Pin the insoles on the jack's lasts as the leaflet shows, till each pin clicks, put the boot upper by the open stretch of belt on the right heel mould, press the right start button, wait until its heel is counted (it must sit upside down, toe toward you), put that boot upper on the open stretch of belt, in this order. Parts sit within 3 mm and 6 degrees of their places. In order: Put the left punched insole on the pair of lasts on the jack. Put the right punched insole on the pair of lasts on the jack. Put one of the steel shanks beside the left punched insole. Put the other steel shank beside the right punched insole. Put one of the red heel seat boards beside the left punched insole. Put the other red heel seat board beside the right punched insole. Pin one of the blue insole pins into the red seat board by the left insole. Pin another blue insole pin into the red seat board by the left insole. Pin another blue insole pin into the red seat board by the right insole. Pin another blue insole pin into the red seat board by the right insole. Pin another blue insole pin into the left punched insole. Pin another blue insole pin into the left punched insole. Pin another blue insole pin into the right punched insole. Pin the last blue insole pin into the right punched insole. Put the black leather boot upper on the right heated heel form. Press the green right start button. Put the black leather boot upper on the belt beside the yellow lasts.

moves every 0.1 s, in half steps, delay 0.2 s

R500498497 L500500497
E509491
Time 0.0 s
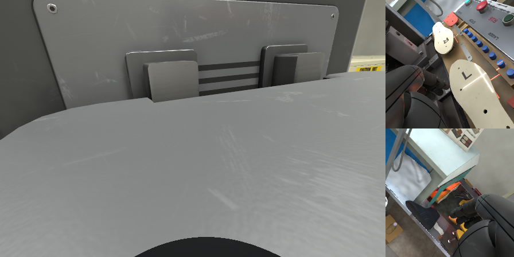C522 R490516436500600500464500593081t513490603i518589604m503589605r489590602l476588586e571486396 L417592351500600500536500407081t513510603i518411604m503410605r489410602l476412586e433572258

E529470
E549449
E554443
E539458
hold
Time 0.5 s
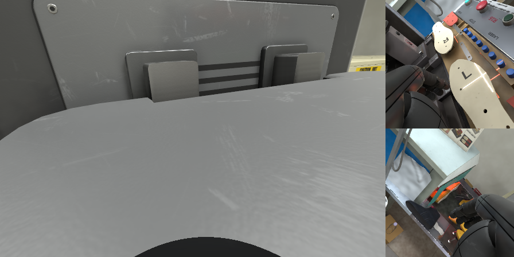C522 R490516436500600500464500593081t513490603i518589604m503589605r489590602l476588586e571486396 L417593351500600500536500407081t513510603i518411604m503410605r489410602l476412586e433572258

hold
hold
hold
hold
hold
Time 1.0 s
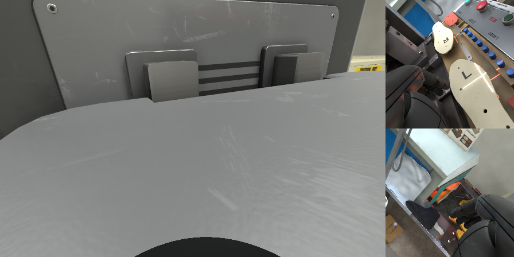C522 R490516436500600500464500593081t513490603i518589604m503589605r489590602l476588586e571486396 L417593351500600500536500407081t513510603i518411604m503410605r489410602l476412586e433572258

hold
B501494500
B502483500
L506498501 B504471501
B506461501
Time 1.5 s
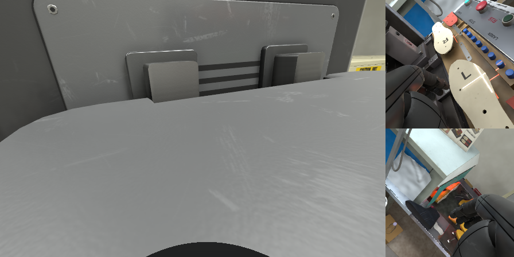C522 R490516436500600500464500593081t513490603i518589604m503589605r489590602l476588586e572486397 L417593351500600500536500407081t513510603i518411604m503410605r489410602l476412586e433572258

B507452501
B508446501
B508443501
B508442501
B508444501
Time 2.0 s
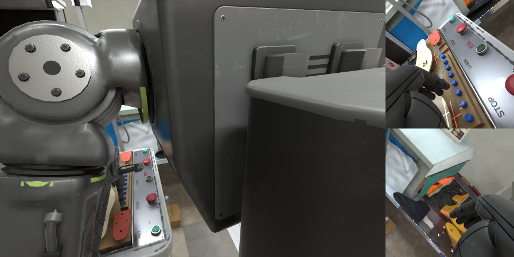C522 R513516450500600500463500593081t513490603i518589604m503589605r489590602l476588586e591487408 L440592364500600500537500407081t513510603i518411604m503410605r489410602l476412586e453572270

B507448501
B506455501
B505465501
B504476500
B502488500
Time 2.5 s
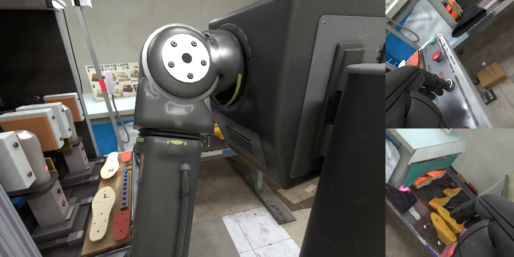C522 R537516464500600500463500593081t513490603i518589604m503589605r489590602l476588586e616486423 L465592378500600500537500407081t513510603i518411604m503410605r489410602l476412586e479572284

hold
hold
hold
hold
hold
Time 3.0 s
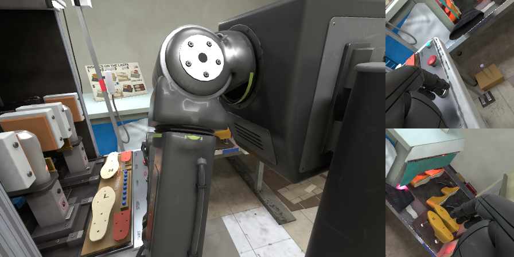C522 R539516465500600500463500593081t513490603i518589604m503589605r489590602l476588586e621486427 L467593379500600500537500407081t513510603i518411604m503410605r489410602l476412586e484572287

hold
hold
hold
hold
hold
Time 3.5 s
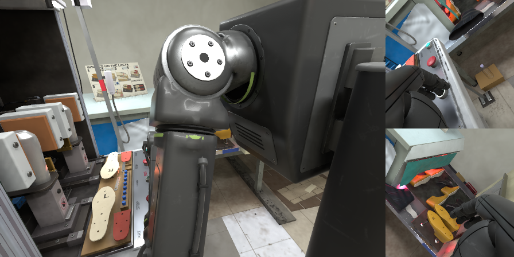C522 R540516466500600500463500593081t513490603i518589604m503589605r489590602l476588586e622486426 L468593380500600500537500407081t513510603i518411604m503410605r489410602l476412586e485572287

hold
hold
R501502497
R501510497497502502500
R500526496492504503500
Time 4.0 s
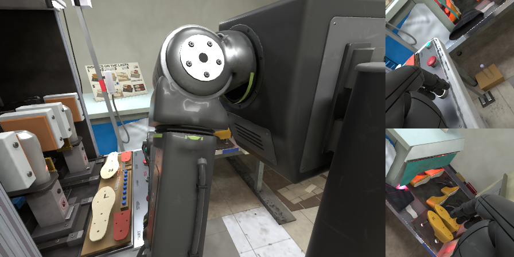C522 R540516466500600500463500593081t513490603i518589604m503589605r489590602l476588586e622486426 L468593380500600500537500407081t513510603i518411604m503410605r489410602l476412586e485572287

R500546496486506504500
R498568494480508506500
R500590493475512509500
R501612487469516510500
R505632478463520509500
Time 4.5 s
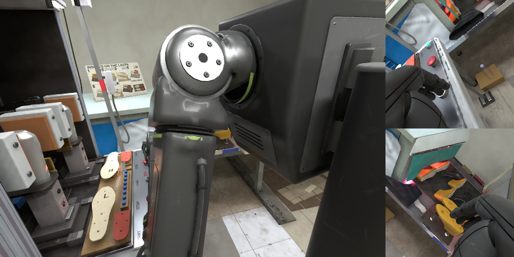C522 R540526465497599490467508594081t513490603i518589604m503589605r489590602l476588586e622490427 L468593380500600500537500407081t513510603i518411604m503410605r489410602l476412586e485572287

R509650466457524511500
R515664453453528511500
R523678440449534509500
R532688423445540507500
R540696403441544504500e526598469
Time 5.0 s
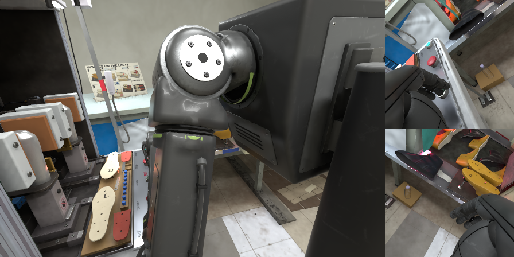C522 R541559457484590460482537591081t513490603i518589604m503589605r489590602l476588586e624505427 L468593380500600500537500407081t513510603i518411604m503410605r489410602l476412586e485572287

R553702386439550501500e531600459
R570704368437558498500e537600446
R593706356438564492500
R623704343440570484500
R658702335444576476500
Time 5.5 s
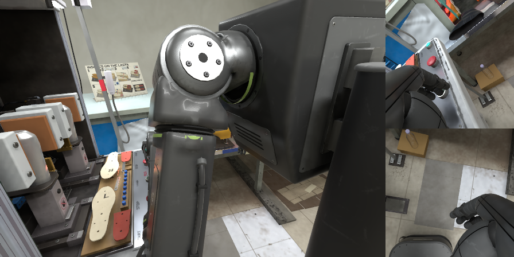C522 R551604432461563433513576564081t513490603i518589604m503589605r489590602l476588586e630527420 L468592380500600500537500407081t513510603i518411604m503410605r489410602l476412586e485572287

R700694326452580466500
R739676313460580456500
R767648304472570449500
R759614307486550452500e560518400
R700590330503512472500e540526403
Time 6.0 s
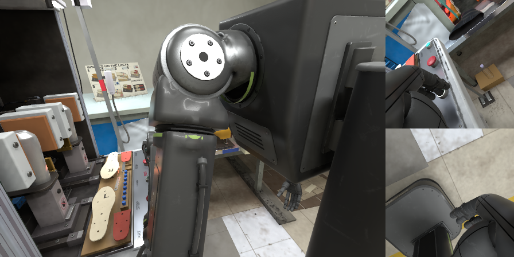C522 R593648393434550444555583509081t513490603i518589604m503589605r489590602l476588586e643542400 L468593380500600500537500407081t513510603i518411604m503410605r489410602l476412586e485572287

R593580370524464504500e513550402
R481578417539424532500e485570398
R413574453548404543500e467578396
R399564472554404539500e457572392
R422556474554410529500e455560389
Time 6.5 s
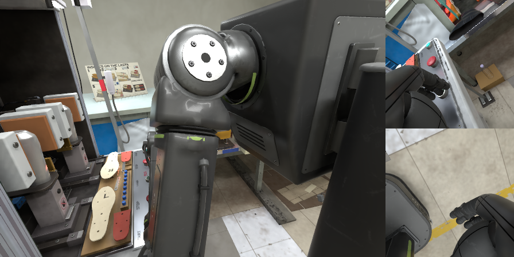C522 R620669362442558443554580527081t513490603i518589604m503590605r489590602l476588586e650551378 L468592379500600500537500407081t513510603i518411604m503410605r489410602l476412586e484572287

R455548467550416516500e456546383
R492542453544424503500e459532379
R522534438538430492500e460520381
R549526424531436485500e461508383
R567518412522440479500e462500389
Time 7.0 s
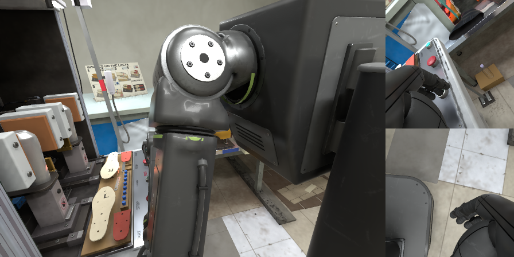C522 R610681354474574438505566575081t513490603i518589604m503590605r489590602l476588586e641563353 L468592379500600500537500407081t513510603i518411604m503410605r489410602l476412586e484572287

R578510403514444474500e463492398
R584500394506448472500e464486407
R583490392499454472500e465482415
R578484396494458473500
R571480403492464477500
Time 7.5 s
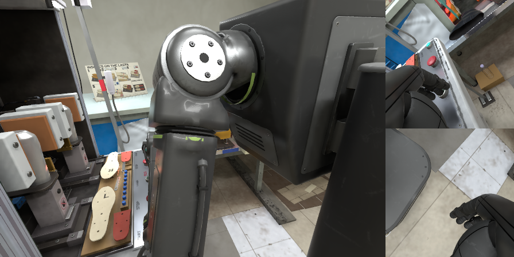C522 R628684332513582444480557579081t513490603i518589604m503590605r489590602l476588586e634562330 L468592379500600500537500407081t513510603i518411604m503410605r489410602l476412586e485572287

R560478415492470479500
R546480431492476484500
R533482451492482488500
R520488468
R510494486498494497500e490498488
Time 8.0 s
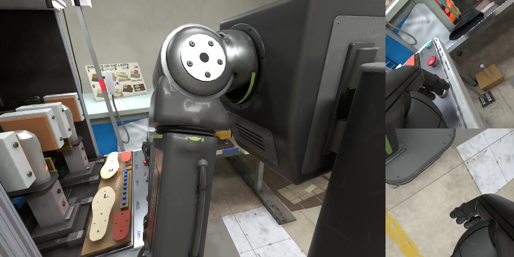C522 R643679311539574446472566570081t513490603i518589604m503590605r489590602l476588586e629558316 L468592379500600500537500407081t513510603i518411604m503410605r489410602l476412586e485572287

R502498496499498498500
hold
hold
hold
hold
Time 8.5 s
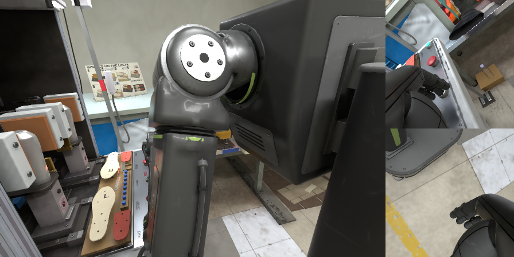C522 R645678308543572446471568568081t513490603i518589604m503590605r489590602l476588586e627557314 L468592379500600500537500407081t513510603i518411604m503410605r489410602l476412586e485572287

hold
hold
hold
B501499500
B504495502
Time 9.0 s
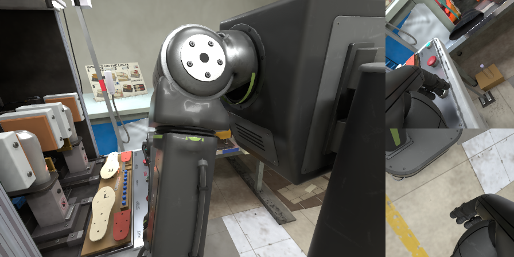C522 R645678308543572446471568568081t513490603i518589604m503590605r489590602l476588586e627557314 L468592379500600500537500407081t513510603i518411604m503410605r489410602l476412586e485572287

R499500503 B508490504
B512484505
B517478507
B521473509
B525468511
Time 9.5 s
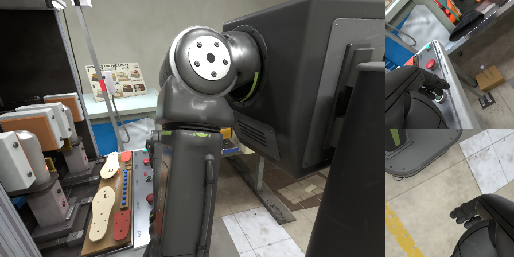C522 R648678315544573447470568567081t513490603i518589604m503590605r489590602l476588586e630557319 L470592383500600500538500408081t513510603i518411604m503410605r489410602l476412586e487572291

B529464512
B532460513
B535456515
B538452516
B542450518
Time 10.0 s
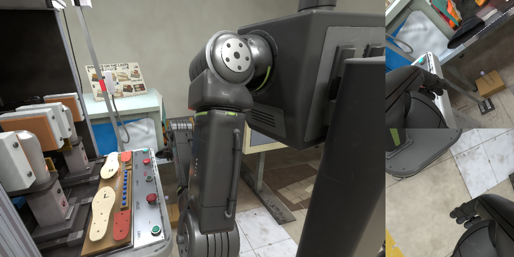C522 R661678341546572449467568566081t513490603i518589604m503590605r489590602l476588586e641557342 L480592402500600500542500409081t513510603i518411604m503410605r489410602l476412586e500572309

B543448518
B544445518
B545443516
B544444518
B544445519
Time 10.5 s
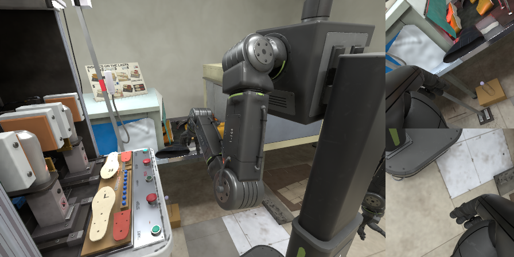C522 R679679381548573452462567563081t513490603i518589604m503590605r489590602l476588586e657557380 L495591430499600500548500412081t513510603i518411604m503410605r489410602l476412586e517572338

B544446519
B543447518
B541448518
B539450517
B537453516
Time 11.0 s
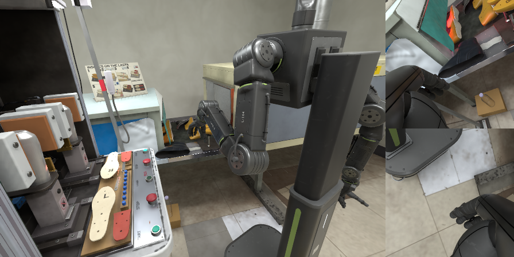C522 R691678424552572455458568561081t513490603i518589604m503590605r489590602l476588586e670557420 L503592459500600500554500416081t513510603i518411604m503410605r489410602l476412586e534572369

B534457514
B531461513
B528465512
B524470510
B520475508
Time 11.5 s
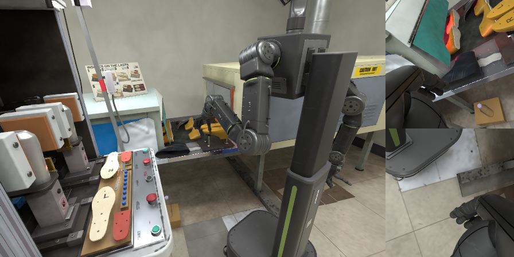C522 R700678458555572458455568558081t513490603i518589604m503590605r489590602l476588586e679556454 L510592483500600500559500419081t513510603i518411604m503410605r489410602l476412586e546572396

B515480507
B511486505
B507492503
hold
hold
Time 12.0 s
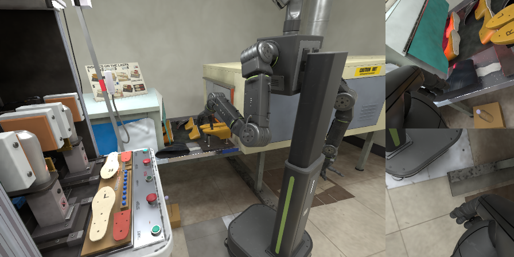C522 R703678474556572460453568557081t513490603i518589604m503590605r489590602l476588586e683556472 L513592494500600500561500421081t513510603i518411604m503410605r489410602l476412586e552572409

hold
hold
hold
hold
hold
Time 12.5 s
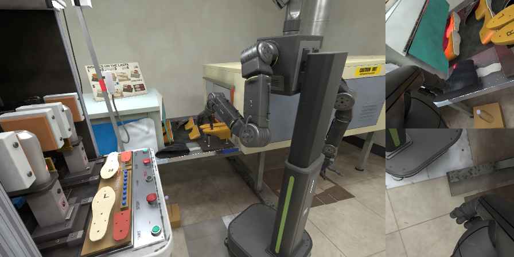C522 R703678474556573460453568557081t513490603i518589604m503590605r489590602l476588586e683556474 L513592494500600500561500421081t513510603i518411604m503410605r489410602l476412586e552572411

hold
R498498501 L496502499
R498504501 L496506501
R496516501e503520510 L496520501e513514496
R496532499e502536508 L496538501e513532494
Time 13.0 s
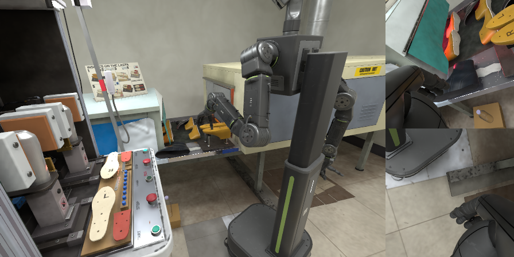C522 R703678475556573460453568557081t513490603i518589604m503590605r489590602l476588586e683556474 L513592494500600500561500421081t513510603i518411604m503410605r489410602l476412586e552572411

R496548499e501552510 L496554499e515546494
R498560499e495564518 L496564499e516548491
R496560501e495566518 L498564501e517548493
R496552501e500558513 L498556501e515548494
R496548501e503554512 L498552501e513548494
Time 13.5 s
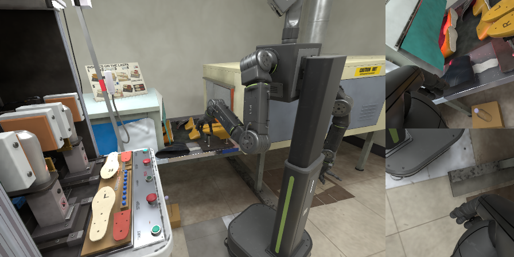C522 R703688475556573460453568557081t513490603i518589604m503590605r489590602l476588586e683565474 L513602494500600500561500421081t513510603i518411604m503410605r489410602l476412586e553579411

R496548499e503552510 L496552501e513548494
R496548499e503552510 L496552501e511548495
R496546499e505552509 L496550501e512548497
R496538499e509544503 L496544501e510548497
R496526501e513530500 L496530501e508540498
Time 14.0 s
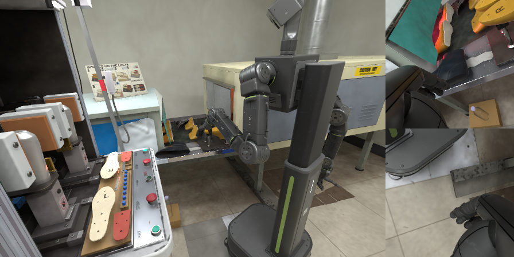C522 R703700475556573460453568557081t513490603i518589604m503590605r489590602l476588586e682577475 L513613494500600500561500421081t513510603i518411604m503410605r489410602l476412586e553591410

Re511516503
hold
R496500499 L498504499
hold
hold
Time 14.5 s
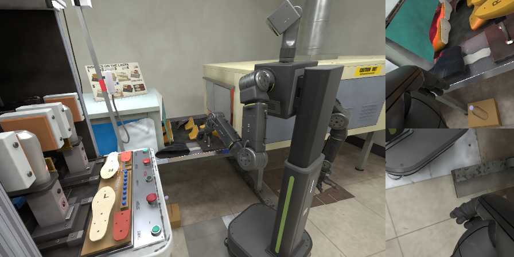C522 R703704475556572460453568557081t513490603i518589604m503590605r489590602l476588586e684582474 L513618494500600500561500421081t513510603i518411604m503410605r489410602l476412586e552598411

hold
L497504503
L497504511500504500500
L497502526502512501500e482498501
L495502541502520501500e456496505
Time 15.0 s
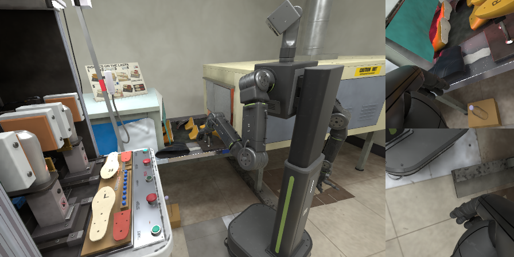C522 R703704475556573460453568557081t513490603i518589604m503590605r489590602l476588586e684582474 L513618494500600500561500421081t513510603i518411604m503410605r489410602l476412586e552598411

L494502556503528503500e430492510
L492502565502536506500e409486517
L486506565496542507500e387476521
L473510558490544509500e369458524
L452514543484540511500e357438524
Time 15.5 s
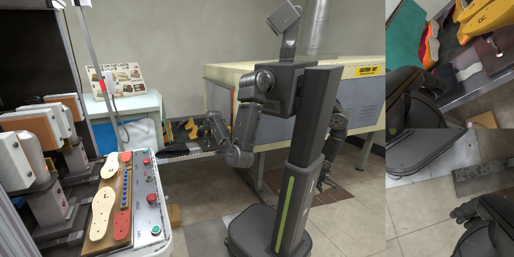C522 R703704475556573460453568557081t513490603i518589604m503590605r489590602l476588586e683582474 L513618505497600501544502410081t513510603i518411604m503410605r489410602l476412586e539597414

L423516521477534515500e351412519
L385516492470524517500e355386512
L343506457464510519500e366360500
L301486419462492520500e386338482
L269458376462472520500e413322459
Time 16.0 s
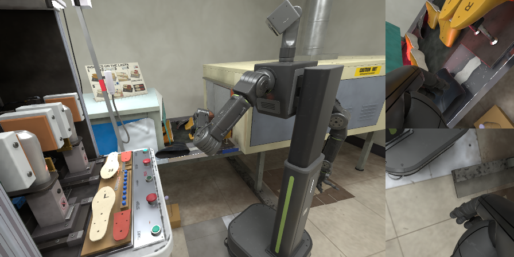C522 R703704475556572460453568557081t513490603i518589604m503590605r489590602l476588586e684582474 L497620511484598486519489402081t513510603i518411604m503410605r489410602l476412586e507581420

L249426330468452518500e446314437
L252396283478434517500e483322415
L273372242491420517500
Re503504510 L317360212503410516500e557362381
L367362199515406516500e584388375
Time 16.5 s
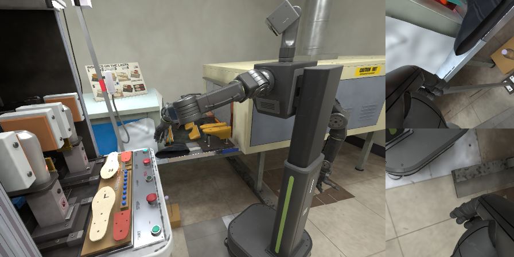C522 R703704475556572460453568557081t513490603i518589604m503590605r489590602l476588586e683583474 L444605474481588456550471419081t513510603i518411604m503410605r489410602l476412586e488543411

L422382200526404517500e607424375
L471412221533408519500e621460381
L508444253537414518500e627490394
L534476290539424518500e623514409
L546502330536432515500e614532427
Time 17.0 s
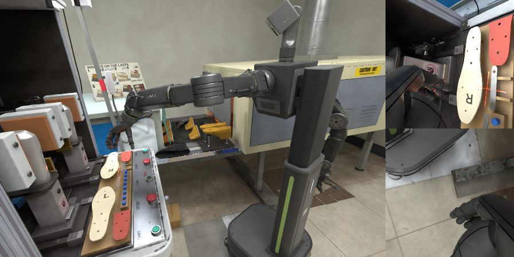C522 R703704475556573460453568557081t513490603i518589604m503590605r489590602l476588586e684582474 L423577408500594466595490471081t513510603i518411604m503410605r489410602l476412586e505522386

L551522364533442511500e604538442
L549534398529452506500e590540459
L542536425525462505500e578536468
L531532449518474503500e560528478
L519522472511484501500e542522486
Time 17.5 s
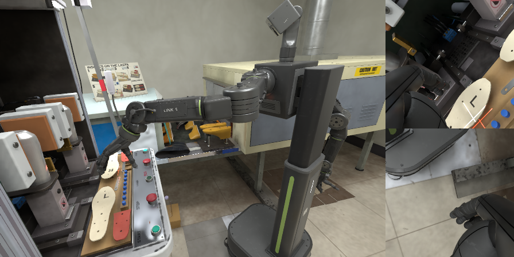C522 R703704475556573460453568557081t513490603i518589604m503590605r489590602l476588586e684583474 L434579375501600493598501519081t513510603i518411604m503410605r489410602l476412586e526528372

L507512488e533512490
Le525504493
L496506499
hold
hold
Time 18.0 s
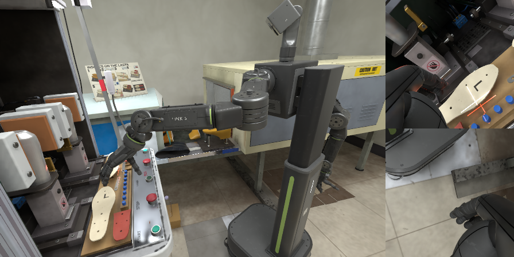C522 R703704475556573460453568557081t513490603i518589604m503590605r489590602l476588586e683582474 L438582370500600500596500528081t513510603i518411604m503410605r489410602l476412586e532533370

hold
hold
L494506502
L492508500
hold
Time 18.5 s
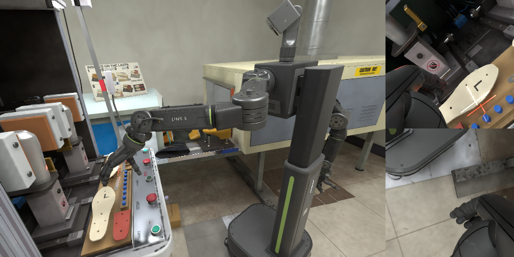C522 R703704475556573460453568557081t513490603i518589604m503590605r489590602l476588586e683582474 L438582370500600500596500528081t513510603i518411604m503410605r489410602l476412586e532533370

hold
hold
hold
hold
Li501500500r500509501l500502501
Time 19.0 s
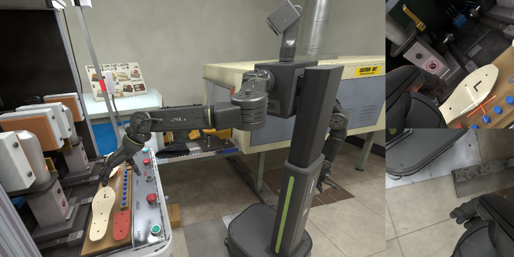C522 R703704475556573460453568557081t513490603i518589604m503590605r489590602l476588586e683582474 L437583370500600500596500528081t513510603i518411604m503410605r489410602l476412586e531533370

Lm501500500r500536496l502520506
Li502500500m502500500r502554473l505545497
Lr502545457l506552474
Lr502521461l504534460
Lr501504479
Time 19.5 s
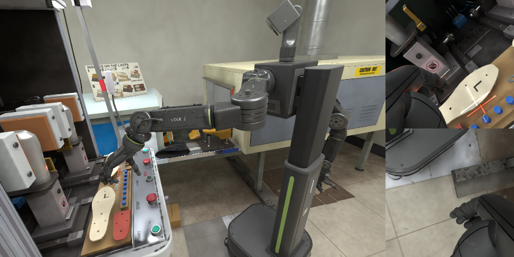C522 R703704475556573460453568557081t513490603i518589604m503590605r489590602l476588586e683582474 L437583370500600500596500528081t513510603i519411604m505410605r490456589l479445590e531533370

Ll500500487
Li500501500r500500496l500499495
L482512495t500495501i500507501m500505500
L462524484i500507501
L438538473502500499500m500505500
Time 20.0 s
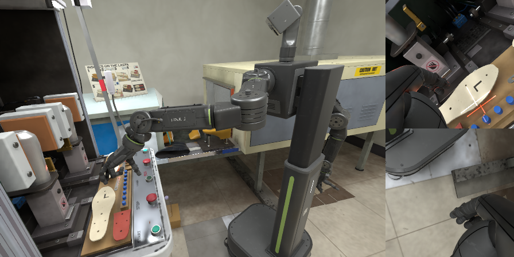C522 R703704475556573460453568557081t513490603i518589604m503590605r489590602l476588586e683582474 L437583370500600500596500528081t513511603i520412604m505411605r492467557l482467551e531533370

L421550465t500497501i500501500m500501500
L423548464t500490502i500504501m500504501r500499499
L435542469t500497500i500501500m500503500r500499500
L456528480t500494501i500503501m500504500r500500499
L476516488t500488501i500507501m500507500r500500498l500500498
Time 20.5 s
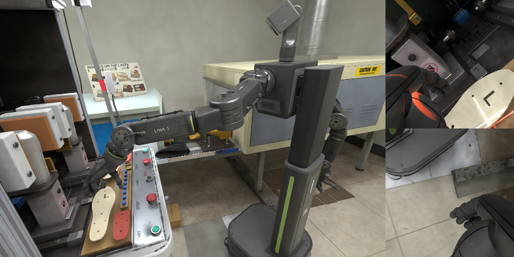C522 R703704475556572460453568557081t513490603i518589604m503590605r489590602l476588586e683582474 L423591364501600501596499528070t513501606i520420606m505417606r492466555l482467550e518536377

Lt500503499i500498500m500499500r500501500l501500500
Lm500498500r500500501
Ll500500501
Li500498499
hold
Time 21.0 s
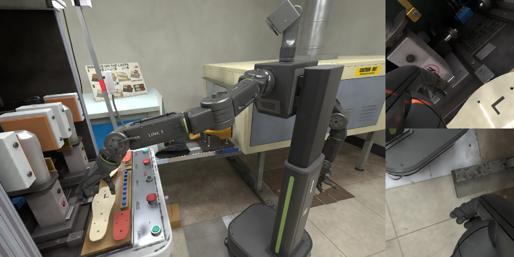C522 R703704475556573460453568557081t513490603i518589604m503590605r489590602l476588586e684583474 L420593362500600501596500528069t513501605i520419606m505419606r492466555l482467550e512537381

L494512500
L494534500499500502500
L494558500
L493568498499498502500
L493560498
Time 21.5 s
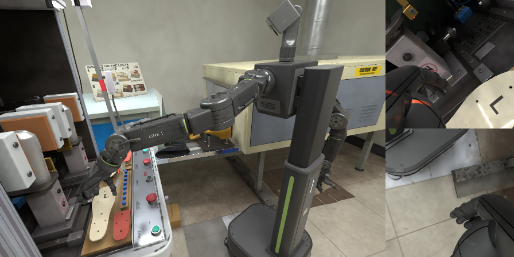C522 R703704475556573460453568557081t513490603i518589604m503590605r489590602l476588586e684583474 L420596362499600500596501528072t513503604i520418605m505419605r492466555l482467550e512537381

L493540498
hold
L496510499
hold
hold
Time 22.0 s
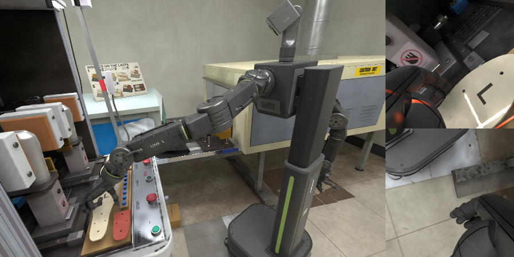C522 R703704475556573460453568557081t513490603i518589604m503590605r489590602l476588586e684583474 L420604361498600499596502529072t513503604i520418605m505419605r492466555l482467550e510540383

L494506500499502498500
L496506499
hold
hold
hold
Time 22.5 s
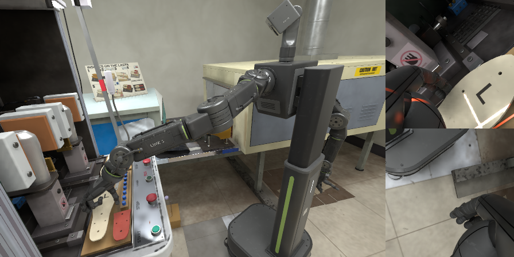C522 R703704475556573460453568557081t513490603i518589604m503590605r489590602l476588586e684583474 L420604362498600499596502528072t513503604i520418605m505419605r492466555l482467550e510540382

hold
hold
L494508500t500494500i500506500m500505500
hold
Lt500494500
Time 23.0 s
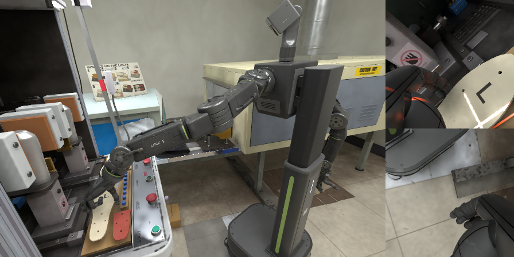C522 R703704475556573460453568557081t513490603i518589604m503590605r489590602l476588586e684583474 L420604362498600499596502528072t513503604i520418605m505419605r492466555l482467550e510540382

Lt499500500i501500500m500505500
Lm500505500
Lm500505500
Lt500498500i499502500m500500499
Lt501492501i499504501m500501500r500500499
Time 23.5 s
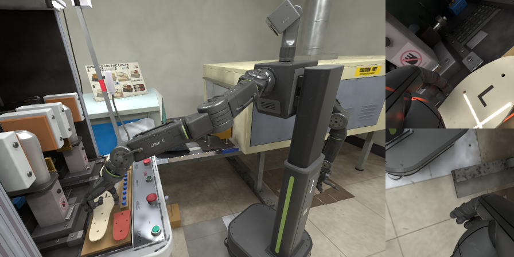C522 R703704475556573460453568557081t513490603i518589604m503590605r489590602l476588586e684583474 L420604362498600499596502528064t512500604i521422605m505426606r492466555l482467550e510540382

Lt501487501i499506501m500503500r500500497l501500498
Lt501489501m500504500
Lm500505499
Lr500500498l501500498
Lt500491500r500500498
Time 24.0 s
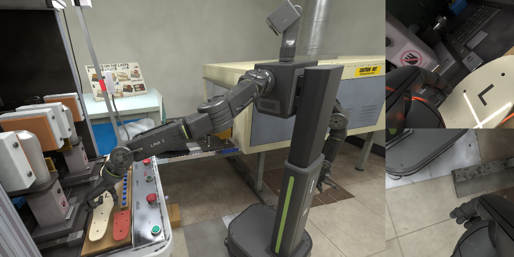C522 R703704475556573460453568557081t513490603i518589604m503590605r489590602l476588586e684583474 L420604362498600499596502528061t513498605i520423606m505426606r492466553l482467548e510540382

Lr500500498l500500498
L496498499
L496478499m500504500r500500498l500500498
L496464499
L494460500
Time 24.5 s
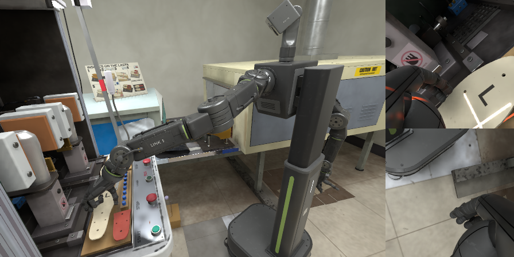C522 R703704475556573460453568557081t513490603i518589604m503590605r489590602l476588586e684583474 L420603362499600499596502528061t512498605i520423606m505426605r492467551l482467546e511540382

L494470500i500505500r500499498l500499498
L493486498
hold
hold
L496506499r499499499l500499500
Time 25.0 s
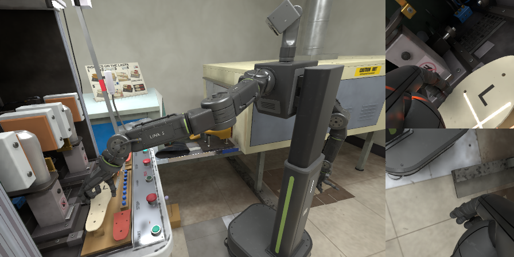C522 R703704475556573460453568557081t513490603i518589604m503590605r489590602l476588586e684583474 L420595362499600499596502528061t512498605i520423605m505426605r492466548l482466543e512537380

hold
hold
L496494522499506498500
L497482547499514498500
L500482579499526498500e539496476
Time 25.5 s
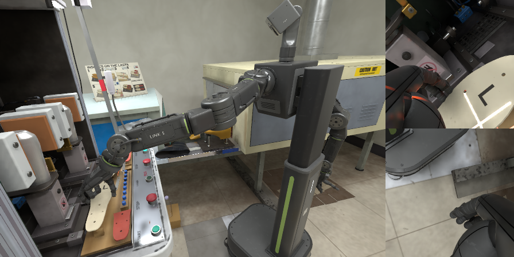C522 R703704475556573460453568557081t513490603i518589604m503590605r489590602l476588586e684583474 L420595362499600499596502528061t512498605i520423605m505426605r491465547l482465543e513537380

L503490603502534499500
L507496621502538499500
L510498624502540499500
L513500621502542499500
L515500614502542499500
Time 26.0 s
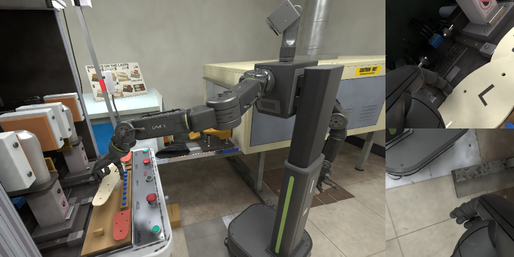C522 R703704475556573460453568557081t513490603i518589604m503590605r489590602l476588586e683583474 L422591383499600499600501506061t512498605i520423605m505426605r491465547l482465543e516535378

L518502609501544498500
L521500606501544498500e516504491
L525502605502544499500e514508492
L529502604502544499500e514506492
L533502597502546499500e512504492
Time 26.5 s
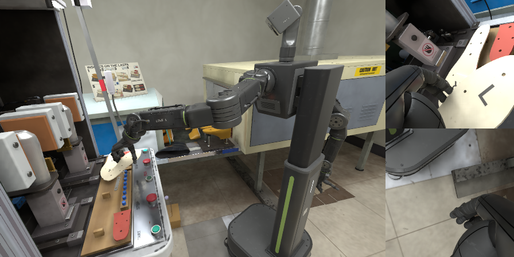C522 R703704475556573460453568557081t513490603i518589604m503590605r489590602l476588586e683583474 L427590408499600499596501473061t512498605i520423605m505426605r491465547l482465543e516535378

L534502592501546498500e509504495
L534502586501544498500
L536502585501544498500
L538506580501544498500
L542506577501544498500
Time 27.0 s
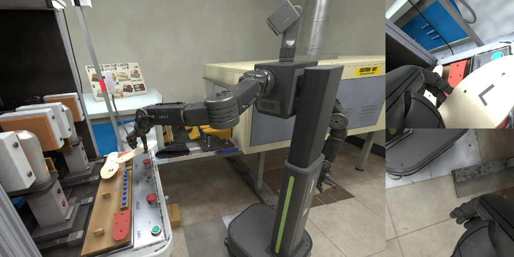C522 R703704475556573460453568557081t513490603i518589604m503590605r489590602l476588586e684582474 L436589429499600499581501442061t512498605i520423605m505426605r491465547l482465543e515535379

L542506573502544499500
L543506569502546499500e502506499
L542506565501546498500e502510499
L543506562501544498500
L542506558501544498500
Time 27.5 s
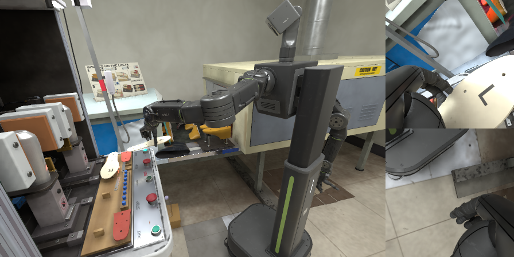C522 R703704475556573460453568557081t513490603i518589604m503590605r489590602l476588586e684583474 L446590446499600500556501417061t512498605i520423605m505426605r491465547l482465543e512535380

L544506556501544498500
L544508552501544498500
L543508548502544499500
L542508544502544499500
L541508540501544498500
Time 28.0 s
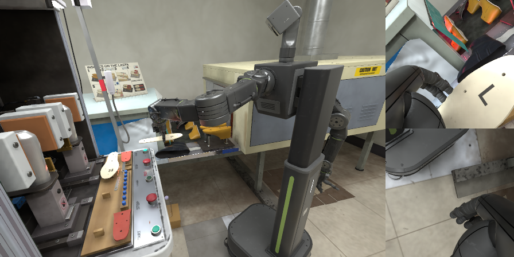C522 R703704475556572460453568557081t513490603i518589604m503590605r489590602l476588586e684582474 L457590459499600500525500403060t512498605i520423605m505426605r491465547l482465543e508535383

L542510536499544498500
L541510534499544498500
L540510530500544500500
L538510528502544499500
L536510525499544498500
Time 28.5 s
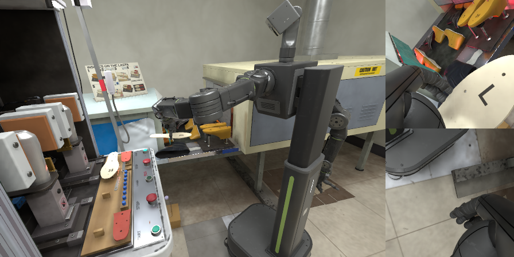C522 R703704475556573460453568557081t513490603i518589604m503590605r489590602l476588586e684582474 L468591468500600500490500401060t512498605i520423605m505426605r491465547l482465543e504534387

L533510521499542498500
L533512519499542498500
L530512518499542498500
L529512514499544498500
L527512513499544498500
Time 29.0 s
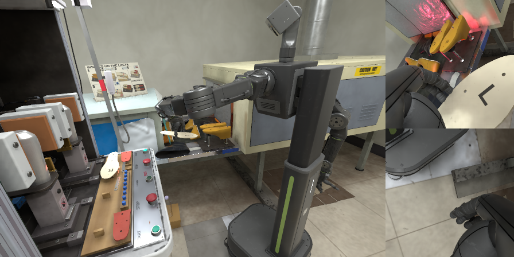C522 R703704475556573460453568557081t513490603i518589604m503590605r489590602l476588586e684582474 L477593473500600500457500410060t512498605i520423605m505426605r491465547l482465543e499532392

L526512511502544499500
L524514510502544499500
L521514508499544498500
L519514507499542498500
L516512506499542498500
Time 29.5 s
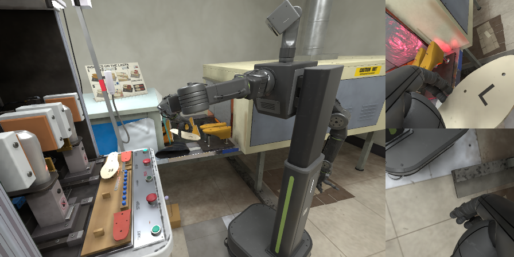C522 R703704475556573460453568557081t513490603i518589604m503590605r489590602l476588586e684582474 L484595475500600501428501430060t512498605i520423605m505426605r491465547l482465543e494531398

L514512504500542500500
L511514503500544500500
L509514502500544500500e484490524
L507514502498544501500e485490525
L505514503498544501500e485490527
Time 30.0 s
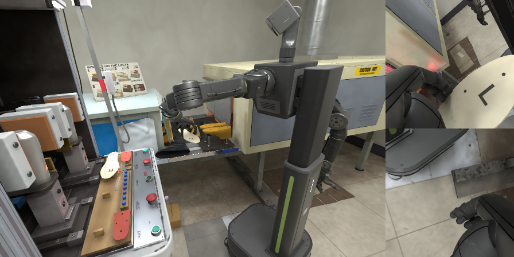C522 R703704475556573460453568557081t513490603i518589604m503590605r489590602l476588586e684582474 L488597476501600501409501459060t512498605i520423605m505426605r491465547l482465543e489530406

L502514501498542499500e487494527
L501514502499542498500e487494527
L498514501500544500500e490494528
L494514502500544500500e493492531
L492516502500544500500e490492530
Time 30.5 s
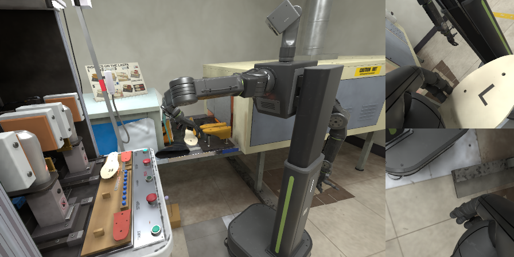C522 R703704475556573460453568557081t513490603i518589604m503590605r489590602l476588586e683583474 L490600476501600500400501492060t512498605i520423605m505426605r491465547l482465543e485528414

L492516502500542500500e491486534
L492514502500542500500e490478538
L492512502498540501500e492470542
L492512502498534501500e495476531
L492510502498526501500e497482520
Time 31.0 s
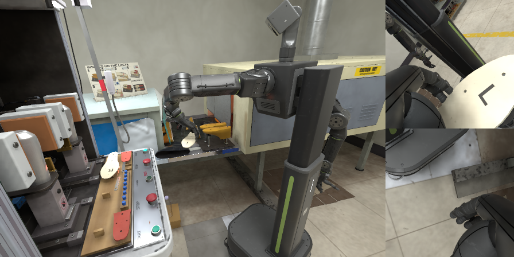C522 R703704475556573460453568557081t513490603i518589604m503590605r489590602l476588586e684582474 L489602476501600500404501526060t512498605i520423605m505426605r491465547l482465543e482525424

Le500488506
L494504500500506500500
hold
L496504501
hold
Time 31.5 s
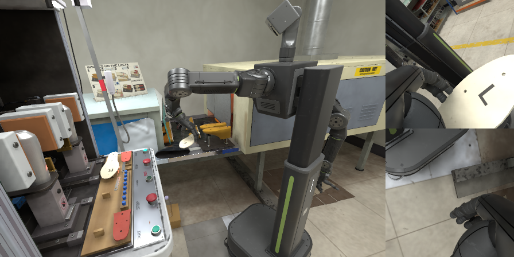C522 R703704475556573460453568557081t513490603i518589604m503590605r489590602l476588586e684583474 L488603476500600499409500540060t512498605i520423605m505426605r491465547l482465543e481522430

hold
hold
L497504503
hold
hold
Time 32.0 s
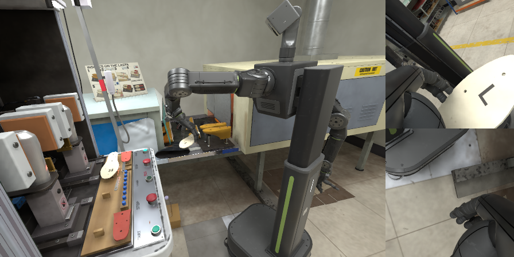C522 R703704475556573460453568557081t513490603i518589604m503590605r489590602l476588586e684582474 L488603477500600499409500540060t512498605i520423605m505426605r491465547l482465543e481522430

hold
hold
B500501495
B501502485
B502503475
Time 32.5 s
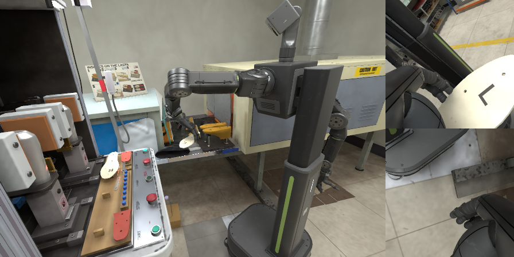C522 R703704475556573460453568557081t513490603i518589604m503590605r489590602l476588586e684582474 L489604477500600499409500540060t512498605i520423605m505426605r491465547l482465543e481522431

B502504465
B503505455
B503506447
B504507440
B504508433
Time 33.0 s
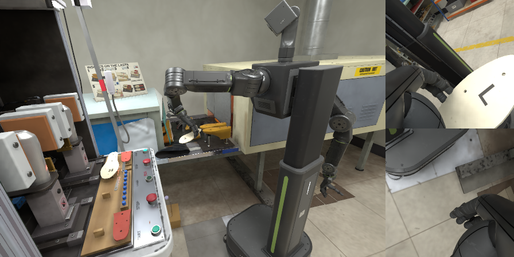C522 R702704462550573453461568563081t513490603i518589604m503590605r489590602l476588586e683582466 L489604492500600499414500552060t512498605i520423605m505426605r491465547l482465543e477522444

B505509428
B505509425
B506510421
B506510420
B505509422
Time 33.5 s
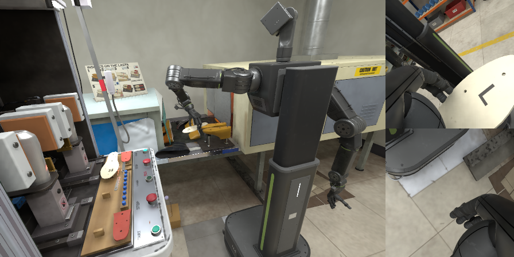C522 R695704439536572441479568570081t513490603i518589604m503590605r489590602l476588586e676582446 L498603524499600498431501573060t512498605i520423605m505426605r491465547l482465543e472522477

B504509424
B504508427
B505507432
B505507438
B504507446
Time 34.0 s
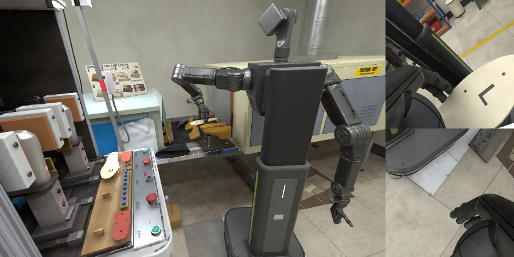C522 R678704414518572433500568574081t513490603i518589604m503590605r489590602l476588586e662582426 L513604552500600499455501589060t512498605i520423605m505426605r491465547l482465543e476522515

B503506454
B502505462
B501503471
B501501481
hold
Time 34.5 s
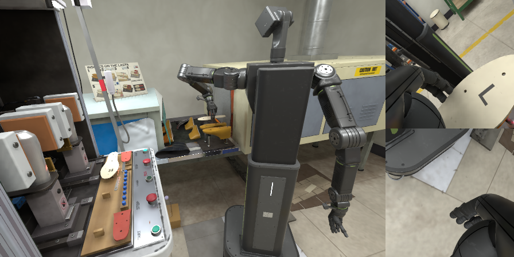C522 R665704402505572431514568572081t513490603i518589604m503590605r489590602l476588586e652583417 L528604568499600499472501596060t512498605i520423605m505426605r491465547l482465543e485522539

hold
hold
hold
hold
hold
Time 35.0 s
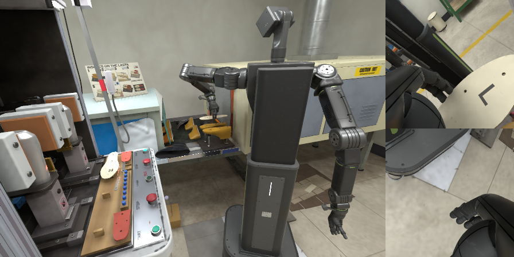C522 R663704401504572431515568572081t513490603i518589604m503590605r489590602l476588586e650583415 L530604570499600499474501597060t512498605i520423605m505426605r491465547l482465543e487522543

L498520514
L499542534
L500560552501500498500
L501566556
L501560546501500498500
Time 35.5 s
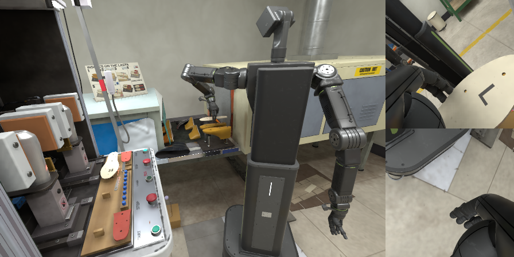C522 R663704401504572431515568572081t513490603i518589604m503590605r489590602l476588586e650583415 L531608573499600499474501597060t512498605i520423605m505426605r491465547l482465543e490523546

L500548530
L498530514e534518527
Le525502519
hold
hold
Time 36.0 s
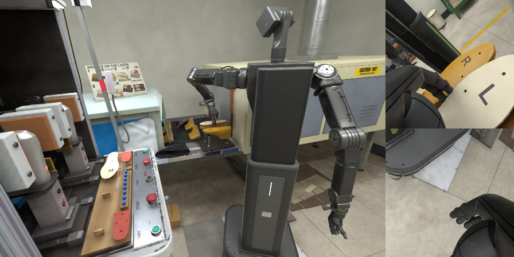C522 R663704401504572431515568572081t513490603i518589604m503590605r489590602l476588586e650583415 L531619582500600498474502597060t512498605i520423605m505426605r491465547l482465543e499530554

hold
hold
hold
L497500497
L496498494
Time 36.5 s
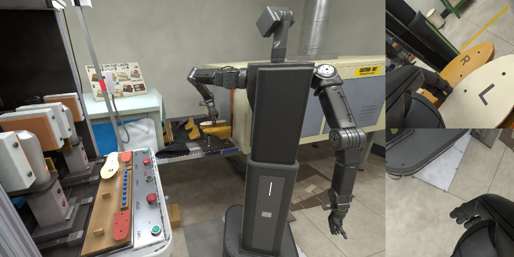C522 R663704401504572431515568572081t513490603i518589604m503590605r489590602l476588586e650583415 L531619582500600499474501597060t512498605i520423605m505426605r491465547l482465543e500529555

hold
hold
hold
L497502501
L497502501498502499500
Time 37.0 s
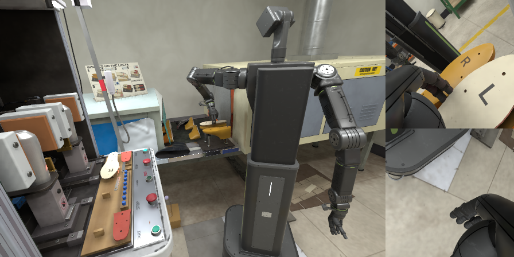C522 R663704401504572431515568572081t513490603i518589604m503590605r489590602l476588586e650583415 L531619581500600499474501597060t512498605i520423605m505426605r491465547l482465543e499529554

L497502501
hold
hold
hold
L498510499503500499500
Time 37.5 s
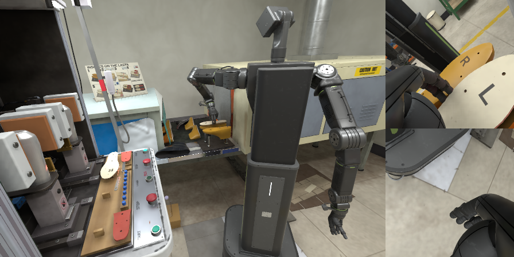C522 R663704401504572431515568572081t513490603i518589604m503590605r489590602l476588586e650583415 L531619582501600498475502597060t512498605i520423605m505426605r491465547l482465543e500529555

L498518499503498499500
L499522497
L499520497
L499514497
hold
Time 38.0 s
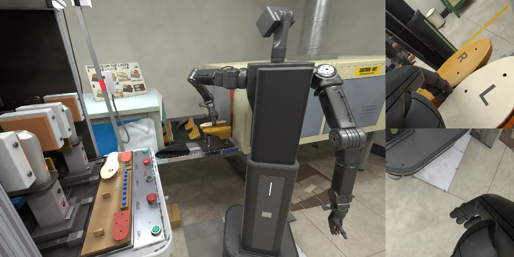C522 R663704401504572431515568572081t513490603i518589604m503590605r489590602l476588586e650583415 L531622582501600499474501597060t512498605i520423605m505426605r491465547l482465543e500531555

hold
L498498499
L498494499501500503500
L498490499500500506500
L499492497499500508500
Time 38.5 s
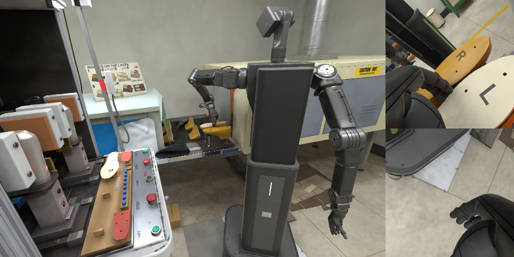C522 R663704401504572431515568572081t513490603i518589604m503590605r489590602l476588586e650583415 L531623582501600499474501597060t512498605i520423605m505427605r491465547l482465543e501531556

L499502497
L499512497
L498512499
hold
hold
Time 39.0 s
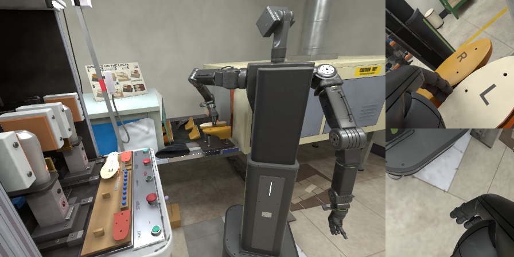C522 R663704401504572431515568572081t513490603i518589604m503590605r489590602l476588586e650583415 L531623582497600499474501597060t512497605i520423605m505427605r491465547l482465543e501531556

L499496497499500502500
L500490496498500504500
L500498496
L499508497
L499512497
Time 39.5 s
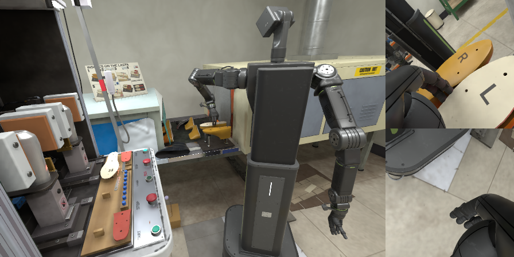C522 R663704401504572431515568572081t513490603i518589604m503590605r489590602l476588586e650583415 L531622582496600498474501597060t513497605i520423605m505427605r491465547l482465543e502531556

hold
hold
L496502498
hold
hold
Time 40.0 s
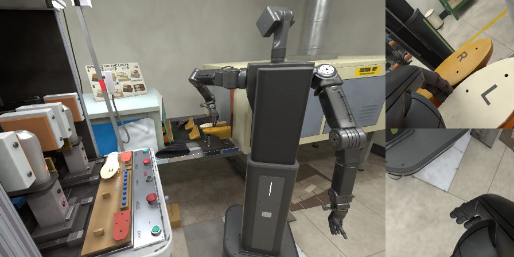C522 R663704401504572431515568572081t513490603i518589604m503590605r489590602l476588586e650583415 L532623582495600498474501597060t513498605i520423605m505427605r491465547l482465543e502531557

L498498499
L498494499501500503500
L500492500500502504500
L499492502500504506500
L500502500
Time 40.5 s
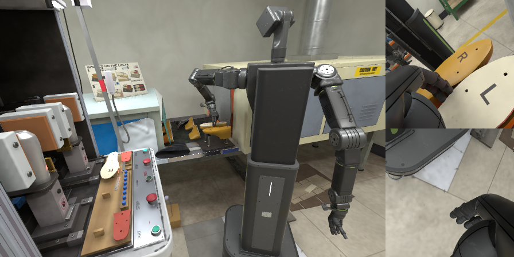C522 R663704401504572431515568572081t513490603i518589604m503590605r489590602l476588586e650583415 L531622582494600498474500597060t512497605i520423605m505427605r491465547l482465543e502531557

L498512499
Le521504513
hold
hold
hold
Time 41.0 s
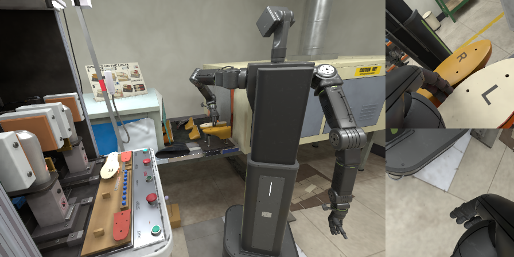C522 R663704401504572431515568572081t513490603i518589604m503590605r489590602l476588586e650583415 L532623582492600498476500597060t513497605i520423605m505427605r491465547l482465543e504531558

L498506499
L498506499500500500500t499494500i500503500m500502500r500499500
Lt500498500i500501500m500501500
Lt500501500i500499500m500499500r500501500
Lt500501500i500499500m500498500r500501500
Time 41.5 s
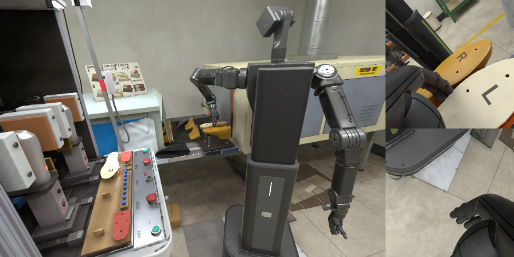C522 R663704401504572431515568572081t513490603i518589604m503590605r489590602l476588586e650583415 L532623582492600497476501597060t513497605i520423605m505427605r491464547l482465543e504531558

L496504498t500502500i500498500
Lt500502500i500497500m500497501
Lt500503500i500496500m500495501
Li500498500
Lm499497500
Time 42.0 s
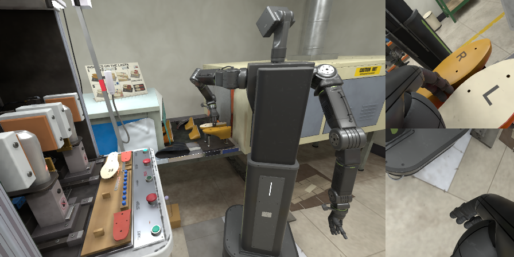C522 R663704401504572431515568572081t513490603i518589604m503590605r489590602l476588586e650583415 L532623582492600497476501597066t513500604i521420605m506424605r491465547l482465543e504531558

Lt500501500m500497500r500500502l500501502
Lm500498500r500501503
Lr500499504l501502505
Lr500501505l500500503
Li499500500l500500503
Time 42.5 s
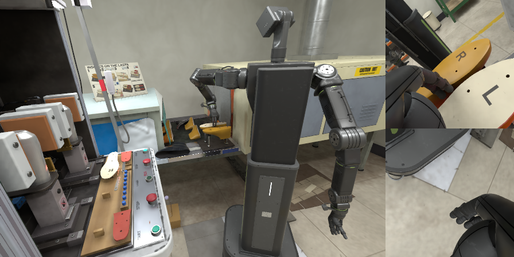C522 R663704401504572431515568572081t513490603i518589604m503590605r489590602l476588586e650583415 L532623582492600497476500597071t512502604i521419605m505419605r491466550l481466545e504531558

L498498499r500501503l500500501
L498490499l500500501
L497480497r500500502
L497476497l500500501
L497476497
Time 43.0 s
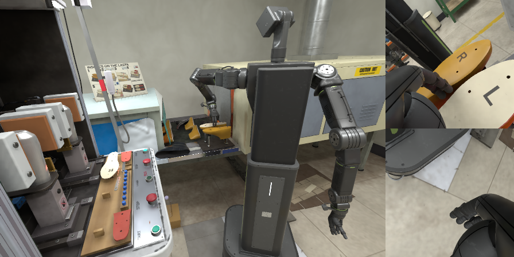C522 R663704401504572431515568572081t513490603i518589604m503590605r489590602l476588586e650583415 L532622582492600497476500597071t512503604i520419605m505419605r491466554l481466548e504531558

L496484498
hold
L498500499
hold
hold
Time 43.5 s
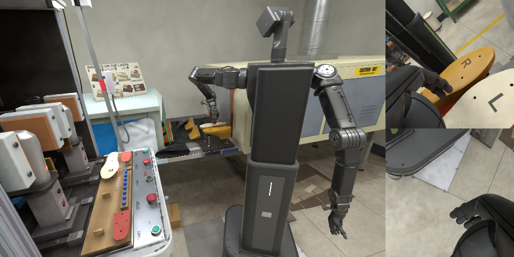C522 R663704401504572431515568572081t513490603i518589604m503590605r489590602l476588586e650583415 L531618582492600498476500597071t512503604i520419605m505419605r491467556l481466549e502528557

L497472497
L499442493e502462501
L501420481e496440494
L505416467e493430486
L505428461e495442487
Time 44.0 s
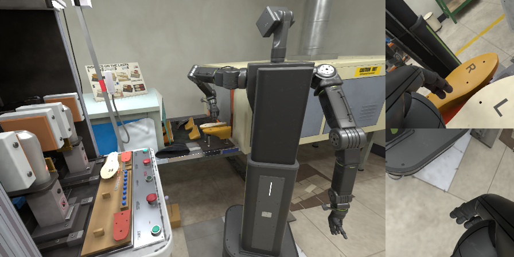C522 R663704401504572431515568572081t513490603i518589604m503590605r489590602l476588586e650583415 L532612582492600498476500597071t512503604i520419605m505419605r491467556l481466549e501526556

L504446463e495458487
L502470475e503476497
L499488487
hold
hold
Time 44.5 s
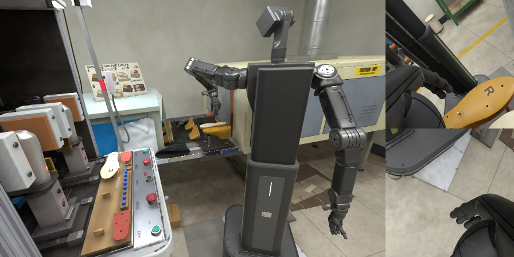C522 R663704401504572431515568572081t513490603i518589604m503590605r489590602l476588586e650583415 L534598575492600498476500597071t512503604i520419605m505419605r491467556l481466549e496514550

hold
B500499505
B499498514
B499497525
B498496535
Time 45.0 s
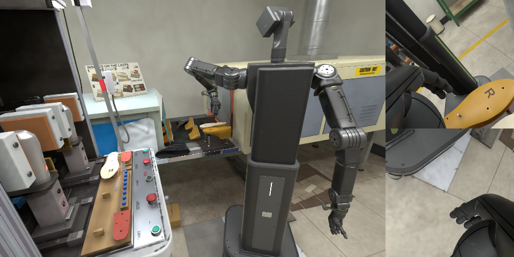C522 R664704401504572431514568572081t513490603i518589604m503590605r489590602l476588586e650583415 L533598574492600497475500597071t512503604i520419605m505419605r491467556l481466549e496513550

B498495544
B497493552
B497492559
R498502499 B496492567
B496492573
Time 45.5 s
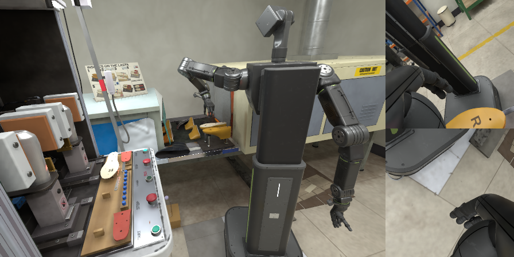C522 R676704411515572433503568574081t513490603i518589604m503590605r489590602l476588586e659583422 L519598561493600496460500592071t512503604i520419605m505419605r491467556l481466549e487513533

B497492576
B497491577
B496490578
B496489579
B497489577
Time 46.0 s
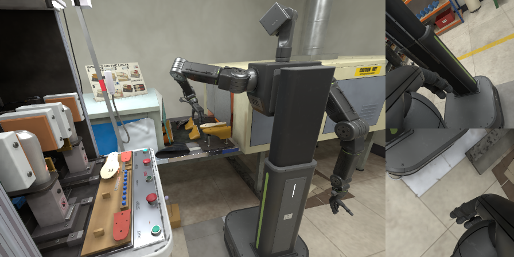C522 R692704434534572440482568571081t513490603i518589604m503590605r489590602l476588586e671582438 L499598534494600494436501576071t512503604i520419605m505419605r491467556l481466549e477515500

B497490574
B496491570
B496492565
B497492558
B498493550
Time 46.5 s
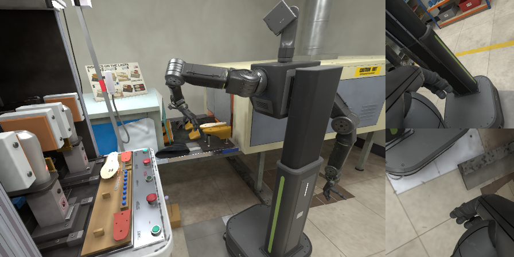C522 R702704459549573452463567564081t513490603i518589604m503590605r489590602l476588586e681582460 L488598500496600494417500555071t512503604i520419605m505419605r491467556l481466549e477514464

B498494542
B499496533
B499498523
B499499512
hold
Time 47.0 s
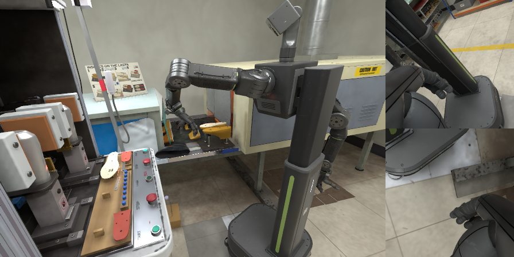C522 R704704476556573460453568557081t513490603i518589604m503590605r489590602l476588586e684582474 L487598482497600492409500541071t512503604i520419605m505419605r491467556l481466549e482514442

hold
hold
hold
R498498501 L500500506500486500500i500499500
L505498511500468500500
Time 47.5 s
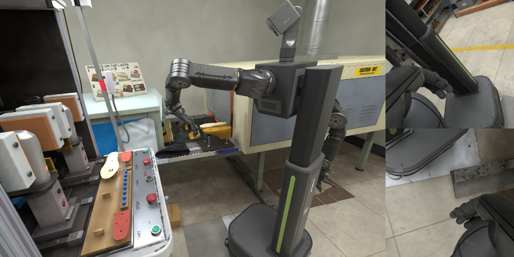C522 R704704477557573461452568556081t513490603i518589604m503590605r489590602l476588586e684582476 L487598480497600492408500540071t512503604i520419605m505419605r491467556l481466549e483514439

L511494518502450499500e500520448
L513492519502438499500e503534427
R496500499 L512490520502428499500e506538422
L510490522502424499500e510536423
L504490524501422498500e513534426
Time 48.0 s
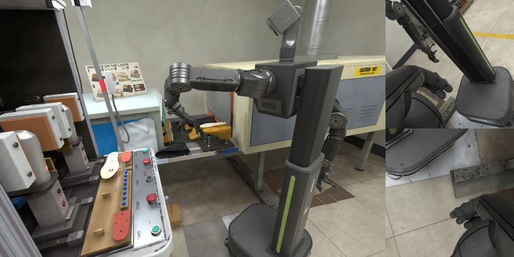C522 R704704478557573461452568556081t513490603i518589604m503590605r489590602l476588586e684582476 L489596483499600492400500508072t512503604i520418605m505419605r491467556l481466549e483518433

L496488524502422499500e517528427
L485488521502422499500e520524428
L478488518504422499500
L467488515504422501500
L458490513502422501500
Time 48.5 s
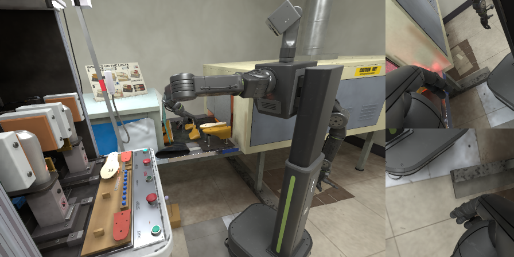C522 R704704478557573461452568556081t513490603i518589604m503590605r489590602l476588586e684582476 L490593488503600494414500450072t512503604i520418605m505419605r491467556l481466549e485525418

L449490510502424501500
L441492504502424501500
L433492497502424501500
L425494491501422502500
L417496483501422502500
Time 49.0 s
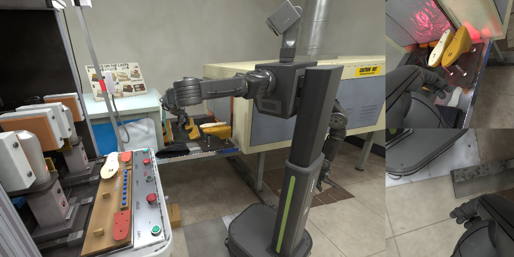C522 R704704477557573461452568556081t513490603i518589604m503590605r489590602l476588586e685582476 L480590490505600498458500409072t512503604i520418605m505419605r491467556l481466549e489527407

L411498477501422502500
L404498466501424502500
L398500459501424502500
L393502450499422504500
L393506440499422504500
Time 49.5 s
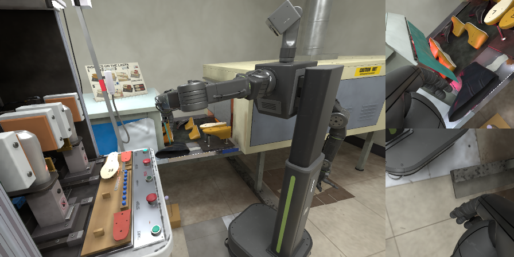C522 R704704477557573461452568556081t513490603i518589604m503590605r489590602l476588586e685582476 L462588486505600501518500402072t512503604i520418605m505419605r491467556l481466549e494529400

L390506430499422502500
L387510421497424503500
L387510411497422503500
L389512404497422503500
L393514395497422503500
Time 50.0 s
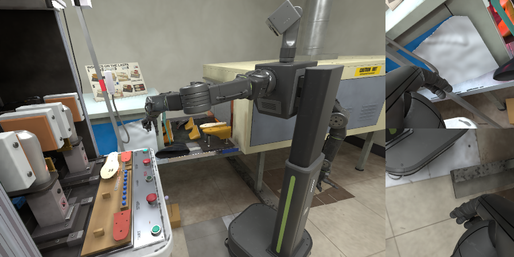C522 R704704477557573461452568556081t513490603i518589604m503590605r489590602l476588586e685582476 L438588471502600503571500430072t512503604i520418605m505419605r491467556l481466549e496530397

L396516385496422501500
L402518377496422501500
L408518374494424502500
L418518375494428502500
L429516385494434502500
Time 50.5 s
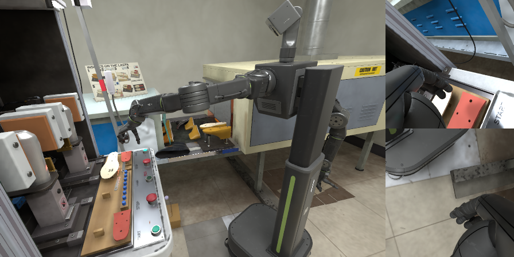C522 R704704477557573461452568556081t513490603i518589604m503590605r489590602l476588586e685582476 L415590446501600503599500484072t512503604i520418605m505419605r491467556l481466549e495530398

L443514406496448501500
L456514431496462501500
L472510460496478501500
hold
hold
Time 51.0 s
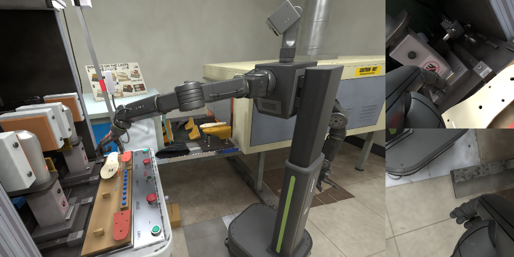C522 R704704477557573461452568556081t513490603i518589604m503590605r489590602l476588586e685582476 L403592424500600501597500526072t512503604i520418605m505419605r491467556l481466549e491530404

hold
L494506500499500498500
hold
hold
L491524498500500500500
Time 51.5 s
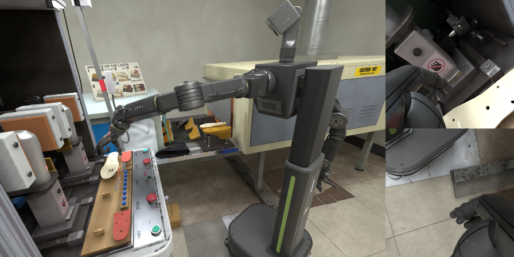C522 R704704477557573461452568556081t513490603i518589604m503590605r489590602l476588586e685582476 L402592423499600500596501528072t512503604i520418605m505419605r491467556l481466549e491530405

L487542497
L486554495
L487552497498500501500
L489546499
L492538500
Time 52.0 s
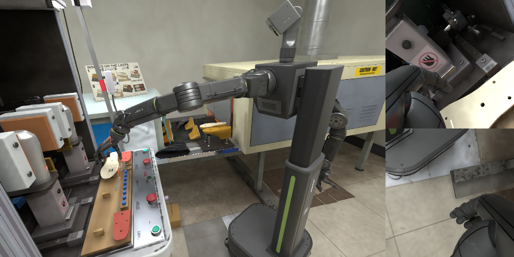C522 R704704477557573461452568556081t513490603i518589604m503590605r489590602l476588586e685582476 L401599423499600500596501528072t512503604i520418605m505419605r491467556l481466549e489531408

L493526498
hold
hold
L492506500
hold
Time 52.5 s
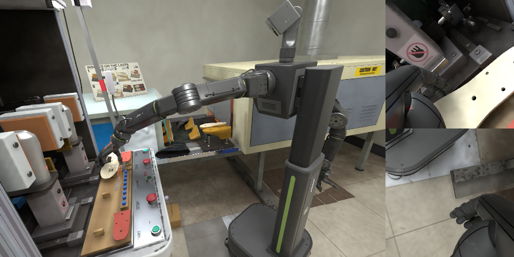C522 R704704477557573461452568556081t513490603i518589604m503590605r489590602l476588586e685582476 L401604422499600499596501528072t512503604i520418605m505419605r491467556l481466549e488533410

hold
hold
L490508501
L488510501
hold
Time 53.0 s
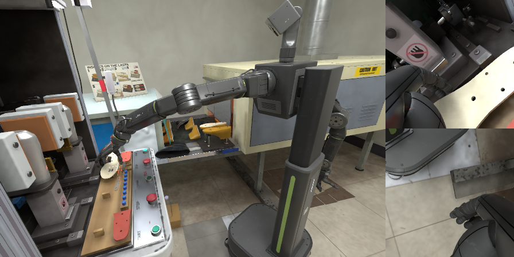C522 R704704477557573461452568556081t513490603i518589604m503590605r489590602l476588586e685582476 L401604423499600499596502528072t512503604i520418605m505419605r491467556l481466549e488533411

hold
hold
hold
L496500495500498500500
L498496494
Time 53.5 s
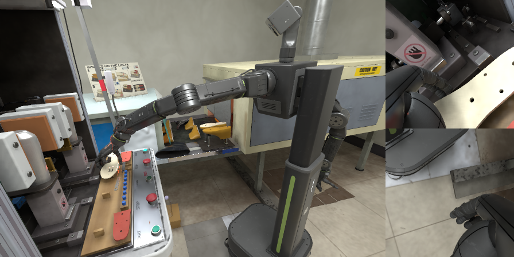C522 R704704477557573461452568556081t513490603i518589604m503590605r489590602l476588586e685582476 L400605423499600499596502528072t512503604i520418605m505419605r491467556l481466549e488534412

L498496494
L496500499502500499500
hold
hold
hold
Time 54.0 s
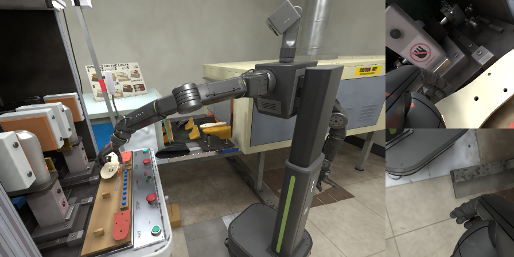C522 R704704477557573461452568556081t513490603i518589604m503590605r489590602l476588586e685582476 L401603422498600499596502529072t512503604i520418605m505419605r491467556l481466549e489533409

Lt500497500i500503500m500503500l501501501
Lt500495500i500505500m500505500
Lt500495500i500505500
Lt500495500i500505500m500505500
Lt499500500i500505500m499500500
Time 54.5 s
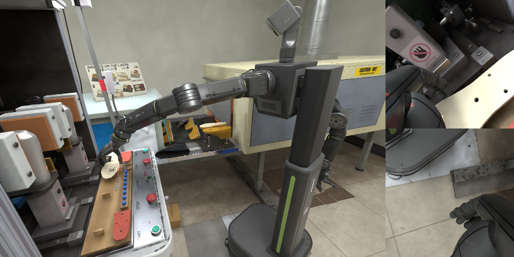C522 R704704477557573461452568556081t513490603i518589604m503590605r489590602l476588586e685582476 L401603422498600500596502529065t513499604i520422605m505422605r491467556l482467550e489533409

Lt500501500i500505500
Li500505500
Lt501493500i500501500m500502500r500500499
Lt501487501i500502501m501505500r500500498l500500498
Li500502500r500500497l501500498
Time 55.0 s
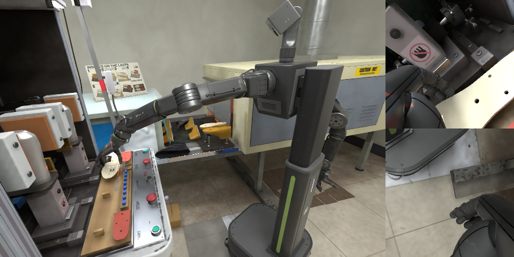C522 R704704477557573461452568556081t513490603i518589604m503590605r489590602l476588586e685582476 L401603422498600500596502529063t512500604i520427605m505422605r491467556l482467550e489533409

Lt500489500i500505500m500505500
Lm500506500r500500497l501500498
Lt500491500
Lt500493500m500505500r500500498l500500498
L493506498t500492500i500504500r500500498l500500498
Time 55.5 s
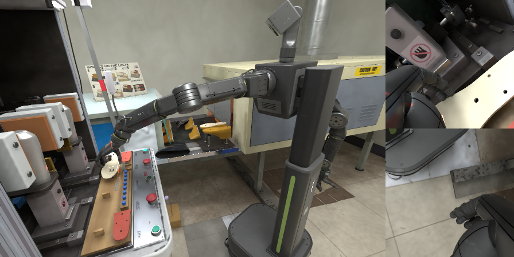C522 R704704477557573461452568556081t513490603i518589604m503590605r489590602l476588586e685582476 L401603422498600500596502529060t513497605i520426605m505423605r492467552l483467547e489533409

L493490498
L493472498
L493462498t500491500i500504500m500504500r500499499l500499499
L494462500t500492500i500506500m500505500r500499499
L494506500t499500500i500502500m500502500r500499505l500500505
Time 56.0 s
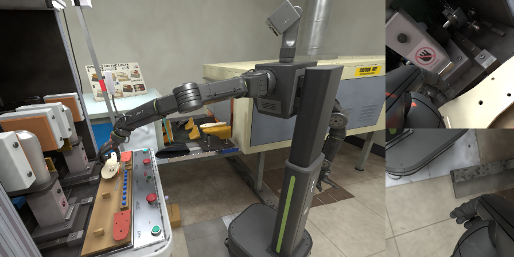C522 R704704477557573461452568556081t513490603i518589604m503590605r489590602l476588586e685582476 L401599422498600500596502529049t513490605i520430605m505427605r492467550l482467545e489532408

Lt499497500i500505500m500505500r500500506
Lt500497500i500505500m500505500
Lm500505500
Lt500496500i500505500m500505500
Lt500496500i500505500m500505500
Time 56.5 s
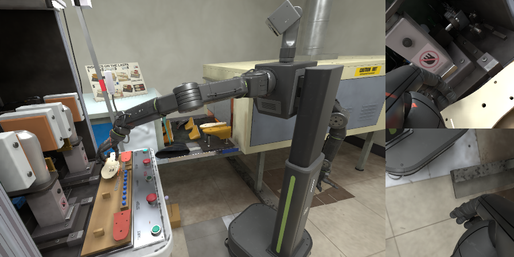C522 R704704478557572461452568556081t513490603i518589604m503590605r489590602l476588586e685582476 L401598422498600500596502529036t513484605i520437605m505434605r492466555l482467550e490532407

Lt500496500i500505500m500505500
Lt500496500i500505500m500505500
Lt500495500i500505500m500505500
Lt500495500i500505500m500505500
Lt500496500i500505500m500505500
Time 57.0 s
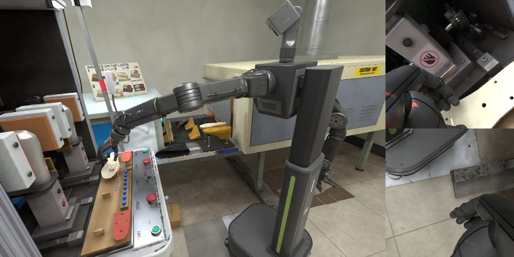C522 R704704477557573461452568556081t513490603i518589604m503590605r489590602l476588586e685582476 L401598422498600500596502529024t513479605i520444605m505441605r492466556l482467550e490532407

Lt500495500i500505500m500505500
Lt500495500i500506500m500505500
Lt500495500i500506500m500506500
Lt500495500i500506500m500506500
Lt500495500i500505500m500506500
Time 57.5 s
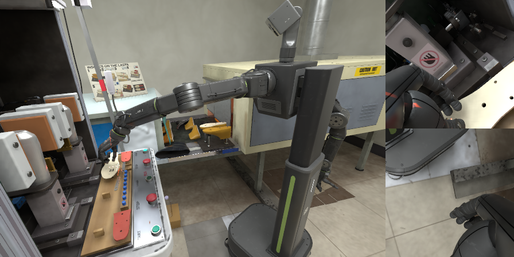C522 R704704477557573461452568556081t513490603i518589604m503590605r489590602l476588586e685582476 L402598422498600500596502529009t513472605i520452606m505448606r492466556l482467550e490532407

Lt500505500i500492500m500495500
Lt500512500i500488500m500488500
Lt500518500i500481500m500482500
Lt500519500i500479500m500482500
Lt500519499i500479499m500482499
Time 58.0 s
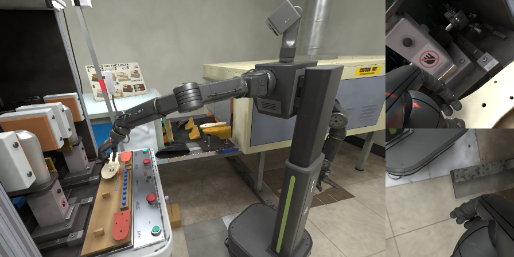C522 R704704477557573461452568556081t513490603i518589604m503590605r489590602l476588586e685582476 L402598422498600500596502529016t513475605i520448606m505445606r492466556l482467550e490532407

Lt500519499i500481499m500482499
Li500487499
hold
hold
hold
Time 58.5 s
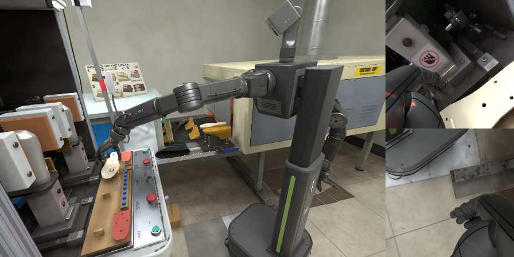C522 R704704477557573461452568556081t513490603i518589604m503590605r489590602l476588586e685582476 L402598422498600500596502529069t513501604i520420605m505420605r492466556l482467550e490532407

hold
hold
hold
hold
L492518502
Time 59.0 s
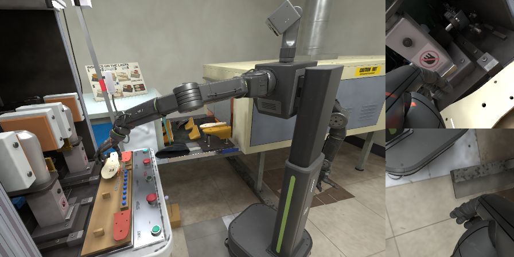C522 R704704477557573461452568556081t513490603i518589604m503590605r489590602l476588586e685582476 L402598422498600500596502529071t513503604i520418605m505419605r492466556l482467550e490532407

L492530502498498499500
L492538502
L492534500
L494526500
hold
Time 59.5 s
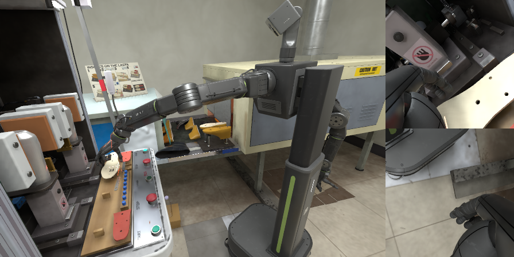C522 R704704477557573461452568556081t513490603i518589604m503590605r489590602l476588586e685582476 L401602423499600499595502530071t513503604i520418605m505419605r492466556l482467550e489533409

L493508498500500500500
hold
hold
L492504500
hold
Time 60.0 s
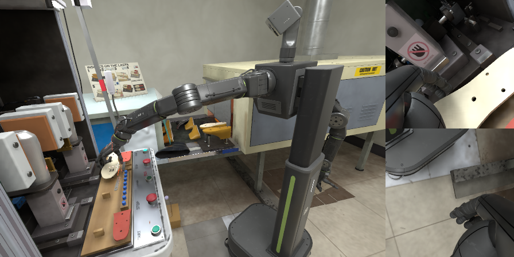C522 R704704477557573461452568556081t513490603i518589604m503590605r489590602l476588586e685582476 L401604422498600499595502530071t513503604i520418605m505419605r492466556l482467550e488533410

hold
hold
Lt500495500i500504500m500504500
Lt500493500i500506500m500506500
Lt500493500i500506500
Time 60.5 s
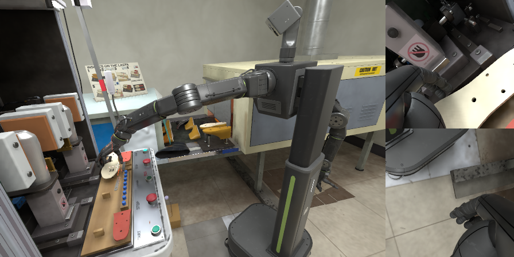C522 R704704477557573461452568556081t513490603i518589604m503590605r489590602l476588586e685582476 L401604423498600499595502530071t513503604i520419605m505419605r492466556l482467550e488533410

Li500506500m500506500
Lt499499500i500506500m500500501
Li500506500
Lt500495500i499501500m500502500
Lt501489501i499503501m500505500r500500498l500500499
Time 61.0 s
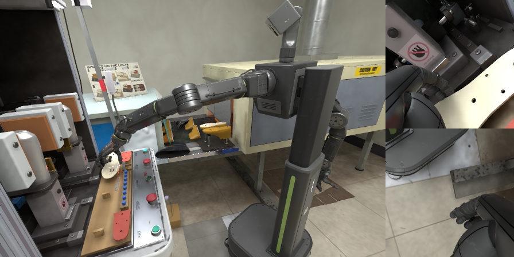C522 R704704477557573461452568556081t513490603i518589604m503590605r489590602l476588586e685582476 L401604423498600499595502530061t513498604i520427605m505422605r492466556l482467550e488533410

Lt501486500i499504500m500506499l500500498
Lt501488500r500500497l501500498
Li500506500l501500498
Lr500500498l501500498
Lt500489500r500500498
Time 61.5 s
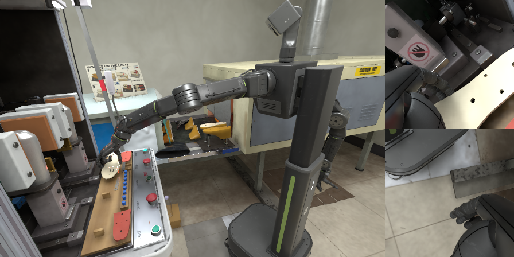C522 R704704477557573461452568556081t513490603i518589604m503590605r489590602l476588586e685582476 L401604423498600499595502530059t513496604i520426605m505423605r492466553l482467548e488533410

hold
L492502500r500500498l500500498
L494486500
L494470500
L494460500502500499500r500500498l500499498
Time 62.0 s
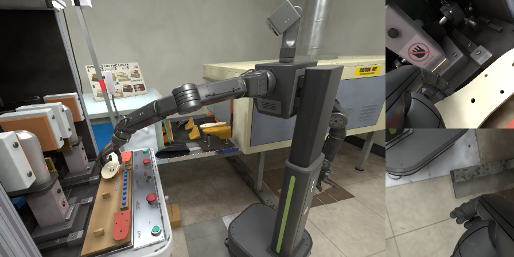C522 R704704477557573461452568556081t513490603i518589604m503590605r489590602l476588586e685582476 L401603423498600499595502530059t513496604i520427605m505423605r492466551l483467546e488533410

L494462500
L494478500
L494492500
L494502500499500498500r500499499l500499499
hold
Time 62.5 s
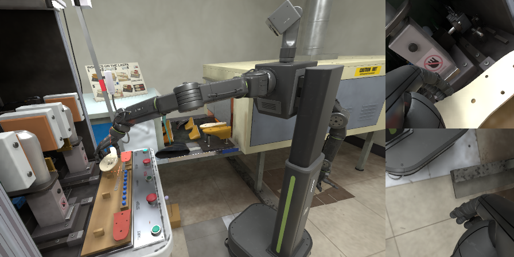C522 R704704477557573461452568556081t513490603i518589604m503590605r489590602l476588586e685582476 L401595423498600500595502530059t513496604i520427605m505423605r492467548l482466543e490531406

hold
L498494521500504500500
L503484549500510500500r499499500
L512484582500518500500
L519492607502522499500
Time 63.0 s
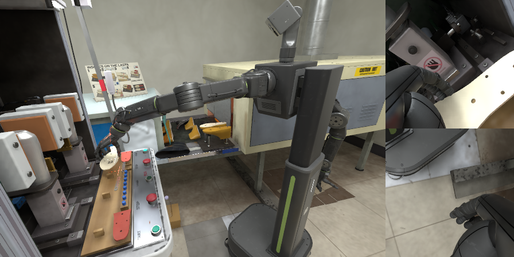C522 R704704477557573461452568556081t513490603i518589604m503590605r489590602l476588586e685582476 L402594425499600499596502529059t513496604i520427605m505423605r492466547l482465543e490531406

L524500620501524498500
L527504623501526498500
L531504622502526499500
L535504621502526499500e492492510
L540504618502528499500e494492514
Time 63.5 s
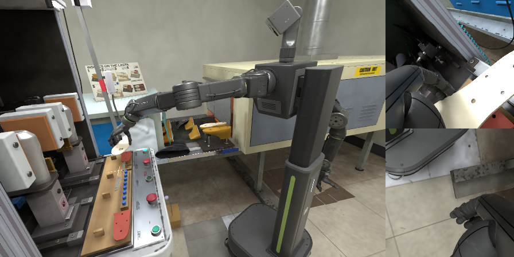C522 R704704478557572461452568556081t513490603i518589604m503590605r489590602l476588586e685582476 L408592450499600500599501511059t513496604i520427605m505423605r491465547l482465543e489530409

L545504618501528498500e491492519
L550506615499528498500e491492521
L552506614502528499500
L557508611502528499500
L561508610501528498500
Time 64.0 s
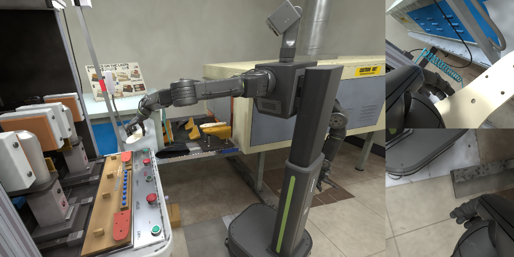C522 R704704477557573461452568556081t513490603i518589604m503590605r489590602l476588586e685582476 L419592477499600500599501489059t513496604i520427605m505423605r491465547l482465543e486529416

L564508607501528498500
L568508606502528499500
L573510602502528499500e491496536
L577512599502530499500e492492539
L580512596501530498500e493494543
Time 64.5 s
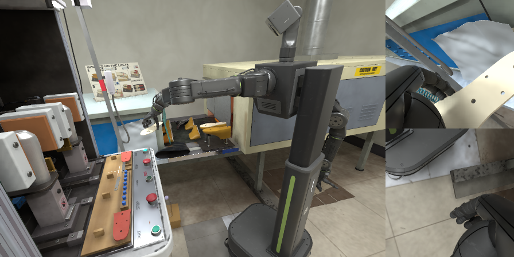C522 R704704478557573461452568556081t513490603i518589604m503590605r489590602l476588586e684582476 L435593501499600502595502468059t513496604i520427605m505423605r491465547l482465543e483530425

L583514593499530498500e494498547
L586516588499530498500e496500547
L588516586501530498500e497498549
L591518583501530498500
L594518580502530499500
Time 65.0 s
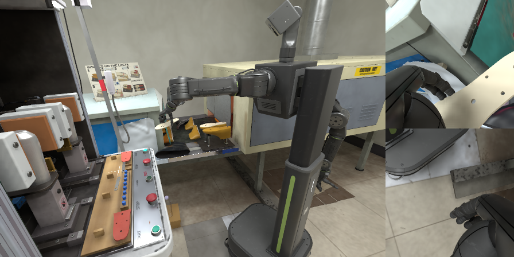C522 R704704478557572461452568556081t513490603i518589604m503590605r489590602l476588586e684582476 L455595523500600502585501447059t513496604i520427605m505423605r491465547l482465543e482530437

L599520575502530499500
L600522572501532498500
L603522567501532498500e508508560
L605524565499532498500e510508561
L607526560502530499500e513508565
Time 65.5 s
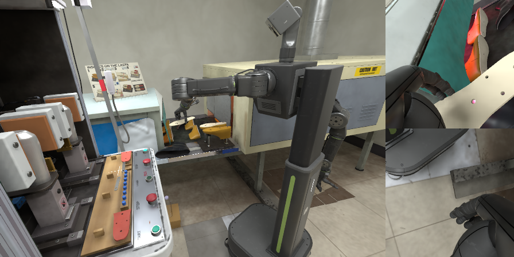C522 R704704478557573461452568556081t513490603i518589604m503590605r489590602l476588586e685582476 L478599540501600502569501428059t513496604i520427605m505423605r491465547l482465543e482532450

L608528556501530498500e516510566
L611528551501532498500
L612526546499532498500
L615528541499532498500
L616528537501532498500e530518566
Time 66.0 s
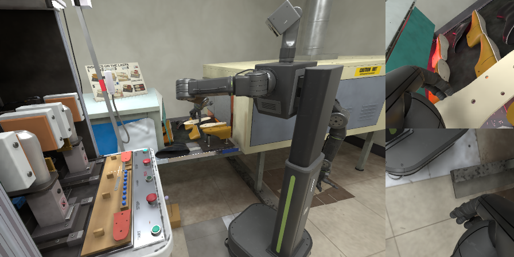C522 R704704478557573461452568556081t513490603i518589604m503590605r489590602l476588586e685582476 L504604553502600502549501413059t513496604i520427605m505423605r491465547l482465543e485535464

L616530531501532498500e532516564
L611528526502530499500
L593526520500526500500
L568520515499520498500
L538512508
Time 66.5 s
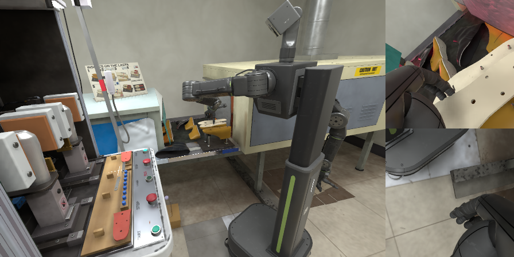C522 R704704478557573461452568556081t513490603i518589604m503590605r489590602l476588586e685582476 L530610561503600502527501404059t513496604i520427605m505423605r491465547l482465543e492540478

hold
hold
L498502501
hold
L496506501
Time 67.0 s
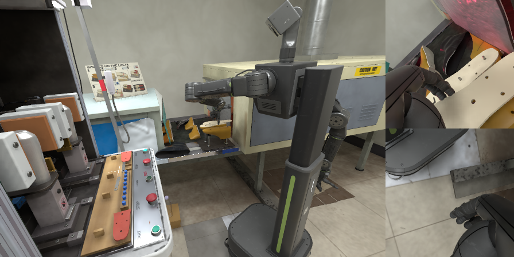C522 R704704477557573461452568556081t513490603i518589604m503590605r489590602l476588586e685582475 L538612562503600502520501402059t513496604i520427605m505423605r491465547l482465543e495542482

L494520500502498499500
L489536497
L489544497502496499500
L491540496502498499500e510522506
L495526497e508510506
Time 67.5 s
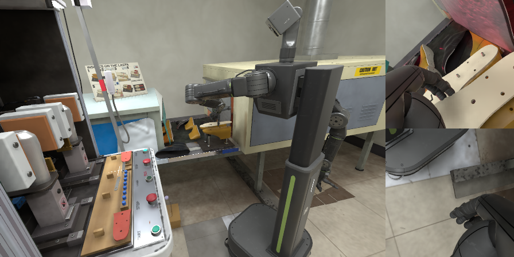C522 R704704478557573461452568556081t513490603i518589604m503590605r489590602l476588586e685582476 L537615562504600502521502402059t513496604i520427605m505423605r491465547l482465543e495544482

hold
hold
hold
hold
hold
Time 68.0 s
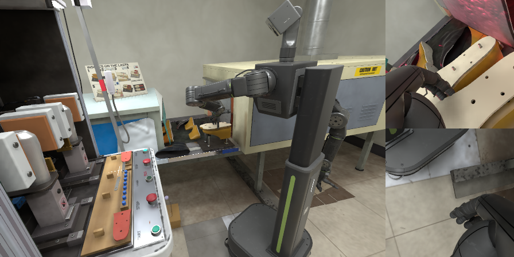C522 R704704477557573461452568556081t513490603i518589604m503590605r489590602l476588586e684582476 L537619561504600503522502402059t513496604i520427605m505423605r491465547l482465543e495547481

L497502503
L497500503
hold
hold
hold
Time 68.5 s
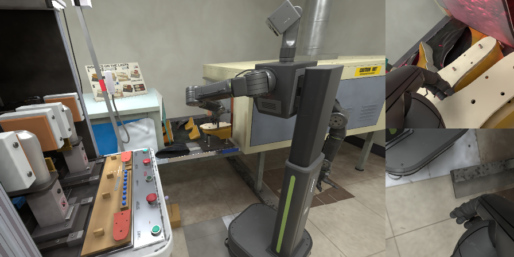C522 R704704477557573461452568556081t513490603i518589604m503590605r489590602l476588586e684582476 L536619561504600503522502402059t513496604i520427605m505423605r491465547l482465543e495547482

L496512501500498500500
L496520499
L498524499
L498524499
hold
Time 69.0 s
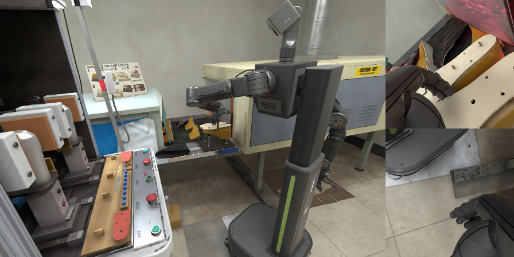C522 R704704478557573461452568556081t513490603i518589604m503590605r489590602l476588586e684582476 L536621561504600503523502403059t513496604i520427605m505423605r491465547l482465543e496548482

hold
hold
Lt501492500i500503500m499504500r500499499
Lt500497500i500501500m500501500r500499500
Lt500501500i500499500m500499500r500501500
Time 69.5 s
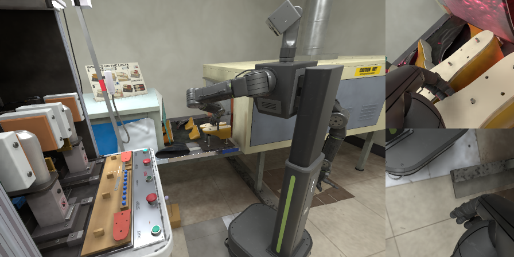C522 R704704477557573461452568556081t513490603i518589604m503590605r489590602l476588586e684582476 L536623561504600503523502403059t513496604i520427605m505423605r491465547l482465543e496549482

Lt500501500i500499500m500499500r500501500
Lt500502500i500498500m500498500
Lt500502500i500497500m500497500
Lt500506500i500493500m500495500r500500501l500500501
Lt500504500m500497500r500501503l500501501
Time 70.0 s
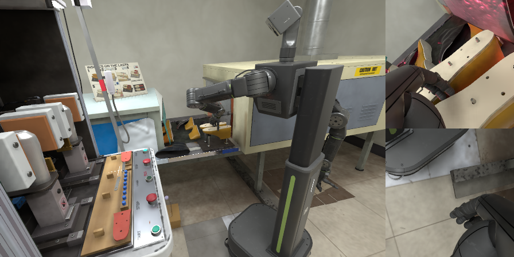C522 R704704478557573461452568556081t513490603i518589604m503590605r489590602l476588586e684582476 L536623561504600503523502403063t513499604i520425605m505421605r492465547l482465543e496549481

Lm500499500l500501503
Lm500501500r500501505l501502505
Lr500500504
Lt499499500l500500503
Lr500499503l500500502
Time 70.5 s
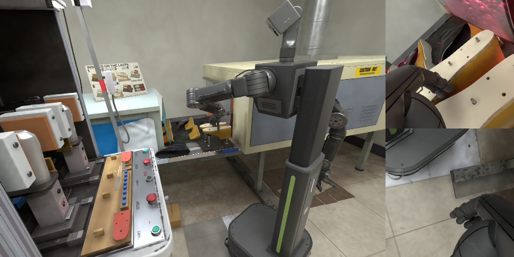C522 R704704478557573461452568556081t513490603i518589604m503590605r489590602l476588586e684582476 L536623561504600503523502403072t513503604i520419605m505418605r492467552l482467547e496549481

Lr500500502
L496496501
L496470501l500500501
L492444500
L465432495499492498500e481448493
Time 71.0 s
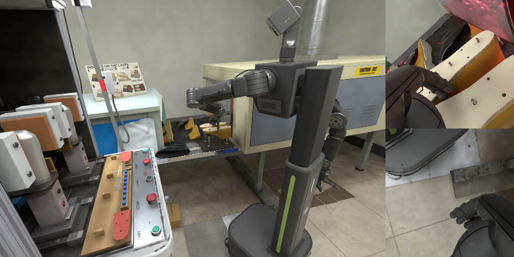C522 R704704478557573461452568556081t513490603i518589604m503590605r489590602l476588586e684582476 L536623561504600503523502403071t512502604i520419605m505419605r492466555l482467549e496549481

L430436488498484499500
L391452480498472501500
L364466471498466501500
L351476462500462500500e468472436
L349480454498462501500
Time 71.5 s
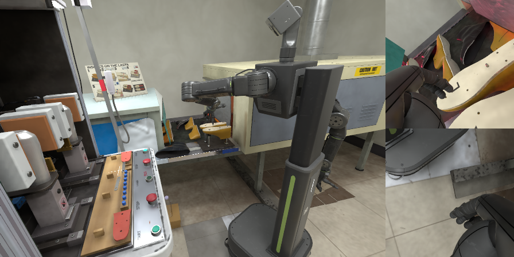C522 R704704478557573461452568556081t513490603i518589604m503590605r489590602l476588586e684582476 L523609558503600503534502406071t512502604i520419605m505419605r492466555l482467550e491540476

L350482445498462501500
L355482438498462501500e479476429
L358484429498462501500
L361484422499462502500
L366486412498462501500
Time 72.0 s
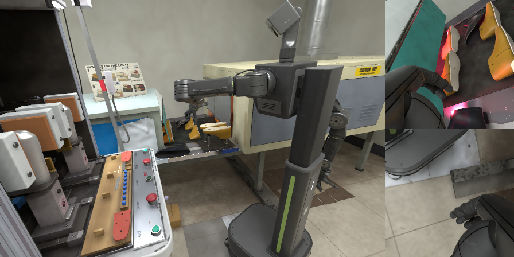C522 R704704478557573461452568556081t513490603i518589604m503590605r489590602l476588586e685582476 L489603546502600504561502421071t512502604i520419605m505419605r492466555l482467550e484535459

L370486405498462501500e494484419
L377488399498462501500e497480422
L382490393498462501500
R496500501 L389494387498462501500
L393494380498462501500
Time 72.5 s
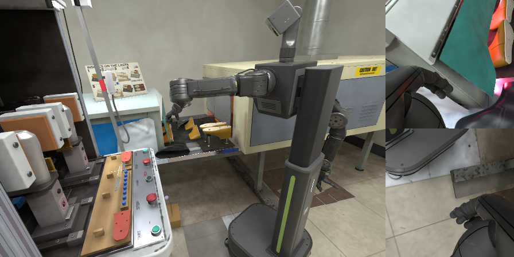C522 R704704477557573461452568556081t513490603i518589604m503590605r489590602l476588586e684582476 L460599525501600504581501442071t512502604i520419605m505419605r492466555l482467550e482532441

L401496373498464501500
L409496369498464501500e516490421
L416498365498464501500
L421498362498462501500
L430502357498464499500
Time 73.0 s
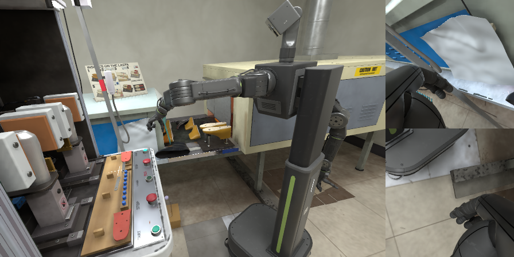C522 R704704477557573461452568556081t513490603i518589604m503590605r489590602l476588586e685582476 L437597497500600503595501468071t512502604i520419605m505419605r492466555l482467550e484531423

L437502353498464499500
L445502351498464499500
L453502349498464501500
L462504346498464501500
L470504344498464499500
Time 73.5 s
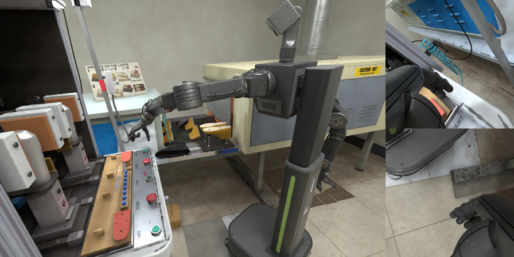C522 R704704477557573461452568556081t513490603i518589604m503590605r489590602l476588586e685582476 L423596463500600502600500497071t512502604i520419605m505419605r492466555l482467550e489531408

L477504353498466499500
L482504366498470499500
L487506392498476501500
L491506422498484501500e533502462
L492506456498490501500e524504473
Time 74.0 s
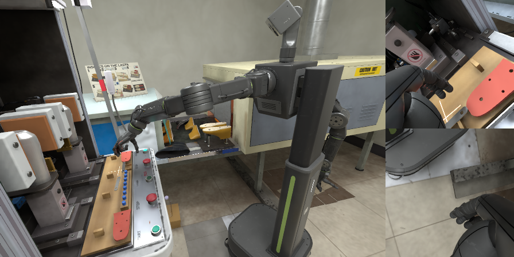C522 R704704477557573461452568556081t513490603i518589604m503590605r489590602l476588586e685582476 L418596430500600501597500523071t512502604i520419605m505419605r492466555l482467550e497530395

hold
L495504497
L496504499499500498500
hold
hold
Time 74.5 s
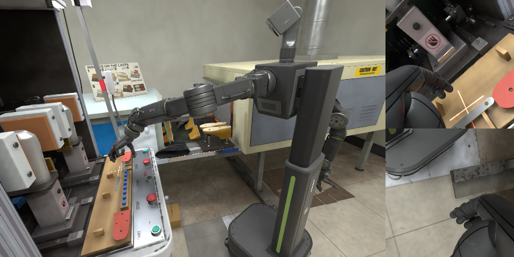C522 R704704478557573461452568556081t513490603i518589604m503590605r489590602l476588586e685582476 L417596422499600500596501529071t512502604i520419605m505419605r492466555l482467550e499531392

hold
Lt500501500i498499500m500505500
Lt500504500i496496500m499521494
Lt500506500i494494499m499539477
Lt500507499i494494498m500538464
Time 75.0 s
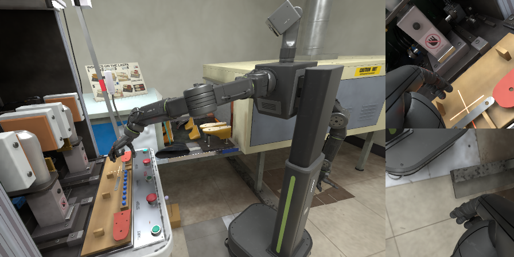C522 R704704478557573461452568556081t513490603i518589604m503590605r489590602l476588586e685582476 L417596422500600500596500529071t512503604i519418605m505421605r492466555l482467550e499531392

Lm502523466
Lm501508482
Lm500502494
Lm500500496
hold
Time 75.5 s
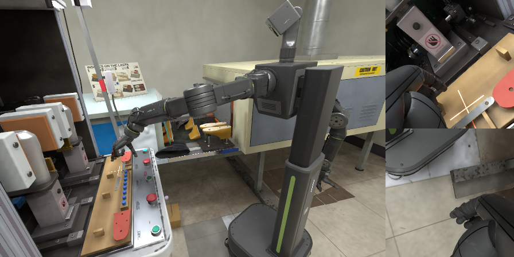C522 R704704478557573461452568556081t513490603i518589604m503590605r489590602l476588586e685582476 L417596422500600500596500529060t512510603i513411604m505464566r492466555l482467550e499531392

hold
hold
hold
hold
hold
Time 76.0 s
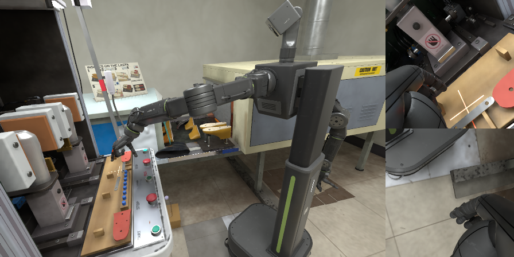C522 R704704478557573461452568556081t513490603i518589604m503590605r489590602l476588586e685582476 L417596422500600500596500529061t512510603i513411603m505463563r492466555l482467550e499531392

hold
hold
hold
hold
hold
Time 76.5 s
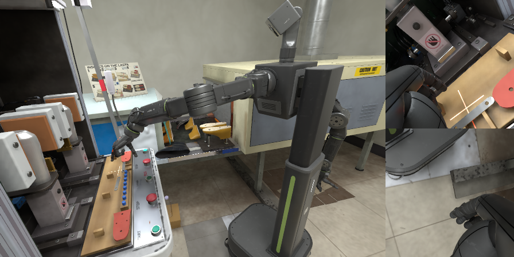C522 R704704478557573461452568556081t513490603i518589604m503590605r489590602l476588586e685582476 L417596422500600500596500529061t512510603i513411603m505463563r492466555l482467550e499531392

hold
hold
hold
L488516501500500500500t501493501i500508501
L480526501499500502500t501489498i500515493
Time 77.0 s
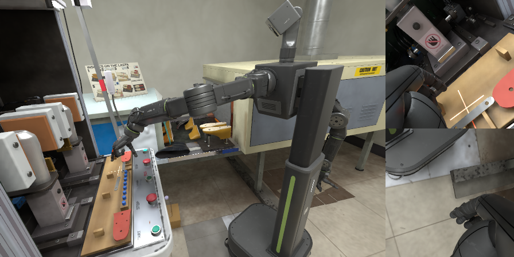C522 R704704478557573461452568556081t513490603i518589604m503590605r489590602l476588586e685582476 L417596422500600500596500529061t512510603i513411603m505463563r492466555l482467550e499531392

L477530500t500486493i500517489
L479526499t500487488i500512488
L485518500t500490489i501510493
L491514498t501489492i501510497
L496526499t501490496i501509499
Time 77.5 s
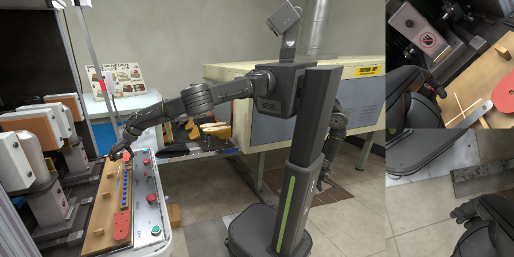C522 R704704478557573461452568556081t513490603i518589604m503590605r489590602l476588586e685582476 L414600422499600500596501529034t513493596i513431593m505463563r492466555l482467550e497531395

L496540499t500493499
L494546500i500504500
L494540500t500499500
L496530501i500502500
L496522501t501497500
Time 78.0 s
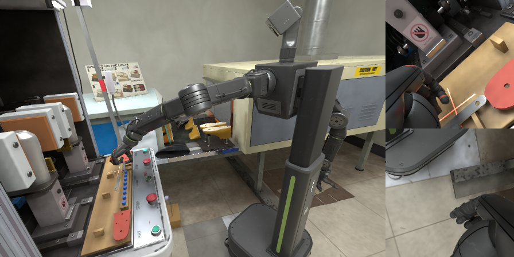C522 R704704478557573461452568556081t513490603i518589604m503590605r489590602l476588586e685582476 L414606422499600500596501529017t513482591i514442591m505463563r492466555l482467550e495532397

L496514499t500499500i500501500
Lt500497499i501504499m500500498r500500499l500500499
Lt500500499i500501500m500500499r500500501l501500500
Lt500497499i500502499r500500499
Lt500499501i499498501m500500501r500500501l500500501
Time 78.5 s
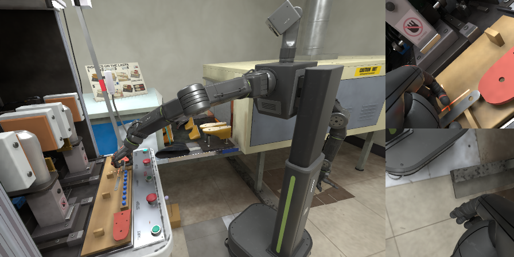C522 R704704478557573461452568556081t513490603i518589604m503590605r489590602l476588586e685582476 L414609422499600500596501529013t514480590i515445591m505463562r492466555l482467550e494532399

Lt500499501
hold
L494508500i500499500
L493508498
hold
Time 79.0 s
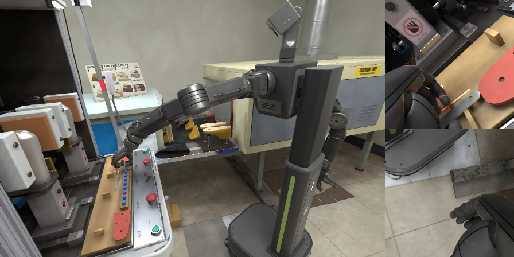C522 R704704478557573461452568556081t513490603i518589604m503590605r489590602l476588586e685582476 L414609422499600500596502529013t514478591i514443592m505463562r492466556l482467550e494532399

hold
hold
Lt501495500i501505500
hold
Li500505500
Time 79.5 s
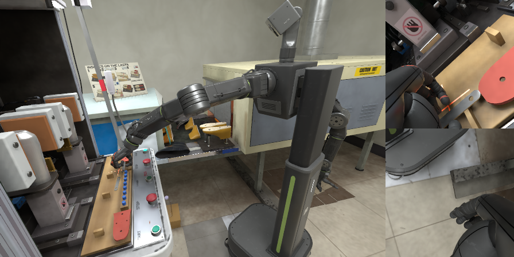C522 R704704478557573461452568556081t513490603i518589604m503590605r489590602l476588586e685582476 L414609422499600500596502529013t514478591i514443592m505463562r492466556l482467550e494532399

Lt500498500i500505500
Li500505500
Lt500499500
Lt500498500
Lt500497500
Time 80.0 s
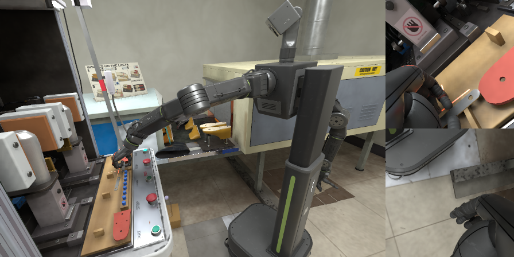C522 R704704478557573461452568556081t513490603i518589604m503590605r489590602l476588586e685582476 L414609422499600500596502529004t515473591i515451592m505463562r492466556l482467550e494532399

Lt500500499i500502499
Lt500497498i501505498m500500498r500500498l501500498
L496506499500500500500m500500497
Lt500496498i501505498r500500497
Lm500500497l500500498
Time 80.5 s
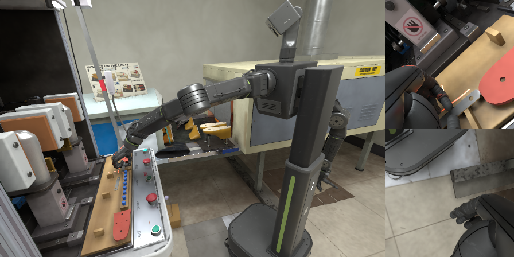C522 R704704478557573461452568556081t513490603i518589604m503590605r489590602l476588586e685582476 L414609422498600500596502529002t515472590i515452592m505463561r492466555l482467550e494532399

Lr500500498l500500498
Lm500500497r500500498l500500498
hold
Lt501496499m500500498r500499498l500499498
hold
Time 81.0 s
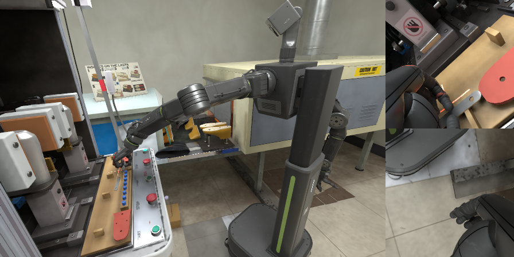C522 R704704478557573461452568556081t513490603i518589604m503590605r489590602l476588586e685582476 L414609422498600500596502529002t514472590i516453592m505463557r492466552l482467547e494532399

L494502500
L494496500
L494486500r500499499
L496476499
L496466499
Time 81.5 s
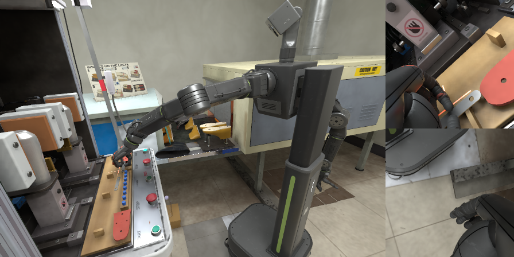C522 R704704478557573461452568556081t513490603i518589604m503590605r489590602l476588586e685582476 L414608422498600500596502529002t515472591i516453592m505463556r492466550l482466545e494532399

L496460501t500495498i501505498
L496468501m500499499
L496484499t500497499i500503499r500500499l500499499
L494512500t500497501i500500501m500500507r500502506l500501505
hold
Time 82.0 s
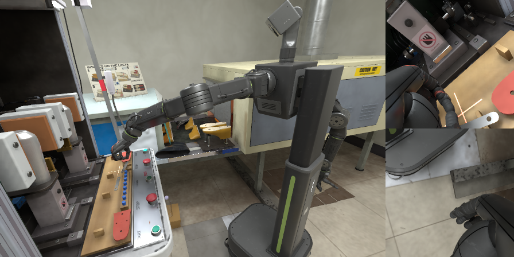C522 R704704478557573461452568556081t513490603i518589604m503590605r489590602l476588586e685582476 L414600422498600500596502529000t515468589i517457590m505463555r492465549l482466545e497531396

Lt500497501i500500501r500501506
Lt499500500i500500501
Lt500498499i500503499m499500500r500499500
L498504501500502500500t500497498i500503498m500500499r500500499l500500499
L498506501500510500500t500501499i499498499
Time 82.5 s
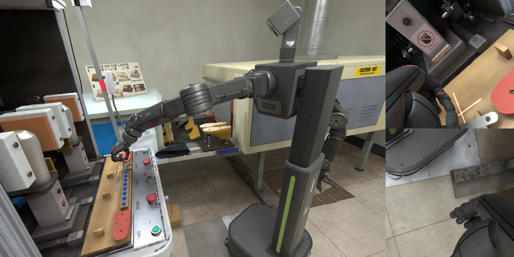C522 R704704478557573461452568556081t513490603i518589604m503590605r489590602l476588586e685582476 L414601422498600500596502529000t514467591i516456592m505463562r492466556l482467550e496531396

L502506499499520498500t500508500i499490500m500500501l501500500
L504506499501528498500t500512500i498486500r500500501
L506506498501530498500t500510501l500500501
L504506499501528498500
L500506500499520498500t500502500
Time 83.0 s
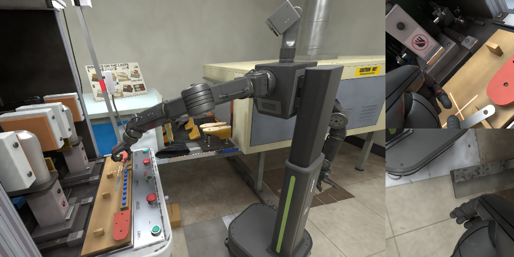C522 R704704478557573461452568556081t513490603i518589604m503590605r489590602l476588586e685582476 L415602422499600500599501516007t514475590i515447591m505463562r492466555l483467550e498531394

hold
L496506499500504500500
L496506499
hold
hold
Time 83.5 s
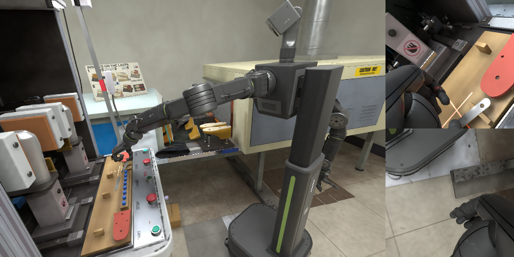C522 R704704478557573461452568556081t513490603i518589604m503590605r489590602l476588586e685582476 L416602422499600500600501505012t514478590i514443591m505463563r492466556l482467550e499531392

L494520500
L492534500500502500500
L492540500
L491536498
L493528498
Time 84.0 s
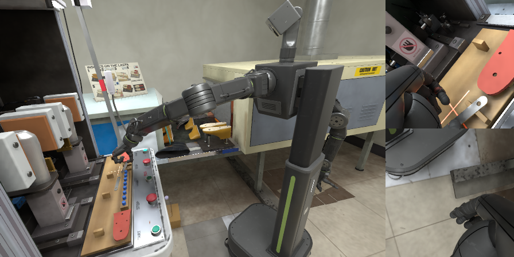C522 R704704478557573461452568556081t513490603i518589604m503590605r489590602l476588586e685582476 L416605422499600500600501504013t514478590i514443591m505463563r492466556l482467550e498531393

L496522499
L496514499
hold
hold
Lt500497500i500502500
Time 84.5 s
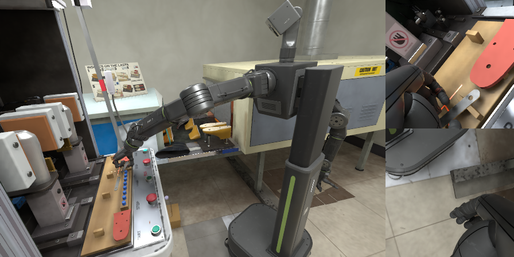C522 R704704478557573461452568556081t513490603i518589604m503590605r489590602l476588586e685582476 L416609422499600500600501504013t514478590i514443591m505463563r492466556l482467550e497532395

Lt500495500i500505500
hold
Li500505500
Li500505500
Lt500499500i500505500
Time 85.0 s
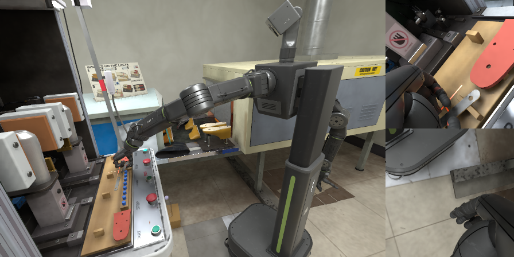C522 R704704478557573461452568556081t513490603i518589604m503590605r489590602l476588586e685582476 L416609422499600500600501504006t514474590i515447591m505463563r492466556l482467550e497532395

Lt500498500
Lt500498500i500502500
Lt500499500
Lt500499499i500503499m500500499r500500499
Lt501498498i501505497m500500497r500500498l500500498
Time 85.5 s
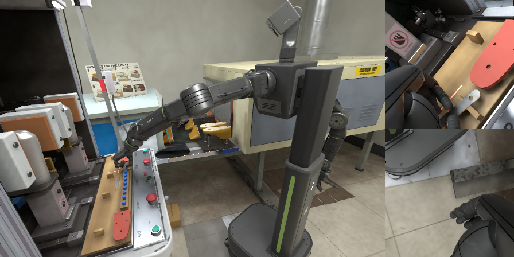C522 R704704478557573461452568556081t513490603i518589604m503590605r489590602l476588586e685582476 L416609422499600500600501504002t514472591i515451592m505463563r492466556l482467550e497532395

Lr500500497l501500498
Lt501496498i501505498m500500497
Lm500500497r500500498l501500498
Lr500500498
Lm500500497r500500498l500500498
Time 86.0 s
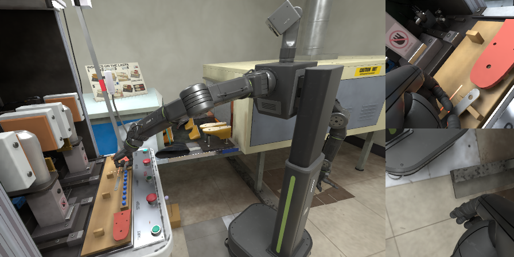C522 R704704478557573461452568556081t513490603i518589604m503590605r489590602l476588586e685582476 L416609422499600500600501504002t515473590i516453591m505463559r492466553l483467548e497532395

hold
hold
L494504500t500495498r500499499l500499499
L494500500
L494498500
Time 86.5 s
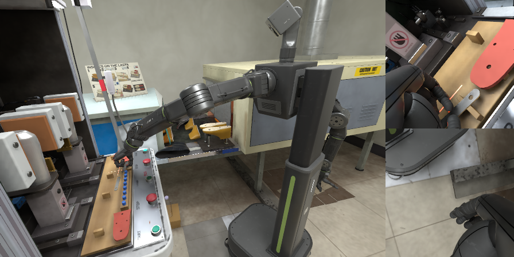C522 R704704478557573461452568556081t513490603i518589604m503590605r489590602l476588586e685582476 L416609422499600500600501504002t515473590i516453592m505463556r492466551l482467546e497532395

L496496499
L496494499r499499499l500500499
L495488497
L496480499
L496474499
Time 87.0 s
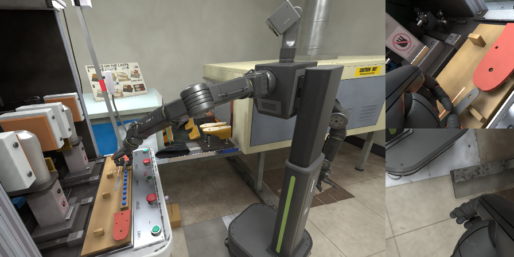C522 R704704478557573461452568556081t513490603i518589604m503590605r489590602l476588586e685582476 L416607422499600500600501504002t515472590i516453592m505463556r492465550l482466545e497531395

L496470499
L496470499
L496480499
hold
hold
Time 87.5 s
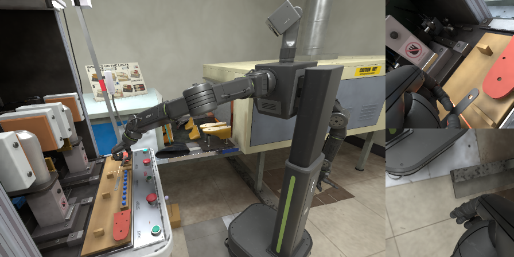C522 R704704478557573461452568556081t513490603i518589604m503590605r489590602l476588586e685582476 L416600422499600500600501504002t515472590i516453592m505463556r491465549l482466544e499530392

hold
L495480512500502500500
L498458530500506500500t499496499m500499499
L506462567500512500500r500500499
L510482599499518498500
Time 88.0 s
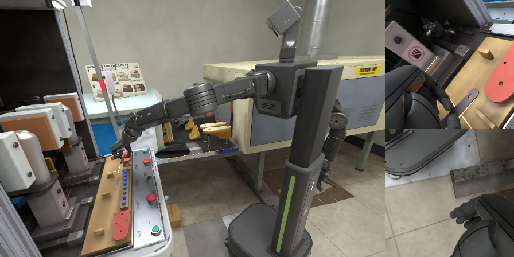C522 R704704478557573461452568556081t513490603i518589604m503590605r489590602l476588586e685582476 L416597423499600500600501503002t515472590i516453592m505463556r491465549l482466544e500530392

L514498621499522498500
L516502628502522499500
R498498501 L520504627502522499500i501504498
L526504626502522499500
L532504624499522498500
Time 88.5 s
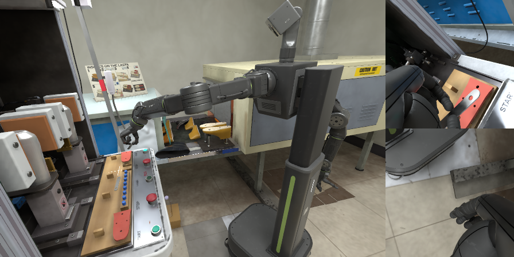C522 R704704478557572461452568556081t513490603i518589604m503590605r489590602l476588586e685582476 L420593447499600500599501488002t515472591i516453592m505462555r491465549l482466544e496530396

L536506623499524498500r500500501
L539504622500524500500t500497499m500501501
L543506621502524499500e478496539
L547506620502524499500e477494546
L550506617499524498500e480496549
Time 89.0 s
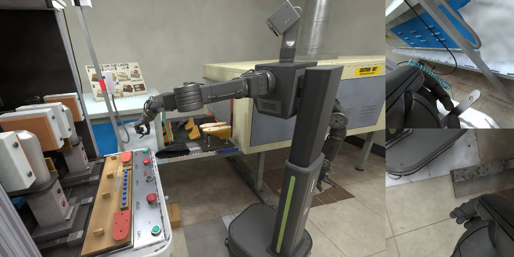C522 R704704478557572461452568556081t513490603i518589604m503590605r489590602l476588586e685582476 L428593475499600500596501471002t515472591i516453592m505463555r491465549l482466544e490532407

L556508615499524498500e481498551
L560510612500524500500
L561512612502524499500
L565512609502524499500
L568514606499524498500
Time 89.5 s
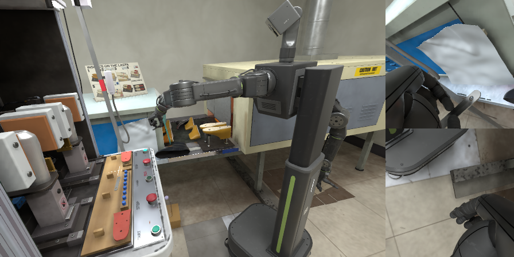C522 R704704478557573461452568556081t513490603i518589604m503590605r489590602l476588586e685582476 L442594502499600500588501453002t515473591i516453592m505463556r491465549l482466544e484531420

L572514605499524498500e490500569
L574514604500524500500e493498572
L577516601502524499500
L581518598502524499500
L582518596501524498500
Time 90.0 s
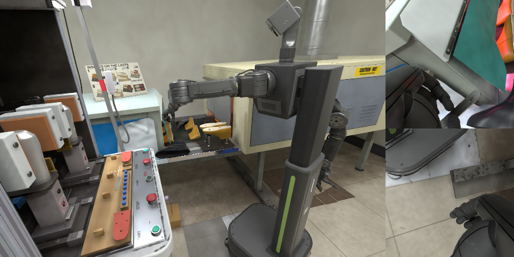C522 R704704478557573461452568556081t513490603i518589604m503590605r489590602l476588586e685582476 L459596526499600500578500437002t515473591i516453592m505463556r491465549l482466544e482533437

L585520593499526498500e507504581
L587522590500524500500
L590522587500524500500
L593520584502524499500
L597522581501524498500
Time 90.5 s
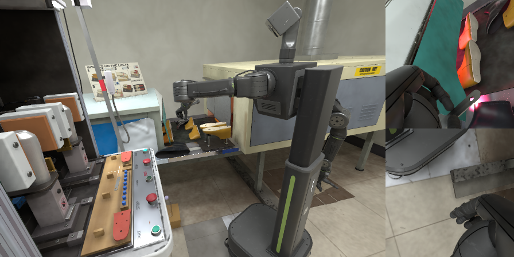C522 R704704478557572461452568556081t513490603i518589604m503590605r489590602l476588586e685582475 L479600547500600500564500423002t515473591i516453592m505463556r491465549l482466544e483535455

L598524579500524500500e533512582
L599524575500524500500e537510583
L602526572500522500500e543512582
L605526567502522499500e546516579
L609524564502522499500
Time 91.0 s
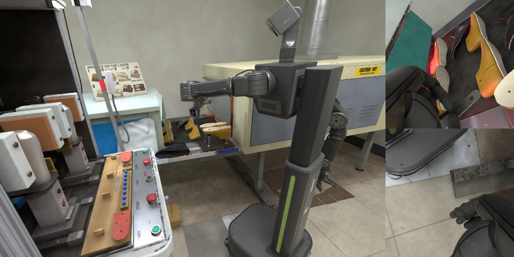C522 R704704478557573461452568556081t513490603i518589604m503590605r489590602l476588586e685582476 L500604564500600500550500414002t515473591i516453592m505463556r491465549l482466544e489539474

L609526559500522500500
L611526557499522498500
L611526551499522498500e564514568
L608524545502522499500
L591520537502518499500
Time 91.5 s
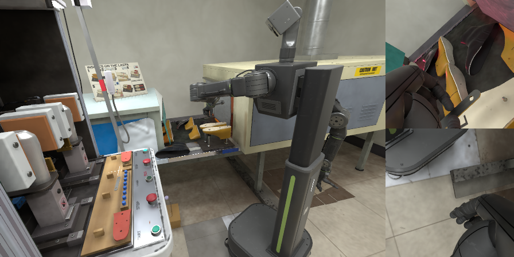C522 R704704478557573461452568556081t513490603i518589604m503590605r489590602l476588586e685582476 L528610579500600499533499406002t515473591i516453592m505463556r491465549l482466544e501544490

R496500499 L568516529502512499500
L538510517
L514506507500504500500
hold
hold
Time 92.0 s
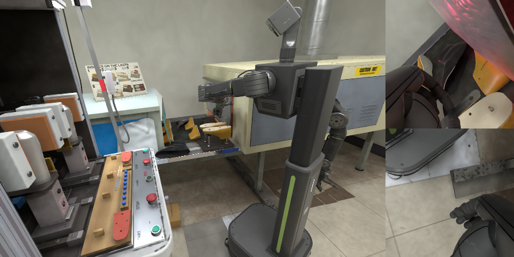C522 R704704478557573461452568556081t513490603i518589604m503590605r489590602l476588586e685582475 L545613586500600500523500403002t515473591i516453592m505463556r491465549l482466544e512547500

L496502501
hold
hold
L499502502
L499500502t501496498i500503498
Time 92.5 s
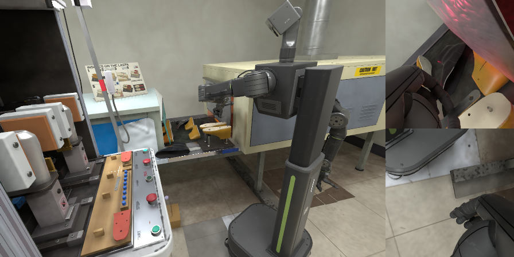C522 R704704478557573461452568556081t513490603i518589604m503590605r489590602l476588586e685582475 L545613586500600500522500402002t515473591i516453592m505463556r491465549l482466544e512547500

hold
hold
hold
L492524500
L489544499502498499500
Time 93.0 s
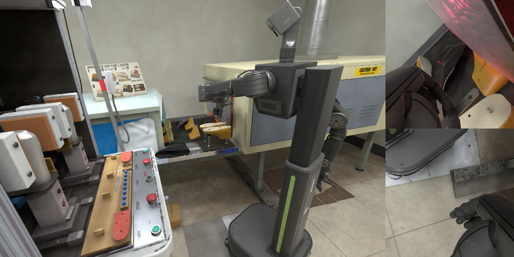C522 R704704478557573461452568556081t513490603i518589604m503590605r489590602l476588586e685582475 L546613586500600500522500402002t515472591i515453592m505463556r491465549l482466544e512547500

L489552499
L494546500
L496536501e517512508
L498528501
L496518501
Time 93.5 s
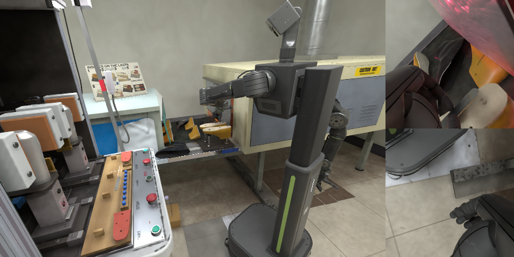C522 R704704478557572461452568556081t513490603i518589604m503590605r489590602l476588586e685582475 L544621586500600500523500403002t515472591i515453592m505463556r491465549l482466544e514552500

hold
hold
L500504500499508498500
L502502501498514499500
L505502503498518499500
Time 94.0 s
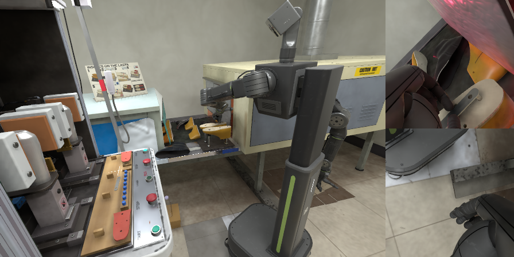C522 R704704478557573461452568556081t513490603i518589604m503590605r489590602l476588586e685582475 L544623586500600501522501403002t515472591i515453592m505463556r491465549l482466544e515553500

L505502503500516500500
L502502501500510500500
hold
L498508501
L496514501
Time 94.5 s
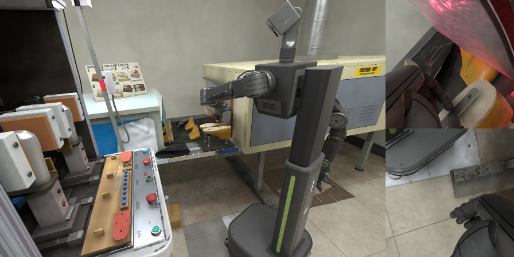C522 R704704478557573461452568556081t513490603i518589604m503590605r489590602l476588586e685582475 L546623586500600500512500401002t515472590i515452592m505463556r491465549l482466544e515553500

L496514501
hold
hold
hold
hold
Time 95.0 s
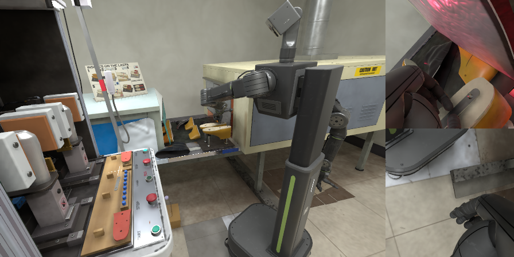C522 R704704478557573461452568556081t513490603i518589604m503590605r489590602l476588586e685582475 L546625586500600500512500401002t515472590i515452592m505463556r491465549l482466544e515553500

Lt500499499i501502499
Lt500501500i500501500
Li500499500
Lt500502500i500498500
Lt500503500i500497500
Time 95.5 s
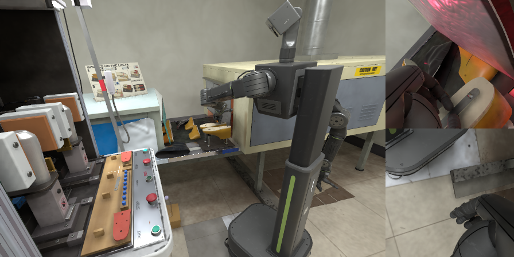C522 R704704478557572461452568556081t513490603i518589604m503590605r489590602l476588586e685582475 L546625586500600500512500401002t516472590i516452592m505463556r491465549l482466544e515553500

Lt499506500i499493499m500500502r500500502l500500501
Lt498510501i498489499m500500504r500501504
Lt499507501m500500505l501502503
Lt499504500i499494500m500500504r500501504l501502503
Lm500500503r500500502
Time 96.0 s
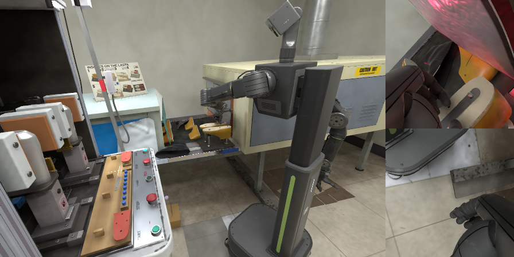C522 R704704478557573461452568556081t513490603i518589604m503590605r489590602l476588586e685582475 L546625586500600500512500401014t514480591i514443591m505463558r491466552l482466545e515553500

Lr500500502
Ll500500501
L498502501l500500501
hold
L496484501l500500501
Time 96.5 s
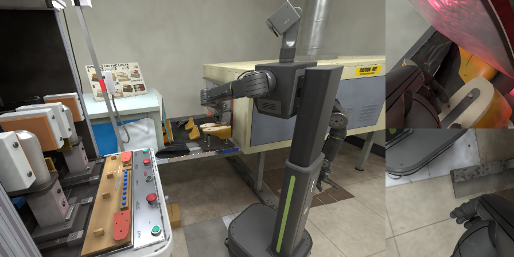C522 R704704478557573461452568556081t513490603i518589604m503590605r489590602l476588586e685582475 L546625586500600500512500401018t514482590i514439591m505464562r492466555l482468548e515553500

L496456501
L478436494500496500500t500498500l500499501e474452497
L452432482500490500500t500497499i500503499m500500499r500500499l500499500
L412446466499484498500t500498500i500502500m500500501r500501500l500499501
L382464453499478498500m500500501r500501500
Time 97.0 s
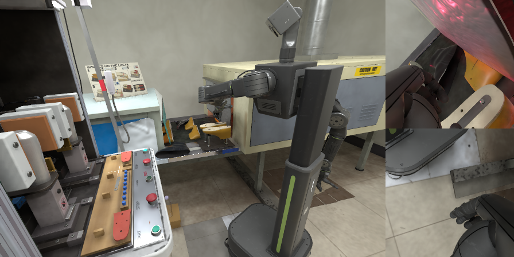C522 R704704478557573461452568556081t513490603i518589604m503590605r489590602l476588586e685582475 L544616585500600500513500401018t514481590i514439591m505463562r492466555l482468550e512549499

L360478441498472499500t500498500i500502500m500500498r500500498l500500499e432472432
L354482434498470501500t500501500i500500501m500499500r500499500l501500500e437474428
L356484427498470501500t500498499i500503499m500500499r500499499l500500499e442476423
L359484422500468500500t500499500i500501500m500500501r500500501l500500501e446478415
L363486415499468498500i500502499l500501500e451480412
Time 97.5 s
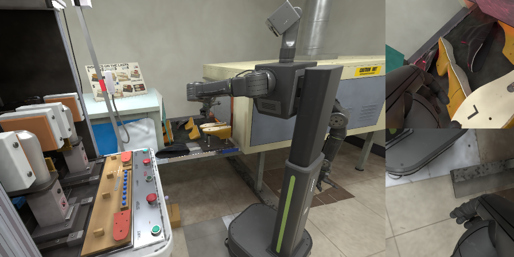C522 R704704478557572461452568556081t513490603i518589604m503590605r489590602l476588586e685582475 L517608573500600500532500405014t514479590i514442592m505463561r492466554l482467550e497542486

L366486410498468499500i500500501l500500501e457478410
L370486405498468501500e464478404
L375486399498468501500e469478403
L380488394498468501500e476478403
L383490391498468501500e482480403
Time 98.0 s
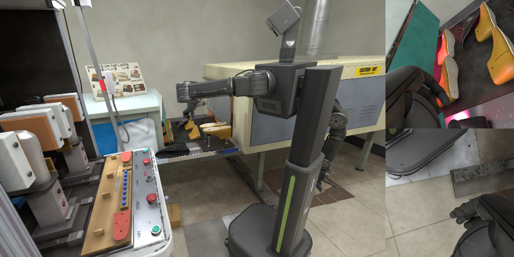C522 R704704478557572461452568556081t513490603i518589604m503590605r489590602l476588586e685582476 L486604553501600500555500416012t514478590i514443592m505463562r492466555l482467550e486538464

L387490388500468500500e489480397
L389490383499468498500
L397490379498468499500
L400492376498468501500
L405494372498466501500
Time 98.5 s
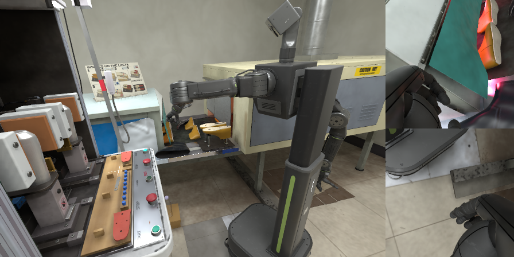C522 R704704478557573461452568556081t513490603i518589604m503590605r489590602l476588586e685582476 L461600527501600501574500433012t514478590i514443592m505463562r492466555l482467550e482534442

L408496368500466500500
L413494364500468500500
L417496363498468501500
L422496359498468501500
L428498358498468499500
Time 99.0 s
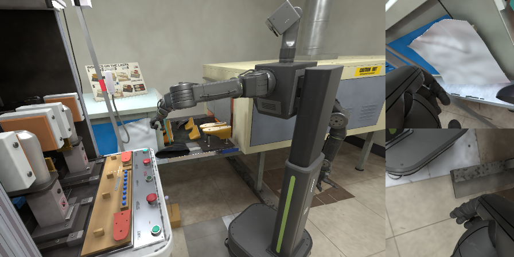C522 R704704478557573461452568556081t513490603i518589604m503590605r489590602l476588586e685582476 L440598497500600501589500454012t514478590i514443592m505463562r492466555l482467550e484533421

L433500354499468498500
L441500352500468500500
L444500349500468500500
L452502347498468501500
L458502346498470501500
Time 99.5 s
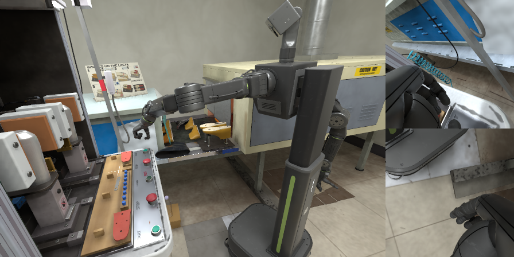C522 R704704478557573461452568556081t513490603i518589604m503590605r489590602l476588586e685582476 L425597463501600501598500478012t514478590i514443592m505463562r492466555l482467550e491532405

Re503504510 L464502344498470501500e547494437
L472504342500470500500
L478504342500470500500
L485506347499472498500
L490504356498474499500
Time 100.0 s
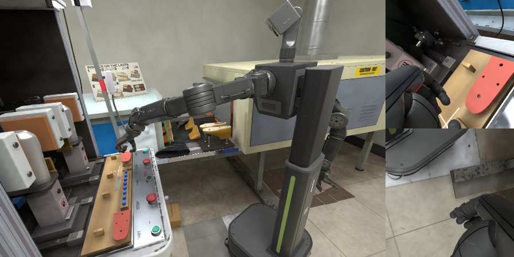C522 R704704478557573461452568556081t513490603i518589604m503590605r489590602l476588586e685582476 L418596428500600501600500502012t514478590i514443592m505463562r492466555l482467550e499530393

L493504375498478501500
L495504404498482501500
L494504439500488500500
L495506468
L495506489
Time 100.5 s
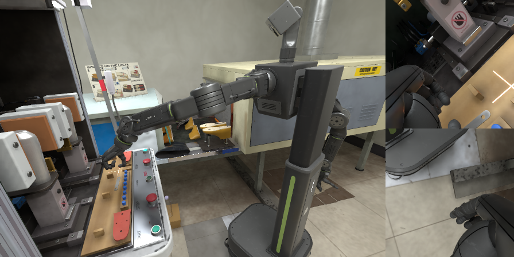C522 R704704478557573461452568556081t513490603i518589604m503590605r489590602l476588586e685582476 L417596399500600501598500520012t514478590i514443592m505463562r492466555l482467550e505529386

hold
hold
Lt504499501i500497501m500500501
Lt521488502i499486507m499501513r500501504
Lt537473496i501458503m498476538r499493529l500500512
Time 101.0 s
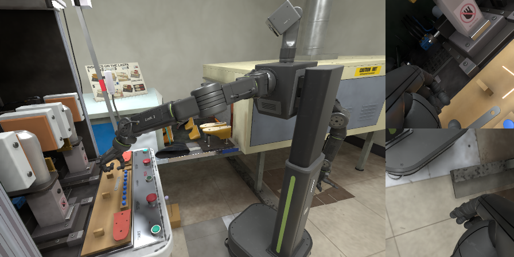C522 R704704478557573461452568556081t513490603i518589604m503590605r489590602l476588586e685582476 L417596397500600501598500521012t514478590i514443592m505463562r492466555l482467550e506529385

Lt538458485i503448494m498432538r495458545l493481534
Lt521451474i506457487m499414513r494420528l484445531
Lt496456473i507478488m500433490r495419499l483435512
Lt489473481i506492494l489450491
Lt490488490i502501501m500493494l497483491
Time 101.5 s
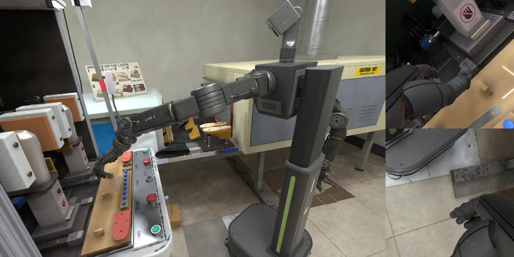C522 R704704478557573461452568556081t513490603i518589604m503590605r489590602l476588586e685582476 L417596397500600501598500521030t560432575i518387589m503392601r487412601l472435589e506529385

Lt498505504i496519514m500515509r500503502l500495496
Lt496519511i492546522m500556512r502541517l502516509
Lt487531512i494565516m501581486r505576501l510549505
Lt476538503i498559505m502567465r506576469l515563482
Lt476531495m502533463r504546459l512547467
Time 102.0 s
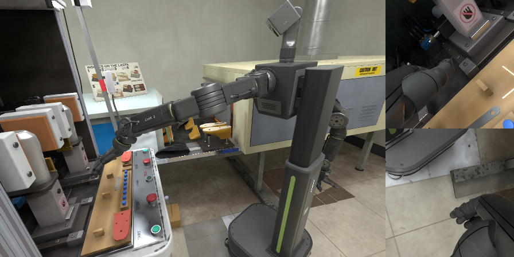C522 R704704478557573461452568556081t513490603i518589604m503590605r489590602l476588586e685582476 L417596397500600501598500521000t545424571i515412604m503412605r487404598l467410583e506529385

Lt484521495i501513498l508518468
Li500503499m500502494
Lm500500495r500500495l501500494
L494510510500496500500t499502499i500502499r500500496
L494520531498492501500t499501499
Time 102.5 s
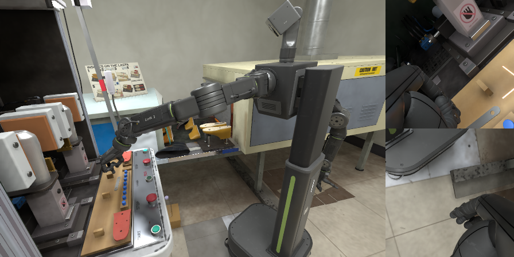C522 R704704478557573461452568556081t513490603i518589604m503590605r489590602l476588586e685582476 L417596397500600501598500521000t520462568i515458605m505464566r492467560l481468552e506529385

L493534541498488501500i500499500
L493548535498490499500t499500500i500499500
L494550522t499500500i500499500
L494544510
L496536501500498500500i500499500
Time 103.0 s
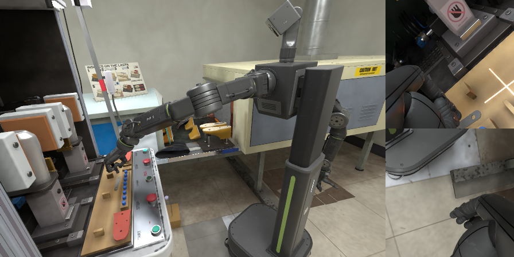C522 R704704478557573461452568556081t513490603i518589604m503590605r489590602l476588586e685582476 L416602403500600500596500528000t519463568i515462604m505463562r492467556l482468550e503530389

L496528499t499499500i499498501
L496520499
Li500499501
Li500499500
Li500499500
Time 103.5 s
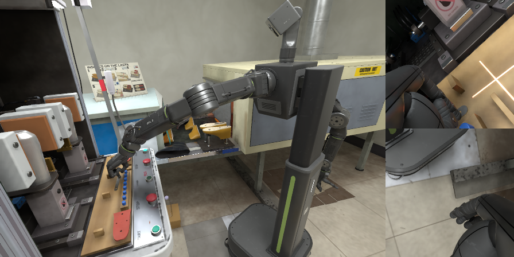C522 R704704478557573461452568556081t513490603i518589604m503590605r489590602l476588586e685582476 L416608404500600500596500528000t518463568i515461604m505463562r492467556l482468550e500531391

hold
hold
hold
L494506500
L493508498i499497501
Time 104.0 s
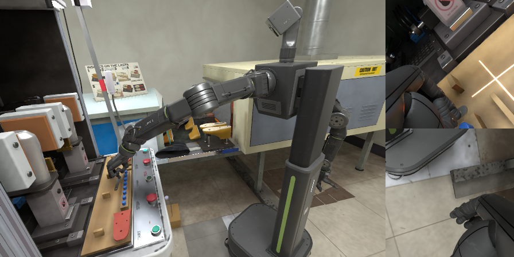C522 R704704478557573461452568556081t513490603i518589604m503590605r489590602l476588586e685582476 L416608404500600500596500528000t518463568i515460604m505463562r492467556l482468550e500531392

hold
hold
hold
L493510498
L491510496
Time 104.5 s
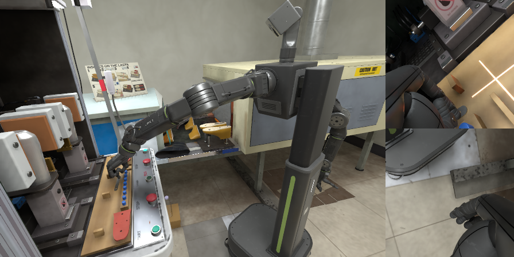C522 R704704478557573461452568556081t513490603i518589604m503590605r489590602l476588586e685582476 L416608404500600499596500528000t518463568i514460604m505463562r492467556l482468550e500531392

L479510493i500498501
L467510486
L456510483i500498501
L453512480
L451512480i499497501
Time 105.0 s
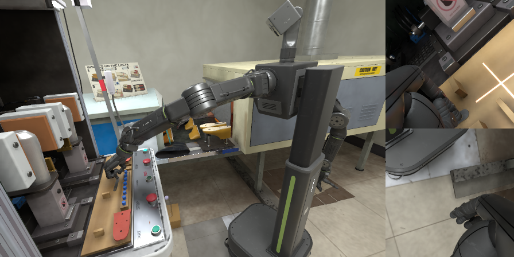C522 R704704478557573461452568556081t513490603i518589604m503590605r489590602l476588586e685582476 L413608403500600500596500528000t518463568i515462604m505463562r492467556l482468550e498531394

L455510481i499495501
L465510487
L479506491i499496502
L488486495i499494502
L495464495500498500500
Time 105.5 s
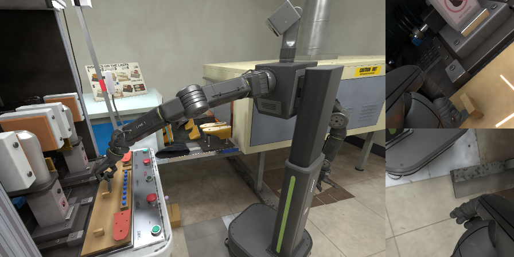C522 R704704478557573461452568556081t513490603i518589604m503590605r489590602l476588586e685582476 L406608400500600500596500528000t518463568i515463603m505463562r492467556l482468550e493534401

L498460494500490500500i500500501
L502470493500478500500i500502500
L502484493500468500500
L502492493500462500500
L502496493500460500500
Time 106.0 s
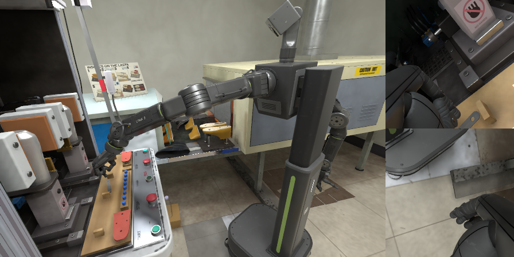C522 R704704478557573461452568556081t513490603i518589604m503590605r489590602l476588586e685582476 L407601399500600500593500537000t518463568i514459605m505463562r492467556l482468550e495532398

L504496491499458498500
L506496490499458498500
L506496490499460498500
L506496492500460500500
L504496493500462500500
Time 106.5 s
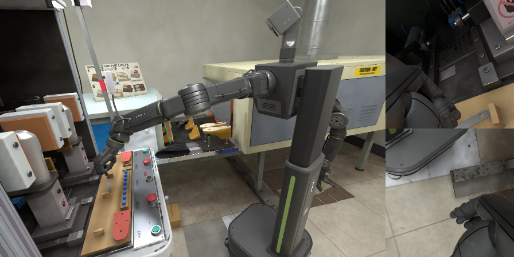C522 R704704478557573461452568556081t513490603i518589604m503590605r489590602l476588586e685582476 L409598397500600500577500564000t518463568i514460605m505463562r492467556l482468550e495532398

L502498493499468498500
L500500494499478498500
L497502497499488498500
L496504499
hold
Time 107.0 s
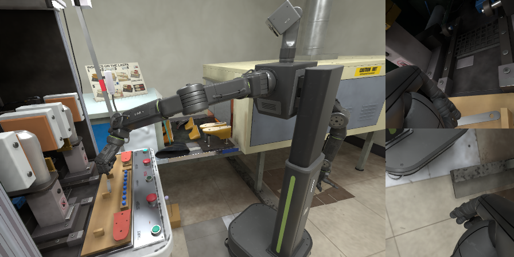C522 R704704478557573461452568556081t513490603i518589604m503590605r489590602l476588586e685582476 L411597395500600500558500581000t518463568i514460605m505463562r492467556l482468550e493532400

hold
Lt500500502i500497501
Lt499501513i498485503
Lt497515531i498468503
Lt495539534i498459499
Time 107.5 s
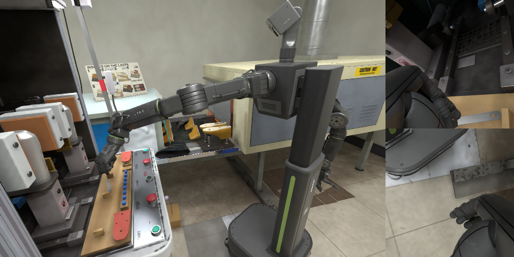C522 R704704478557573461452568556081t513490603i518589604m503590605r489590602l476588586e685582476 L411596395500600500558500582000t518463569i514459605m505463562r492467556l482468550e493532401

Lt496544523i500467498
Ll501500500
Lt499517499i500489497
Li500493498
Lt500503499
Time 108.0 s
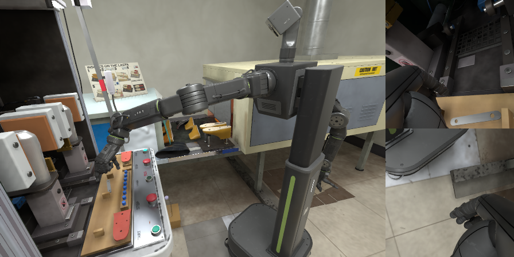C522 R704704478557573461452568556081t513490603i518589604m503590605r489590602l476588586e685582476 L411596395500600500558500582054t513506604i513417606m505463562r492467556l482468550e493532401

hold
L494508500500504500500t500494501i500507500
L493510498500512500500t500491499i500512496
L493512496500522500500t500487494i500511494
L490514494500530500500t500487488i500510488
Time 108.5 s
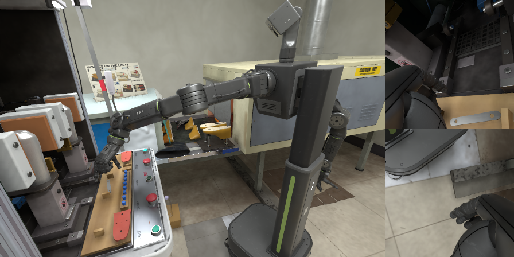C522 R704704478557573461452568556081t513490603i518589604m503590605r489590602l476588586e685582476 L411597395500600500559500581055t513507604i513416605m505463562r492467556l482468550e493532401

L490514492500536500500t500489488i500510490
L488514493501538502500t501489491i501511493
L488514495501536502500t501489496i501510497
L488516493501534502500t501491499i501505500
L490514494498530501500t500496500i500505500
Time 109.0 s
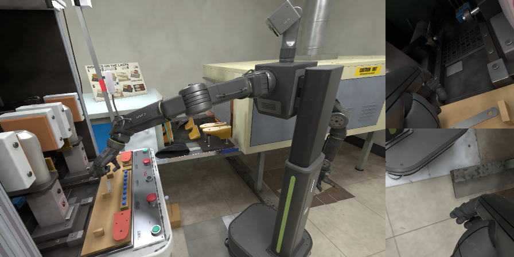C522 R704704478557573461452568556081t513490603i518589604m503590605r489590602l476588586e685582476 L410599394499600499577501563026t513488591i513435592m505463562r492467556l482468550e496531397

L490512494498524501500i500504500
L493510496500516500500t500501500
Lt500499500
L493520498t500498500
L493542498t500498499i500503499r500500499l500499499
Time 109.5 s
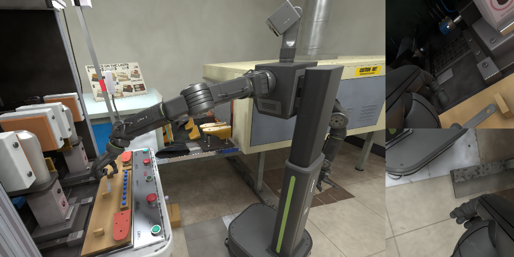C522 R704704478557573461452568556081t513490603i518589604m503590605r489590602l476588586e685582476 L409600393498600499588502547017t514482591i514442591m505463562r492467556l482468550e497531395

L493558498t500498500i500501500
L493558498t500499500i500501500
L493546498t500497499i500503499m500500498r500500498l500500499
L493534498t501499500i500499500m500500501r500500501l500500501
L493522498r500500501
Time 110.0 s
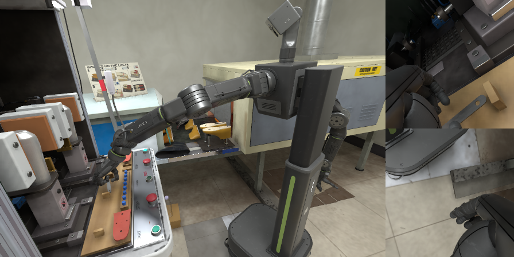C522 R704704478557573461452568556081t513490603i518589604m503590605r489590602l476588586e685582476 L409609393498600499588502547014t514479591i514443591m505463562r492467555l482467549e495533398

Lt500501501m500500501
hold
hold
hold
L493510498
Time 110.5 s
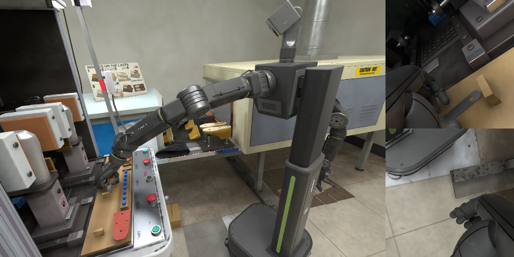C522 R704704478557573461452568556081t513490603i518589604m503590605r489590602l476588586e685582476 L409612393498600499588502547013t514478590i514443591m505463562r492467556l482467550e494534400

L493508498
hold
Lt500496501i500504501
Lt500496500
Li500504500
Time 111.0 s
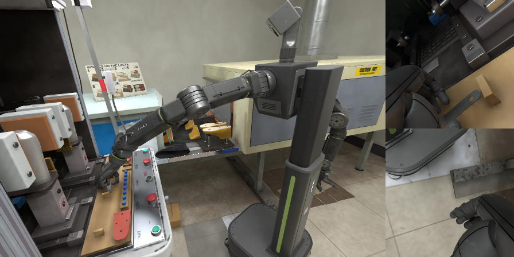C522 R704704478557573461452568556081t513490603i518589604m503590605r489590602l476588586e685582476 L409612393498600499588502547013t514478590i514442591m505463562r492467556l482467550e494534400

Li501505500
Lt500498500
L493506498i500504500
Lt500498500i500504500
Lt500498500i500504500
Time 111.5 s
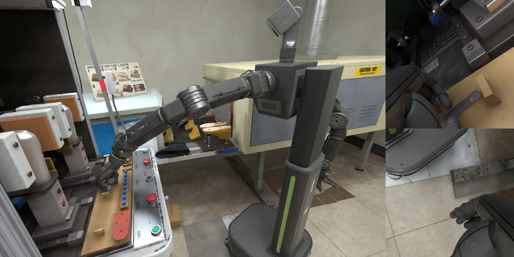C522 R704704478557573461452568556081t513490603i518589604m503590605r489590602l476588586e685582476 L409612393498600499588502547005t514473590i515449591m505463562r492467556l482467550e494534400

Lt500497500i500504500
Lt500501500i500501500
Lt501498498i501503498m500500499r500500498l500500499
Lt501497498m500500497l500500498
L493504498i501504498r500500497
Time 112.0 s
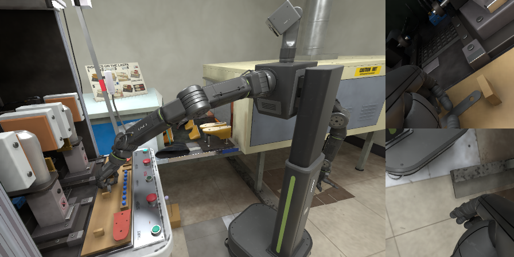C522 R704704478557573461452568556081t513490603i518589604m503590605r489590602l476588586e685582476 L409611393498600499588502547002t514472591i515452592m505463562r492467556l482467550e494534400

L493502498t500496499i500503499m500500497l501500498
L493498498m500500497r500500498l501500498
L491492498r500500498
L494486500m500500498l500500498
L494478500500502500500
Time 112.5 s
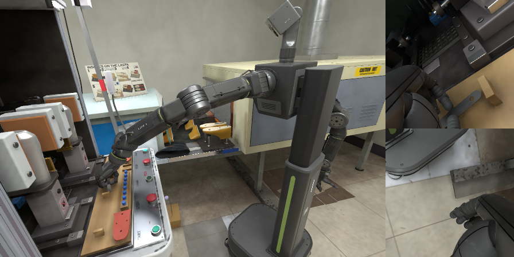C522 R704704478557573461452568556081t513490603i518589604m503590605r489590602l476588586e685582476 L409611393498600499588502547002t515472591i515452592m505463558r492467552l483467547e494534399

L494472500
L493466498r500499499l500499499
L495472497
hold
L494498500
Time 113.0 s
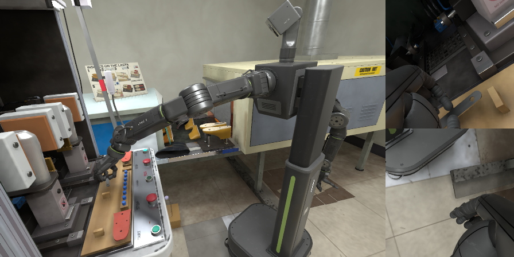C522 R704704478557573461452568556081t513490603i518589604m503590605r489590602l476588586e685582476 L409604393498600499589502546002t514472591i515452592m505463556r492466551l482466545e496532396

hold
hold
hold
L495476504
L495450512499502498500
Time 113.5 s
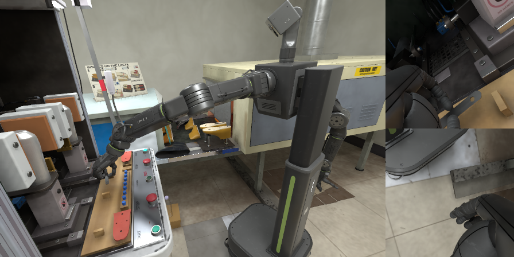C522 R704704478557573461452568556081t513490603i518589604m503590605r489590602l476588586e685582476 L409602393498600499589502546002t514472591i515452592m505463556r492466550l482466545e497531395

L496448547499508498500
L496468584500516500500
L495488611500522500500
L496498623502524499500
L501504624501524498500
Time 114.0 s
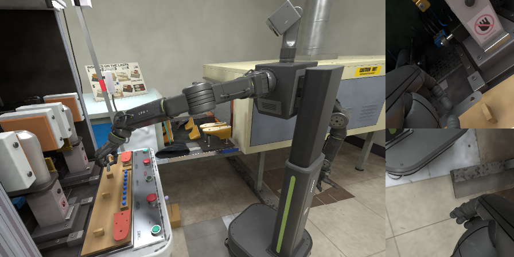C522 R704704478557573461452568556081t513490603i518589604m503590605r489590602l476588586e685582476 L409593403498600499591502540002t514472591i515452592m505463556r492466550l482466545e498530393

L505504625501524498500
L509504624500524500500
L513504625500524500500
L517506624502524499500
L523506622501524498500
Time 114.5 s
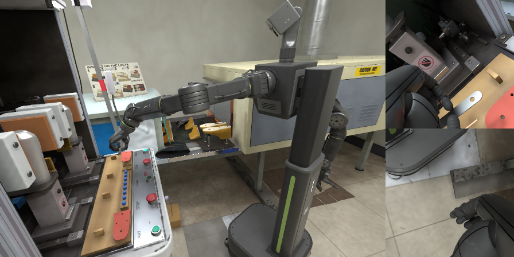C522 R704704478557573461452568556081t513490603i518589604m503590605r489590602l476588586e685582476 L411592432498600499597502522002t514472591i515452592m505463556r492466550l482466545e495531399

L527506621501526498500
L531506620499526498500
L534506619500526500500
L540506618502526499500e486498525
L546508616502526499500e487496528
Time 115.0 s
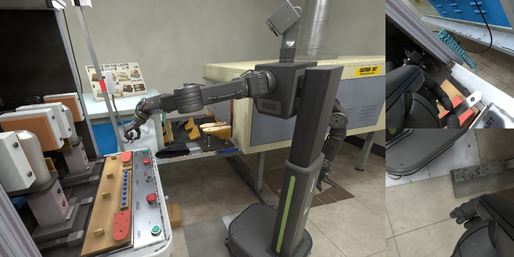C522 R704704478557573461452568556081t513490603i518589604m503590605r489590602l476588586e685582476 L418593460499600499600501503002t514472591i515452592m505463556r492466550l482466545e490532406

L547506614502526499500
L553508612499526498500
L557508611499526498500
L560510608499526498500
L564512605501526498500
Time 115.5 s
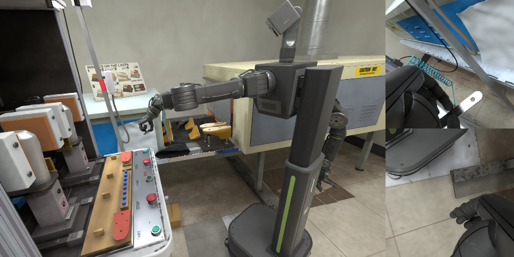C522 R704704478557573461452568556081t513490603i518589604m503590605r489590602l476588586e685582476 L430593486499600500598501482002t514472591i515452592m505463556r492466550l482466545e486533416

L567512602502526499500e488500547
L573512600502528499500
L576512597500528500500
L580514594499528498500
L583516591499528498500
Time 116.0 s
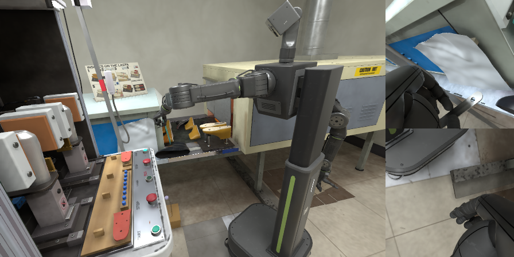C522 R704704478557573461452568556081t513490603i518589604m503590605r489590602l476588586e685582476 L447595510499600500593501462002t514472591i515452592m505463556r492466550l482466545e483535428

L584516589499528498500
L587516584501528498500e499506558
L592518581502528499500e502506560
L596520578500528500500e504508561
L597520575499528498500e508510566
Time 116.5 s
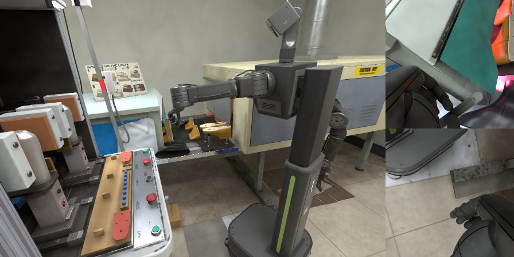C522 R704704478557573461452568556081t513490603i518589604m503590605r489590602l476588586e685582476 L467598530500600500582500443002t514472591i515452592m505463556r492466550l482466545e482538442

L600520570499528498500e510510568
L601520566501528498500
L606522560502528499500
L607522558500528500500
L610524553500530500500e526516572
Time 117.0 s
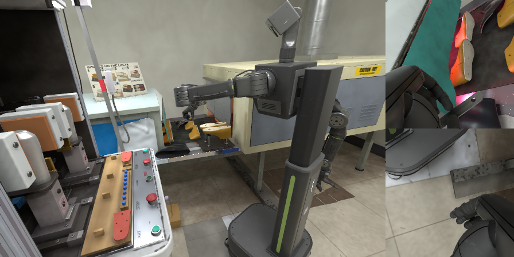C522 R704704478557573461452568556081t513490603i518589604m503590605r489590602l476588586e685582476 L491602546500600500567500426002t514472591i515452592m505463556r492466550l482466545e484541457

L611526549499530498500e527512569
L611526542499530498500
L614524539499528498500
L617524533499528498500
L618524528501528498500e543520565
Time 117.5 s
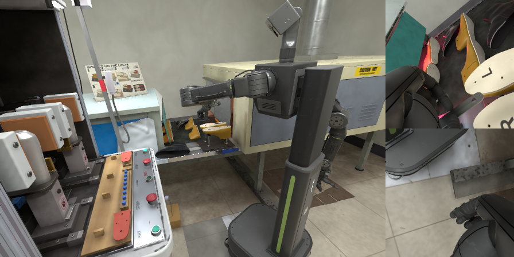C522 R704704478557573461452568556081t513490603i518589604m503590605r489590602l476588586e685582476 L517607558499600499549500413002t514472591i515452592m505463556r492466550l482466545e489545471

L615526525501528498500e547518566
L610524522500528500500
L592520517500524500500
L569516510500518500500
L539512506
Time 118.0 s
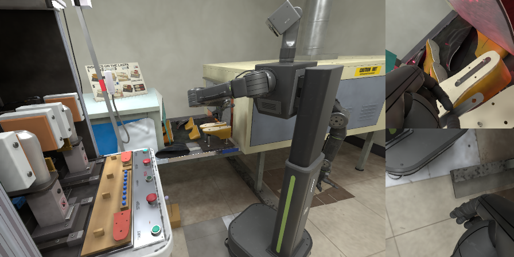C522 R704704478557573461452568556081t513490603i518589604m503590605r489590602l476588586e685582476 L543612564499600499528500404002t514472591i515452592m505463556r492466550l482466545e498550485

hold
hold
L496502501499500498500
hold
hold
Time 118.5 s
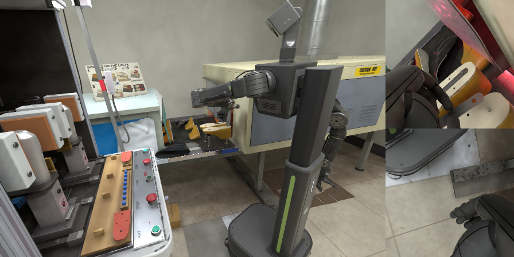C522 R704704478557572461452568556081t513490603i518589604m503590605r489590602l476588586e685582476 L551613565499600499523500403002t514472591i515452592m505463556r492466550l482466545e502552489

L492524500502500499500
L487544499
L487552497
L492544500e514520505
L496536499e513512509
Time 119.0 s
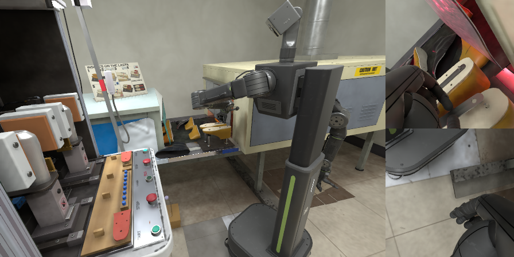C522 R704704478557573461452568556081t513490603i518589604m503590605r489590602l476588586e685582476 L550618565500600500523500403002t514472591i515452592m505463556r492466550l482466545e503554488

L498528501
hold
L496510501
hold
hold
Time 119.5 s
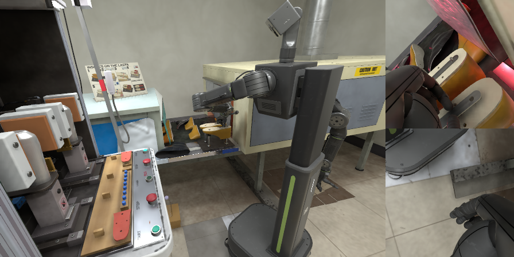C522 R704704478557573461452568556081t513490603i518589604m503590605r489590602l476588586e685582476 L549623564500600500523500403002t514472590i515452592m505463556r492466550l482466545e504557488

L501506502499498498500
L505504503
L507504502
L504506501
L500512500
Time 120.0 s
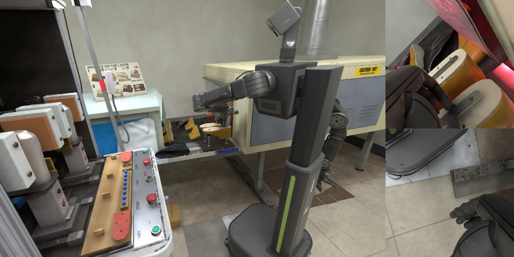C522 R704704478557573461452568556081t513490603i518589604m503590605r489590602l476588586e685582476 L550624565500600500523500403002t514472590i515452592m505463556r492466550l482466545e504557488

L498516501
L498518501
hold
hold
hold
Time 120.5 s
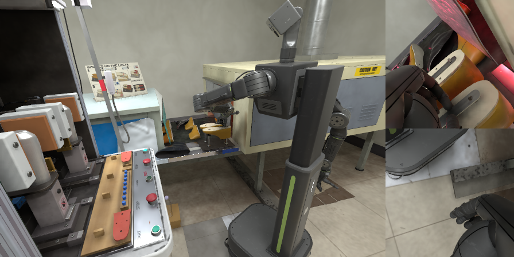C522 R704704477557573461452567556081t513490603i518589604m503590605r489590602l476588586e685582476 L551624565501600501523500403002t514472589i515452591m505463556r492466550l482466545e505558488

Li500502500r499499499
Li500501500
L496502501t500499500i500499501m500500501r500500501l500501501
Lt500501500i499496501m500499503r500501504l500500501
Lt500502500i499494501m500500504l501502503
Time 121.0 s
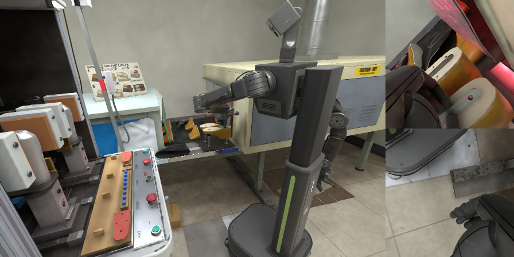C522 R704704478557573461452568556081t513490603i518589604m503590605r489590602l476588586e685582476 L551626565501600500523500403000t514470590i516456590m505463556r491465549l482466545e505559488

Lt500502501i499494501r500500502
Lt500502501i499495501m500500502r500500502l500501503
Lt500502501i499495501m500500502
Lt500503500i499495501r500500502
Li499495501l500500501
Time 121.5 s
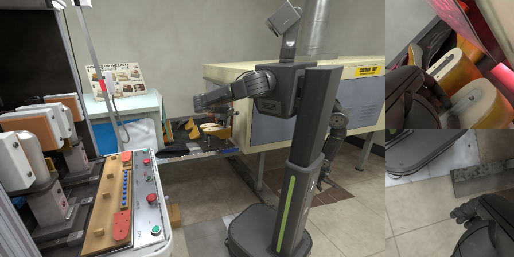C522 R704704478557573461452568556081t513490603i518589604m503590605r489590602l476588586e685582476 L551625565501600500523500403004t514472590i515449591m505463560r492466554l482468549e505559488

Lm500500501
Lt500502500i499495500
L496502501
Lt500503500i499494500
hold
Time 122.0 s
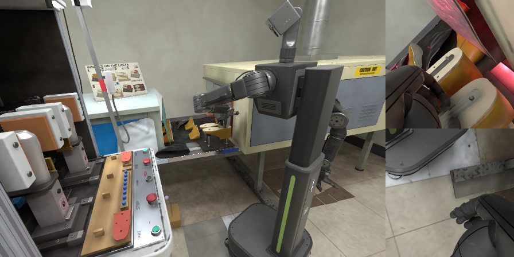C522 R704704478557573461452568556081t513490603i518589604m503590605r489590602l476588586e685582476 L551625565501600500523500403009t514475590i514444591m506463562r492466555l482467550e505559488

L498502501t500502500i500500501
Li500502500
Li500503500
hold
Li500501500
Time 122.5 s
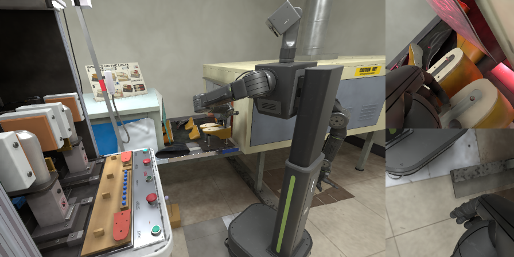C522 R704704478557573461452568556081t513490603i518589604m503590605r489590602l476588586e685582476 L551625565500600500523500403014t514478590i514441592m505463562r492466555l482467550e505558488

hold
hold
hold
L498502501
L499500502
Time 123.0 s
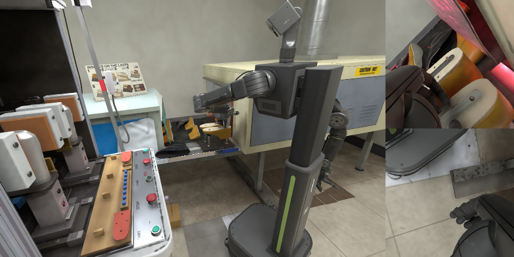C522 R704704478557573461452568556081t513490603i518589604m503590605r489590602l476588586e685582476 L551625565501600500523500403013t514478590i514442592m505463562r492466555l482467550e505558488

hold
hold
hold
L495496504
L491490506
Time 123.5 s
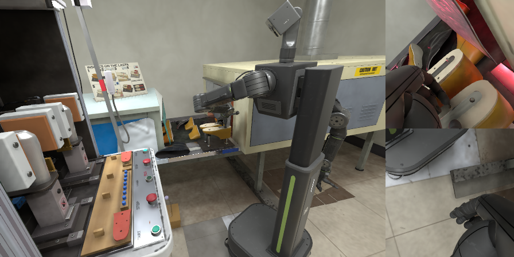C522 R704704478557573461452568556081t513490603i518589604m503590605r489590602l476588586e685582476 L551625565501600500523500403013t514478590i514442592m505463562r492466555l482467550e505558488

L491492511
L493498512
L495504512
L494506510
L496506507
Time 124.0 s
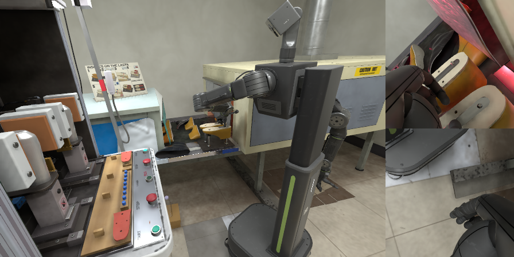C522 R704704478557573461452568556081t513490603i518589604m503590605r489590602l476588586e685582476 L550623567501600500523500403013t514478590i514442592m505463562r492466555l482467550e505557489

L496506507
hold
L495506505
L497506505
L497506505
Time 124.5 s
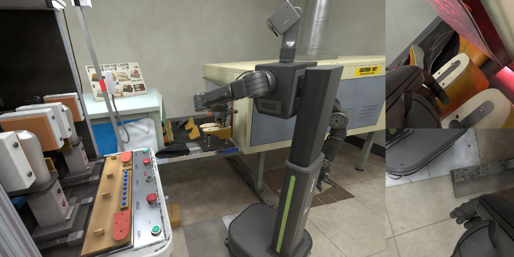C522 R704704478557573461452568556081t513490603i518589604m503590605r489590602l476588586e685582476 L549624568501600500523500403013t514479590i514442592m505463562r492466555l482467550e506558490

hold
L497504503
hold
hold
hold
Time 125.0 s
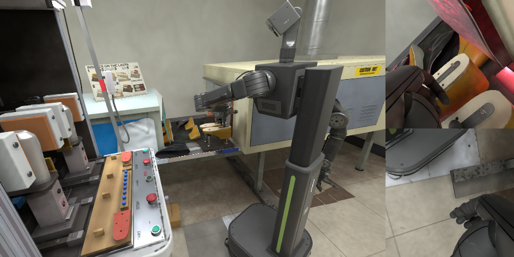C522 R704704478557573461452568556081t513490603i518589604m503590605r489590602l476588586e685582476 L549624569501600500523500403013t514479590i514442592m505463562r492466555l482467550e506558490

L496472501
L491442498500498500500e490462509
L464428491500494500500
L429436484500488500500
L390456476499480498500
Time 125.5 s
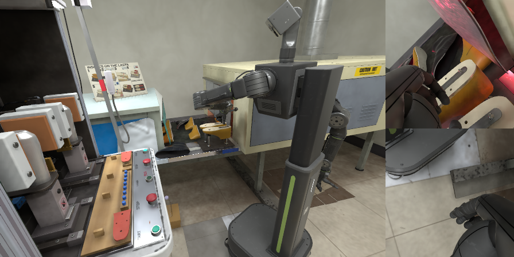C522 R704704478557573461452568556081t513490603i518589604m503590605r489590602l476588586e685582476 L549617569500600500524500403013t514478590i514442592m505463562r492466555l482467550e505555490

L361472467498476499500e449470443
L348482459498474501500e449470433
L346486453498474501500e454472430
L350486443500472500500e459476424
L352486437500472500500e463478417
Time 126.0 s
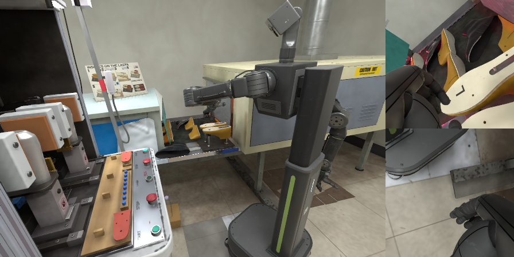C522 R704704478557572461452568556081t513490603i518589604m503590605r489590602l476588586e685582476 L522608562500600500540500408013t514478590i514442592m505463562r492466555l482467550e493547478

L356486427500472500500e467474416
L361486422500472500500
L365488415498472501500
L370488409498474501500
L374488402498474501500e489478408
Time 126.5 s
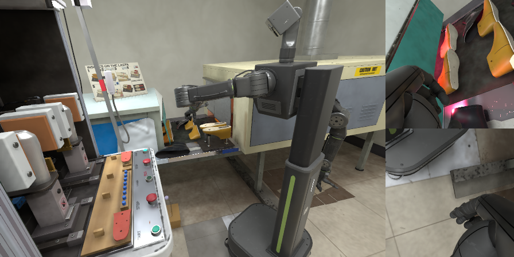C522 R704704478557573461452568556081t513490603i518589604m503590605r489590602l476588586e685582476 L489604546501600501559500419013t514478590i514442592m505463562r492466555l482467550e484542458

L377490397500472500500e495474404
L383492391500472500500e500476409
L388492385498472501500e506478407
L395492379498474501500
L401492373498474501500
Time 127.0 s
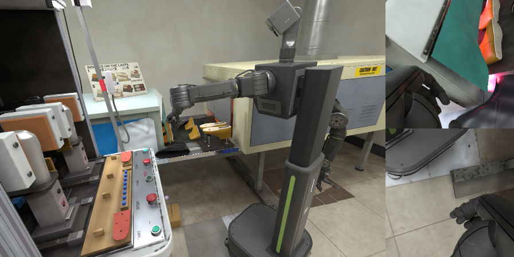C522 R704704478557573461452568556081t513490603i518589604m503590605r489590602l476588586e685582476 L461601523501600501575500434013t514478590i514442592m505463562r492466555l482467550e482538437

L409494369500474500500
L413494364500472500500
L419496360498472501500
L426496358498474501500
L433496354498474501500
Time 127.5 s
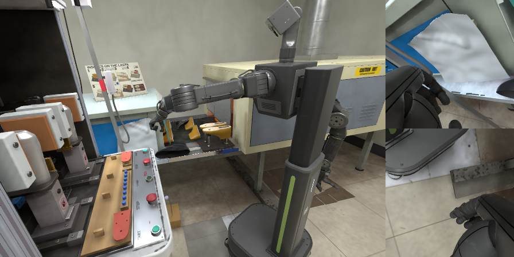C522 R704704478557573461452568556081t513490603i518589604m503590605r489590602l476588586e685582476 L440599493500600501587500451013t514478590i514442592m505463562r492466555l482467550e486534417

L439496353500474500500
L446498349500474500500
L454498347500474500500
L462500345498474499500
Re503504510 L470500344498476499500e554486433
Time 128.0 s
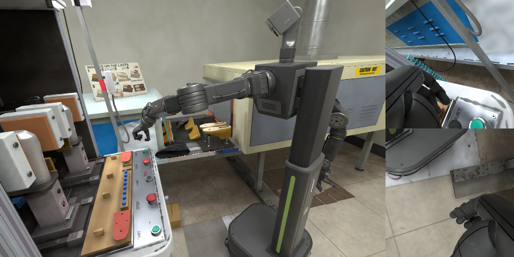C522 R704704478557573461452568556081t513490603i518589604m503590605r489590602l476588586e685582476 L427597459500600501595500470013t514478590i514442592m505463562r492466555l482467550e493531400

L476500343500476500500
L484502341500476500500
L492504341500476500500
L500502340498476499500
L508502340498474499500e564486447
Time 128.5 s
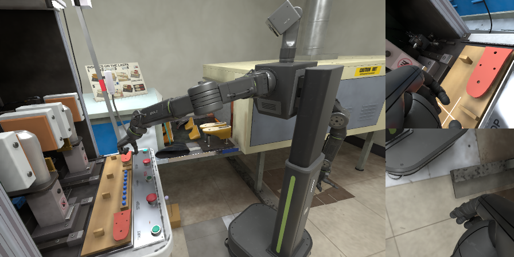C522 R704704478557573461452568556081t513490603i518589604m503590605r489590602l476588586e685582476 L422596423500600501599500489013t514478590i514442592m505463562r492466555l482467550e503528388

L515502341498476501500e567492449
L523504342500476500500
L530504345500476500500
L539504346500476500500
L544504349498478499500
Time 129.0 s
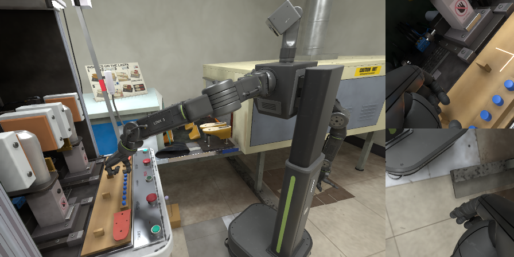C522 R704704478557573461452568556081t513490603i518589604m503590605r489590602l476588586e685582476 L426596386500600500600500508013t514478590i514442592m505463562r492466555l482467550e514527379

L546504357499478498500
L543504370500480500500
L534504397500484500500
L524506427498488501500
L512506459
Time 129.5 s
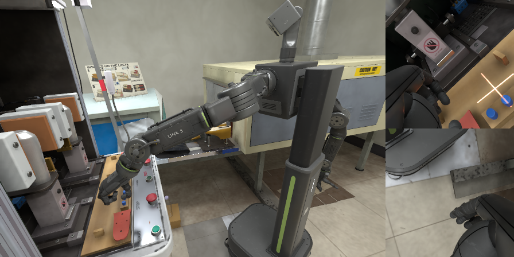C522 R704704478557573461452568556081t513490603i518589604m503590605r489590602l476588586e685582476 L436596354500600501597500525013t514478590i514442592m505463562r492466555l482467550e524527373

hold
L496504495499500498500
hold
hold
hold
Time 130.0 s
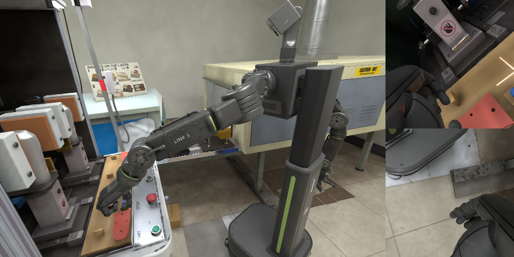C522 R704704478557573461452568556081t513490603i518589604m503590605r489590602l476588586e685582476 L439596347500600500596500529013t514478590i514442592m505463562r492466555l482467550e527529371

hold
Lt500502504i500497505m500500504
Lt500510511i501487512m499497519
Lt501523514i502476513m498478537
Lt500527510i505476508m499456538
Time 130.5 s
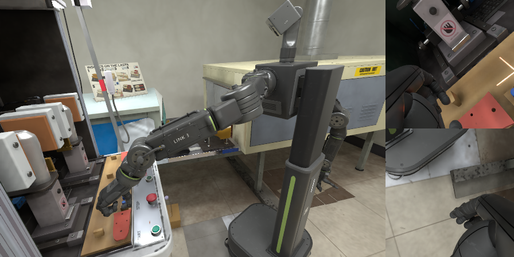C522 R704704478557573461452568556081t513490603i518589604m503590605r489590602l476588586e685582476 L439596347500600500596500529015t514480592i514441595m506463564r492466555l482467550e526529371

Lt499522503i505482501m500452524
Lt498511498m502468506
Lt498505499m502484500
Lm501494499
hold
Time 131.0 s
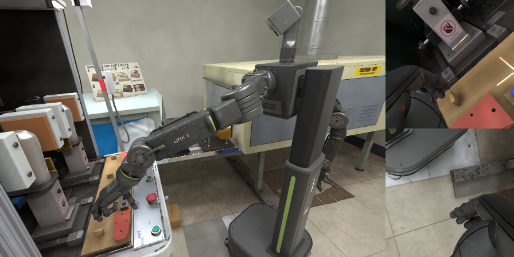C522 R704704478557573461452568556081t513490603i518589604m503590605r489590602l476588586e685582476 L439596347500600500596500529081t513509604i519412605m505415605r492466555l482467550e526529371

hold
L500520500499500502500t500493501i501503501m500503500
L502536501t500487501i501508501m500508500
L500548500499500502500t500486501i500512501m500512500
L498550501t500494500m500512500
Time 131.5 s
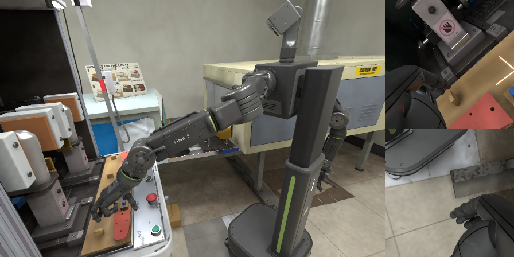C522 R704704478557573461452568556081t513490603i518589604m503590605r489590602l476588586e685582476 L439597347499600500596501529081t513507604i520413605m505412605r492466555l482467550e527529371

L496548499t500496500m500505500
L496542499t500498500i500497499
L496528499t500493500i500497500m500502500r500500499l500500499
Lt500499500i500500499r500501500l501500500
Li500503499r500500501
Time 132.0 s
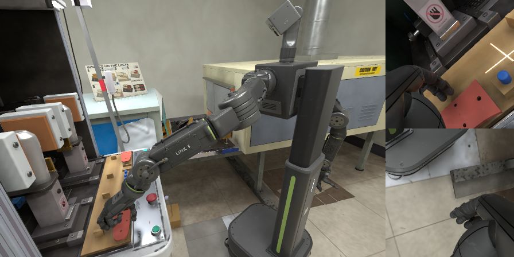C522 R704704478557573461452568556081t513490603i518589604m503590605r489590602l476588586e685582476 L440606347498600499596502529060t513496604i520422606m505424605r492466555l482467550e525533372

Lr500500501l500500501
Li500503500
hold
hold
Lt500495500i500506500m500505500
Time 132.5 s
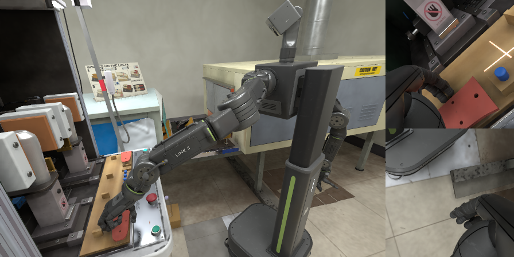C522 R704704477557572461452568556081t513490603i518589604m503590605r489590602l476588586e685582476 L439607347498600499596502529056t513495604i520425605m505427605r492466556l482468550e525534372

Lm500505500
Lt500495500i500506500m500505500
Lt500495500i500505500m500505500
Lt500495500i500505500m500505500
Li500502500m500505500
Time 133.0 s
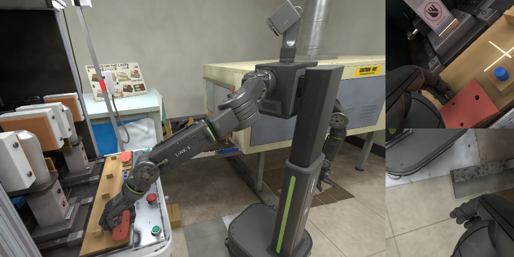C522 R704704478557573461452568556081t513490603i518589604m503590605r489590602l476588586e685582476 L440607347499600499596502529046t513490604i520432605m505431605r492466556l482468550e525534372

Lt500499500m500501500
Lt500494499i500502500m500502499r500500498l501500499
Lt501490499i500504500m500503499l501500498
Lr500500497
Lt501490499i500505499m500505499l501500498
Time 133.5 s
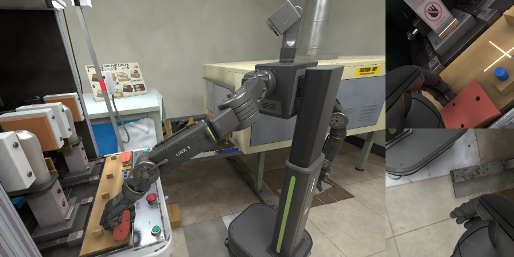C522 R704704478557573461452568556081t513490603i518589604m503590605r489590602l476588586e685582476 L440607347499600499596502529042t513489604i520434605m505434605r492466555l482468550e525534372

Li500506499r500500498l501500498
Lt500491499r500500498
Li499505500r500500498l500500498
hold
Lr500500498l500500498
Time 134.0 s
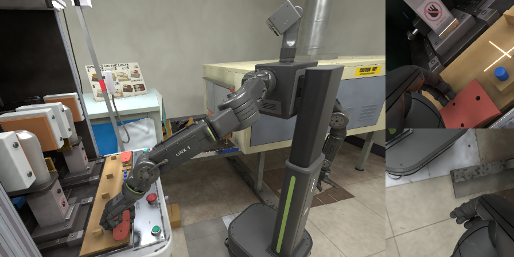C522 R704704478557573461452568556081t513490603i518589604m503590605r489590602l476588586e685582476 L440607347498600499596502529041t513488604i520434605m506434605r492466552l483467547e525534372

L496496499
L496478499
L498464499r500499498l500499499
L498458499
L496468501
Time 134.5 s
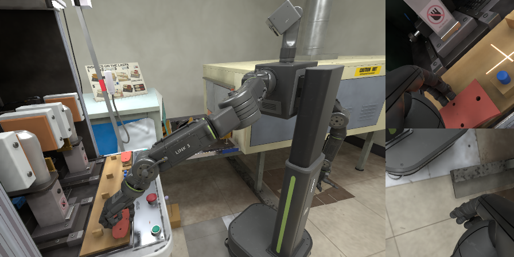C522 R704704478557573461452568556081t513490603i518589604m503590605r489590602l476588586e685582476 L440604347499600499596502529041t513488604i520434606m506434605r492467550l483467545e525533372

hold
L496498499t501491499r499499499l500499499
hold
hold
hold
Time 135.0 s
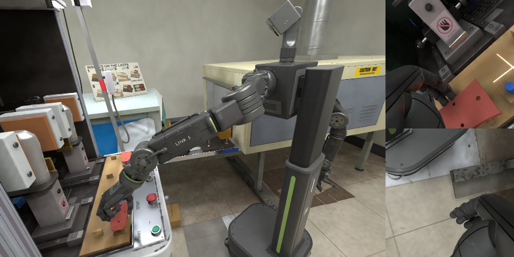C522 R704704478557573461452568556081t513490603i518589604m503590605r489590602l476588586e685582476 L440598347499600499596502529041t513488604i520434606m506434605r492465548l482466544e527529371

hold
L496506499
L496508499
hold
hold
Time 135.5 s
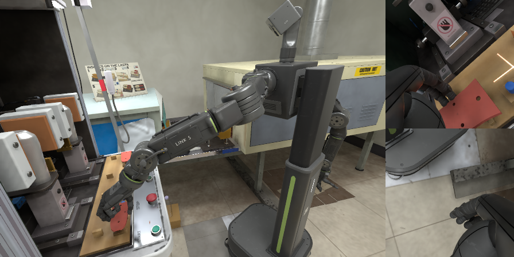C522 R704704478557573461452568556081t513490603i518589604m503590605r489590602l476588586e685582476 L440598347499600499596502529041t513488604i520434606m506434605r491465548l482465543e527529371

hold
L495482512500504500500
L491462529502510499500
L486464564502520499500
L481480598500528500500
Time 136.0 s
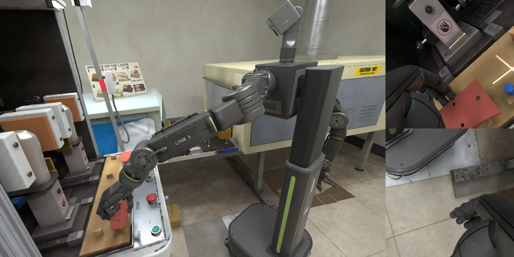C522 R704704478557573461452568556081t513490603i518589604m503590605r489590602l476588586e685582476 L439596348498600499596502527041t513488604i520434606m506434605r491465548l482465543e527529371

L479494620500534500500e515488494
L480500626502536499500
L485500626502538499500
L490500625502540499500
L496500623502542499500
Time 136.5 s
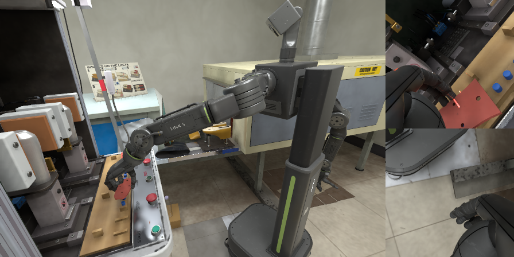C522 R704704478557573461452568556081t513490603i518589604m503590605r489590602l476588586e685582476 L436592372498600500600502504041t513488604i520434606m506434605r491465548l482465543e528525371

L502500622502544499500
L506502621502544499500
L509502618502546499500
L512502613504546499500
L517502607504544499500
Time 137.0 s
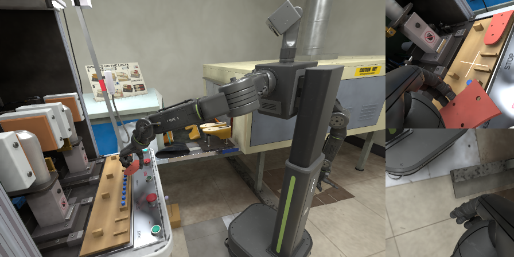C522 R704704478557573461452568556081t513490603i518589604m503590605r489590602l476588586e685582476 L437591400498600500596502471041t513488604i520434606m506434605r491465548l482465543e525525372

L520504602502544499500
L525504599502544499500e498508501
L526504596501546498500e498512501
L529504592501546498500
L530504587502544499500
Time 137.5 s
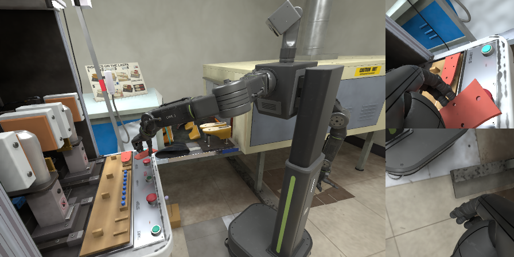C522 R704704478557573461452568556081t513490603i518589604m503590605r489590602l476588586e685582476 L443591424499600502580502440041t513488604i520434606m506434605r491465548l482465543e520526375

L531504583502544499500
L534506578502544499500
L535506574501544498500
L536506571501544498500
L537506567501544498500
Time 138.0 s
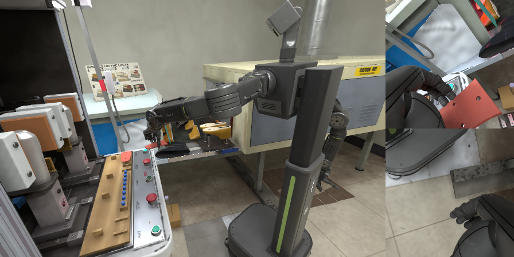C522 R704704478557573461452568556081t513490603i518589604m503590605r489590602l476588586e685582476 L451591443500600502554502416041t513488604i520434606m506434605r491465548l482465543e515528378

L538508564502544499500
L539508560502544499500
L538508556499544498500
L537508552499544498500
L536510548499544498500
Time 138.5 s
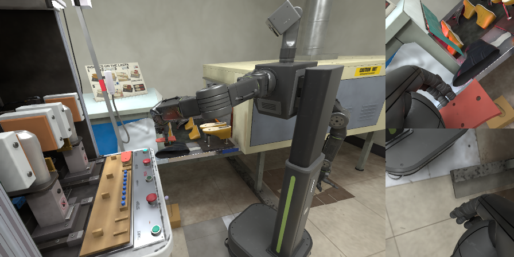C522 R704704478557573461452568556081t513490603i518589604m503590605r489590602l476588586e685582476 L461592458501600503522502402041t513488604i520434606m506434605r491465548l482465543e509530382

L535510546501544498500
L534510542501544498500
L536510540502544499500
L535512536500544500500
L532512535499544498500
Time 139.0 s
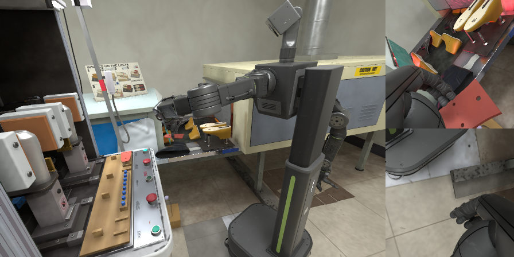C522 R704704478557573461452568556081t513490603i518589604m503590605r489590602l476588586e685582476 L470593469503600502487502401041t513488604i520434606m506434605r491465548l482465543e503530389

L530512533499544498500
L529510529499544498500
L528512528499544498500
L527512524499544498500
L525514522499544498500
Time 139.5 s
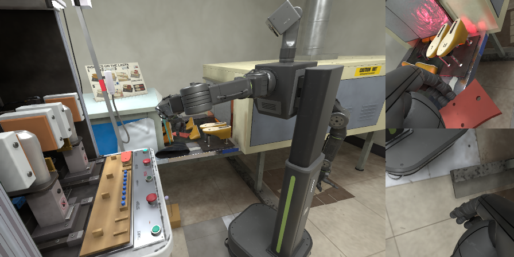C522 R704704478557573461452568556081t513490603i518589604m503590605r489590602l476588586e685582476 L478595476503600500453502412041t513488604i520434606m506434605r491465548l482465543e496531396

L522514521500544500500
L520514521500544500500
L520512519499544498500
L517512518499544498500e480496534
L515514517499544498500t499491499i500505499r500499499e481494538
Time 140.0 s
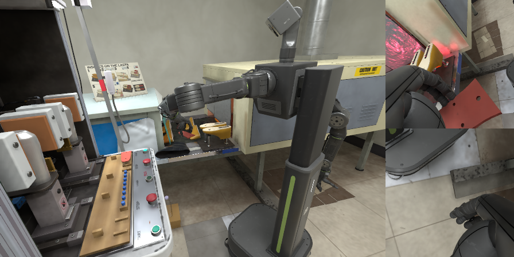C522 R704704478557573461452568556081t513490603i518589604m503590605r489590602l476588586e685582476 L484597481503600499428502431041t513488604i520434606m506434605r491465548l482465543e491531405

L513514517500544500500
L511514516499544498500
L508514514499544498500
L506516515500544500500
L506516515498544501500t502491499l500499500
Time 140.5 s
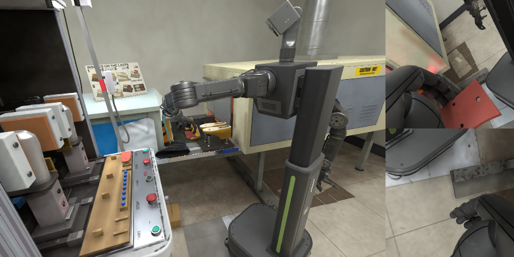C522 R704704478557573461452568556081t513490603i518589604m503590605r489590602l476588586e685582476 L489599485504600498407503463041t512488604i520434605m506434605r491464547l482465543e486531416

L504514515498544501500
L502514516498544501500e489490544
L498514517500544500500e489480551
L496516518500544500500e490472555
Re503504510 L496516516500544500500e493466560
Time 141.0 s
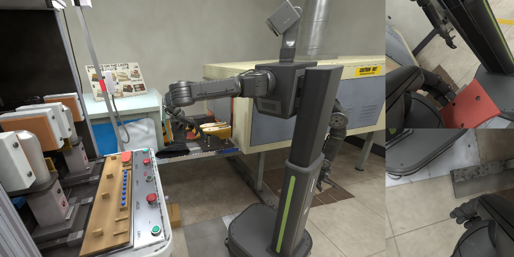C522 R704704478557573461452568556081t513490603i518589604m503590605r489590602l476588586e685582476 L491602488502600496400502498041t513488604i520434605m506434605r491464547l482465543e483532427

L496514516498542501500e496462563
L496514516498540501500e500460560
L495512514498534501500e502470551
L494510510500526500500e503472534
L495506505500514500500
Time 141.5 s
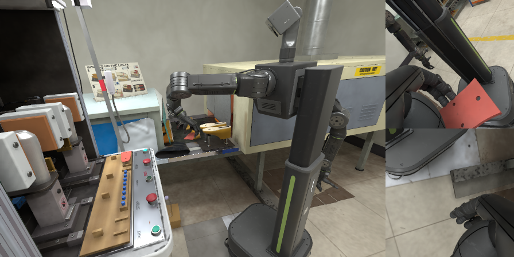C522 R704704478557573461452568556081t513490603i518589604m503590605r489590602l476588586e685582476 L491605492501600495405503531041t513488604i520434605m506434605r491464547l482465543e481526442

hold
hold
hold
hold
hold
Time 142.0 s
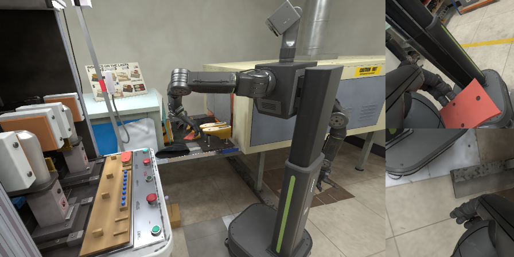C522 R704704478557573461452568556081t513490603i518589604m503590605r489590602l476588586e685582476 L490605492500600495408502539041t513488604i520434605m506434605r491464547l482465543e482524448

L495502504
hold
hold
hold
hold
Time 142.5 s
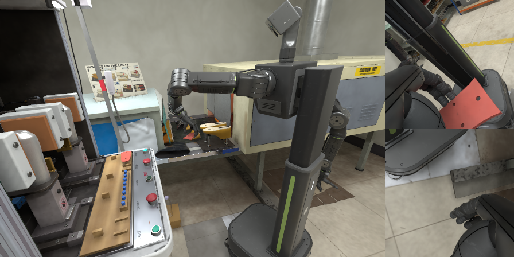C522 R704704478557573461452568556081t513490603i518589604m503590605r489590602l476588586e685582476 L490605493500600495408502539041t513488604i520434605m506434605r491464547l482465543e482524448

B500501495
B501502486
B502503475
B502504466
B503505457
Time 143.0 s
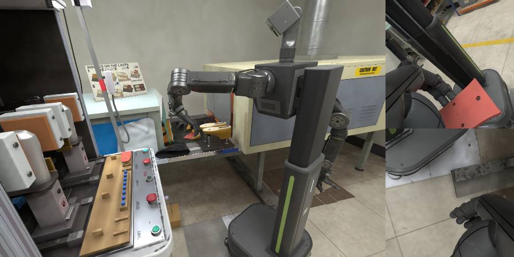C522 R704704475556573459454568557081t513490603i518589604m503590605r489590602l476588586e685582475 L491605496500600495409502542041t513488604i520434605m506434605r491464547l482465543e481524450

B503507448
B504508441
B505508435
B505509429
B505509425
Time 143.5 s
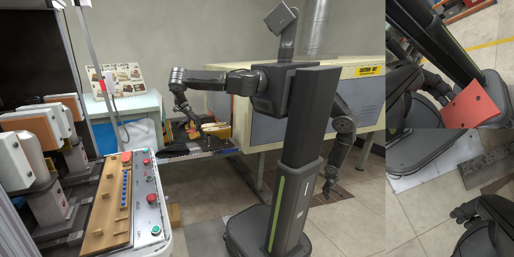C522 R701704456547573450465568565081t513490603i518589604m503590605r489590602l476588586e683582461 L496605517499600495419502558041t513488604i520434605m506434605r491464547l482465543e478524472

B506510422
B506511419
B505510420
B505510423
B505510425
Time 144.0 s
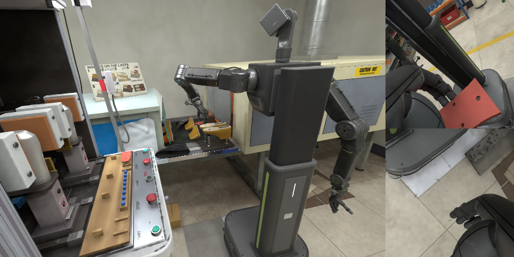C522 R690704430530572438486568572081t513490603i518589604m503590605r489590602l476588586e673582439 L511605549498600495439503579041t513488604i520434605m506434605r491464547l482465543e480524508

B505508428
B505507434
B504508441
B503508448
B503506455
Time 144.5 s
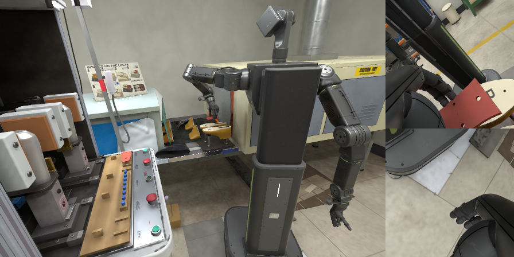C522 R673703410513572432506568573081t513490603i518589604m503590605r489590602l476588586e659582422 L533606573497600495463503593041t513488604i520434605m506434605r491464547l482465543e492523541

B503504464
B502503473
B501502483
hold
hold
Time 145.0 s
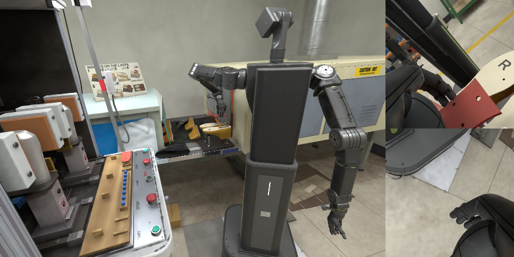C522 R662704400503572431516568572081t513490603i518589604m503590605r489590602l476588586e649582415 L546605581496600496476503597041t513488604i520434605m506434605r491464547l482465543e502522558

hold
hold
Lt500490499m499504500
hold
hold
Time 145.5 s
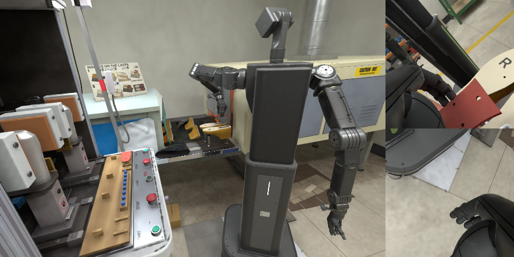C522 R661704400502572431516568572081t513490603i518589604m503590605r489590602l476588586e649582414 L547605581496600496477503597041t513488604i520434605m505434605r491464547l482465543e503523559

L499518504
L499536513
L502552518501500498500
L501556520
L501550515
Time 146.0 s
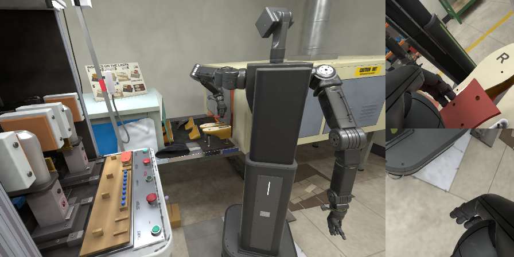C522 R661704400502572431516568572081t513490603i518589604m503590605r489590602l476588586e649582414 L547609583496600496477503597041t512488604i520434605m505434606r491464547l482465543e504524560

L498540510
L499524504
Le522504511
hold
hold
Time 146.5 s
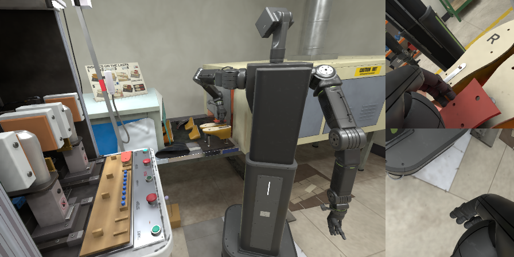C522 R661704400502572431516568572081t513490603i518589604m503590605r489590602l476588586e649582414 L547618586497600496476503597041t512488604i520434605m505434606r491464547l482465543e509531563

hold
hold
hold
L497500497
L496498494
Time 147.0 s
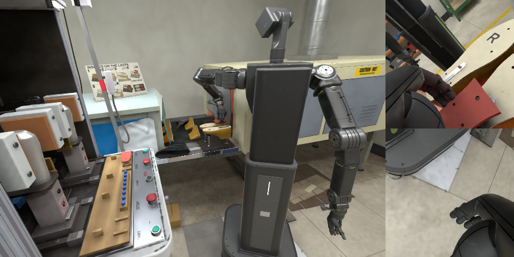C522 R661704400502572431516568572081t513490603i518589604m503590605r489590602l476588586e649582414 L547618586497600497477503597041t512488604i520434605m505434606r491464547l482465543e510530563

hold
hold
hold
L496502500501498496500
L497502503501498492500
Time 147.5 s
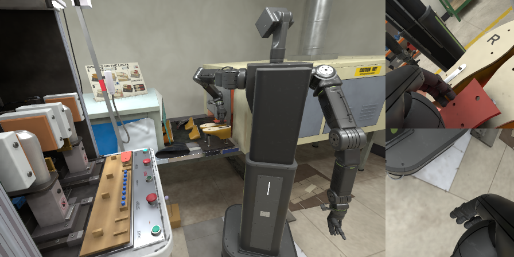C522 R661704400502572431516568572081t513490603i518589604m503590605r489590602l476588586e649582414 L547618585497600497477503597041t512488604i520434605m505434606r491464547l482465543e509530563

L496502500501498492500
L496502499
hold
hold
L498510499
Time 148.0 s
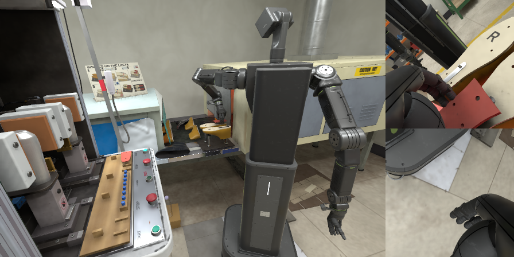C522 R661704400502572431516568572081t513490603i518589604m503590605r489590602l476588586e649582414 L547618586501600497476503597041t512488604i520434605m505434606r491464547l482465543e508531562

L498520499502502501500
L498524499
L498522499
L499514497
L499508497
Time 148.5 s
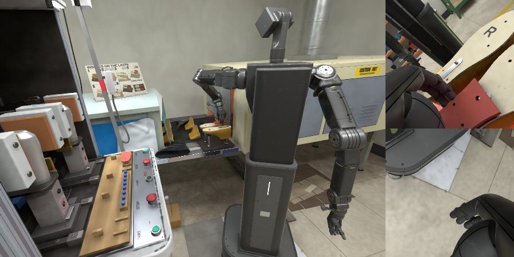C522 R661704400502572431516568572081t513490603i518589604m503590605r489590602l476588586e649582414 L547621586500600498476502597041t513488604i520434605m505434606r491464547l482465543e509532563

hold
hold
Lt500493499m501503499
Lt500498500i500501500m500501500
Lt500501500i500499500m500499500
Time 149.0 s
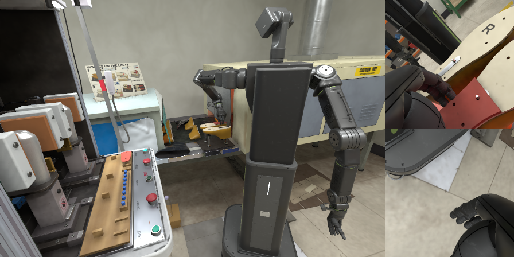C522 R661704400502572431516568572081t513490603i518589604m503590605r489590602l476588586e649582414 L547623586500600498476502597041t513488604i520434605m505434606r491464547l482465543e509533563

Lt500501500i500498500m499498500
Lt500502500i500498500m500498500
Lt500502500i500497500m500497500
Lt500505500i500495500m500494500r500501501l500501501
Ll500500502
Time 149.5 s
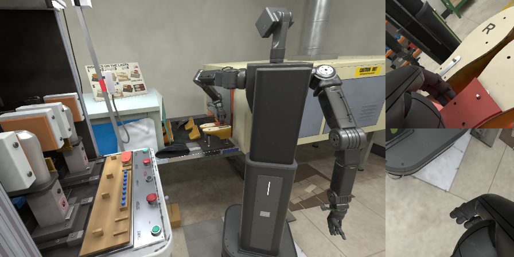C522 R661704400502572431516568572081t513490603i518589604m503590605r489590602l476588586e649582414 L548623586500600498476502597046t513490604i520432605m505432606r491464547l482465543e509533563

Lr500502505l500501503
Lr500501504l501502505
Ll501501503
Lr500500502l500500502
Lr500500502l500500501
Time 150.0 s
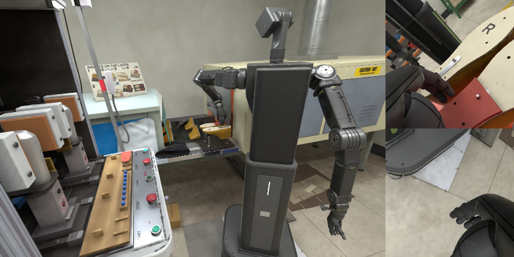C522 R661704400502572431516568572081t513490603i518589604m503590605r489590602l476588586e649582414 L548623586500600498476502597055t513495604i520427605m505427606r492466551l482466547e509533563

L496500499
L497494497r500500502l500500501
L497470497e507480505
L498444493r500500502l500500501e499466502
L501422481e486456492
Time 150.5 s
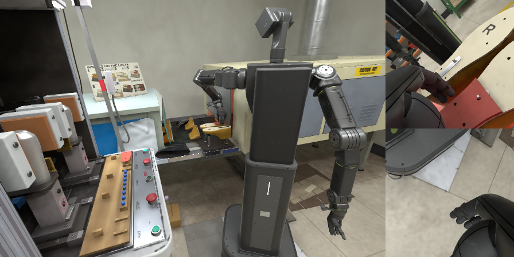C522 R661704400502572431516568572081t513490603i518589604m503590605r489590602l476588586e649582414 L548622586500600498476502597055t513495604i520427605m505426606r492466554l482466549e509533563

L504416467e476454484
L506426462e482460486
L504444463l501501500
L501468475
hold
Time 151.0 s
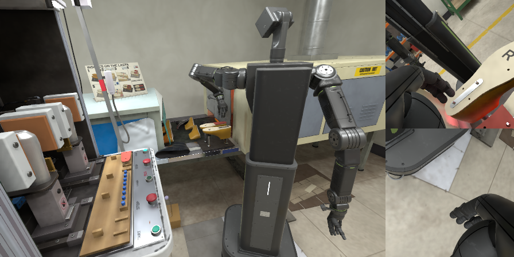C522 R661704400502572431516568572081t513490603i518589604m503590605r489590602l476588586e649582414 L549606582501600499476501597055t513495604i520427605m505426606r492466555l482467550e502523559

hold
hold
hold
B500499505
B499498514
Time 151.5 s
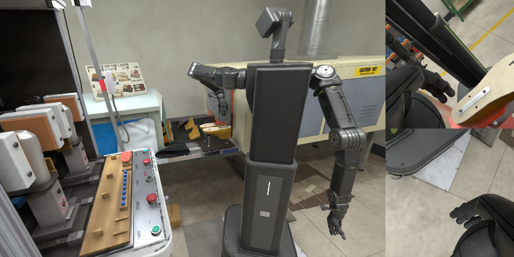C522 R661704400502572431516568572081t513490603i518589604m503590605r489590602l476588586e649582414 L549602579500600498476502597055t513495604i520427605m505426606r492466555l482467550e500521557

B499497524
B498496533
B498494542
B497493551
B497492559
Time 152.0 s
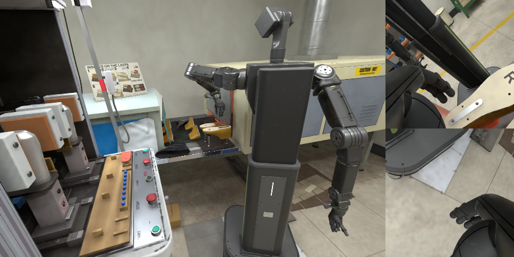C522 R668704405508572431510568573081t513490603i518589604m503590605r489590602l476588586e653582417 L541602574501600498468502595055t513495604i520427605m505426606r492466555l482467550e495521550

B496492566
B496491571
B496491575
B497490577
B497489578
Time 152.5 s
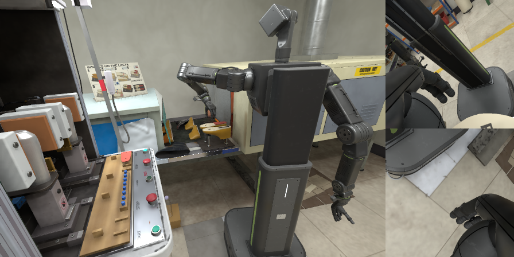C522 R685704422524573436493568573081t513490603i518589604m503590605r489590602l476588586e666582429 L522601555501600498446502584055t513495604i520427605m505426606r492466555l482467550e483522523

B496488579
B496488579
B496489577
B496490573
B497490568
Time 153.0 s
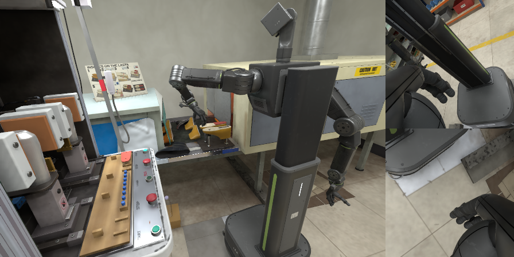C522 R699704449543573446471568568081t513490603i518589604m503590605r489590602l476588586e679582450 L503602526502600499424502565055t513495604i520427605m505426606r492466555l482467550e476522486

B497491563
B497492557
B498493549
B498494541
B498496532
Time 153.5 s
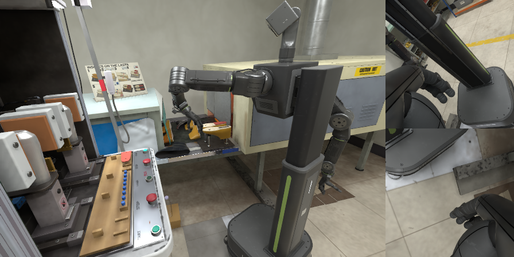C522 R704704473554572457456568559081t513490603i518589604m503590605r489590602l476588586e685582471 L496602501502600499410502544055t513495604i520427605m505426606r492466555l482467550e480522456

B499497522
B499498512
hold
hold
hold
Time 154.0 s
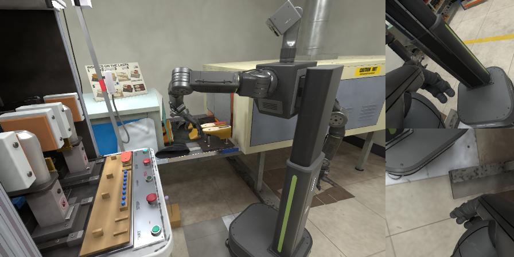C522 R705704481558572463450568554081t513490603i518589604m503590605r489590602l476588586e686582479 L494602491502600499407502536055t513495604i520427605m505426606r492466555l482467550e483522442

hold
hold
hold
L498500507500484500500i500499500
L499496515500466500500
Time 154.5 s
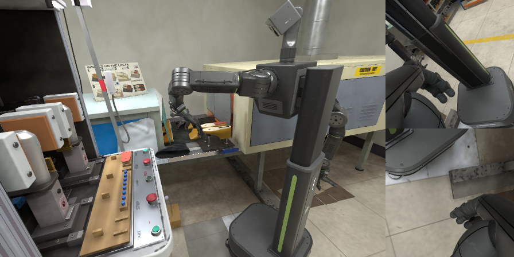C522 R705704481558573463451568555081t513490603i518589604m503590605r489590602l476588586e686582479 L494602491502600499407502536055t513495604i520427605m505426606r492466555l482467550e484522442

L503494522500446500500
L504492526500434500500
L501490529500424500500e503512444
L497488530502420500500e505526429
L489486530502418500500e508522430
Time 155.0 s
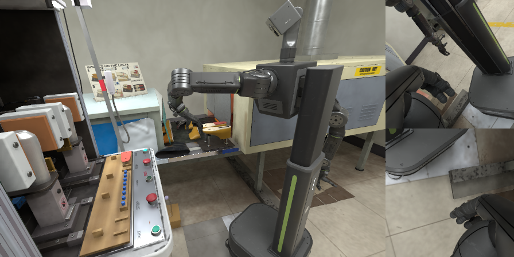C522 R705704481558573463451568555081t513490603i518589604m503590605r489590602l476588586e686582479 L495600495501600500400501502056t513495604i520427605m505426606r492466555l482467550e484523438

L480486528502418500500
L471486524502418500500
L464488521502420500500
L452488516502420500500
L443488512502418500500
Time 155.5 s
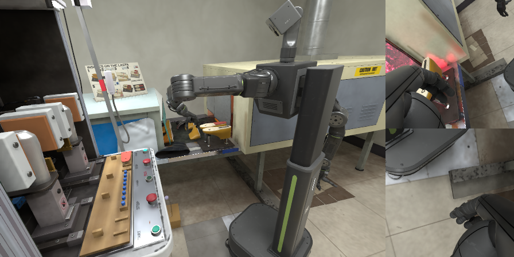C522 R705704481558573463451568555081t513490603i518589604m503590605r489590602l476588586e686582479 L492596501501600500419501442056t513495604i520427605m505426606r492466555l482467550e485526425

L435490505500418500500
L428492499500418500500
L420494493500418500500
L414494486502420500500
L408496477500420502500
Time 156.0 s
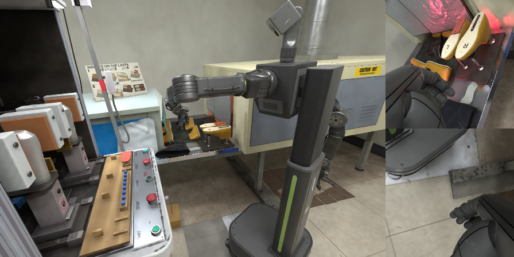C522 R705704481558573463451568555081t513490603i518589604m503590605r489590602l476588586e686582479 L480593502501600501470501405056t513495604i520427605m505426606r492466555l482467550e487526416

L402498468500418502500
L397500459500418502500
L396502451500418500500
L394504443498418500500
L392506436498418500500
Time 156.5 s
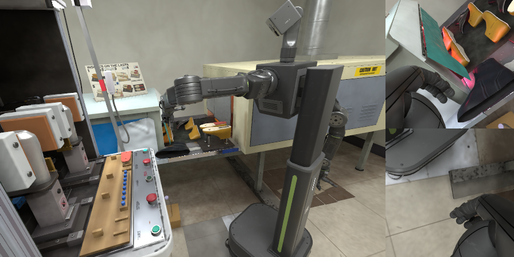C522 R705704481558573463451568555081t513490603i518589604m503590605r489590602l476588586e686582479 L459591496500600501533501406056t513495604i520427605m505426606r492466555l482467550e490526409

L392508427499418502500
L392512419499418502500
L394514410499418502500
L398514403498418500500
L403516398498418500500
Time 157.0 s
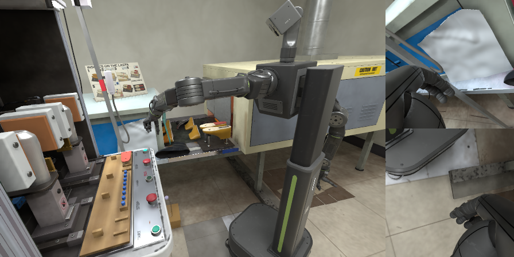C522 R705704481558573463451568555081t513490603i518589604m503590605r489590602l476588586e686582479 L436592480500600501583500444056t513495604i520427605m505426606r492466555l482467550e491527407

L410516392498420500500
L419518394496422501500
L428518400496428501500
L443516419496442501500
L458512438498458500500
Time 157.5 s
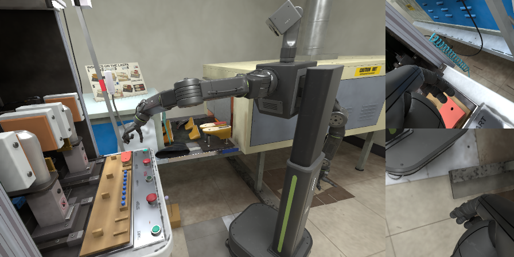C522 R705704481558573463451568555081t513490603i518589604m503590605r489590602l476588586e686582479 L417595457500600501600500504056t513495604i520427605m505426606r492466555l482467550e490528409

L475510465498476500500
hold
hold
hold
hold
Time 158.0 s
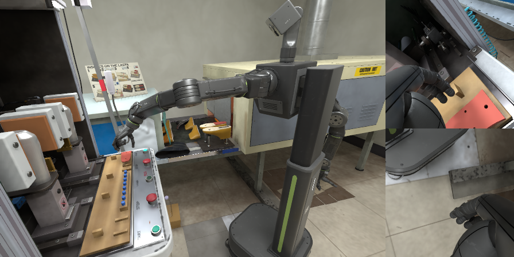C522 R705704481558573463451568555081t513490603i518589604m503590605r489590602l476588586e686582479 L410596447500600500596500528056t513495604i520427605m505426606r492466555l482467550e489529412

hold
hold
L492508502
L490508502
L490508502
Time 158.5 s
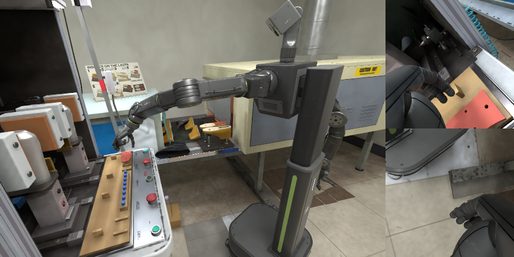C522 R705704481558573463451568555081t513490603i518589604m503590605r489590602l476588586e686582479 L410596447500600500596500528056t513495604i520427605m505426606r492466555l482467550e489529412

hold
hold
L494506499
hold
L493512498
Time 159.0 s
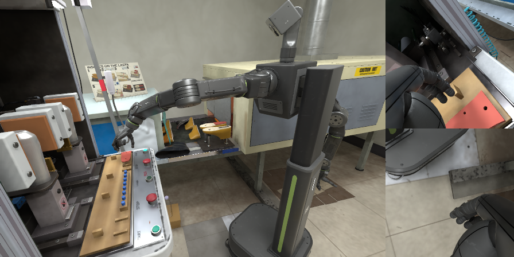C522 R705704481558573463451568555081t513490603i518589604m503590605r489590602l476588586e686582479 L410597447500600500596500528056t513495604i520427605m505426606r492466555l482467550e488529413

L490534494
L489554490499500502500
L489560490
R498498500 L491552496
L494534499
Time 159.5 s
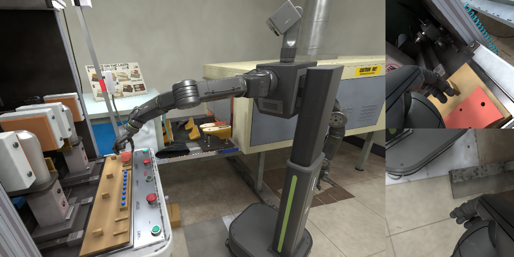C522 R705704481558573463451568555081t513490603i518589604m503590605r489590602l476588586e686582479 L409602446499600499596501528056t513495604i520427605m505426606r492466555l482467550e488531414

hold
hold
hold
hold
L492504500t499497500i500503500m501503499
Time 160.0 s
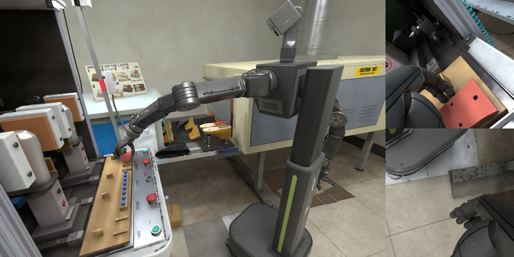C522 R705704481558573463451568555081t513490603i518589604m503590605r489590602l476588586e686582480 L409607446498600499596502528056t513495604i520427605m505426606r492466555l482467550e487533416

Lt499495500i500506500m501505499
L494504499
Lt500495500i500505500m500505500
Lt500496500i500505500m500505500
Lt500496500i500505500
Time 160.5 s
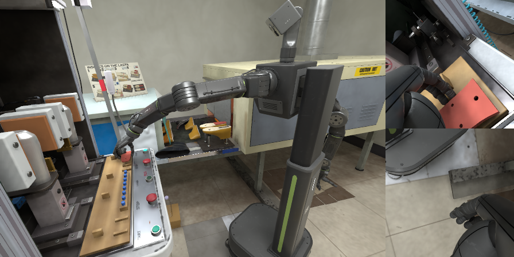C522 R705704481558573463451568555081t513490603i518589604m503590605r489590602l476588586e686582479 L409607446498600499596502528047t512491604i520432605m506431605r492466555l482467550e487533417

Lt500501500i500499500m500504500
Lt501496500i500501500m500501500
Lt501491499i499503500m500502500r500500498l500499499
Lt501489499i499505500l501500498
Li499505499m500504499r500500497
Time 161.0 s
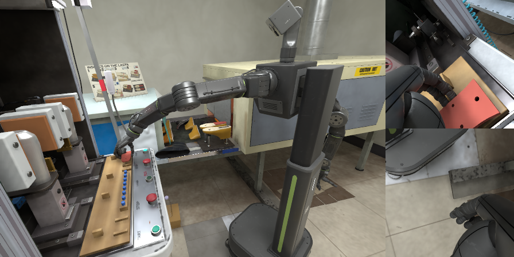C522 R705704481558573463451568555081t513490603i518589604m503590605r489590602l476588586e686582479 L409607446498600499596502528044t512490605i520433605m506435605r492466555l482467550e487533416

Li500506499m499505499l501500498
Lr500500498l500500498
Lt500490499r500500498l500500498
hold
Lr500500498l500500498
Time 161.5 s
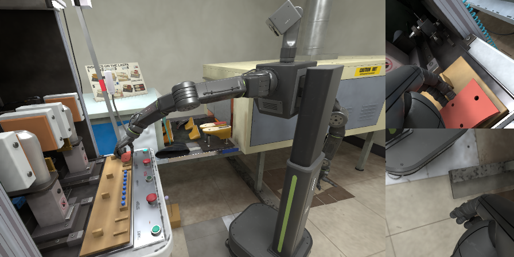C522 R705704481558573463451568555081t513490603i518589604m503590605r489590602l476588586e686582479 L409607446498600499596502528041t513488604i520434605m505435605r492466552l483467547e487533416

L494502499
L494488499
L494470501r500499498l500499499
L494460501
L494462499
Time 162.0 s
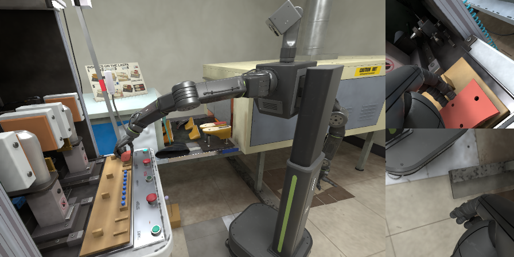C522 R705704481558573463451568555081t513490603i518589604m503590605r489590602l476588586e686582479 L409606446498600499596502528041t512488604i520434605m505435605r492466550l482467545e487532416

L494476499
Lr500499499l500499499
hold
hold
L500482508500506498500
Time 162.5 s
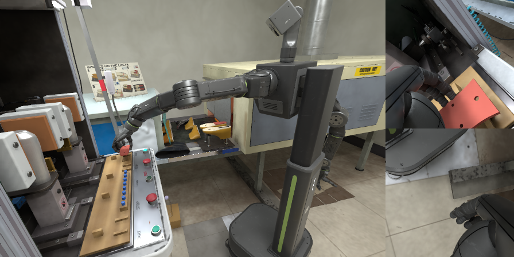C522 R705704481558573463451568555081t513490603i518589604m503590605r489590602l476588586e686582479 L409598446498600499596502528041t512488604i520434605m505435605r492465548l482466543e488530413

L507464519500512498500
L520464540502524500500
L533482560500534500500
L541494575500542500500
L544500578500544500500
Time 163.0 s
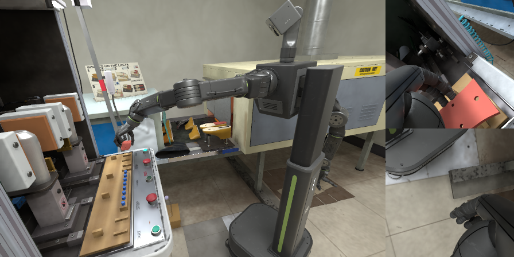C522 R705704481558573463451568555081t513490603i518589604m503590605r489590602l476588586e686582479 L412592450498600500598502518041t512488604i520434605m505435605r492465548l482465543e490529410

L543500574501544498500
L543500568501546498500
L544502563501546498500
Re502504508 L546502561502546500500e510492481
L547502559502544500500
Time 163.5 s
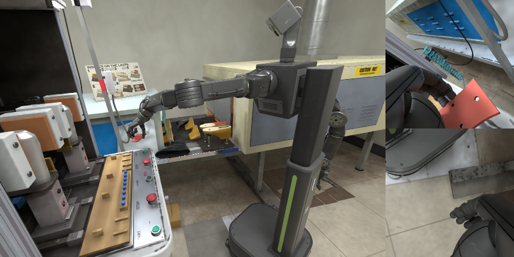C522 R705704481558573463451568555081t513490603i518589604m503590605r489590602l476588586e686582479 L423591467498600500599502484041t512488604i520434605m505435605r492465548l482465543e491529408

L549502558501544498500
L551504556501546498500
L550504552501546498500
L551504549501546498500
L553504547501544498500
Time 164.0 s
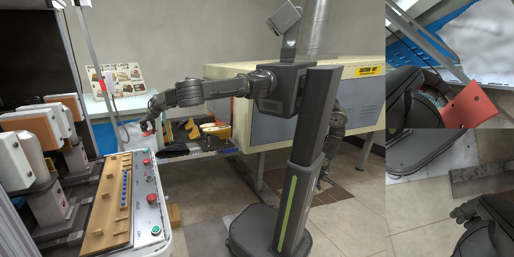C522 R705704481558573463451568555081t513490603i518589604m503590605r489590602l476588586e686582479 L435591480498600501587502450041t512488604i520434605m505435605r492465548l482465543e491528407

L554506545501544498500
L554506543500546498500
L555508540500546498500
L554506536501546498500
L555506532502544500500
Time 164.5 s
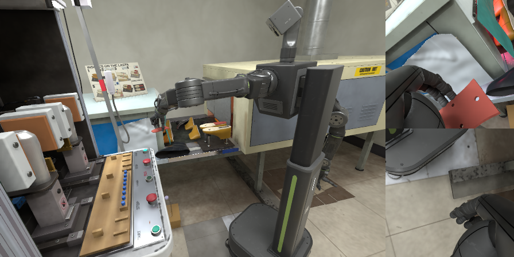C522 R705704481558573463451568555081t513490603i518589604m503590605r489590602l476588586e686582479 L448591491499600501564502423041t512488604i520434605m505435605r492465548l482465543e491528407

L555506530502544500500
L556508528500544498500
L556508526500546498500
L555508522500546498500e500496500
L554508518501546498500e500494500
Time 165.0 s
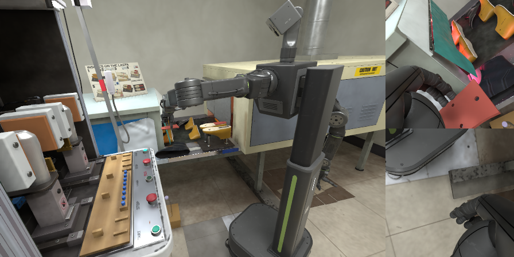C522 R705704481558573463451568555081t513490603i518589604m503590605r489590602l476588586e686582479 L462591498499600502533502406041t512488604i520434605m505435605r492465548l482465543e491528408

Re501504506 L553510516501544498500
L552512512500544498500e500500502
L551510508500544498500t499490499m501505499r499499499e498500500
L551510506500546498500e498498500
L550512504500546498500e499500502
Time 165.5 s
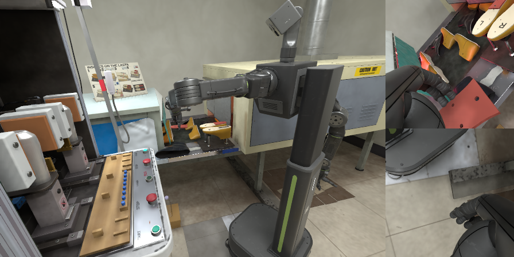C522 R705704481558572463451568555081t513490603i518589604m503590605r489590602l476588586e686582480 L476593501500600502498502400041t512488604i520434605m505435605r492465548l482465543e490528410

L548512503500546498500e497500503
L545510499501544498500e497500503
L545510497500544498500t502490499i499505500e497500505
L542512494500544498500e496502507
L541514492500544498500e498500507
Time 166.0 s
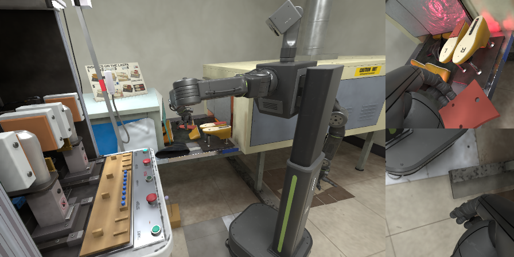C522 R705704481558573463451568555081t513490603i518589604m503590605r489590602l476588586e686582480 L488594502501600502463502407041t511488604i520435605m506435605r491464547l482465543e489528413

L538514489500544498500
L536512487500546500500
L534512486500546500500
L531514484500544498500
L527514483500544498500
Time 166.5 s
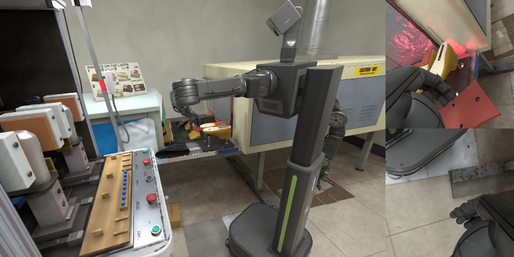C522 R705704481558573463451568555081t513490603i518589604m503590605r489590602l476588586e686582479 L498596499502600501432502426041t512489604i520435606m506435605r491464547l482465543e488529415

L524514482500544498500
L522514480498546499500
L522514480498544499500
L518514479500544500500e495496514
L515516478500544500500e496494515
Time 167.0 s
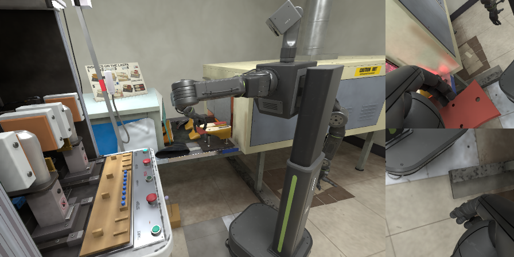C522 R705704481558573463451568555081t513490603i518589604m503590605r489590602l476588586e686582479 L505599495502600500411502455041t512489604i520435606m506435605r491464547l482465543e486531419

L511514477500544500500
L509514477498544499500
L507516478498546499500
L505516478498546499500
L501516477500544500500
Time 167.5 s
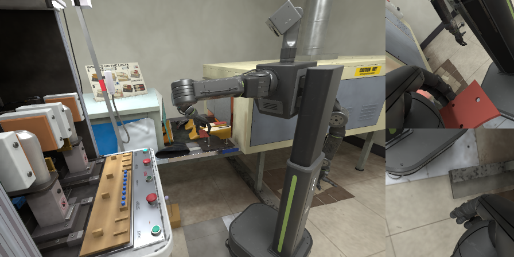C522 R705704481558573463451568555081t513490603i518589604m503590605r489590602l476588586e686582479 L509601490502600499401502488041t512489604i520435606m506435605r491464547l482465543e485531423

L499516478500544500500t502490499m499505499
L499514478500544500500e496492517
L497514480498542500500e495488524
L498512482498534500500e496484517
L497510486498526500500e497488515
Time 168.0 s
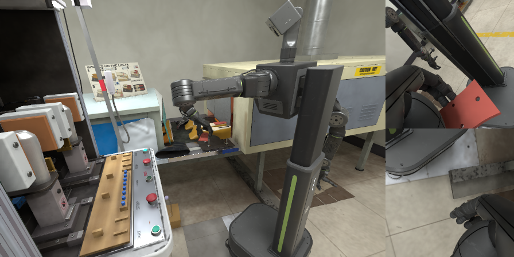C522 R705704481558573463451568555081t513490603i518589604m503590605r489590602l476588586e686582479 L510604484502600498403502524041t513489605i520435606m505435605r491464547l482465543e485531427

L496506493500516498500
L495504497
hold
hold
hold
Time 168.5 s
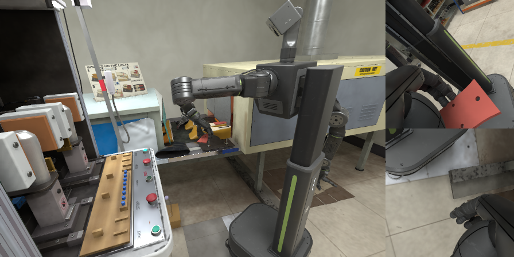C522 R705704481558573463451568555081t513490603i518589604m503590605r489590602l476588586e686582479 L510605482502600497408503539041t513489605i520435606m505435605r491464547l482465543e484530430

hold
hold
L499502502
Lt500490499
hold
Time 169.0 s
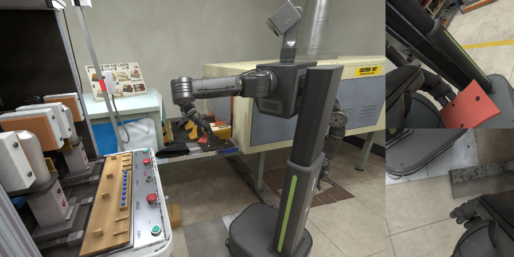C522 R705704481558573463451568555081t513490603i518589604m503590605r489590602l476588586e686582479 L510605482502600497408503538041t513489605i520435606m505435605r491464547l482465543e484530430

hold
hold
B500501495
B501502486
B501503477
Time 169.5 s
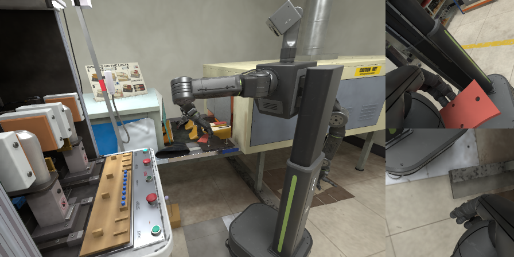C522 R705704481558573463451568555081t513490603i518589604m503590605r489590602l476588586e686582479 L510605482502600497408503539041t513489605i520435606m505435605r491464547l482465543e484530431

B502504467
B503505458
B503507450
Lt499490499 B503508443
B504508436
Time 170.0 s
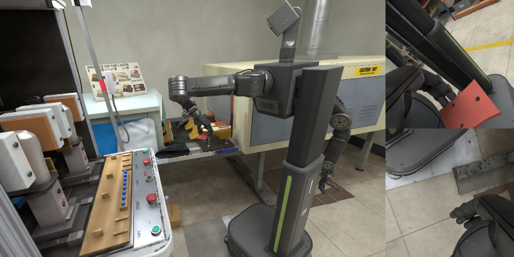C522 R704704469553573456457568560081t513490603i518589604m503590605r489590602l476588586e686582471 L511605493501600497413503549041t513489605i520435606m505435605r491464547l482465543e479530443

B504509430
B504510426
B505510423
B506511420
B505511419
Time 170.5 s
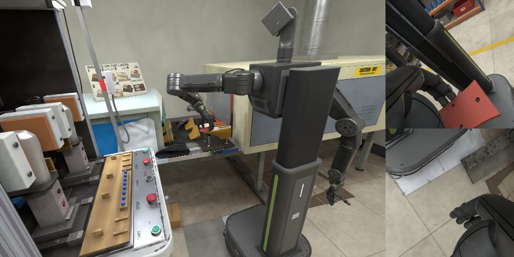C522 R698704444540572444474568569081t513490603i518589604m503590605r489590602l476588586e681582451 L517605517501600497428503570041t511489604i520435606m505435605r491464547l482465543e474530475

B505510421
B504510423
B504510425
B505509429
B505508435
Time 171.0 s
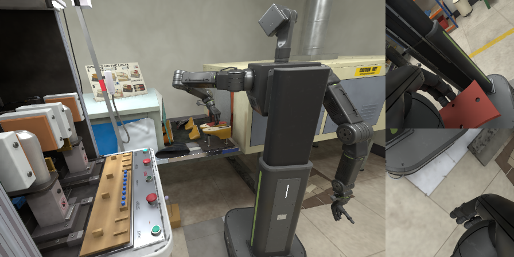C522 R682704417521572434496568574081t513490603i518589604m503590605r489590602l476588586e666582429 L531605541500600497453503588041t511489604i520435606m505435605r491464547l482465543e477530512

L500500496502500501500t502490499 B504508442
R499504495 B503507448
B502506455
B501504464
B501503474
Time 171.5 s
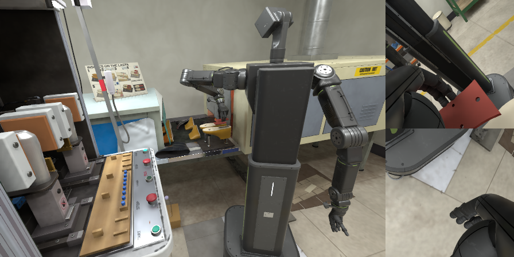C522 R665703403506572431513568572081t513490603i518589604m503590605r489590602l476588586e653582417 L547606558499600497474502597041t512489605i520435606m505435605r491464547l482465543e488529542

B501502483
L496502500
hold
hold
hold
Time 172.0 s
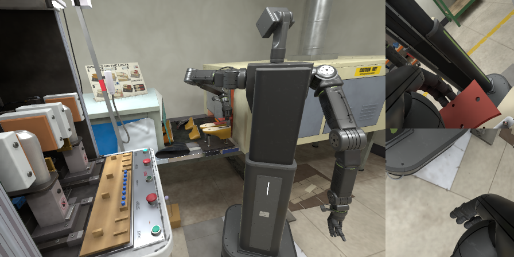C522 R660703398501572431518568571081t513490603i518589604m503590605r489590602l476588586e648582412 L553605561498600497481502598041t512489605i520435606m505435605r491464547l482465543e494529552

hold
hold
L495532507499496502500
L495560515499494504500
L493572519498492506500
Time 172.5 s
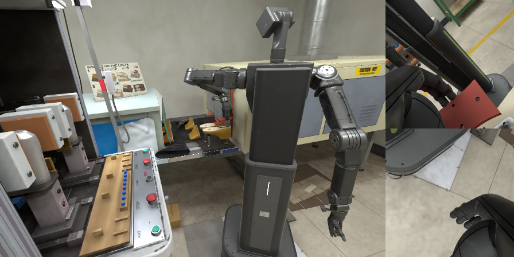C522 R660704398501572431518568571081t513490603i518589604m503590605r489590602l476588586e648582412 L553606561498600497481502598041t512489605i520435606m505435605r491464547l482465543e493529552

L495562515
L495540507501496503500
hold
hold
hold
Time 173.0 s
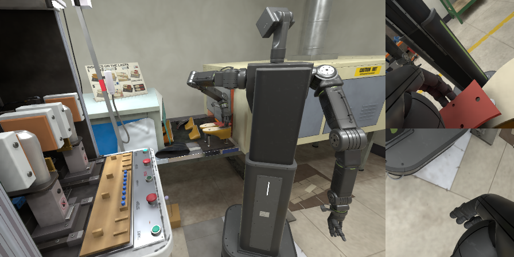C522 R660704398501572431518568571081t513490603i518589604m503590605r489590602l476588586e648582412 L552618564495600496476503597041t512489605i520435606m505435605r491464547l482465543e498535555

hold
hold
Lt500490499i500505499
hold
L496498494
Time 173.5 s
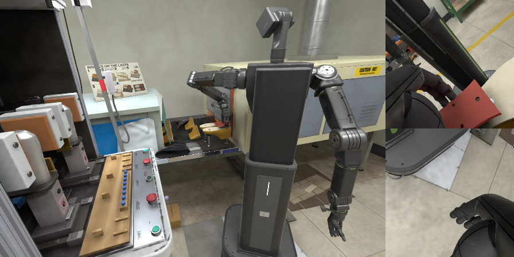C522 R660704398501572431518568571081t513490603i518589604m503590605r489590602l476588586e648582412 L552618564495600496476502597041t512489605i520435606m505435605r491464547l482465543e498535555

hold
L497500497
hold
hold
L497502501499500497500
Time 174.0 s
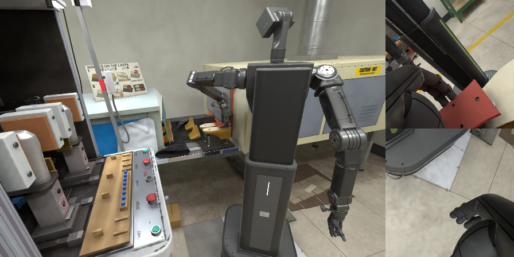C522 R660704398501572431518568571081t513490603i518589604m503590605r489590602l476588586e648582412 L552618564495600496476502597041t512489605i520435605m505435605r491464547l482465543e498535555

L497504501499498497500
L497504501
hold
hold
hold
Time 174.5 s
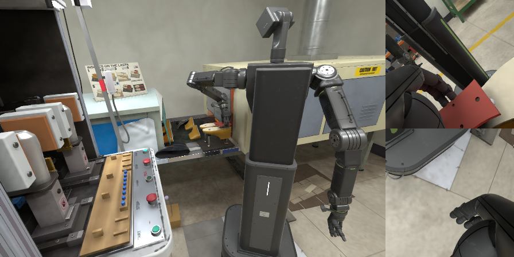C522 R660704398501572431518568571081t513490603i518589604m503590605r489590602l476588586e648582412 L552618564496600496475503597041t512489605i520435605m505435605r491464547l482465543e498535555

L497510497501500498500
L497518497
L496524499e522506516
L496522499
L498516499
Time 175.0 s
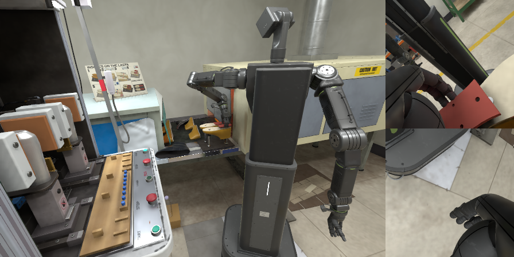C522 R660704398501572431518568571081t513490603i518589604m503590605r489590602l476588586e648582412 L552620564497600496475503597041t512489605i520435605m505435605r491464547l482465543e498536555

hold
hold
hold
Lt501493500i500503500m500504499
Lt500497500i500501500m500501500
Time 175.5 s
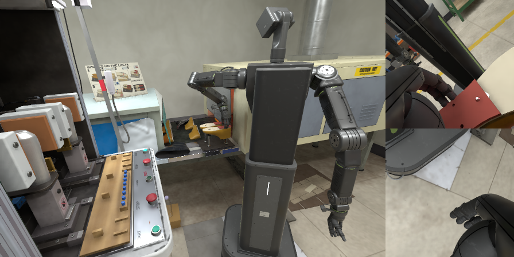C522 R660704398501572431518568571081t513490603i518589604m503590605r489590602l476588586e648582412 L552623564497600496475503597041t512489605i520435605m505435605r491464547l482465543e499536556

L496500499t500501500i500499500m500499500
Lt500501500i500499500m500498500
Lt500502500i500498500m500498500
Lt500502500i500497500m500497500
Lt500505500i500494500m500494500r500501501l500500501
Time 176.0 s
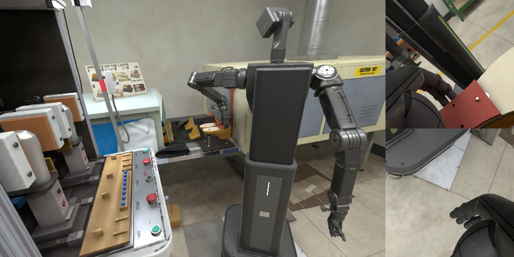C522 R660704398501572431518568571081t513490603i518589604m503590605r489590602l476588586e648582412 L552623564497600496475503597045t512491605i520433605m505433605r491464547l482465543e499536556

Lt500504500
Lr500502505l500502504
Lt501500500r500501503l500501503
Lr500501506l501501505
hold
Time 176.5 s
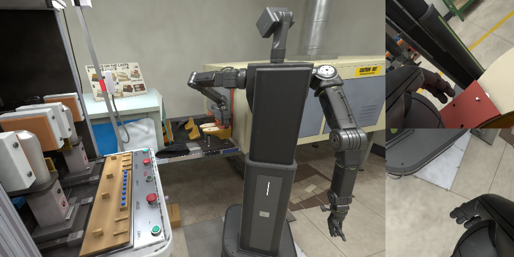C522 R660704398501572431518568571081t513490603i518589604m503590605r489590602l476588586e648582412 L552623564497600496475503597055t512495605i520428605m505427605r491466550l481466545e499536556

Lr500500504l501501503
L499500497l500500501
L499496497l500500501
L499472497
L498444495
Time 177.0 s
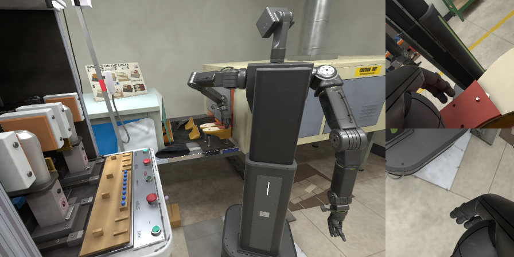C522 R660704398501572431518568571081t513490603i518589604m503590605r489590602l476588586e648582412 L552622564497600496475503597055t513494605i520427605m505427605r491466555l482467549e499536556

L501422481
L503416467
L505426462e488470491
L506444466
L503468475
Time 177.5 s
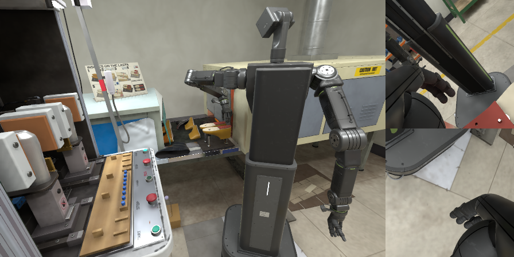C522 R660704398501572431518568571081t513490603i518589604m503590605r489590602l476588586e648582412 L553608561497600497475503597055t513494605i520427605m505427605r491466555l482467550e494531552

hold
hold
hold
hold
B500499505
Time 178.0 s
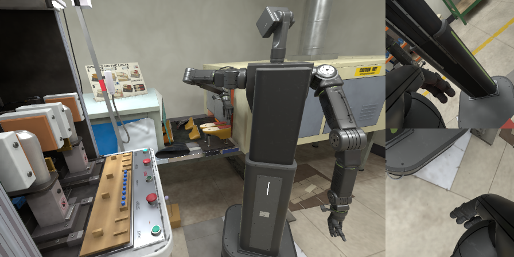C522 R660704398501572431518568571081t513490603i518589604m503590605r489590602l476588586e648582413 L554602557497600496475503597055t513494605i520427605m505427605r491466555l482467550e492528550

B499498513
B499497523
B499496533
B498494542
B498493550
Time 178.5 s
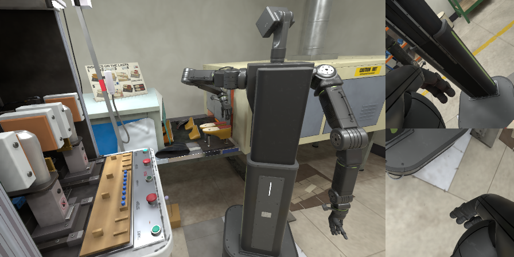C522 R664704401504572431514568572081t513490603i518589604m503590605r489590602l476588586e650582414 L550602554497600496470503595055t513494605i520427605m505427605r491466555l482467550e489528546

B498492557
B498492563
B497491570
B497491575
B497491578
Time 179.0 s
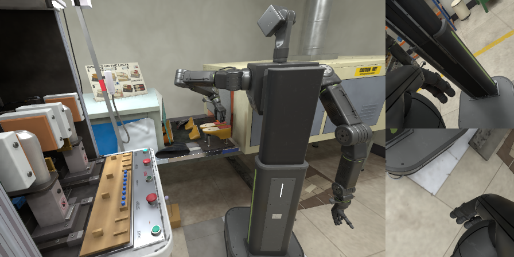C522 R681704415518573434499568574081t513490603i518589604m503590605r489590602l476588586e663582425 L538602541498600495451503587055t513494605i520427605m505427605r491466555l482467550e479528522

B497490579
B497489579
L499502501 B497488579
B497488578
B497489575
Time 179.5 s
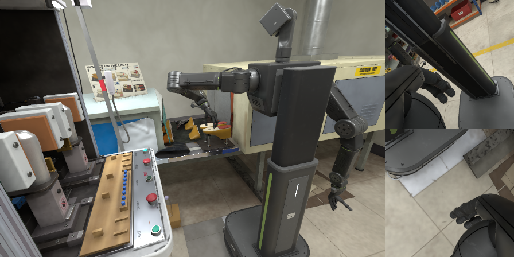C522 R696704441538572442477568570081t513490603i518589604m503590605r489590602l476588586e676582443 L521602518500600495427503568055t513494605i520427605m505427605r491466555l482467550e472529484

B497490572
R498500508 B498491567
B498491561
B498492554
B498493547
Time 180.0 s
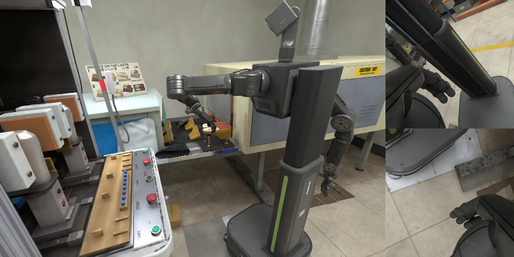C522 R704704467552573455459568561081t513490603i518589604m503590605r489590602l476588586e685582466 L515602494501600495411503546055t513494605i520427605m505427605r491466555l482467550e477529450

B498495538
B499496529
B499498519
B500499510
hold
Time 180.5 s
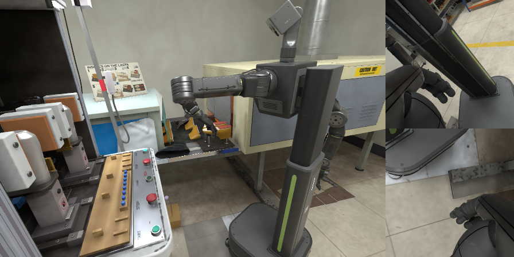C522 R705704482558573463450568554081t513490603i518589604m503590605r489590602l476588586e686582480 L514602481502600495405503532055t513494605i520427605m505427605r491466555l482467550e484529429

hold
hold
L492500508500484500500t500498500i500503500m500503500
L487496517500466500500t500492500i500509500m500509500
L482492529500448500500t500489500i500512500m500512500
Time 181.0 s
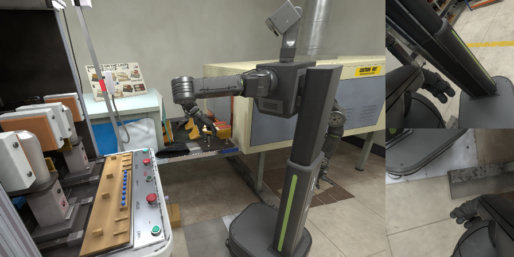C522 R705704483558573464450568554081t513490603i518589604m503590605r489590602l476588586e686582482 L514602480502600495405503531054t513494605i520427605m505427605r491466555l482467550e485529427

L477490534500434500500t500489500i500512500m500512500
L472490537502426500500t500490500i500506500m500505500
L465488537502422500500t500497500i500505500m500505500e511494457
R498498500 L455488535502420500500t500496500e512492454
L445486531500420500500t500498499e514494454
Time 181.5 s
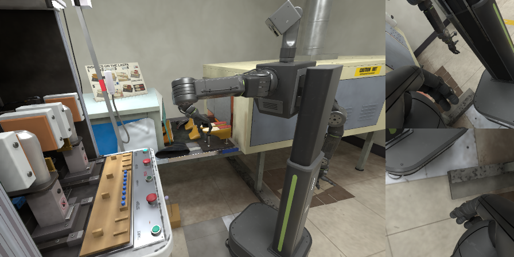C522 R705704483558573464450568554081t513490603i518589604m503590605r489590602l476588586e686582481 L510599487503600497401503485028t513481605i520441605m505441605r491466555l482467550e486529422

L434486527500420502500t500492498i499504499m500504499r500500498l501500498e516496451
L427486521502420502500t500499500i499500500m500501500r501500500l501500500e517496449
L417488513502420502500i500499500m500499500e519498449
L409490504500420502500t500502501r500500501l500500501e521498448
L403490495500418502500m500499500e523500450
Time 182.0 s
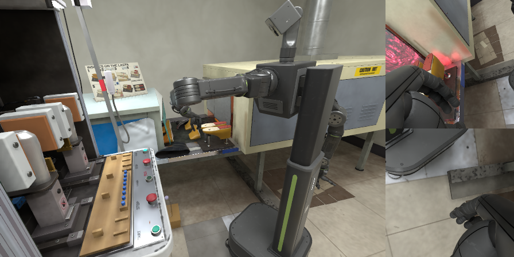C522 R705704484558573464450568554081t513490603i518589604m503590605r489590602l476588586e686582482 L497595493504600499429502429019t513476604i520445605m505445605r492466555l482467549e489528413

L398492486500418502500e523502450
L394492477500420502500e526502451
L392494465500420502500
L389496453500420502500
L389498443500420502500
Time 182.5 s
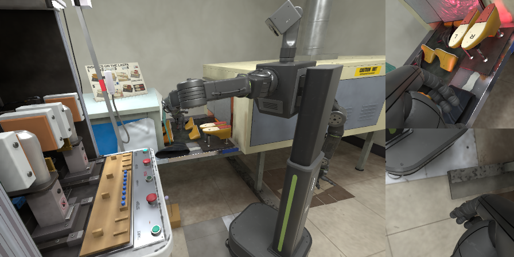C522 R705704484558573464450568554081t513490603i518589604m503590605r489590602l476588586e686582482 L478592492503600501479502402022t513478605i520443605m505443605r492466555l482467550e493528405

L390500431498420502500
L394502419498420502500
L395504409498418502500
L401506399498418500500
L407508388498420500500e536514459
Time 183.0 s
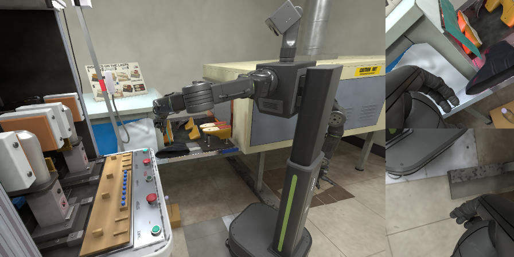C522 R705704484558573464450568554081t513490603i518589604m503590605r489590602l476588586e686582482 L452591476501600502546502411022t513478605i520443605m505443605r492466555l482467550e498530397

L413510378496420501500e538518461
L423512370496420501500
L432514362496418501500
L443516355496418501500
L452518351496420501500
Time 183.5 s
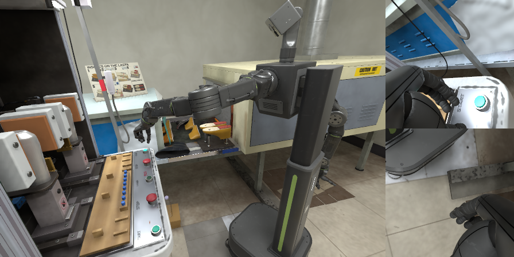C522 R705704484558573464450568554081t513490603i518589604m503590605r489590602l476588586e686582481 L433592450500600502590500456022t513478605i520443605m505443605r492466555l482467550e503532390

L463518355498424500500
L473518363498430500500e536516469
L483516387496444501500
L488512419496458499500
L492510455498476498500
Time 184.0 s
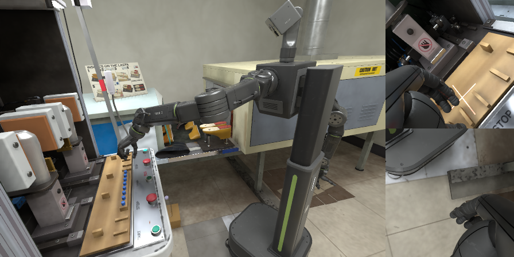C522 R705704484558573464450568554081t513490603i518589604m503590605r489590602l476588586e686582482 L424595418500600502599500514022t513478605i520443605m505443605r492466555l482467550e508534385

R496500501 L493508479
hold
L496506499
hold
hold
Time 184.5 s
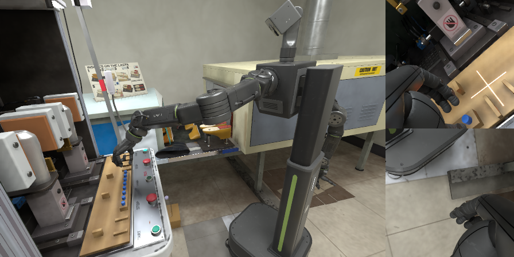C522 R705704484558573464450568554081t513490603i518589604m503590605r489590602l476588586e686582482 L423595410500600501596500528022t513478605i520443605m505443605r492466555l482467550e509534384

hold
L494508501
L492510502
hold
hold
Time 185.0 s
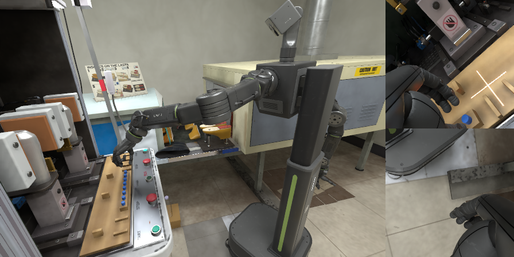C522 R705704484558573464450568554081t513490603i518589604m503590605r489590602l476588586e686582482 L423596410500600500596500528022t513478605i520443605m505443605r492466555l482467550e509534384

L494506501
hold
hold
L491524496
L490540492
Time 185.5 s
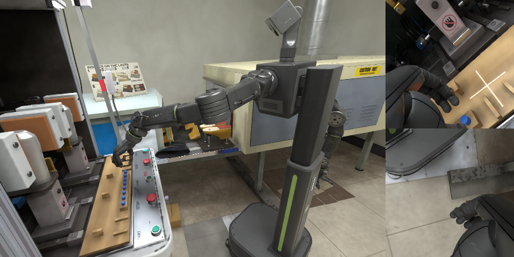C522 R705704484558573464450568554081t513490603i518589604m503590605r489590602l476588586e686582482 L423596410500600500596500528022t513478605i520443605m505443605r492466555l482467550e509534385

L490550492
L493546495
L495532497
hold
L496508499
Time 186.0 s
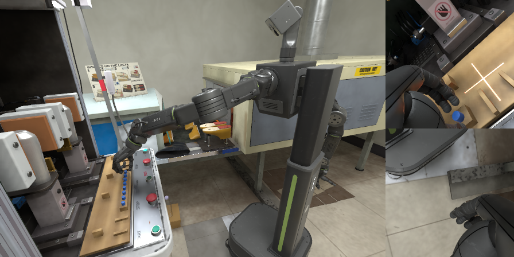C522 R705704484558573464450568554081t513490603i518589604m503590605r489590602l476588586e686582482 L422603409500600500596500528022t513478605i520443605m505443605r492466555l482467550e506534387

hold
hold
Lt500494500i500505500m500505500
hold
Li500505500m500505500
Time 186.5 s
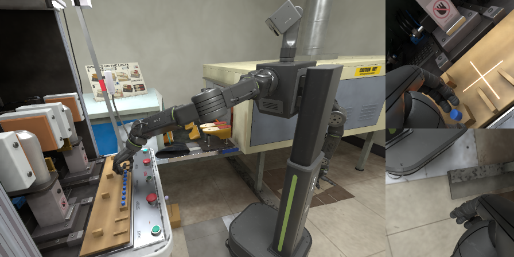C522 R705704484558573464450568554081t513490603i518589604m503590605r489590602l476588586e686582482 L422604409500600500596500528022t513478605i520443605m505443605r492466555l482467550e506533387

Lt500495500i500506500m500505500
Lt500495500i500501500m500505500
Lt500495500m500505500
Lt500498500m500505500
Lt500496498i499504499m500502499
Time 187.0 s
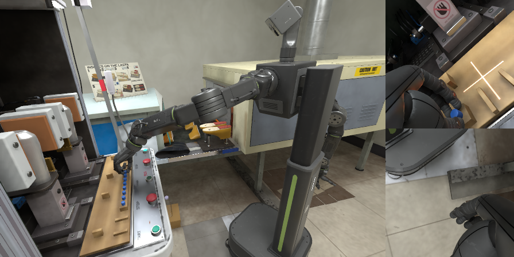C522 R705704484558573464450568554081t513490603i518589604m503590605r489590602l476588586e686582482 L422604408500600500596500528008t513470605i520449606m505451605r492466555l482467550e506533387

Lt501490496i499507498m500504497r500500498l500500498
Lt501484494i498509497m499506496
Lt501487495i499507498m499505497r500500497
Lt500490497i499505499m499504498l501500498
Lm500504498r500500498
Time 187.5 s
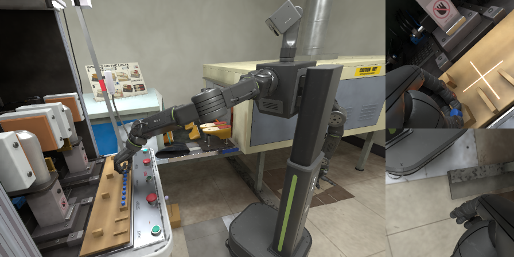C522 R705704484558573464450568554081t513490603i518589604m503590605r489590602l476588586e686582482 L422604409500600500596500528004t513468604i520451605m505452605r492466554l482467548e506533387

Li499506498r500500498l501499498
Lr500500498l500500498
hold
Lr500500498l500500498
hold
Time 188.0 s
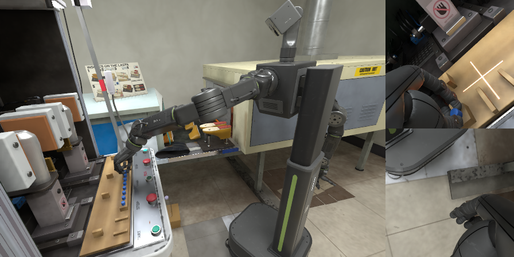C522 R705704484558573464450568554081t513490603i518589604m503590605r489590602l476588586e686582482 L422604408500600500596500528003t513468604i520451605m505453604r492466551l482466546e506533387

hold
L494496501m500503499r500499498l500499499
L494486501
L496478501
L496476501
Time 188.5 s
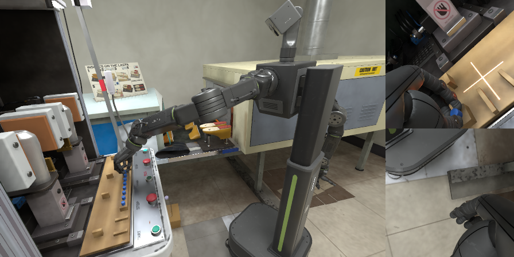C522 R705704484558573464450568554081t513490603i518589604m503590605r489590602l476588586e686582482 L422603409500600500596500528004t512468604i520451605m505453605r492466548l482466544e506533387

L496472501
L494472499
L496484499
L496496499
hold
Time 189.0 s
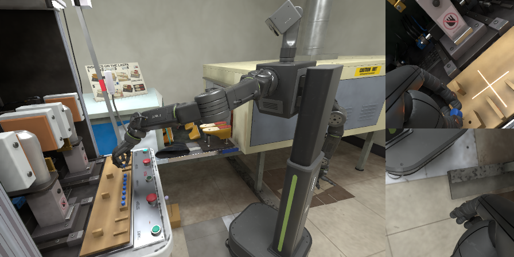C522 R705704484558573464450568554081t513490603i518589604m503590605r489590602l476588586e686582482 L422596409500600500596500528003t512468604i520451605m505452605r492465548l482465543e508534385

hold
Lt502491497i498507498r500499499l500499499
L495504505
L495494524498506498500
L496486548498512498500t502492498i499506498
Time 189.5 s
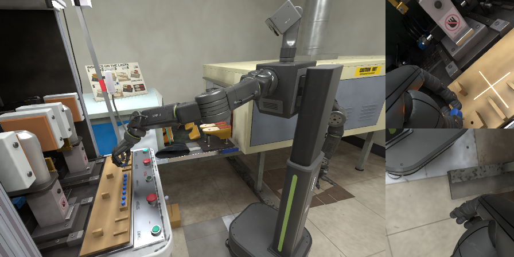C522 R705704484558573464450568554081t513490603i518589604m503590605r489590602l476588586e686582482 L422595409500600500596500528003t512468604i520451606m505453605r492465547l482465543e508534385

L498488580500520500500
L499496605500526500500t502493498m500502499
L501504621502532500500
L504506626502532498500
L508508625500532498500t501491497i498507498
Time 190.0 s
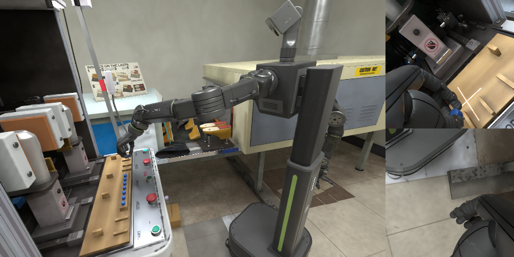C522 R705704484558573464450568554081t513490603i518589604m503590605r489590602l476588586e686582482 L423593424499600499599501515004t513468605i520451606m505453605r492464547l482464542e506532388

L512506626500532500500t501493497i498506498
L518508623500534500500
L524508624502534500500t501492497i499507497
L527508621502534500500t501490497i499507497m500503499
Re502504508 L532508622502534500500t501491497m500502499e476488538
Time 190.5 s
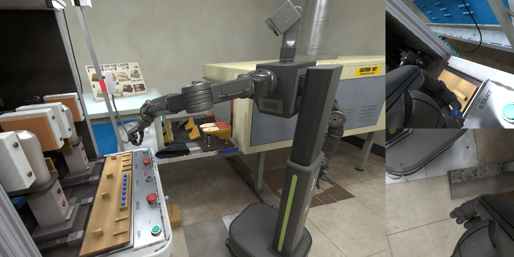C522 R705704484558573464450568554081t513490603i518589604m503590605r489590602l476588586e686582482 L426593453500600499599500489004t513468604i520451606m505453605r492464547l482464542e497530397

L533508620500534498500t501492497i498506498
L539508618500534498500
L543510615500534498500t502493498
L546510615502534500500
L550512614502534500500e483490551
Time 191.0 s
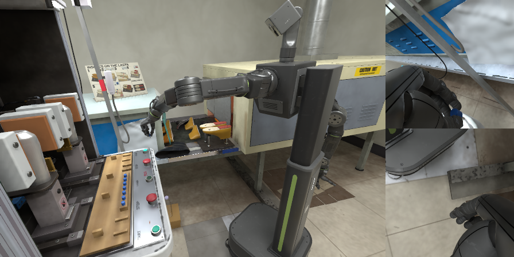C522 R705704484558573463450568554081t513490603i518589604m503590605r489590602l476588586e686582482 L435594481500600499593500463004t512468604i520451605m505453605r492464547l482464542e490527410

L554510613502534500500t501491497e484486555
L558512610502534500500t501492498m500501500e485488559
L561512607500534500500t501491497m500502500e487492560
L565514604500534498500t501493498e489496562
L568514601500534498500t501491497i499507497m500502499e492496565
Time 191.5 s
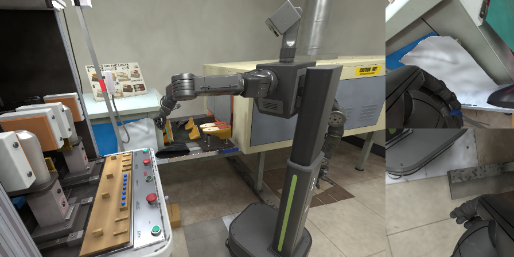C522 R705704484558573464450568554081t513490603i518589604m503590605r489590602l476588586e686582482 L448596506499600500580500440004t513468604i520450605m505453605r492464547l482464542e486525424

L572514601502534498500t501493498e495496567
L573514598502534500500t501491497e497498570
L577514597502534500500i498508498m500503499e500502574
L579516595500536500500t502489496e505500575
L582516590500536500500i498508497e507502578
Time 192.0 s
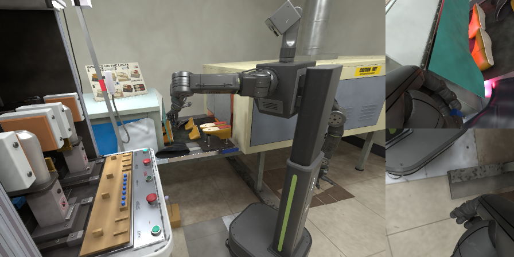C522 R705704484558573464450568554081t513490603i518589604m503590605r489590602l476588586e686582482 L465598530499600499561500421004t512468604i520451605m505453605r492464547l482464542e484525441

L585518587500534500500i499509497m500504498e511504577
L589518584502534498500e516506578
L590518582502534498500e520508578
L592518580502534498500e525510576
L595518577500534500500e528508578
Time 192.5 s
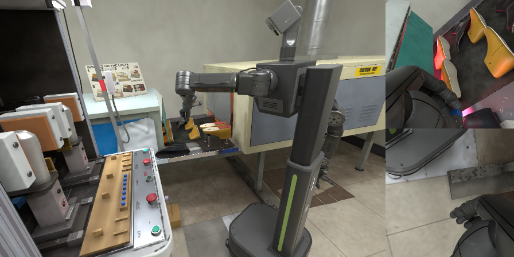C522 R705704484558573464450568554081t513490603i518589604m503590605r489590602l476588586e686582482 L486602550499600499537500407003t513468604i521451605m505453605r492464547l482464542e486526459

L598518572500532500500e532508579
L602520569502532500500e538506579
L603520565502532498500e542508577
L604520561502534500500t501490497m500503499
L607520556500534500500
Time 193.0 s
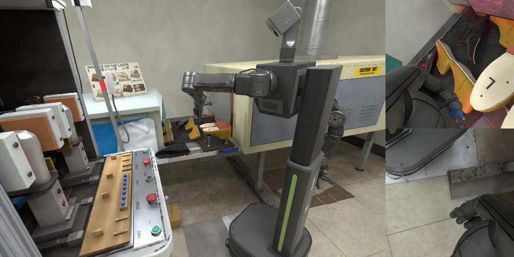C522 R705704484558573464450568554081t513490603i518589604m503590605r489590602l476588586e686582481 L509605567499600500511500401003t513468604i521451605m505453605r492464547l482464542e493529477

L608520553500532500500t502489496
L610520549500530500500
L605518546502530500500e559512562
L588516537502526498500
L564512529502520498500
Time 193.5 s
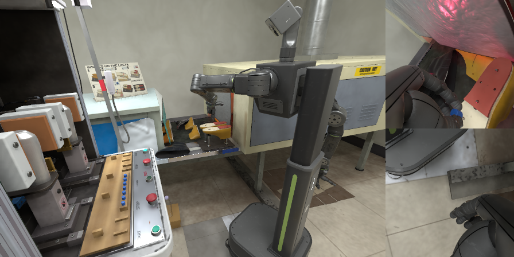C522 R705704484558573464450568554081t513490603i518589604m503590605r489590602l476588586e686582482 L535609579499600499485499401003t512468604i521452605m505453605r492464547l482464542e503533492

L535508517
L512504508500504500500t502493498i498506498m500502499
hold
hold
hold
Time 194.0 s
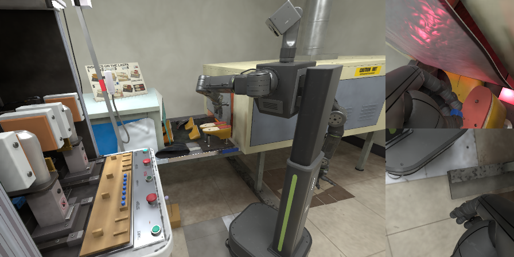C522 R705704484558573464450568554081t513490603i518589604m503590605r489590602l476588586e686582481 L547611583499600500474500403003t513468604i521451606m505453605r492464547l482464542e511536499

L495516497507500496500
L494528493513500495500
L492534494513500495500
L493532495509500496500
L496528499505500497500
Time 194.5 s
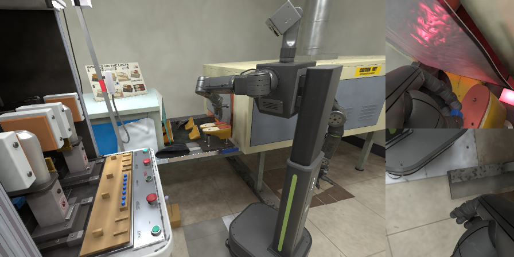C522 R705704484558573464450568554081t513490603i518589604m503590605r489590602l476588586e686582481 L546614583501600505474505403003t513468605i520451606m505453605r492464547l482464542e510538498

L496522501
L496514501
hold
L494510501t502490497i498507497
Lt502489496i498508497m500502499
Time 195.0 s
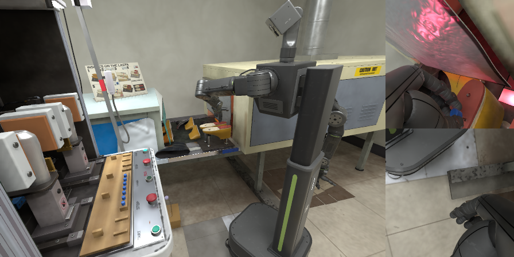C522 R705704484558573464450568554081t513490603i518589604m503590605r489590602l476588586e686582481 L546617582502600509475509404003t513468605i520451606m505453605r492464547l482464542e509542496

Lm500503499
L496508501
L496502501
L498498498
L496504499
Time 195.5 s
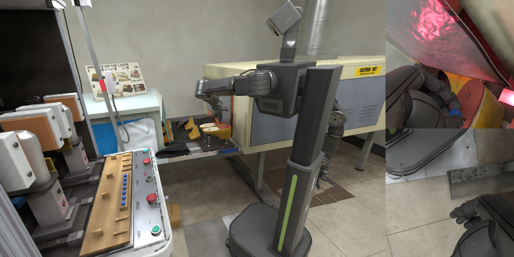C522 R705704484558573464450568554081t513490603i518589604m503590605r489590602l476588586e686582481 L546617582503600509475509404003t513468604i520451605m505453605r492464547l482464542e509542496

L496510501t501491497m501502499
Lt501493498i499507498
hold
hold
L496506501t501489497i498508497m500503499r500500501l500501501
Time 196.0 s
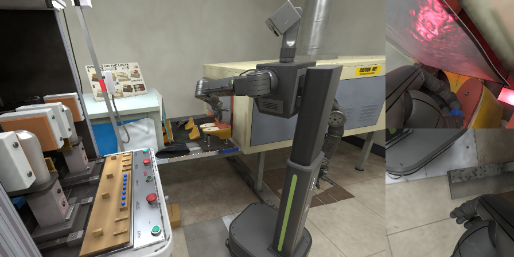C522 R705704484558573464450568554081t513490603i518589604m503590605r489590602l476588586e686582481 L546618582502600508475509404003t513468604i521451606m505453605r492464547l482464542e509542496

L496508501t502482493i497511495m499506497
L496510501t503478490i496514494m499508496
L497510503m499509496
L497514503t504478490i497515494m500510495r499499499
L496516501
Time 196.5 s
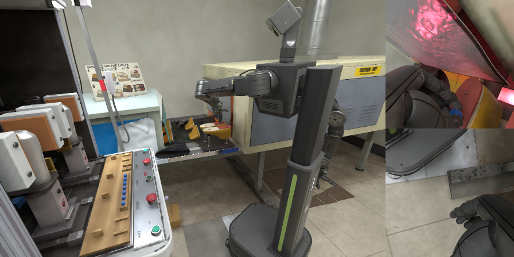C522 R705704484558573464450568554081t513490603i518589604m503590605r489590602l476588586e686582481 L546618582502600509475509404002t512467604i520451605m505453605r492464548l481465543e509543496

L496518501l500499499
L498522500
L498526500
L498528500
L498524500t503477489i496512495m498511494
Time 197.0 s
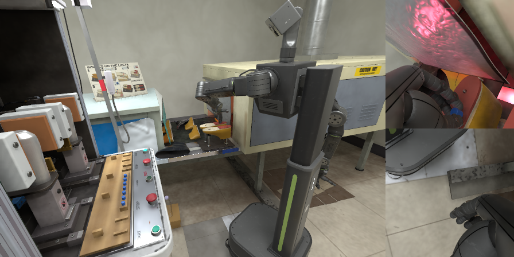C522 R705704484558573464450568554081t513490603i518589604m503590605r489590602l476588586e686582481 L546620582502600509475509404002t513467604i522452605m506453605r491464547l481465543e509544496

hold
hold
hold
hold
L497518505t503482492i496511496m500503498r500500501l501501501
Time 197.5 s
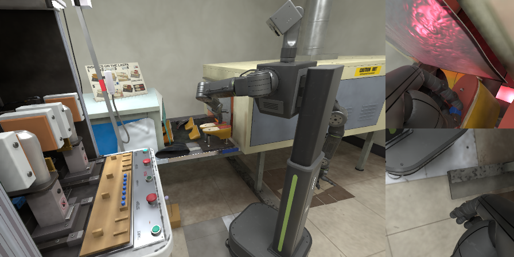C522 R705704483558573464450567554081t513490603i518589604m503590605r489590602l476588586e686582482 L546621581502600509475509404000t512465603i522452606m504459602r491464547l481464542e510545496

L497512505t502494497i497504498m500496501r501502502l501502502e508498508
L497508505t501507501i499496500m501488503r500501504l501501504
L495498505t501512501i500493500m501486503r500501505l500501504
L495470503t501514502i500493500m501485504r500501504l500501503
L490442500t501509501i498498500m501492502r500500502l500500502
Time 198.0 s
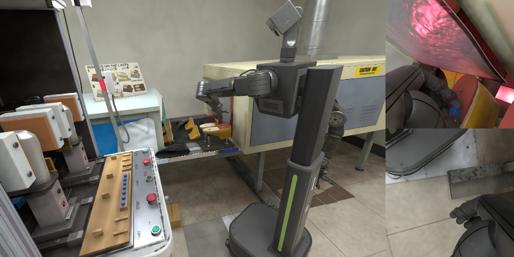C522 R705704484558573464450568554081t513490603i518589604m503590605r489590602l476588586e686582482 L546621581502600508475509404002t512466603i521449605m504455603r492465550l482466545e510544497

L462430488500492500500t500505500i499497500m501497500r500500502
L429436475500482500500t500501500i499499500r500500502l500500501
L389454462498470498500l500500501e449460448
L362472453498464498500
L350484444498460498500r500500501l501500501
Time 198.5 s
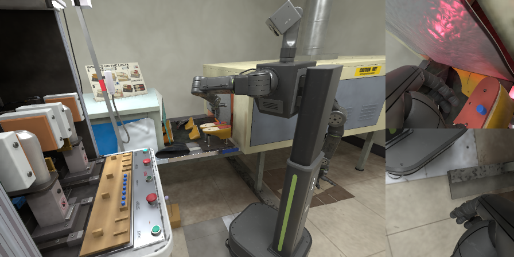C522 R705704484558573464450568554081t513490603i518589604m503590605r489590602l476588586e686582481 L539608579502600509482509402023t513478604i520444605m506443605r492466554l482466548e504537492

L348486436498460498500
L353486429496460501500r500501501e454482416
Re502504508 L357486422496460501500e463478416
L362488414496458501500l500501501e466478415
L365488410498458498500
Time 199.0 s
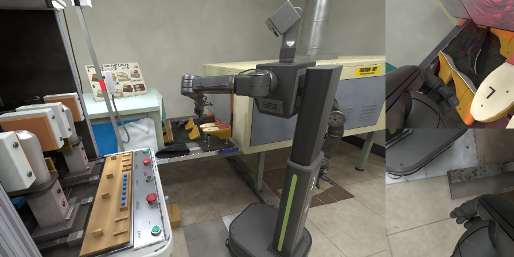C522 R705704484558572464450568554081t513490603i518589604m503590605r489590602l476588586e686582481 L506603565500600508513508401023t513478605i520443605m506443605r492466555l482467549e491532474

L369490402498458498500
L372488398498458498500
L377490390496458501500e489486404
L382492385496456501500e494484403
L389494380498456498500e500486402
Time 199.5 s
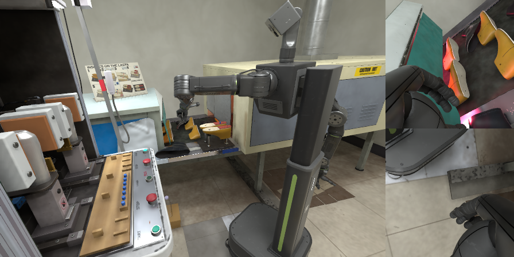C522 R705704484558572464450568554081t513490603i518589604m503590605r489590602l476588586e686582481 L476599542498600506545506411023t513478605i520443605m506443605r492467556l482468550e484530452

L395494378498456498500e505492405
L400494373498458498500e511494403
L404496368498458498500e516496406
L409496363498458498500
L415498359498456498500
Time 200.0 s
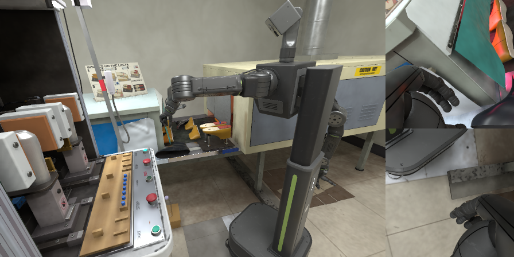C522 R705704484558573464450568554081t513490603i518589604m503590605r489590602l476588586e686582481 L452597514497600504572505431023t513478605i520443605m506443605r492467556l482468550e484528431

L423500358498456498500
L430502354498458498500
L437502350498458498500
L441502347498458498500
L449502346498458498500
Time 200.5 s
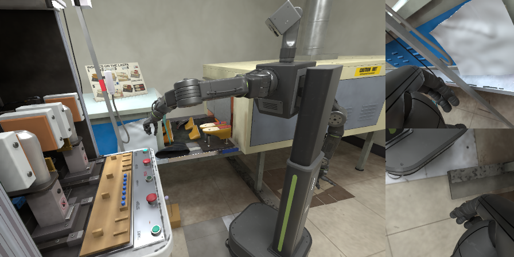C522 R705704484558573464450568554081t513490603i518589604m503590605r489590602l476588586e686582481 L435596481497600502591503459023t513478605i520443605m506443605r492467556l482468550e490529411

L456504344497458497500
L464504342500458498500
L472506340500458498500
L480506338498458498500e563512433
L489506341498460498500
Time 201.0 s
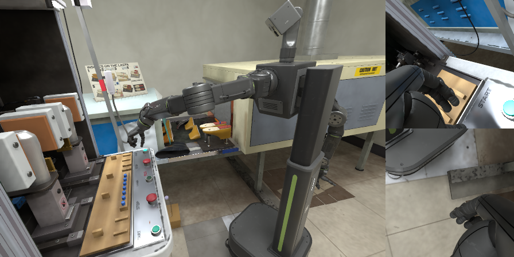C522 R705704484558573464450568554081t513490603i518589604m503590605r489590602l476588586e686582482 L425595445498600501600502491023t513478605i520443605m506443605r492467556l482468550e498531396

L494508348500462498500
L499508361500466498500
L499506387500472498500
L498506418500478498500
L498506455
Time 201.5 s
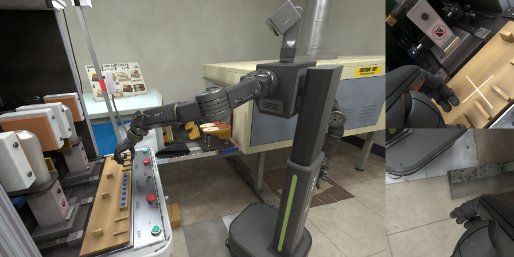C522 R705704484558573464450568554081t513490603i518589604m503590605r489590602l476588586e686582482 L424595411499600501598501521023t513478605i520443605m506443605r492467556l482468550e509533384

hold
hold
hold
L496524499498500498500
L495544497
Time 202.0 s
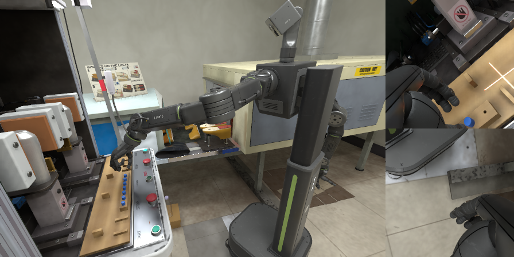C522 R705704484558573464450568554081t513490603i518589604m503590605r489590602l476588586e686582482 L424596403500600501596500528023t513478605i520443605m506443605r492467556l482468550e512533382

L495554497
L495548497e503508497
L496532499e508508492
Le512506489
hold
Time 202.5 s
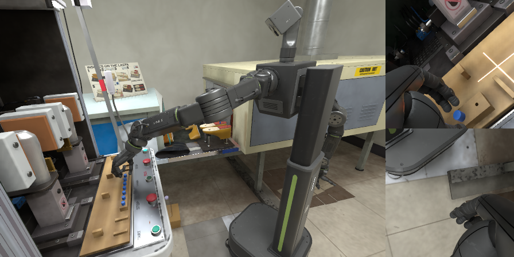C522 R705704484558572464450568554081t513490603i518589604m503590605r489590602l476588586e686582482 L424603402500600500596500528023t513478605i520443605m506443605r492467556l482468550e509533384

hold
hold
Lt500497500i500503500m499503500
Lt500495500i500505500m499505500
Lt500495500i500506500
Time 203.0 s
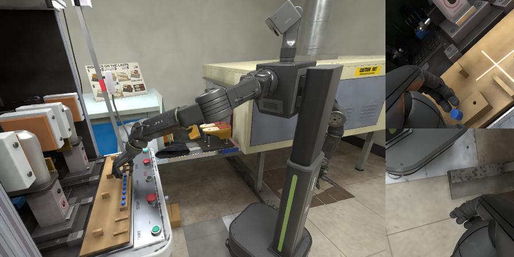C522 R705704484558573464450568554081t513490603i518589604m503590605r489590602l476588586e686582482 L424604402500600500596500528022t513478605i520444605m506443605r492467556l482468550e509533384

Lt500495500i500506500m500505500
Lt500495500i500501500m500505500
Lt500495500m500505500
Lt500495500m500505500
Lt500495500m500505500
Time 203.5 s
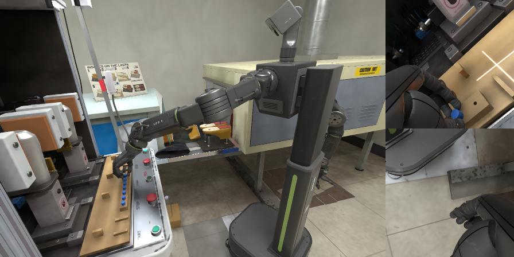C522 R705704484558573464450568554081t513490603i518589604m503590605r489590602l476588586e686582482 L424604402500600500596500528009t513471605i520448606m505450605r492467556l482468550e509533384

Lt500500499m500505500
Lt500497499i500504499m500501499
Lt501491497i499506499m500503498r500499499l500499499
Lt501485495i499508498m500505497r500500497l501500498
Lt501484494i498508497m500507496
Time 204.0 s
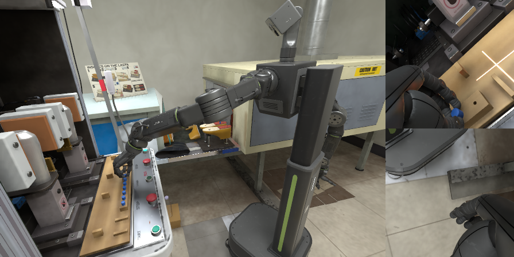C522 R705704484558573464450568554081t513490603i518589604m503590605r489590602l476588586e686582482 L424604402500600500596500528005t513469605i520449606m505454605r492467556l482468550e509533384

Li498509497l501500498
Lt501490496i499508497m500501499r500500498l501500498
Lt502491497i499508497m500499501r500500498
Lt502490497i498509497r500500498l500500498
Li498508497r500500498l500500498
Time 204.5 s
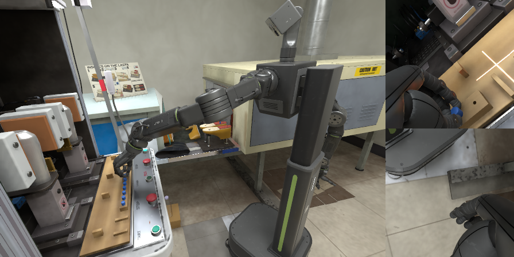C522 R705704484558573464450568554081t513490603i518589604m503590605r489590602l476588586e686582482 L424604402500600500596500528000t512466604i521449606m505458603r492467552l483467547e509533384

L494504501t503488496i498509497r500500498
L494498499t503486495i498510497m500501500r500500498l500500498
L494488499t503488496i498509497r500499498
L496480499t503491497i498509497m500499500l500499499
L496474501l500499499
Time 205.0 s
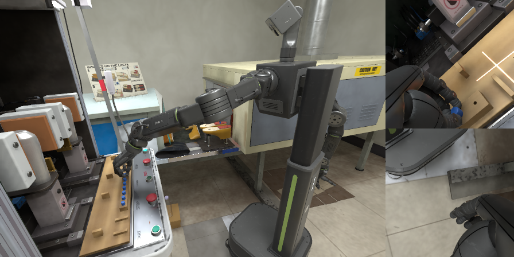C522 R705704484558573464450568554081t513490603i518589604m503590605r489590602l476588586e686582482 L424603402500600500596500528000t512466604i521449606m505457604r492467549l482467544e509533384

L496472501r500499499
L496472501l500499499
L496482499
hold
Lm500500501r499499499l500499500
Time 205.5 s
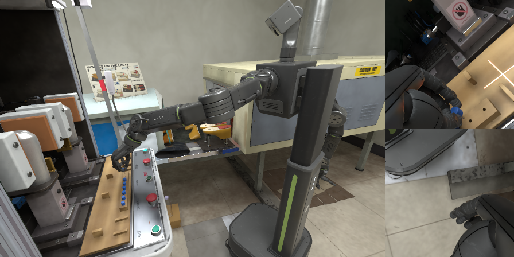C522 R705704484558573464450568554081t513490603i518589604m503590605r489590602l476588586e686582482 L424596402500600500596500528000t512466604i521448606m505457604r492465548l482466543e511533382

hold
hold
L495494522500506500500
L495484548500512500500
L494486581500520500500t503492497m500499500r500499500
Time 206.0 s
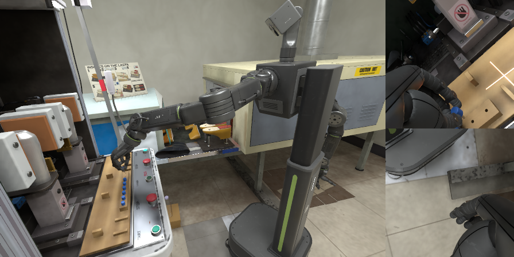C522 R705704484558573464450568554081t513490603i518589604m503590605r489590602l476588586e686582482 L424595402500600500596500528000t512466604i521448606m505457605r491464547l482465543e511533382

L495496604500526498500t503493497
L496504620500530498500
L498506626500530500500
L503508624500530500500
L507508623502532500500
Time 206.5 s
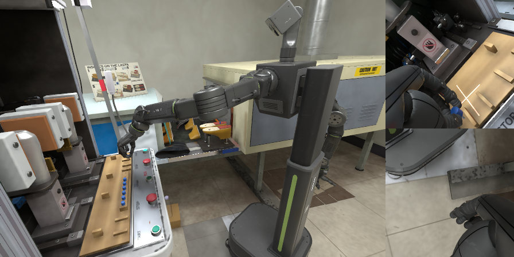C522 R705704484558573464450568554081t513490603i518589604m503590605r489590602l476588586e686582482 L424593423500600499599500511001t512466604i521449606m505457604r491464547l482465543e507532386

L511506623502532500500t503491498m500499501
L515506622502532500500
L521508622500532498500t503493498
L525508621500532498500t504492497
L529508619500532498500
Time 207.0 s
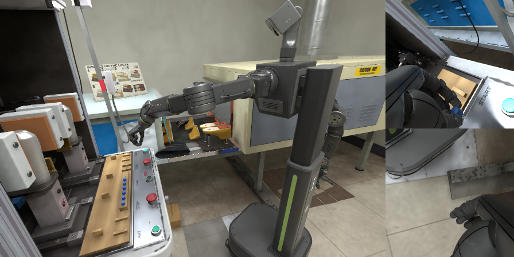C522 R705704484558573464450568554081t513490603i518589604m503590605r489590602l476588586e686582482 L427593452499600499599500486001t512466604i521449606m505456605r491464547l482465543e499530395

L533508618502532500500
Re502504508 L537508617502532500500e477488542
L541510616502534500500
L543510615500534500500
L546510613500534500500
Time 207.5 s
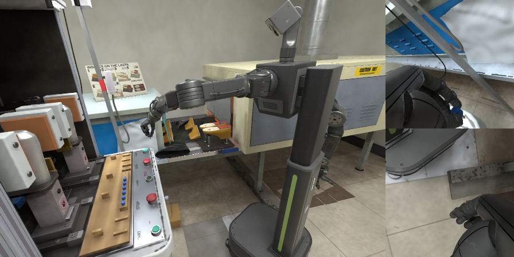C522 R705704484558573464450568554081t513490603i518589604m503590605r489590602l476588586e686582482 L436594479500600499592500461001t513466604i521449606m505457605r491464547l482465543e492529407

L550510612502532500500t503490496i497510496
L553512609502532498500t503491497
L555514608502534498500t503493498i498509497e486492565
L559512608500534498500t503492497
L563512605500534500500
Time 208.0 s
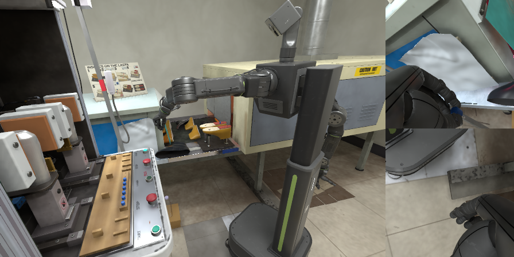C522 R705704484558573464450568554081t513490603i518589604m503590605r489590602l476588586e686582482 L448596505500600499579500438001t513466604i520448606m505457605r491464547l482465543e486528422

L564514602500532500500i498510496
L568516601502532500500e494502571
L570516599502534500500t503493498i498509497e496500575
L573516596502534498500i498509497e501500576
L576516593500532498500t503491497i498510497e507500576
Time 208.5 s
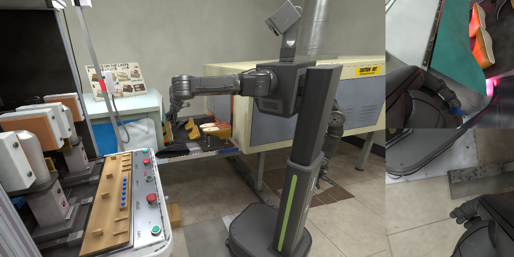C522 R705704484558573464450568554081t513490603i518589604m503590605r489590602l476588586e686582482 L464598528499600499560500420001t513466604i520448605m505457605r491464547l482465543e484528439

L578516593500532500500t503490496i498511496e510500580
L582516590502532500500t502491497i498510497
L583518588502532500500t502492497
L587518585502532498500t502491497
L588516583500532500500t503490496i498511496e528504578
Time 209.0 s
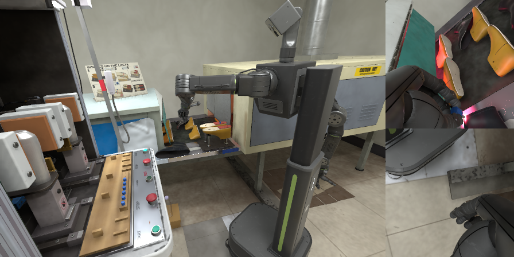C522 R705704484558573464450568554081t513490603i518589604m503590605r489590602l476588586e686582482 L483602550499600499537500407001t513466604i520448606m505457605r491464547l482465543e486529458

L591518578500532500500m501500500e532504579
L593518575500530500500e536510578
L596520573502530498500e540516575
L599518568502530500500i498510496m500499500e543514574
L601518565502530500500t502491497i498509497e549512573
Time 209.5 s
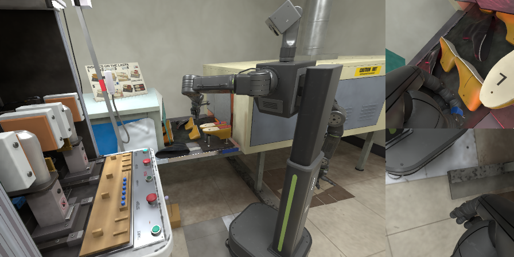C522 R705704484558572463450568554081t513490603i518589604m503590605r489590602l476588586e686582482 L504605568499600499513499401001t514466604i520448606m506457605r491464547l482465543e492532476

L604518563500530500500t502490496i498510496e555516572
L603518559500530500500t502491497m500499501e561514572
L605520554500530500500t502490496i498511496
L599518549502528500500
L583516541502522498500
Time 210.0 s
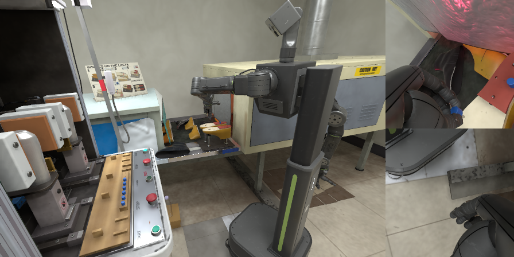C522 R705704484558573464450568554081t513490603i518589604m503590605r489590602l476588586e686582481 L529609582499600499489499401001t513466604i520448605m505457605r491464547l482465543e503537491

L562510531502518498500
L533508519t502492497i498509497
Lt502494498i499508498
Li499509497
hold
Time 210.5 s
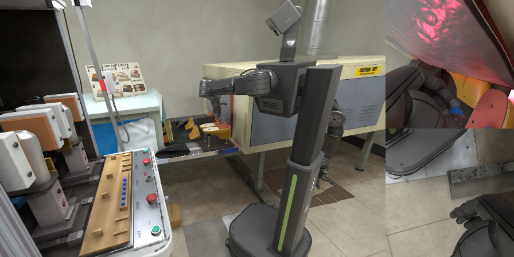C522 R705704484558573464450568554081t513490603i518589604m503590605r489590602l476588586e686582482 L545611589500600500474500403001t513466604i520448605m505457605r491464547l482465543e514542500

hold
L494514499506500499500
L492528500509500496500
L491534498509500496500
L492532500505500497500
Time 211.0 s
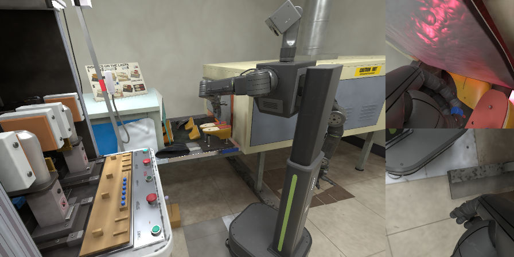C522 R705704484558573464450568554081t513490603i518589604m503590605r489590602l476588586e686582482 L545612589500600502474502403001t513466604i521449605m505457605r491464547l482465543e514542500

L492528502
L495522503e513502511
L497514503
hold
hold
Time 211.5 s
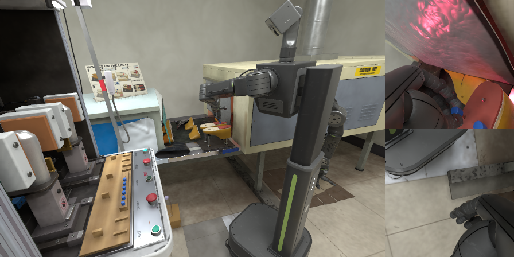C522 R705704484558573464450568554081t513490603i518589604m503590605r489590602l476588586e686582482 L544618589502600505475506403001t513466604i521449605m505457605r491464547l482465543e514547499

hold
L497506503t502489496i497511496m500501499
L497508503t503485495i497512496m500502499
L497510503t503485494
L495510503t503484494i497514495m500502499
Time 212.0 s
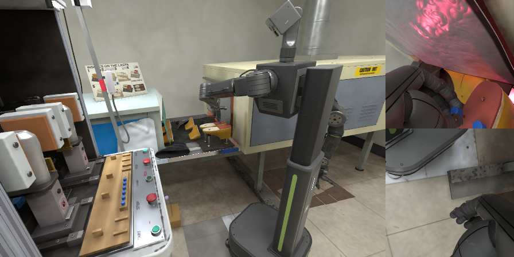C522 R705704484558573464450568554081t513490603i518589604m503590605r489590602l476588586e686582481 L544618589502600505475506403000t513466604i521449605m505457604r491464547l482465543e514546499

L495512503t503483492i496515494m500504498
L495516503t504481491i496517493m499505497
L497520503t504480490
L497522503
L495524503t504481491m500507496
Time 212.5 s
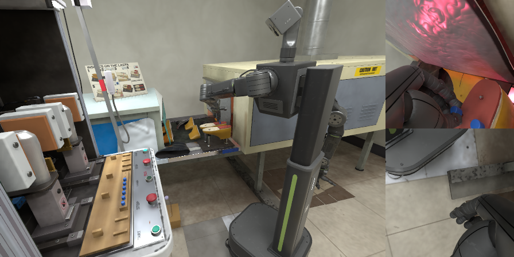C522 R705704484558573464450568554081t513490603i518589604m503590605r489590602l476588586e686582481 L544619589502600505475506403000t513465604i520448606m505458604r491464547l482465543e515547500

L495526503500500500500
L493526504
Lt503479490i498514495
hold
hold
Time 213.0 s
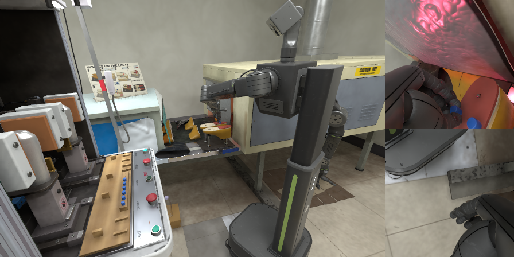C522 R705704483558573464450567554081t513490603i518589604m503590605r489590602l476588586e686582481 L544621589502600506474507404000t513464603i520448606m505460603r491464547l482465543e515549500

hold
L495518503t501489496i498507498m499503498
L495512503t499500500i499500500m500500501
L495508505t500501500i500499500m500499500
L495502503t500502500i500499500m501498500
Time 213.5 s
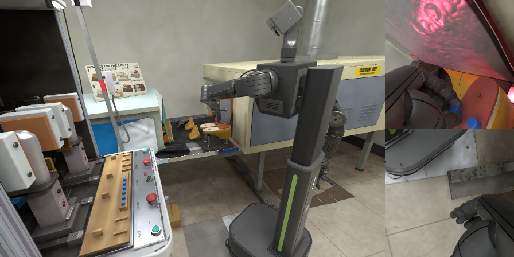C522 R705704483558573464450567554081t513490603i518589604m503590605r489590602l476588586e686582482 L544621589502600506475506404000t513464603i521448606m505460603r491464547l482465543e515549500

L497494503496500501500t500502500i500498500m500497500
L498484500494500501500t500503500i500498500m500496500
L498476500492500502500t500509500i499494499m501488501r500502502l500502502
L498474498493502504500t500510500i499496499m500486501r500501502l500501502
Lt500508501i499499500m500490502r500502505l501502505
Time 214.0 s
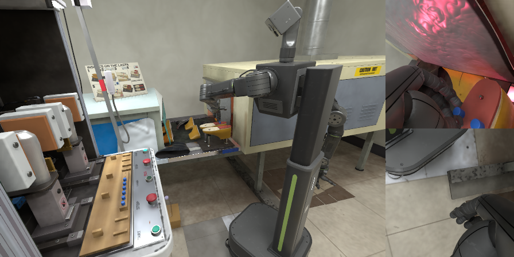C522 R705704484558572464450568554081t513490603i518589604m503590605r489590602l476588586e686582481 L544619589501600503475504403005t513468604i522445606m505456603r491464547l482465543e515547500

L496494501496500501500i499503500r500500504l501501503
Lr500501503
Lt500497500m500502500r500501504l500500503
Lt500495500i500505500m500505500
Lm500505500
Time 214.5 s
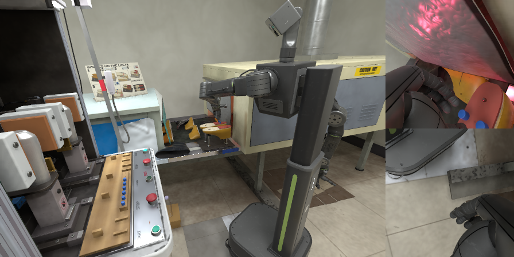C522 R705704484558572464450568554081t513490603i518589604m503590605r489590602l476588586e686582481 L544615588500600500474500403021t513477604i520444605m506444605r491466552l482467547e514545500

Lt500496500i500505500m500505500
Lt500496500i500505500m500505500
Lt499496500i500505500m500505500
Lt499496500i500505500m500505500
Lt500496500i500506500m500505500
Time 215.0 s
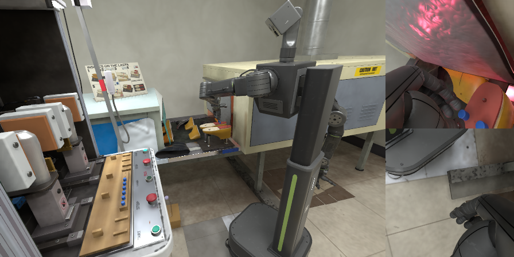C522 R705704484558573464450568554081t513490603i518589604m503590605r489590602l476588586e686582481 L544615588500600500474500403009t513472604i520450605m506450605r491467555l482467550e514545500

Lt500495500i500505500m500505500
Lt500495500
Lt500497499i499503499m499502499
Lt501492497i498505498m499505498r500499498l500500498
Lt501492497r500500497
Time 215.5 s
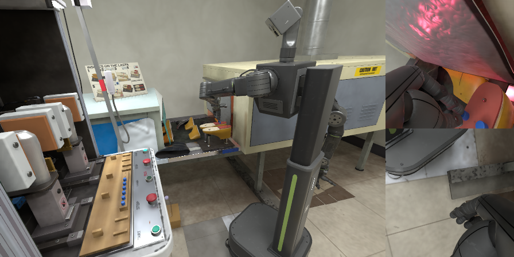C522 R705704484558573464450568554081t513490603i518589604m503590605r489590602l476588586e686582481 L544616588500600500474500403000t513466605i520457606m506457606r491467555l482467550e514545500

Lt501490497i499505499m500505498l501500498
Lt501491497r500500498l501499498
Lr500500498
Lt501495498i499502499m500502498r500500498l500500498
Lr500499498l500500498
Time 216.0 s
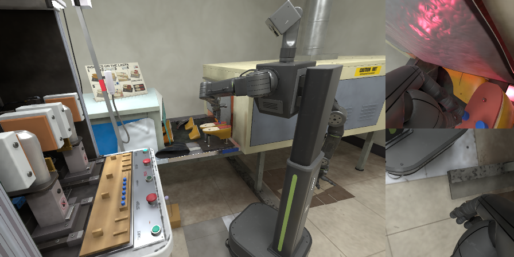C522 R705704484558573464450568554081t513490603i518589604m503590605r489590602l476588586e686582481 L544616588500600500474500403000t513464604i520459605m506459605r492466552l482466547e514545500

L497502503t501493498i499502499r500499499l500500499
L495500505t501491497i499503499m499504498r500499499
Lt501490497r500499499l500499499
Lt501491497i500502499m499503499
Lt501492498r500499499
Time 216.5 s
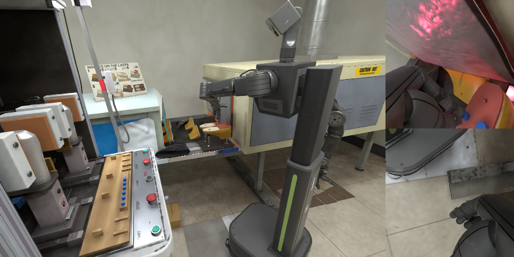C522 R705704484558573464450568554081t513490603i518589604m503590605r489590602l476588586e686582481 L544615588500600500474500403000t512465605i519460605m506459605r492466550l482466545e514545500

Lt501493498
Lt501494498i499501500l500501501
Lt501495498m500502499r500501501
Lr500501502l501501502
Lt501494498r500501502
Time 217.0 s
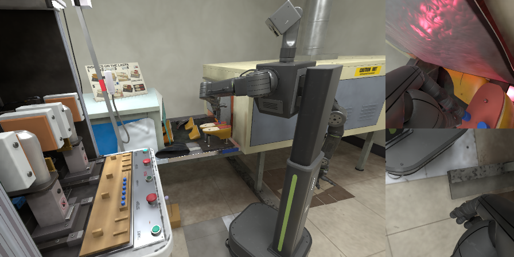C522 R705704484558573464450568554081t513490603i518589604m503590605r489590602l476588586e686582481 L544615589500600500474500403000t512465605i520460605m505459605r492465549l482466545e514545500

L497504503t501492498i500503499m500503499
L497510503r500499500
L496518501t501493498i499502499l500500499
L496520501t501497499i499501500m500502499r499500500l499500500
L496518501m500501499r500501501l500500501
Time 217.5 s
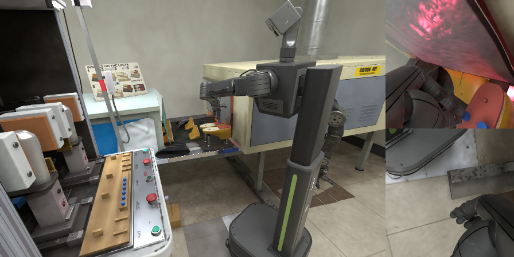C522 R705704484558573464450568554081t513490603i518589604m503590605r489590602l476588586e686582481 L544616589500600500474500403000t512464605i520459605m505458606r492465551l482466546e515545500

L497516503r500501502l500500502
L496518501t501495499m500502499
Lt501494498
hold
Lt501496498m500501499r500500501
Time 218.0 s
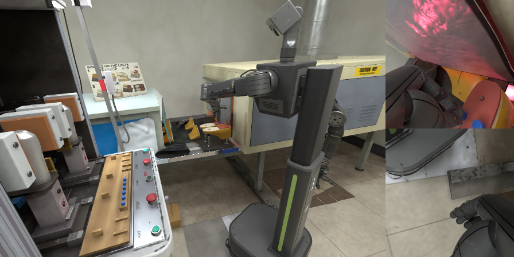C522 R705704483558573464450568554081t513490603i518589604m503590605r489590602l476588586e686582481 L544618589500600500474500403000t512466605i519460605m505458605r492466553l482466548e516547501

Lt501495498m500502499
Lt501493498i500501500
Lt502491497i500501499m499503498r500500499l500500499
Lr500500498l500500498
hold
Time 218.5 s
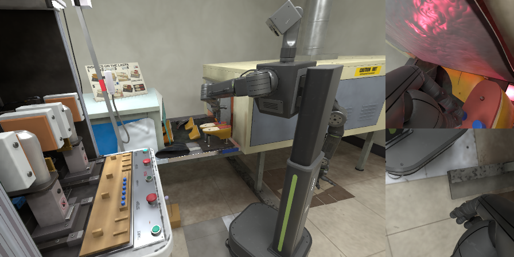C522 R705704484558573464450568554081t513490603i518589604m503590605r489590602l476588586e686582481 L544618589500600501474501403000t512465605i519461605m506458605r492466554l482466548e516547501

L496514501t502490497i499503499m500504498r500500498l501499498
L496506501r500500498l501499498
L496500499r500500498
L496500501t501491497r500500498l500500498
L496502501t501493497i499503499m500503498r500499498
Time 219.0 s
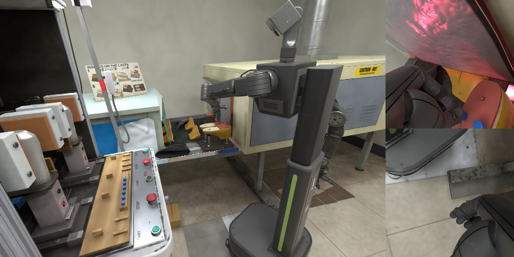C522 R705704484558573464450568554081t513490603i518589604m503590605r489590602l476588586e686582481 L544618589500600500474500403000t512464604i520460605m505458605r492466551l482466545e516547501

L496506501t501493498i499503499r500499499l499500500
L496512501r500499500l500500501e510494510
L497518503
L496520501t501494498i499502499m499503499r500500501
L494522501t501495498r500500502l501501502
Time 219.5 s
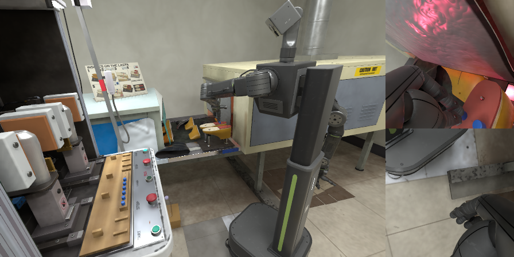C522 R705704484558573464450568554081t513490603i518589604m503590605r489590602l476588586e686582481 L544618589500600500474500403000t512464605i520459605m506458605r492465549l482466544e515546501

Lr500501502
Lt501493497i500502499
Lt502491497i500502499m500504498
Lt502490497i499503499r500499498l500499499
L494518499r500500498l500500498
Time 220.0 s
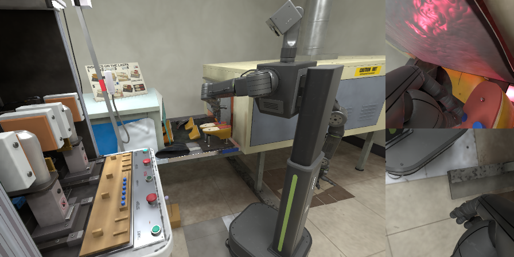C522 R705704484558573464450567554081t513490603i518589604m503590605r489590602l476588586e686582481 L544618589500600501474501403000t512464604i519460605m505458605r492466551l482467546e516547501

L495506497i499502499r500500498
L494490499t501493498i500501500m500503499r499499498l500499499
L494462499t501494498r499499500l500499500
L489434498
L468428487500494500500t500499499i500499500m500499499r500500502l500500501
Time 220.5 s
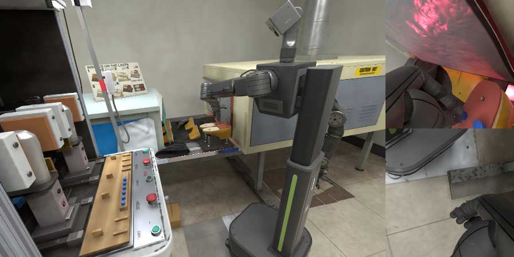C522 R705704484558572463450568554081t513490603i518589604m503590605r489590602l476588586e686582481 L544617589500600500474500403000t512463605i520458605m506458606r492465549l482466544e515546501

L437436473500484500500t500508500i500491501m500492500r500501504l500500502e457442475
L398456457500474500500t500513500i501485501m500486500r500500504l500501504e445444455
L372474443500468498500t500513500i500486500l500501503e437458438
L360486433500464498500i500490499m499492500r500500502e436468426
L359490427498462498500t500504500i500495499l500500501e441474419
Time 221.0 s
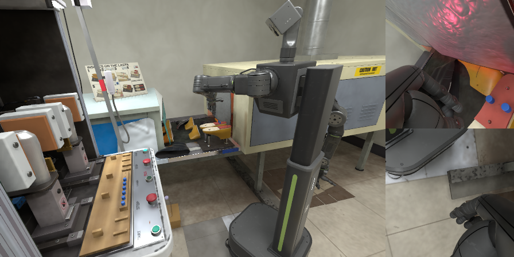C522 R705704484558573464450568554081t513490603i518589604m503590605r489590602l476588586e686582481 L532603583499600501485501401010t512472605i520450607m506448605r491465553l482466547e506535495

L361490421498462500500e447470418
L364490414498462500500r500500501e450472415
L369490409498462500500l501500501e457476409
L372492404498460498500r500501501e462482406
L377492399500460498500e469482400
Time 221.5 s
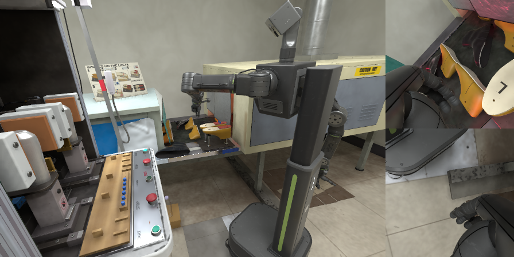C522 R705704484558573464450568554081t513490603i518589604m503590605r489590602l476588586e686582481 L501599565500600501515501401022t512478605i520443606m505443605r491465554l481466549e492529475

L382492393500460500500l500501501
L387492388498460500500
L390494385498460500500
L393496381498460498500e494492401
L398496377498460498500e501488397
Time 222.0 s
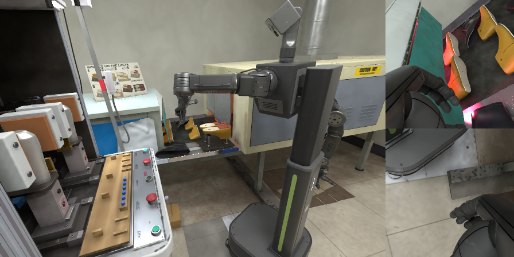C522 R705704484558573464450568554081t513490603i518589604m503590605r489590602l476588586e686582481 L474596541500600501545501411023t512478605i520443606m505443605r491466555l482467550e485527452

L404496374498460500500e506492400
L409496371498458500500e512494401
L415498368500458500500
L418500365500458500500
L422500362498460500500
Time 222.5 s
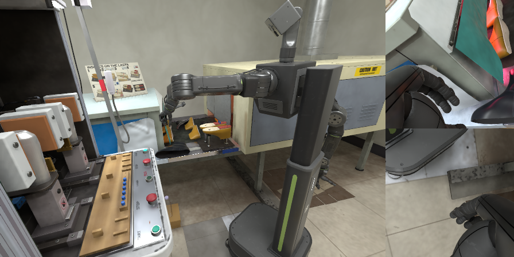C522 R705704484558573464450568554081t513490603i518589604m503590605r489590602l476588586e686582482 L452595512500600500571500430023t512478605i520443606m505443605r491466555l482467550e485526430

L427502359498460498500
L435502357498460498500
L440504354498458500500
L444504351498458500500
L450506349500460500500
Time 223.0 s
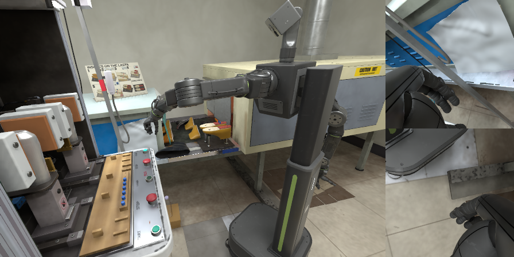C522 R705704484558573464450568554081t513490603i518589604m503590605r489590602l476588586e686582482 L436594480500600500590500456023t512478605i520443606m505443605r491466555l482467550e490528409

L457506348500460500500
L463506346498460500500
L471508347498460498500
L477508345498460498500e562518437
L485508343500462500500
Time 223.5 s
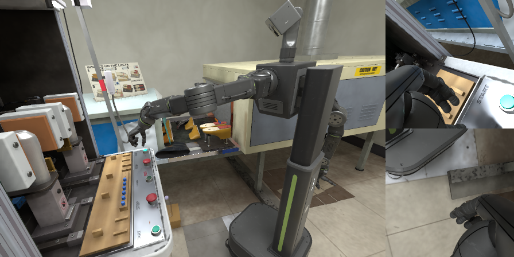C522 R705704484558573464450568554081t513490603i518589604m503590605r489590602l476588586e686582482 L427594445500600500599500487023t512478605i520443606m505443605r491466555l482467550e500531394

L492510346500462500500
L498512353500464500500
L501510367498468498500
L500508393498474498500
L501508422498482498500
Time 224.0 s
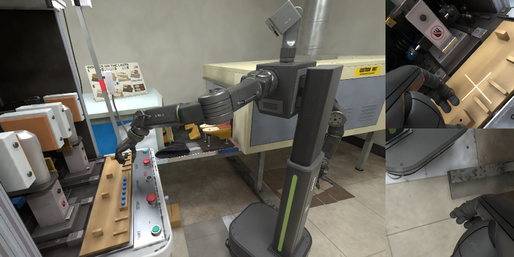C522 R705704483558573464450568554081t513490603i518589604m503590605r489590602l476588586e686582482 L425595410500600501598500517023t512478605i520443606m505443605r491466555l482467550e511534383

L499506457500490500500
hold
L495504497500498500500
hold
hold
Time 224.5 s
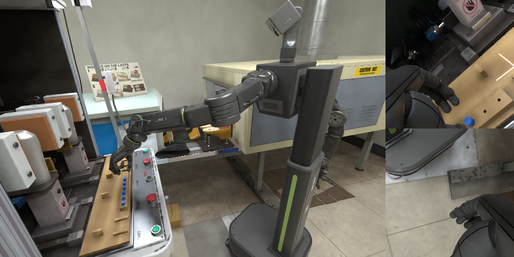C522 R705704484558573464450568554081t513490603i518589604m503590605r489590602l476588586e686582482 L426595396500600500596500528023t512478605i520443606m505443605r491466555l482467550e515534379

L494526499e516508490
L494546499e505510497
L494556499e507508496
L494550499
L496534499
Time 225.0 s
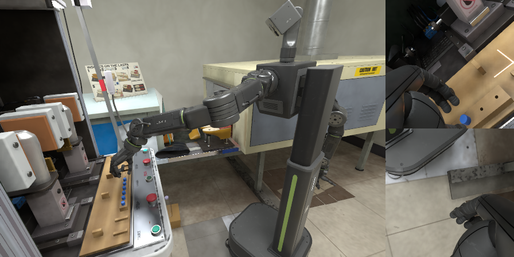C522 R705704484558573464450568554081t513490603i518589604m503590605r489590602l476588586e686582482 L426599396500600500596500528023t512478605i520443606m505443605r491466555l482467550e514535380

L496518499
hold
hold
hold
Lt500494500i500506500m500505500
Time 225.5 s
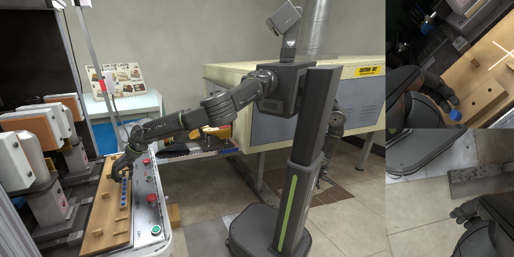C522 R705704484558573464450568554081t513490603i518589604m503590605r489590602l476588586e686582482 L426604396500600500596500528023t512478605i520443606m505443605r491466555l482467550e512535381

hold
Li500507500m500505500
Lt500495500i500507500m500501500
Lt500495500i500501499m500500499
Lt500495500i499500499
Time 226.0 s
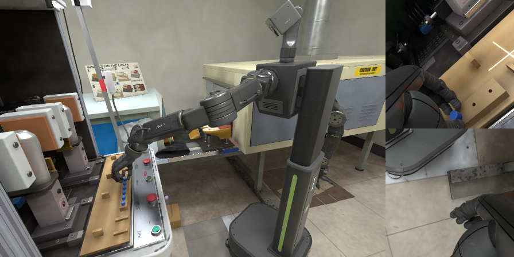C522 R705704484558573464450568554081t513490603i518589604m503590605r489590602l476588586e686582482 L426604396500600500596500528013t513473605i520449606m505447606r491466555l482467550e512535381

Lt500498499i499506498m500503499
Lt501493497i499509498m500505498r500500499l501500499
Li499509498m500505499r500500498l501500498
Lt501493497r500500497
Lt501492497m500503499l500500498
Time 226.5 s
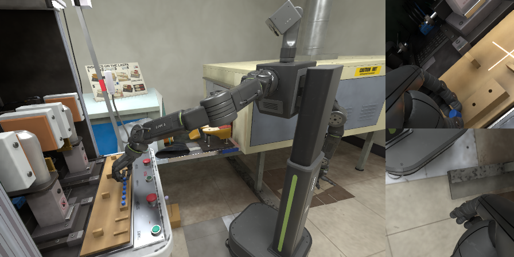C522 R705704484558573464450568554081t513490603i518589604m503590605r489590602l476588586e686582482 L426604396500600500596500528006t512469604i520453605m505450604r491466555l482467550e512535381

Lt502491497i499505498r500500498l500500498
Lr500500498l501500498
Lr500500498l501499498
hold
Lr500500498l500500498
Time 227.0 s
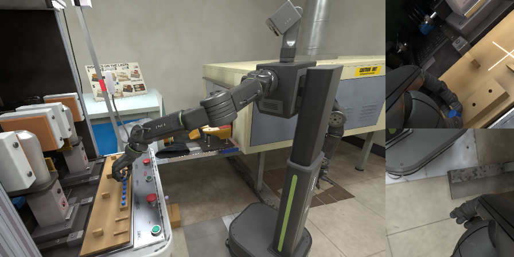C522 R705704484558573464450568554081t513490603i518589604m503590605r489590602l476588586e686582482 L426604396500600500596500528004t512469604i521454605m505451604r492467552l483467547e512535381

hold
hold
Lr500499498l500499499
L496506499
L495508497
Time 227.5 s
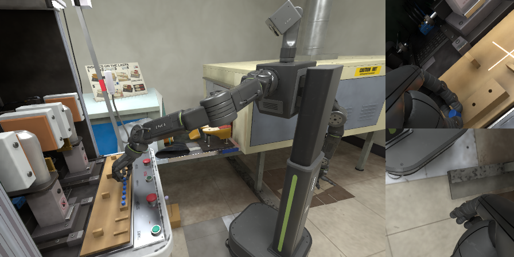C522 R705704484558573464450568554081t513490603i518589604m503590605r489590602l476588586e686582482 L426604396500600500596500528004t512469604i521454605m505451604r492467549l482467545e512535381

hold
Lr500499499l500499499
hold
hold
L496498499t502489496i498506498m500504498r500499499
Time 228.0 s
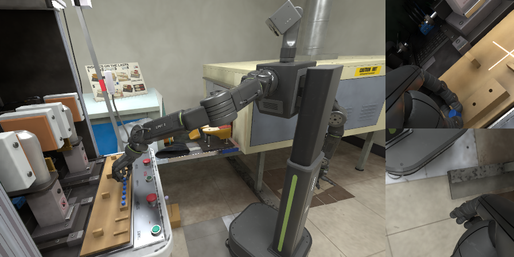C522 R705704484558573464450568554081t513490603i518589604m503590605r489590602l476588586e686582482 L426604396500600500596500528004t513469604i521454605m505451604r492465548l482465543e512535381

L496488499t502488496
L496480499t502490496
L498476498t501492498i498505499m500503499
L496472499
L496472501
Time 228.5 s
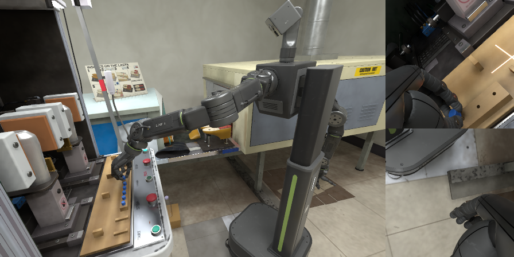C522 R705704484558573464450568554081t513490603i518589604m503590605r489590602l476588586e686582482 L426601396500600500596500528004t513468604i520453605m505451604r492464547l482465543e513535381

L494482501i499506498m500504499
hold
hold
L496506499
Lt502490497i499506498
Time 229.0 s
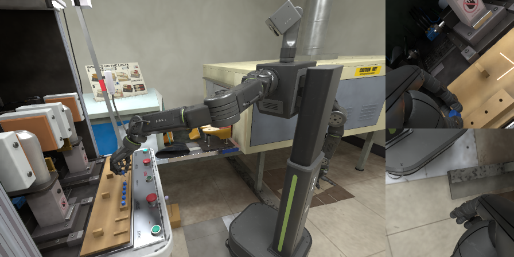C522 R705704484558573464450568554081t513490603i518589604m503590605r489590602l476588586e686582482 L426596396500600500596500528004t512469604i520454606m505451605r492464547l482465543e515535380

L497504503
L493494522500506500500t502491497
L491486549498512500500t501492497
L486488583500520498500
L484496610500526498500i498505498
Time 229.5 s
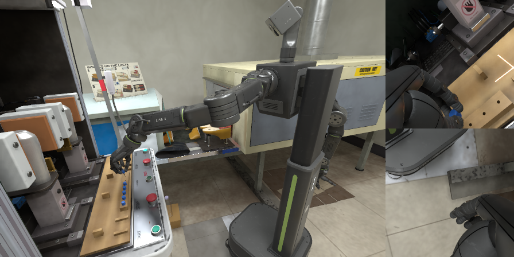C522 R705704484558573464450568554081t513490603i518589604m503590605r489590602l476588586e686582482 L426595398500600500596500526003t513468604i521454606m505451605r492464547l482465543e515534380

L483504625500530500500
L486506630500532500500
L492506629502532500500t502493498
L499506630502532500500
L504506628502532500500t502491497
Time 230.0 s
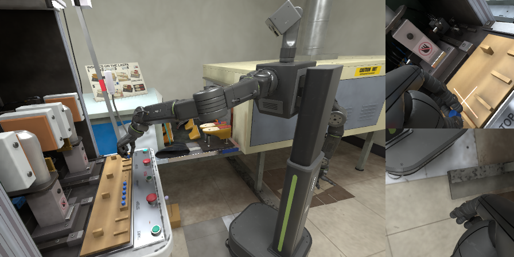C522 R705704484558573464450568554081t513490603i518589604m503590605r489590602l476588586e686582482 L423593424500600499600500505004t512469604i520454606m505451605r492464547l482465543e507532386

L509508629500532500500
L515508628500532500500
L518508627500532500500t502493498
L526508625502532498500
Re499504506 L530508624502532498500e475488543
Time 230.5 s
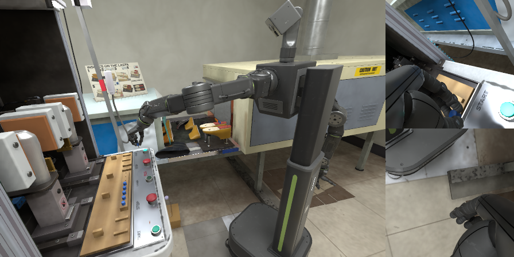C522 R705704484558573464450568554081t513490603i518589604m503590605r489590602l476588586e686582482 L426594454499600499598501480004t513469604i520454606m505451605r492464547l482465543e498530397

L536508623502532500500e475486545
L539508620500532500500
L547510617500532500500
L553512615500534498500
L557510614502534500500
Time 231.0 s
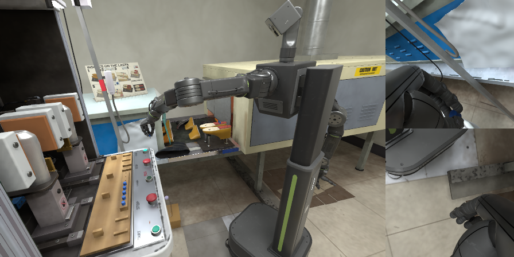C522 R705704484558573463450568554081t513490603i518589604m503590605r489590602l476588586e686582482 L435595482499600499590500456004t513469604i520454605m505451605r492464547l482465543e490528410

L560512611502534500500e485492553
L565512608502532500500e486490555
L571512605500532498500
L576512602500534498500t501491497
L581514596500534500500t501492498
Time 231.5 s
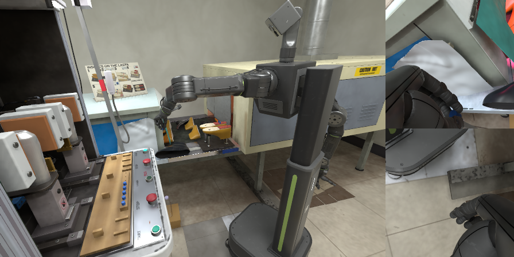C522 R705704484558573464450568554081t513490603i518589604m503590605r489590602l476588586e686582481 L450597508499600500575500434004t513469604i520454605m505451605r492464547l482465543e486527424

L585514594502534500500e494498563
L590516588502534500500e496500564
L593516584502534498500e499500566
L596518581500534498500e502500563
L599518576500534498500e503504567
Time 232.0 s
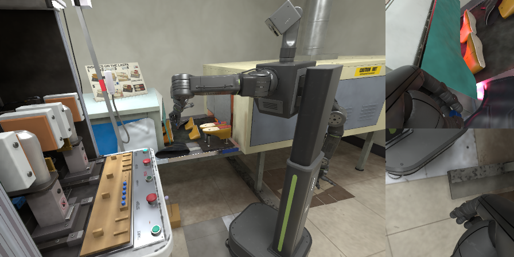C522 R705704484558573464450568554081t513490603i518589604m503590605r489590602l476588586e686582481 L470599529499600500555500416004t513469605i520454605m505451605r492464547l482465543e484527439

L604518571500534500500e507506568
L607518566502534500500e511506567
L608518562502534500500
L611520555502536498500
L614520550500536498500
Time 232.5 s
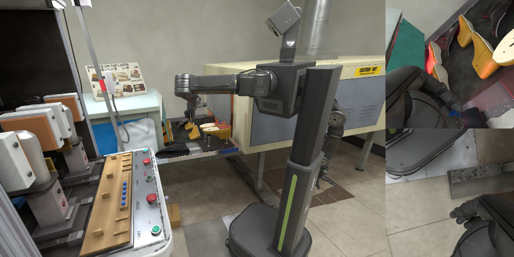C522 R705704484558573464450568554081t513490603i518589604m503590605r489590602l476588586e686582481 L494603546499600500531500405004t513469605i520454605m505451605r492464547l482465543e485529455

L616520543500534498500e525512572
L619520539500534500500e529512573
L620520532502534500500e530512569
L621520528502536498500
L619522520500536498500
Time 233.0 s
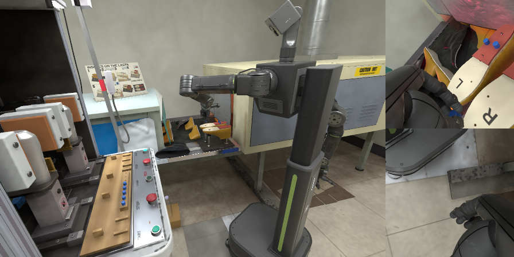C522 R705704484558573464450568554081t513490603i518589604m503590605r489590602l476588586e686582482 L522606556499600500503500400004t513469605i520454605m505451605r492464547l482465543e490532470

L617520517500534498500
L597518513500528500500
L574514508500520500500
L540510505500512500500
Le512496518
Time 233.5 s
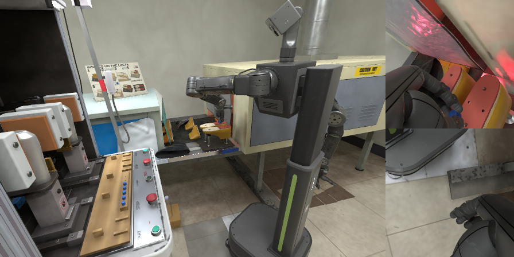C522 R705704484558573464450568554081t513490603i518589604m503590605r489590602l476588586e686582481 L548611560499600500478500402004t513469605i520454605m505451605r492464547l482465543e497536484

hold
L496502501
L496502501500500498500
Lt500493497i499504498
hold
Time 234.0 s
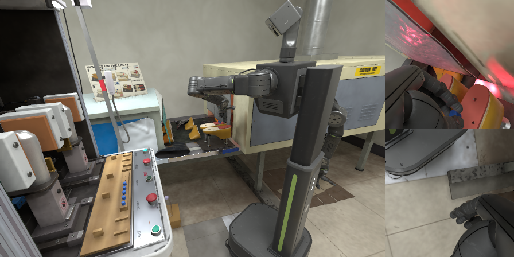C522 R705704484558573464450568554081t513490603i518589604m503590605r489590602l476588586e686582481 L552611561499600500475500403004t513469605i520454605m505451605r492464547l482465543e499536487

L496504501
L498516500503500497500
L498528500506500492500
L498532498506500492500
L498530498505500495500
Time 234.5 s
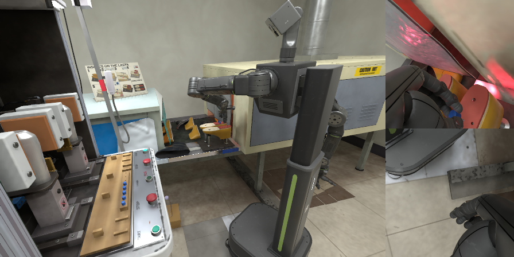C522 R705704484558573464450568554081t513490603i518589604m503590605r489590602l476588586e686582481 L552612561501600501474501403004t512469604i520455605m505451605r492464547l482465543e499537486

L498526500
L498520502
L498514500
hold
hold
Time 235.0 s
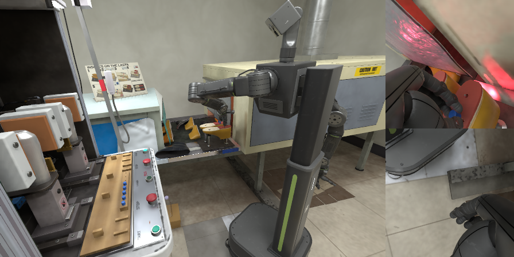C522 R705704484558573464450568554081t513490603i518589604m503590605r489590602l476588586e686582481 L552618561503600504475505403004t512469604i520455605m505451605r492464547l482465543e499543485

L496504501
Lt501493498i499503500m500504498
Lt502490497i499504499m500505497
Lt502484495i498508498m499508496r500500501
L496506501t502483493i498509496m499509495
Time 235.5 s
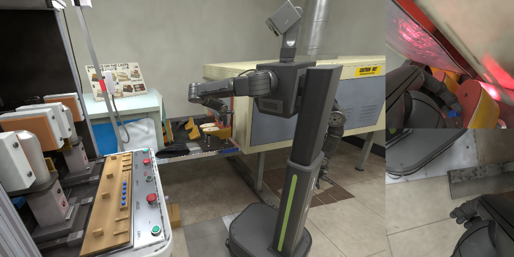C522 R705704484558573464450568554081t513490603i518589604m503590605r489590602l476588586e686582481 L552618561503600504475505403004t512469604i520454605m505451604r492464547l482465543e499544484

L496508501r499500500
Lt502482493i498509496m500510495
L496510501t502481492i497509496m500512494
L496510501
L498514500t502481492r500499500
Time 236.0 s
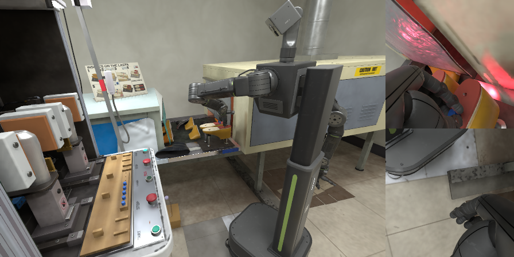C522 R705704484558573464450568554081t513490603i518589604m503590605r489590602l476588586e686582481 L552619561503600504475505403001t513467604i521456605m504451604r491464547l482465543e499544484

L498516500
L496520501
L496522501
L496524501
L496526501
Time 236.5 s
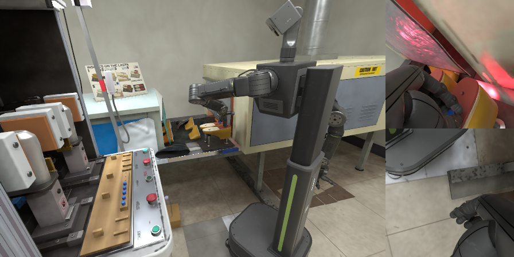C522 R705704483558573464450568554081t513490603i518589604m503590605r489590602l476588586e686582481 L552620561504600504475505403001t512467604i519456605m504451604r491464547l482465543e499545484

Lt503479490i498511495m501510496
hold
hold
L497522503i498505498
hold
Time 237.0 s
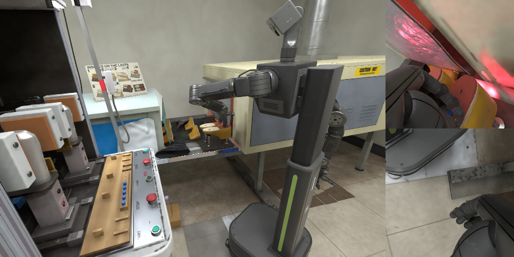C522 R705704483558573464450567554081t513490603i518589604m503590605r489590602l476588586e686582481 L552621560503600504475505403000t513466603i520462603m505450604r491464547l482465543e500546484

hold
L497516503t501490496i499503499m500506498
L497512503t501500500i500501499m500501500
L497506503t500501500i500500499m500499500
L497498503t500502500i500498499m500498500
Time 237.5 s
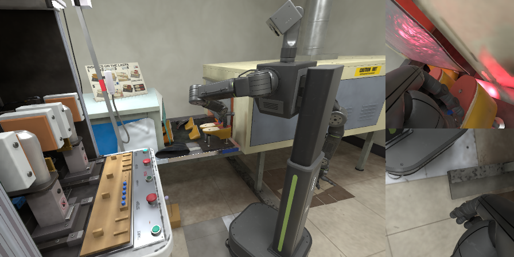C522 R705704483558573464450568554081t513490603i518589604m503590605r489590602l476588586e686582481 L552621560503600504475505403000t513466603i520461604m505450604r491464547l482465543e500546485

L496472501t500502500i500497500m500497500e497474505
L490442500t500499500i500499501m500499500e493452506
L465428498500492500500t500504500i502491501m500494500r500501501l500500501e481446488
L431436493500482500500t500507501i501487502r500500503l500500502e473448471
L389454488500472500500t500508501i501487502m500496501r500501504l500501503e467460452
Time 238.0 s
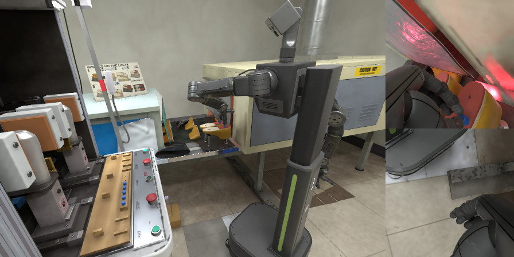C522 R705704484558572463450568554081t513490603i518589604m503590605r489590602l476588586e686582481 L551614561503600504475505403003t513469603i520459603m505448604r491464547l482465543e498542484

L361472482500464498500i499491502m500500501l501502505e466472442
L347482475498460498500t500503500r500502504e467478434
L343486468498458500500m500501500l500500502e470482433
L346486461498458500500i499499500r500501503l500500501e474484432
L348486452498458500500l500500501e475480428
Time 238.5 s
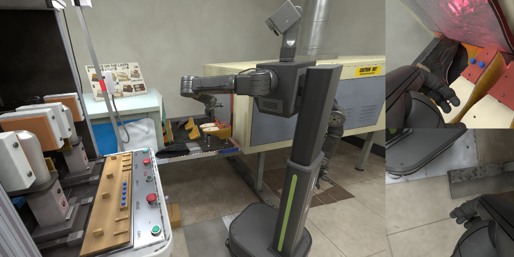C522 R705704484558572464450568554081t513490603i518589604m503590605r489590602l476588586e686582481 L524605557503600505500505400020t513477604i521444606m505444605r491466553l482467548e490533472

L351486441498460500500r500500502e481482424
L354488433498460500500e484486422
L358488425498460500500l501500501e488486421
L363490418498458500500e492488420
L369492411498458500500e496490419
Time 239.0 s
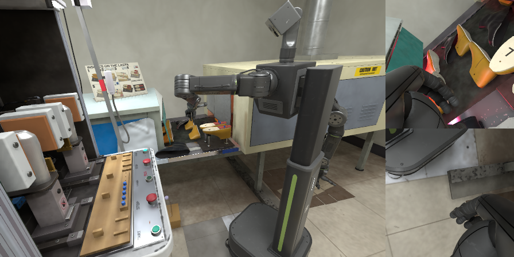C522 R705704484558572464450568554081t513490603i518589604m503590605r489590602l476588586e686582481 L491601544501600504532504405021t513477604i520444606m505444605r491466555l482467549e485529454

L374492403498460500500e500494420
L378492396498460500500e505490415
L385494391498460500500
L392494383498460500500
L397496380498460500500
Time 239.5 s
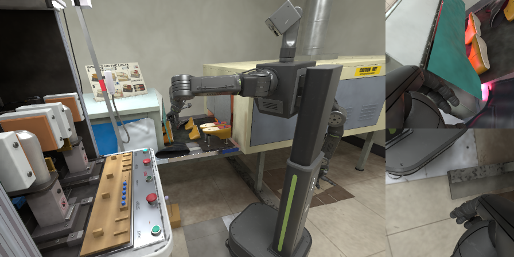C522 R705704484558573464450568554081t513490603i518589604m503590605r489590602l476588586e686582481 L462598522500600504561503420021t513477604i520444606m505444605r491466556l482467550e484528435

L404496374498460500500
L411498368498460498500
L420500362498462498500
L427500359498462498500
L434502355498462500500
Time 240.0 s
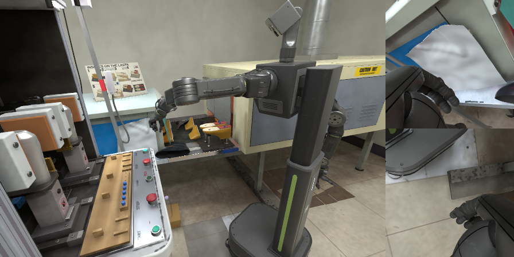C522 R705704484558573464450568554081t513490603i518589604m503590605r489590602l476588586e686582481 L440596493499600503582502443021t513477604i520444606m505444605r491466556l482467550e487529417

L440502354498460500500
L450502349498462500500
L457502348498462498500
L467504345498462498500
L475504344498462498500
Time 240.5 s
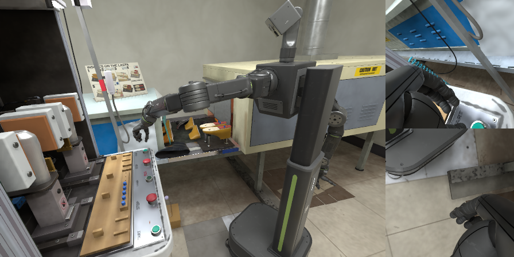C522 R705704484558573464450568554081t513490603i518589604m503590605r489590602l476588586e686582481 L427595460499600502596502471021t513477604i520444606m505444605r491466556l482467550e495530401

Re500506508 L483506342498462498500e562516429
L491506342498462498500
L500508344500462498500
L508508344500462498500
L512506354500464498500
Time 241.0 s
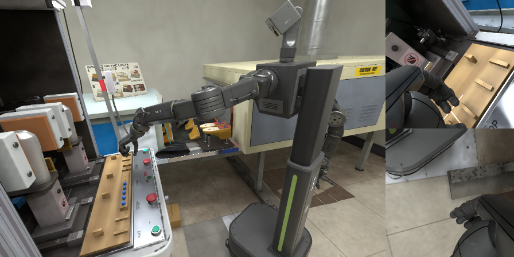C522 R705704484558573464450568554081t513490603i518589604m503590605r489590602l476588586e686582482 L423595424499600501600501501021t513477604i520444606m505444605r491466556l482467550e505532388

L515506367498468498500
L511506395498476500500e551514464
L507506423498482500500
L503506458
L500506482
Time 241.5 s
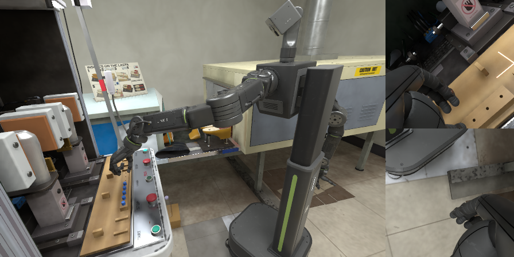C522 R705704484558573464450568554081t513490603i518589604m503590605r489590602l476588586e686582482 L427595393499600500597501525021t513477604i520444606m505444605r491466556l482467550e516534378

hold
hold
hold
L496526501500498498500
L496546501
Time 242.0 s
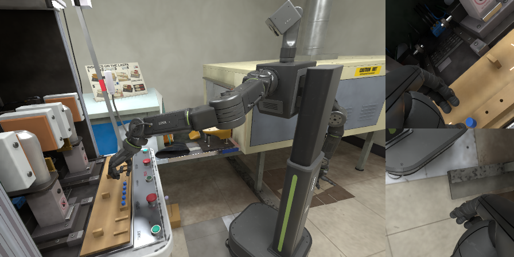C522 R705704484558573464450568554081t513490603i518589604m503590605r489590602l476588586e686582482 L428595390499600500596501528021t513477604i520444606m505444605r491466556l482467550e518535377

L496554501
L496548501502500498500
L496532501
hold
hold
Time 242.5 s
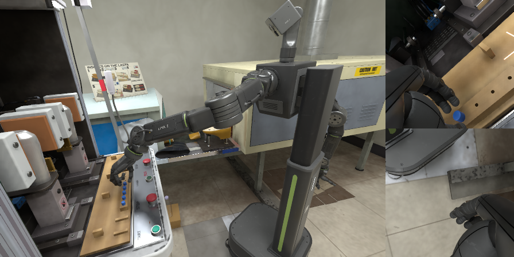C522 R705704484558573464450568554081t513490603i518589604m503590605r489590602l476588586e686582482 L428604390500600500596500529021t513477604i520444606m505444605r491466556l482467550e516535379

hold
Lt500498500i500504500m500503500
Lt500496500i500506500m500505500
Li500506500
Lt500496501i500506500m501500500
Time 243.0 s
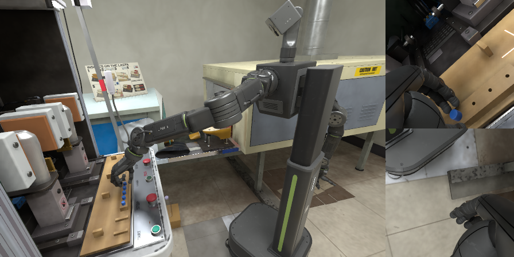C522 R705704484558573464450568554081t513490603i518589604m503590605r489590602l476588586e686582482 L428604390501600500596499529019t513477604i520445606m505445605r491466556l482467550e515535379

Lt500497500i500501499
Lt500496500i500500499
Lt500495500m500499500
hold
Lt500499500m499502500
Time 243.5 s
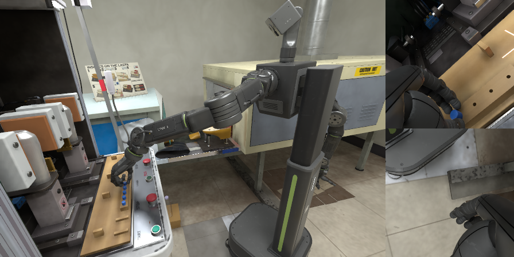C522 R705704484558573464450568554081t513490603i518589604m503590605r489590602l476588586e686582482 L428604390501600500596499529012t513471604i520448605m506445606r491466556l482467550e515535379

Lt500495498i499503500m500504499r500500499l500500499
Lt501491496i499505499m500506498r500500497l500500498
Lt501490496m500506497
Lt501489496i499505498m499508497l500500498
Lt501488496i499505498r500500498l501500498
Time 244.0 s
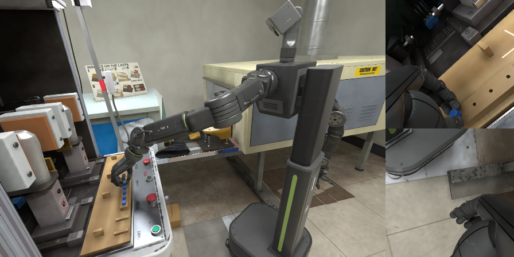C522 R705704484558573464450568554081t513490603i518589604m503590605r489590602l476588586e686582482 L428604390501600500596499529008t513469604i519450605m506446606r491466554l482467549e515535379

Lt501492498m500502500r500500498
Lr500500498l501500498
Lr500500498l500500498
Lt501492497m500502499r500500498
hold
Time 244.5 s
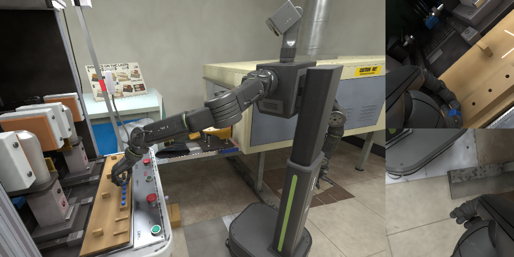C522 R705704484558573464450568554081t513490603i518589604m503590605r489590602l476588586e686582482 L428604390501600500596499529005t513468604i519451605m505450605r492466551l483467546e515535379

Lr500499498l500499498
hold
hold
L496496499
L496486499r500499499l500499499
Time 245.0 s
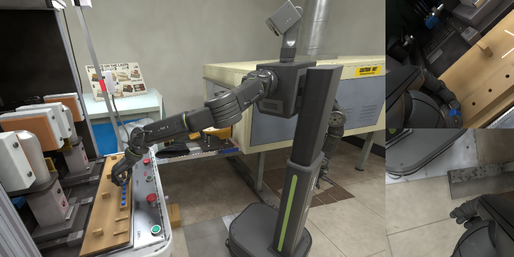C522 R705704484558573464450568554081t513490603i518589604m503590605r489590602l476588586e686582482 L428604390501600500596499529005t513468604i519451605m505450604r492466549l482466544e515535379

L496478499500500500500
L496476501
L496474501
L496474499
L496482499
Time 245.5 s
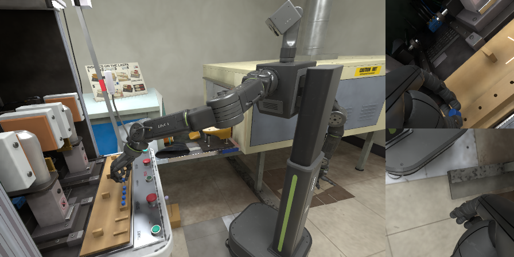C522 R705704484558573464450568554081t513490603i518589604m503590605r489590602l476588586e686582482 L428599390500600500596500529005t512467604i519451605m505449605r492465547l482465543e517535378

hold
hold
hold
L491494523500506500500
L488484548500512500500t501494498r500499499e511502493
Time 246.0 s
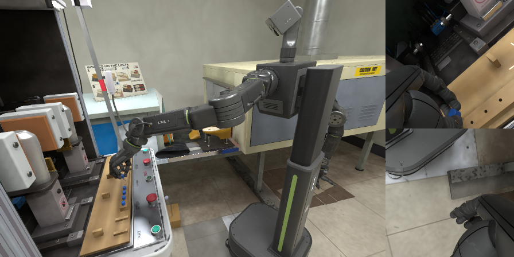C522 R705704484558573464450568554081t513490603i518589604m503590605r489590602l476588586e686582482 L428595390500600500596500529005t512467604i519451605m505449605r492465547l482465543e518534377

L484486584500520500500e495502503
L481496607500524500500i500504499e482502512
L480504621500528498500
L481506625502530500500t501494498
L487508626502532500500
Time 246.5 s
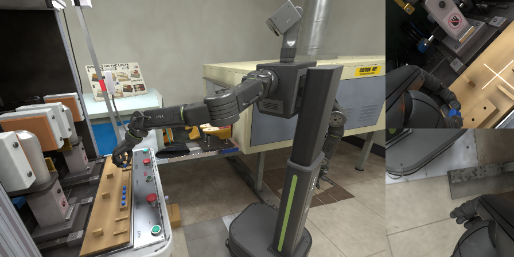C522 R705704484558573464450568554081t513490603i518589604m503590605r489590602l476588586e686582482 L426593406500600500599500516005t512468604i520451605m505449605r492464547l482465542e514534380

L494508626502530500500t501493498i499505499m500503499
L500506627500530500500t502491497i499506498
L504506628500530500500
L508508625500532500500t502490497m500504499
L512508626502532498500m500504498
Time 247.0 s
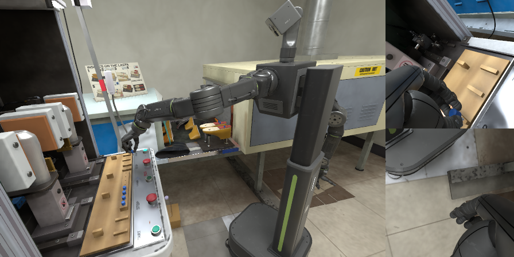C522 R705704484558573464450568554081t513490603i518589604m503590605r489590602l476588586e686582482 L425593435500600499600500492004t512467604i520451605m505450605r492464547l482465542e504531389

L518508623502532498500
L522508624502530500500
L528508623500530500500
L534510622500532500500
L539508618502532500500e475490543
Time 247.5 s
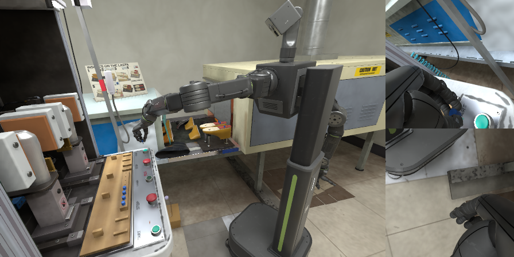C522 R705704484558573464450568554081t513490603i518589604m503590605r489590602l476588586e686582482 L430594464500600500595500468004t513467604i520451605m505450604r492464547l482465542e496530400

L543510615502532500500e477488544
L546510615502532500500e478490548
L550512614500532500500e478494550
L556512612500532500500i498507498e483496553
L561512607500532498500e485496559
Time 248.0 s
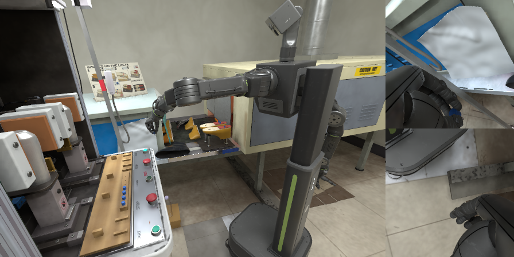C522 R705704484558573464450568554081t513490603i518589604m503590605r489590602l476588586e686582482 L440595491500600500584500445004t513467604i520451605m505450604r492464547l482465542e489528413

L567512604500532498500e486494556
L570512603502532500500e487494562
L574514600502532500500
L577514597502532500500
L580516593500534498500
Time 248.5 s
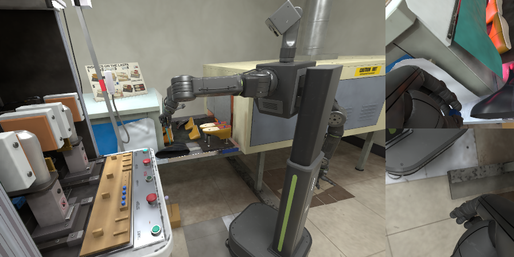C522 R705704484558573464450568554081t513490603i518589604m503590605r489590602l476588586e686582481 L456597515500600500567500426004t513467604i520452605m505450604r492464547l482465542e485528428

L584516590500534498500
L589516584500532498500e501500567
L592516582502532500500e503500569
L595516577502532500500e507500568
L599518574502534500500e510506572
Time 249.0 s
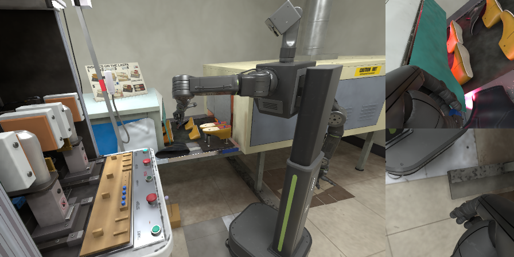C522 R705704484558573464450568554081t513490603i518589604m503590605r489590602l476588586e686582481 L476600536500600499546499411004t513467604i520452605m505450604r492464547l482465542e484529444

L600518570500534498500e514506571
L603520565500534498500e516506572
L606518560500532500500
L609520555502532500500
L612518551502532500500
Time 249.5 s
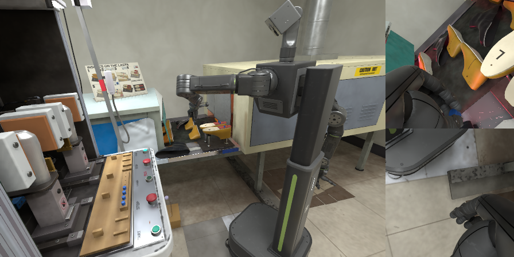C522 R705704484558573464450568554081t513490603i518589604m503590605r489590602l476588586e686582482 L497603550500600499524499403004t513467604i520452605m505450604r492464547l482465542e486530461

L613520546502532498500e533514574
L616520541500534498500e538510576
L617522537500534498500e541512575
L616520531500532500500e542514568
L611518526502530500500e543514564
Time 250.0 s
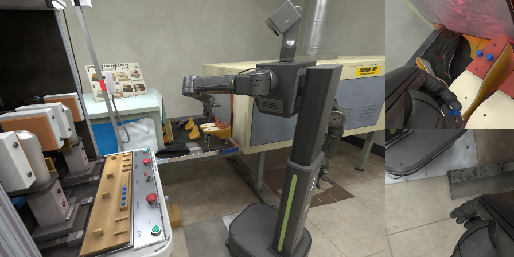C522 R705704484558573464450568554081t513490603i518589604m503590605r489590602l476588586e686582481 L527608563500600499495499400004t513467604i520452605m505450604r492464547l482465542e493533476

L593516520502526498500
L569512515500520498500
L537508510
L513504505
hold
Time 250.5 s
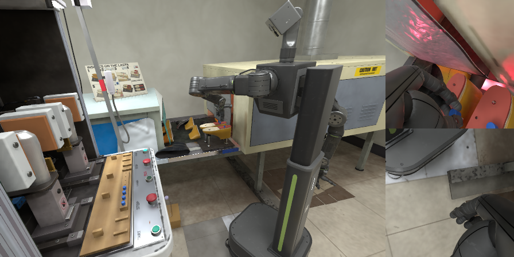C522 R705704484558573464450568554081t513490603i518589604m503590605r489590602l476588586e686582481 L549611568500600500475499403004t513467604i520452605m505450604r492464547l482465542e501536489

hold
Lt503491497i498507497m500503500
L496504501
hold
L496510499503500497500
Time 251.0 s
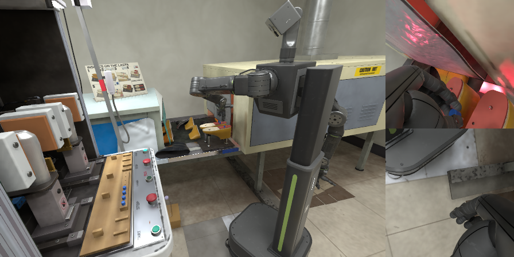C522 R705704484558573464450568554081t513490603i518589604m503590605r489590602l476588586e686582481 L550611568500600500474500403004t513467604i519452605m505450605r492464547l482465542e502537490

L495522497507502494500
L495530497507502494500
L496534499505500495500
L496530501
L498524500t501491496m500503498
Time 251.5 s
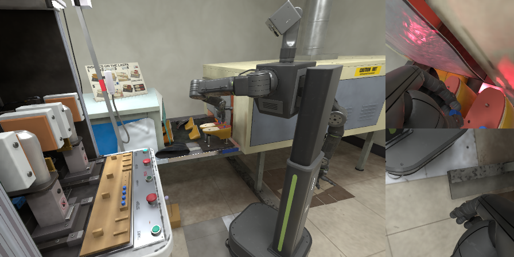C522 R705704484558573464450568554081t513490603i518589604m503590605r489590602l476588586e686582481 L550614567502600503474504404004t514468604i519451605m505450605r492464547l482465542e501540488

L498516500
hold
L496506501
hold
hold
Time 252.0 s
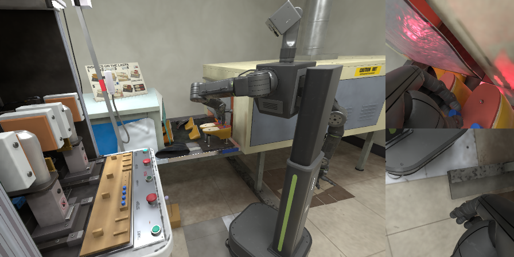C522 R705704484558573464450568554081t513490603i518589604m503590605r489590602l476588586e686582481 L550618567503600504474505403004t513468604i519452605m505450604r492464547l482465542e502544488

hold
Lt502484494i499510496m500505498l500500501
L496506501t502480492i498512495m499507497
L496508501m499508497
L496508501
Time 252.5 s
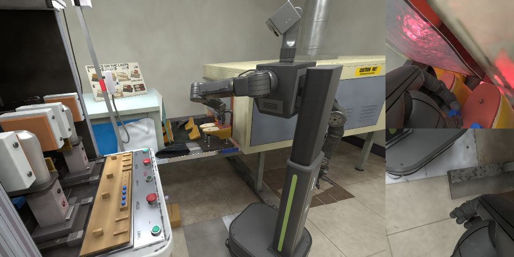C522 R705704484558573464450568554081t513490603i518589604m503590605r489590602l476588586e686582481 L550618567503600504474504403003t513467604i520452605m505450604r492464547l482465543e502544488

L496510501i498512494m500509496
L496512501
L496514501
L496516501
L498520500
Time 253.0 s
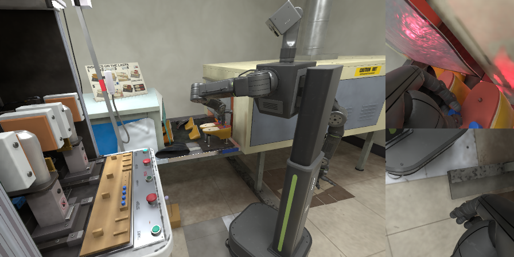C522 R705704484558573464450568554081t513490603i518589604m503590605r489590602l476588586e686582481 L550619567503600504474505403002t513466604i519453604m504451604r492464547l481465543e502544488

L496522501
L496524501
L496526501
hold
Lt503479490i499509497m500509496l500500499
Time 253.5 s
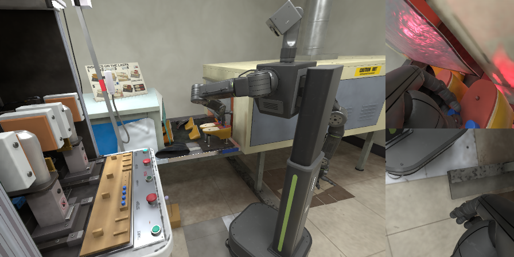C522 R705704483558573464450568554081t513490603i518589604m503590605r489590602l476588586e686582481 L550621567503600504474505403002t513467604i519453604m504451604r492464547l481465543e502546488

hold
hold
L497518503t501490496i498505498m500505498
L497512503t500501501i499500500m500501500l500500501
L497508503t500502501i499499500m500499500
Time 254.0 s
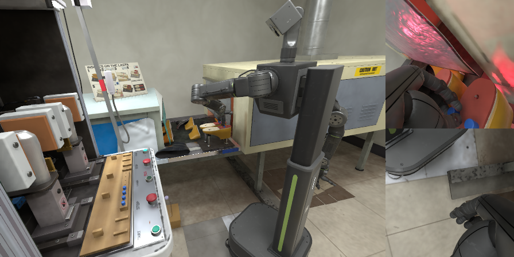C522 R705704483558573464450567554081t513490603i518589604m503590605r489590602l476588586e686582481 L550621567503600504474505403001t513465603i521452605m504450604r492464547l481465542e502546488

L497498503t500502500i500499499m500498500
L494472501t500503500i500498500m500498500e497474503
L490442500t500499500i500501500m500501500e490454500
L461430492500492500500t500505500i500495500m500496500r500500501e478444486
L427438486500482500500t500508500i500495500m501495500r500501503l501501502e468452466
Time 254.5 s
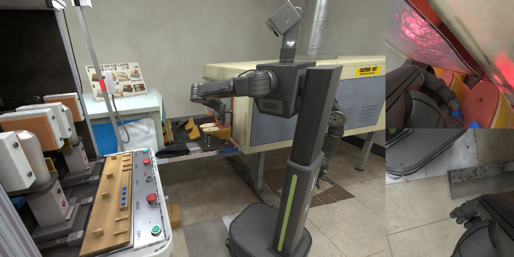C522 R705704484558572463450568554081t513490603i518589604m503590605r489590602l476588586e686582481 L550618568503600504474504403008t513469604i520450604m504448605r492464547l481465543e502544488

L386456477500472500500m501496500r500503504l501503503e459462446
L358472471498464500500t500506501i500497501r500501504l501501503e459474436
L346482463498460500500m500499501e461480429
L344484455498460500500r500500502l500500501e465482426
L346486447498460500500i500499500l500500501e467482419
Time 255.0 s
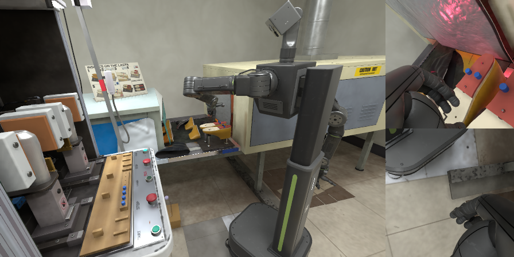C522 R705704484558572464450568554081t513490603i518589604m503590605r489590602l476588586e686582481 L529606563502600504493504400020t512477604i520444605m505444605r492466551l482467546e493535478

L349488438498460500500r500500502l500500501e472482420
L353488429498460500500r500500502l500500501e476486413
L357488422498460500500l500500501e481486416
L362488414498458500500r500500502l500500501e486486411
L366490407498458500500l501501502e490486412
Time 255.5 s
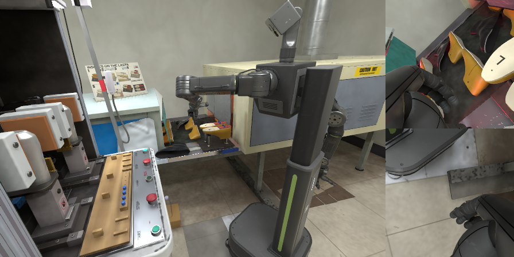C522 R705704484558573464450568554081t513490603i518589604m503590605r489590602l476588586e686582481 L495602549501600504525504403022t512478605i520443605m505443606r492466554l482467548e486531459

L371490400498460500500e496488409
L376492395498460500500l500500501e500490410
L382494387498460500500e504494409
L389494382498460500500e510494408
L396494376498460500500e516496406
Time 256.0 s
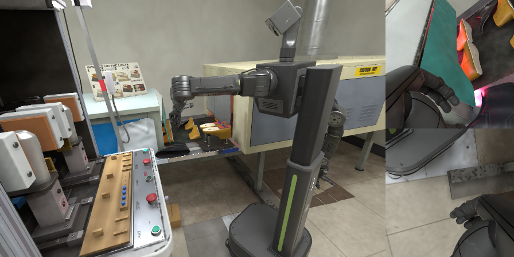C522 R705704484558573464450568554081t513490603i518589604m503590605r489590602l476588586e686582481 L465598526500600504555503416022t512478605i520443605m505443606r492466555l482467550e484529438

L401496371498460498500e520498407
L408498365498460498500e524500408
L415498361498460498500e529500411
L423498358498460500500e535502410
L430500354498460500500e538504414
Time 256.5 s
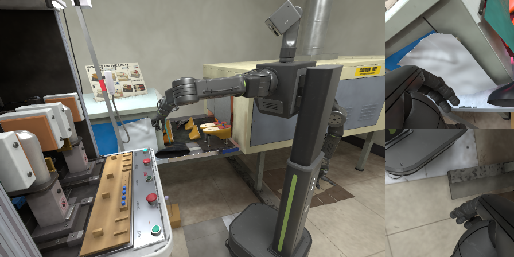C522 R705704484558573464450568554081t513490603i518589604m503590605r489590602l476588586e686582481 L443596497499600503578502438022t512478605i520443605m505443606r492466555l482467550e487529419

L437502350498462500500
L445502348498462498500
L455502346498462498500
L462502342500462498500
L470504341500462498500
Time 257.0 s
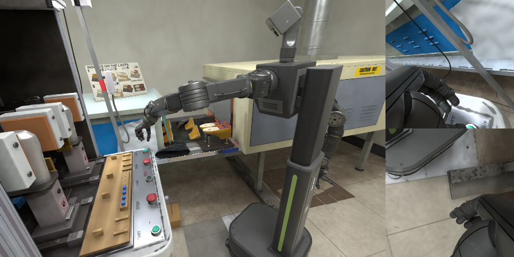C522 R705704484558573464450568554081t513490603i518589604m503590605r489590602l476588586e686582481 L429595463499600502593502464022t512478605i520443605m505443606r492466555l482467550e495530402

L476504339498462498500
L487506341498462498500e565516434
L494506339498462500500
L505508341500462500500
L511508340498462498500
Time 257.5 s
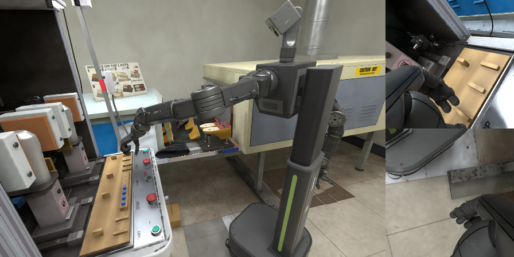C522 R705704484558573464450568554081t513490603i518589604m503590605r489590602l476588586e686582482 L424595426499600501600501494022t512478605i520443605m505443606r492466555l482467550e505531388

L517506349498464498500
L518506363498468498500e564510457
L517506392500474498500
L511506422500482498500
L504506456500490500500
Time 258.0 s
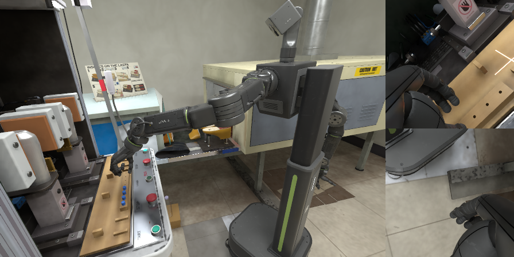C522 R705704484558573464450568554081t513490603i518589604m503590605r489590602l476588586e686582482 L428595392499600500598501522022t512478605i520443605m505443606r492466555l482467550e517534378

hold
hold
hold
L495526497500498498500
L495544497
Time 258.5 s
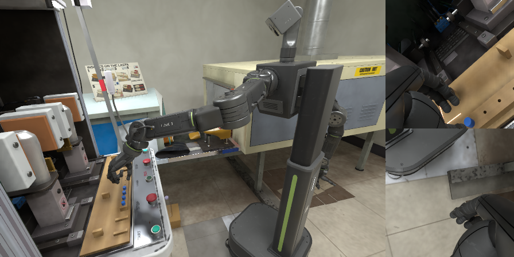C522 R705704484558573464450568554081t513490603i518589604m503590605r489590602l476588586e686582482 L430596384499600500596501528022t512478605i520443605m505443606r492466555l482467550e521534375

L495552497
L496546499498500498500
L496532499
hold
hold
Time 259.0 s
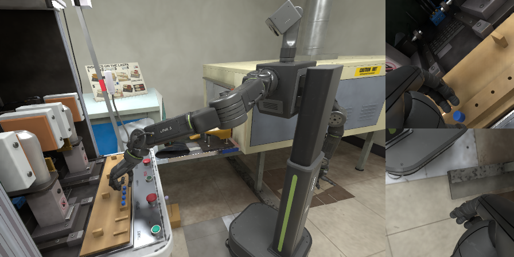C522 R705704484558573464450568554081t513490603i518589604m503590605r489590602l476588586e686582482 L430603384500600500596500529022t512478605i520443605m505443606r492466555l482467550e519535377

hold
Lt500496500i500503500m500503500
Lt500494500i500505500m500506500
Lt500494500i500505500
Lt500494500i500505500
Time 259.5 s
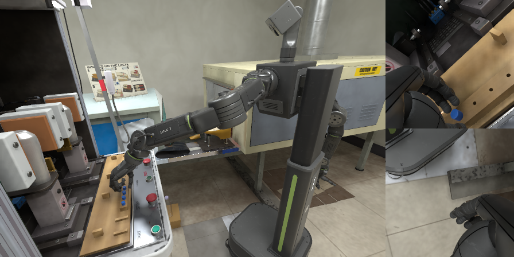C522 R705704484558573464450568554081t513490603i518589604m503590605r489590602l476588586e686582482 L430604383500600499596500529019t513476605i520444605m505444606r492466555l482467550e518535377

Lt500494500i500505500m500501499
Lt500494500
Lt500497499i499502499m500503499
Lt501493497i499504498m500506498r500500499
Lt501492496i499504498r500500498l501500498
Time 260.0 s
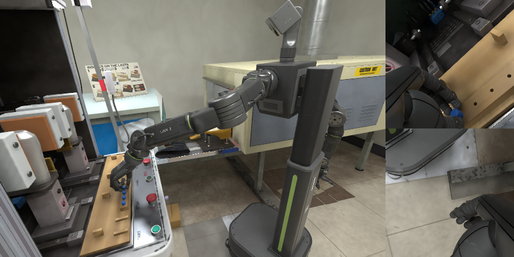C522 R705704484558573464450568554081t513490603i518589604m503590605r489590602l476588586e686582482 L430604383500600499596500529009t512469605i521449606m505447605r492466555l482467550e518535377

Lt501490496i499506498m500506498
Lt501489497r500500498
Lt502489496i499507498r500500498l500500498
Lt502488496r500500498
Lt502490497i499506499r500500498l500500498
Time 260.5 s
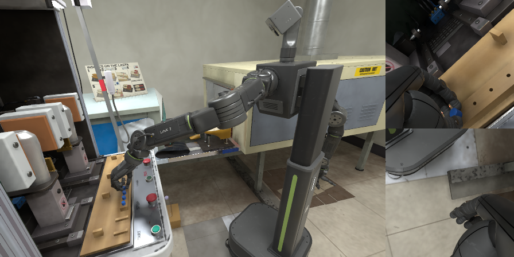C522 R705704484558573464450568554081t513490603i518589604m503590605r489590602l476588586e686582482 L430604383500600499596500529004t512468604i520451605m505452604r492466553l482467548e518535377

Lr500500498l500499498
Lr500500498
Lr499500498l500499498
hold
Li498505498r500499498l500499498
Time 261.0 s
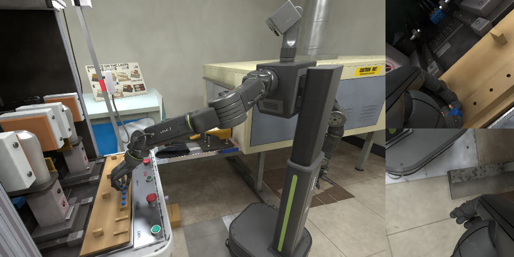C522 R705704484558573464450568554081t513490603i518589604m503590605r489590602l476588586e686582482 L430604384500600499596500529004t512468604i521451606m505452604r492466550l482466545e518535377

hold
hold
L496498499
L496488499i499506498m500502499r499499499
L496478499
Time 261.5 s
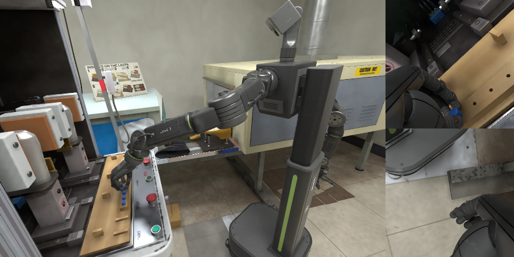C522 R705704484558573464450568554081t513490603i518589604m503590605r489590602l476588586e686582482 L430604384500600499596500529004t512468604i520450606m505453604r492465548l482465543e518535377

L496474501
L496472501
L496472499e529504483
L496482499
hold
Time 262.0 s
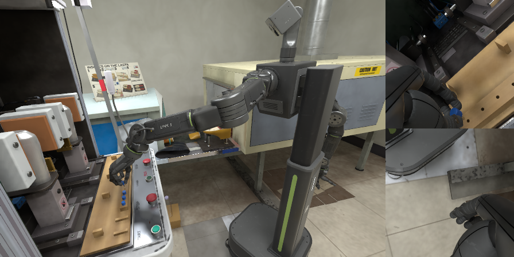C522 R705704484558573464450568554081t513490603i518589604m503590605r489590602l476588586e686582482 L430598384500600499596500529004t512467604i520450606m505452604r491464547l482465543e520534376

hold
hold
L491494523502504500500t501492497m500503499
L486486548502510500500
L482488582500516500500t501493498
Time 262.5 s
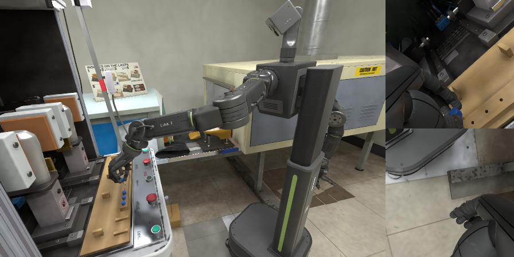C522 R705704484558573464450568554081t513490603i518589604m503590605r489590602l476588586e686582482 L430595384500600499596500528004t512467604i520450606m505452604r491464547l482465543e521534376

L479498607500520500500m500502499
L478504622500524500500
L480508628502524500500t501491497m500503499
L484508627502526500500t502490496
L490508627502526500500m500503498
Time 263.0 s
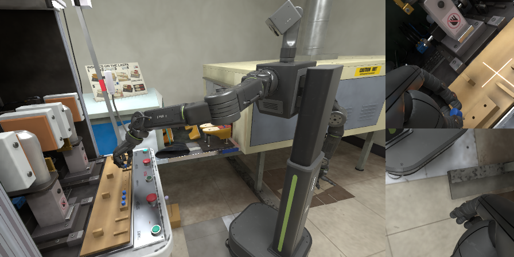C522 R705704484558573464450568554081t513490603i518589604m503590605r489590602l476588586e686582482 L426593405500600499599500515004t512468604i520451606m505452604r491464547l482465543e515533379

L496506626500526498500t501492497
L500508627500524498500t501491497
L504508626500526500500t501490497i498507498m500504499
L508508627502526500500t501491497m500503499
L512508626502526500500t501493498i499506498
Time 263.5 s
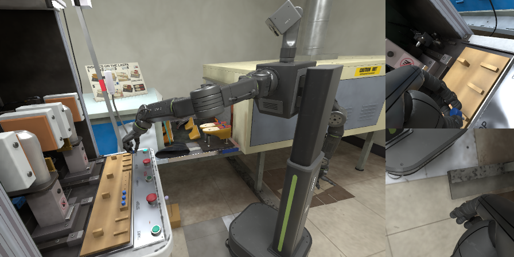C522 R705704484558573464450568554081t513490603i518589604m503590605r489590602l476588586e686582482 L426594434500600499600500495004t512468604i520450606m505452604r491464547l482465543e505531388

L516510626502526500500t501494498m500502499
L522510624500526500500
L528512623500526500500i499505498
Re499504506 L532512622502526498500t502492497e472490547
L534512622502526500500
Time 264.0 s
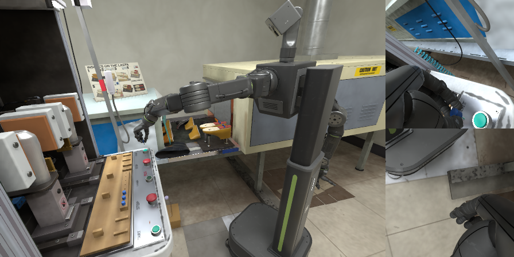C522 R705704484558573464450568554081t513490603i518589604m503590605r489590602l476588586e686582482 L430595463500600499597500474004t512468604i521451606m505453604r491464547l482465543e496530400

L537510619502526500500
L543512617500526500500i498506498m500503499
L549514616500526498500
L553514615500528498500t501491498
L554516613502528500500t501491497m500503498e482496564
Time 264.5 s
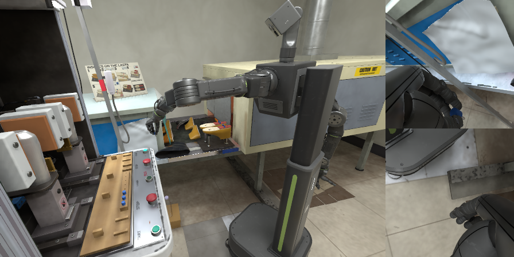C522 R705704484558573464450568554081t513490603i518589604m503590605r489590602l476588586e686582481 L440597491500600499589500455004t513468604i521451605m505453604r491464547l482465543e488529414

L558516610502528500500t501492498e486494567
L561516607502526500500t501493498m500502499e489496568
L565516606502526500500t501494498i499506498e492500572
L570518603502526500500t501493498
L574518600500526498500i499505498
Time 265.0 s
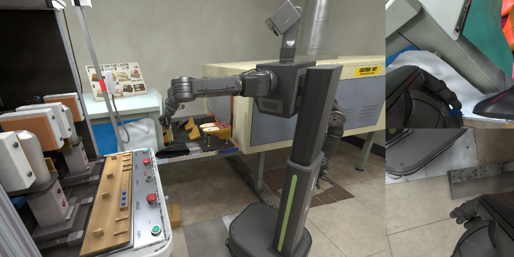C522 R705704484558573464450568554081t513490603i518589604m503590605r489590602l476588586e686582481 L453599514500600500579500439004t513468604i520451605m505453604r491464547l482465543e484529431

L577518597500526498500t501492497i498506498
L579518597500526500500t501493498i499505498e506506581
L582520592502526500500t501492497e510506580
L586520589502526500500t501494498e514506579
L589520584502526500500t501492497i498506498
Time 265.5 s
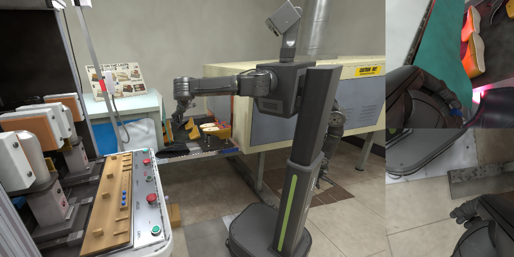C522 R705704484558573464450568554081t513490603i518589604m503590605r489590602l476588586e686582481 L473603539500600499563500422004t513468604i521451605m505453604r491464547l482465543e484531449

L592522582500526498500t501494498i498505499
L596522579500526498500t501493498
L599520576500526500500t501494498e532512579
L602520571502526500500t501493498i499506498e536512578
Re503504512 L603520567502526500500t501494498e540510575
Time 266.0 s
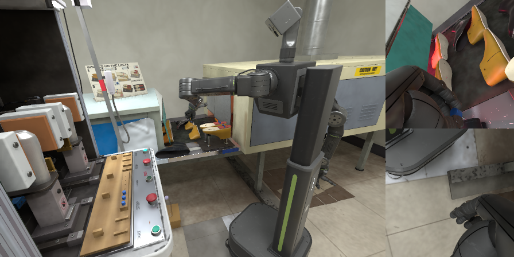C522 R705704484558573464450568554081t513490603i518589604m503590605r489590602l476588586e686582481 L494607558500600499546499411004t513468604i520450606m505453604r491464547l482465543e489535467

L604522563502524498500t501493498e543514574
L601520555500524500500t501491497m500503498
L584516547500520500500t501493498m500502499
L563514535502514500500t501492498
L533510521502508498500t501493498
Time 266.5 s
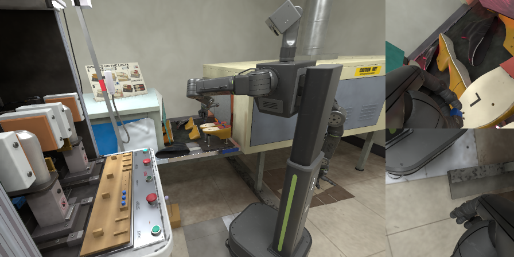C522 R705704484558573464450568554081t513490603i518589604m503590605r489590602l476588586e686582482 L519611572500600499527499404004t513468604i521451606m505453604r491464547l482465543e497538484

hold
hold
L498502500
hold
L498504500
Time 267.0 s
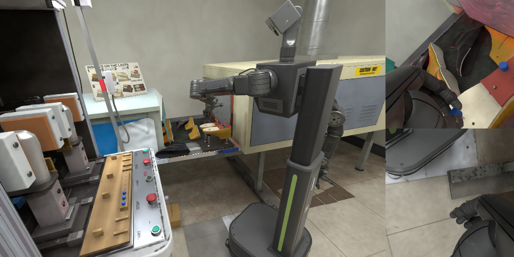C522 R705704484558573464450568554081t513490603i518589604m503590605r489590602l476588586e685582482 L525612576501600500523500403004t513468604i521451606m505453604r491464547l482465543e501540488

L496516499504500499500
L495526497508500498500
L495532497510500498500
L495532497
L496526499
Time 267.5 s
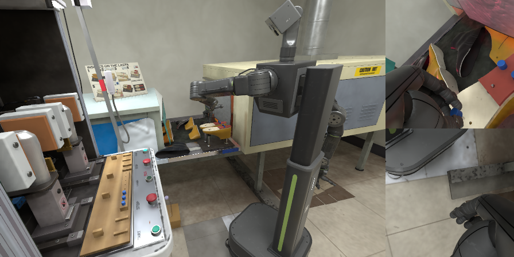C522 R705704484558573464450568554081t513490603i518589604m503590605r489590602l476588586e685582482 L525615575501600503523503403004t513468604i521451606m505453604r491464547l482465543e501542488

L496522501
hold
L498508500
hold
hold
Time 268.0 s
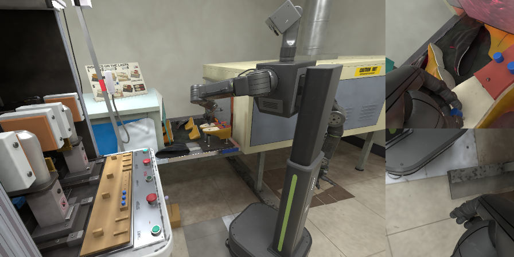C522 R705704484558573464450568554081t513490603i518589604m503590605r489590602l476588586e685582482 L525619575502600505523505403004t513468604i521451606m505453604r491464547l482465543e502546487

hold
hold
hold
L498502502
Le505492511
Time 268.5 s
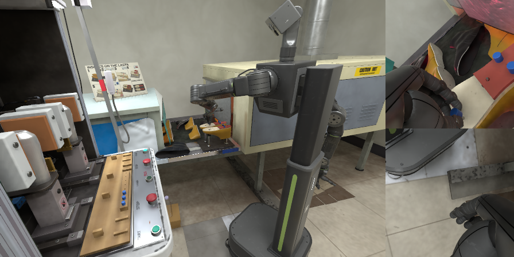C522 R705704484558573464450568554081t513490603i518589604m503590605r489590602l476588586e685582482 L525619575502600505523505403004t513468604i521451606m505453604r491464547l482465543e501546487

hold
hold
hold
hold
hold
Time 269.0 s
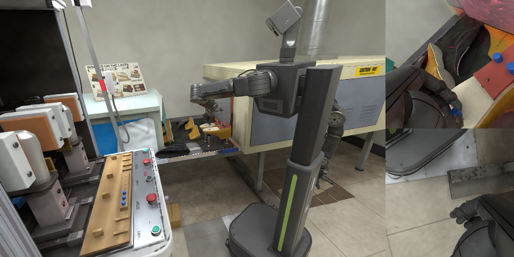C522 R705704484558573464450568554081t513490603i518589604m503590605r489590602l476588586e686582481 L525619575502600505523504403004t513468604i521451606m505453604r491464547l482465543e502545487

L497504503t501489496i498507497m500504498r500500501l500500501
L497506503t502485494i498509496m499506497
Lr500499500
L498508500t502484494i498510496m500507497
L496508501t502486495m500506498l500500499
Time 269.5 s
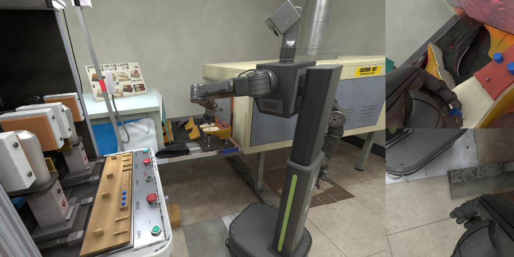C522 R705704484558573464450568554081t513490603i518589604m503590605r489590602l476588586e686582481 L525619576502600505523504403003t512467604i521451605m505453604r491464548l481465543e502545487

L496510501r500500499
L498514500t503484493i497511496m500506497
L498516502t503482492i496512495m500506496
L498520502t504480491i496513495m500507496
L498520502i496514494
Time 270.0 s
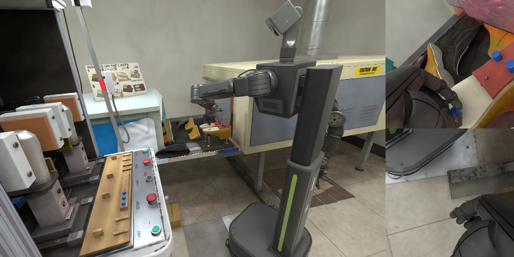C522 R705704484558573464450568554081t513490603i518589604m503590605r489590602l476588586e686582481 L525620575502600505523505403001t512466604i522451605m505455604r491464547l481465543e502546487

L498524500
L498526500i497515494
L497526503
L497522503
Lt503479490i496511496m500504498
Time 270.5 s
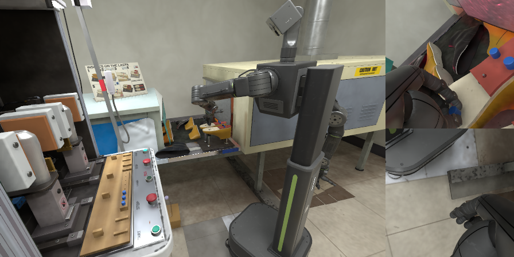C522 R705704483558573464450567554081t513490603i518589604m503590605r489590602l476588586e686582481 L525622575502600506523505403000t512466604i522451605m505457602r491464547l481465543e502547488

hold
hold
L497522505
L497524505
hold
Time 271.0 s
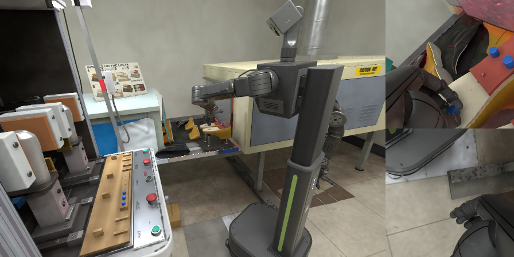C522 R705704483558573464450567554081t513490603i518589604m503590605r489590602l476588586e686582482 L525622575502600506523505403000t512465603i522451605m505457602r491464547l481465543e503548488

hold
hold
L497518505t502490496i498506498m500502499
L497512505t500499500i500501500m500500501
L497506505t500501500i500499500m500499500
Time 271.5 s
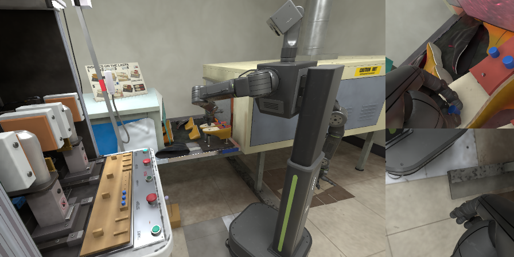C522 R705704483558573464450567554081t513490603i518589604m503590605r489590602l476588586e686582482 L525622575502600506523505403000t512465603i522451605m505457602r491464547l481465543e503548488

L497498503t500501500i500498500m500497500
L498490502496500501500t500501500i500497500m500496500
L500482500494500501500t500501500i500497500m500496501
L500476500493500504500t501507500i499494500m500490502r500501503l501501503
L500476498493500504500t501509500i498496500m501488503e504468516
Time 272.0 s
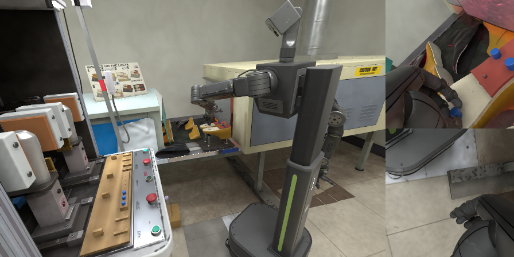C522 R705704484558572463450568554081t513490603i518589604m503590605r489590602l476588586e686582481 L525621576501600504523503403005t511469604i522449605m504455602r491464547l481465543e502547488

Lt501508500r500502506l501502505
Lt501504501m501497502r500500503l500500503
L496502501r500499503l500500503
Lr500500502l500500501
Lt500499500r500500502l500500501
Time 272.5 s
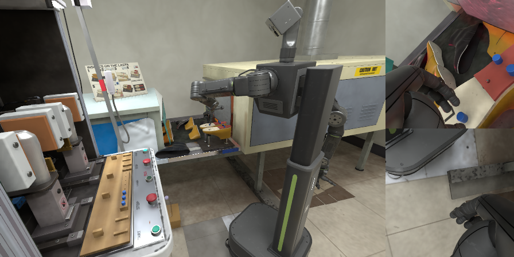C522 R705704484558573464450568554081t513490603i518589604m503590605r489590602l476588586e686582481 L526617575499600500523500403021t512478604i520444605m506443605r491465552l482466547e502542489

Lt500496500i500503500m500504500r500502503l501501502
Lt500494500i500506500m500506500r500501502
Lt500494500m500506500
Lt500494500i499506500m500506500
Lt500494500i499506500m500506500
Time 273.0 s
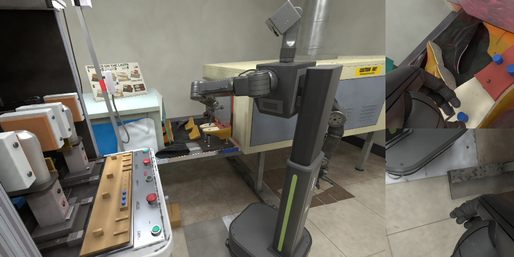C522 R705704484558573464450568554081t513490603i518589604m503590605r489590602l476588586e686582481 L526616575499600500523500403013t513474605i520448606m506449606r492466555l482467550e502542489

Lt500495500i500506500m500506500
Lt500494499i500506499m500506499
Lt500496499i500503499m500503499
Lt500492498i499504499m499504498r500500498l500500498
Lt501491497i499504499m499504498
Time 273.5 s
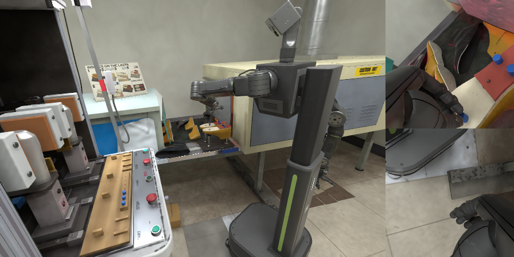C522 R705704484558573464450568554081t513490603i518589604m503590605r489590602l476588586e686582481 L526616575499600500523500403000t513466605i520456605m506457606r492466556l482467550e502542489

Lr500500497l501500498
Lt501492497i499504498m500505498l501500498
Li499504498r500500498
Lr500500498l500500498
L496504501r500500498l500500498
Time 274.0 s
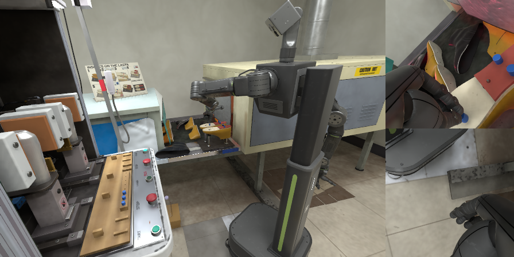C522 R705704484558573464450568554081t513490603i518589604m503590605r489590602l476588586e686582481 L526616575499600500523500403000t513463604i520457605m505458605r492466553l483467547e502542489

L496510501r500500498
L496518501r500500498l500500498
L498522500r500500498l500499498
L498522500r500499498
L496524501
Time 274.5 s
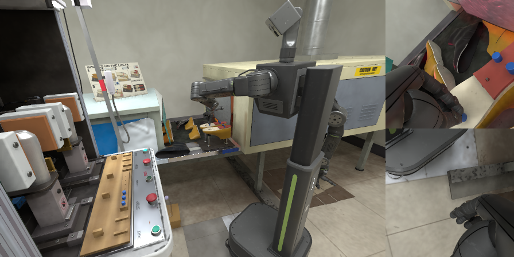C522 R705704484558573464450568554081t513490603i518589604m503590605r489590602l476588586e686582481 L526618575499600500523500403000t513463604i520458605m506458605r492466550l482467545e502543489

L494528501r500499499l500499499
L494524501r500499499
hold
Ll500499500
Lr499499499
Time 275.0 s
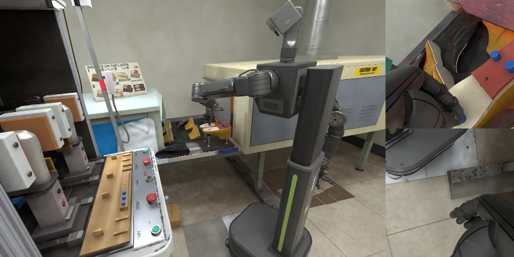C522 R705704483558573464450567554081t513490603i518589604m503590605r489590602l476588586e686582481 L526619575499600501523501403000t513464604i520459604m505460604r492465548l482466543e503544489

hold
L498518498
L498506498
L498488498
L496462499
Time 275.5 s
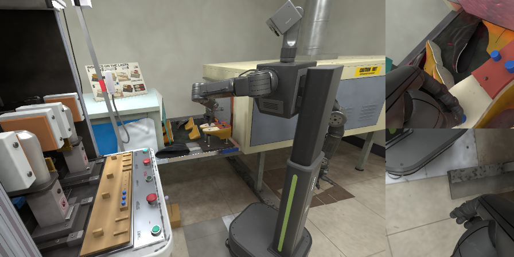C522 R705704484558573464450568554081t513490603i518589604m503590605r489590602l476588586e686582481 L526619575499600501523501403000t513465604i520459604m505460604r491464547l482465543e503544489

L491436498i499503499m499503498e487450497
L470428484500494498500t500497498i500499500m500499499r500500501l500500501
L442436470500488498500t500507500i501492501m500491500r500501503l500501502
L405456452498480498500t500514500i500489500m500486500r501503506l501502506
L380474439498474500500i500487501m500487501r501502507l501502504e458470434
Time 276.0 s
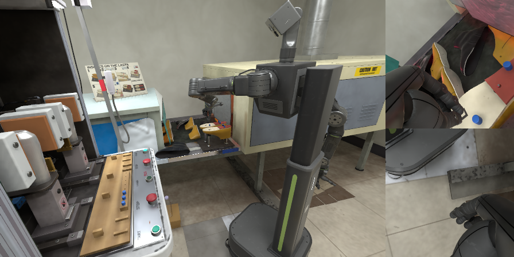C522 R705704484558573464450568554081t513490603i518589604m503590605r489590602l476588586e686582481 L523608574500600501525501403000t513464604i520457605m505458605r491464548l481465543e500538487

L367484428498472500500i499492500e459474425
L365488422500470500500l500500501e461476417
L370488415500470500500m500499500l500500501e464480412
L373488408500470500500e471484408
L378488403498470500500l500500501e475482409
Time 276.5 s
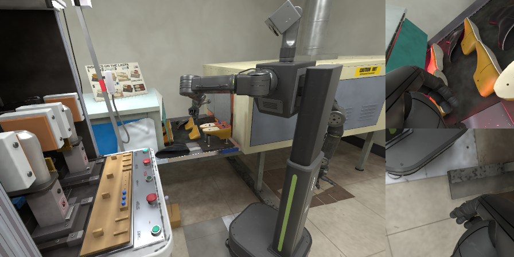C522 R705704484558572464450568554081t513490603i518589604m503590605r489590602l476588586e686582481 L496602558500600500544500410021t513477604i520444605m505444606r492466555l482467548e490532470

L382490397498468498500l500500501e481482408
L387492392498468498500e487486405
L392492387500468500500e494490401
L397492382500470500500e498492402
L403494378498470500500e504492401
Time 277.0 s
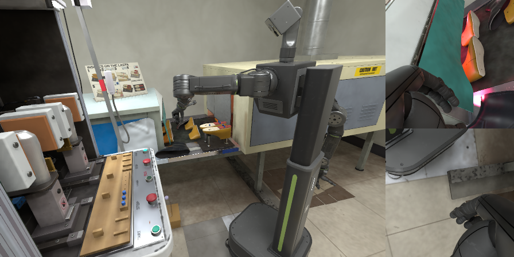C522 R705704484558573464450568554081t513490603i518589604m503590605r489590602l476588586e686582481 L469598535500600500565500424021t513478604i519444605m505444605r492466555l482467549e484529449

L408494375498468500500e511494403
L412496372498468500500e517494402
L419496369500468500500e521498401
L424496363500468500500e527502404
L429498360498468500500e532504405
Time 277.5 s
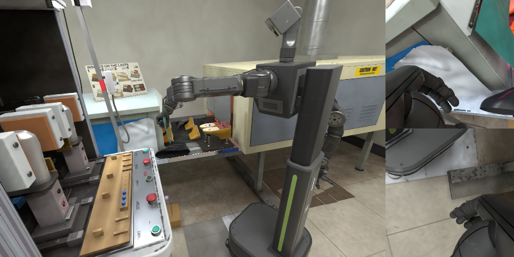C522 R705704484558573464450568554081t513490603i518589604m503590605r489590602l476588586e686582481 L448596506500600500582500442021t513478604i519444605m505444605r492466555l482467550e485528427

L435500359498468498500e537504408
L441500356498470498500
L447502354500470500500
L454502352500470500500
L460502349500468500500
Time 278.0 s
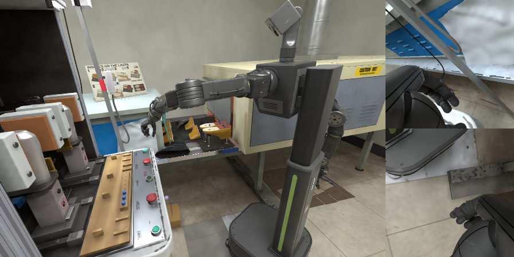C522 R705704484558573464450568554081t513490603i518589604m503590605r489590602l476588586e686582482 L434594474500600500593500464021t513478604i519444605m505444605r492466555l482467550e492529407

L466504348498468498500
L472506348498470498500
L480506347498470500500e565518432
L488506345500470500500
L496508345500470500500
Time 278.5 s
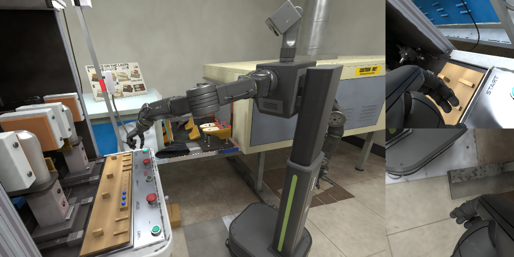C522 R705704484558573464450568554081t513490603i518589604m503590605r489590602l476588586e686582482 L426594439500600500599500488021t513478604i519444605m505444605r492466555l482467550e502531392

L502508346500470500500
L508508346498470500500
L513508349498470498500
L519508358498472498500e570510455
L520508370500476500500e563510461
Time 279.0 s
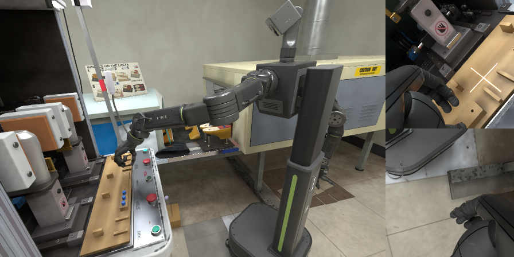C522 R705704484558573464450568554081t513490603i518589604m503590605r489590602l476588586e686582482 L427595403500600500599500512021t513478604i519444605m505444605r492466555l482467550e514533380

L516508398500482500500e551508470
L510506426500486500500e542508478
L503506460e531506485
L500506484e522500487
Le520500489
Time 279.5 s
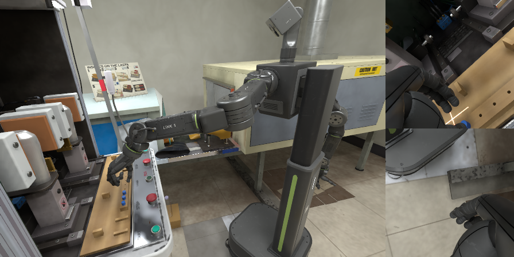C522 R705704484558573464450568554081t513490603i518589604m503590605r489590602l476588586e686582481 L432595379500600501596500527021t513478604i519444605m505444605r492466555l482467550e523535374

L496504499
hold
hold
L494526499500500498500
L494546499
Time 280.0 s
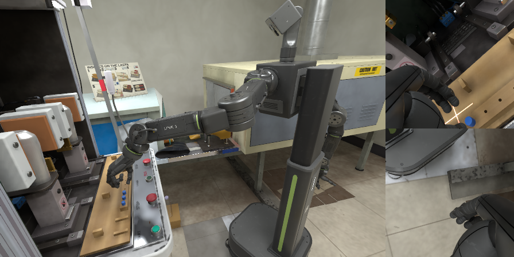C522 R705704483558573464450568554081t513490603i518589604m503590605r489590602l476588586e686582482 L432595378500600500596500528021t513478604i519444605m505444605r492466555l482467550e524535374

L494554499
L496550499
L498534498
hold
hold
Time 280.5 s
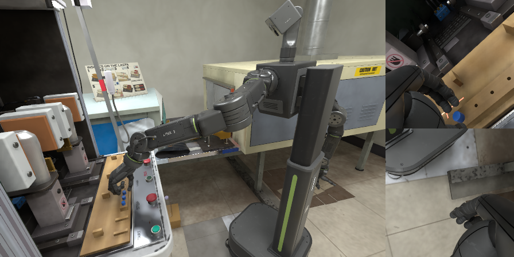C522 R705704484558573464450568554081t513490603i518589604m503590605r489590602l476588586e686582482 L432604378500600500596500528021t513478604i519444605m505444605r492466555l482467550e522536375

hold
Lt500499501i500503500m500503500
Lt500496501i500505500m500505500
Lm500505500
Lt499495500i500505500m500500499
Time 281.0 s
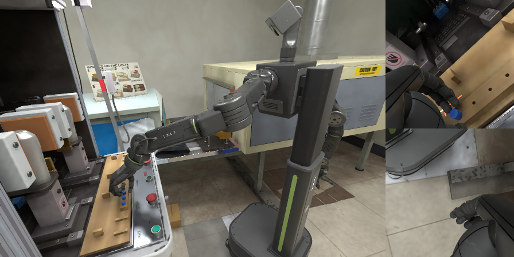C522 R705704484558573464450568554081t513490603i518589604m503590605r489590602l476588586e686582482 L432604377500600500596500528020t513477604i519445605m505444606r492466555l482467550e521536375

Lt499494500i500505500
Lt500494500i500501500
Lt500494499i500500499
Lt500497499i500502499
Lt501495498i500506499m500502500
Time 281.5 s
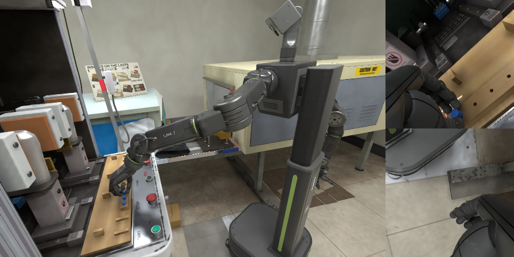C522 R705704484558573464450568554081t513490603i518589604m503590605r489590602l476588586e686582482 L432604377500600500596500528011t512470605i520449606m506445605r492466555l482467550e521536375

Lt501491497i499508498m500504499r500500498l500500499
Lt501490497l501500498
Lt501489497i499507498m500503499r500500497
Lt502494498i499504499m499500500l501500498
Lm500499500r500500498l500500498
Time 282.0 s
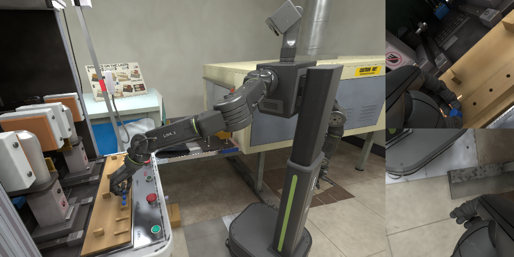C522 R705704484558573464450568554081t513490603i518589604m503590605r489590602l476588586e686582482 L432604377500600500596500528006t512468604i520451605m506448604r492466553l482467548e521536375

Lr500500498l500500498
Lr500500498l500500498
hold
Lr499499499l500499499
hold
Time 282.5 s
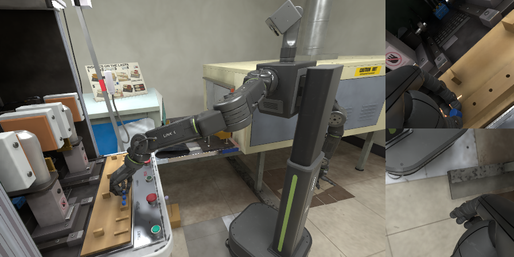C522 R705704484558573464450568554081t513490603i518589604m503590605r489590602l476588586e686582482 L432604378500600500596500528007t512468604i520451606m505448604r492467550l482467545e521536375

hold
L494498499
L496488499r500499499
L496478499
L496474501
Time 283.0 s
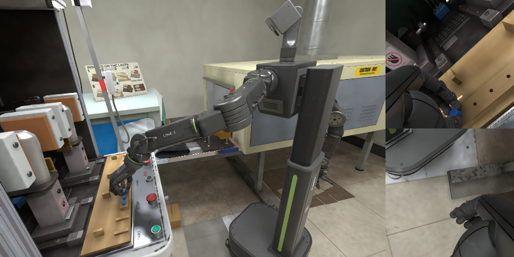C522 R705704484558573464450568554081t513490603i518589604m503590605r489590602l476588586e686582482 L432603377500600500596500528007t512468604i520451606m505448604r491466550l482466545e521536375

L494470501
L496472501
L496482499
hold
hold
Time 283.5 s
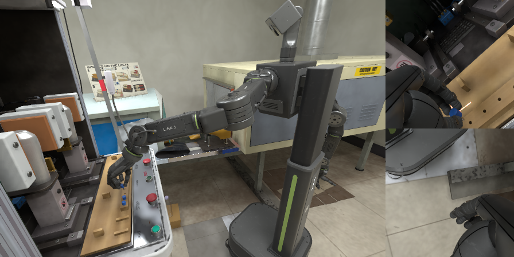C522 R705704484558573464450568554081t513490603i518589604m503590605r489590602l476588586e686582482 L432597378500600500596500528006t512468604i520450606m505448604r492465549l482466545e523535374

Li499506498
hold
hold
hold
L496506499
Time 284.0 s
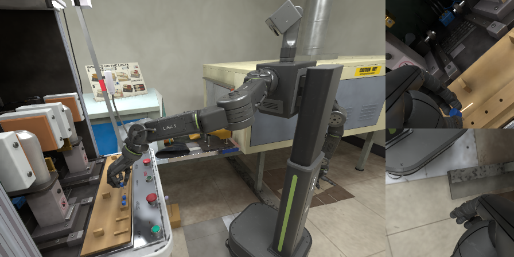C522 R705704484558573464450568554081t513490603i518589604m503590605r489590602l476588586e686582482 L432595377500600500596500528006t512468604i520451606m505448604r492465549l482466545e523535374

hold
hold
L496506499
hold
hold
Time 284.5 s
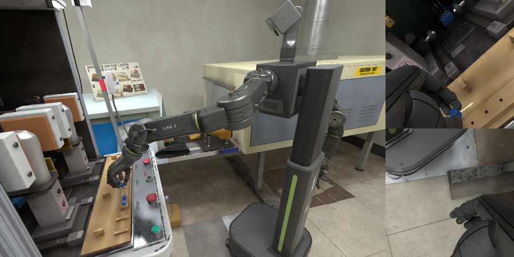C522 R705704484558573464450568554081t513490603i518589604m503590605r489590602l476588586e686582482 L432596377500600500596500528006t512468604i520451606m505448604r492465549l482466545e523535374

L490494521500504500500t503495499
L486484546500508500500
L479488581500516500500t503496499e498500500
L477498606500520498500e489500507
L476504620500524498500i499505498r500500501e478500513
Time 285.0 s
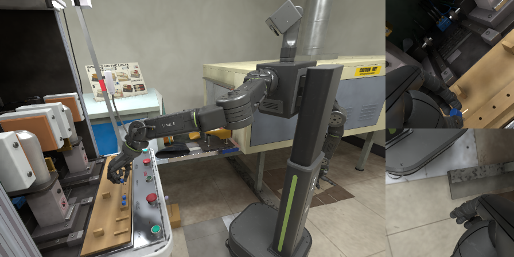C522 R705704484558573464450568554081t513490603i518589604m503590605r489590602l476588586e686582482 L431593382500600500597500525007t513468604i520451606m505448604r492465549l482466545e523534374

L477506624500524500500t502495498e477498515
L481508625500526500500t501493498i499506498
L485508624500526500500t502492497m500501500r500499499l500500499
L491508625502526500500t501494498r500499498
L496508626502524500500t502493498
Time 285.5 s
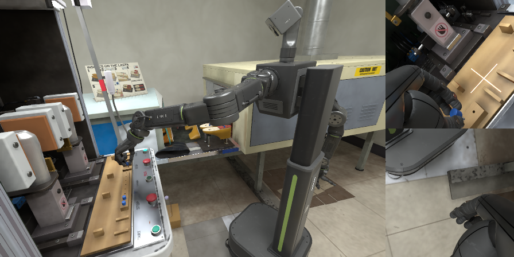C522 R705704484558573464450568554081t513490603i518589604m503590605r489590602l476588586e686582482 L427593407500600499600500509007t513468604i520451605m505448604r492465550l482466545e514533380

L500508625502524500500t502495499
L504510626500526500500t502494498i498507498
L510510625500526500500t502495498i498506498
L514510624502526498500i499505498m500499500
L518510623502526498500i499506498
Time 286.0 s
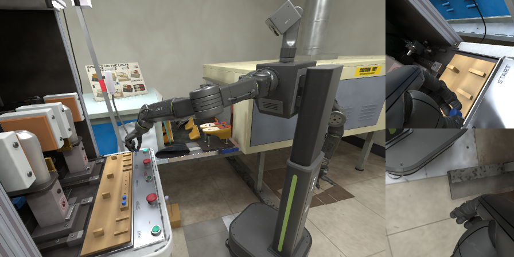C522 R705704484558573464450568554081t513490603i518589604m503590605r489590602l476588586e686582482 L427594439500600499599500487006t513468604i520451606m505448604r492464548l482466544e504531389

L520510623502528500500t502495499i499505498
L523510622500528500500t502496499r500500501l500500501
L527512621500526500500r500501501
L531512620500526500500i499504499e470492550
L535514619502526500500r500501501e471490554
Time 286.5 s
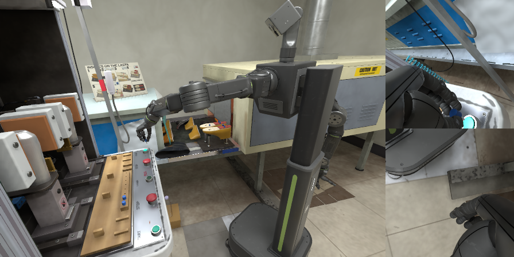C522 R705704484558573464450568554081t513490603i518589604m503590605r489590602l476588586e686582482 L433596467500600499594500466007t513469604i520451605m505448604r492464548l482466544e495530401

L539514618502528500500t502495499i499505499e472490556
L541514616502528498500
L544514615500528498500
L548516614500526500500
L552516613500526500500t501495498
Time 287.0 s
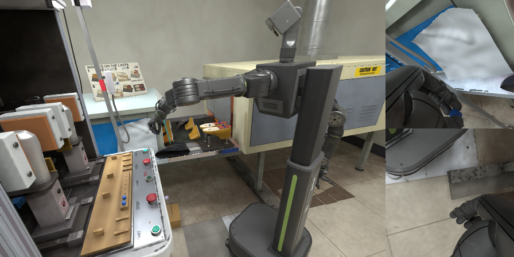C522 R705704484558573464450568554081t513490603i518589604m503590605r489590602l476588586e686582482 L442598494500600499585500447007t513469604i520451606m505448604r492465550l482466545e488529416

L556518610502526500500e487498569
L557518608502526500500t501494498e490498574
L561518605502526500500t501496499e494498573
L565520604500526500500t502495499
L568520603500526498500t502496499r500499500
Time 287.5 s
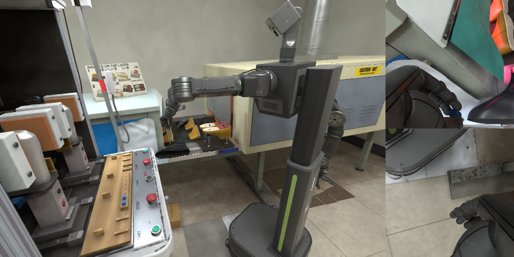C522 R705704484558573464450568554081t513490603i518589604m503590605r489590602l476588586e686582481 L456601520499600499572500431006t512468604i520451606m505448604r492465550l482466545e484529434

L572520601500526498500
L575518598502526500500t502494498i499505498
L576518593502526500500t502493498i499506498m500501500r500500499e513508577
L580520591502526500500t502492498m500502500r500500498l500499499e518504580
L583522588500526500500t502493498m500501500
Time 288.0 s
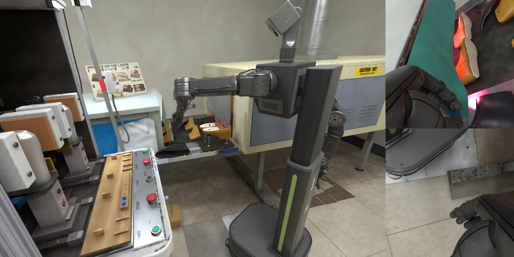C522 R705704484558573464450568554081t513490603i518589604m503590605r489590602l476588586e686582481 L473605543500600499556500417006t512468604i520451606m505448604r492465550l482466545e485532453

L587522587500526500500t502493498
L591520584500524500500t502492497i499507497m500502499r500499499l501500499
L592520580502524500500t502490497i499508497e536512578
L593520575502524500500e540512575
L590520570502522500500i498508497m499503499e543510572
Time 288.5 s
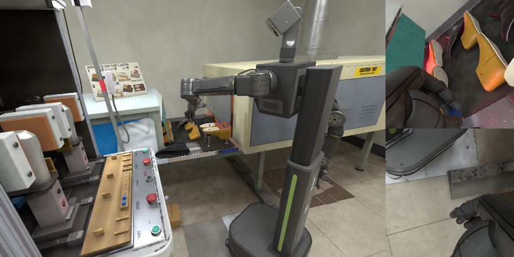C522 R705704484558573464450568554081t513490603i518589604m503590605r489590602l476588586e686582481 L491608561499600499540499408005t512467604i520451606m506448604r492464548l482465544e490535471

L577516559500520500500
L557514543500514500500
L530510526
L511506512502504498500t503494498i499506498m500502500
hold
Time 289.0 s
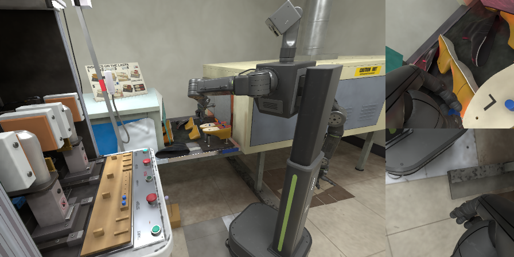C522 R705704484558573464450568554081t513490603i518589604m503590605r489590602l476588586e686582481 L512612576499600499524500403003t512466604i520453605m505448604r492464547l482465543e499538486

L496502501
L496502501500500500500
hold
hold
L496516499506500499500
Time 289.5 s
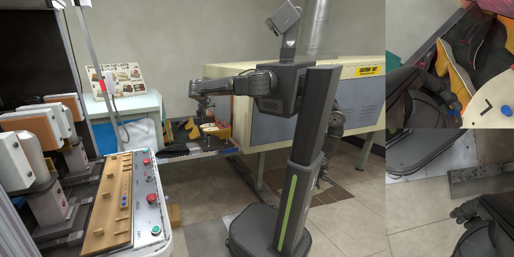C522 R705704484558573464450568554081t513490603i518589604m503590605r489590602l476588586e686582481 L513612577500600500523500403004t512467604i521453605m505449605r492464547l482465543e500539487

L497528497510500498500
L497536497509500496500
L498532498
L496528501
L497520503
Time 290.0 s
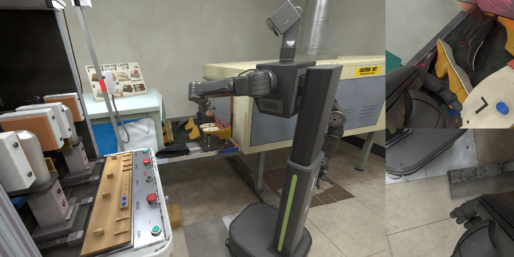C522 R705704484558573464450568554081t513490603i518589604m503590605r489590602l476588586e686582481 L513616576501600505523504403004t512467604i521453605m505449605r492464547l482465543e499542485

L496514501
hold
hold
L496504501500500500500
Lm501503499
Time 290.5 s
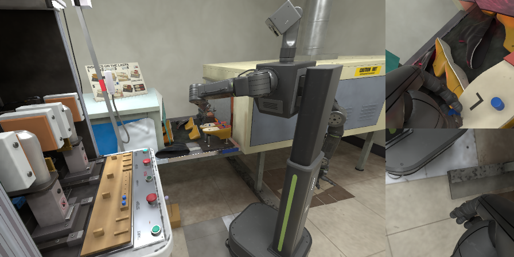C522 R705704484558573464450568554081t513490603i518589604m503590605r489590602l476588586e686582481 L513619576501600505523505403003t512467604i521453605m505449605r492464547l482465543e500545485

hold
hold
hold
L497504503
hold
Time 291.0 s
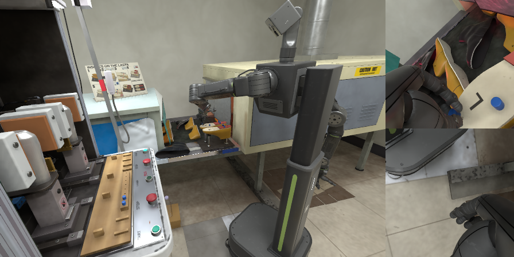C522 R705704484558573464450568554081t513490603i518589604m503590605r489590602l476588586e686582481 L513619576501600505523505403003t512467604i521453605m506449605r492464547l482465543e500545485

hold
L497504503
hold
hold
hold
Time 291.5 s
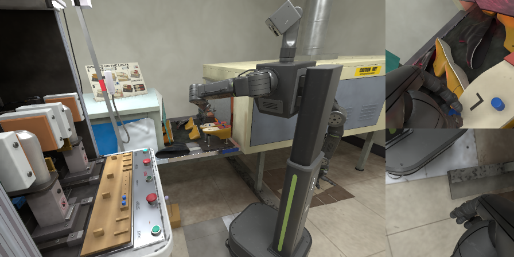C522 R705704484558573464450568554081t513490603i518589604m503590605r489590602l476588586e686582481 L513619576501600505523505403003t512467604i521454605m506449605r492464547l482465543e500545485

Lt503488496i498507498m499505498
L497506503t503485494i497509497m499506497
L497508503
Lt503485494m500507496
L494510501t503484494i498510496
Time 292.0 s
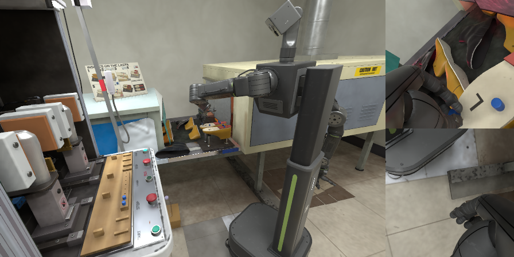C522 R705704484558573464450568554081t513490603i518589604m503590605r489590602l476588586e686582481 L513619576501600505523505403002t513466604i520454605m505449604r492464547l482465543e500545486

L494512501t504482492i498511495m500508496
L494514501t504480491i498512495m500509496
L496518501t504479490m500510495
L497520503
L497522503
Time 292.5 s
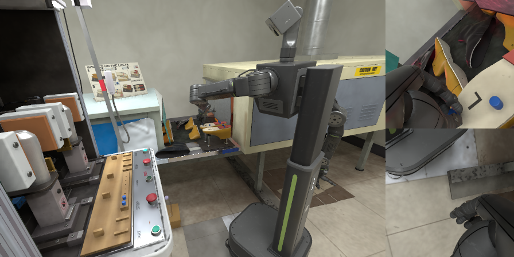C522 R705704484558573464450568554081t513490603i518589604m503590605r489590602l476588586e686582481 L513620576501600505523505403001t513466604i520455605m505449604r492464547l482465543e501546486

L495524503
L495528503t502481492i498505498m499512495
hold
Lt502480491i498504498m500509497
hold
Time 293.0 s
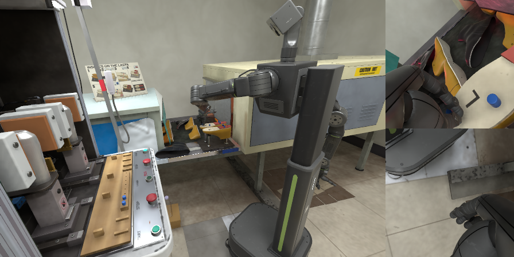C522 R705704483558573464450567554081t513490603i518589604m503590605r489590602l476588586e686582481 L513622576501600506523505403000t513464603i519461603m504449603r492464547l482465543e501547486

hold
L493524506
L493526506
hold
hold
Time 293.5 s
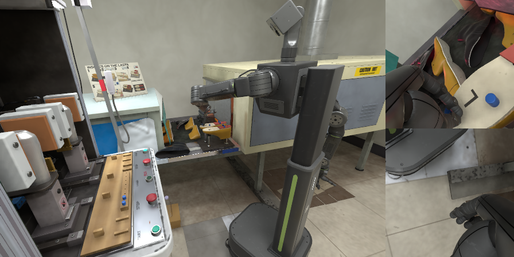C522 R705704483558573464450567554081t513490603i518589604m503590605r489590602l476588586e686582481 L513622576501600506523505403000t512464603i519460603m504448604r492464547l482465543e501547486

hold
L491520504t502490496i499503499m500505499
L491514504t501500500i500499500m500501500
L493508506t500501500m500499500e498490502
L493500504t500502500i500498500m500498500
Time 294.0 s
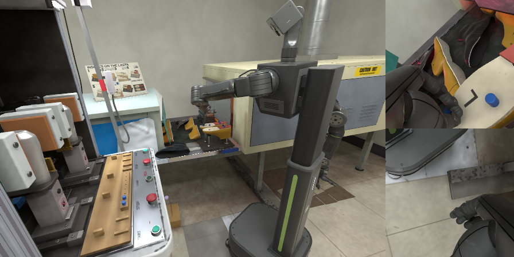C522 R705704483558573464450567554081t513490603i518589604m503590605r489590602l476588586e686582482 L513622576501600506523505403000t512464603i519460603m504448604r492464547l482465543e501547486

L495492503496500501500t500502500i500497501m500497500
L494482501494500501500t500502500i500496501m500497500
L496476501492500502500t500508500i501487501m500495500r500502502l500501501
L498476498492500502500t501510500i501485501m501496500r500501503l500502505
L498484498t501508501i501485501m501499501r500502506l500501504
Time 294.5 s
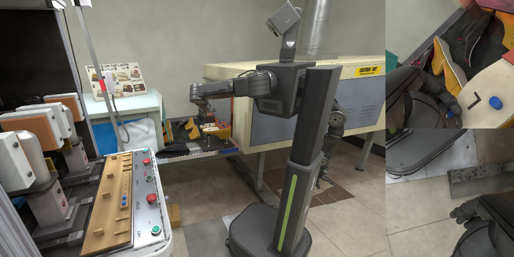C522 R705704484558572463450568554081t513490603i518589604m503590605r489590602l476588586e686582481 L513620576501600503523503403006t512469604i519456604m504444604r492464547l482465543e501545487

Lt501503501i501494501m501501501l500501502
Li500500501m500503501r500500503l500500501
Li500503500m500503500r500500502l500500501
Lm500502500l500500502
Lt500497500i500503500m500503500r500500502l500500503
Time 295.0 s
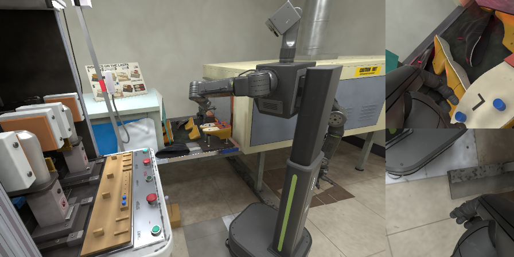C522 R705704484558572464450568554081t513490603i518589604m503590605r489590602l476588586e686582481 L513617576500600500523500403021t513477605i520443606m505443605r492466553l482467547e500542487

Lt500495500i500504500m500505500
Lt500495500i500504500m500505500
Lt500495500i500505500m500505500
Lt500495500i500505500m500505500
Lt500495500i500505500m500505500
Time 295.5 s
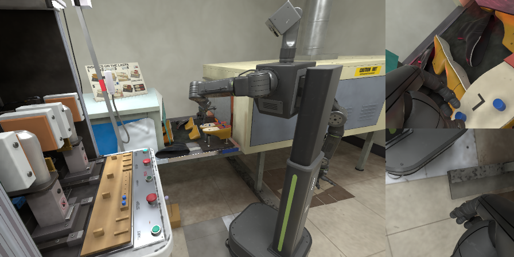C522 R705704484558573464450568554081t513490603i518589604m503590605r489590602l476588586e686582481 L513617576500600500523500403011t513472605i520448605m505449605r492466555l482467550e500542487

Lt500495500i500505500m500505500
Lt500495500i500505500m500506500
Lt500496500i500505500
Lt500495498i499503499m500503498
Lt500491497i499505499m500504498r500500498l501500498
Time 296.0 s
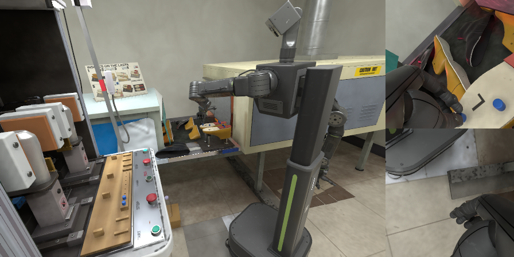C522 R705704484558573464450568554081t513490603i518589604m503590605r489590602l476588586e686582481 L513617576500600500523500403000t513465605i520455606m505457606r492466555l482467550e500542487

Lm500504498
Lt501490497i499505498m500505498r500500497
Lt500493498i499504498m500504498l500500498
Lt500495499i499503499m500503499r500500498l500500498
Lt500494498r499500498
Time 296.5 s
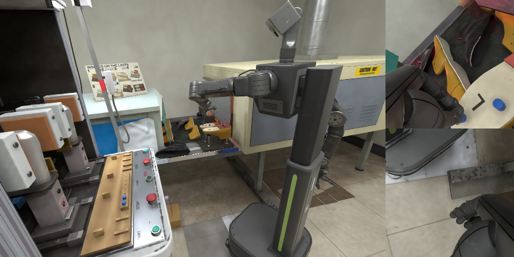C522 R705704484558573464450568554081t513490603i518589604m503590605r489590602l476588586e686582481 L513617576500600500523500403000t513463605i520457606m506458605r492466553l482467548e500542487

Lt500494498i499503499
Lt500496499i499502499m499502499r499500500
L497506503t500497499r500500502l500500501
L497514503t500495498i500503499l500500502
L497520503t500494498m500503499l500500501
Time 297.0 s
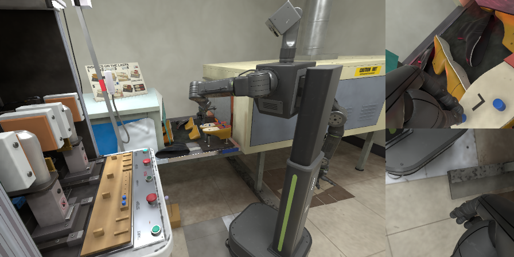C522 R705704484558573464450568554081t513490603i518589604m503590605r489590602l476588586e686582481 L513617576500600500523500403000t513464605i520457606m505458606r491466551l482467546e500542487

L496522501t500494498i499504499m500503498
L496524501r500500499
L496528501t500494498i499503499
L496528501m500500501
hold
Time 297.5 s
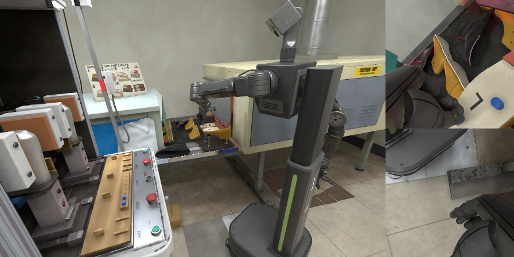C522 R705704483558573464450567554081t513490603i518589604m503590605r489590602l476588586e686582481 L513618576500600501523501403000t513464605i520457606m505461603r492466553l482467548e501543487

Lt500495498r500500501
hold
hold
Lt500492497i499502499m500500501
L496522501t500491497r500499499l501500499
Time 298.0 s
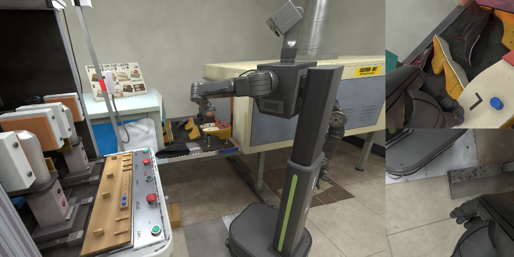C522 R705704483558573464450567554081t513490603i518589604m503590605r489590602l476588586e686582481 L513619576499600501523501403000t513465605i520459605m505461603r492466553l482467548e501544488

L496514501
L496508501t501490497i499502499r500500498l500500498
L494504501r500500498
Lt501491497r500500498l500499499
L496512499t500493498i500501499
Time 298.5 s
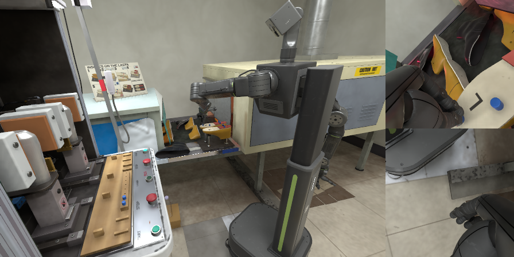C522 R705704484558572464450568554081t513490603i518589604m503590605r489590602l476588586e686582481 L513618576500600500523500403000t513465605i519459605m505461603r492466552l482467546e501544488

L496518499r500500501l501500501
L496522499
L496526501t500494498m500499501e508502506
L496530501r500500501l500500501
L496532501
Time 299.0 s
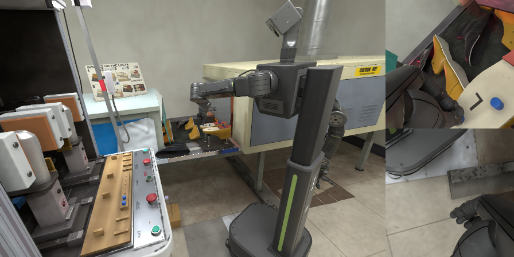C522 R705704483558573464450567554081t513490603i518589604m503590605r489590602l476588586e686582481 L513619576500600501523501403000t513465605i520459605m505461603r492466551l482466546e501544487

Lt501492497m500500501
hold
hold
L494520499t501490497i499502499m500500501r500500498l500500498
L494508499
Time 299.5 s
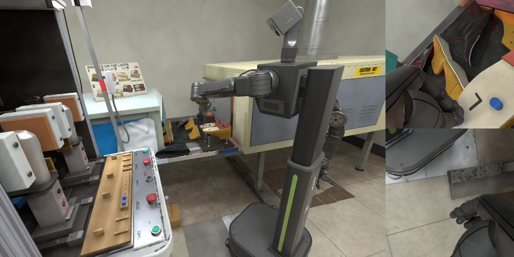C522 R705704483558573464450567554081t513490603i518589604m503590605r489590602l476588586e686582481 L513619576499600501523501403000t512465604i520460605m505462602r492466552l482466547e502543488

L492494502r500500498
L493480504t501492497r500499498l500499499
L491468506t501494498i500501499m501500500r500499499
L494464508r500500501l500500501
L495476505t501493498
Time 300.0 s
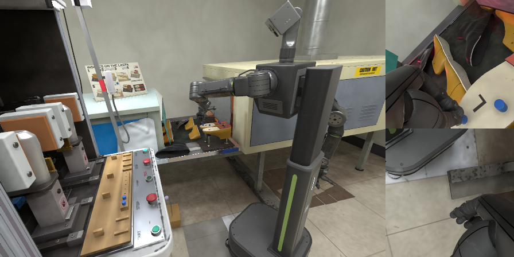C522 R705704484559572463450568554081t513490603i518589604m503590605r489590602l476588586e686582481 L513617577500600500523500403000t512464605i519460605m505460605r492465550l482466545e501542487

Lr500501502l501501502
Lt500494498
Li499500500r500500501
Lr500500501l500500501
Lr500500501
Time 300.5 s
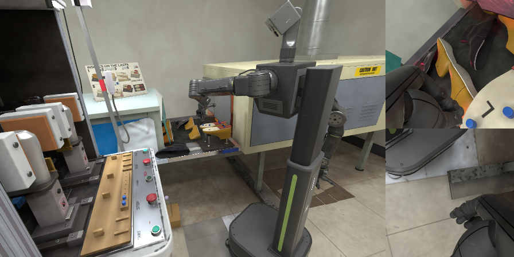C522 R705704484558573464450568554081t513490603i518589604m503590605r489590602l476588586e686582481 L512612577500600500523500403000t513465605i520460605m506459605r492466552l482467547e500539487

Li500501499
hold
hold
hold
hold
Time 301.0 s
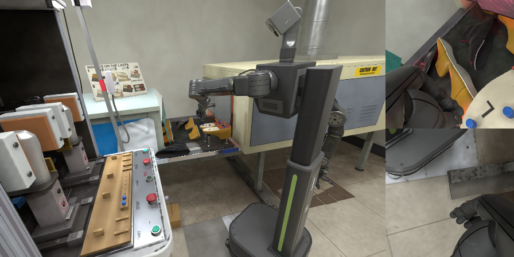C522 R705704484558573464450568554081t513490603i518589604m503590605r489590602l476588586e686582481 L512612577500600500523500403000t513465605i519459605m506459605r492466553l482467548e500539487

hold
hold
hold
hold
hold
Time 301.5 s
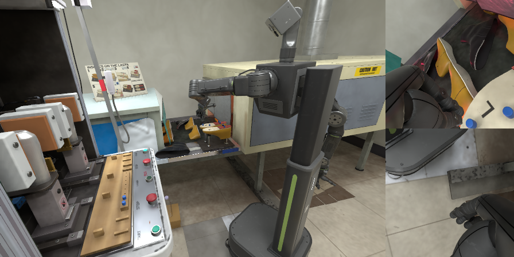C522 R705704484558573464450568554081t513490603i518589604m503590605r489590602l476588586e686582481 L512612577500600500523500403000t513465605i520459605m506459605r492466553l482467548e500539487

hold
hold
L496518501
L496532501
L496536501
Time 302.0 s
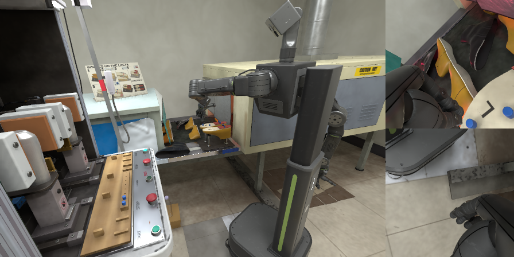C522 R705704484558573464450568554081t513490603i518589604m503590605r489590602l476588586e686582481 L512612577500600500523500403000t513465605i520459605m506459605r492466553l482467548e500539487

L496530501
L496522501e508502510
L496518501
L497516503t501489497i499503499m499504499
L497520503i499502499r500500498l500500499
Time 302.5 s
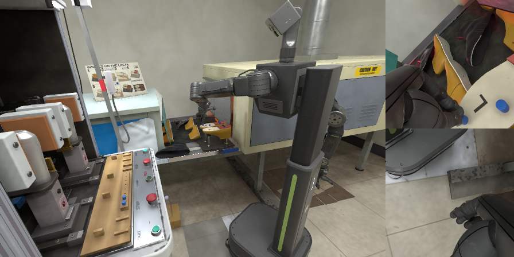C522 R705704484558573464450568554081t513490603i518589604m503590605r489590602l476588586e686582481 L512618577500600500523500403000t513465605i520459605m506459605r492466553l482467548e501543488

L497524503498502498500l500500498
L495526503t500498499i500499500m500499500
L495524503r500500501l500500501
L494528501500500500500r500500503l500500503
L494528501t501495499i500501500m500501500
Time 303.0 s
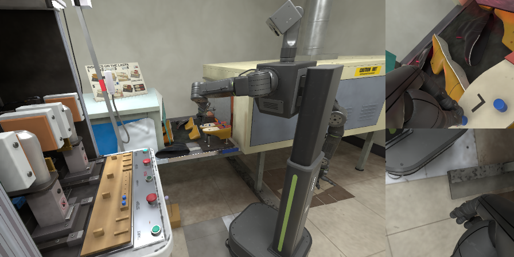C522 R705704483558573464450568554081t513490603i518589604m503590605r489590602l476588586e686582481 L513619577500600500522500403000t512465605i519459605m505460605r492466551l482467546e502543489

L494528501t501493498i500502499
Lt502486496i499503498m500504499r500500498l501500498
Li499504498
hold
Lt501487496r500500498l500500498
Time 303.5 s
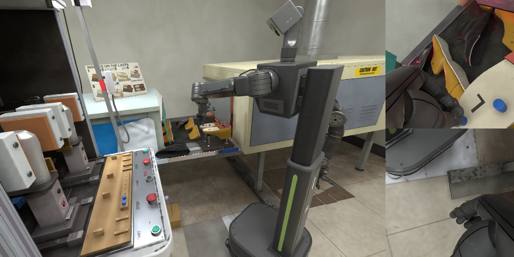C522 R705704483558573464450567554081t513490603i518589604m503590605r489590602l476588586e686582481 L513619577500600501522501403000t512465605i519459605m505460604r492466553l482467548e503544489

hold
hold
L494518501r500500498l500499498
L496510501
L496502501
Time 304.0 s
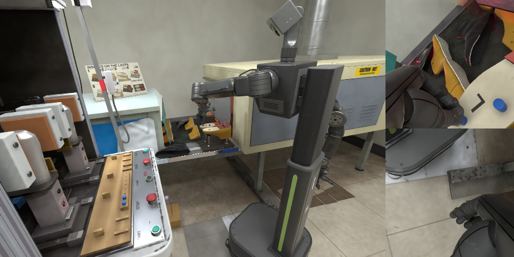C522 R705704483558573464450567554081t513490603i518589604m503590605r489590602l476588586e686582481 L512619577500600500522500403000t512465605i520459605m505460604r492466550l482467545e503544489

L496490501r499499499l500499499
L494462501l500499499
L489436498i499504499
L468428478500494500500t500495498i499500500m500499499r500500501l500501501e472442476
L439438456500486500500t500507499i500492500m500491500r500501504l501502504
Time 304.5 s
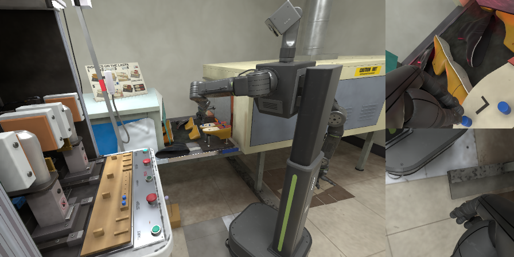C522 R705704484558572464450568554081t513490603i518589604m503590605r489590602l476588586e686582481 L512615577500600500522500403000t513463605i520458605m506460605r491465548l482465543e501542488

L405458431500478498500t499514500i501486501m500485501r501502505l501502506
L381474416498472498500t499514500i500488500m500486501r500501506
L372484404498470498500i500491499e455474410
L372488396498468498500l500500502e462474404
L378488388500468500500l500500501e467476399
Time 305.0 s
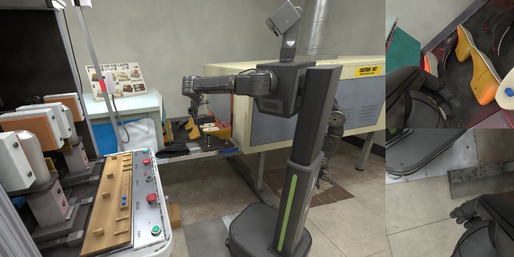C522 R705704484558573464450568554081t513490603i518589604m503590605r489590602l476588586e686582481 L495603564500600500536500407017t512475605i520446606m506445606r492467554l482467549e492533475

L383488383500468500500
L389490380498468500500
L392490377498468498500
L399490371498468498500e494488391
L404492368500468498500e504486392
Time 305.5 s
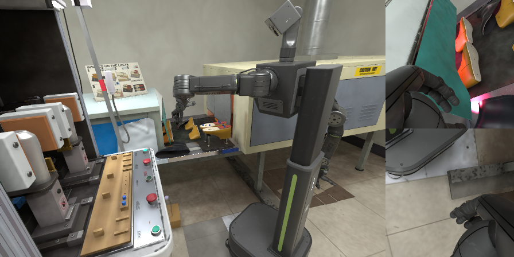C522 R705704484558573464450568554081t513490603i518589604m503590605r489590602l476588586e686582481 L469600538500600500558500419022t512477605i520443605m506443606r491467555l482467550e484529452

L412494364500466500500e510490391
L415494361498466500500e517492392
L423494358498466500500e523498394
L426494355498466500500e530500395
L432498351498466498500e536504396
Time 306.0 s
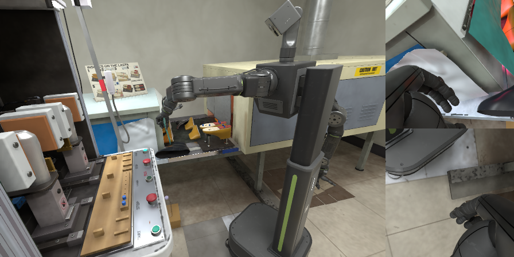C522 R705704484558573464450568554081t513490603i518589604m503590605r489590602l476588586e686582482 L448597507500600501578500437022t512477605i520443605m506443606r491467555l482467550e485528427

L437498350498466498500e541506399
L443500349500466498500
L451500345500468500500
L456502344498468500500
L460502341498466500500
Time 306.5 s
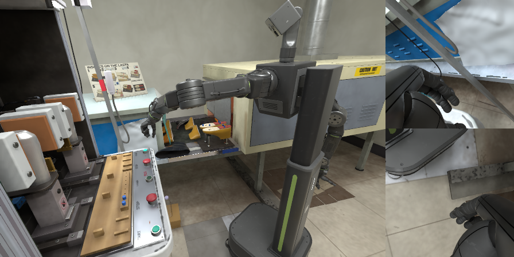C522 R705704484558573464450568554081t513490603i518589604m503590605r489590602l476588586e686582481 L435595476500600500591500457022t512477605i520443605m506443606r491467555l482467550e492529406

L466504342498466500500
L474504340500466500500
L482506340500468500500e572518428
L488506339500468498500e571520435
L496508339498468498500e571520441
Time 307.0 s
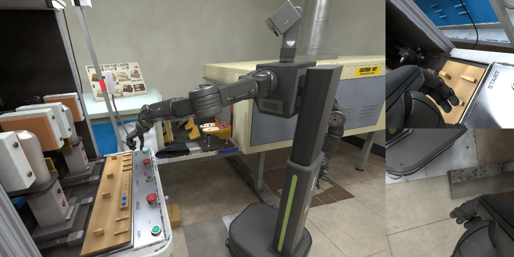C522 R705704484558573464450568554081t513490603i518589604m503590605r489590602l476588586e686582482 L428594440500600501598500483022t512477605i520443605m506443606r491467555l482467550e504531390

L502508338498468498500
L511508340498468500500
L517508340500470500500
L521508350500472500500e568510458
L522508362500474500500e562512465
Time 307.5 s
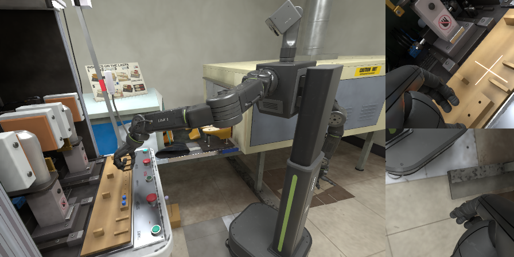C522 R705704484558573464450568554081t513490603i518589604m503590605r489590602l476588586e686582482 L428595399500600501599500510022t512477605i520443605m506443606r491467555l482467550e516534378

L518508391498478500500e555512473
L515508421498484498500
L506508456
hold
hold
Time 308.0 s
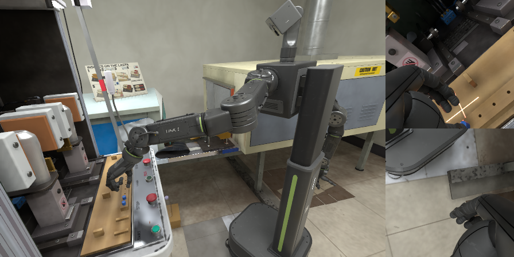C522 R705704483558573464450568554081t513490603i518589604m503590605r489590602l476588586e686582482 L434596373500600500596500527022t512477605i520443605m506443606r491467555l482467550e526536373

L496504499500500500500
hold
L496508501
L496524501500498500500
L496542501
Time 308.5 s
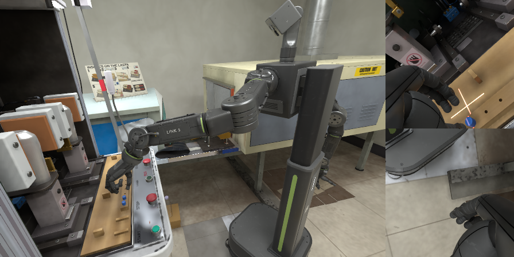C522 R705704484558573464450568554081t513490603i518589604m503590605r489590602l476588586e686582482 L434595371500600500596500528022t512477605i520443605m506443606r491467555l482467550e526536373

L496550499
L496548499
L496532499
L496518501
hold
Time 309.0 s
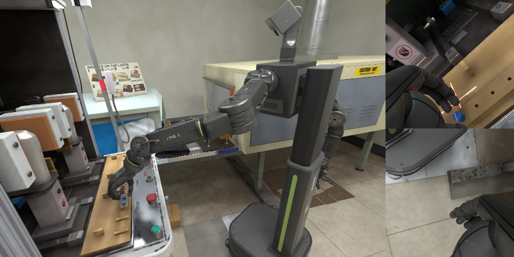C522 R705704484558573464450568554081t513490603i518589604m503590605r489590602l476588586e686582482 L434603371500600500596500529022t512477605i520443605m506443606r491467555l482467550e525537374

hold
hold
Lt500495500i500502501m500503500
Lt500493500i500504501m500506500
Li500505500
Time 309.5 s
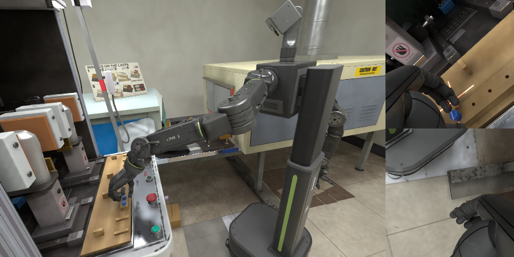C522 R705704484558573464450568554081t513490603i518589604m503590605r489590602l476588586e686582482 L434604372500600500596500529022t512477605i520443605m506443606r491467555l482467550e524538374

Lt500494500i500507500m500501500
Lt500494500i500507500
Lt500494500i500506500
Lt500499499i500508499
Lt501494498i499504499m499503499
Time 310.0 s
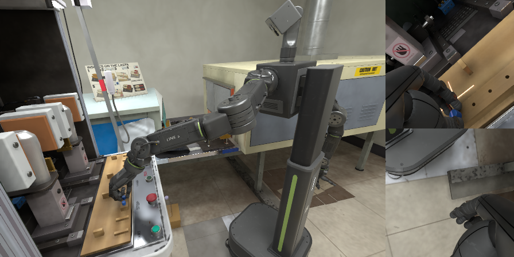C522 R705704484558573464450568554081t513490603i518589604m503590605r489590602l476588586e686582482 L434604372500600500596500529008t512469605i520451606m506447606r491467555l482467550e524538374

Lt502489496i498506498m499506498r500499498l500500498
Lt502487496r500500497
Lt502489497l501500498
Lt502488496i499505497r500500498l501500498
Lm500505498r500500498
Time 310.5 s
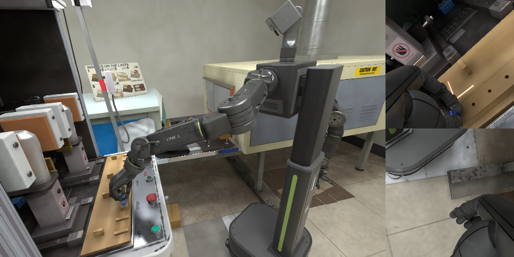C522 R705704484558573464450568554081t513490603i518589604m503590605r489590602l476588586e686582482 L434604372500600500596500529003t512467605i520454606m505449605r492466553l482467548e524538374

Lr500500498l500500498
Lr500500498l500500498
L496506499
Lt501489496r500500498l500500498
hold
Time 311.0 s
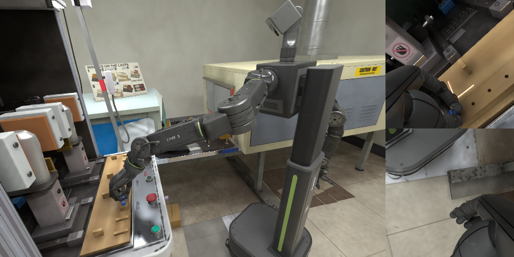C522 R705704484558573464450568554081t513490603i518589604m503590605r489590602l476588586e686582482 L434604372500600500596500529002t512467605i520455605m505449605r492467550l482467546e524538374

hold
hold
Lt501490496i499503499r500499499l500499499
L495508497
hold
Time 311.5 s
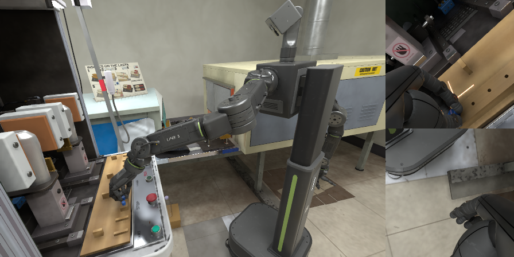C522 R705704484558573464450568554081t513490603i518589604m503590605r489590602l476588586e686582482 L434604372500600500596500529002t512466604i520455605m505449605r492467549l482467544e524538374

L495508497
Lt501488496i498504499m500506497r500499499l500499499
Lt501487495i498505498m500507497
Lt501486495i498506498m500508497
L495506497r499499500
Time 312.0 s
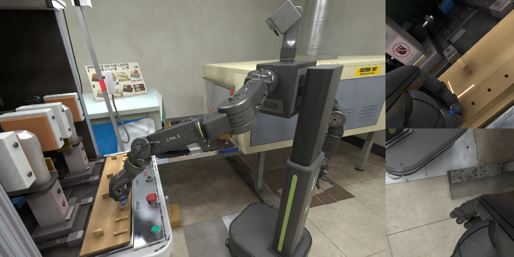C522 R705704484558573464450568554081t513490603i518589604m503590605r489590602l476588586e686582482 L434604371500600500596500529002t512466604i520455605m505449605r492465547l482465543e524538374

L495498497
L496488499m500508496
L496478499
L498474498t501491497i499503499m500506497
L496472501
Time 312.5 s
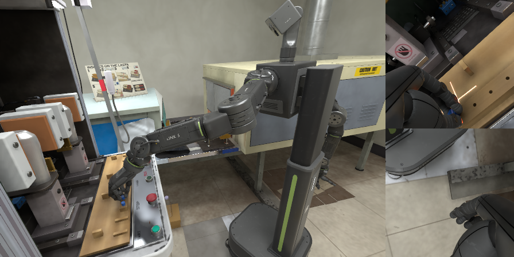C522 R705704484558573464450568554081t513490603i518589604m503590605r489590602l476588586e686582482 L434602371500600500596500529002t511466604i520455605m505448605r491464547l481465542e525537374

L496472501
L496482499500500500500
hold
hold
hold
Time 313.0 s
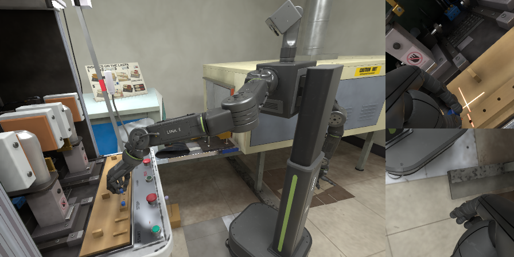C522 R705704484558573464450568554081t513490603i518589604m503590605r489590602l476588586e686582482 L434596371500600500596500529002t511466604i520455605m505448605r491464547l481465542e526536373

L489494523500504500500
L482486547500508500500
L473488580500514500500t501491497i500502499e496500501
L468496602500520500500
L467504616502522498500t501492497
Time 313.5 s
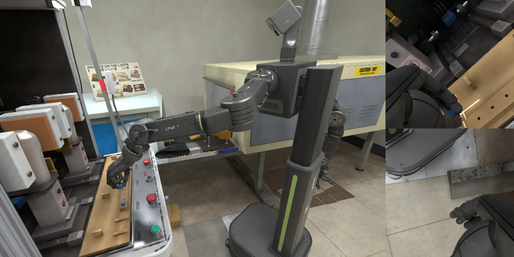C522 R705704483558573464450568554081t513490603i518589604m503590605r489590602l476588586e686582482 L432593376499600500597501526002t511466604i520455605m505448605r491464547l481465542e525535373

L468506622502524498500
L472508623502524500500
L477508624500524500500
L481508623500522500500
L485508624500522500500
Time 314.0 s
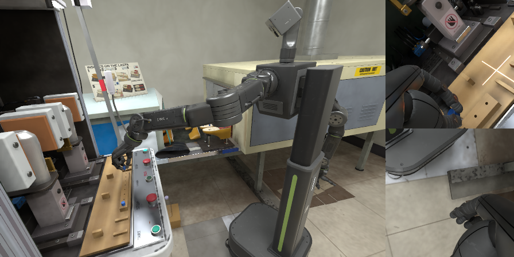C522 R705704484558572464450568554081t513490603i518589604m503590605r489590602l476588586e687582481 L426593403500600500600500508002t511466604i520455605m505448605r491464547l481465542e516534378

L491508625502524500500
L496508626502524500500
L502508625502524500500
L505508624500524500500
L512508624500524500500
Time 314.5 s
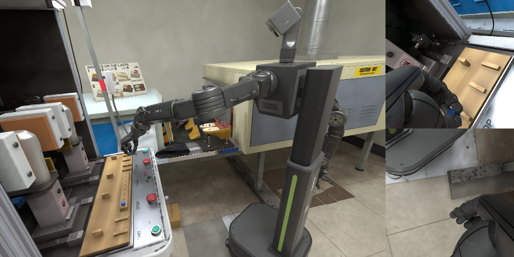C522 R705704484558573464450568554081t513490603i518589604m503590605r489590602l476588586e687582481 L425594432500600500599500490002t511466604i520455605m505448605r491464547l481465542e506532387

L516510624500524498500
L520510623502524498500e472492539
L525510621502524500500e472488539
L531512620502526500500e472488541
L535512619500526500500e473490545
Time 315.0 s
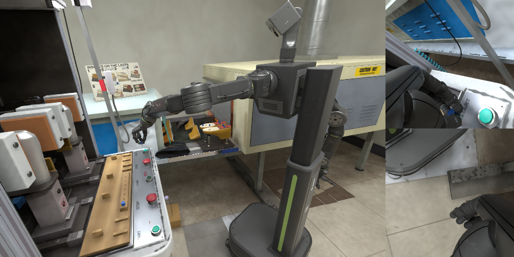C522 R705704484558573464450568554081t513490603i518589604m503590605r489590602l476588586e686582481 L429595461500600500596500471002t511466604i520455605m505448605r491464547l481465542e497531398

L539512616500526500500e474494547
L543512615500524500500e477494550
L548514612502524498500e479494552
L552514611500524498500e480494556
L558514610500526500500e482494557
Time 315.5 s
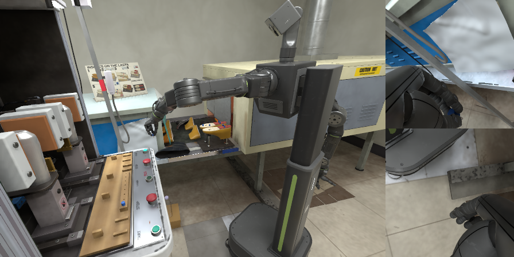C522 R705704484558573464450568554081t513490603i518589604m503590605r489590602l476588586e686582482 L439597488500600500588500453002t511466604i520455605m505448605r491464547l481465542e489529412

L561514607500526500500e485496559
L567516604502526500500e487498560
L570516601502524500500
L573518598502524498500
L577518595500526498500
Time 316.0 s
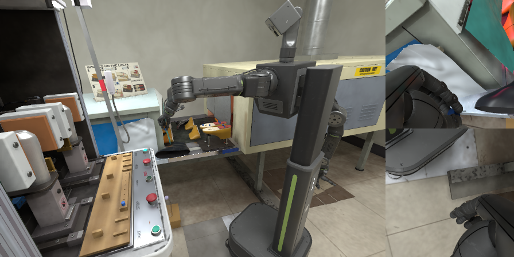C522 R705704484558573464450568554081t513490603i518589604m503590605r489590602l476588586e686582482 L454600512500600500577500436002t511466604i520455605m505448605r491464547l481465542e485528428

L580518591500526500500e497502570
L585520587500526500500e501502567
L589520584502526500500e504504571
L590518580502526498500
L595520575500526498500
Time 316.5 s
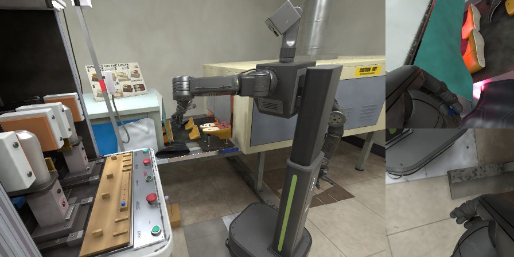C522 R705704484558573464450568554081t513490603i518589604m503590605r489590602l476588586e686582481 L473603533500600500563500422002t511466604i520455605m505448605r491464547l481465542e484530445

L598520572500524500500
L602520569500524500500e519512576
L603520565502526500500e521508573
L605522558502526498500
L608522553500526498500t502491497m500507496
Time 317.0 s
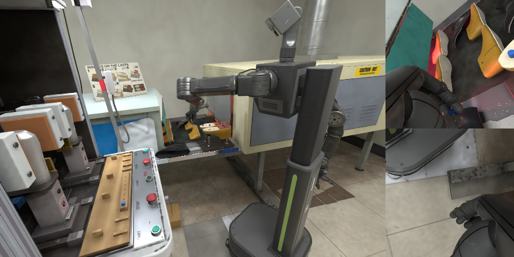C522 R705704484558573464450568554081t513490603i518589604m503590605r489590602l476588586e686582481 L496607550500600499546500411002t511466604i520455605m505448605r491464547l481465542e487533461

L608518550500524498500t502493498m500507497
L604520544500524500500e536514570
L586518536502520500500e534510560
L565514526502516500500
L536510514
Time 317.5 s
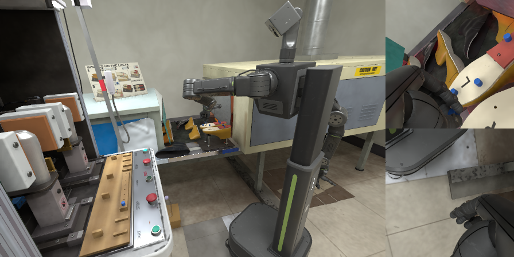C522 R705704484558572463450568554081t513490603i518589604m503590605r489590602l476588586e687582481 L521611562500600499528499404002t512466604i520455605m505449605r491464547l481465542e493537476

hold
hold
hold
hold
hold
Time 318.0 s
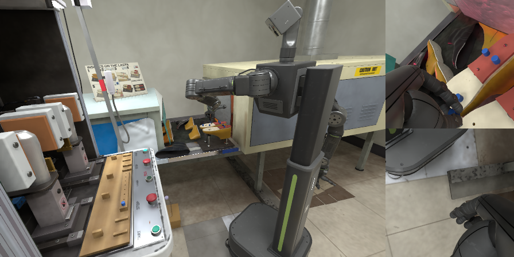C522 R705704484558573464450568554081t513490603i518589604m503590605r489590602l476588586e686582481 L528612564500600500523500403002t512466604i520455605m505449605r491464547l481465542e496538481

L497502503
L497500505t500492497i499501500m500506498l500500501
hold
hold
hold
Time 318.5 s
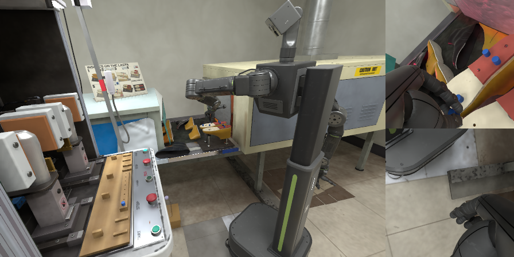C522 R705704484558573464450568554081t513490603i518589604m503590605r489590602l476588586e686582481 L528612564500600500523500403002t512466604i520454605m505448605r491464547l481465543e496538482

L499516496502500502500
L502530491507500503500
L502538491507500503500
L501534494505500503500
L498528498
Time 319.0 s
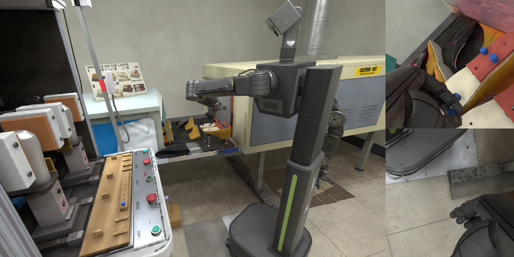C522 R705704484558573464450568554081t513490603i518589604m503590605r489590602l476588586e686582481 L529615564499600502523503403002t512466604i520454605m505448605r491464547l481465543e496540481

L498522500
hold
hold
Lt500491497i499503499m500508497
Lm500508496
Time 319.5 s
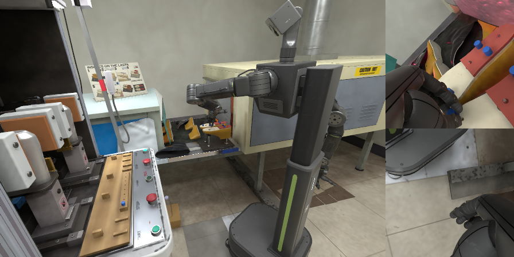C522 R705704484558573464450568554081t513490603i518589604m503590605r489590602l476588586e686582481 L529619563497600504523505403002t512466604i520454605m505448605r491464547l481465543e497544481

Lt501490496i499504498
Ll501500499
L498504498t501489496i499503499
L497500497i499502499
L498498498
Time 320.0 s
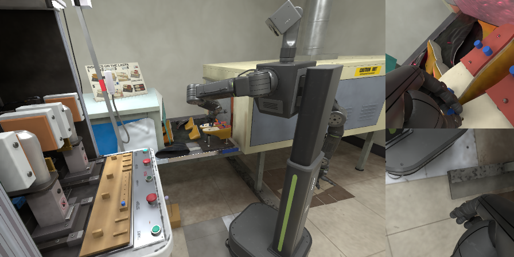C522 R705704484558573464450568554081t513490603i518589604m503590605r489590602l476588586e686582481 L529619563497600504523505403002t512466604i520455605m505448604r491464547l481465543e497544481

Lt500491497m500507497
Lt500493498i500502500m500506498
hold
Ll500500501
Lm500507497
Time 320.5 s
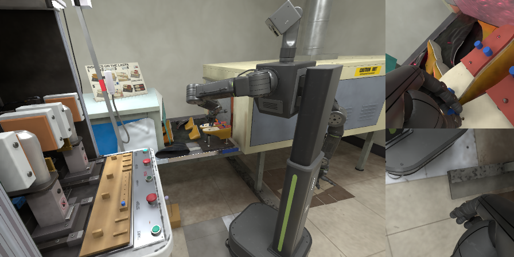C522 R705704484558573464450568554081t513490603i518589604m503590605r489590602l476588586e686582481 L529618563498600504523504403002t511466604i520455605m505448605r491464547l482465542e496544480

L498504500
L500504500
hold
hold
L498504500
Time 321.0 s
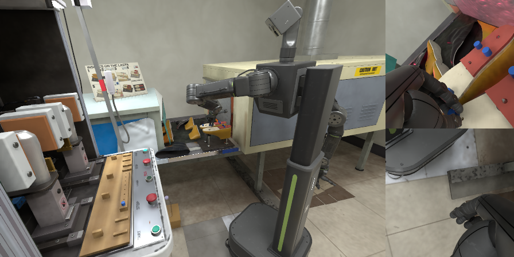C522 R705704484558573464450568554081t513490603i518589604m503590605r489590602l476588586e686582481 L529618563498600504523504403002t511466604i520455605m505448605r491464547l481465543e496544480

hold
hold
L496508501
L496510501
L498510500
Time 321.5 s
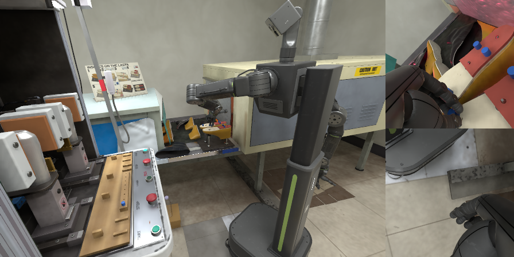C522 R705704484558573464450568554081t513490603i518589604m503590605r489590602l476588586e686582481 L529618563498600504523504403002t511466604i520455605m505448605r491464547l481465543e497544480

hold
hold
Lt501491497
Lt501490496i499502499m500508497
Lt502486495i499504498m500510496
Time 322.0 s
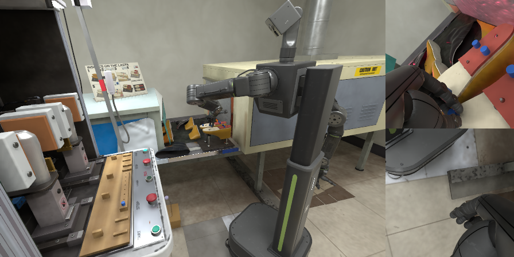C522 R705704484558573464450568554081t513490603i518589604m503590605r489590602l476588586e686582481 L530619563498600504523504403002t511466604i520455605m505448605r491464547l481465543e497545481

L496506501t503480491i498507497m500513494
Lt503479490i498508497m500514494
L498508498t503479490m499514493
L498508498i498506497m499515492
L498510498t502482491i499501499m499517491
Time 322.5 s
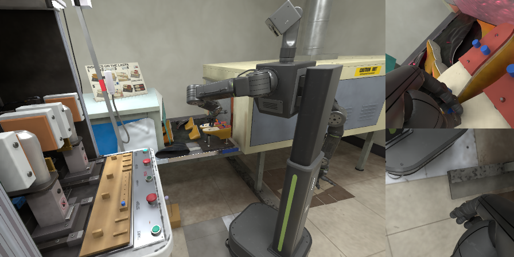C522 R705704484558573464450568554081t513490603i518589604m503590605r489590602l476588586e686582481 L529619563498600504523504403000t512463603i520459604m506447605r491464547l481465543e497545481

L498512500t501484492i498505497m500517492
L500514498
L500516498
L498520498
L498522498
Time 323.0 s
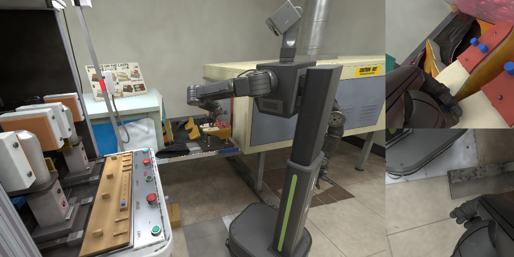C522 R705704484558573464450568554081t513490603i518589604m503590605r489590602l476588586e686582481 L530621563497600504523505403000t511462603i518459603m502448605r491464547l481465543e497546481

L498524498
L498526498
Lt504482491m503511496l500500499
hold
hold
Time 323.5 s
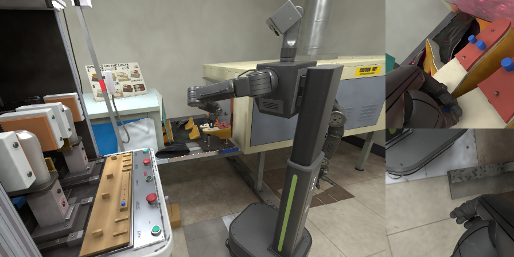C522 R705704483558573464450567554081t513490603i518589604m503590605r489590602l476588586e686582481 L530622562497600505523505403000t511461602i518459603m502448604r491464547l481465543e497547480

hold
hold
L498524500e506502509
L498526500
hold
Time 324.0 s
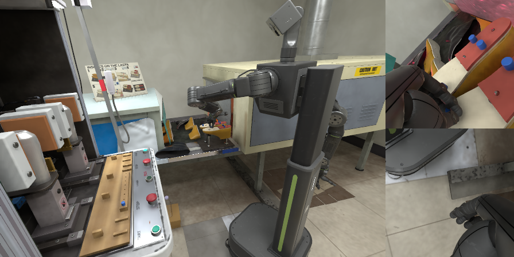C522 R705704483558573464450567554081t513490603i518589604m503590605r489590602l476588586e686582482 L529622562497600505523505403000t511461602i519459603m503447604r491464547l481465542e497547480

hold
hold
L498520502t502491496i499503498m501507498
L499514504t500499500i500500501m500501500
L497508505t500501500i500499500m500499500
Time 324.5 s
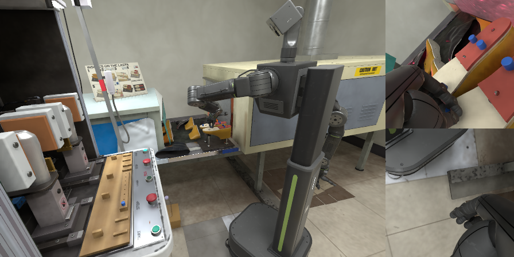C522 R705704483558573464450567554081t513490603i518589604m503590605r489590602l476588586e686582481 L529622562497600505523505403000t511461602i519459603m503447604r491464547l481465542e497547481

L497502505t500502500i500498500m500499500
L493492506497502497500t501502500i500497500m500498500
L490480509495500497500t501502500i500496500m500498500
L488472509493500497500t502509500i501490501m501494500r500500501l501501503
L488472509493500497500t502512500i501487501m502496500r500502505
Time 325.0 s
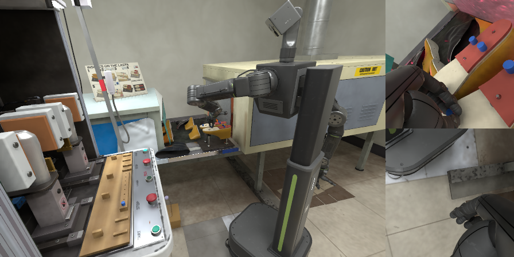C522 R705704484558572463450568554081t513490603i518589604m503590605r489590602l476588586e686582481 L529621563498600503522503403003t511466603i519457603m503444605r491464547l481465542e497546481

L491484506t501511501i501490501m502499500r500501504l501502505
L495494503t500506501i500496501m501502500l500501502
L496500501500500498500i500499501m501504500r500500502l500500501
Lt500500501l500500501
hold
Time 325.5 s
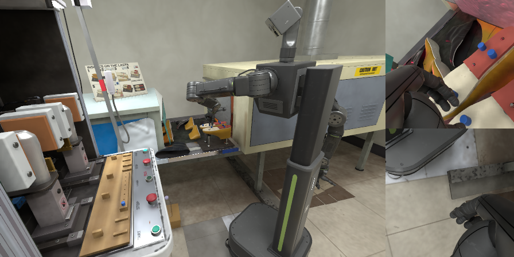C522 R705704484558573464450568554081t513490603i518589604m503590605r489590602l476588586e686582481 L528616564500600500523500403022t512477604i520444605m505441605r491465552l482467547e497541482

L496498501r500500502
L496474501l501500501e499474506
L491446498t500501500i500499500l501500501e495454503
L464434488500494500500r500500501l501500501
L433440474500486500500l500500501
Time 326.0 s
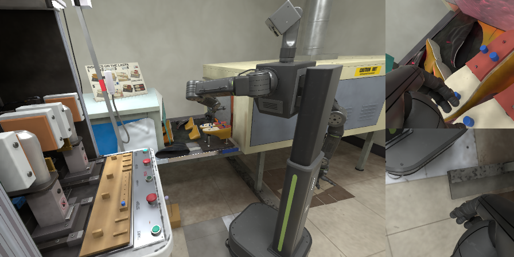C522 R705704484558573464450568554081t513490603i518589604m503590605r489590602l476588586e686582481 L528613564500600500523500403021t512477605i520444605m506444605r491466554l482467548e496540482

L394458458500478500500l500500502
L369474448500472498500r500501501e465470426
L356484436498470498500e468476421
L357488428498468500500e471478418
L361490421498468500500e476484413
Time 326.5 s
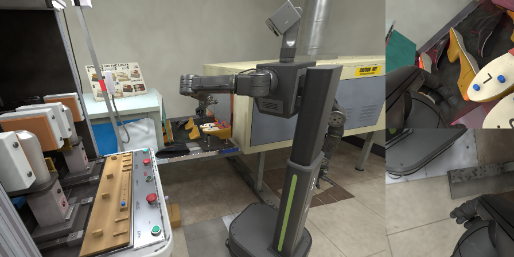C522 R705704484558572464450568554081t513490603i518589604m503590605r489590602l476588586e686582481 L508602556500600500536500407022t512478605i520443605m506444605r491466555l482467550e490531470

L364490414500468500500e482484410
L368490407500468500500e487486407
L373490400500468500500e491488408
L380492394498468500500e497490406
L387494388498468500500e503492403
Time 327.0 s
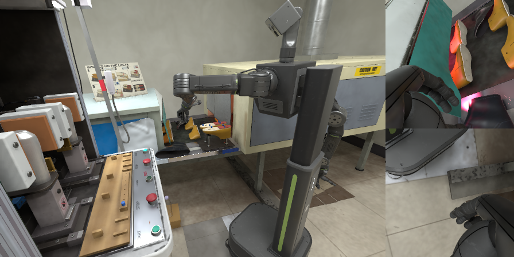C522 R705704484558573464450568554081t513490603i518589604m503590605r489590602l476588586e686582481 L477598537500600501559500419022t512478605i520443605m506444605r491467556l482467550e484528450

L392494383498468500500e509494402
L397494378498468500500e513496405
L403496372498468500500e519498403
L408496367500470500500e524500406
L416498363500470500500
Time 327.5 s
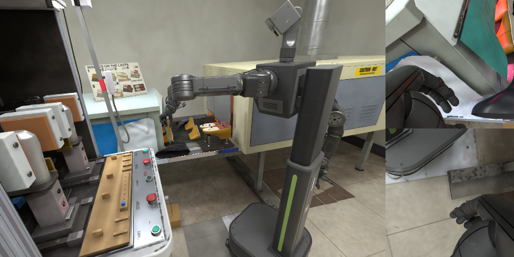C522 R705704484558573464450568554081t513490603i518589604m503590605r489590602l476588586e686582481 L453596510500600500577500436022t512478605i520443605m506444605r491467556l482467550e485527429

L423500359500470498500
L430500356498468498500
L436500354498468500500
L444502351498470500500
L451504347498470500500
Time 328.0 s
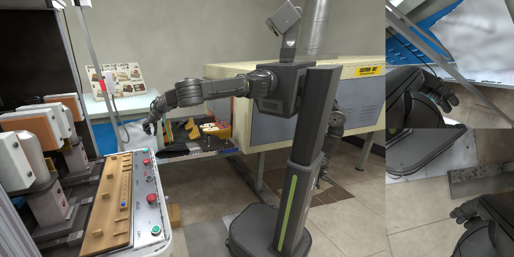C522 R705704484558573464450568554081t513490603i518589604m503590605r489590602l476588586e686582481 L435594478501600500590500457022t512478605i520443605m506444605r491467556l482467550e491528409

L459504345500470500500
L467504343500470500500
L475506344500470500500
L483506342498470498500e569518431
L491506340498470498500e569522435
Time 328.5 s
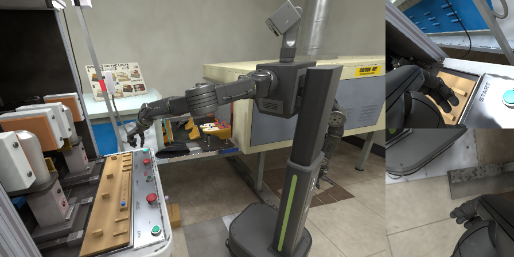C522 R705704484558573464450568554081t513490603i518589604m503590605r489590602l476588586e686582482 L426594442500600501598500479022t512478605i520443605m506444605r491467556l482467550e501531393

L497508341500470498500
L505510343500472500500
L514510343498472500500
L522508343498472500500e577516450
L528508344500472500500e576516454
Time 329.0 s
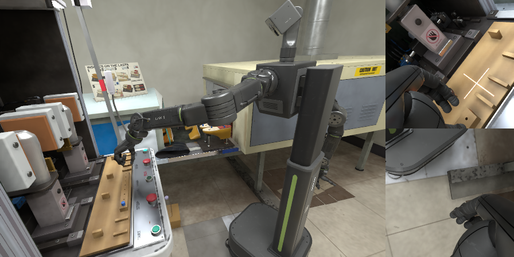C522 R705704483558573464450568554081t513490603i518589604m503590605r489590602l476588586e686582482 L426594406500600501600500503022t512478605i520443605m506444605r491467556l482467550e513534381

L533510355500474500500e573516461
L532510368498476500500
L526508396498480498500
L518508424500486498500
L509506457500492498500
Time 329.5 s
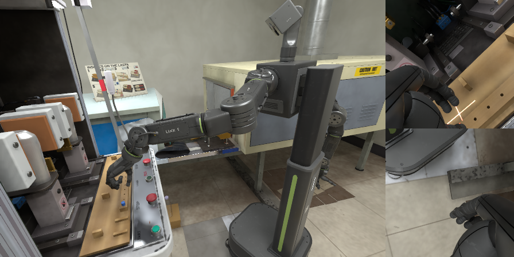C522 R705704483558573464450568554081t513490603i518589604m503590605r489590602l476588586e686582482 L433595373500600501597500523022t512478605i520443605m506444605r491467556l482467550e525537373

hold
hold
hold
hold
L495526497500498500500
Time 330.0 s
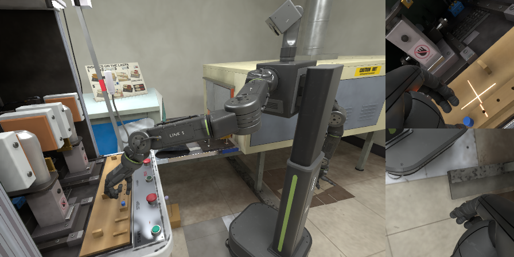C522 R705704484558573464450568554081t513490603i518589604m503590605r489590602l476588586e686582482 L436595365501600500596499528022t512478605i520443605m506444605r491467556l482467550e528537372

L495544495
L495552495
L493548497
L496532499
L496518499498500500500
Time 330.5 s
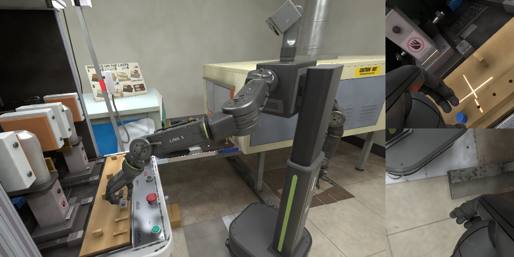C522 R705704484558573464450568554081t513490603i518589604m503590605r489590602l476588586e686582482 L435602365500600500596500529022t512478605i520443605m506444605r491467556l482467550e527538373

hold
L496506499500500500500
hold
hold
L496506501t500497500i500503500m500502501
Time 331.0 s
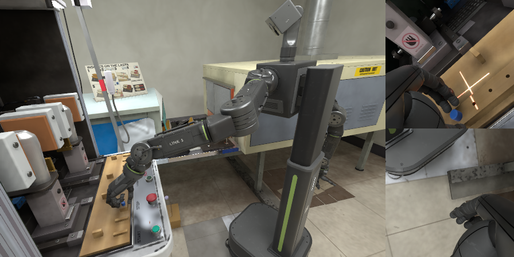C522 R705704484558573464450568554081t513490603i518589604m503590605r489590602l476588586e686582482 L435604365500600500596500529022t512478605i520443605m506444605r491467556l482467550e526539373

Lt500494500i500505500m500504501
Li500505500m500505500
Lt500495500i500506500m500501500
Lt500495500i500506500
Lt500495500i500501500
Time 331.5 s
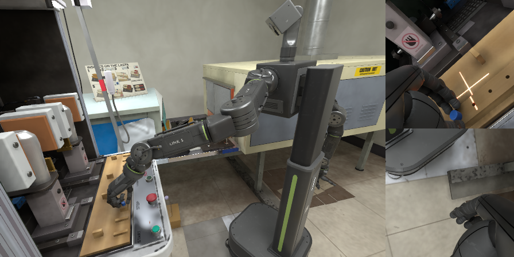C522 R705704484558573464450568554081t513490603i518589604m503590605r489590602l476588586e686582482 L435604365500600500596500529013t512473605i520448605m506446606r491467556l482467550e526539373

Lt500497500
Lt501496498i499505498m500504498l500500499
Lt501491497i499508498m499506498r500500498l500500498
Lt502486494i499511496m499509496l501500498
Lr500500497l501500498
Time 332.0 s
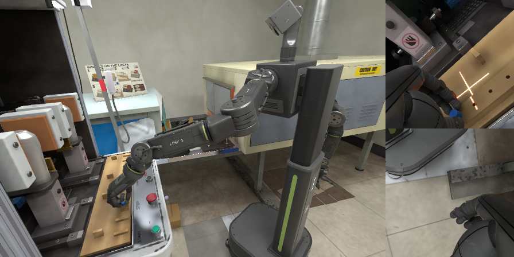C522 R705704484558573464450568554081t513490603i518589604m503590605r489590602l476588586e686582482 L435604365500600500596500529009t513470605i520448606m506447605r491467556l482467550e526539373

Lt501486495i498511496m500504499l501499498
Li498512496m500502500r500500498
Lr500500498l500500498
Lr500500498l500500498
hold
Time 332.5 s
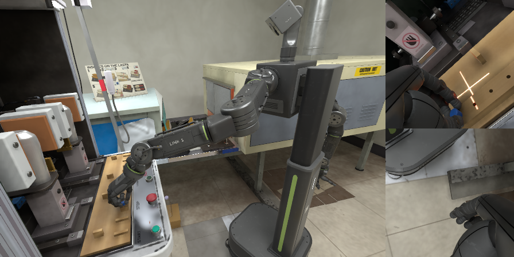C522 R705704484558573464450568554081t513490603i518589604m503590605r489590602l476588586e686582482 L435604365500600500596500529005t513468604i521448606m505453604r491467552l482466547e526539373

Li497513496r500500498l500499498
hold
hold
L496498499r500499498l500499498
L496488499
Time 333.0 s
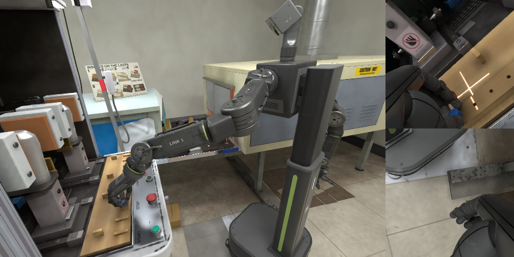C522 R705704484558573464450568554081t513490603i518589604m503590605r489590602l476588586e686582482 L435604365500600500596500529005t513468604i521449606m505453604r491467550l482466544e526539373

L496478499t501486495m500503499
L496474499t502489496i498508497r500499499
L496472499e526496486
L496472499r500499500e530498487
L496482499r500499500
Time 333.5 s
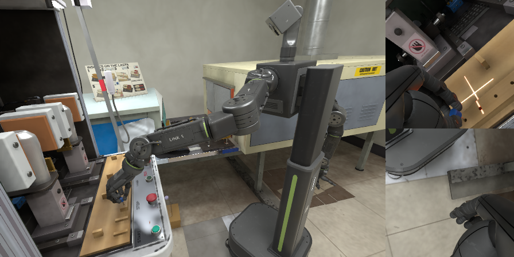C522 R705704484558573464450568554081t513490603i518589604m503590605r489590602l476588586e686582482 L435599365500600500596500529003t512467604i520452606m505451604r492465547l481465543e527538373

hold
hold
hold
hold
hold
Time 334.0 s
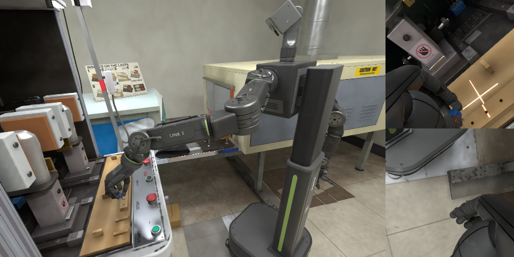C522 R705704484558573464450568554081t513490603i518589604m503590605r489590602l476588586e686582482 L435595365500600500596500529003t512467604i520452606m505451604r492464547l481465543e528537372

L498508498
hold
hold
hold
L488494521500504500500
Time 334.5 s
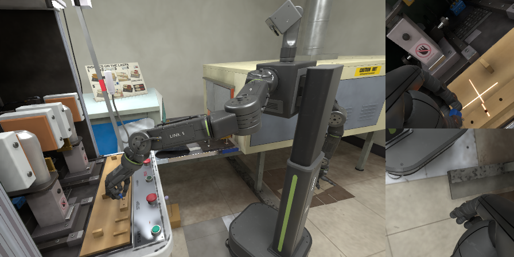C522 R705704484558573464450568554081t513490603i518589604m503590605r489590602l476588586e686582482 L436596364500600500596500529003t512467604i520452606m505451604r492464547l481465543e528537372

L482484545500510500500t503490497
L471486580500516500500t503491497
L464496604500520500500
L463506619500522500500
L464508623502524500500t503489496e476500514
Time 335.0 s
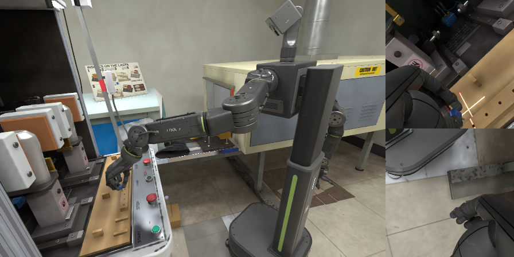C522 R705704483558573464450568554081t513490603i518589604m503590605r489590602l476588586e686582482 L433593372500600500597500524003t512468604i520452606m505452604r492464547l481465543e526536373

L469508624502524500500e476500514
L473506625502524500500e475498516
L479508626500524500500e471496519
L484506627500524500500
L488508628500524500500
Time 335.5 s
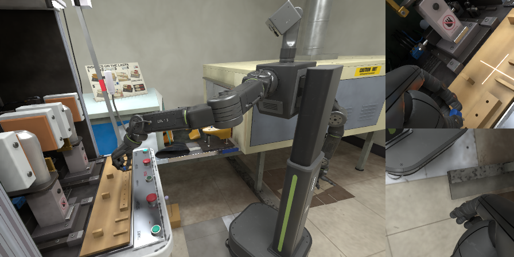C522 R705704484558573464450568554081t513490603i518589604m503590605r489590602l476588586e686582482 L426594403499600500600501504003t513468604i520452606m505452604r492464547l481465543e517535378

L492508627502524498500
L498510626502526498500t502491497m500503499
L504510626502526500500
L510510627502526500500
L514510626500526500500t502492498i499507498
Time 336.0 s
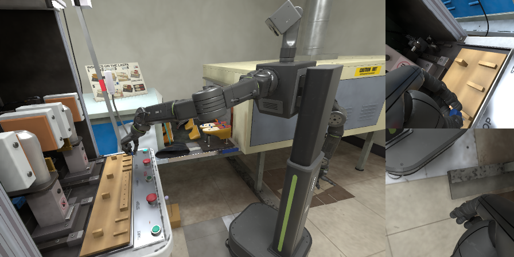C522 R705704484558573464450568554081t513490603i518589604m503590605r489590602l476588586e686582482 L425594432500600500599500484003t513468604i520452606m505452604r492464547l481465543e506532387

L518510625500526500500t502493498i499506498m500502499r500499500
L522510624500524500500
L528512623502524500500t502491497i498507498m500503499
L534512622502526498500t502492497i498506498m500502499
L539514618502526498500t502490496i498507497m500503498
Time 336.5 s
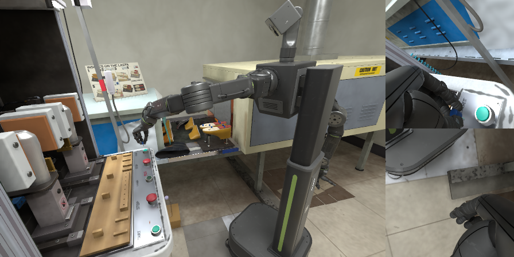C522 R705704484558573464450568554081t513490603i518589604m503590605r489590602l476588586e686582482 L430596461499600499594500465004t513468604i521452606m505452604r492464547l481465543e497530398

L543514617500526500500t502492497m500502499e474490547
L546514615500526500500i498506498e475490551
L550514614500528500500e477490552
L556516612502526500500e479496554
L562516609502526500500e480496558
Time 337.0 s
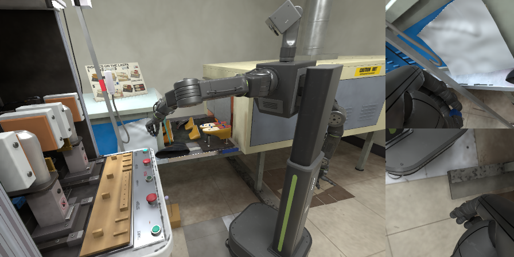C522 R705704484558573464450568554081t513490603i518589604m503590605r489590602l476588586e686582482 L441598488499600499585500447004t513468604i520452606m505452604r492464547l481465543e490529411

L565516606502526498500e483496561
L569516603500528498500e485498563
L574518600500528500500e488500566
L577520597500526500500
L582520592502526500500
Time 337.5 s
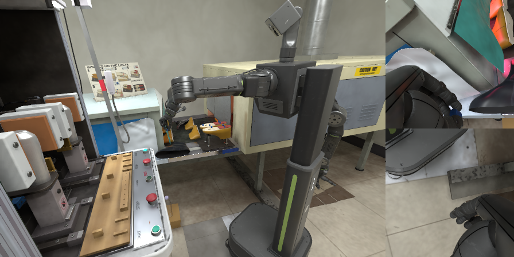C522 R705704484558573464450568554081t513490603i518589604m503590605r489590602l476588586e686582482 L456601513500600500571500430004t513468604i520451606m505452604r492464547l481465543e485528427

L584520590502528498500
L589520586502528498500e500504574
L592522582500528500500
L596522579500526500500
L599522574500526500500
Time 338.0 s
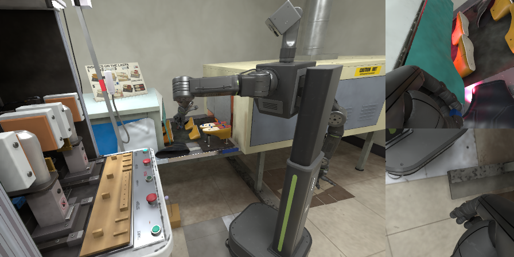C522 R705704484558573464450568554081t513490603i518589604m503590605r489590602l476588586e686582481 L477605533500600500555500416004t513468604i520451606m505452604r492464547l481465543e484530444

L601522567500526498500
L604522563502528498500t502491497i499508497m500503498e519514576
L605522558502528500500m500504498e520510571
L603520555502526500500
L586518544500522500500t502492497m500503499
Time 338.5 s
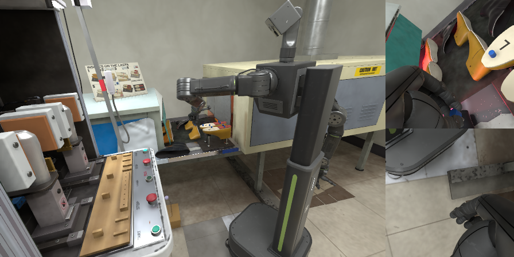C522 R705704484558573464450568554081t513490603i518589604m503590605r489590602l476588586e686582481 L501609549500600500536500407003t513468604i520452606m505452604r492464547l481465543e486534461

L565514533500516498500t501493498i498506498m501502499
L535510519
hold
hold
hold
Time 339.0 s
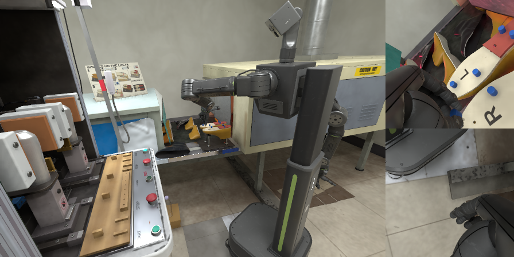C522 R705704484558572464450568554081t513490603i518589604m503590605r489590602l476588586e687582481 L517612557500600500523500403004t513468604i520452606m505452604r492464547l481465543e491537472

hold
hold
L497502503
hold
L497502503t502491497
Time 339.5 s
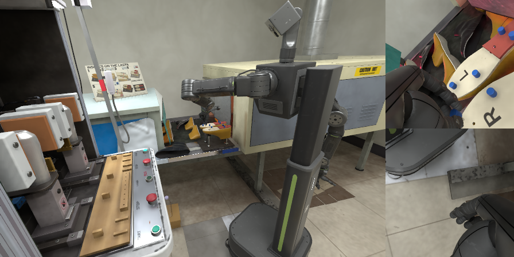C522 R705704484558573464450568554081t513490603i518589604m503590605r489590602l476588586e686582481 L517612557500600500523500403004t513468604i520452606m506451604r492464547l481465543e491537473

hold
hold
L498516498506502499500
L497528497510502498500
L497536497510502498500
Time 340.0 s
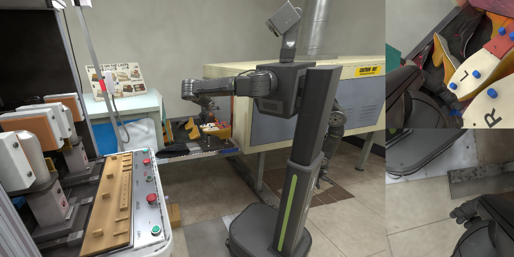C522 R705704484558573464450568554081t513490603i518589604m503590605r489590602l476588586e686582481 L517612558500600500523500403004t513468604i520452606m506451604r492464547l481465543e491537473

L496532499508500498500
L498528498
L496522501
L496514501
hold
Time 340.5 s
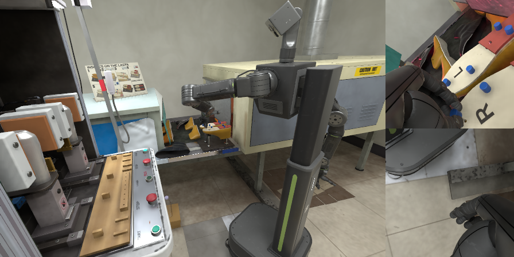C522 R705704484558573464450568554081t513490603i518589604m503590605r489590602l476588586e686582481 L517618557501600506522506403004t513468604i520452606m506451604r492464547l481465543e491543470

hold
hold
L496506501t502489496i498508497m499504498
L496508501t503483493i498511496m499507497
L498508500t503482493
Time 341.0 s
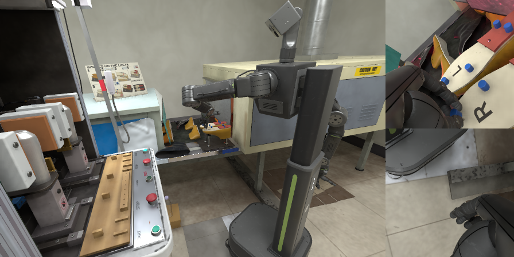C522 R705704484558573464450568554081t513490603i518589604m503590605r489590602l476588586e686582481 L517619557501600506522506403004t513468604i520452606m506451604r492464547l481465543e491544470

L498508500t502485494e504496509
L498510500t503483493i497511495m500507497
L496512501t503481492i496513495m500508496
L496516499t503479490i496514494m500509495
L498518498
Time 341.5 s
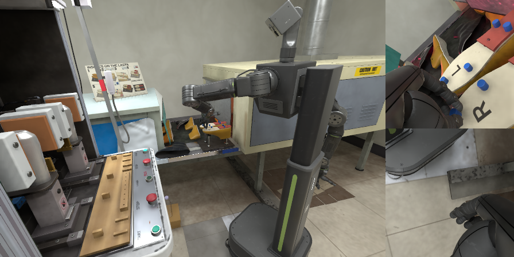C522 R705704484558573464450568554081t513490603i518589604m503590605r489590602l476588586e686582481 L517620557501600507522506403002t513467604i521453606m505452604r492464547l481465543e491544471

L498520498
L498522498t503480491m499510496
L497526497
L497528497
Lt502479490i497513494m500509496
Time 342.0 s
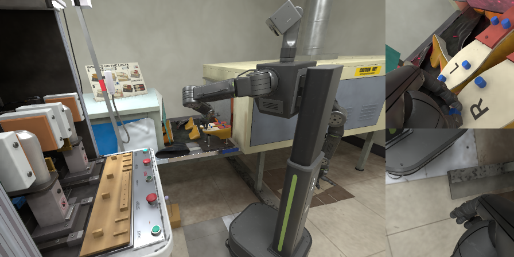C522 R705704483558573464450568554081t513490603i518589604m503590605r489590602l476588586e686582481 L517621557501600507522507403002t513466604i520452606m505452604r492464547l481465543e492545471

L496524499
hold
hold
L496518501t501490496i498507498m500505498
L495512503t500501500i500501500m500501500
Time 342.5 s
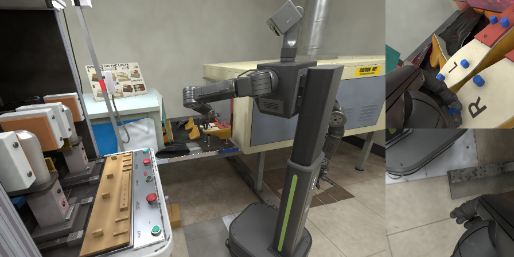C522 R705704483558573464450567554081t513490603i518589604m503590605r489590602l476588586e686582481 L517622557501600507522507403001t513466603i521452606m504451604r492464547l481465543e492546471

L495508503i500499500m500499500
L495498503t500501500i500498500m500498500
L494472501t500501500i500497500m500497500
L489446498498498498500t500502500i500497500m500496500
L473444479493482495500t500507500i499494500m500494501r500502502l500501503e487454489
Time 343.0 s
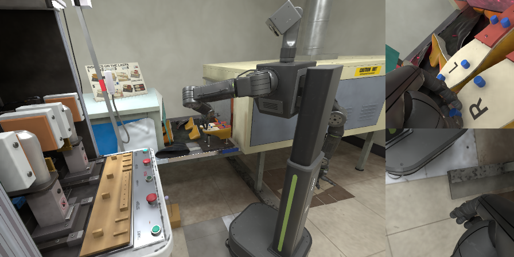C522 R705704484558572464450568554081t513490603i518589604m503590605r489590602l476588586e686582481 L517621557501600506522506403006t513469604i521450606m504450604r492464547l481465543e492545471

L452466460484464493500m501496501r500501502e485458479
L429496438477446491500i499497500r500502505l501502505e485472471
L417516424473436488500r500500504l500500503
L417526416471430482500r500501503
L425528412473428479500r500500502l500500501
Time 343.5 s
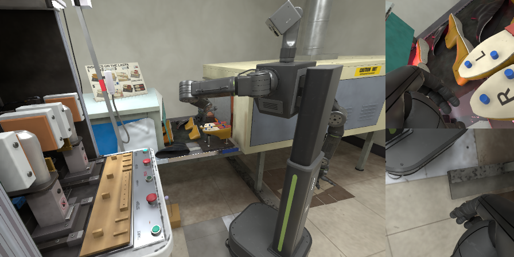C522 R705704484558573464450568554081t513490603i518589604m503590605r489590602l476588586e686582481 L508613549505600498545495411019t513476604i520444606m505445605r492466551l482467547e488538466

L437528414474426477500r500500502l500500501e491502461
L448528417478426474500r500500502e492500465
L458530423481426471500l500500501e494504464
L463530428483428469500r500501501l501501502e494504466
L469530437487428468500
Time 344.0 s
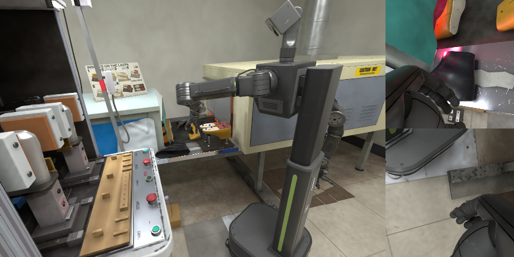C522 R705704484558573464450568554081t513490603i518589604m503590605r489590602l476588586e686582481 L495618529528595488582470452019t513476604i520444606m505445605r492466554l481466548e486538456

L476530446491428467500r500500501
L478530456497428468500
L478530464501428467500
L476532475505428466500
L472532484507428468500
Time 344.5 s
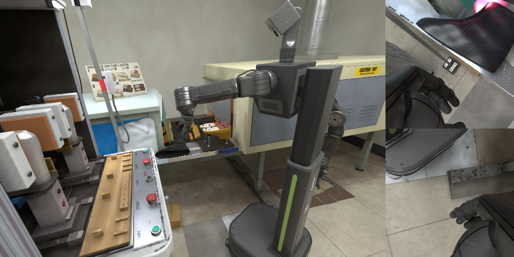C522 R705704484558573464450568554081t513490603i518589604m503590605r489590602l476588586e686582481 L490624517554584506584446504019t513476604i520444606m505445605r492466556l482467550e485541448

L465534491511428469500
L457534500514428472500e504516474
L448534504519428473500e505516476
L438534506521428477500
L426534507526426480500
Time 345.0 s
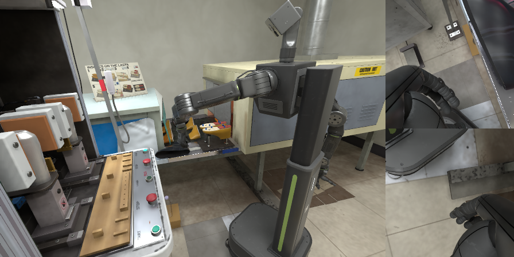C522 R705704484558573464450568554081t513490603i518589604m503590605r489590602l476588586e686582481 L484629515559569541558428537019t513476604i520444606m505445605r492466556l482467550e486547441

L417534506527428482500
L411532504527430486500
L410530502526436490500
L422526501521448493500
L438520500516464496500
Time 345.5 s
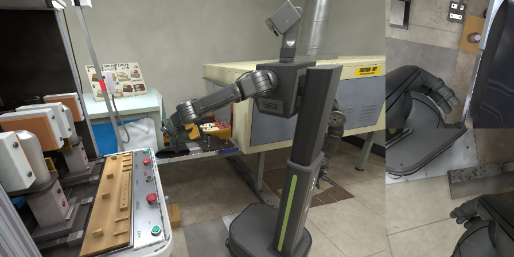C522 R705704484558573464450568554081t513490603i518589604m503590605r489590602l476588586e686582481 L466636518530546583516411543019t513476604i520444606m505445605r492466556l482467550e489555438

L461514501508480500500
hold
hold
L494506501500500500500
hold
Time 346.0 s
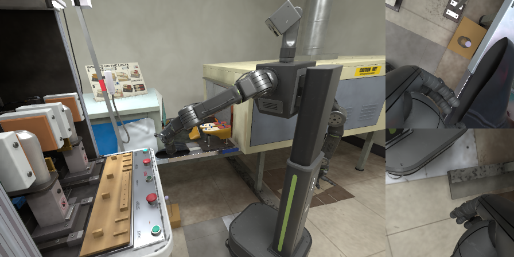C522 R705704484558573464450568554081t513490603i518589604m503590605r489590602l476588586e686582481 L456638518512538592506407537019t513476604i520444606m505445605r492466556l482467550e491560439

hold
L497528513500498500500t500504500i500497499m500497500
L497550525t500506500i500495499m500495500
L498564537t500505501m500495500
L496562544500498500500i500497500
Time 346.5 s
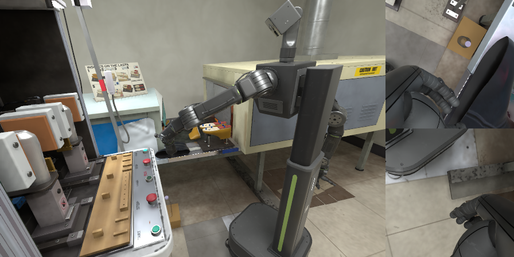C522 R705704484558573464450568554081t513490603i518589604m503590605r489590602l476588586e686582481 L456640519512538592505407537022t513478604i520443605m505443605r492466556l482467550e491561440

L493546551
L490530554
L487518552
L486514548
L487512534
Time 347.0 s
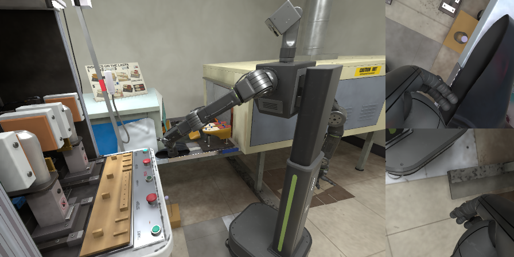C522 R705704484558573464450568554081t513490603i518589604m503590605r489590602l476588586e686582481 L457649529511537592505407537030t512482605i520439605m505439605r492466556l482467550e497570455

hold
hold
Lt500495499i500502500m500503500
Lt500493499i500504500m500505500
Lt500494500
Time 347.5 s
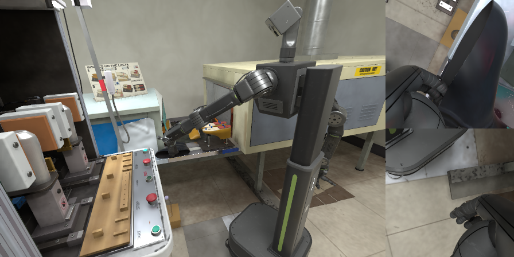C522 R705704484558573464450568554081t513490603i518589604m503590605r489590602l476588586e686582481 L456649534511537592505407537030t512482605i520439605m505439605r492466556l482467550e501571465

Li500504500m500505500
Lt500497500i500504500m500505500
Lt500496500i500504500m500505500
Lt500496500i500504500m500505500
Lt500496500i500504500m500505500
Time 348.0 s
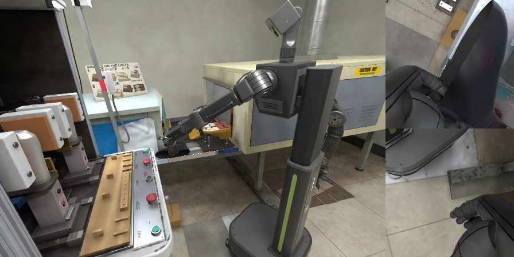C522 R705704484558573464450568554081t513490603i518589604m503590605r489590602l476588586e686582481 L456649534511537592505407537016t513475604i520445605m505447605r492466556l482467550e501571465

Lt500496500i500504500m500505500
Lt500496500i500504500m500505500
Lt500496500i500504500m500505500
Lt500495500i500504500m500505500
Lt500494499i500504500m500506499
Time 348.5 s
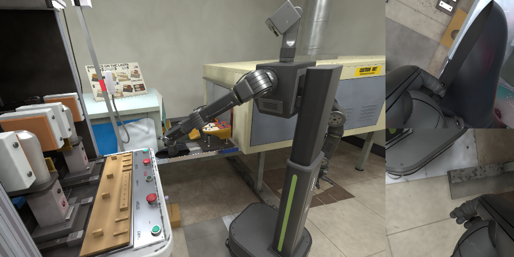C522 R705704484558573464450568554081t513490603i518589604m503590605r489590602l476588586e686582481 L456649534511537592505407537004t513469605i520451605m505454606r492466556l482467550e501571465

Lt500493499i500505500m500506499
L489506505t500492499i500505500m500506499
L489488505t500496499i500505499m500502499
L490468502i500506498
L496452493t500486496i498505498m499507496r500500499l500500499e445444420
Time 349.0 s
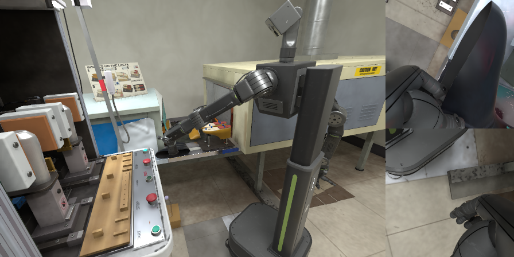C522 R705704484558573464450568554081t513490603i518589604m503590605r489590602l476588586e686582481 L456649534511537592505407537000t513469606i521456606m506457607r492466556l482467550e501571465

L504442483t501478493i497508497m498511495r500500497l500500498
L512438471t502472488i496511495m498514492
L516436463l501500498
L515446468r500500498l501500498
L511458475i495510496r500500498
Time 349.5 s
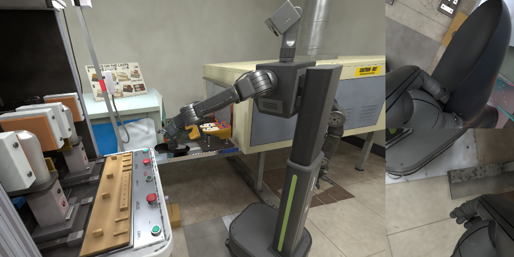C522 R705704484558573464450568554081t513490603i518589604m503590605r489590602l476588586e686582481 L458636531510538592505407537000t512467606i521458605m503457607r492466553l482467548e492561450

L503478487r500500498l500500498
Lr500500498l500500498
Lt503474489r500500498
L494504501500502498500r500500498l500500498
Lr500499498
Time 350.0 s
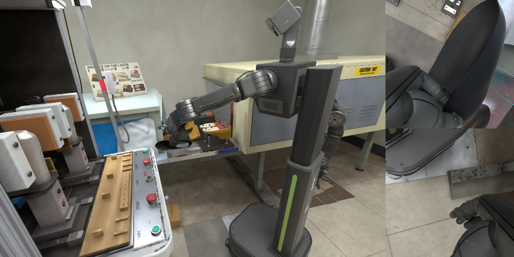C522 R705704484558573464450568554081t513490603i518589604m503590605r489590602l476588586e686582481 L461628526510538592505407537000t512467605i520456606m505458606r492466550l482467546e488553440

Ll500499499
Ll500499499
Lr499499499
Ll500499499
hold
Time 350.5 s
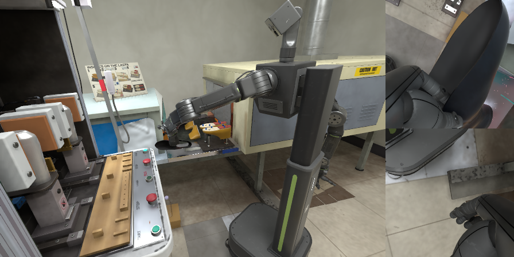C522 R705704484558573464450568554081t513490603i518589604m503590605r489590602l476588586e686582481 L461628526511538592505407537000t512467606i520455606m505458606r492465548l482466544e488553440

Lr500499499
hold
hold
L491488498503506505500
L487462495509518514500
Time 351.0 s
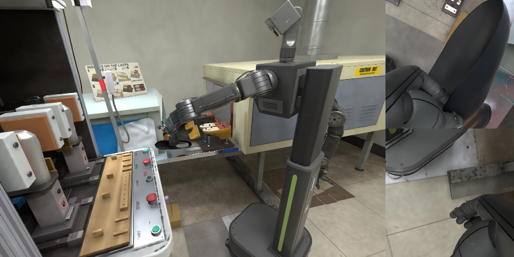C522 R705704484558573464450568554081t513490603i518589604m503590605r489590602l476588586e686582481 L461628526511538592505407537000t512467606i520455606m505458606r492464547l482465543e488553440

L479430490514532526500
L474404485518544535500
L471386480520550543500
L471376474519552549500
L473374469518552553500i497513494e504442425
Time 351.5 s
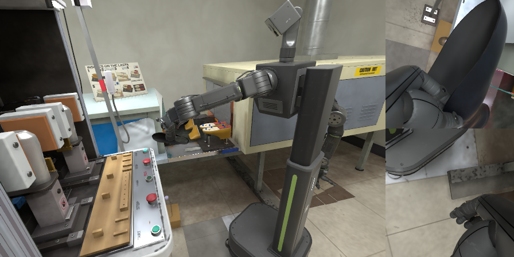C522 R705704484558573464450568554081t513490603i518589604m503590605r489590602l476588586e686582481 L458614524524533591528407526000t512467606i520455606m505458606r492464547l482465543e487549433

L476374465515552556500
L479376460511548559500
L484380456507546560500
L487384454506546562500
L489386451504544563500
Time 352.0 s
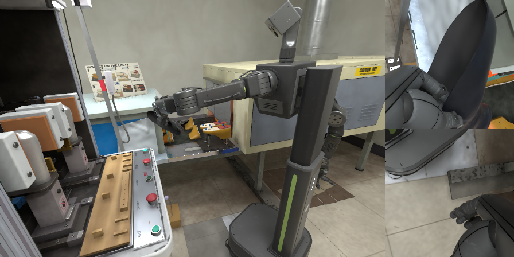C522 R705704484558572464450568554081t513490603i518589604m503590605r489590602l476588586e686582481 L454584516544539581570428496000t512466606i519455606m505458606r492464547l482465543e488538418

L493390450500542564500
L496394448496540564500
L501398449492538565500
L505404448490538566500
L508406447488536566500
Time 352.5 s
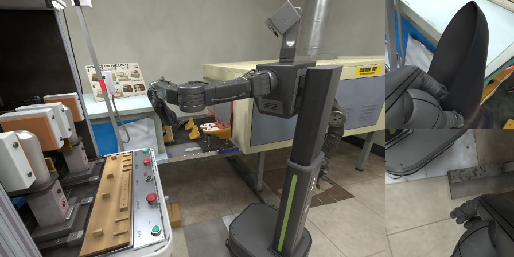C522 R705704484558573464450568554081t513490603i518589604m503590605r489590602l476588586e686582481 L454559504543562566590471469000t514466606i519455606m505458606r492464547l482465543e493531405

L510410446484534567500
L515414447482532566500
L517418449478532565500
L520420450476530565500
L522422450474528565500m499512494
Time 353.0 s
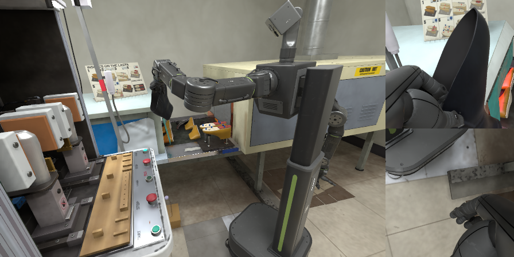C522 R705704484558573464450568554081t513490603i518589604m503590605r489590602l476588586e686582481 L456538491518586548583513445000t513467606i519455606m505459606r492464547l482465543e499527395

L524426452471526564500
L526430453467526565500
L525436457467524561500
L524442462468520557500
L522452468474516547500
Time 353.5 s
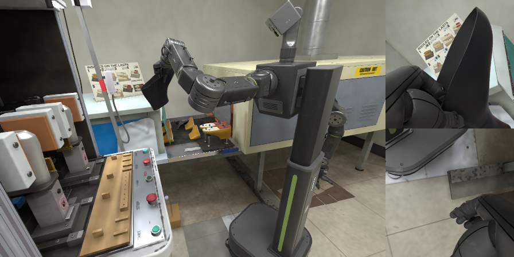C522 R705704484558573464450568554081t513490603i518589604m503590605r489590602l476588586e686582481 L461520479477594527555535424000t513467606i519456606m505460606r492464547l482465543e504525389

L515466476479512535500
L507480486486508522500
L501492494
hold
hold
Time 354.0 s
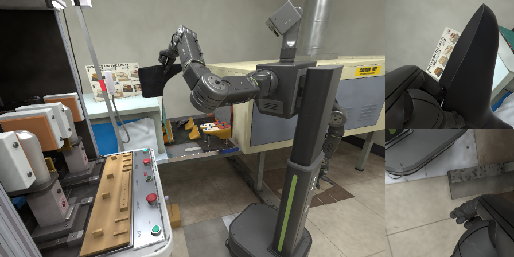C522 R705704484558573464450568554081t513490603i518589604m503590605r489590602l476588586e686582481 L465510472451586515535535413000t513467606i519456606m505460606r492464547l482465543e506524387

hold
L496502501500500500500
B501504502
B504514507
B508526514
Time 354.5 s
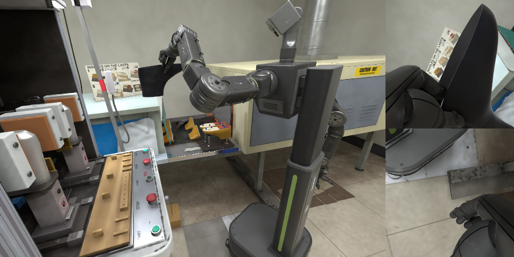C522 R705704484558573464450568554081t513490603i518589604m503590605r489590602l476588586e686582481 L465510472451586515535535413000t513467606i519456606m505460606r492464547l482465543e506524387

B512538520
B515548524
B516554527
B516556528
B516554527
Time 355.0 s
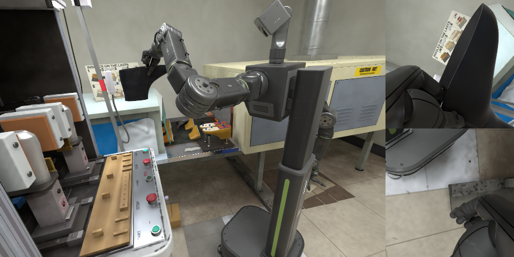C522 R685704481561572468446568550081t513490603i518589604m503590605r489590602l476588586e670582478 L446510454450586511541534416000t513467606i519456606m505460606r492464547l482465543e495524374

B515549523
B513541519
L497504486 B510530516
B505517510
hold
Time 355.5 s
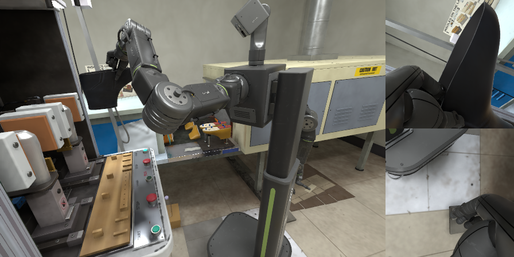C522 R659703475564573474442567546081t513490603i518589604m503590605r489590602l476588586e642582470 L423510425450586507548535420000t513467606i519456606m505460606r492464547l482465543e480525350

hold
hold
hold
hold
hold
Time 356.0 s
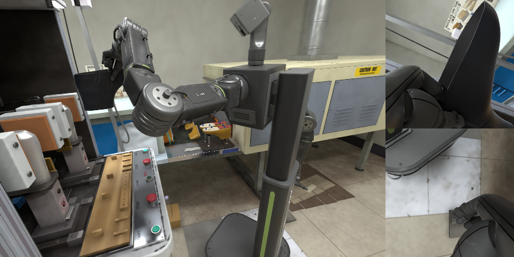C522 R656704476564572474441568544081t513490603i518589604m503590605r489590602l476588586e639582472 L422510425449586506549534420000t513467606i519456606m505460606r492464547l482465543e473524349

hold
hold
hold
hold
hold
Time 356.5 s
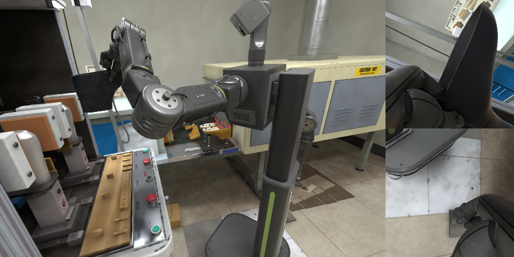C522 R656704475564572474441568545081t513490603i518589604m503590605r489590602l476588586e639582471 L421511423449586506549535420000t513467606i519456606m505460606r492464547l482465543e474524349

hold
L498502504
R498500502
hold
hold
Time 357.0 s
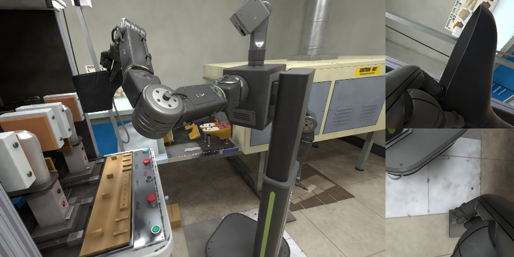C522 R656704475564573474441568545081t513490603i518589604m503590605r489590602l476588586e639582471 L422511423449586506549535420000t513467606i519456606m505460606r492464547l482465543e474524349

hold
hold
L482492499498510500500
L468482494498520498500
L451472489498528498500
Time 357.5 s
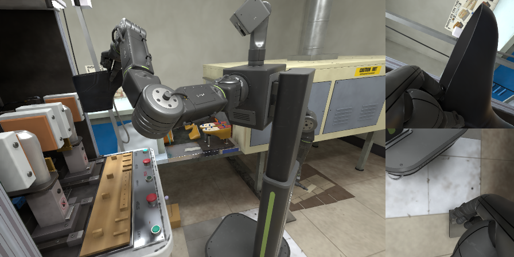C522 R656703475564573474441568545081t513490603i518589604m503590605r489590602l476588586e639582471 L422511423449586506549534420000t513467606i519456606m505460606r492464547l482465543e474524349

L441468487496534498500
L437466483496538498500
L435468483496538498500
L437474483498530500500
L437480487498524500500
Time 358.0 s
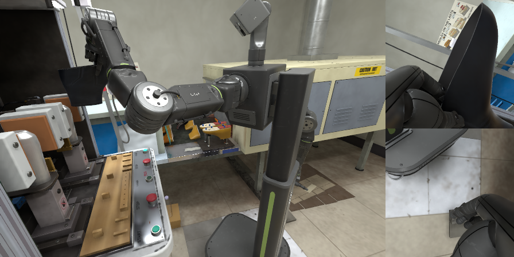C522 R656703475564572474441568545081t513490603i518589604m503590605r489590602l476588586e639582471 L410504420455588516528531409000t513467606i519456606m505460606r492464547l482465543e468523354

L435484485498516500500e487476521
L423488482e495464514
L415492476498502502500e495456514
L421498478e499466512
L439500485e500476508
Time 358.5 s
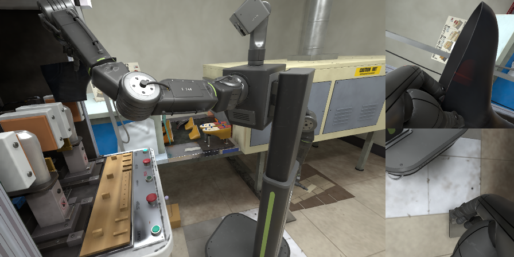C522 R656703475564572474441568545081t513490603i518589604m503590605r489590602l476588586e639582471 L395500416458588522514530406000t513467606i519456606m505460606r492464547l482465543e460519363

L464502494
hold
hold
hold
hold
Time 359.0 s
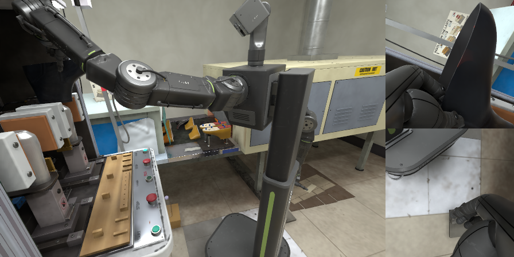C522 R656703475564572474441568545081t513490603i518589604m503590605r489590602l476588586e639582471 L385500413458588521514530405000t513467606i519456606m505460606r492464547l482465543e457512369

hold
L496500506
L496500508
hold
hold
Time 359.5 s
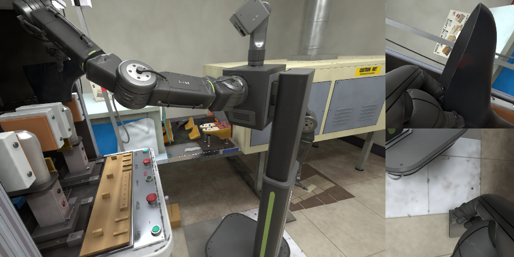C522 R656703475564572474441568545081t513490603i518589604m503590605r489590602l476588586e639582471 L385500413457588521514529405000t513467606i519456606m505460606r492464547l482465543e457513369

hold
hold
hold
L498510500
L500520498500502498500
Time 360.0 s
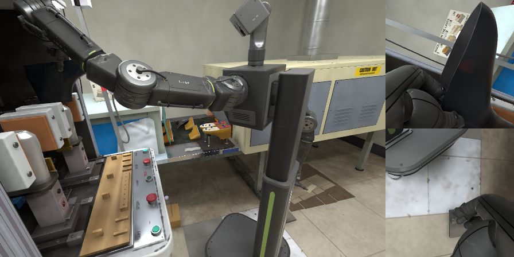C522 R656703475564572474441568545081t513490603i518589604m503590605r489590602l476588586e639582471 L385500414457588521514529405000t513467606i519456606m505460606r492464547l482465543e457512369

L500532498
L498542500
L498548502
L498552502
L500564504
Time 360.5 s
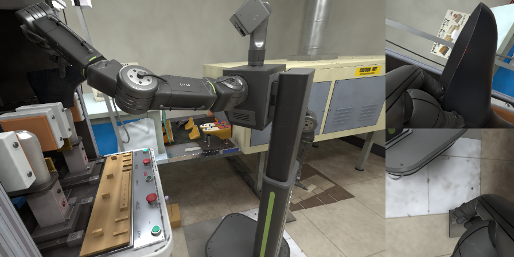C522 R656703475564573474441568545081t513490603i518589604m503590605r489590602l476588586e639582471 L386506413458588521514529405000t513467606i519456606m505460606r492464547l482465543e458515367

L502576504
L504584504m499511493
L504584504
L504578506
L504568506
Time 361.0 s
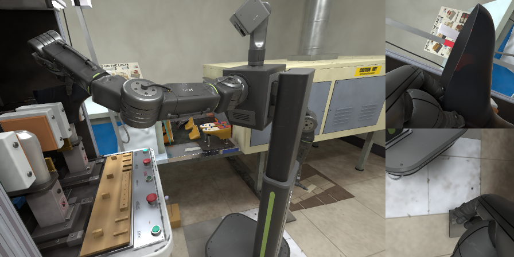C522 R656703475564573474441568545081t513490603i518589604m503590605r489590602l476588586e639582471 L386520413458588521514529405000t514467606i519456606m505460606r492464547l482465543e462522360

L502556504
L500546504
L500540504
L500536504
L500524502
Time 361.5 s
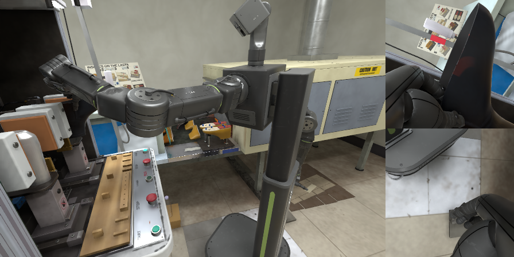C522 R656703475564573474441568545081t513490603i518589604m503590605r489590602l476588586e639582471 L388535414458588521514529405000t514467606i519456606m506460606r492464547l482465543e466526355

L498512502
hold
hold
hold
Lt501483493i499507497m499504496r500500501l500500501
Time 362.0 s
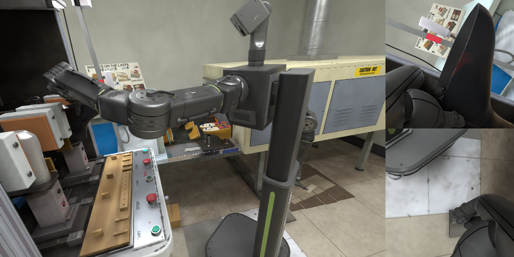C522 R656704475564573474441568545081t513490603i518589604m503590605r489590602l476588586e639582471 L388539414458588521514529405000t514467606i519456606m506460606r492464547l482465543e467527354

Lt499500497i501495499m500491499r500501503l501501505
Lt499511499i501485501m500483500r500502507l500501504
Lt498514499i500486500m499483500r500501504l500501506
Li500489500m499487500
Lt499506500i500497499m499495500r500500502l501501502
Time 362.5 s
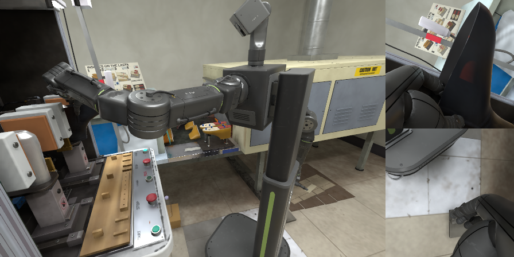C522 R656703475564572474441568545081t513490603i518589604m503590605r489590602l476588586e639582471 L388539414458588521514529405004t514468604i520451605m506452605r492465550l482466546e467527354

Lm500499500
Lm500501500
Lr500500502
L498498502l500500501
L502482502
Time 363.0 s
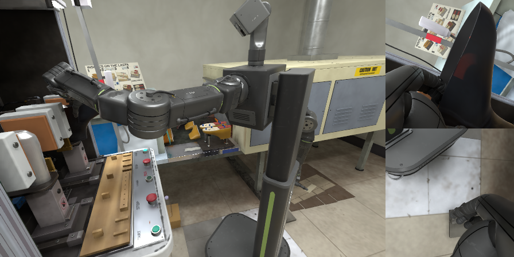C522 R656703475564572474441568545081t513490603i518589604m503590605r489590602l476588586e639582471 L388539414458588521514529405027t512480605i520441605m505441605r492466554l482467550e467527354

L506466502
L510454503
L510450503
L508454504
L510462505
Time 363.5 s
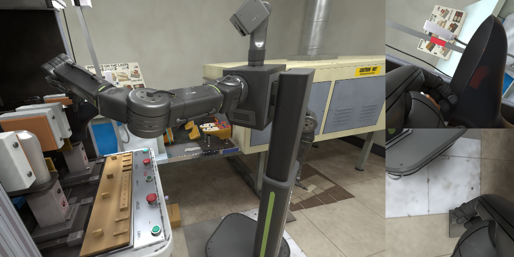C522 R656703475564572474441568545081t513490603i518589604m503590605r489590602l476588586e639582471 L390533414458588522513529405027t512480605i520441605m505441605r492466556l482467550e467526354

L523468523
L542468544
L562470567
L574472582
L575486594502496494500
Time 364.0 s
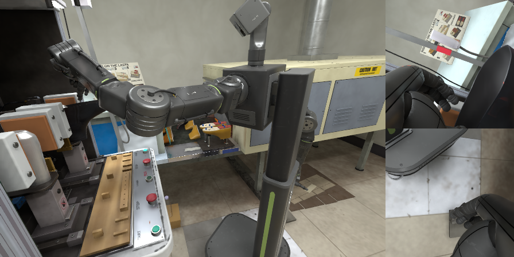C522 R656703475564572474441568545081t513490603i518589604m503590605r489590602l476588586e639582471 L396524418458588521514529405027t512480605i520441605m505441605r492466556l482467550e467525354

L571502600503492488500
L564520605505490484500
L560532605505490484500
L553552599505488484500
L549570590505488484500
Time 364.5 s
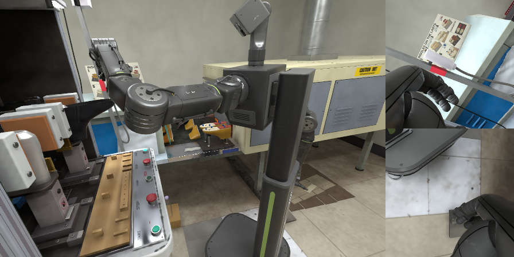C522 R656703475564573474441568545081t513490603i518589604m503590605r489590602l476588586e639582471 L413523439463591521521530407027t512480605i520441605m505441605r492466556l482467550e465524356

L542590572505488484500e508504494
L533604554505490484500e513508485
L524616537505490484500e519512479
L517622525505492486500e521518477
L513626517503492488500e521518477
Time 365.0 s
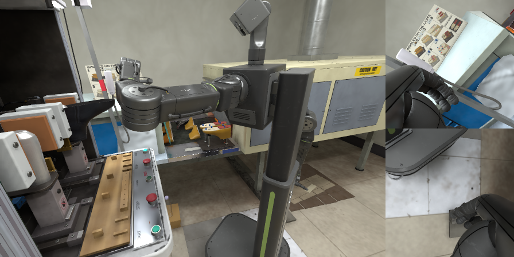C522 R656703475564573474441568545081t513490603i518589604m503590605r489590602l476588586e638582471 L424541456472594520533529410027t512480605i520441605m505441605r492466556l482467550e462525360

L511626513503492488500e517518479
L511626511503490488500e513516483
L511626511503490488500
L511624511503490488500
L509618510503492488500
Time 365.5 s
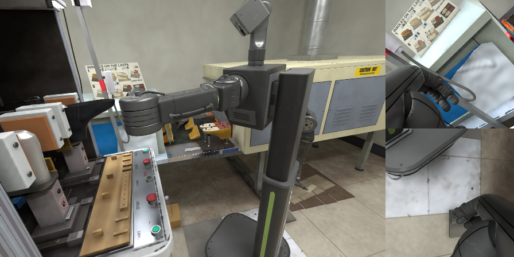C522 R656703475564573474441568545081t513490603i518589604m503590605r489590602l476588586e639582471 L427570460480596522543528414027t512480605i520441605m505441605r492466556l482467550e461529361

L506598508501494490500
L506574506502496492500
L502544504
L500520502500498498500
L498506502
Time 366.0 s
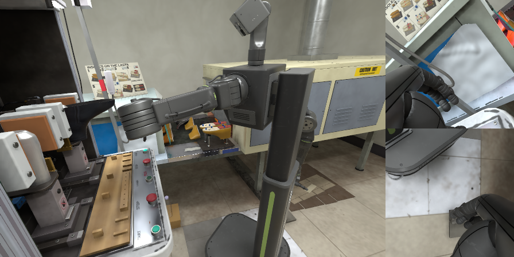C522 R656703475564573474441568545081t513490603i518589604m503590605r489590602l476588586e639582471 L430592461487597523549526417027t512480605i520441605m505441605r492466556l482467550e458534365

hold
hold
hold
hold
L496504500
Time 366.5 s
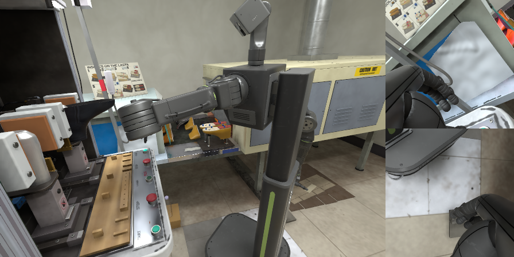C522 R656704475564573474441568545081t513490603i518589604m503590605r489590602l476588586e639582471 L430593462487597522550526417027t512480605i520441605m505441605r492466556l482467550e458535365

hold
hold
Lt504498500i500497500
Lt523488498i501485500m500489503r500501503
Lt540471488i502462494m500467502r498493529l500500512
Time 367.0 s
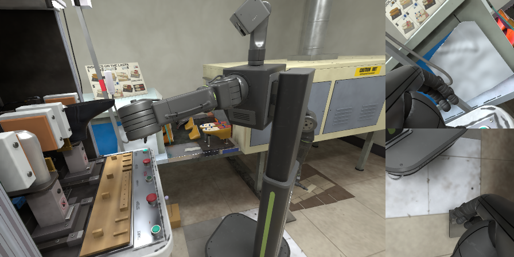C522 R656704475564573474441568545081t513490603i518589604m503590605r489590602l476588586e639582471 L430593461487597523550526417027t512480605i520441605m505441605r492466556l482467550e458535365

Lt540456474i502446480m499442489r494457545l494482533
Lt520448464i501456478m499445480r493420527l485447532
Lt498457466i500477483m499464480r492420499l484434511
Lt488474480i500492492m499485488r499450481l487449491
Lt495492493i499500501m499496497r501484488
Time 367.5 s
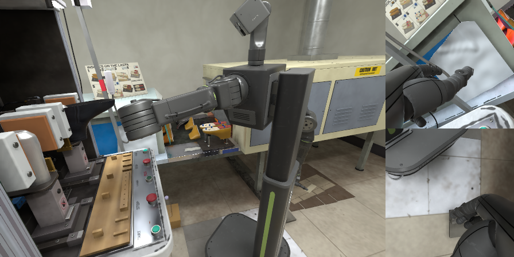C522 R656704475564573474441568545081t513490603i518589604m503590605r489590602l476588586e639582471 L430593461487597522550526417035t561431575i522385588m504381595r485411601l473437588e458535365

Lt497504504i494519515m499517512r502503502l498495496
Lt495517510i491546524m499558516r503537517l501513508
Lt485528511i494567519m501584490r505574503l510549508
Lt475537503i498559506m502569465r506575471l515564483
Lt475533495m503535462r504548456l513549467
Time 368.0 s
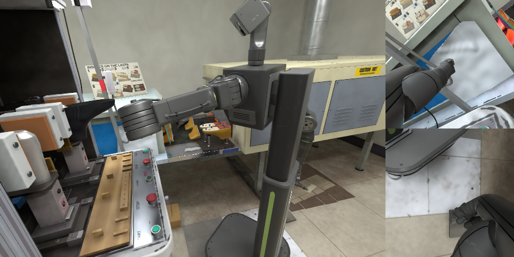C522 R656704475564573474441568545081t513490603i518589604m503590605r489590602l476588586e639582471 L430593461487597522550526417002t546424571i515410603m503410605r486402597l466409581e458535365

Lt483520495r502515466l508520470
Lt490511496m500502494
Lt493505496i500499500m500500495l501500495
L496516500t494503497
L496540500t496501498i500499500
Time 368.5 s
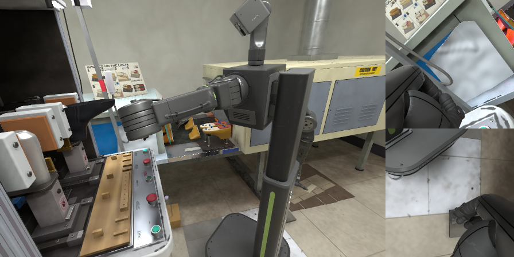C522 R656704475564573474441568545081t513490603i518589604m503590605r489590602l476588586e639582471 L430593461487597522550526417000t523460572i515463604m505464566r491466556l481468553e458535365

L496558498t499499498l500500499
L494564498t499499498i499497501
L496556498
L496542500i499497501
L498532502i500499500
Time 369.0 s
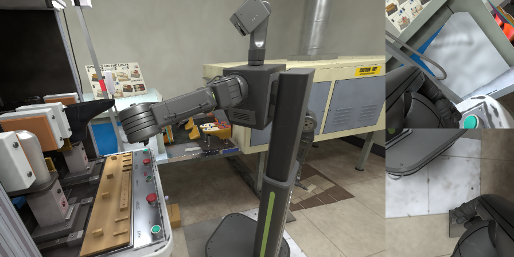C522 R656703475564573474441568545081t513490603i518589604m503590605r489590602l476588586e639582471 L430603461487597522550526417000t518464569i515462604m505463562r491466556l481467550e457537367

L496526502i500499500
L496522500e507494488
hold
L496496502t500499499
L496476502
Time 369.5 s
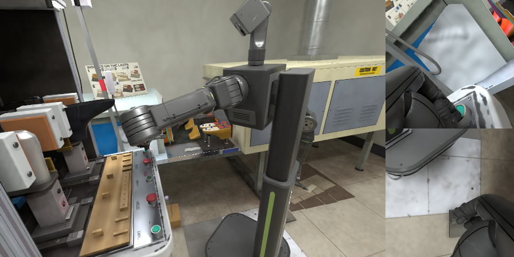C522 R656704475564573474441568545081t513490603i518589604m503590605r489590602l476588586e639582471 L430608461487596523550526417000t518464568i515462604m505463562r491466556l481467550e457540369

L496454502
L496438502
L498438500
L498448502
L498466502
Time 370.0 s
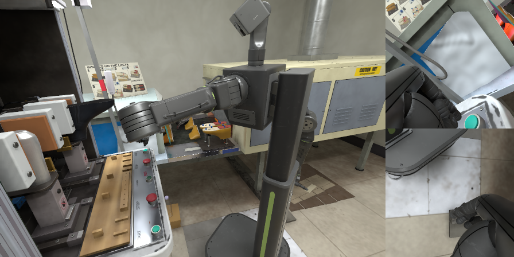C522 R656703475564572474441568545081t513490603i518589604m503590605r489590602l476588586e639582471 L429601461487597522550526417000t518463568i515462604m505463562r491466556l481467550e457536367

L496484502
hold
hold
hold
E500492
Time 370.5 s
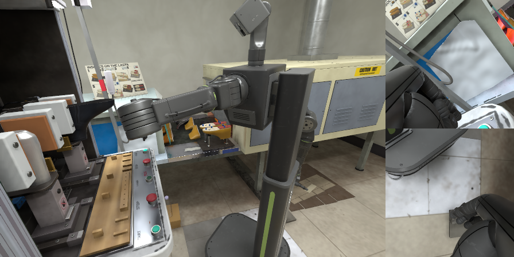C522 R656703475564572474441568545081t513490603i518589604m503590605r489590602l476588586e639582471 L430593461487597522550526417000t518463568i515462604m505463562r491466556l481467550e458534365

E500468
E500437
E500411
E500402
E500415
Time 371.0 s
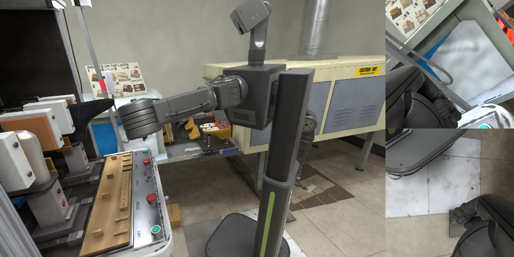C522 R656704475564573474441568545081t513490603i518589604m503590605r489590602l476588586e639582471 L430593461487597522550526417000t518463568i515462604m505463562r491466556l481467550e458534365

E500445
hold
hold
hold
hold
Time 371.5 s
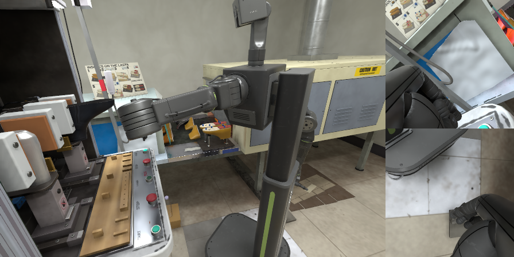C522 R656704475564573474441568545081t513490603i518589604m503590605r489590602l476588586e639582471 L430593461487597522550526417000t518463568i515462604m505463562r491466556l481467550e458534365

hold
hold
Li500499500
Lt500499506i499492503m500500504
Lt498506523i499480504m499497518
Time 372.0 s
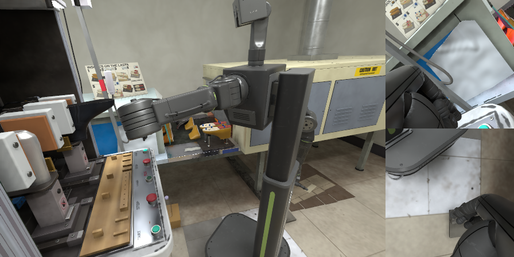C522 R656704475564573474441568545081t513490603i518589604m503590605r489590602l476588586e639582471 L430593461487597522550526417000t518463568i515462604m505463562r491466556l481467550e458534365

Lt496526536i501460503m499479536l501500500
Lt495545529i503457499m500459537
Lt497542514i504467497m501451524
Lt499525501i503482496
Lt500510498i503492498m501482501
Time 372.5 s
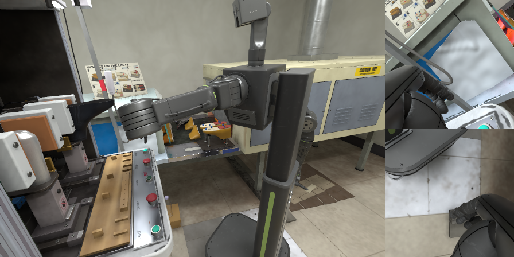C522 R656704475564573474441568545081t513490603i518589604m503590605r489590602l476588586e639582471 L430593461487597522550526417051t513493605i516423607m504437602r491466556l482467550e458534365

hold
Lm500498500
hold
hold
hold
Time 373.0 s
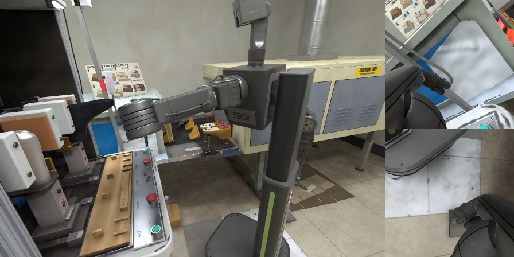C522 R656704475564573474441568545081t513490603i518589604m503590605r489590602l476588586e639582471 L430593461487597522550526417081t513510603i520411604m506410605r491466556l482467550e458534365

hold
hold
hold
hold
hold
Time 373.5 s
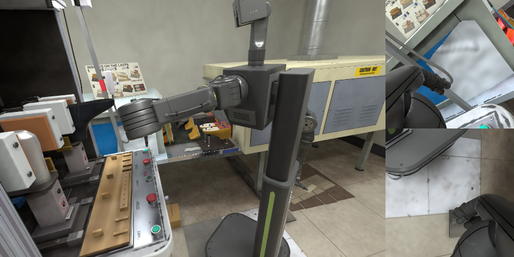C522 R656704475564573474441568545081t513490603i518589604m503590605r489590602l476588586e639582471 L430593461487597522550526417081t513510603i520411604m505410605r491466556l482467550e458534365

hold
hold
hold
hold
hold
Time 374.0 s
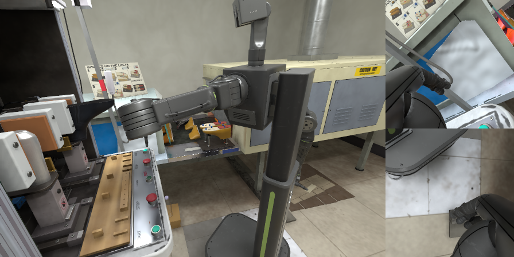C522 R656704475564573474441568545081t513490603i518589604m503590605r489590602l476588586e639582471 L430593461487597522550526417081t513510603i520411604m505410605r491466556l482467550e458534365

hold
hold
hold
hold
hold
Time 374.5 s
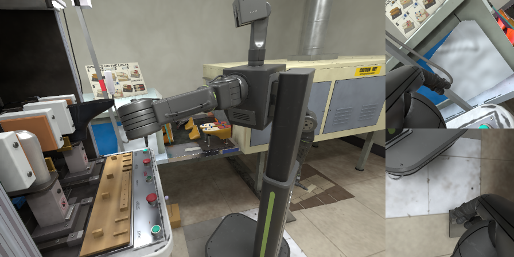C522 R656704475564573474441568545081t513490603i518589604m503590605r489590602l476588586e639582471 L430593461487597522550526417081t513510603i520411604m505410605r491466556l482467550e458534365

hold
hold
hold
hold
hold
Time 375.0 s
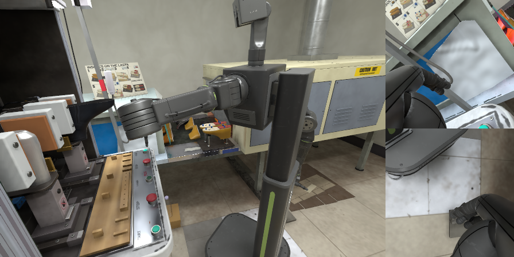C522 R656704475564573474441568545081t513490603i518589604m503590605r489590602l476588586e639582471 L430593461487597522550526417081t513510603i520411604m505410605r491466556l482467550e458534365

hold
hold
hold
hold
hold
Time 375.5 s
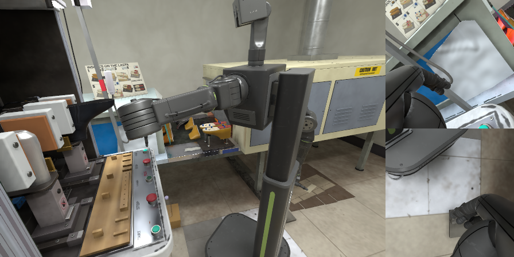C522 R656704475564573474441568545081t513490603i518589604m503590605r489590602l476588586e639582471 L430593461487597522550526417081t513510603i520411604m505410605r491466556l482467550e458534365

hold
hold
hold
hold
hold
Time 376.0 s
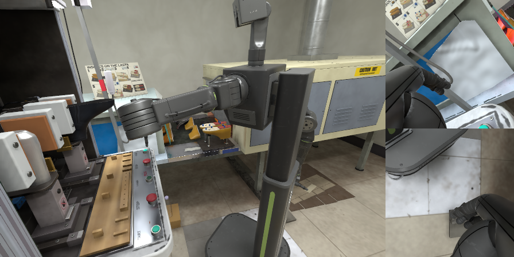C522 R656704475564573474441568545081t513490603i518589604m503590605r489590602l476588586e639582471 L430593461487597522550526417081t513510603i520411604m505410605r491466556l482467550e458534365

hold
hold
hold
hold
hold
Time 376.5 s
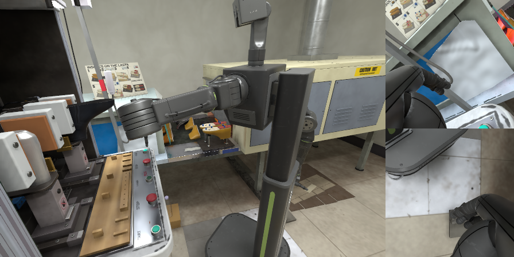C522 R656704475564573474441568545081t513490603i518589604m503590605r489590602l476588586e639582471 L430593461487597522550526417081t513510603i520411604m505410605r491466556l482467550e458534365

hold
hold
hold
hold
hold
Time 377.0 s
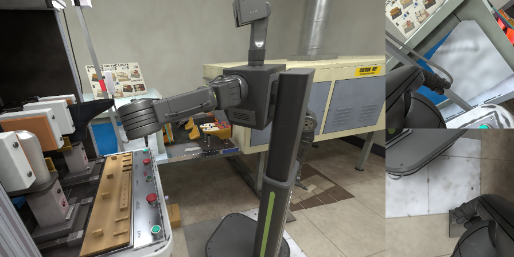C522 R656704475564573474441568545081t513490603i518589604m503590605r489590602l476588586e639582471 L430593461487597522550526417081t513510603i520411604m505410605r491466556l482467550e458534365

hold
hold
hold
hold
hold
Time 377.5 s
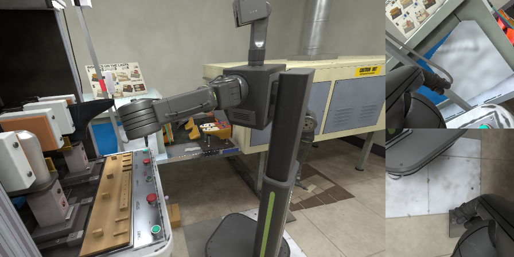C522 R656704475564573474441568545081t513490603i518589604m503590605r489590602l476588586e639582471 L430593461487597522550526417081t513510603i520411604m505410605r491466556l482467550e458534365

hold
hold
hold
hold
hold
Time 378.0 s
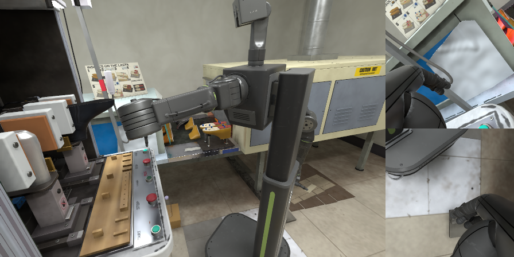C522 R656704475564573474441568545081t513490603i518589604m503590605r489590602l476588586e639582471 L430593461487597522550526417081t513510603i520411604m505410605r491466556l482467550e458534365

hold
hold
hold
hold
hold
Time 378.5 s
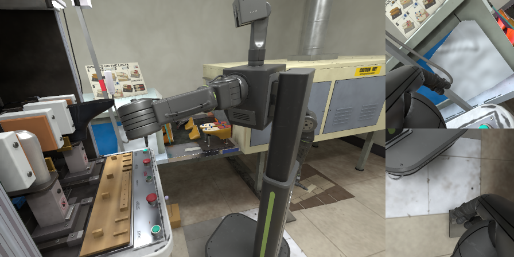C522 R656704475564573474441568545081t513490603i518589604m503590605r489590602l476588586e639582471 L430593461487597522550526417081t513510603i520411604m505410605r491466556l482467550e458534365

hold
hold
hold
hold
hold
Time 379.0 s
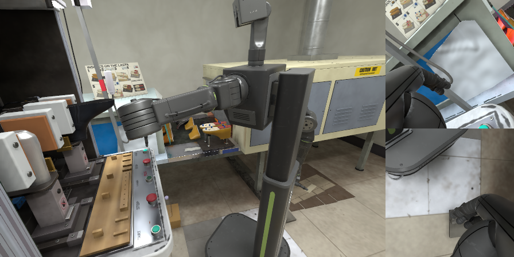C522 R656704475564573474441568545081t513490603i518589604m503590605r489590602l476588586e639582471 L430593461487597522550526417081t513510603i520411604m505410605r491466556l482467550e458534365

hold
hold
hold
hold
E500512
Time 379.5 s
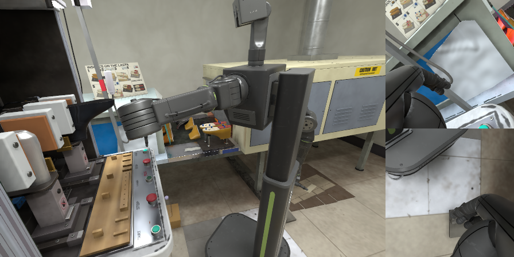C522 R656704475564573474441568545081t513490603i518589604m503590605r489590602l476588586e639582471 L430593461487597522550526417081t513510603i520411604m505410605r491466556l482467550e458534365

E500538
E500570
E500593
E500597
E500580
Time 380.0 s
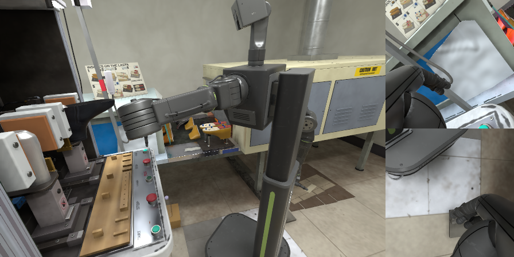C522 R656704475564573474441568545081t513490603i518589604m503590605r489590602l476588586e639582471 L430593461487597522550526417081t513510603i520411604m505410605r491466556l482467550e458534365

hold
hold
hold
hold
hold
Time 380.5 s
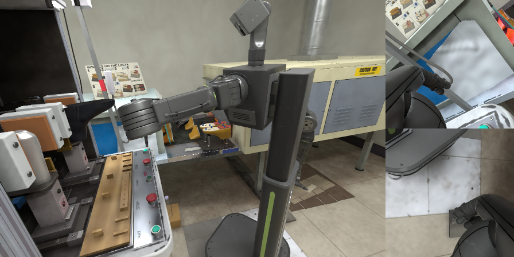C522 R656704475564573474441568545081t513490603i518589604m503590605r489590602l476588586e639582471 L430593461487597522550526417081t513510603i520411604m505410605r491466556l482467550e458534365

hold
hold
L494472500498498504500t500491501i500503501m500504500
L490440499496498506500t500486501i500509501m500509500
L488408497497498510500t500485501i500512501m500512500
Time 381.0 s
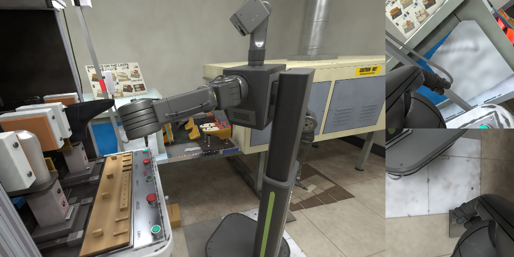C522 R656704475564573474441568545081t513490603i518589604m503590605r489590602l476588586e639582471 L430593461487597522550526417081t513510603i520411604m505411605r491466556l482467550e458534365

L488392495497498510500t500487500i500511500m500512500
L486384495497496512500t500493500i500510500m500512500
L486380495495496512500t500493500i500511500m500512500
L486380495495496512500t500493500i500501500m500501500
L486380495495496512500t500486499i500502500m500502500r500500498l500500498
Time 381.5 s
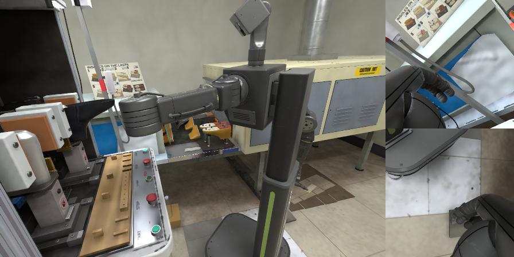C522 R656704475564573474441568545081t513490603i518589604m503590605r489590602l476588586e639582471 L427570459478596520550528418051t513492604i520427606m505428605r491466556l482467550e461530361

L483380491497496512500t500498500i500503500m500503500r500500499l501500500
L481382487495496512500t500497500i500504500l501500500
L475386473495496514500t500491498i500508499m500509498r500499498l500499499
L468394460495494516500t500504500i500502500m500501500r500500501l500499500
L459410442495494516500r500500501
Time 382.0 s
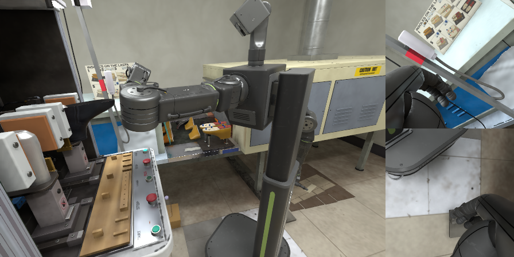C522 R656704475564572474441568545081t513490603i518589604m503590605r489590602l476588586e639582471 L424542456468594515550530418037t513483604i520433606m505434605r492467555l482467550e461525362

L450426427495494516500l500500501
L443446413495494516500
L439462403495494516500t500501500
L433480401495496514500
L427492404495496512500
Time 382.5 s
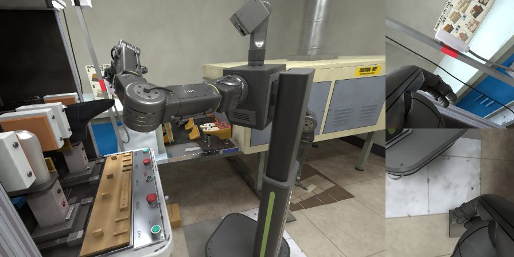C522 R656704475564573474441568545081t513490603i518589604m503590605r489590602l476588586e639582471 L413523440456589510549533419040t513487604i520435606m505434605r492466555l482467550e464524358

L421510412
L420522422498498504500e536518468
Re502500494 L429526438e529518474
L446524455
L467514476
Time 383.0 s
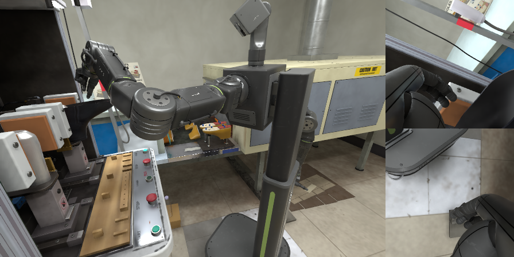C522 R656704475564572474441568545081t513490603i518589604m503590605r489590602l476588586e639582471 L396523419450586507548535420040t513487604i520435606m505434605r492466555l482467550e470526351

hold
hold
hold
L498502504
hold
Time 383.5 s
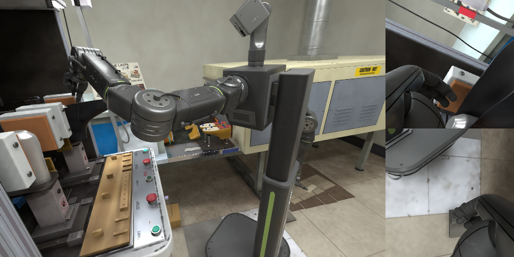C522 R656703475564573474441568545081t513490603i518589604m503590605r489590602l476588586e639582471 L391526414449586507548535420040t513487604i520435606m505434605r492466555l482467550e471527351

L498502504
L498502506
hold
hold
hold
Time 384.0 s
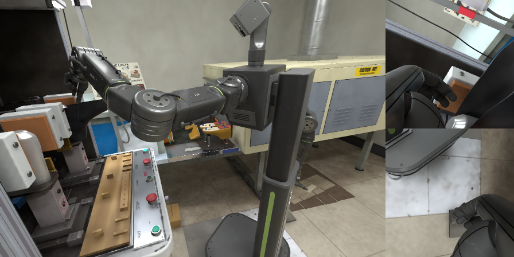C522 R656703475564573474441568545081t513490603i518589604m503590605r489590602l476588586e639582471 L391526414449586506548535420040t513487604i520435606m505434605r492466555l482467550e471527351

L492520504
L484540507
L482552507
L484552505
L488548503
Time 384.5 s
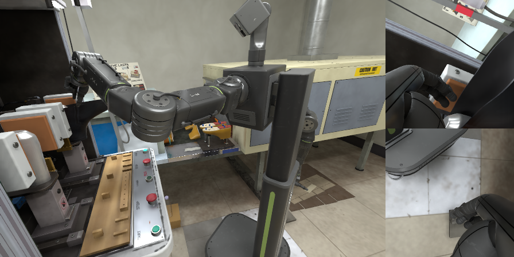C522 R656703475564573474441568545081t513490603i518589604m503590605r489590602l476588586e639582471 L390530415449586506548535420040t513487604i520435606m505434605r492466555l482467550e471527351

L492540500
L494526502
hold
hold
Lt500497500i500504500m500503500
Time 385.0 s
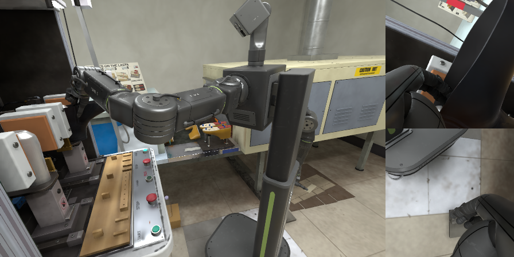C522 R656703475564573474441568545081t513490603i518589604m503590605r489590602l476588586e639582471 L388539415449586507548535420040t513487604i520435606m505434605r492466555l482467550e472528350

L498502502t500495500i500506500m500505500
Li500506500m500505500
Lt500496500i500506500m500505500
Lt500496500i500506500m500505500
Li500506500m500505500
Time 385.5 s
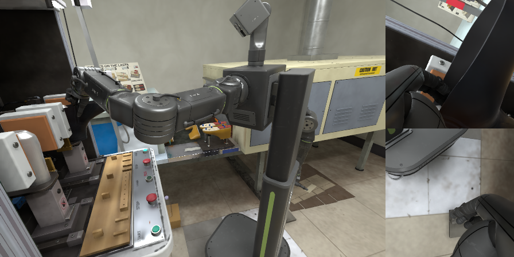C522 R656703475564573474441568545081t513490603i518589604m503590605r489590602l476588586e639582471 L388539415449586507548535420030t513483604i520441606m505439605r492466555l482467550e472528350

Lt500496500i500507500m500505500
Lt500496500i500507500m500505500
Lt500496500i500507499m500505500
Lt500496500i500507499m500505500
Lt500496500i500506500m500505500
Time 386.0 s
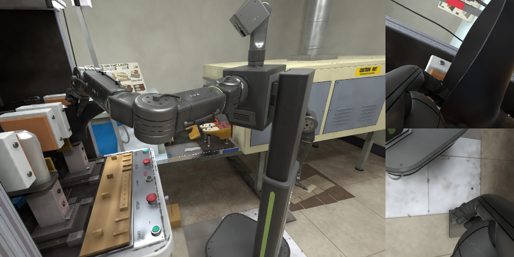C522 R656703475564573474441568545081t513490603i518589604m503590605r489590602l476588586e639582471 L388539415449586507548535420016t513478604i520451606m505447605r492466555l482467550e472528350

Lt499496500i500505500m500505500
Lt499496500m500506500
Lt500495500i500506498m500506500
Lt500495500i500504499m500506500
Lt500495500m500506499
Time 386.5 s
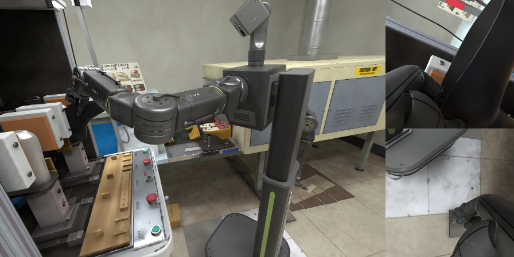C522 R656703475564573474441568545081t513490603i518589604m503590605r489590602l476588586e639582471 L388539415449586507548535420003t512472604i520458605m505454606r492466555l482467550e472528350

Lt500493499m500506499
Lt500496499m500503499
L496498504t501487496i498506497m499506496r500500499l501500499
L496478504t502479492i496509496m498510494r500500497l501500498
L496452502t503475490i495511495m498512493
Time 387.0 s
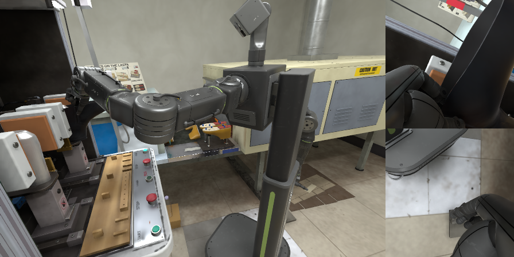C522 R656703475564573474441568545081t513490603i518589604m503590605r489590602l476588586e639582471 L388538415449586506548535420000t513472605i521460605m506458607r492466555l482467550e472528350

L496426502l500500498
L496408502r500500498l500500498
L496396502r500500498
L494386502r500500498l501500498
L492384502r500500498e483470521
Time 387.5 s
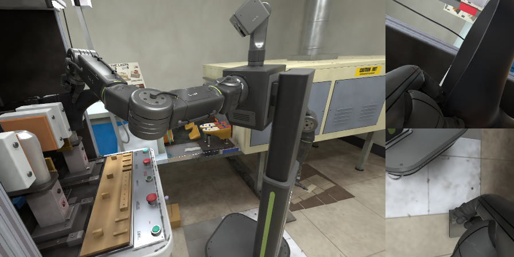C522 R656703475564572474441568545081t513490603i518589604m503590605r489590602l476588586e639582471 L387524415449586507548535420000t512471605i521462604m506460606r492466552l482467547e469526353

L492390502r500500498l500500498e485462523
L494408502r500500498
L496432502r500499498l500500498
L496460502l500499499
L496484502500500502500l500499499
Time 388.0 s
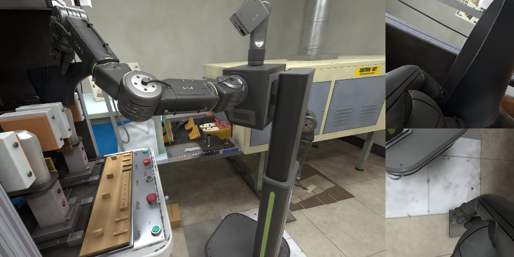C522 R656704475564573474441568545081t513490603i518589604m503590605r489590602l476588586e638582471 L386500414450586507548535420000t512471605i521462604m506460606r492467549l482467544e461518361

Lr500499499
Ll500499499
hold
Lr499499499
L502502508
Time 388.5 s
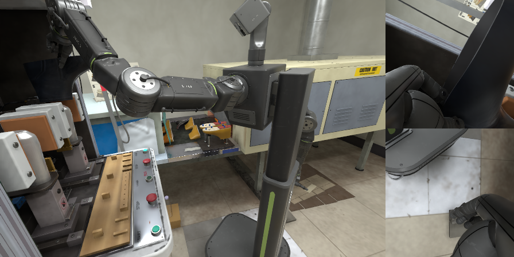C522 R656703475564573474441568545081t513490603i518589604m503590605r489590602l476588586e639582471 L386497414449586507548535420000t512471605i521462604m506460606r492465547l482465543e460516364

L523504517
L550506529r500499500
L576508542
L593512551
L597522553500504500500
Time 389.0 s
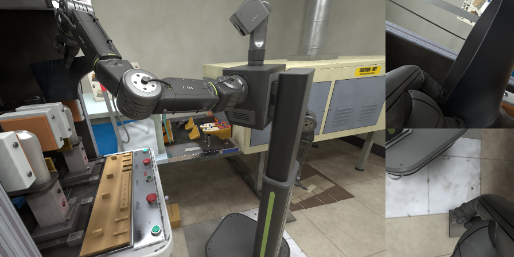C522 R656703475564572474441568545081t513490603i518589604m503590605r489590602l476588586e639582471 L392497417449586507548535420000t512471605i521462604m506460606r491464547l482465543e461517362

L593534551498508498500
L580546542498520498500
L566556533496532498500
L553564525496540500500
L547570524494542500500
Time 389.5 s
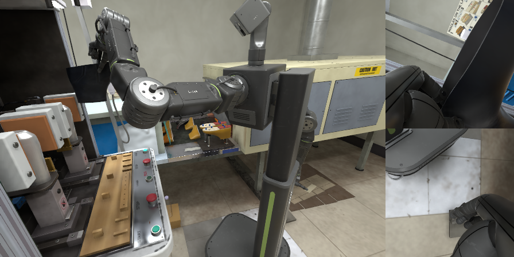C522 R656704475564573474441568545081t513490603i518589604m503590605r489590602l476588586e639582471 L413504427449585509542534416000t512471605i521462604m506460606r491464547l482465543e466521356

L545574524494542500500
L543576524494542500500e548534459
Re502500494 L543576522496542500500e546536464
L543576522496542500500
L543574522496542500500
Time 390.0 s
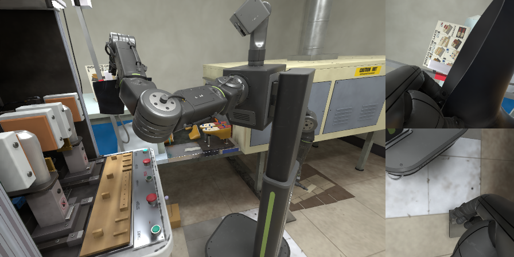C522 R656704475564572474441568545081t513490603i518589604m503590605r489590602l476588586e639582471 L424520432452585521513530406000t512471605i521462604m506460606r491464547l482465543e473527349

L543576522494542500500
L543576522494544500500
L543574524494542500500
L541572522496540500500
L539568520496538500500
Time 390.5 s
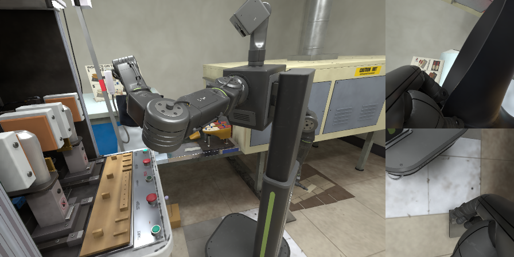C522 R656703475564573474441568545081t513490603i518589604m503590605r489590602l476588586e639582471 L435537437460586532481526405000t512471605i521462604m506460606r491464547l482465543e478531345

L531556516496532500500
L523542515496524500500
L511524509
L504512506
hold
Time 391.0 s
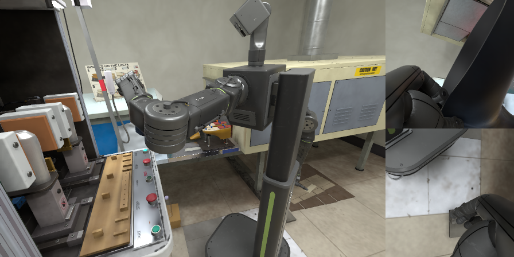C522 R656703475564573474441568545081t513490603i518589604m503590605r489590602l476588586e639582471 L443550441468587538458523412000t512471605i521462604m506460606r491464547l482465543e478532345

hold
hold
hold
hold
hold
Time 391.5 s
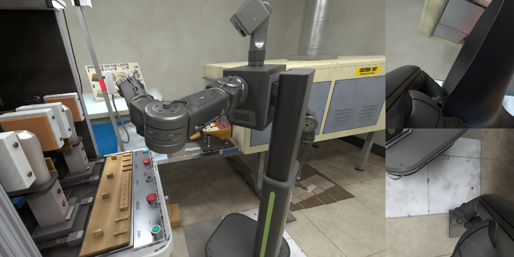C522 R656703475564573474441568545081t513490603i518589604m503590605r489590602l476588586e639582471 L444551441468587538457522413000t512471605i521462604m506460606r491464547l482465543e478532345

B500500498
B502498490
B504496480
B505495469
B507493459
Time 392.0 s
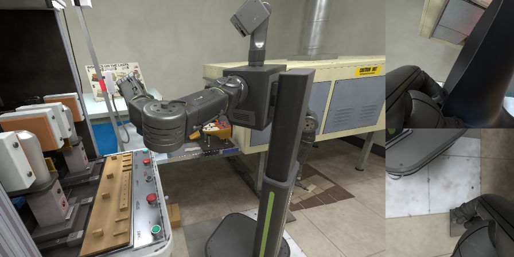C522 R657703473563573473442568546081t513490603i518589604m503590605r489590602l476588586e639582470 L444551444469587539455523413000t512471605i521462604m506460606r491464547l482465543e477532347

B509491450
B511490442
B511489435
B511488429
B511487425
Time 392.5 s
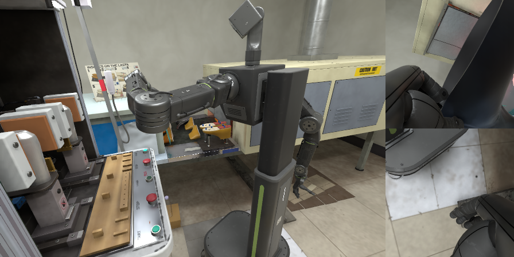C522 R661704464557572461452568555081t513490603i518589604m503590605r489590602l476588586e642582462 L447551475476587543440522423000t511471605i521462604m506460606r491464547l482465543e465533366

L496502499499502498500 B511486423
Lt504475490i495508496 B511486422
B511486421
L495504498500500500500 B512487423
B511488427
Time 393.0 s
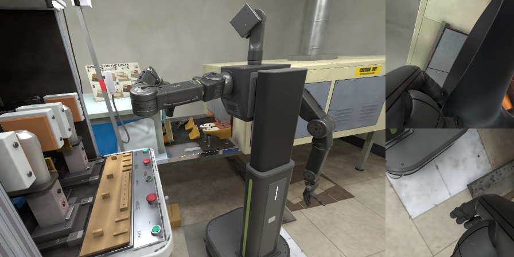C522 R665704445544572447470568567081t513490603i518589604m503590605r489590602l476588586e645582449 L462550517491587548420523444000t511471605i521463604m506460606r491464547l482465543e450533406

B511488431
B510489437
B509491445
B507492453
B506494462
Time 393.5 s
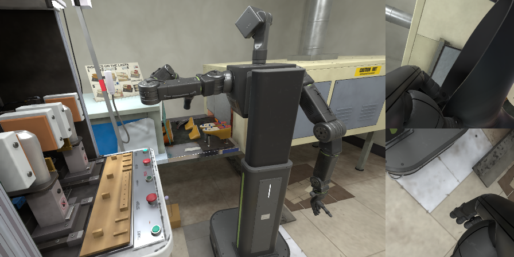C522 R663703429528572437488568573081t513490603i518589604m503590605r489590602l476588586e645582436 L486551550504587549409523466000t511471605i521463604m506460605r491464547l482465543e446533448

B505496472
B503497482
hold
hold
hold
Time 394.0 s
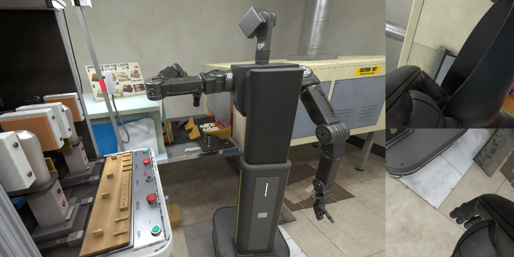C522 R661703422521572434496568573081t513490603i518589604m503590605r489590602l476588586e644582431 L498551563509587548405523477000t511471605i521463604m506460605r491464547l482465543e447533469

hold
hold
hold
R499500502
hold
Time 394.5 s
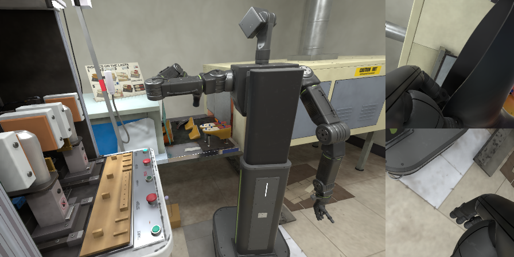C522 R661703422521572434496568573081t513490603i518589604m503590605r489590602l476588586e644582430 L498551562509587549405523477000t511471605i521463604m506460605r491464547l482465543e448533469

R497500500
hold
L493506502502500501500
L484524518503500510500
L473544535504502518500
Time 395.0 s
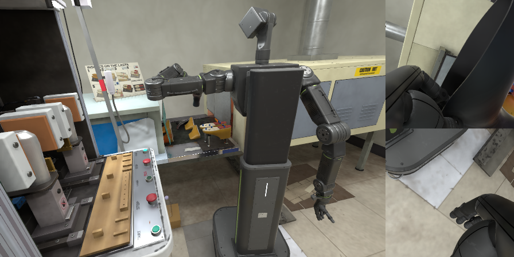C522 R661703422521572434496568574081t513490603i518589604m503590605r489590602l476588586e644582430 L498551562509587549405523477000t511471605i521463604m506460605r491464547l482465543e448533469

L462566554505502529500
L453580565508502536500
L448588571510502540500
L447588573509502542500
L447588573509502542500
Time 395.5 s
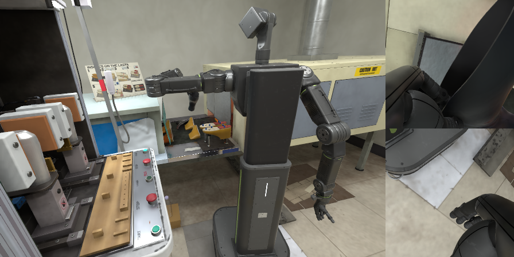C522 R661703422521572434496568573081t513490603i518589604m503590605r489590602l476588586e644582430 L491563572493585552402506479000t511471605i521463604m506460605r491464547l482465543e447531475

L448590571509502542500
L448590571511502541500
L447590573511502541500
L447590573510502543500
L448592571509502542500
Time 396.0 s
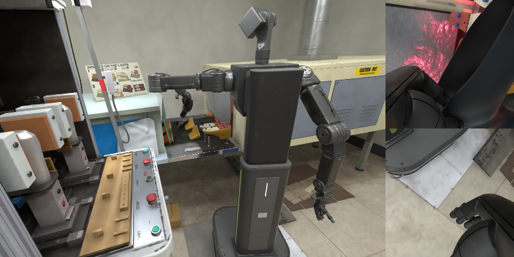C522 R661703422521572434496568573081t513490603i518589604m503590605r489590602l476588586e644582431 L479582589469575559405476480000t511471605i521463604m506460605r491464547l482465543e447530490

L448592569509502542500e522508584
L449594567510504540500
R496500499 L453596559507504533500
L455604549505502524500
L459610537503500512500
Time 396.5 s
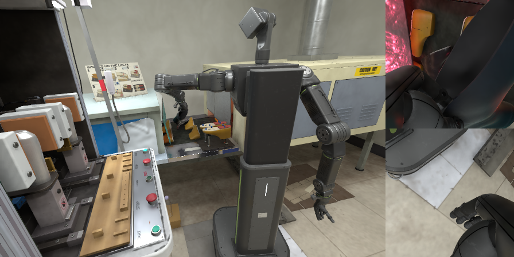C522 R661703422521572434496568573081t513490603i518589604m503590605r489590602l476588586e644582430 L467602605449557564417449479000t512471605i521463604m506460605r491464547l482465543e451533508

L463612525
L472600517502500501500
L480584510502500501500
L492572504
L499566502
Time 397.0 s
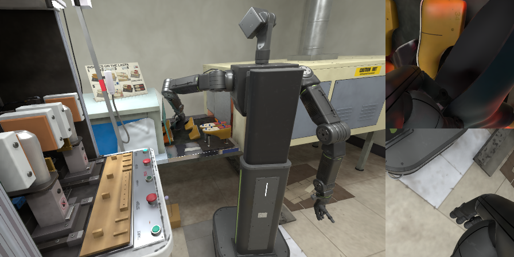C522 R661703422521572434496568573081t513490603i518589604m503590605r489590602l476588586e644582430 L461625612445551566421443478000t511471605i521463604m506460605r491464547l482465543e459542521

L512556501499500502500
L526546499499502504500
L534536495501500506500
L536534492501500506500
L533534493501500506500
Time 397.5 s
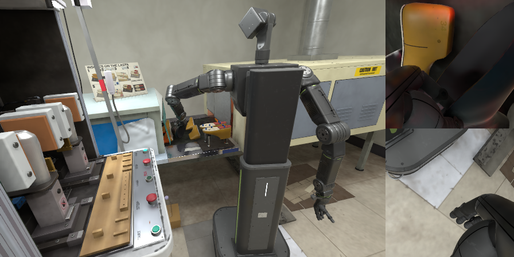C522 R661703422521572434496568573081t513490603i518589604m503590605r489590602l476588586e644582430 L464636611444550566422441478000t511471605i521462604m506460605r491464547l482465543e463552524

L529534495501500506500
L517526498
hold
L500506500
hold
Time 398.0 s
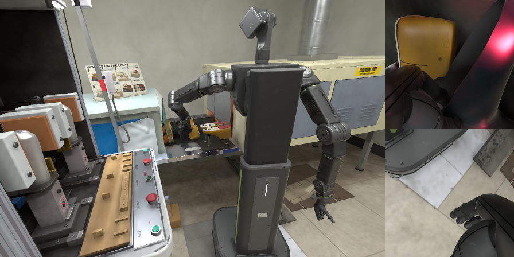C522 R662703422521572434496568573081t513490603i518589604m503590605r489590602l476588586e644582430 L471643610441547566425438477000t511471605i521462604m506460605r491464547l482465543e465560522

hold
hold
hold
L494506501
L494506498
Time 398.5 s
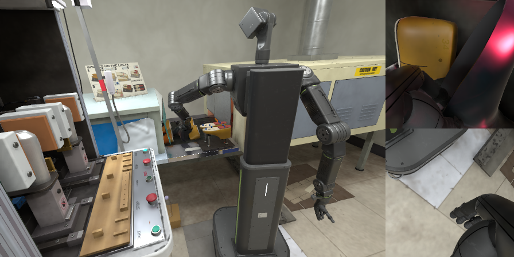C522 R661703422521572434496568573081t513490603i518589604m503590605r489590602l476588586e644582430 L472643609441547566425438477000t511471605i521462604m506460605r491464547l482465543e465561521

hold
hold
hold
Lt504477491i496507497m498509495
Lt502487495i498499500m499500498r500500501l500500502
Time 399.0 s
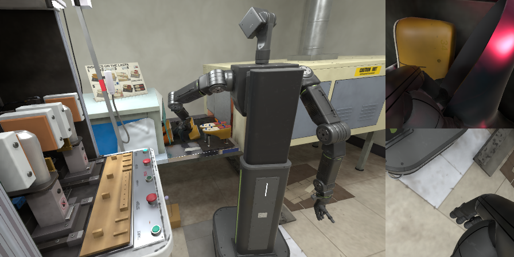C522 R661703422521572434496568573081t513490603i518589604m503590605r489590602l476588586e644582430 L471643609441547566425438477000t511471605i521462604m506460605r491464547l482465543e465561521

Lt501502499i499487502m500487500r500502505l501503504
Lt501509499i499481501m500483500l500501505
Lt501511499i500481500m499483500l500501503
Lt501509500i500487499m499489500r500500502l500500502
Li500495500m499496500r500500502
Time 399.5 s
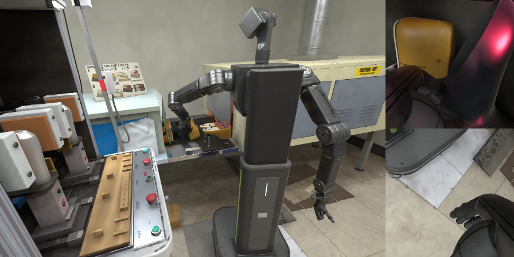C522 R661703422521572434496568573081t513490603i518589604m503590605r489590602l476588586e644582430 L471643609441547566425438477014t512474604i520449606m506447605r492466551l482467547e465561521

Ll501500501
Lm500502500r500500502l500500501
Lt500499500l500500501
L504500501l500500501
L524492495r500500501
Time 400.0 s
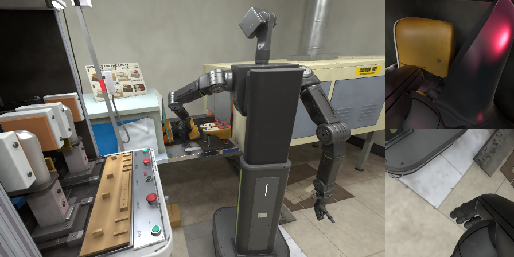C522 R661703422521572434496568573081t513490603i518589604m503590605r489590602l476588586e644582430 L471643609441547566425438477028t513481604i520441605m505441605r492466554l482467549e465561521

L538478489l501500501
L543456483
L539434475t500505500i500495500m500495500
L533414463t500511500i500490500m500489500
L527400451t500512500i500489500m500489500
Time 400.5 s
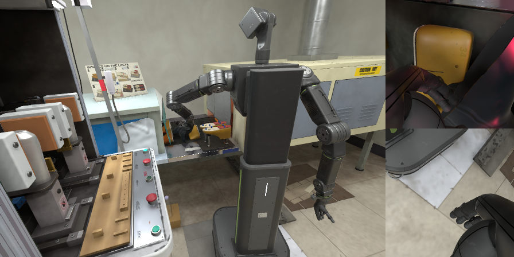C522 R661703422521572434496568573081t513490603i518589604m503590605r489590602l476588586e644582430 L478637607441547566425438477026t513480604i520441605m505441605r492466555l482467550e463560519

L524398438
L523398430
L521402426
L519412432
L515428444
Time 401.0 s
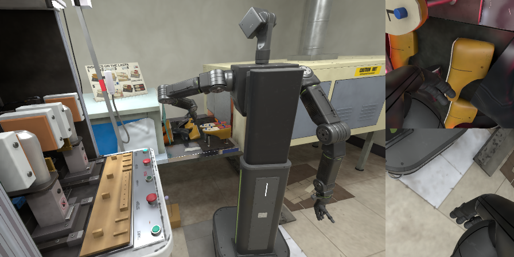C522 R661703422521572434496568573081t513490603i518589604m503590605r489590602l476588586e644582430 L485617595442547566425438477050t513492604i520430606m505430605r492466555l482467550e453548508

L509450459
L501476478
hold
hold
hold
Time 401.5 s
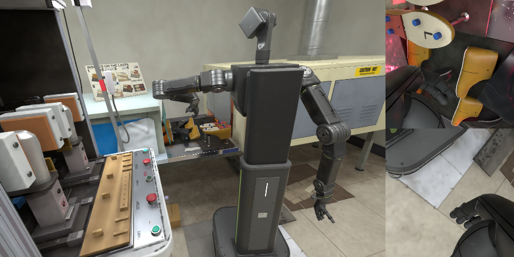C522 R661703421521572434496568573081t513490603i518589604m503590605r489590602l476588586e644582430 L488601583442547566425438477050t513492604i520429606m505430605r492466555l482467550e449540498

hold
hold
hold
hold
hold
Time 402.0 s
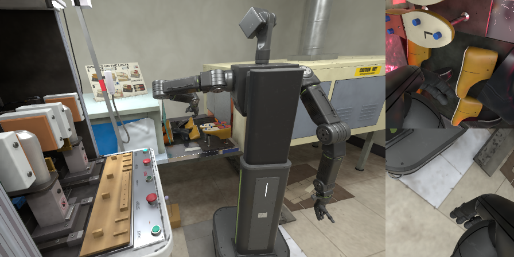C522 R661703422521572434496568573081t513490603i518589604m503590605r489590602l476588586e644582430 L488601583441547566425438477050t513492604i520429606m505430605r492466555l482467550e449540498

hold
hold
hold
hold
hold
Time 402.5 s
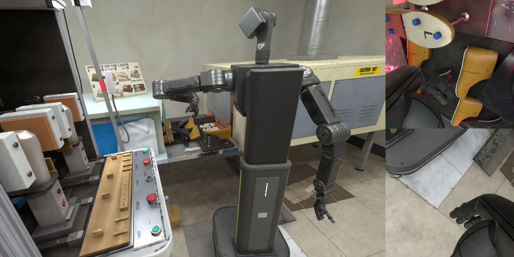C522 R661703422521572434496568573081t513490603i518589604m503590605r489590602l476588586e644582430 L488601583441547566425438477050t513492604i520429606m505430605r492466555l482467550e449540498

hold
hold
hold
hold
hold
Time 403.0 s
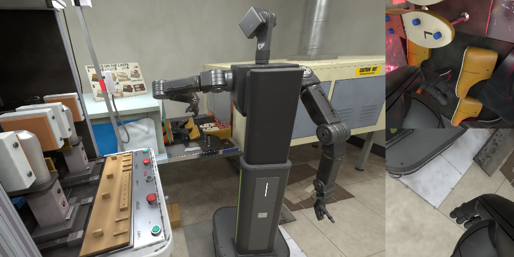C522 R661703422521572434496568573081t513490603i518589604m503590605r489590602l476588586e644582430 L488601583441547566425438477050t513492604i520429606m505430605r492466555l482467550e449540498

done
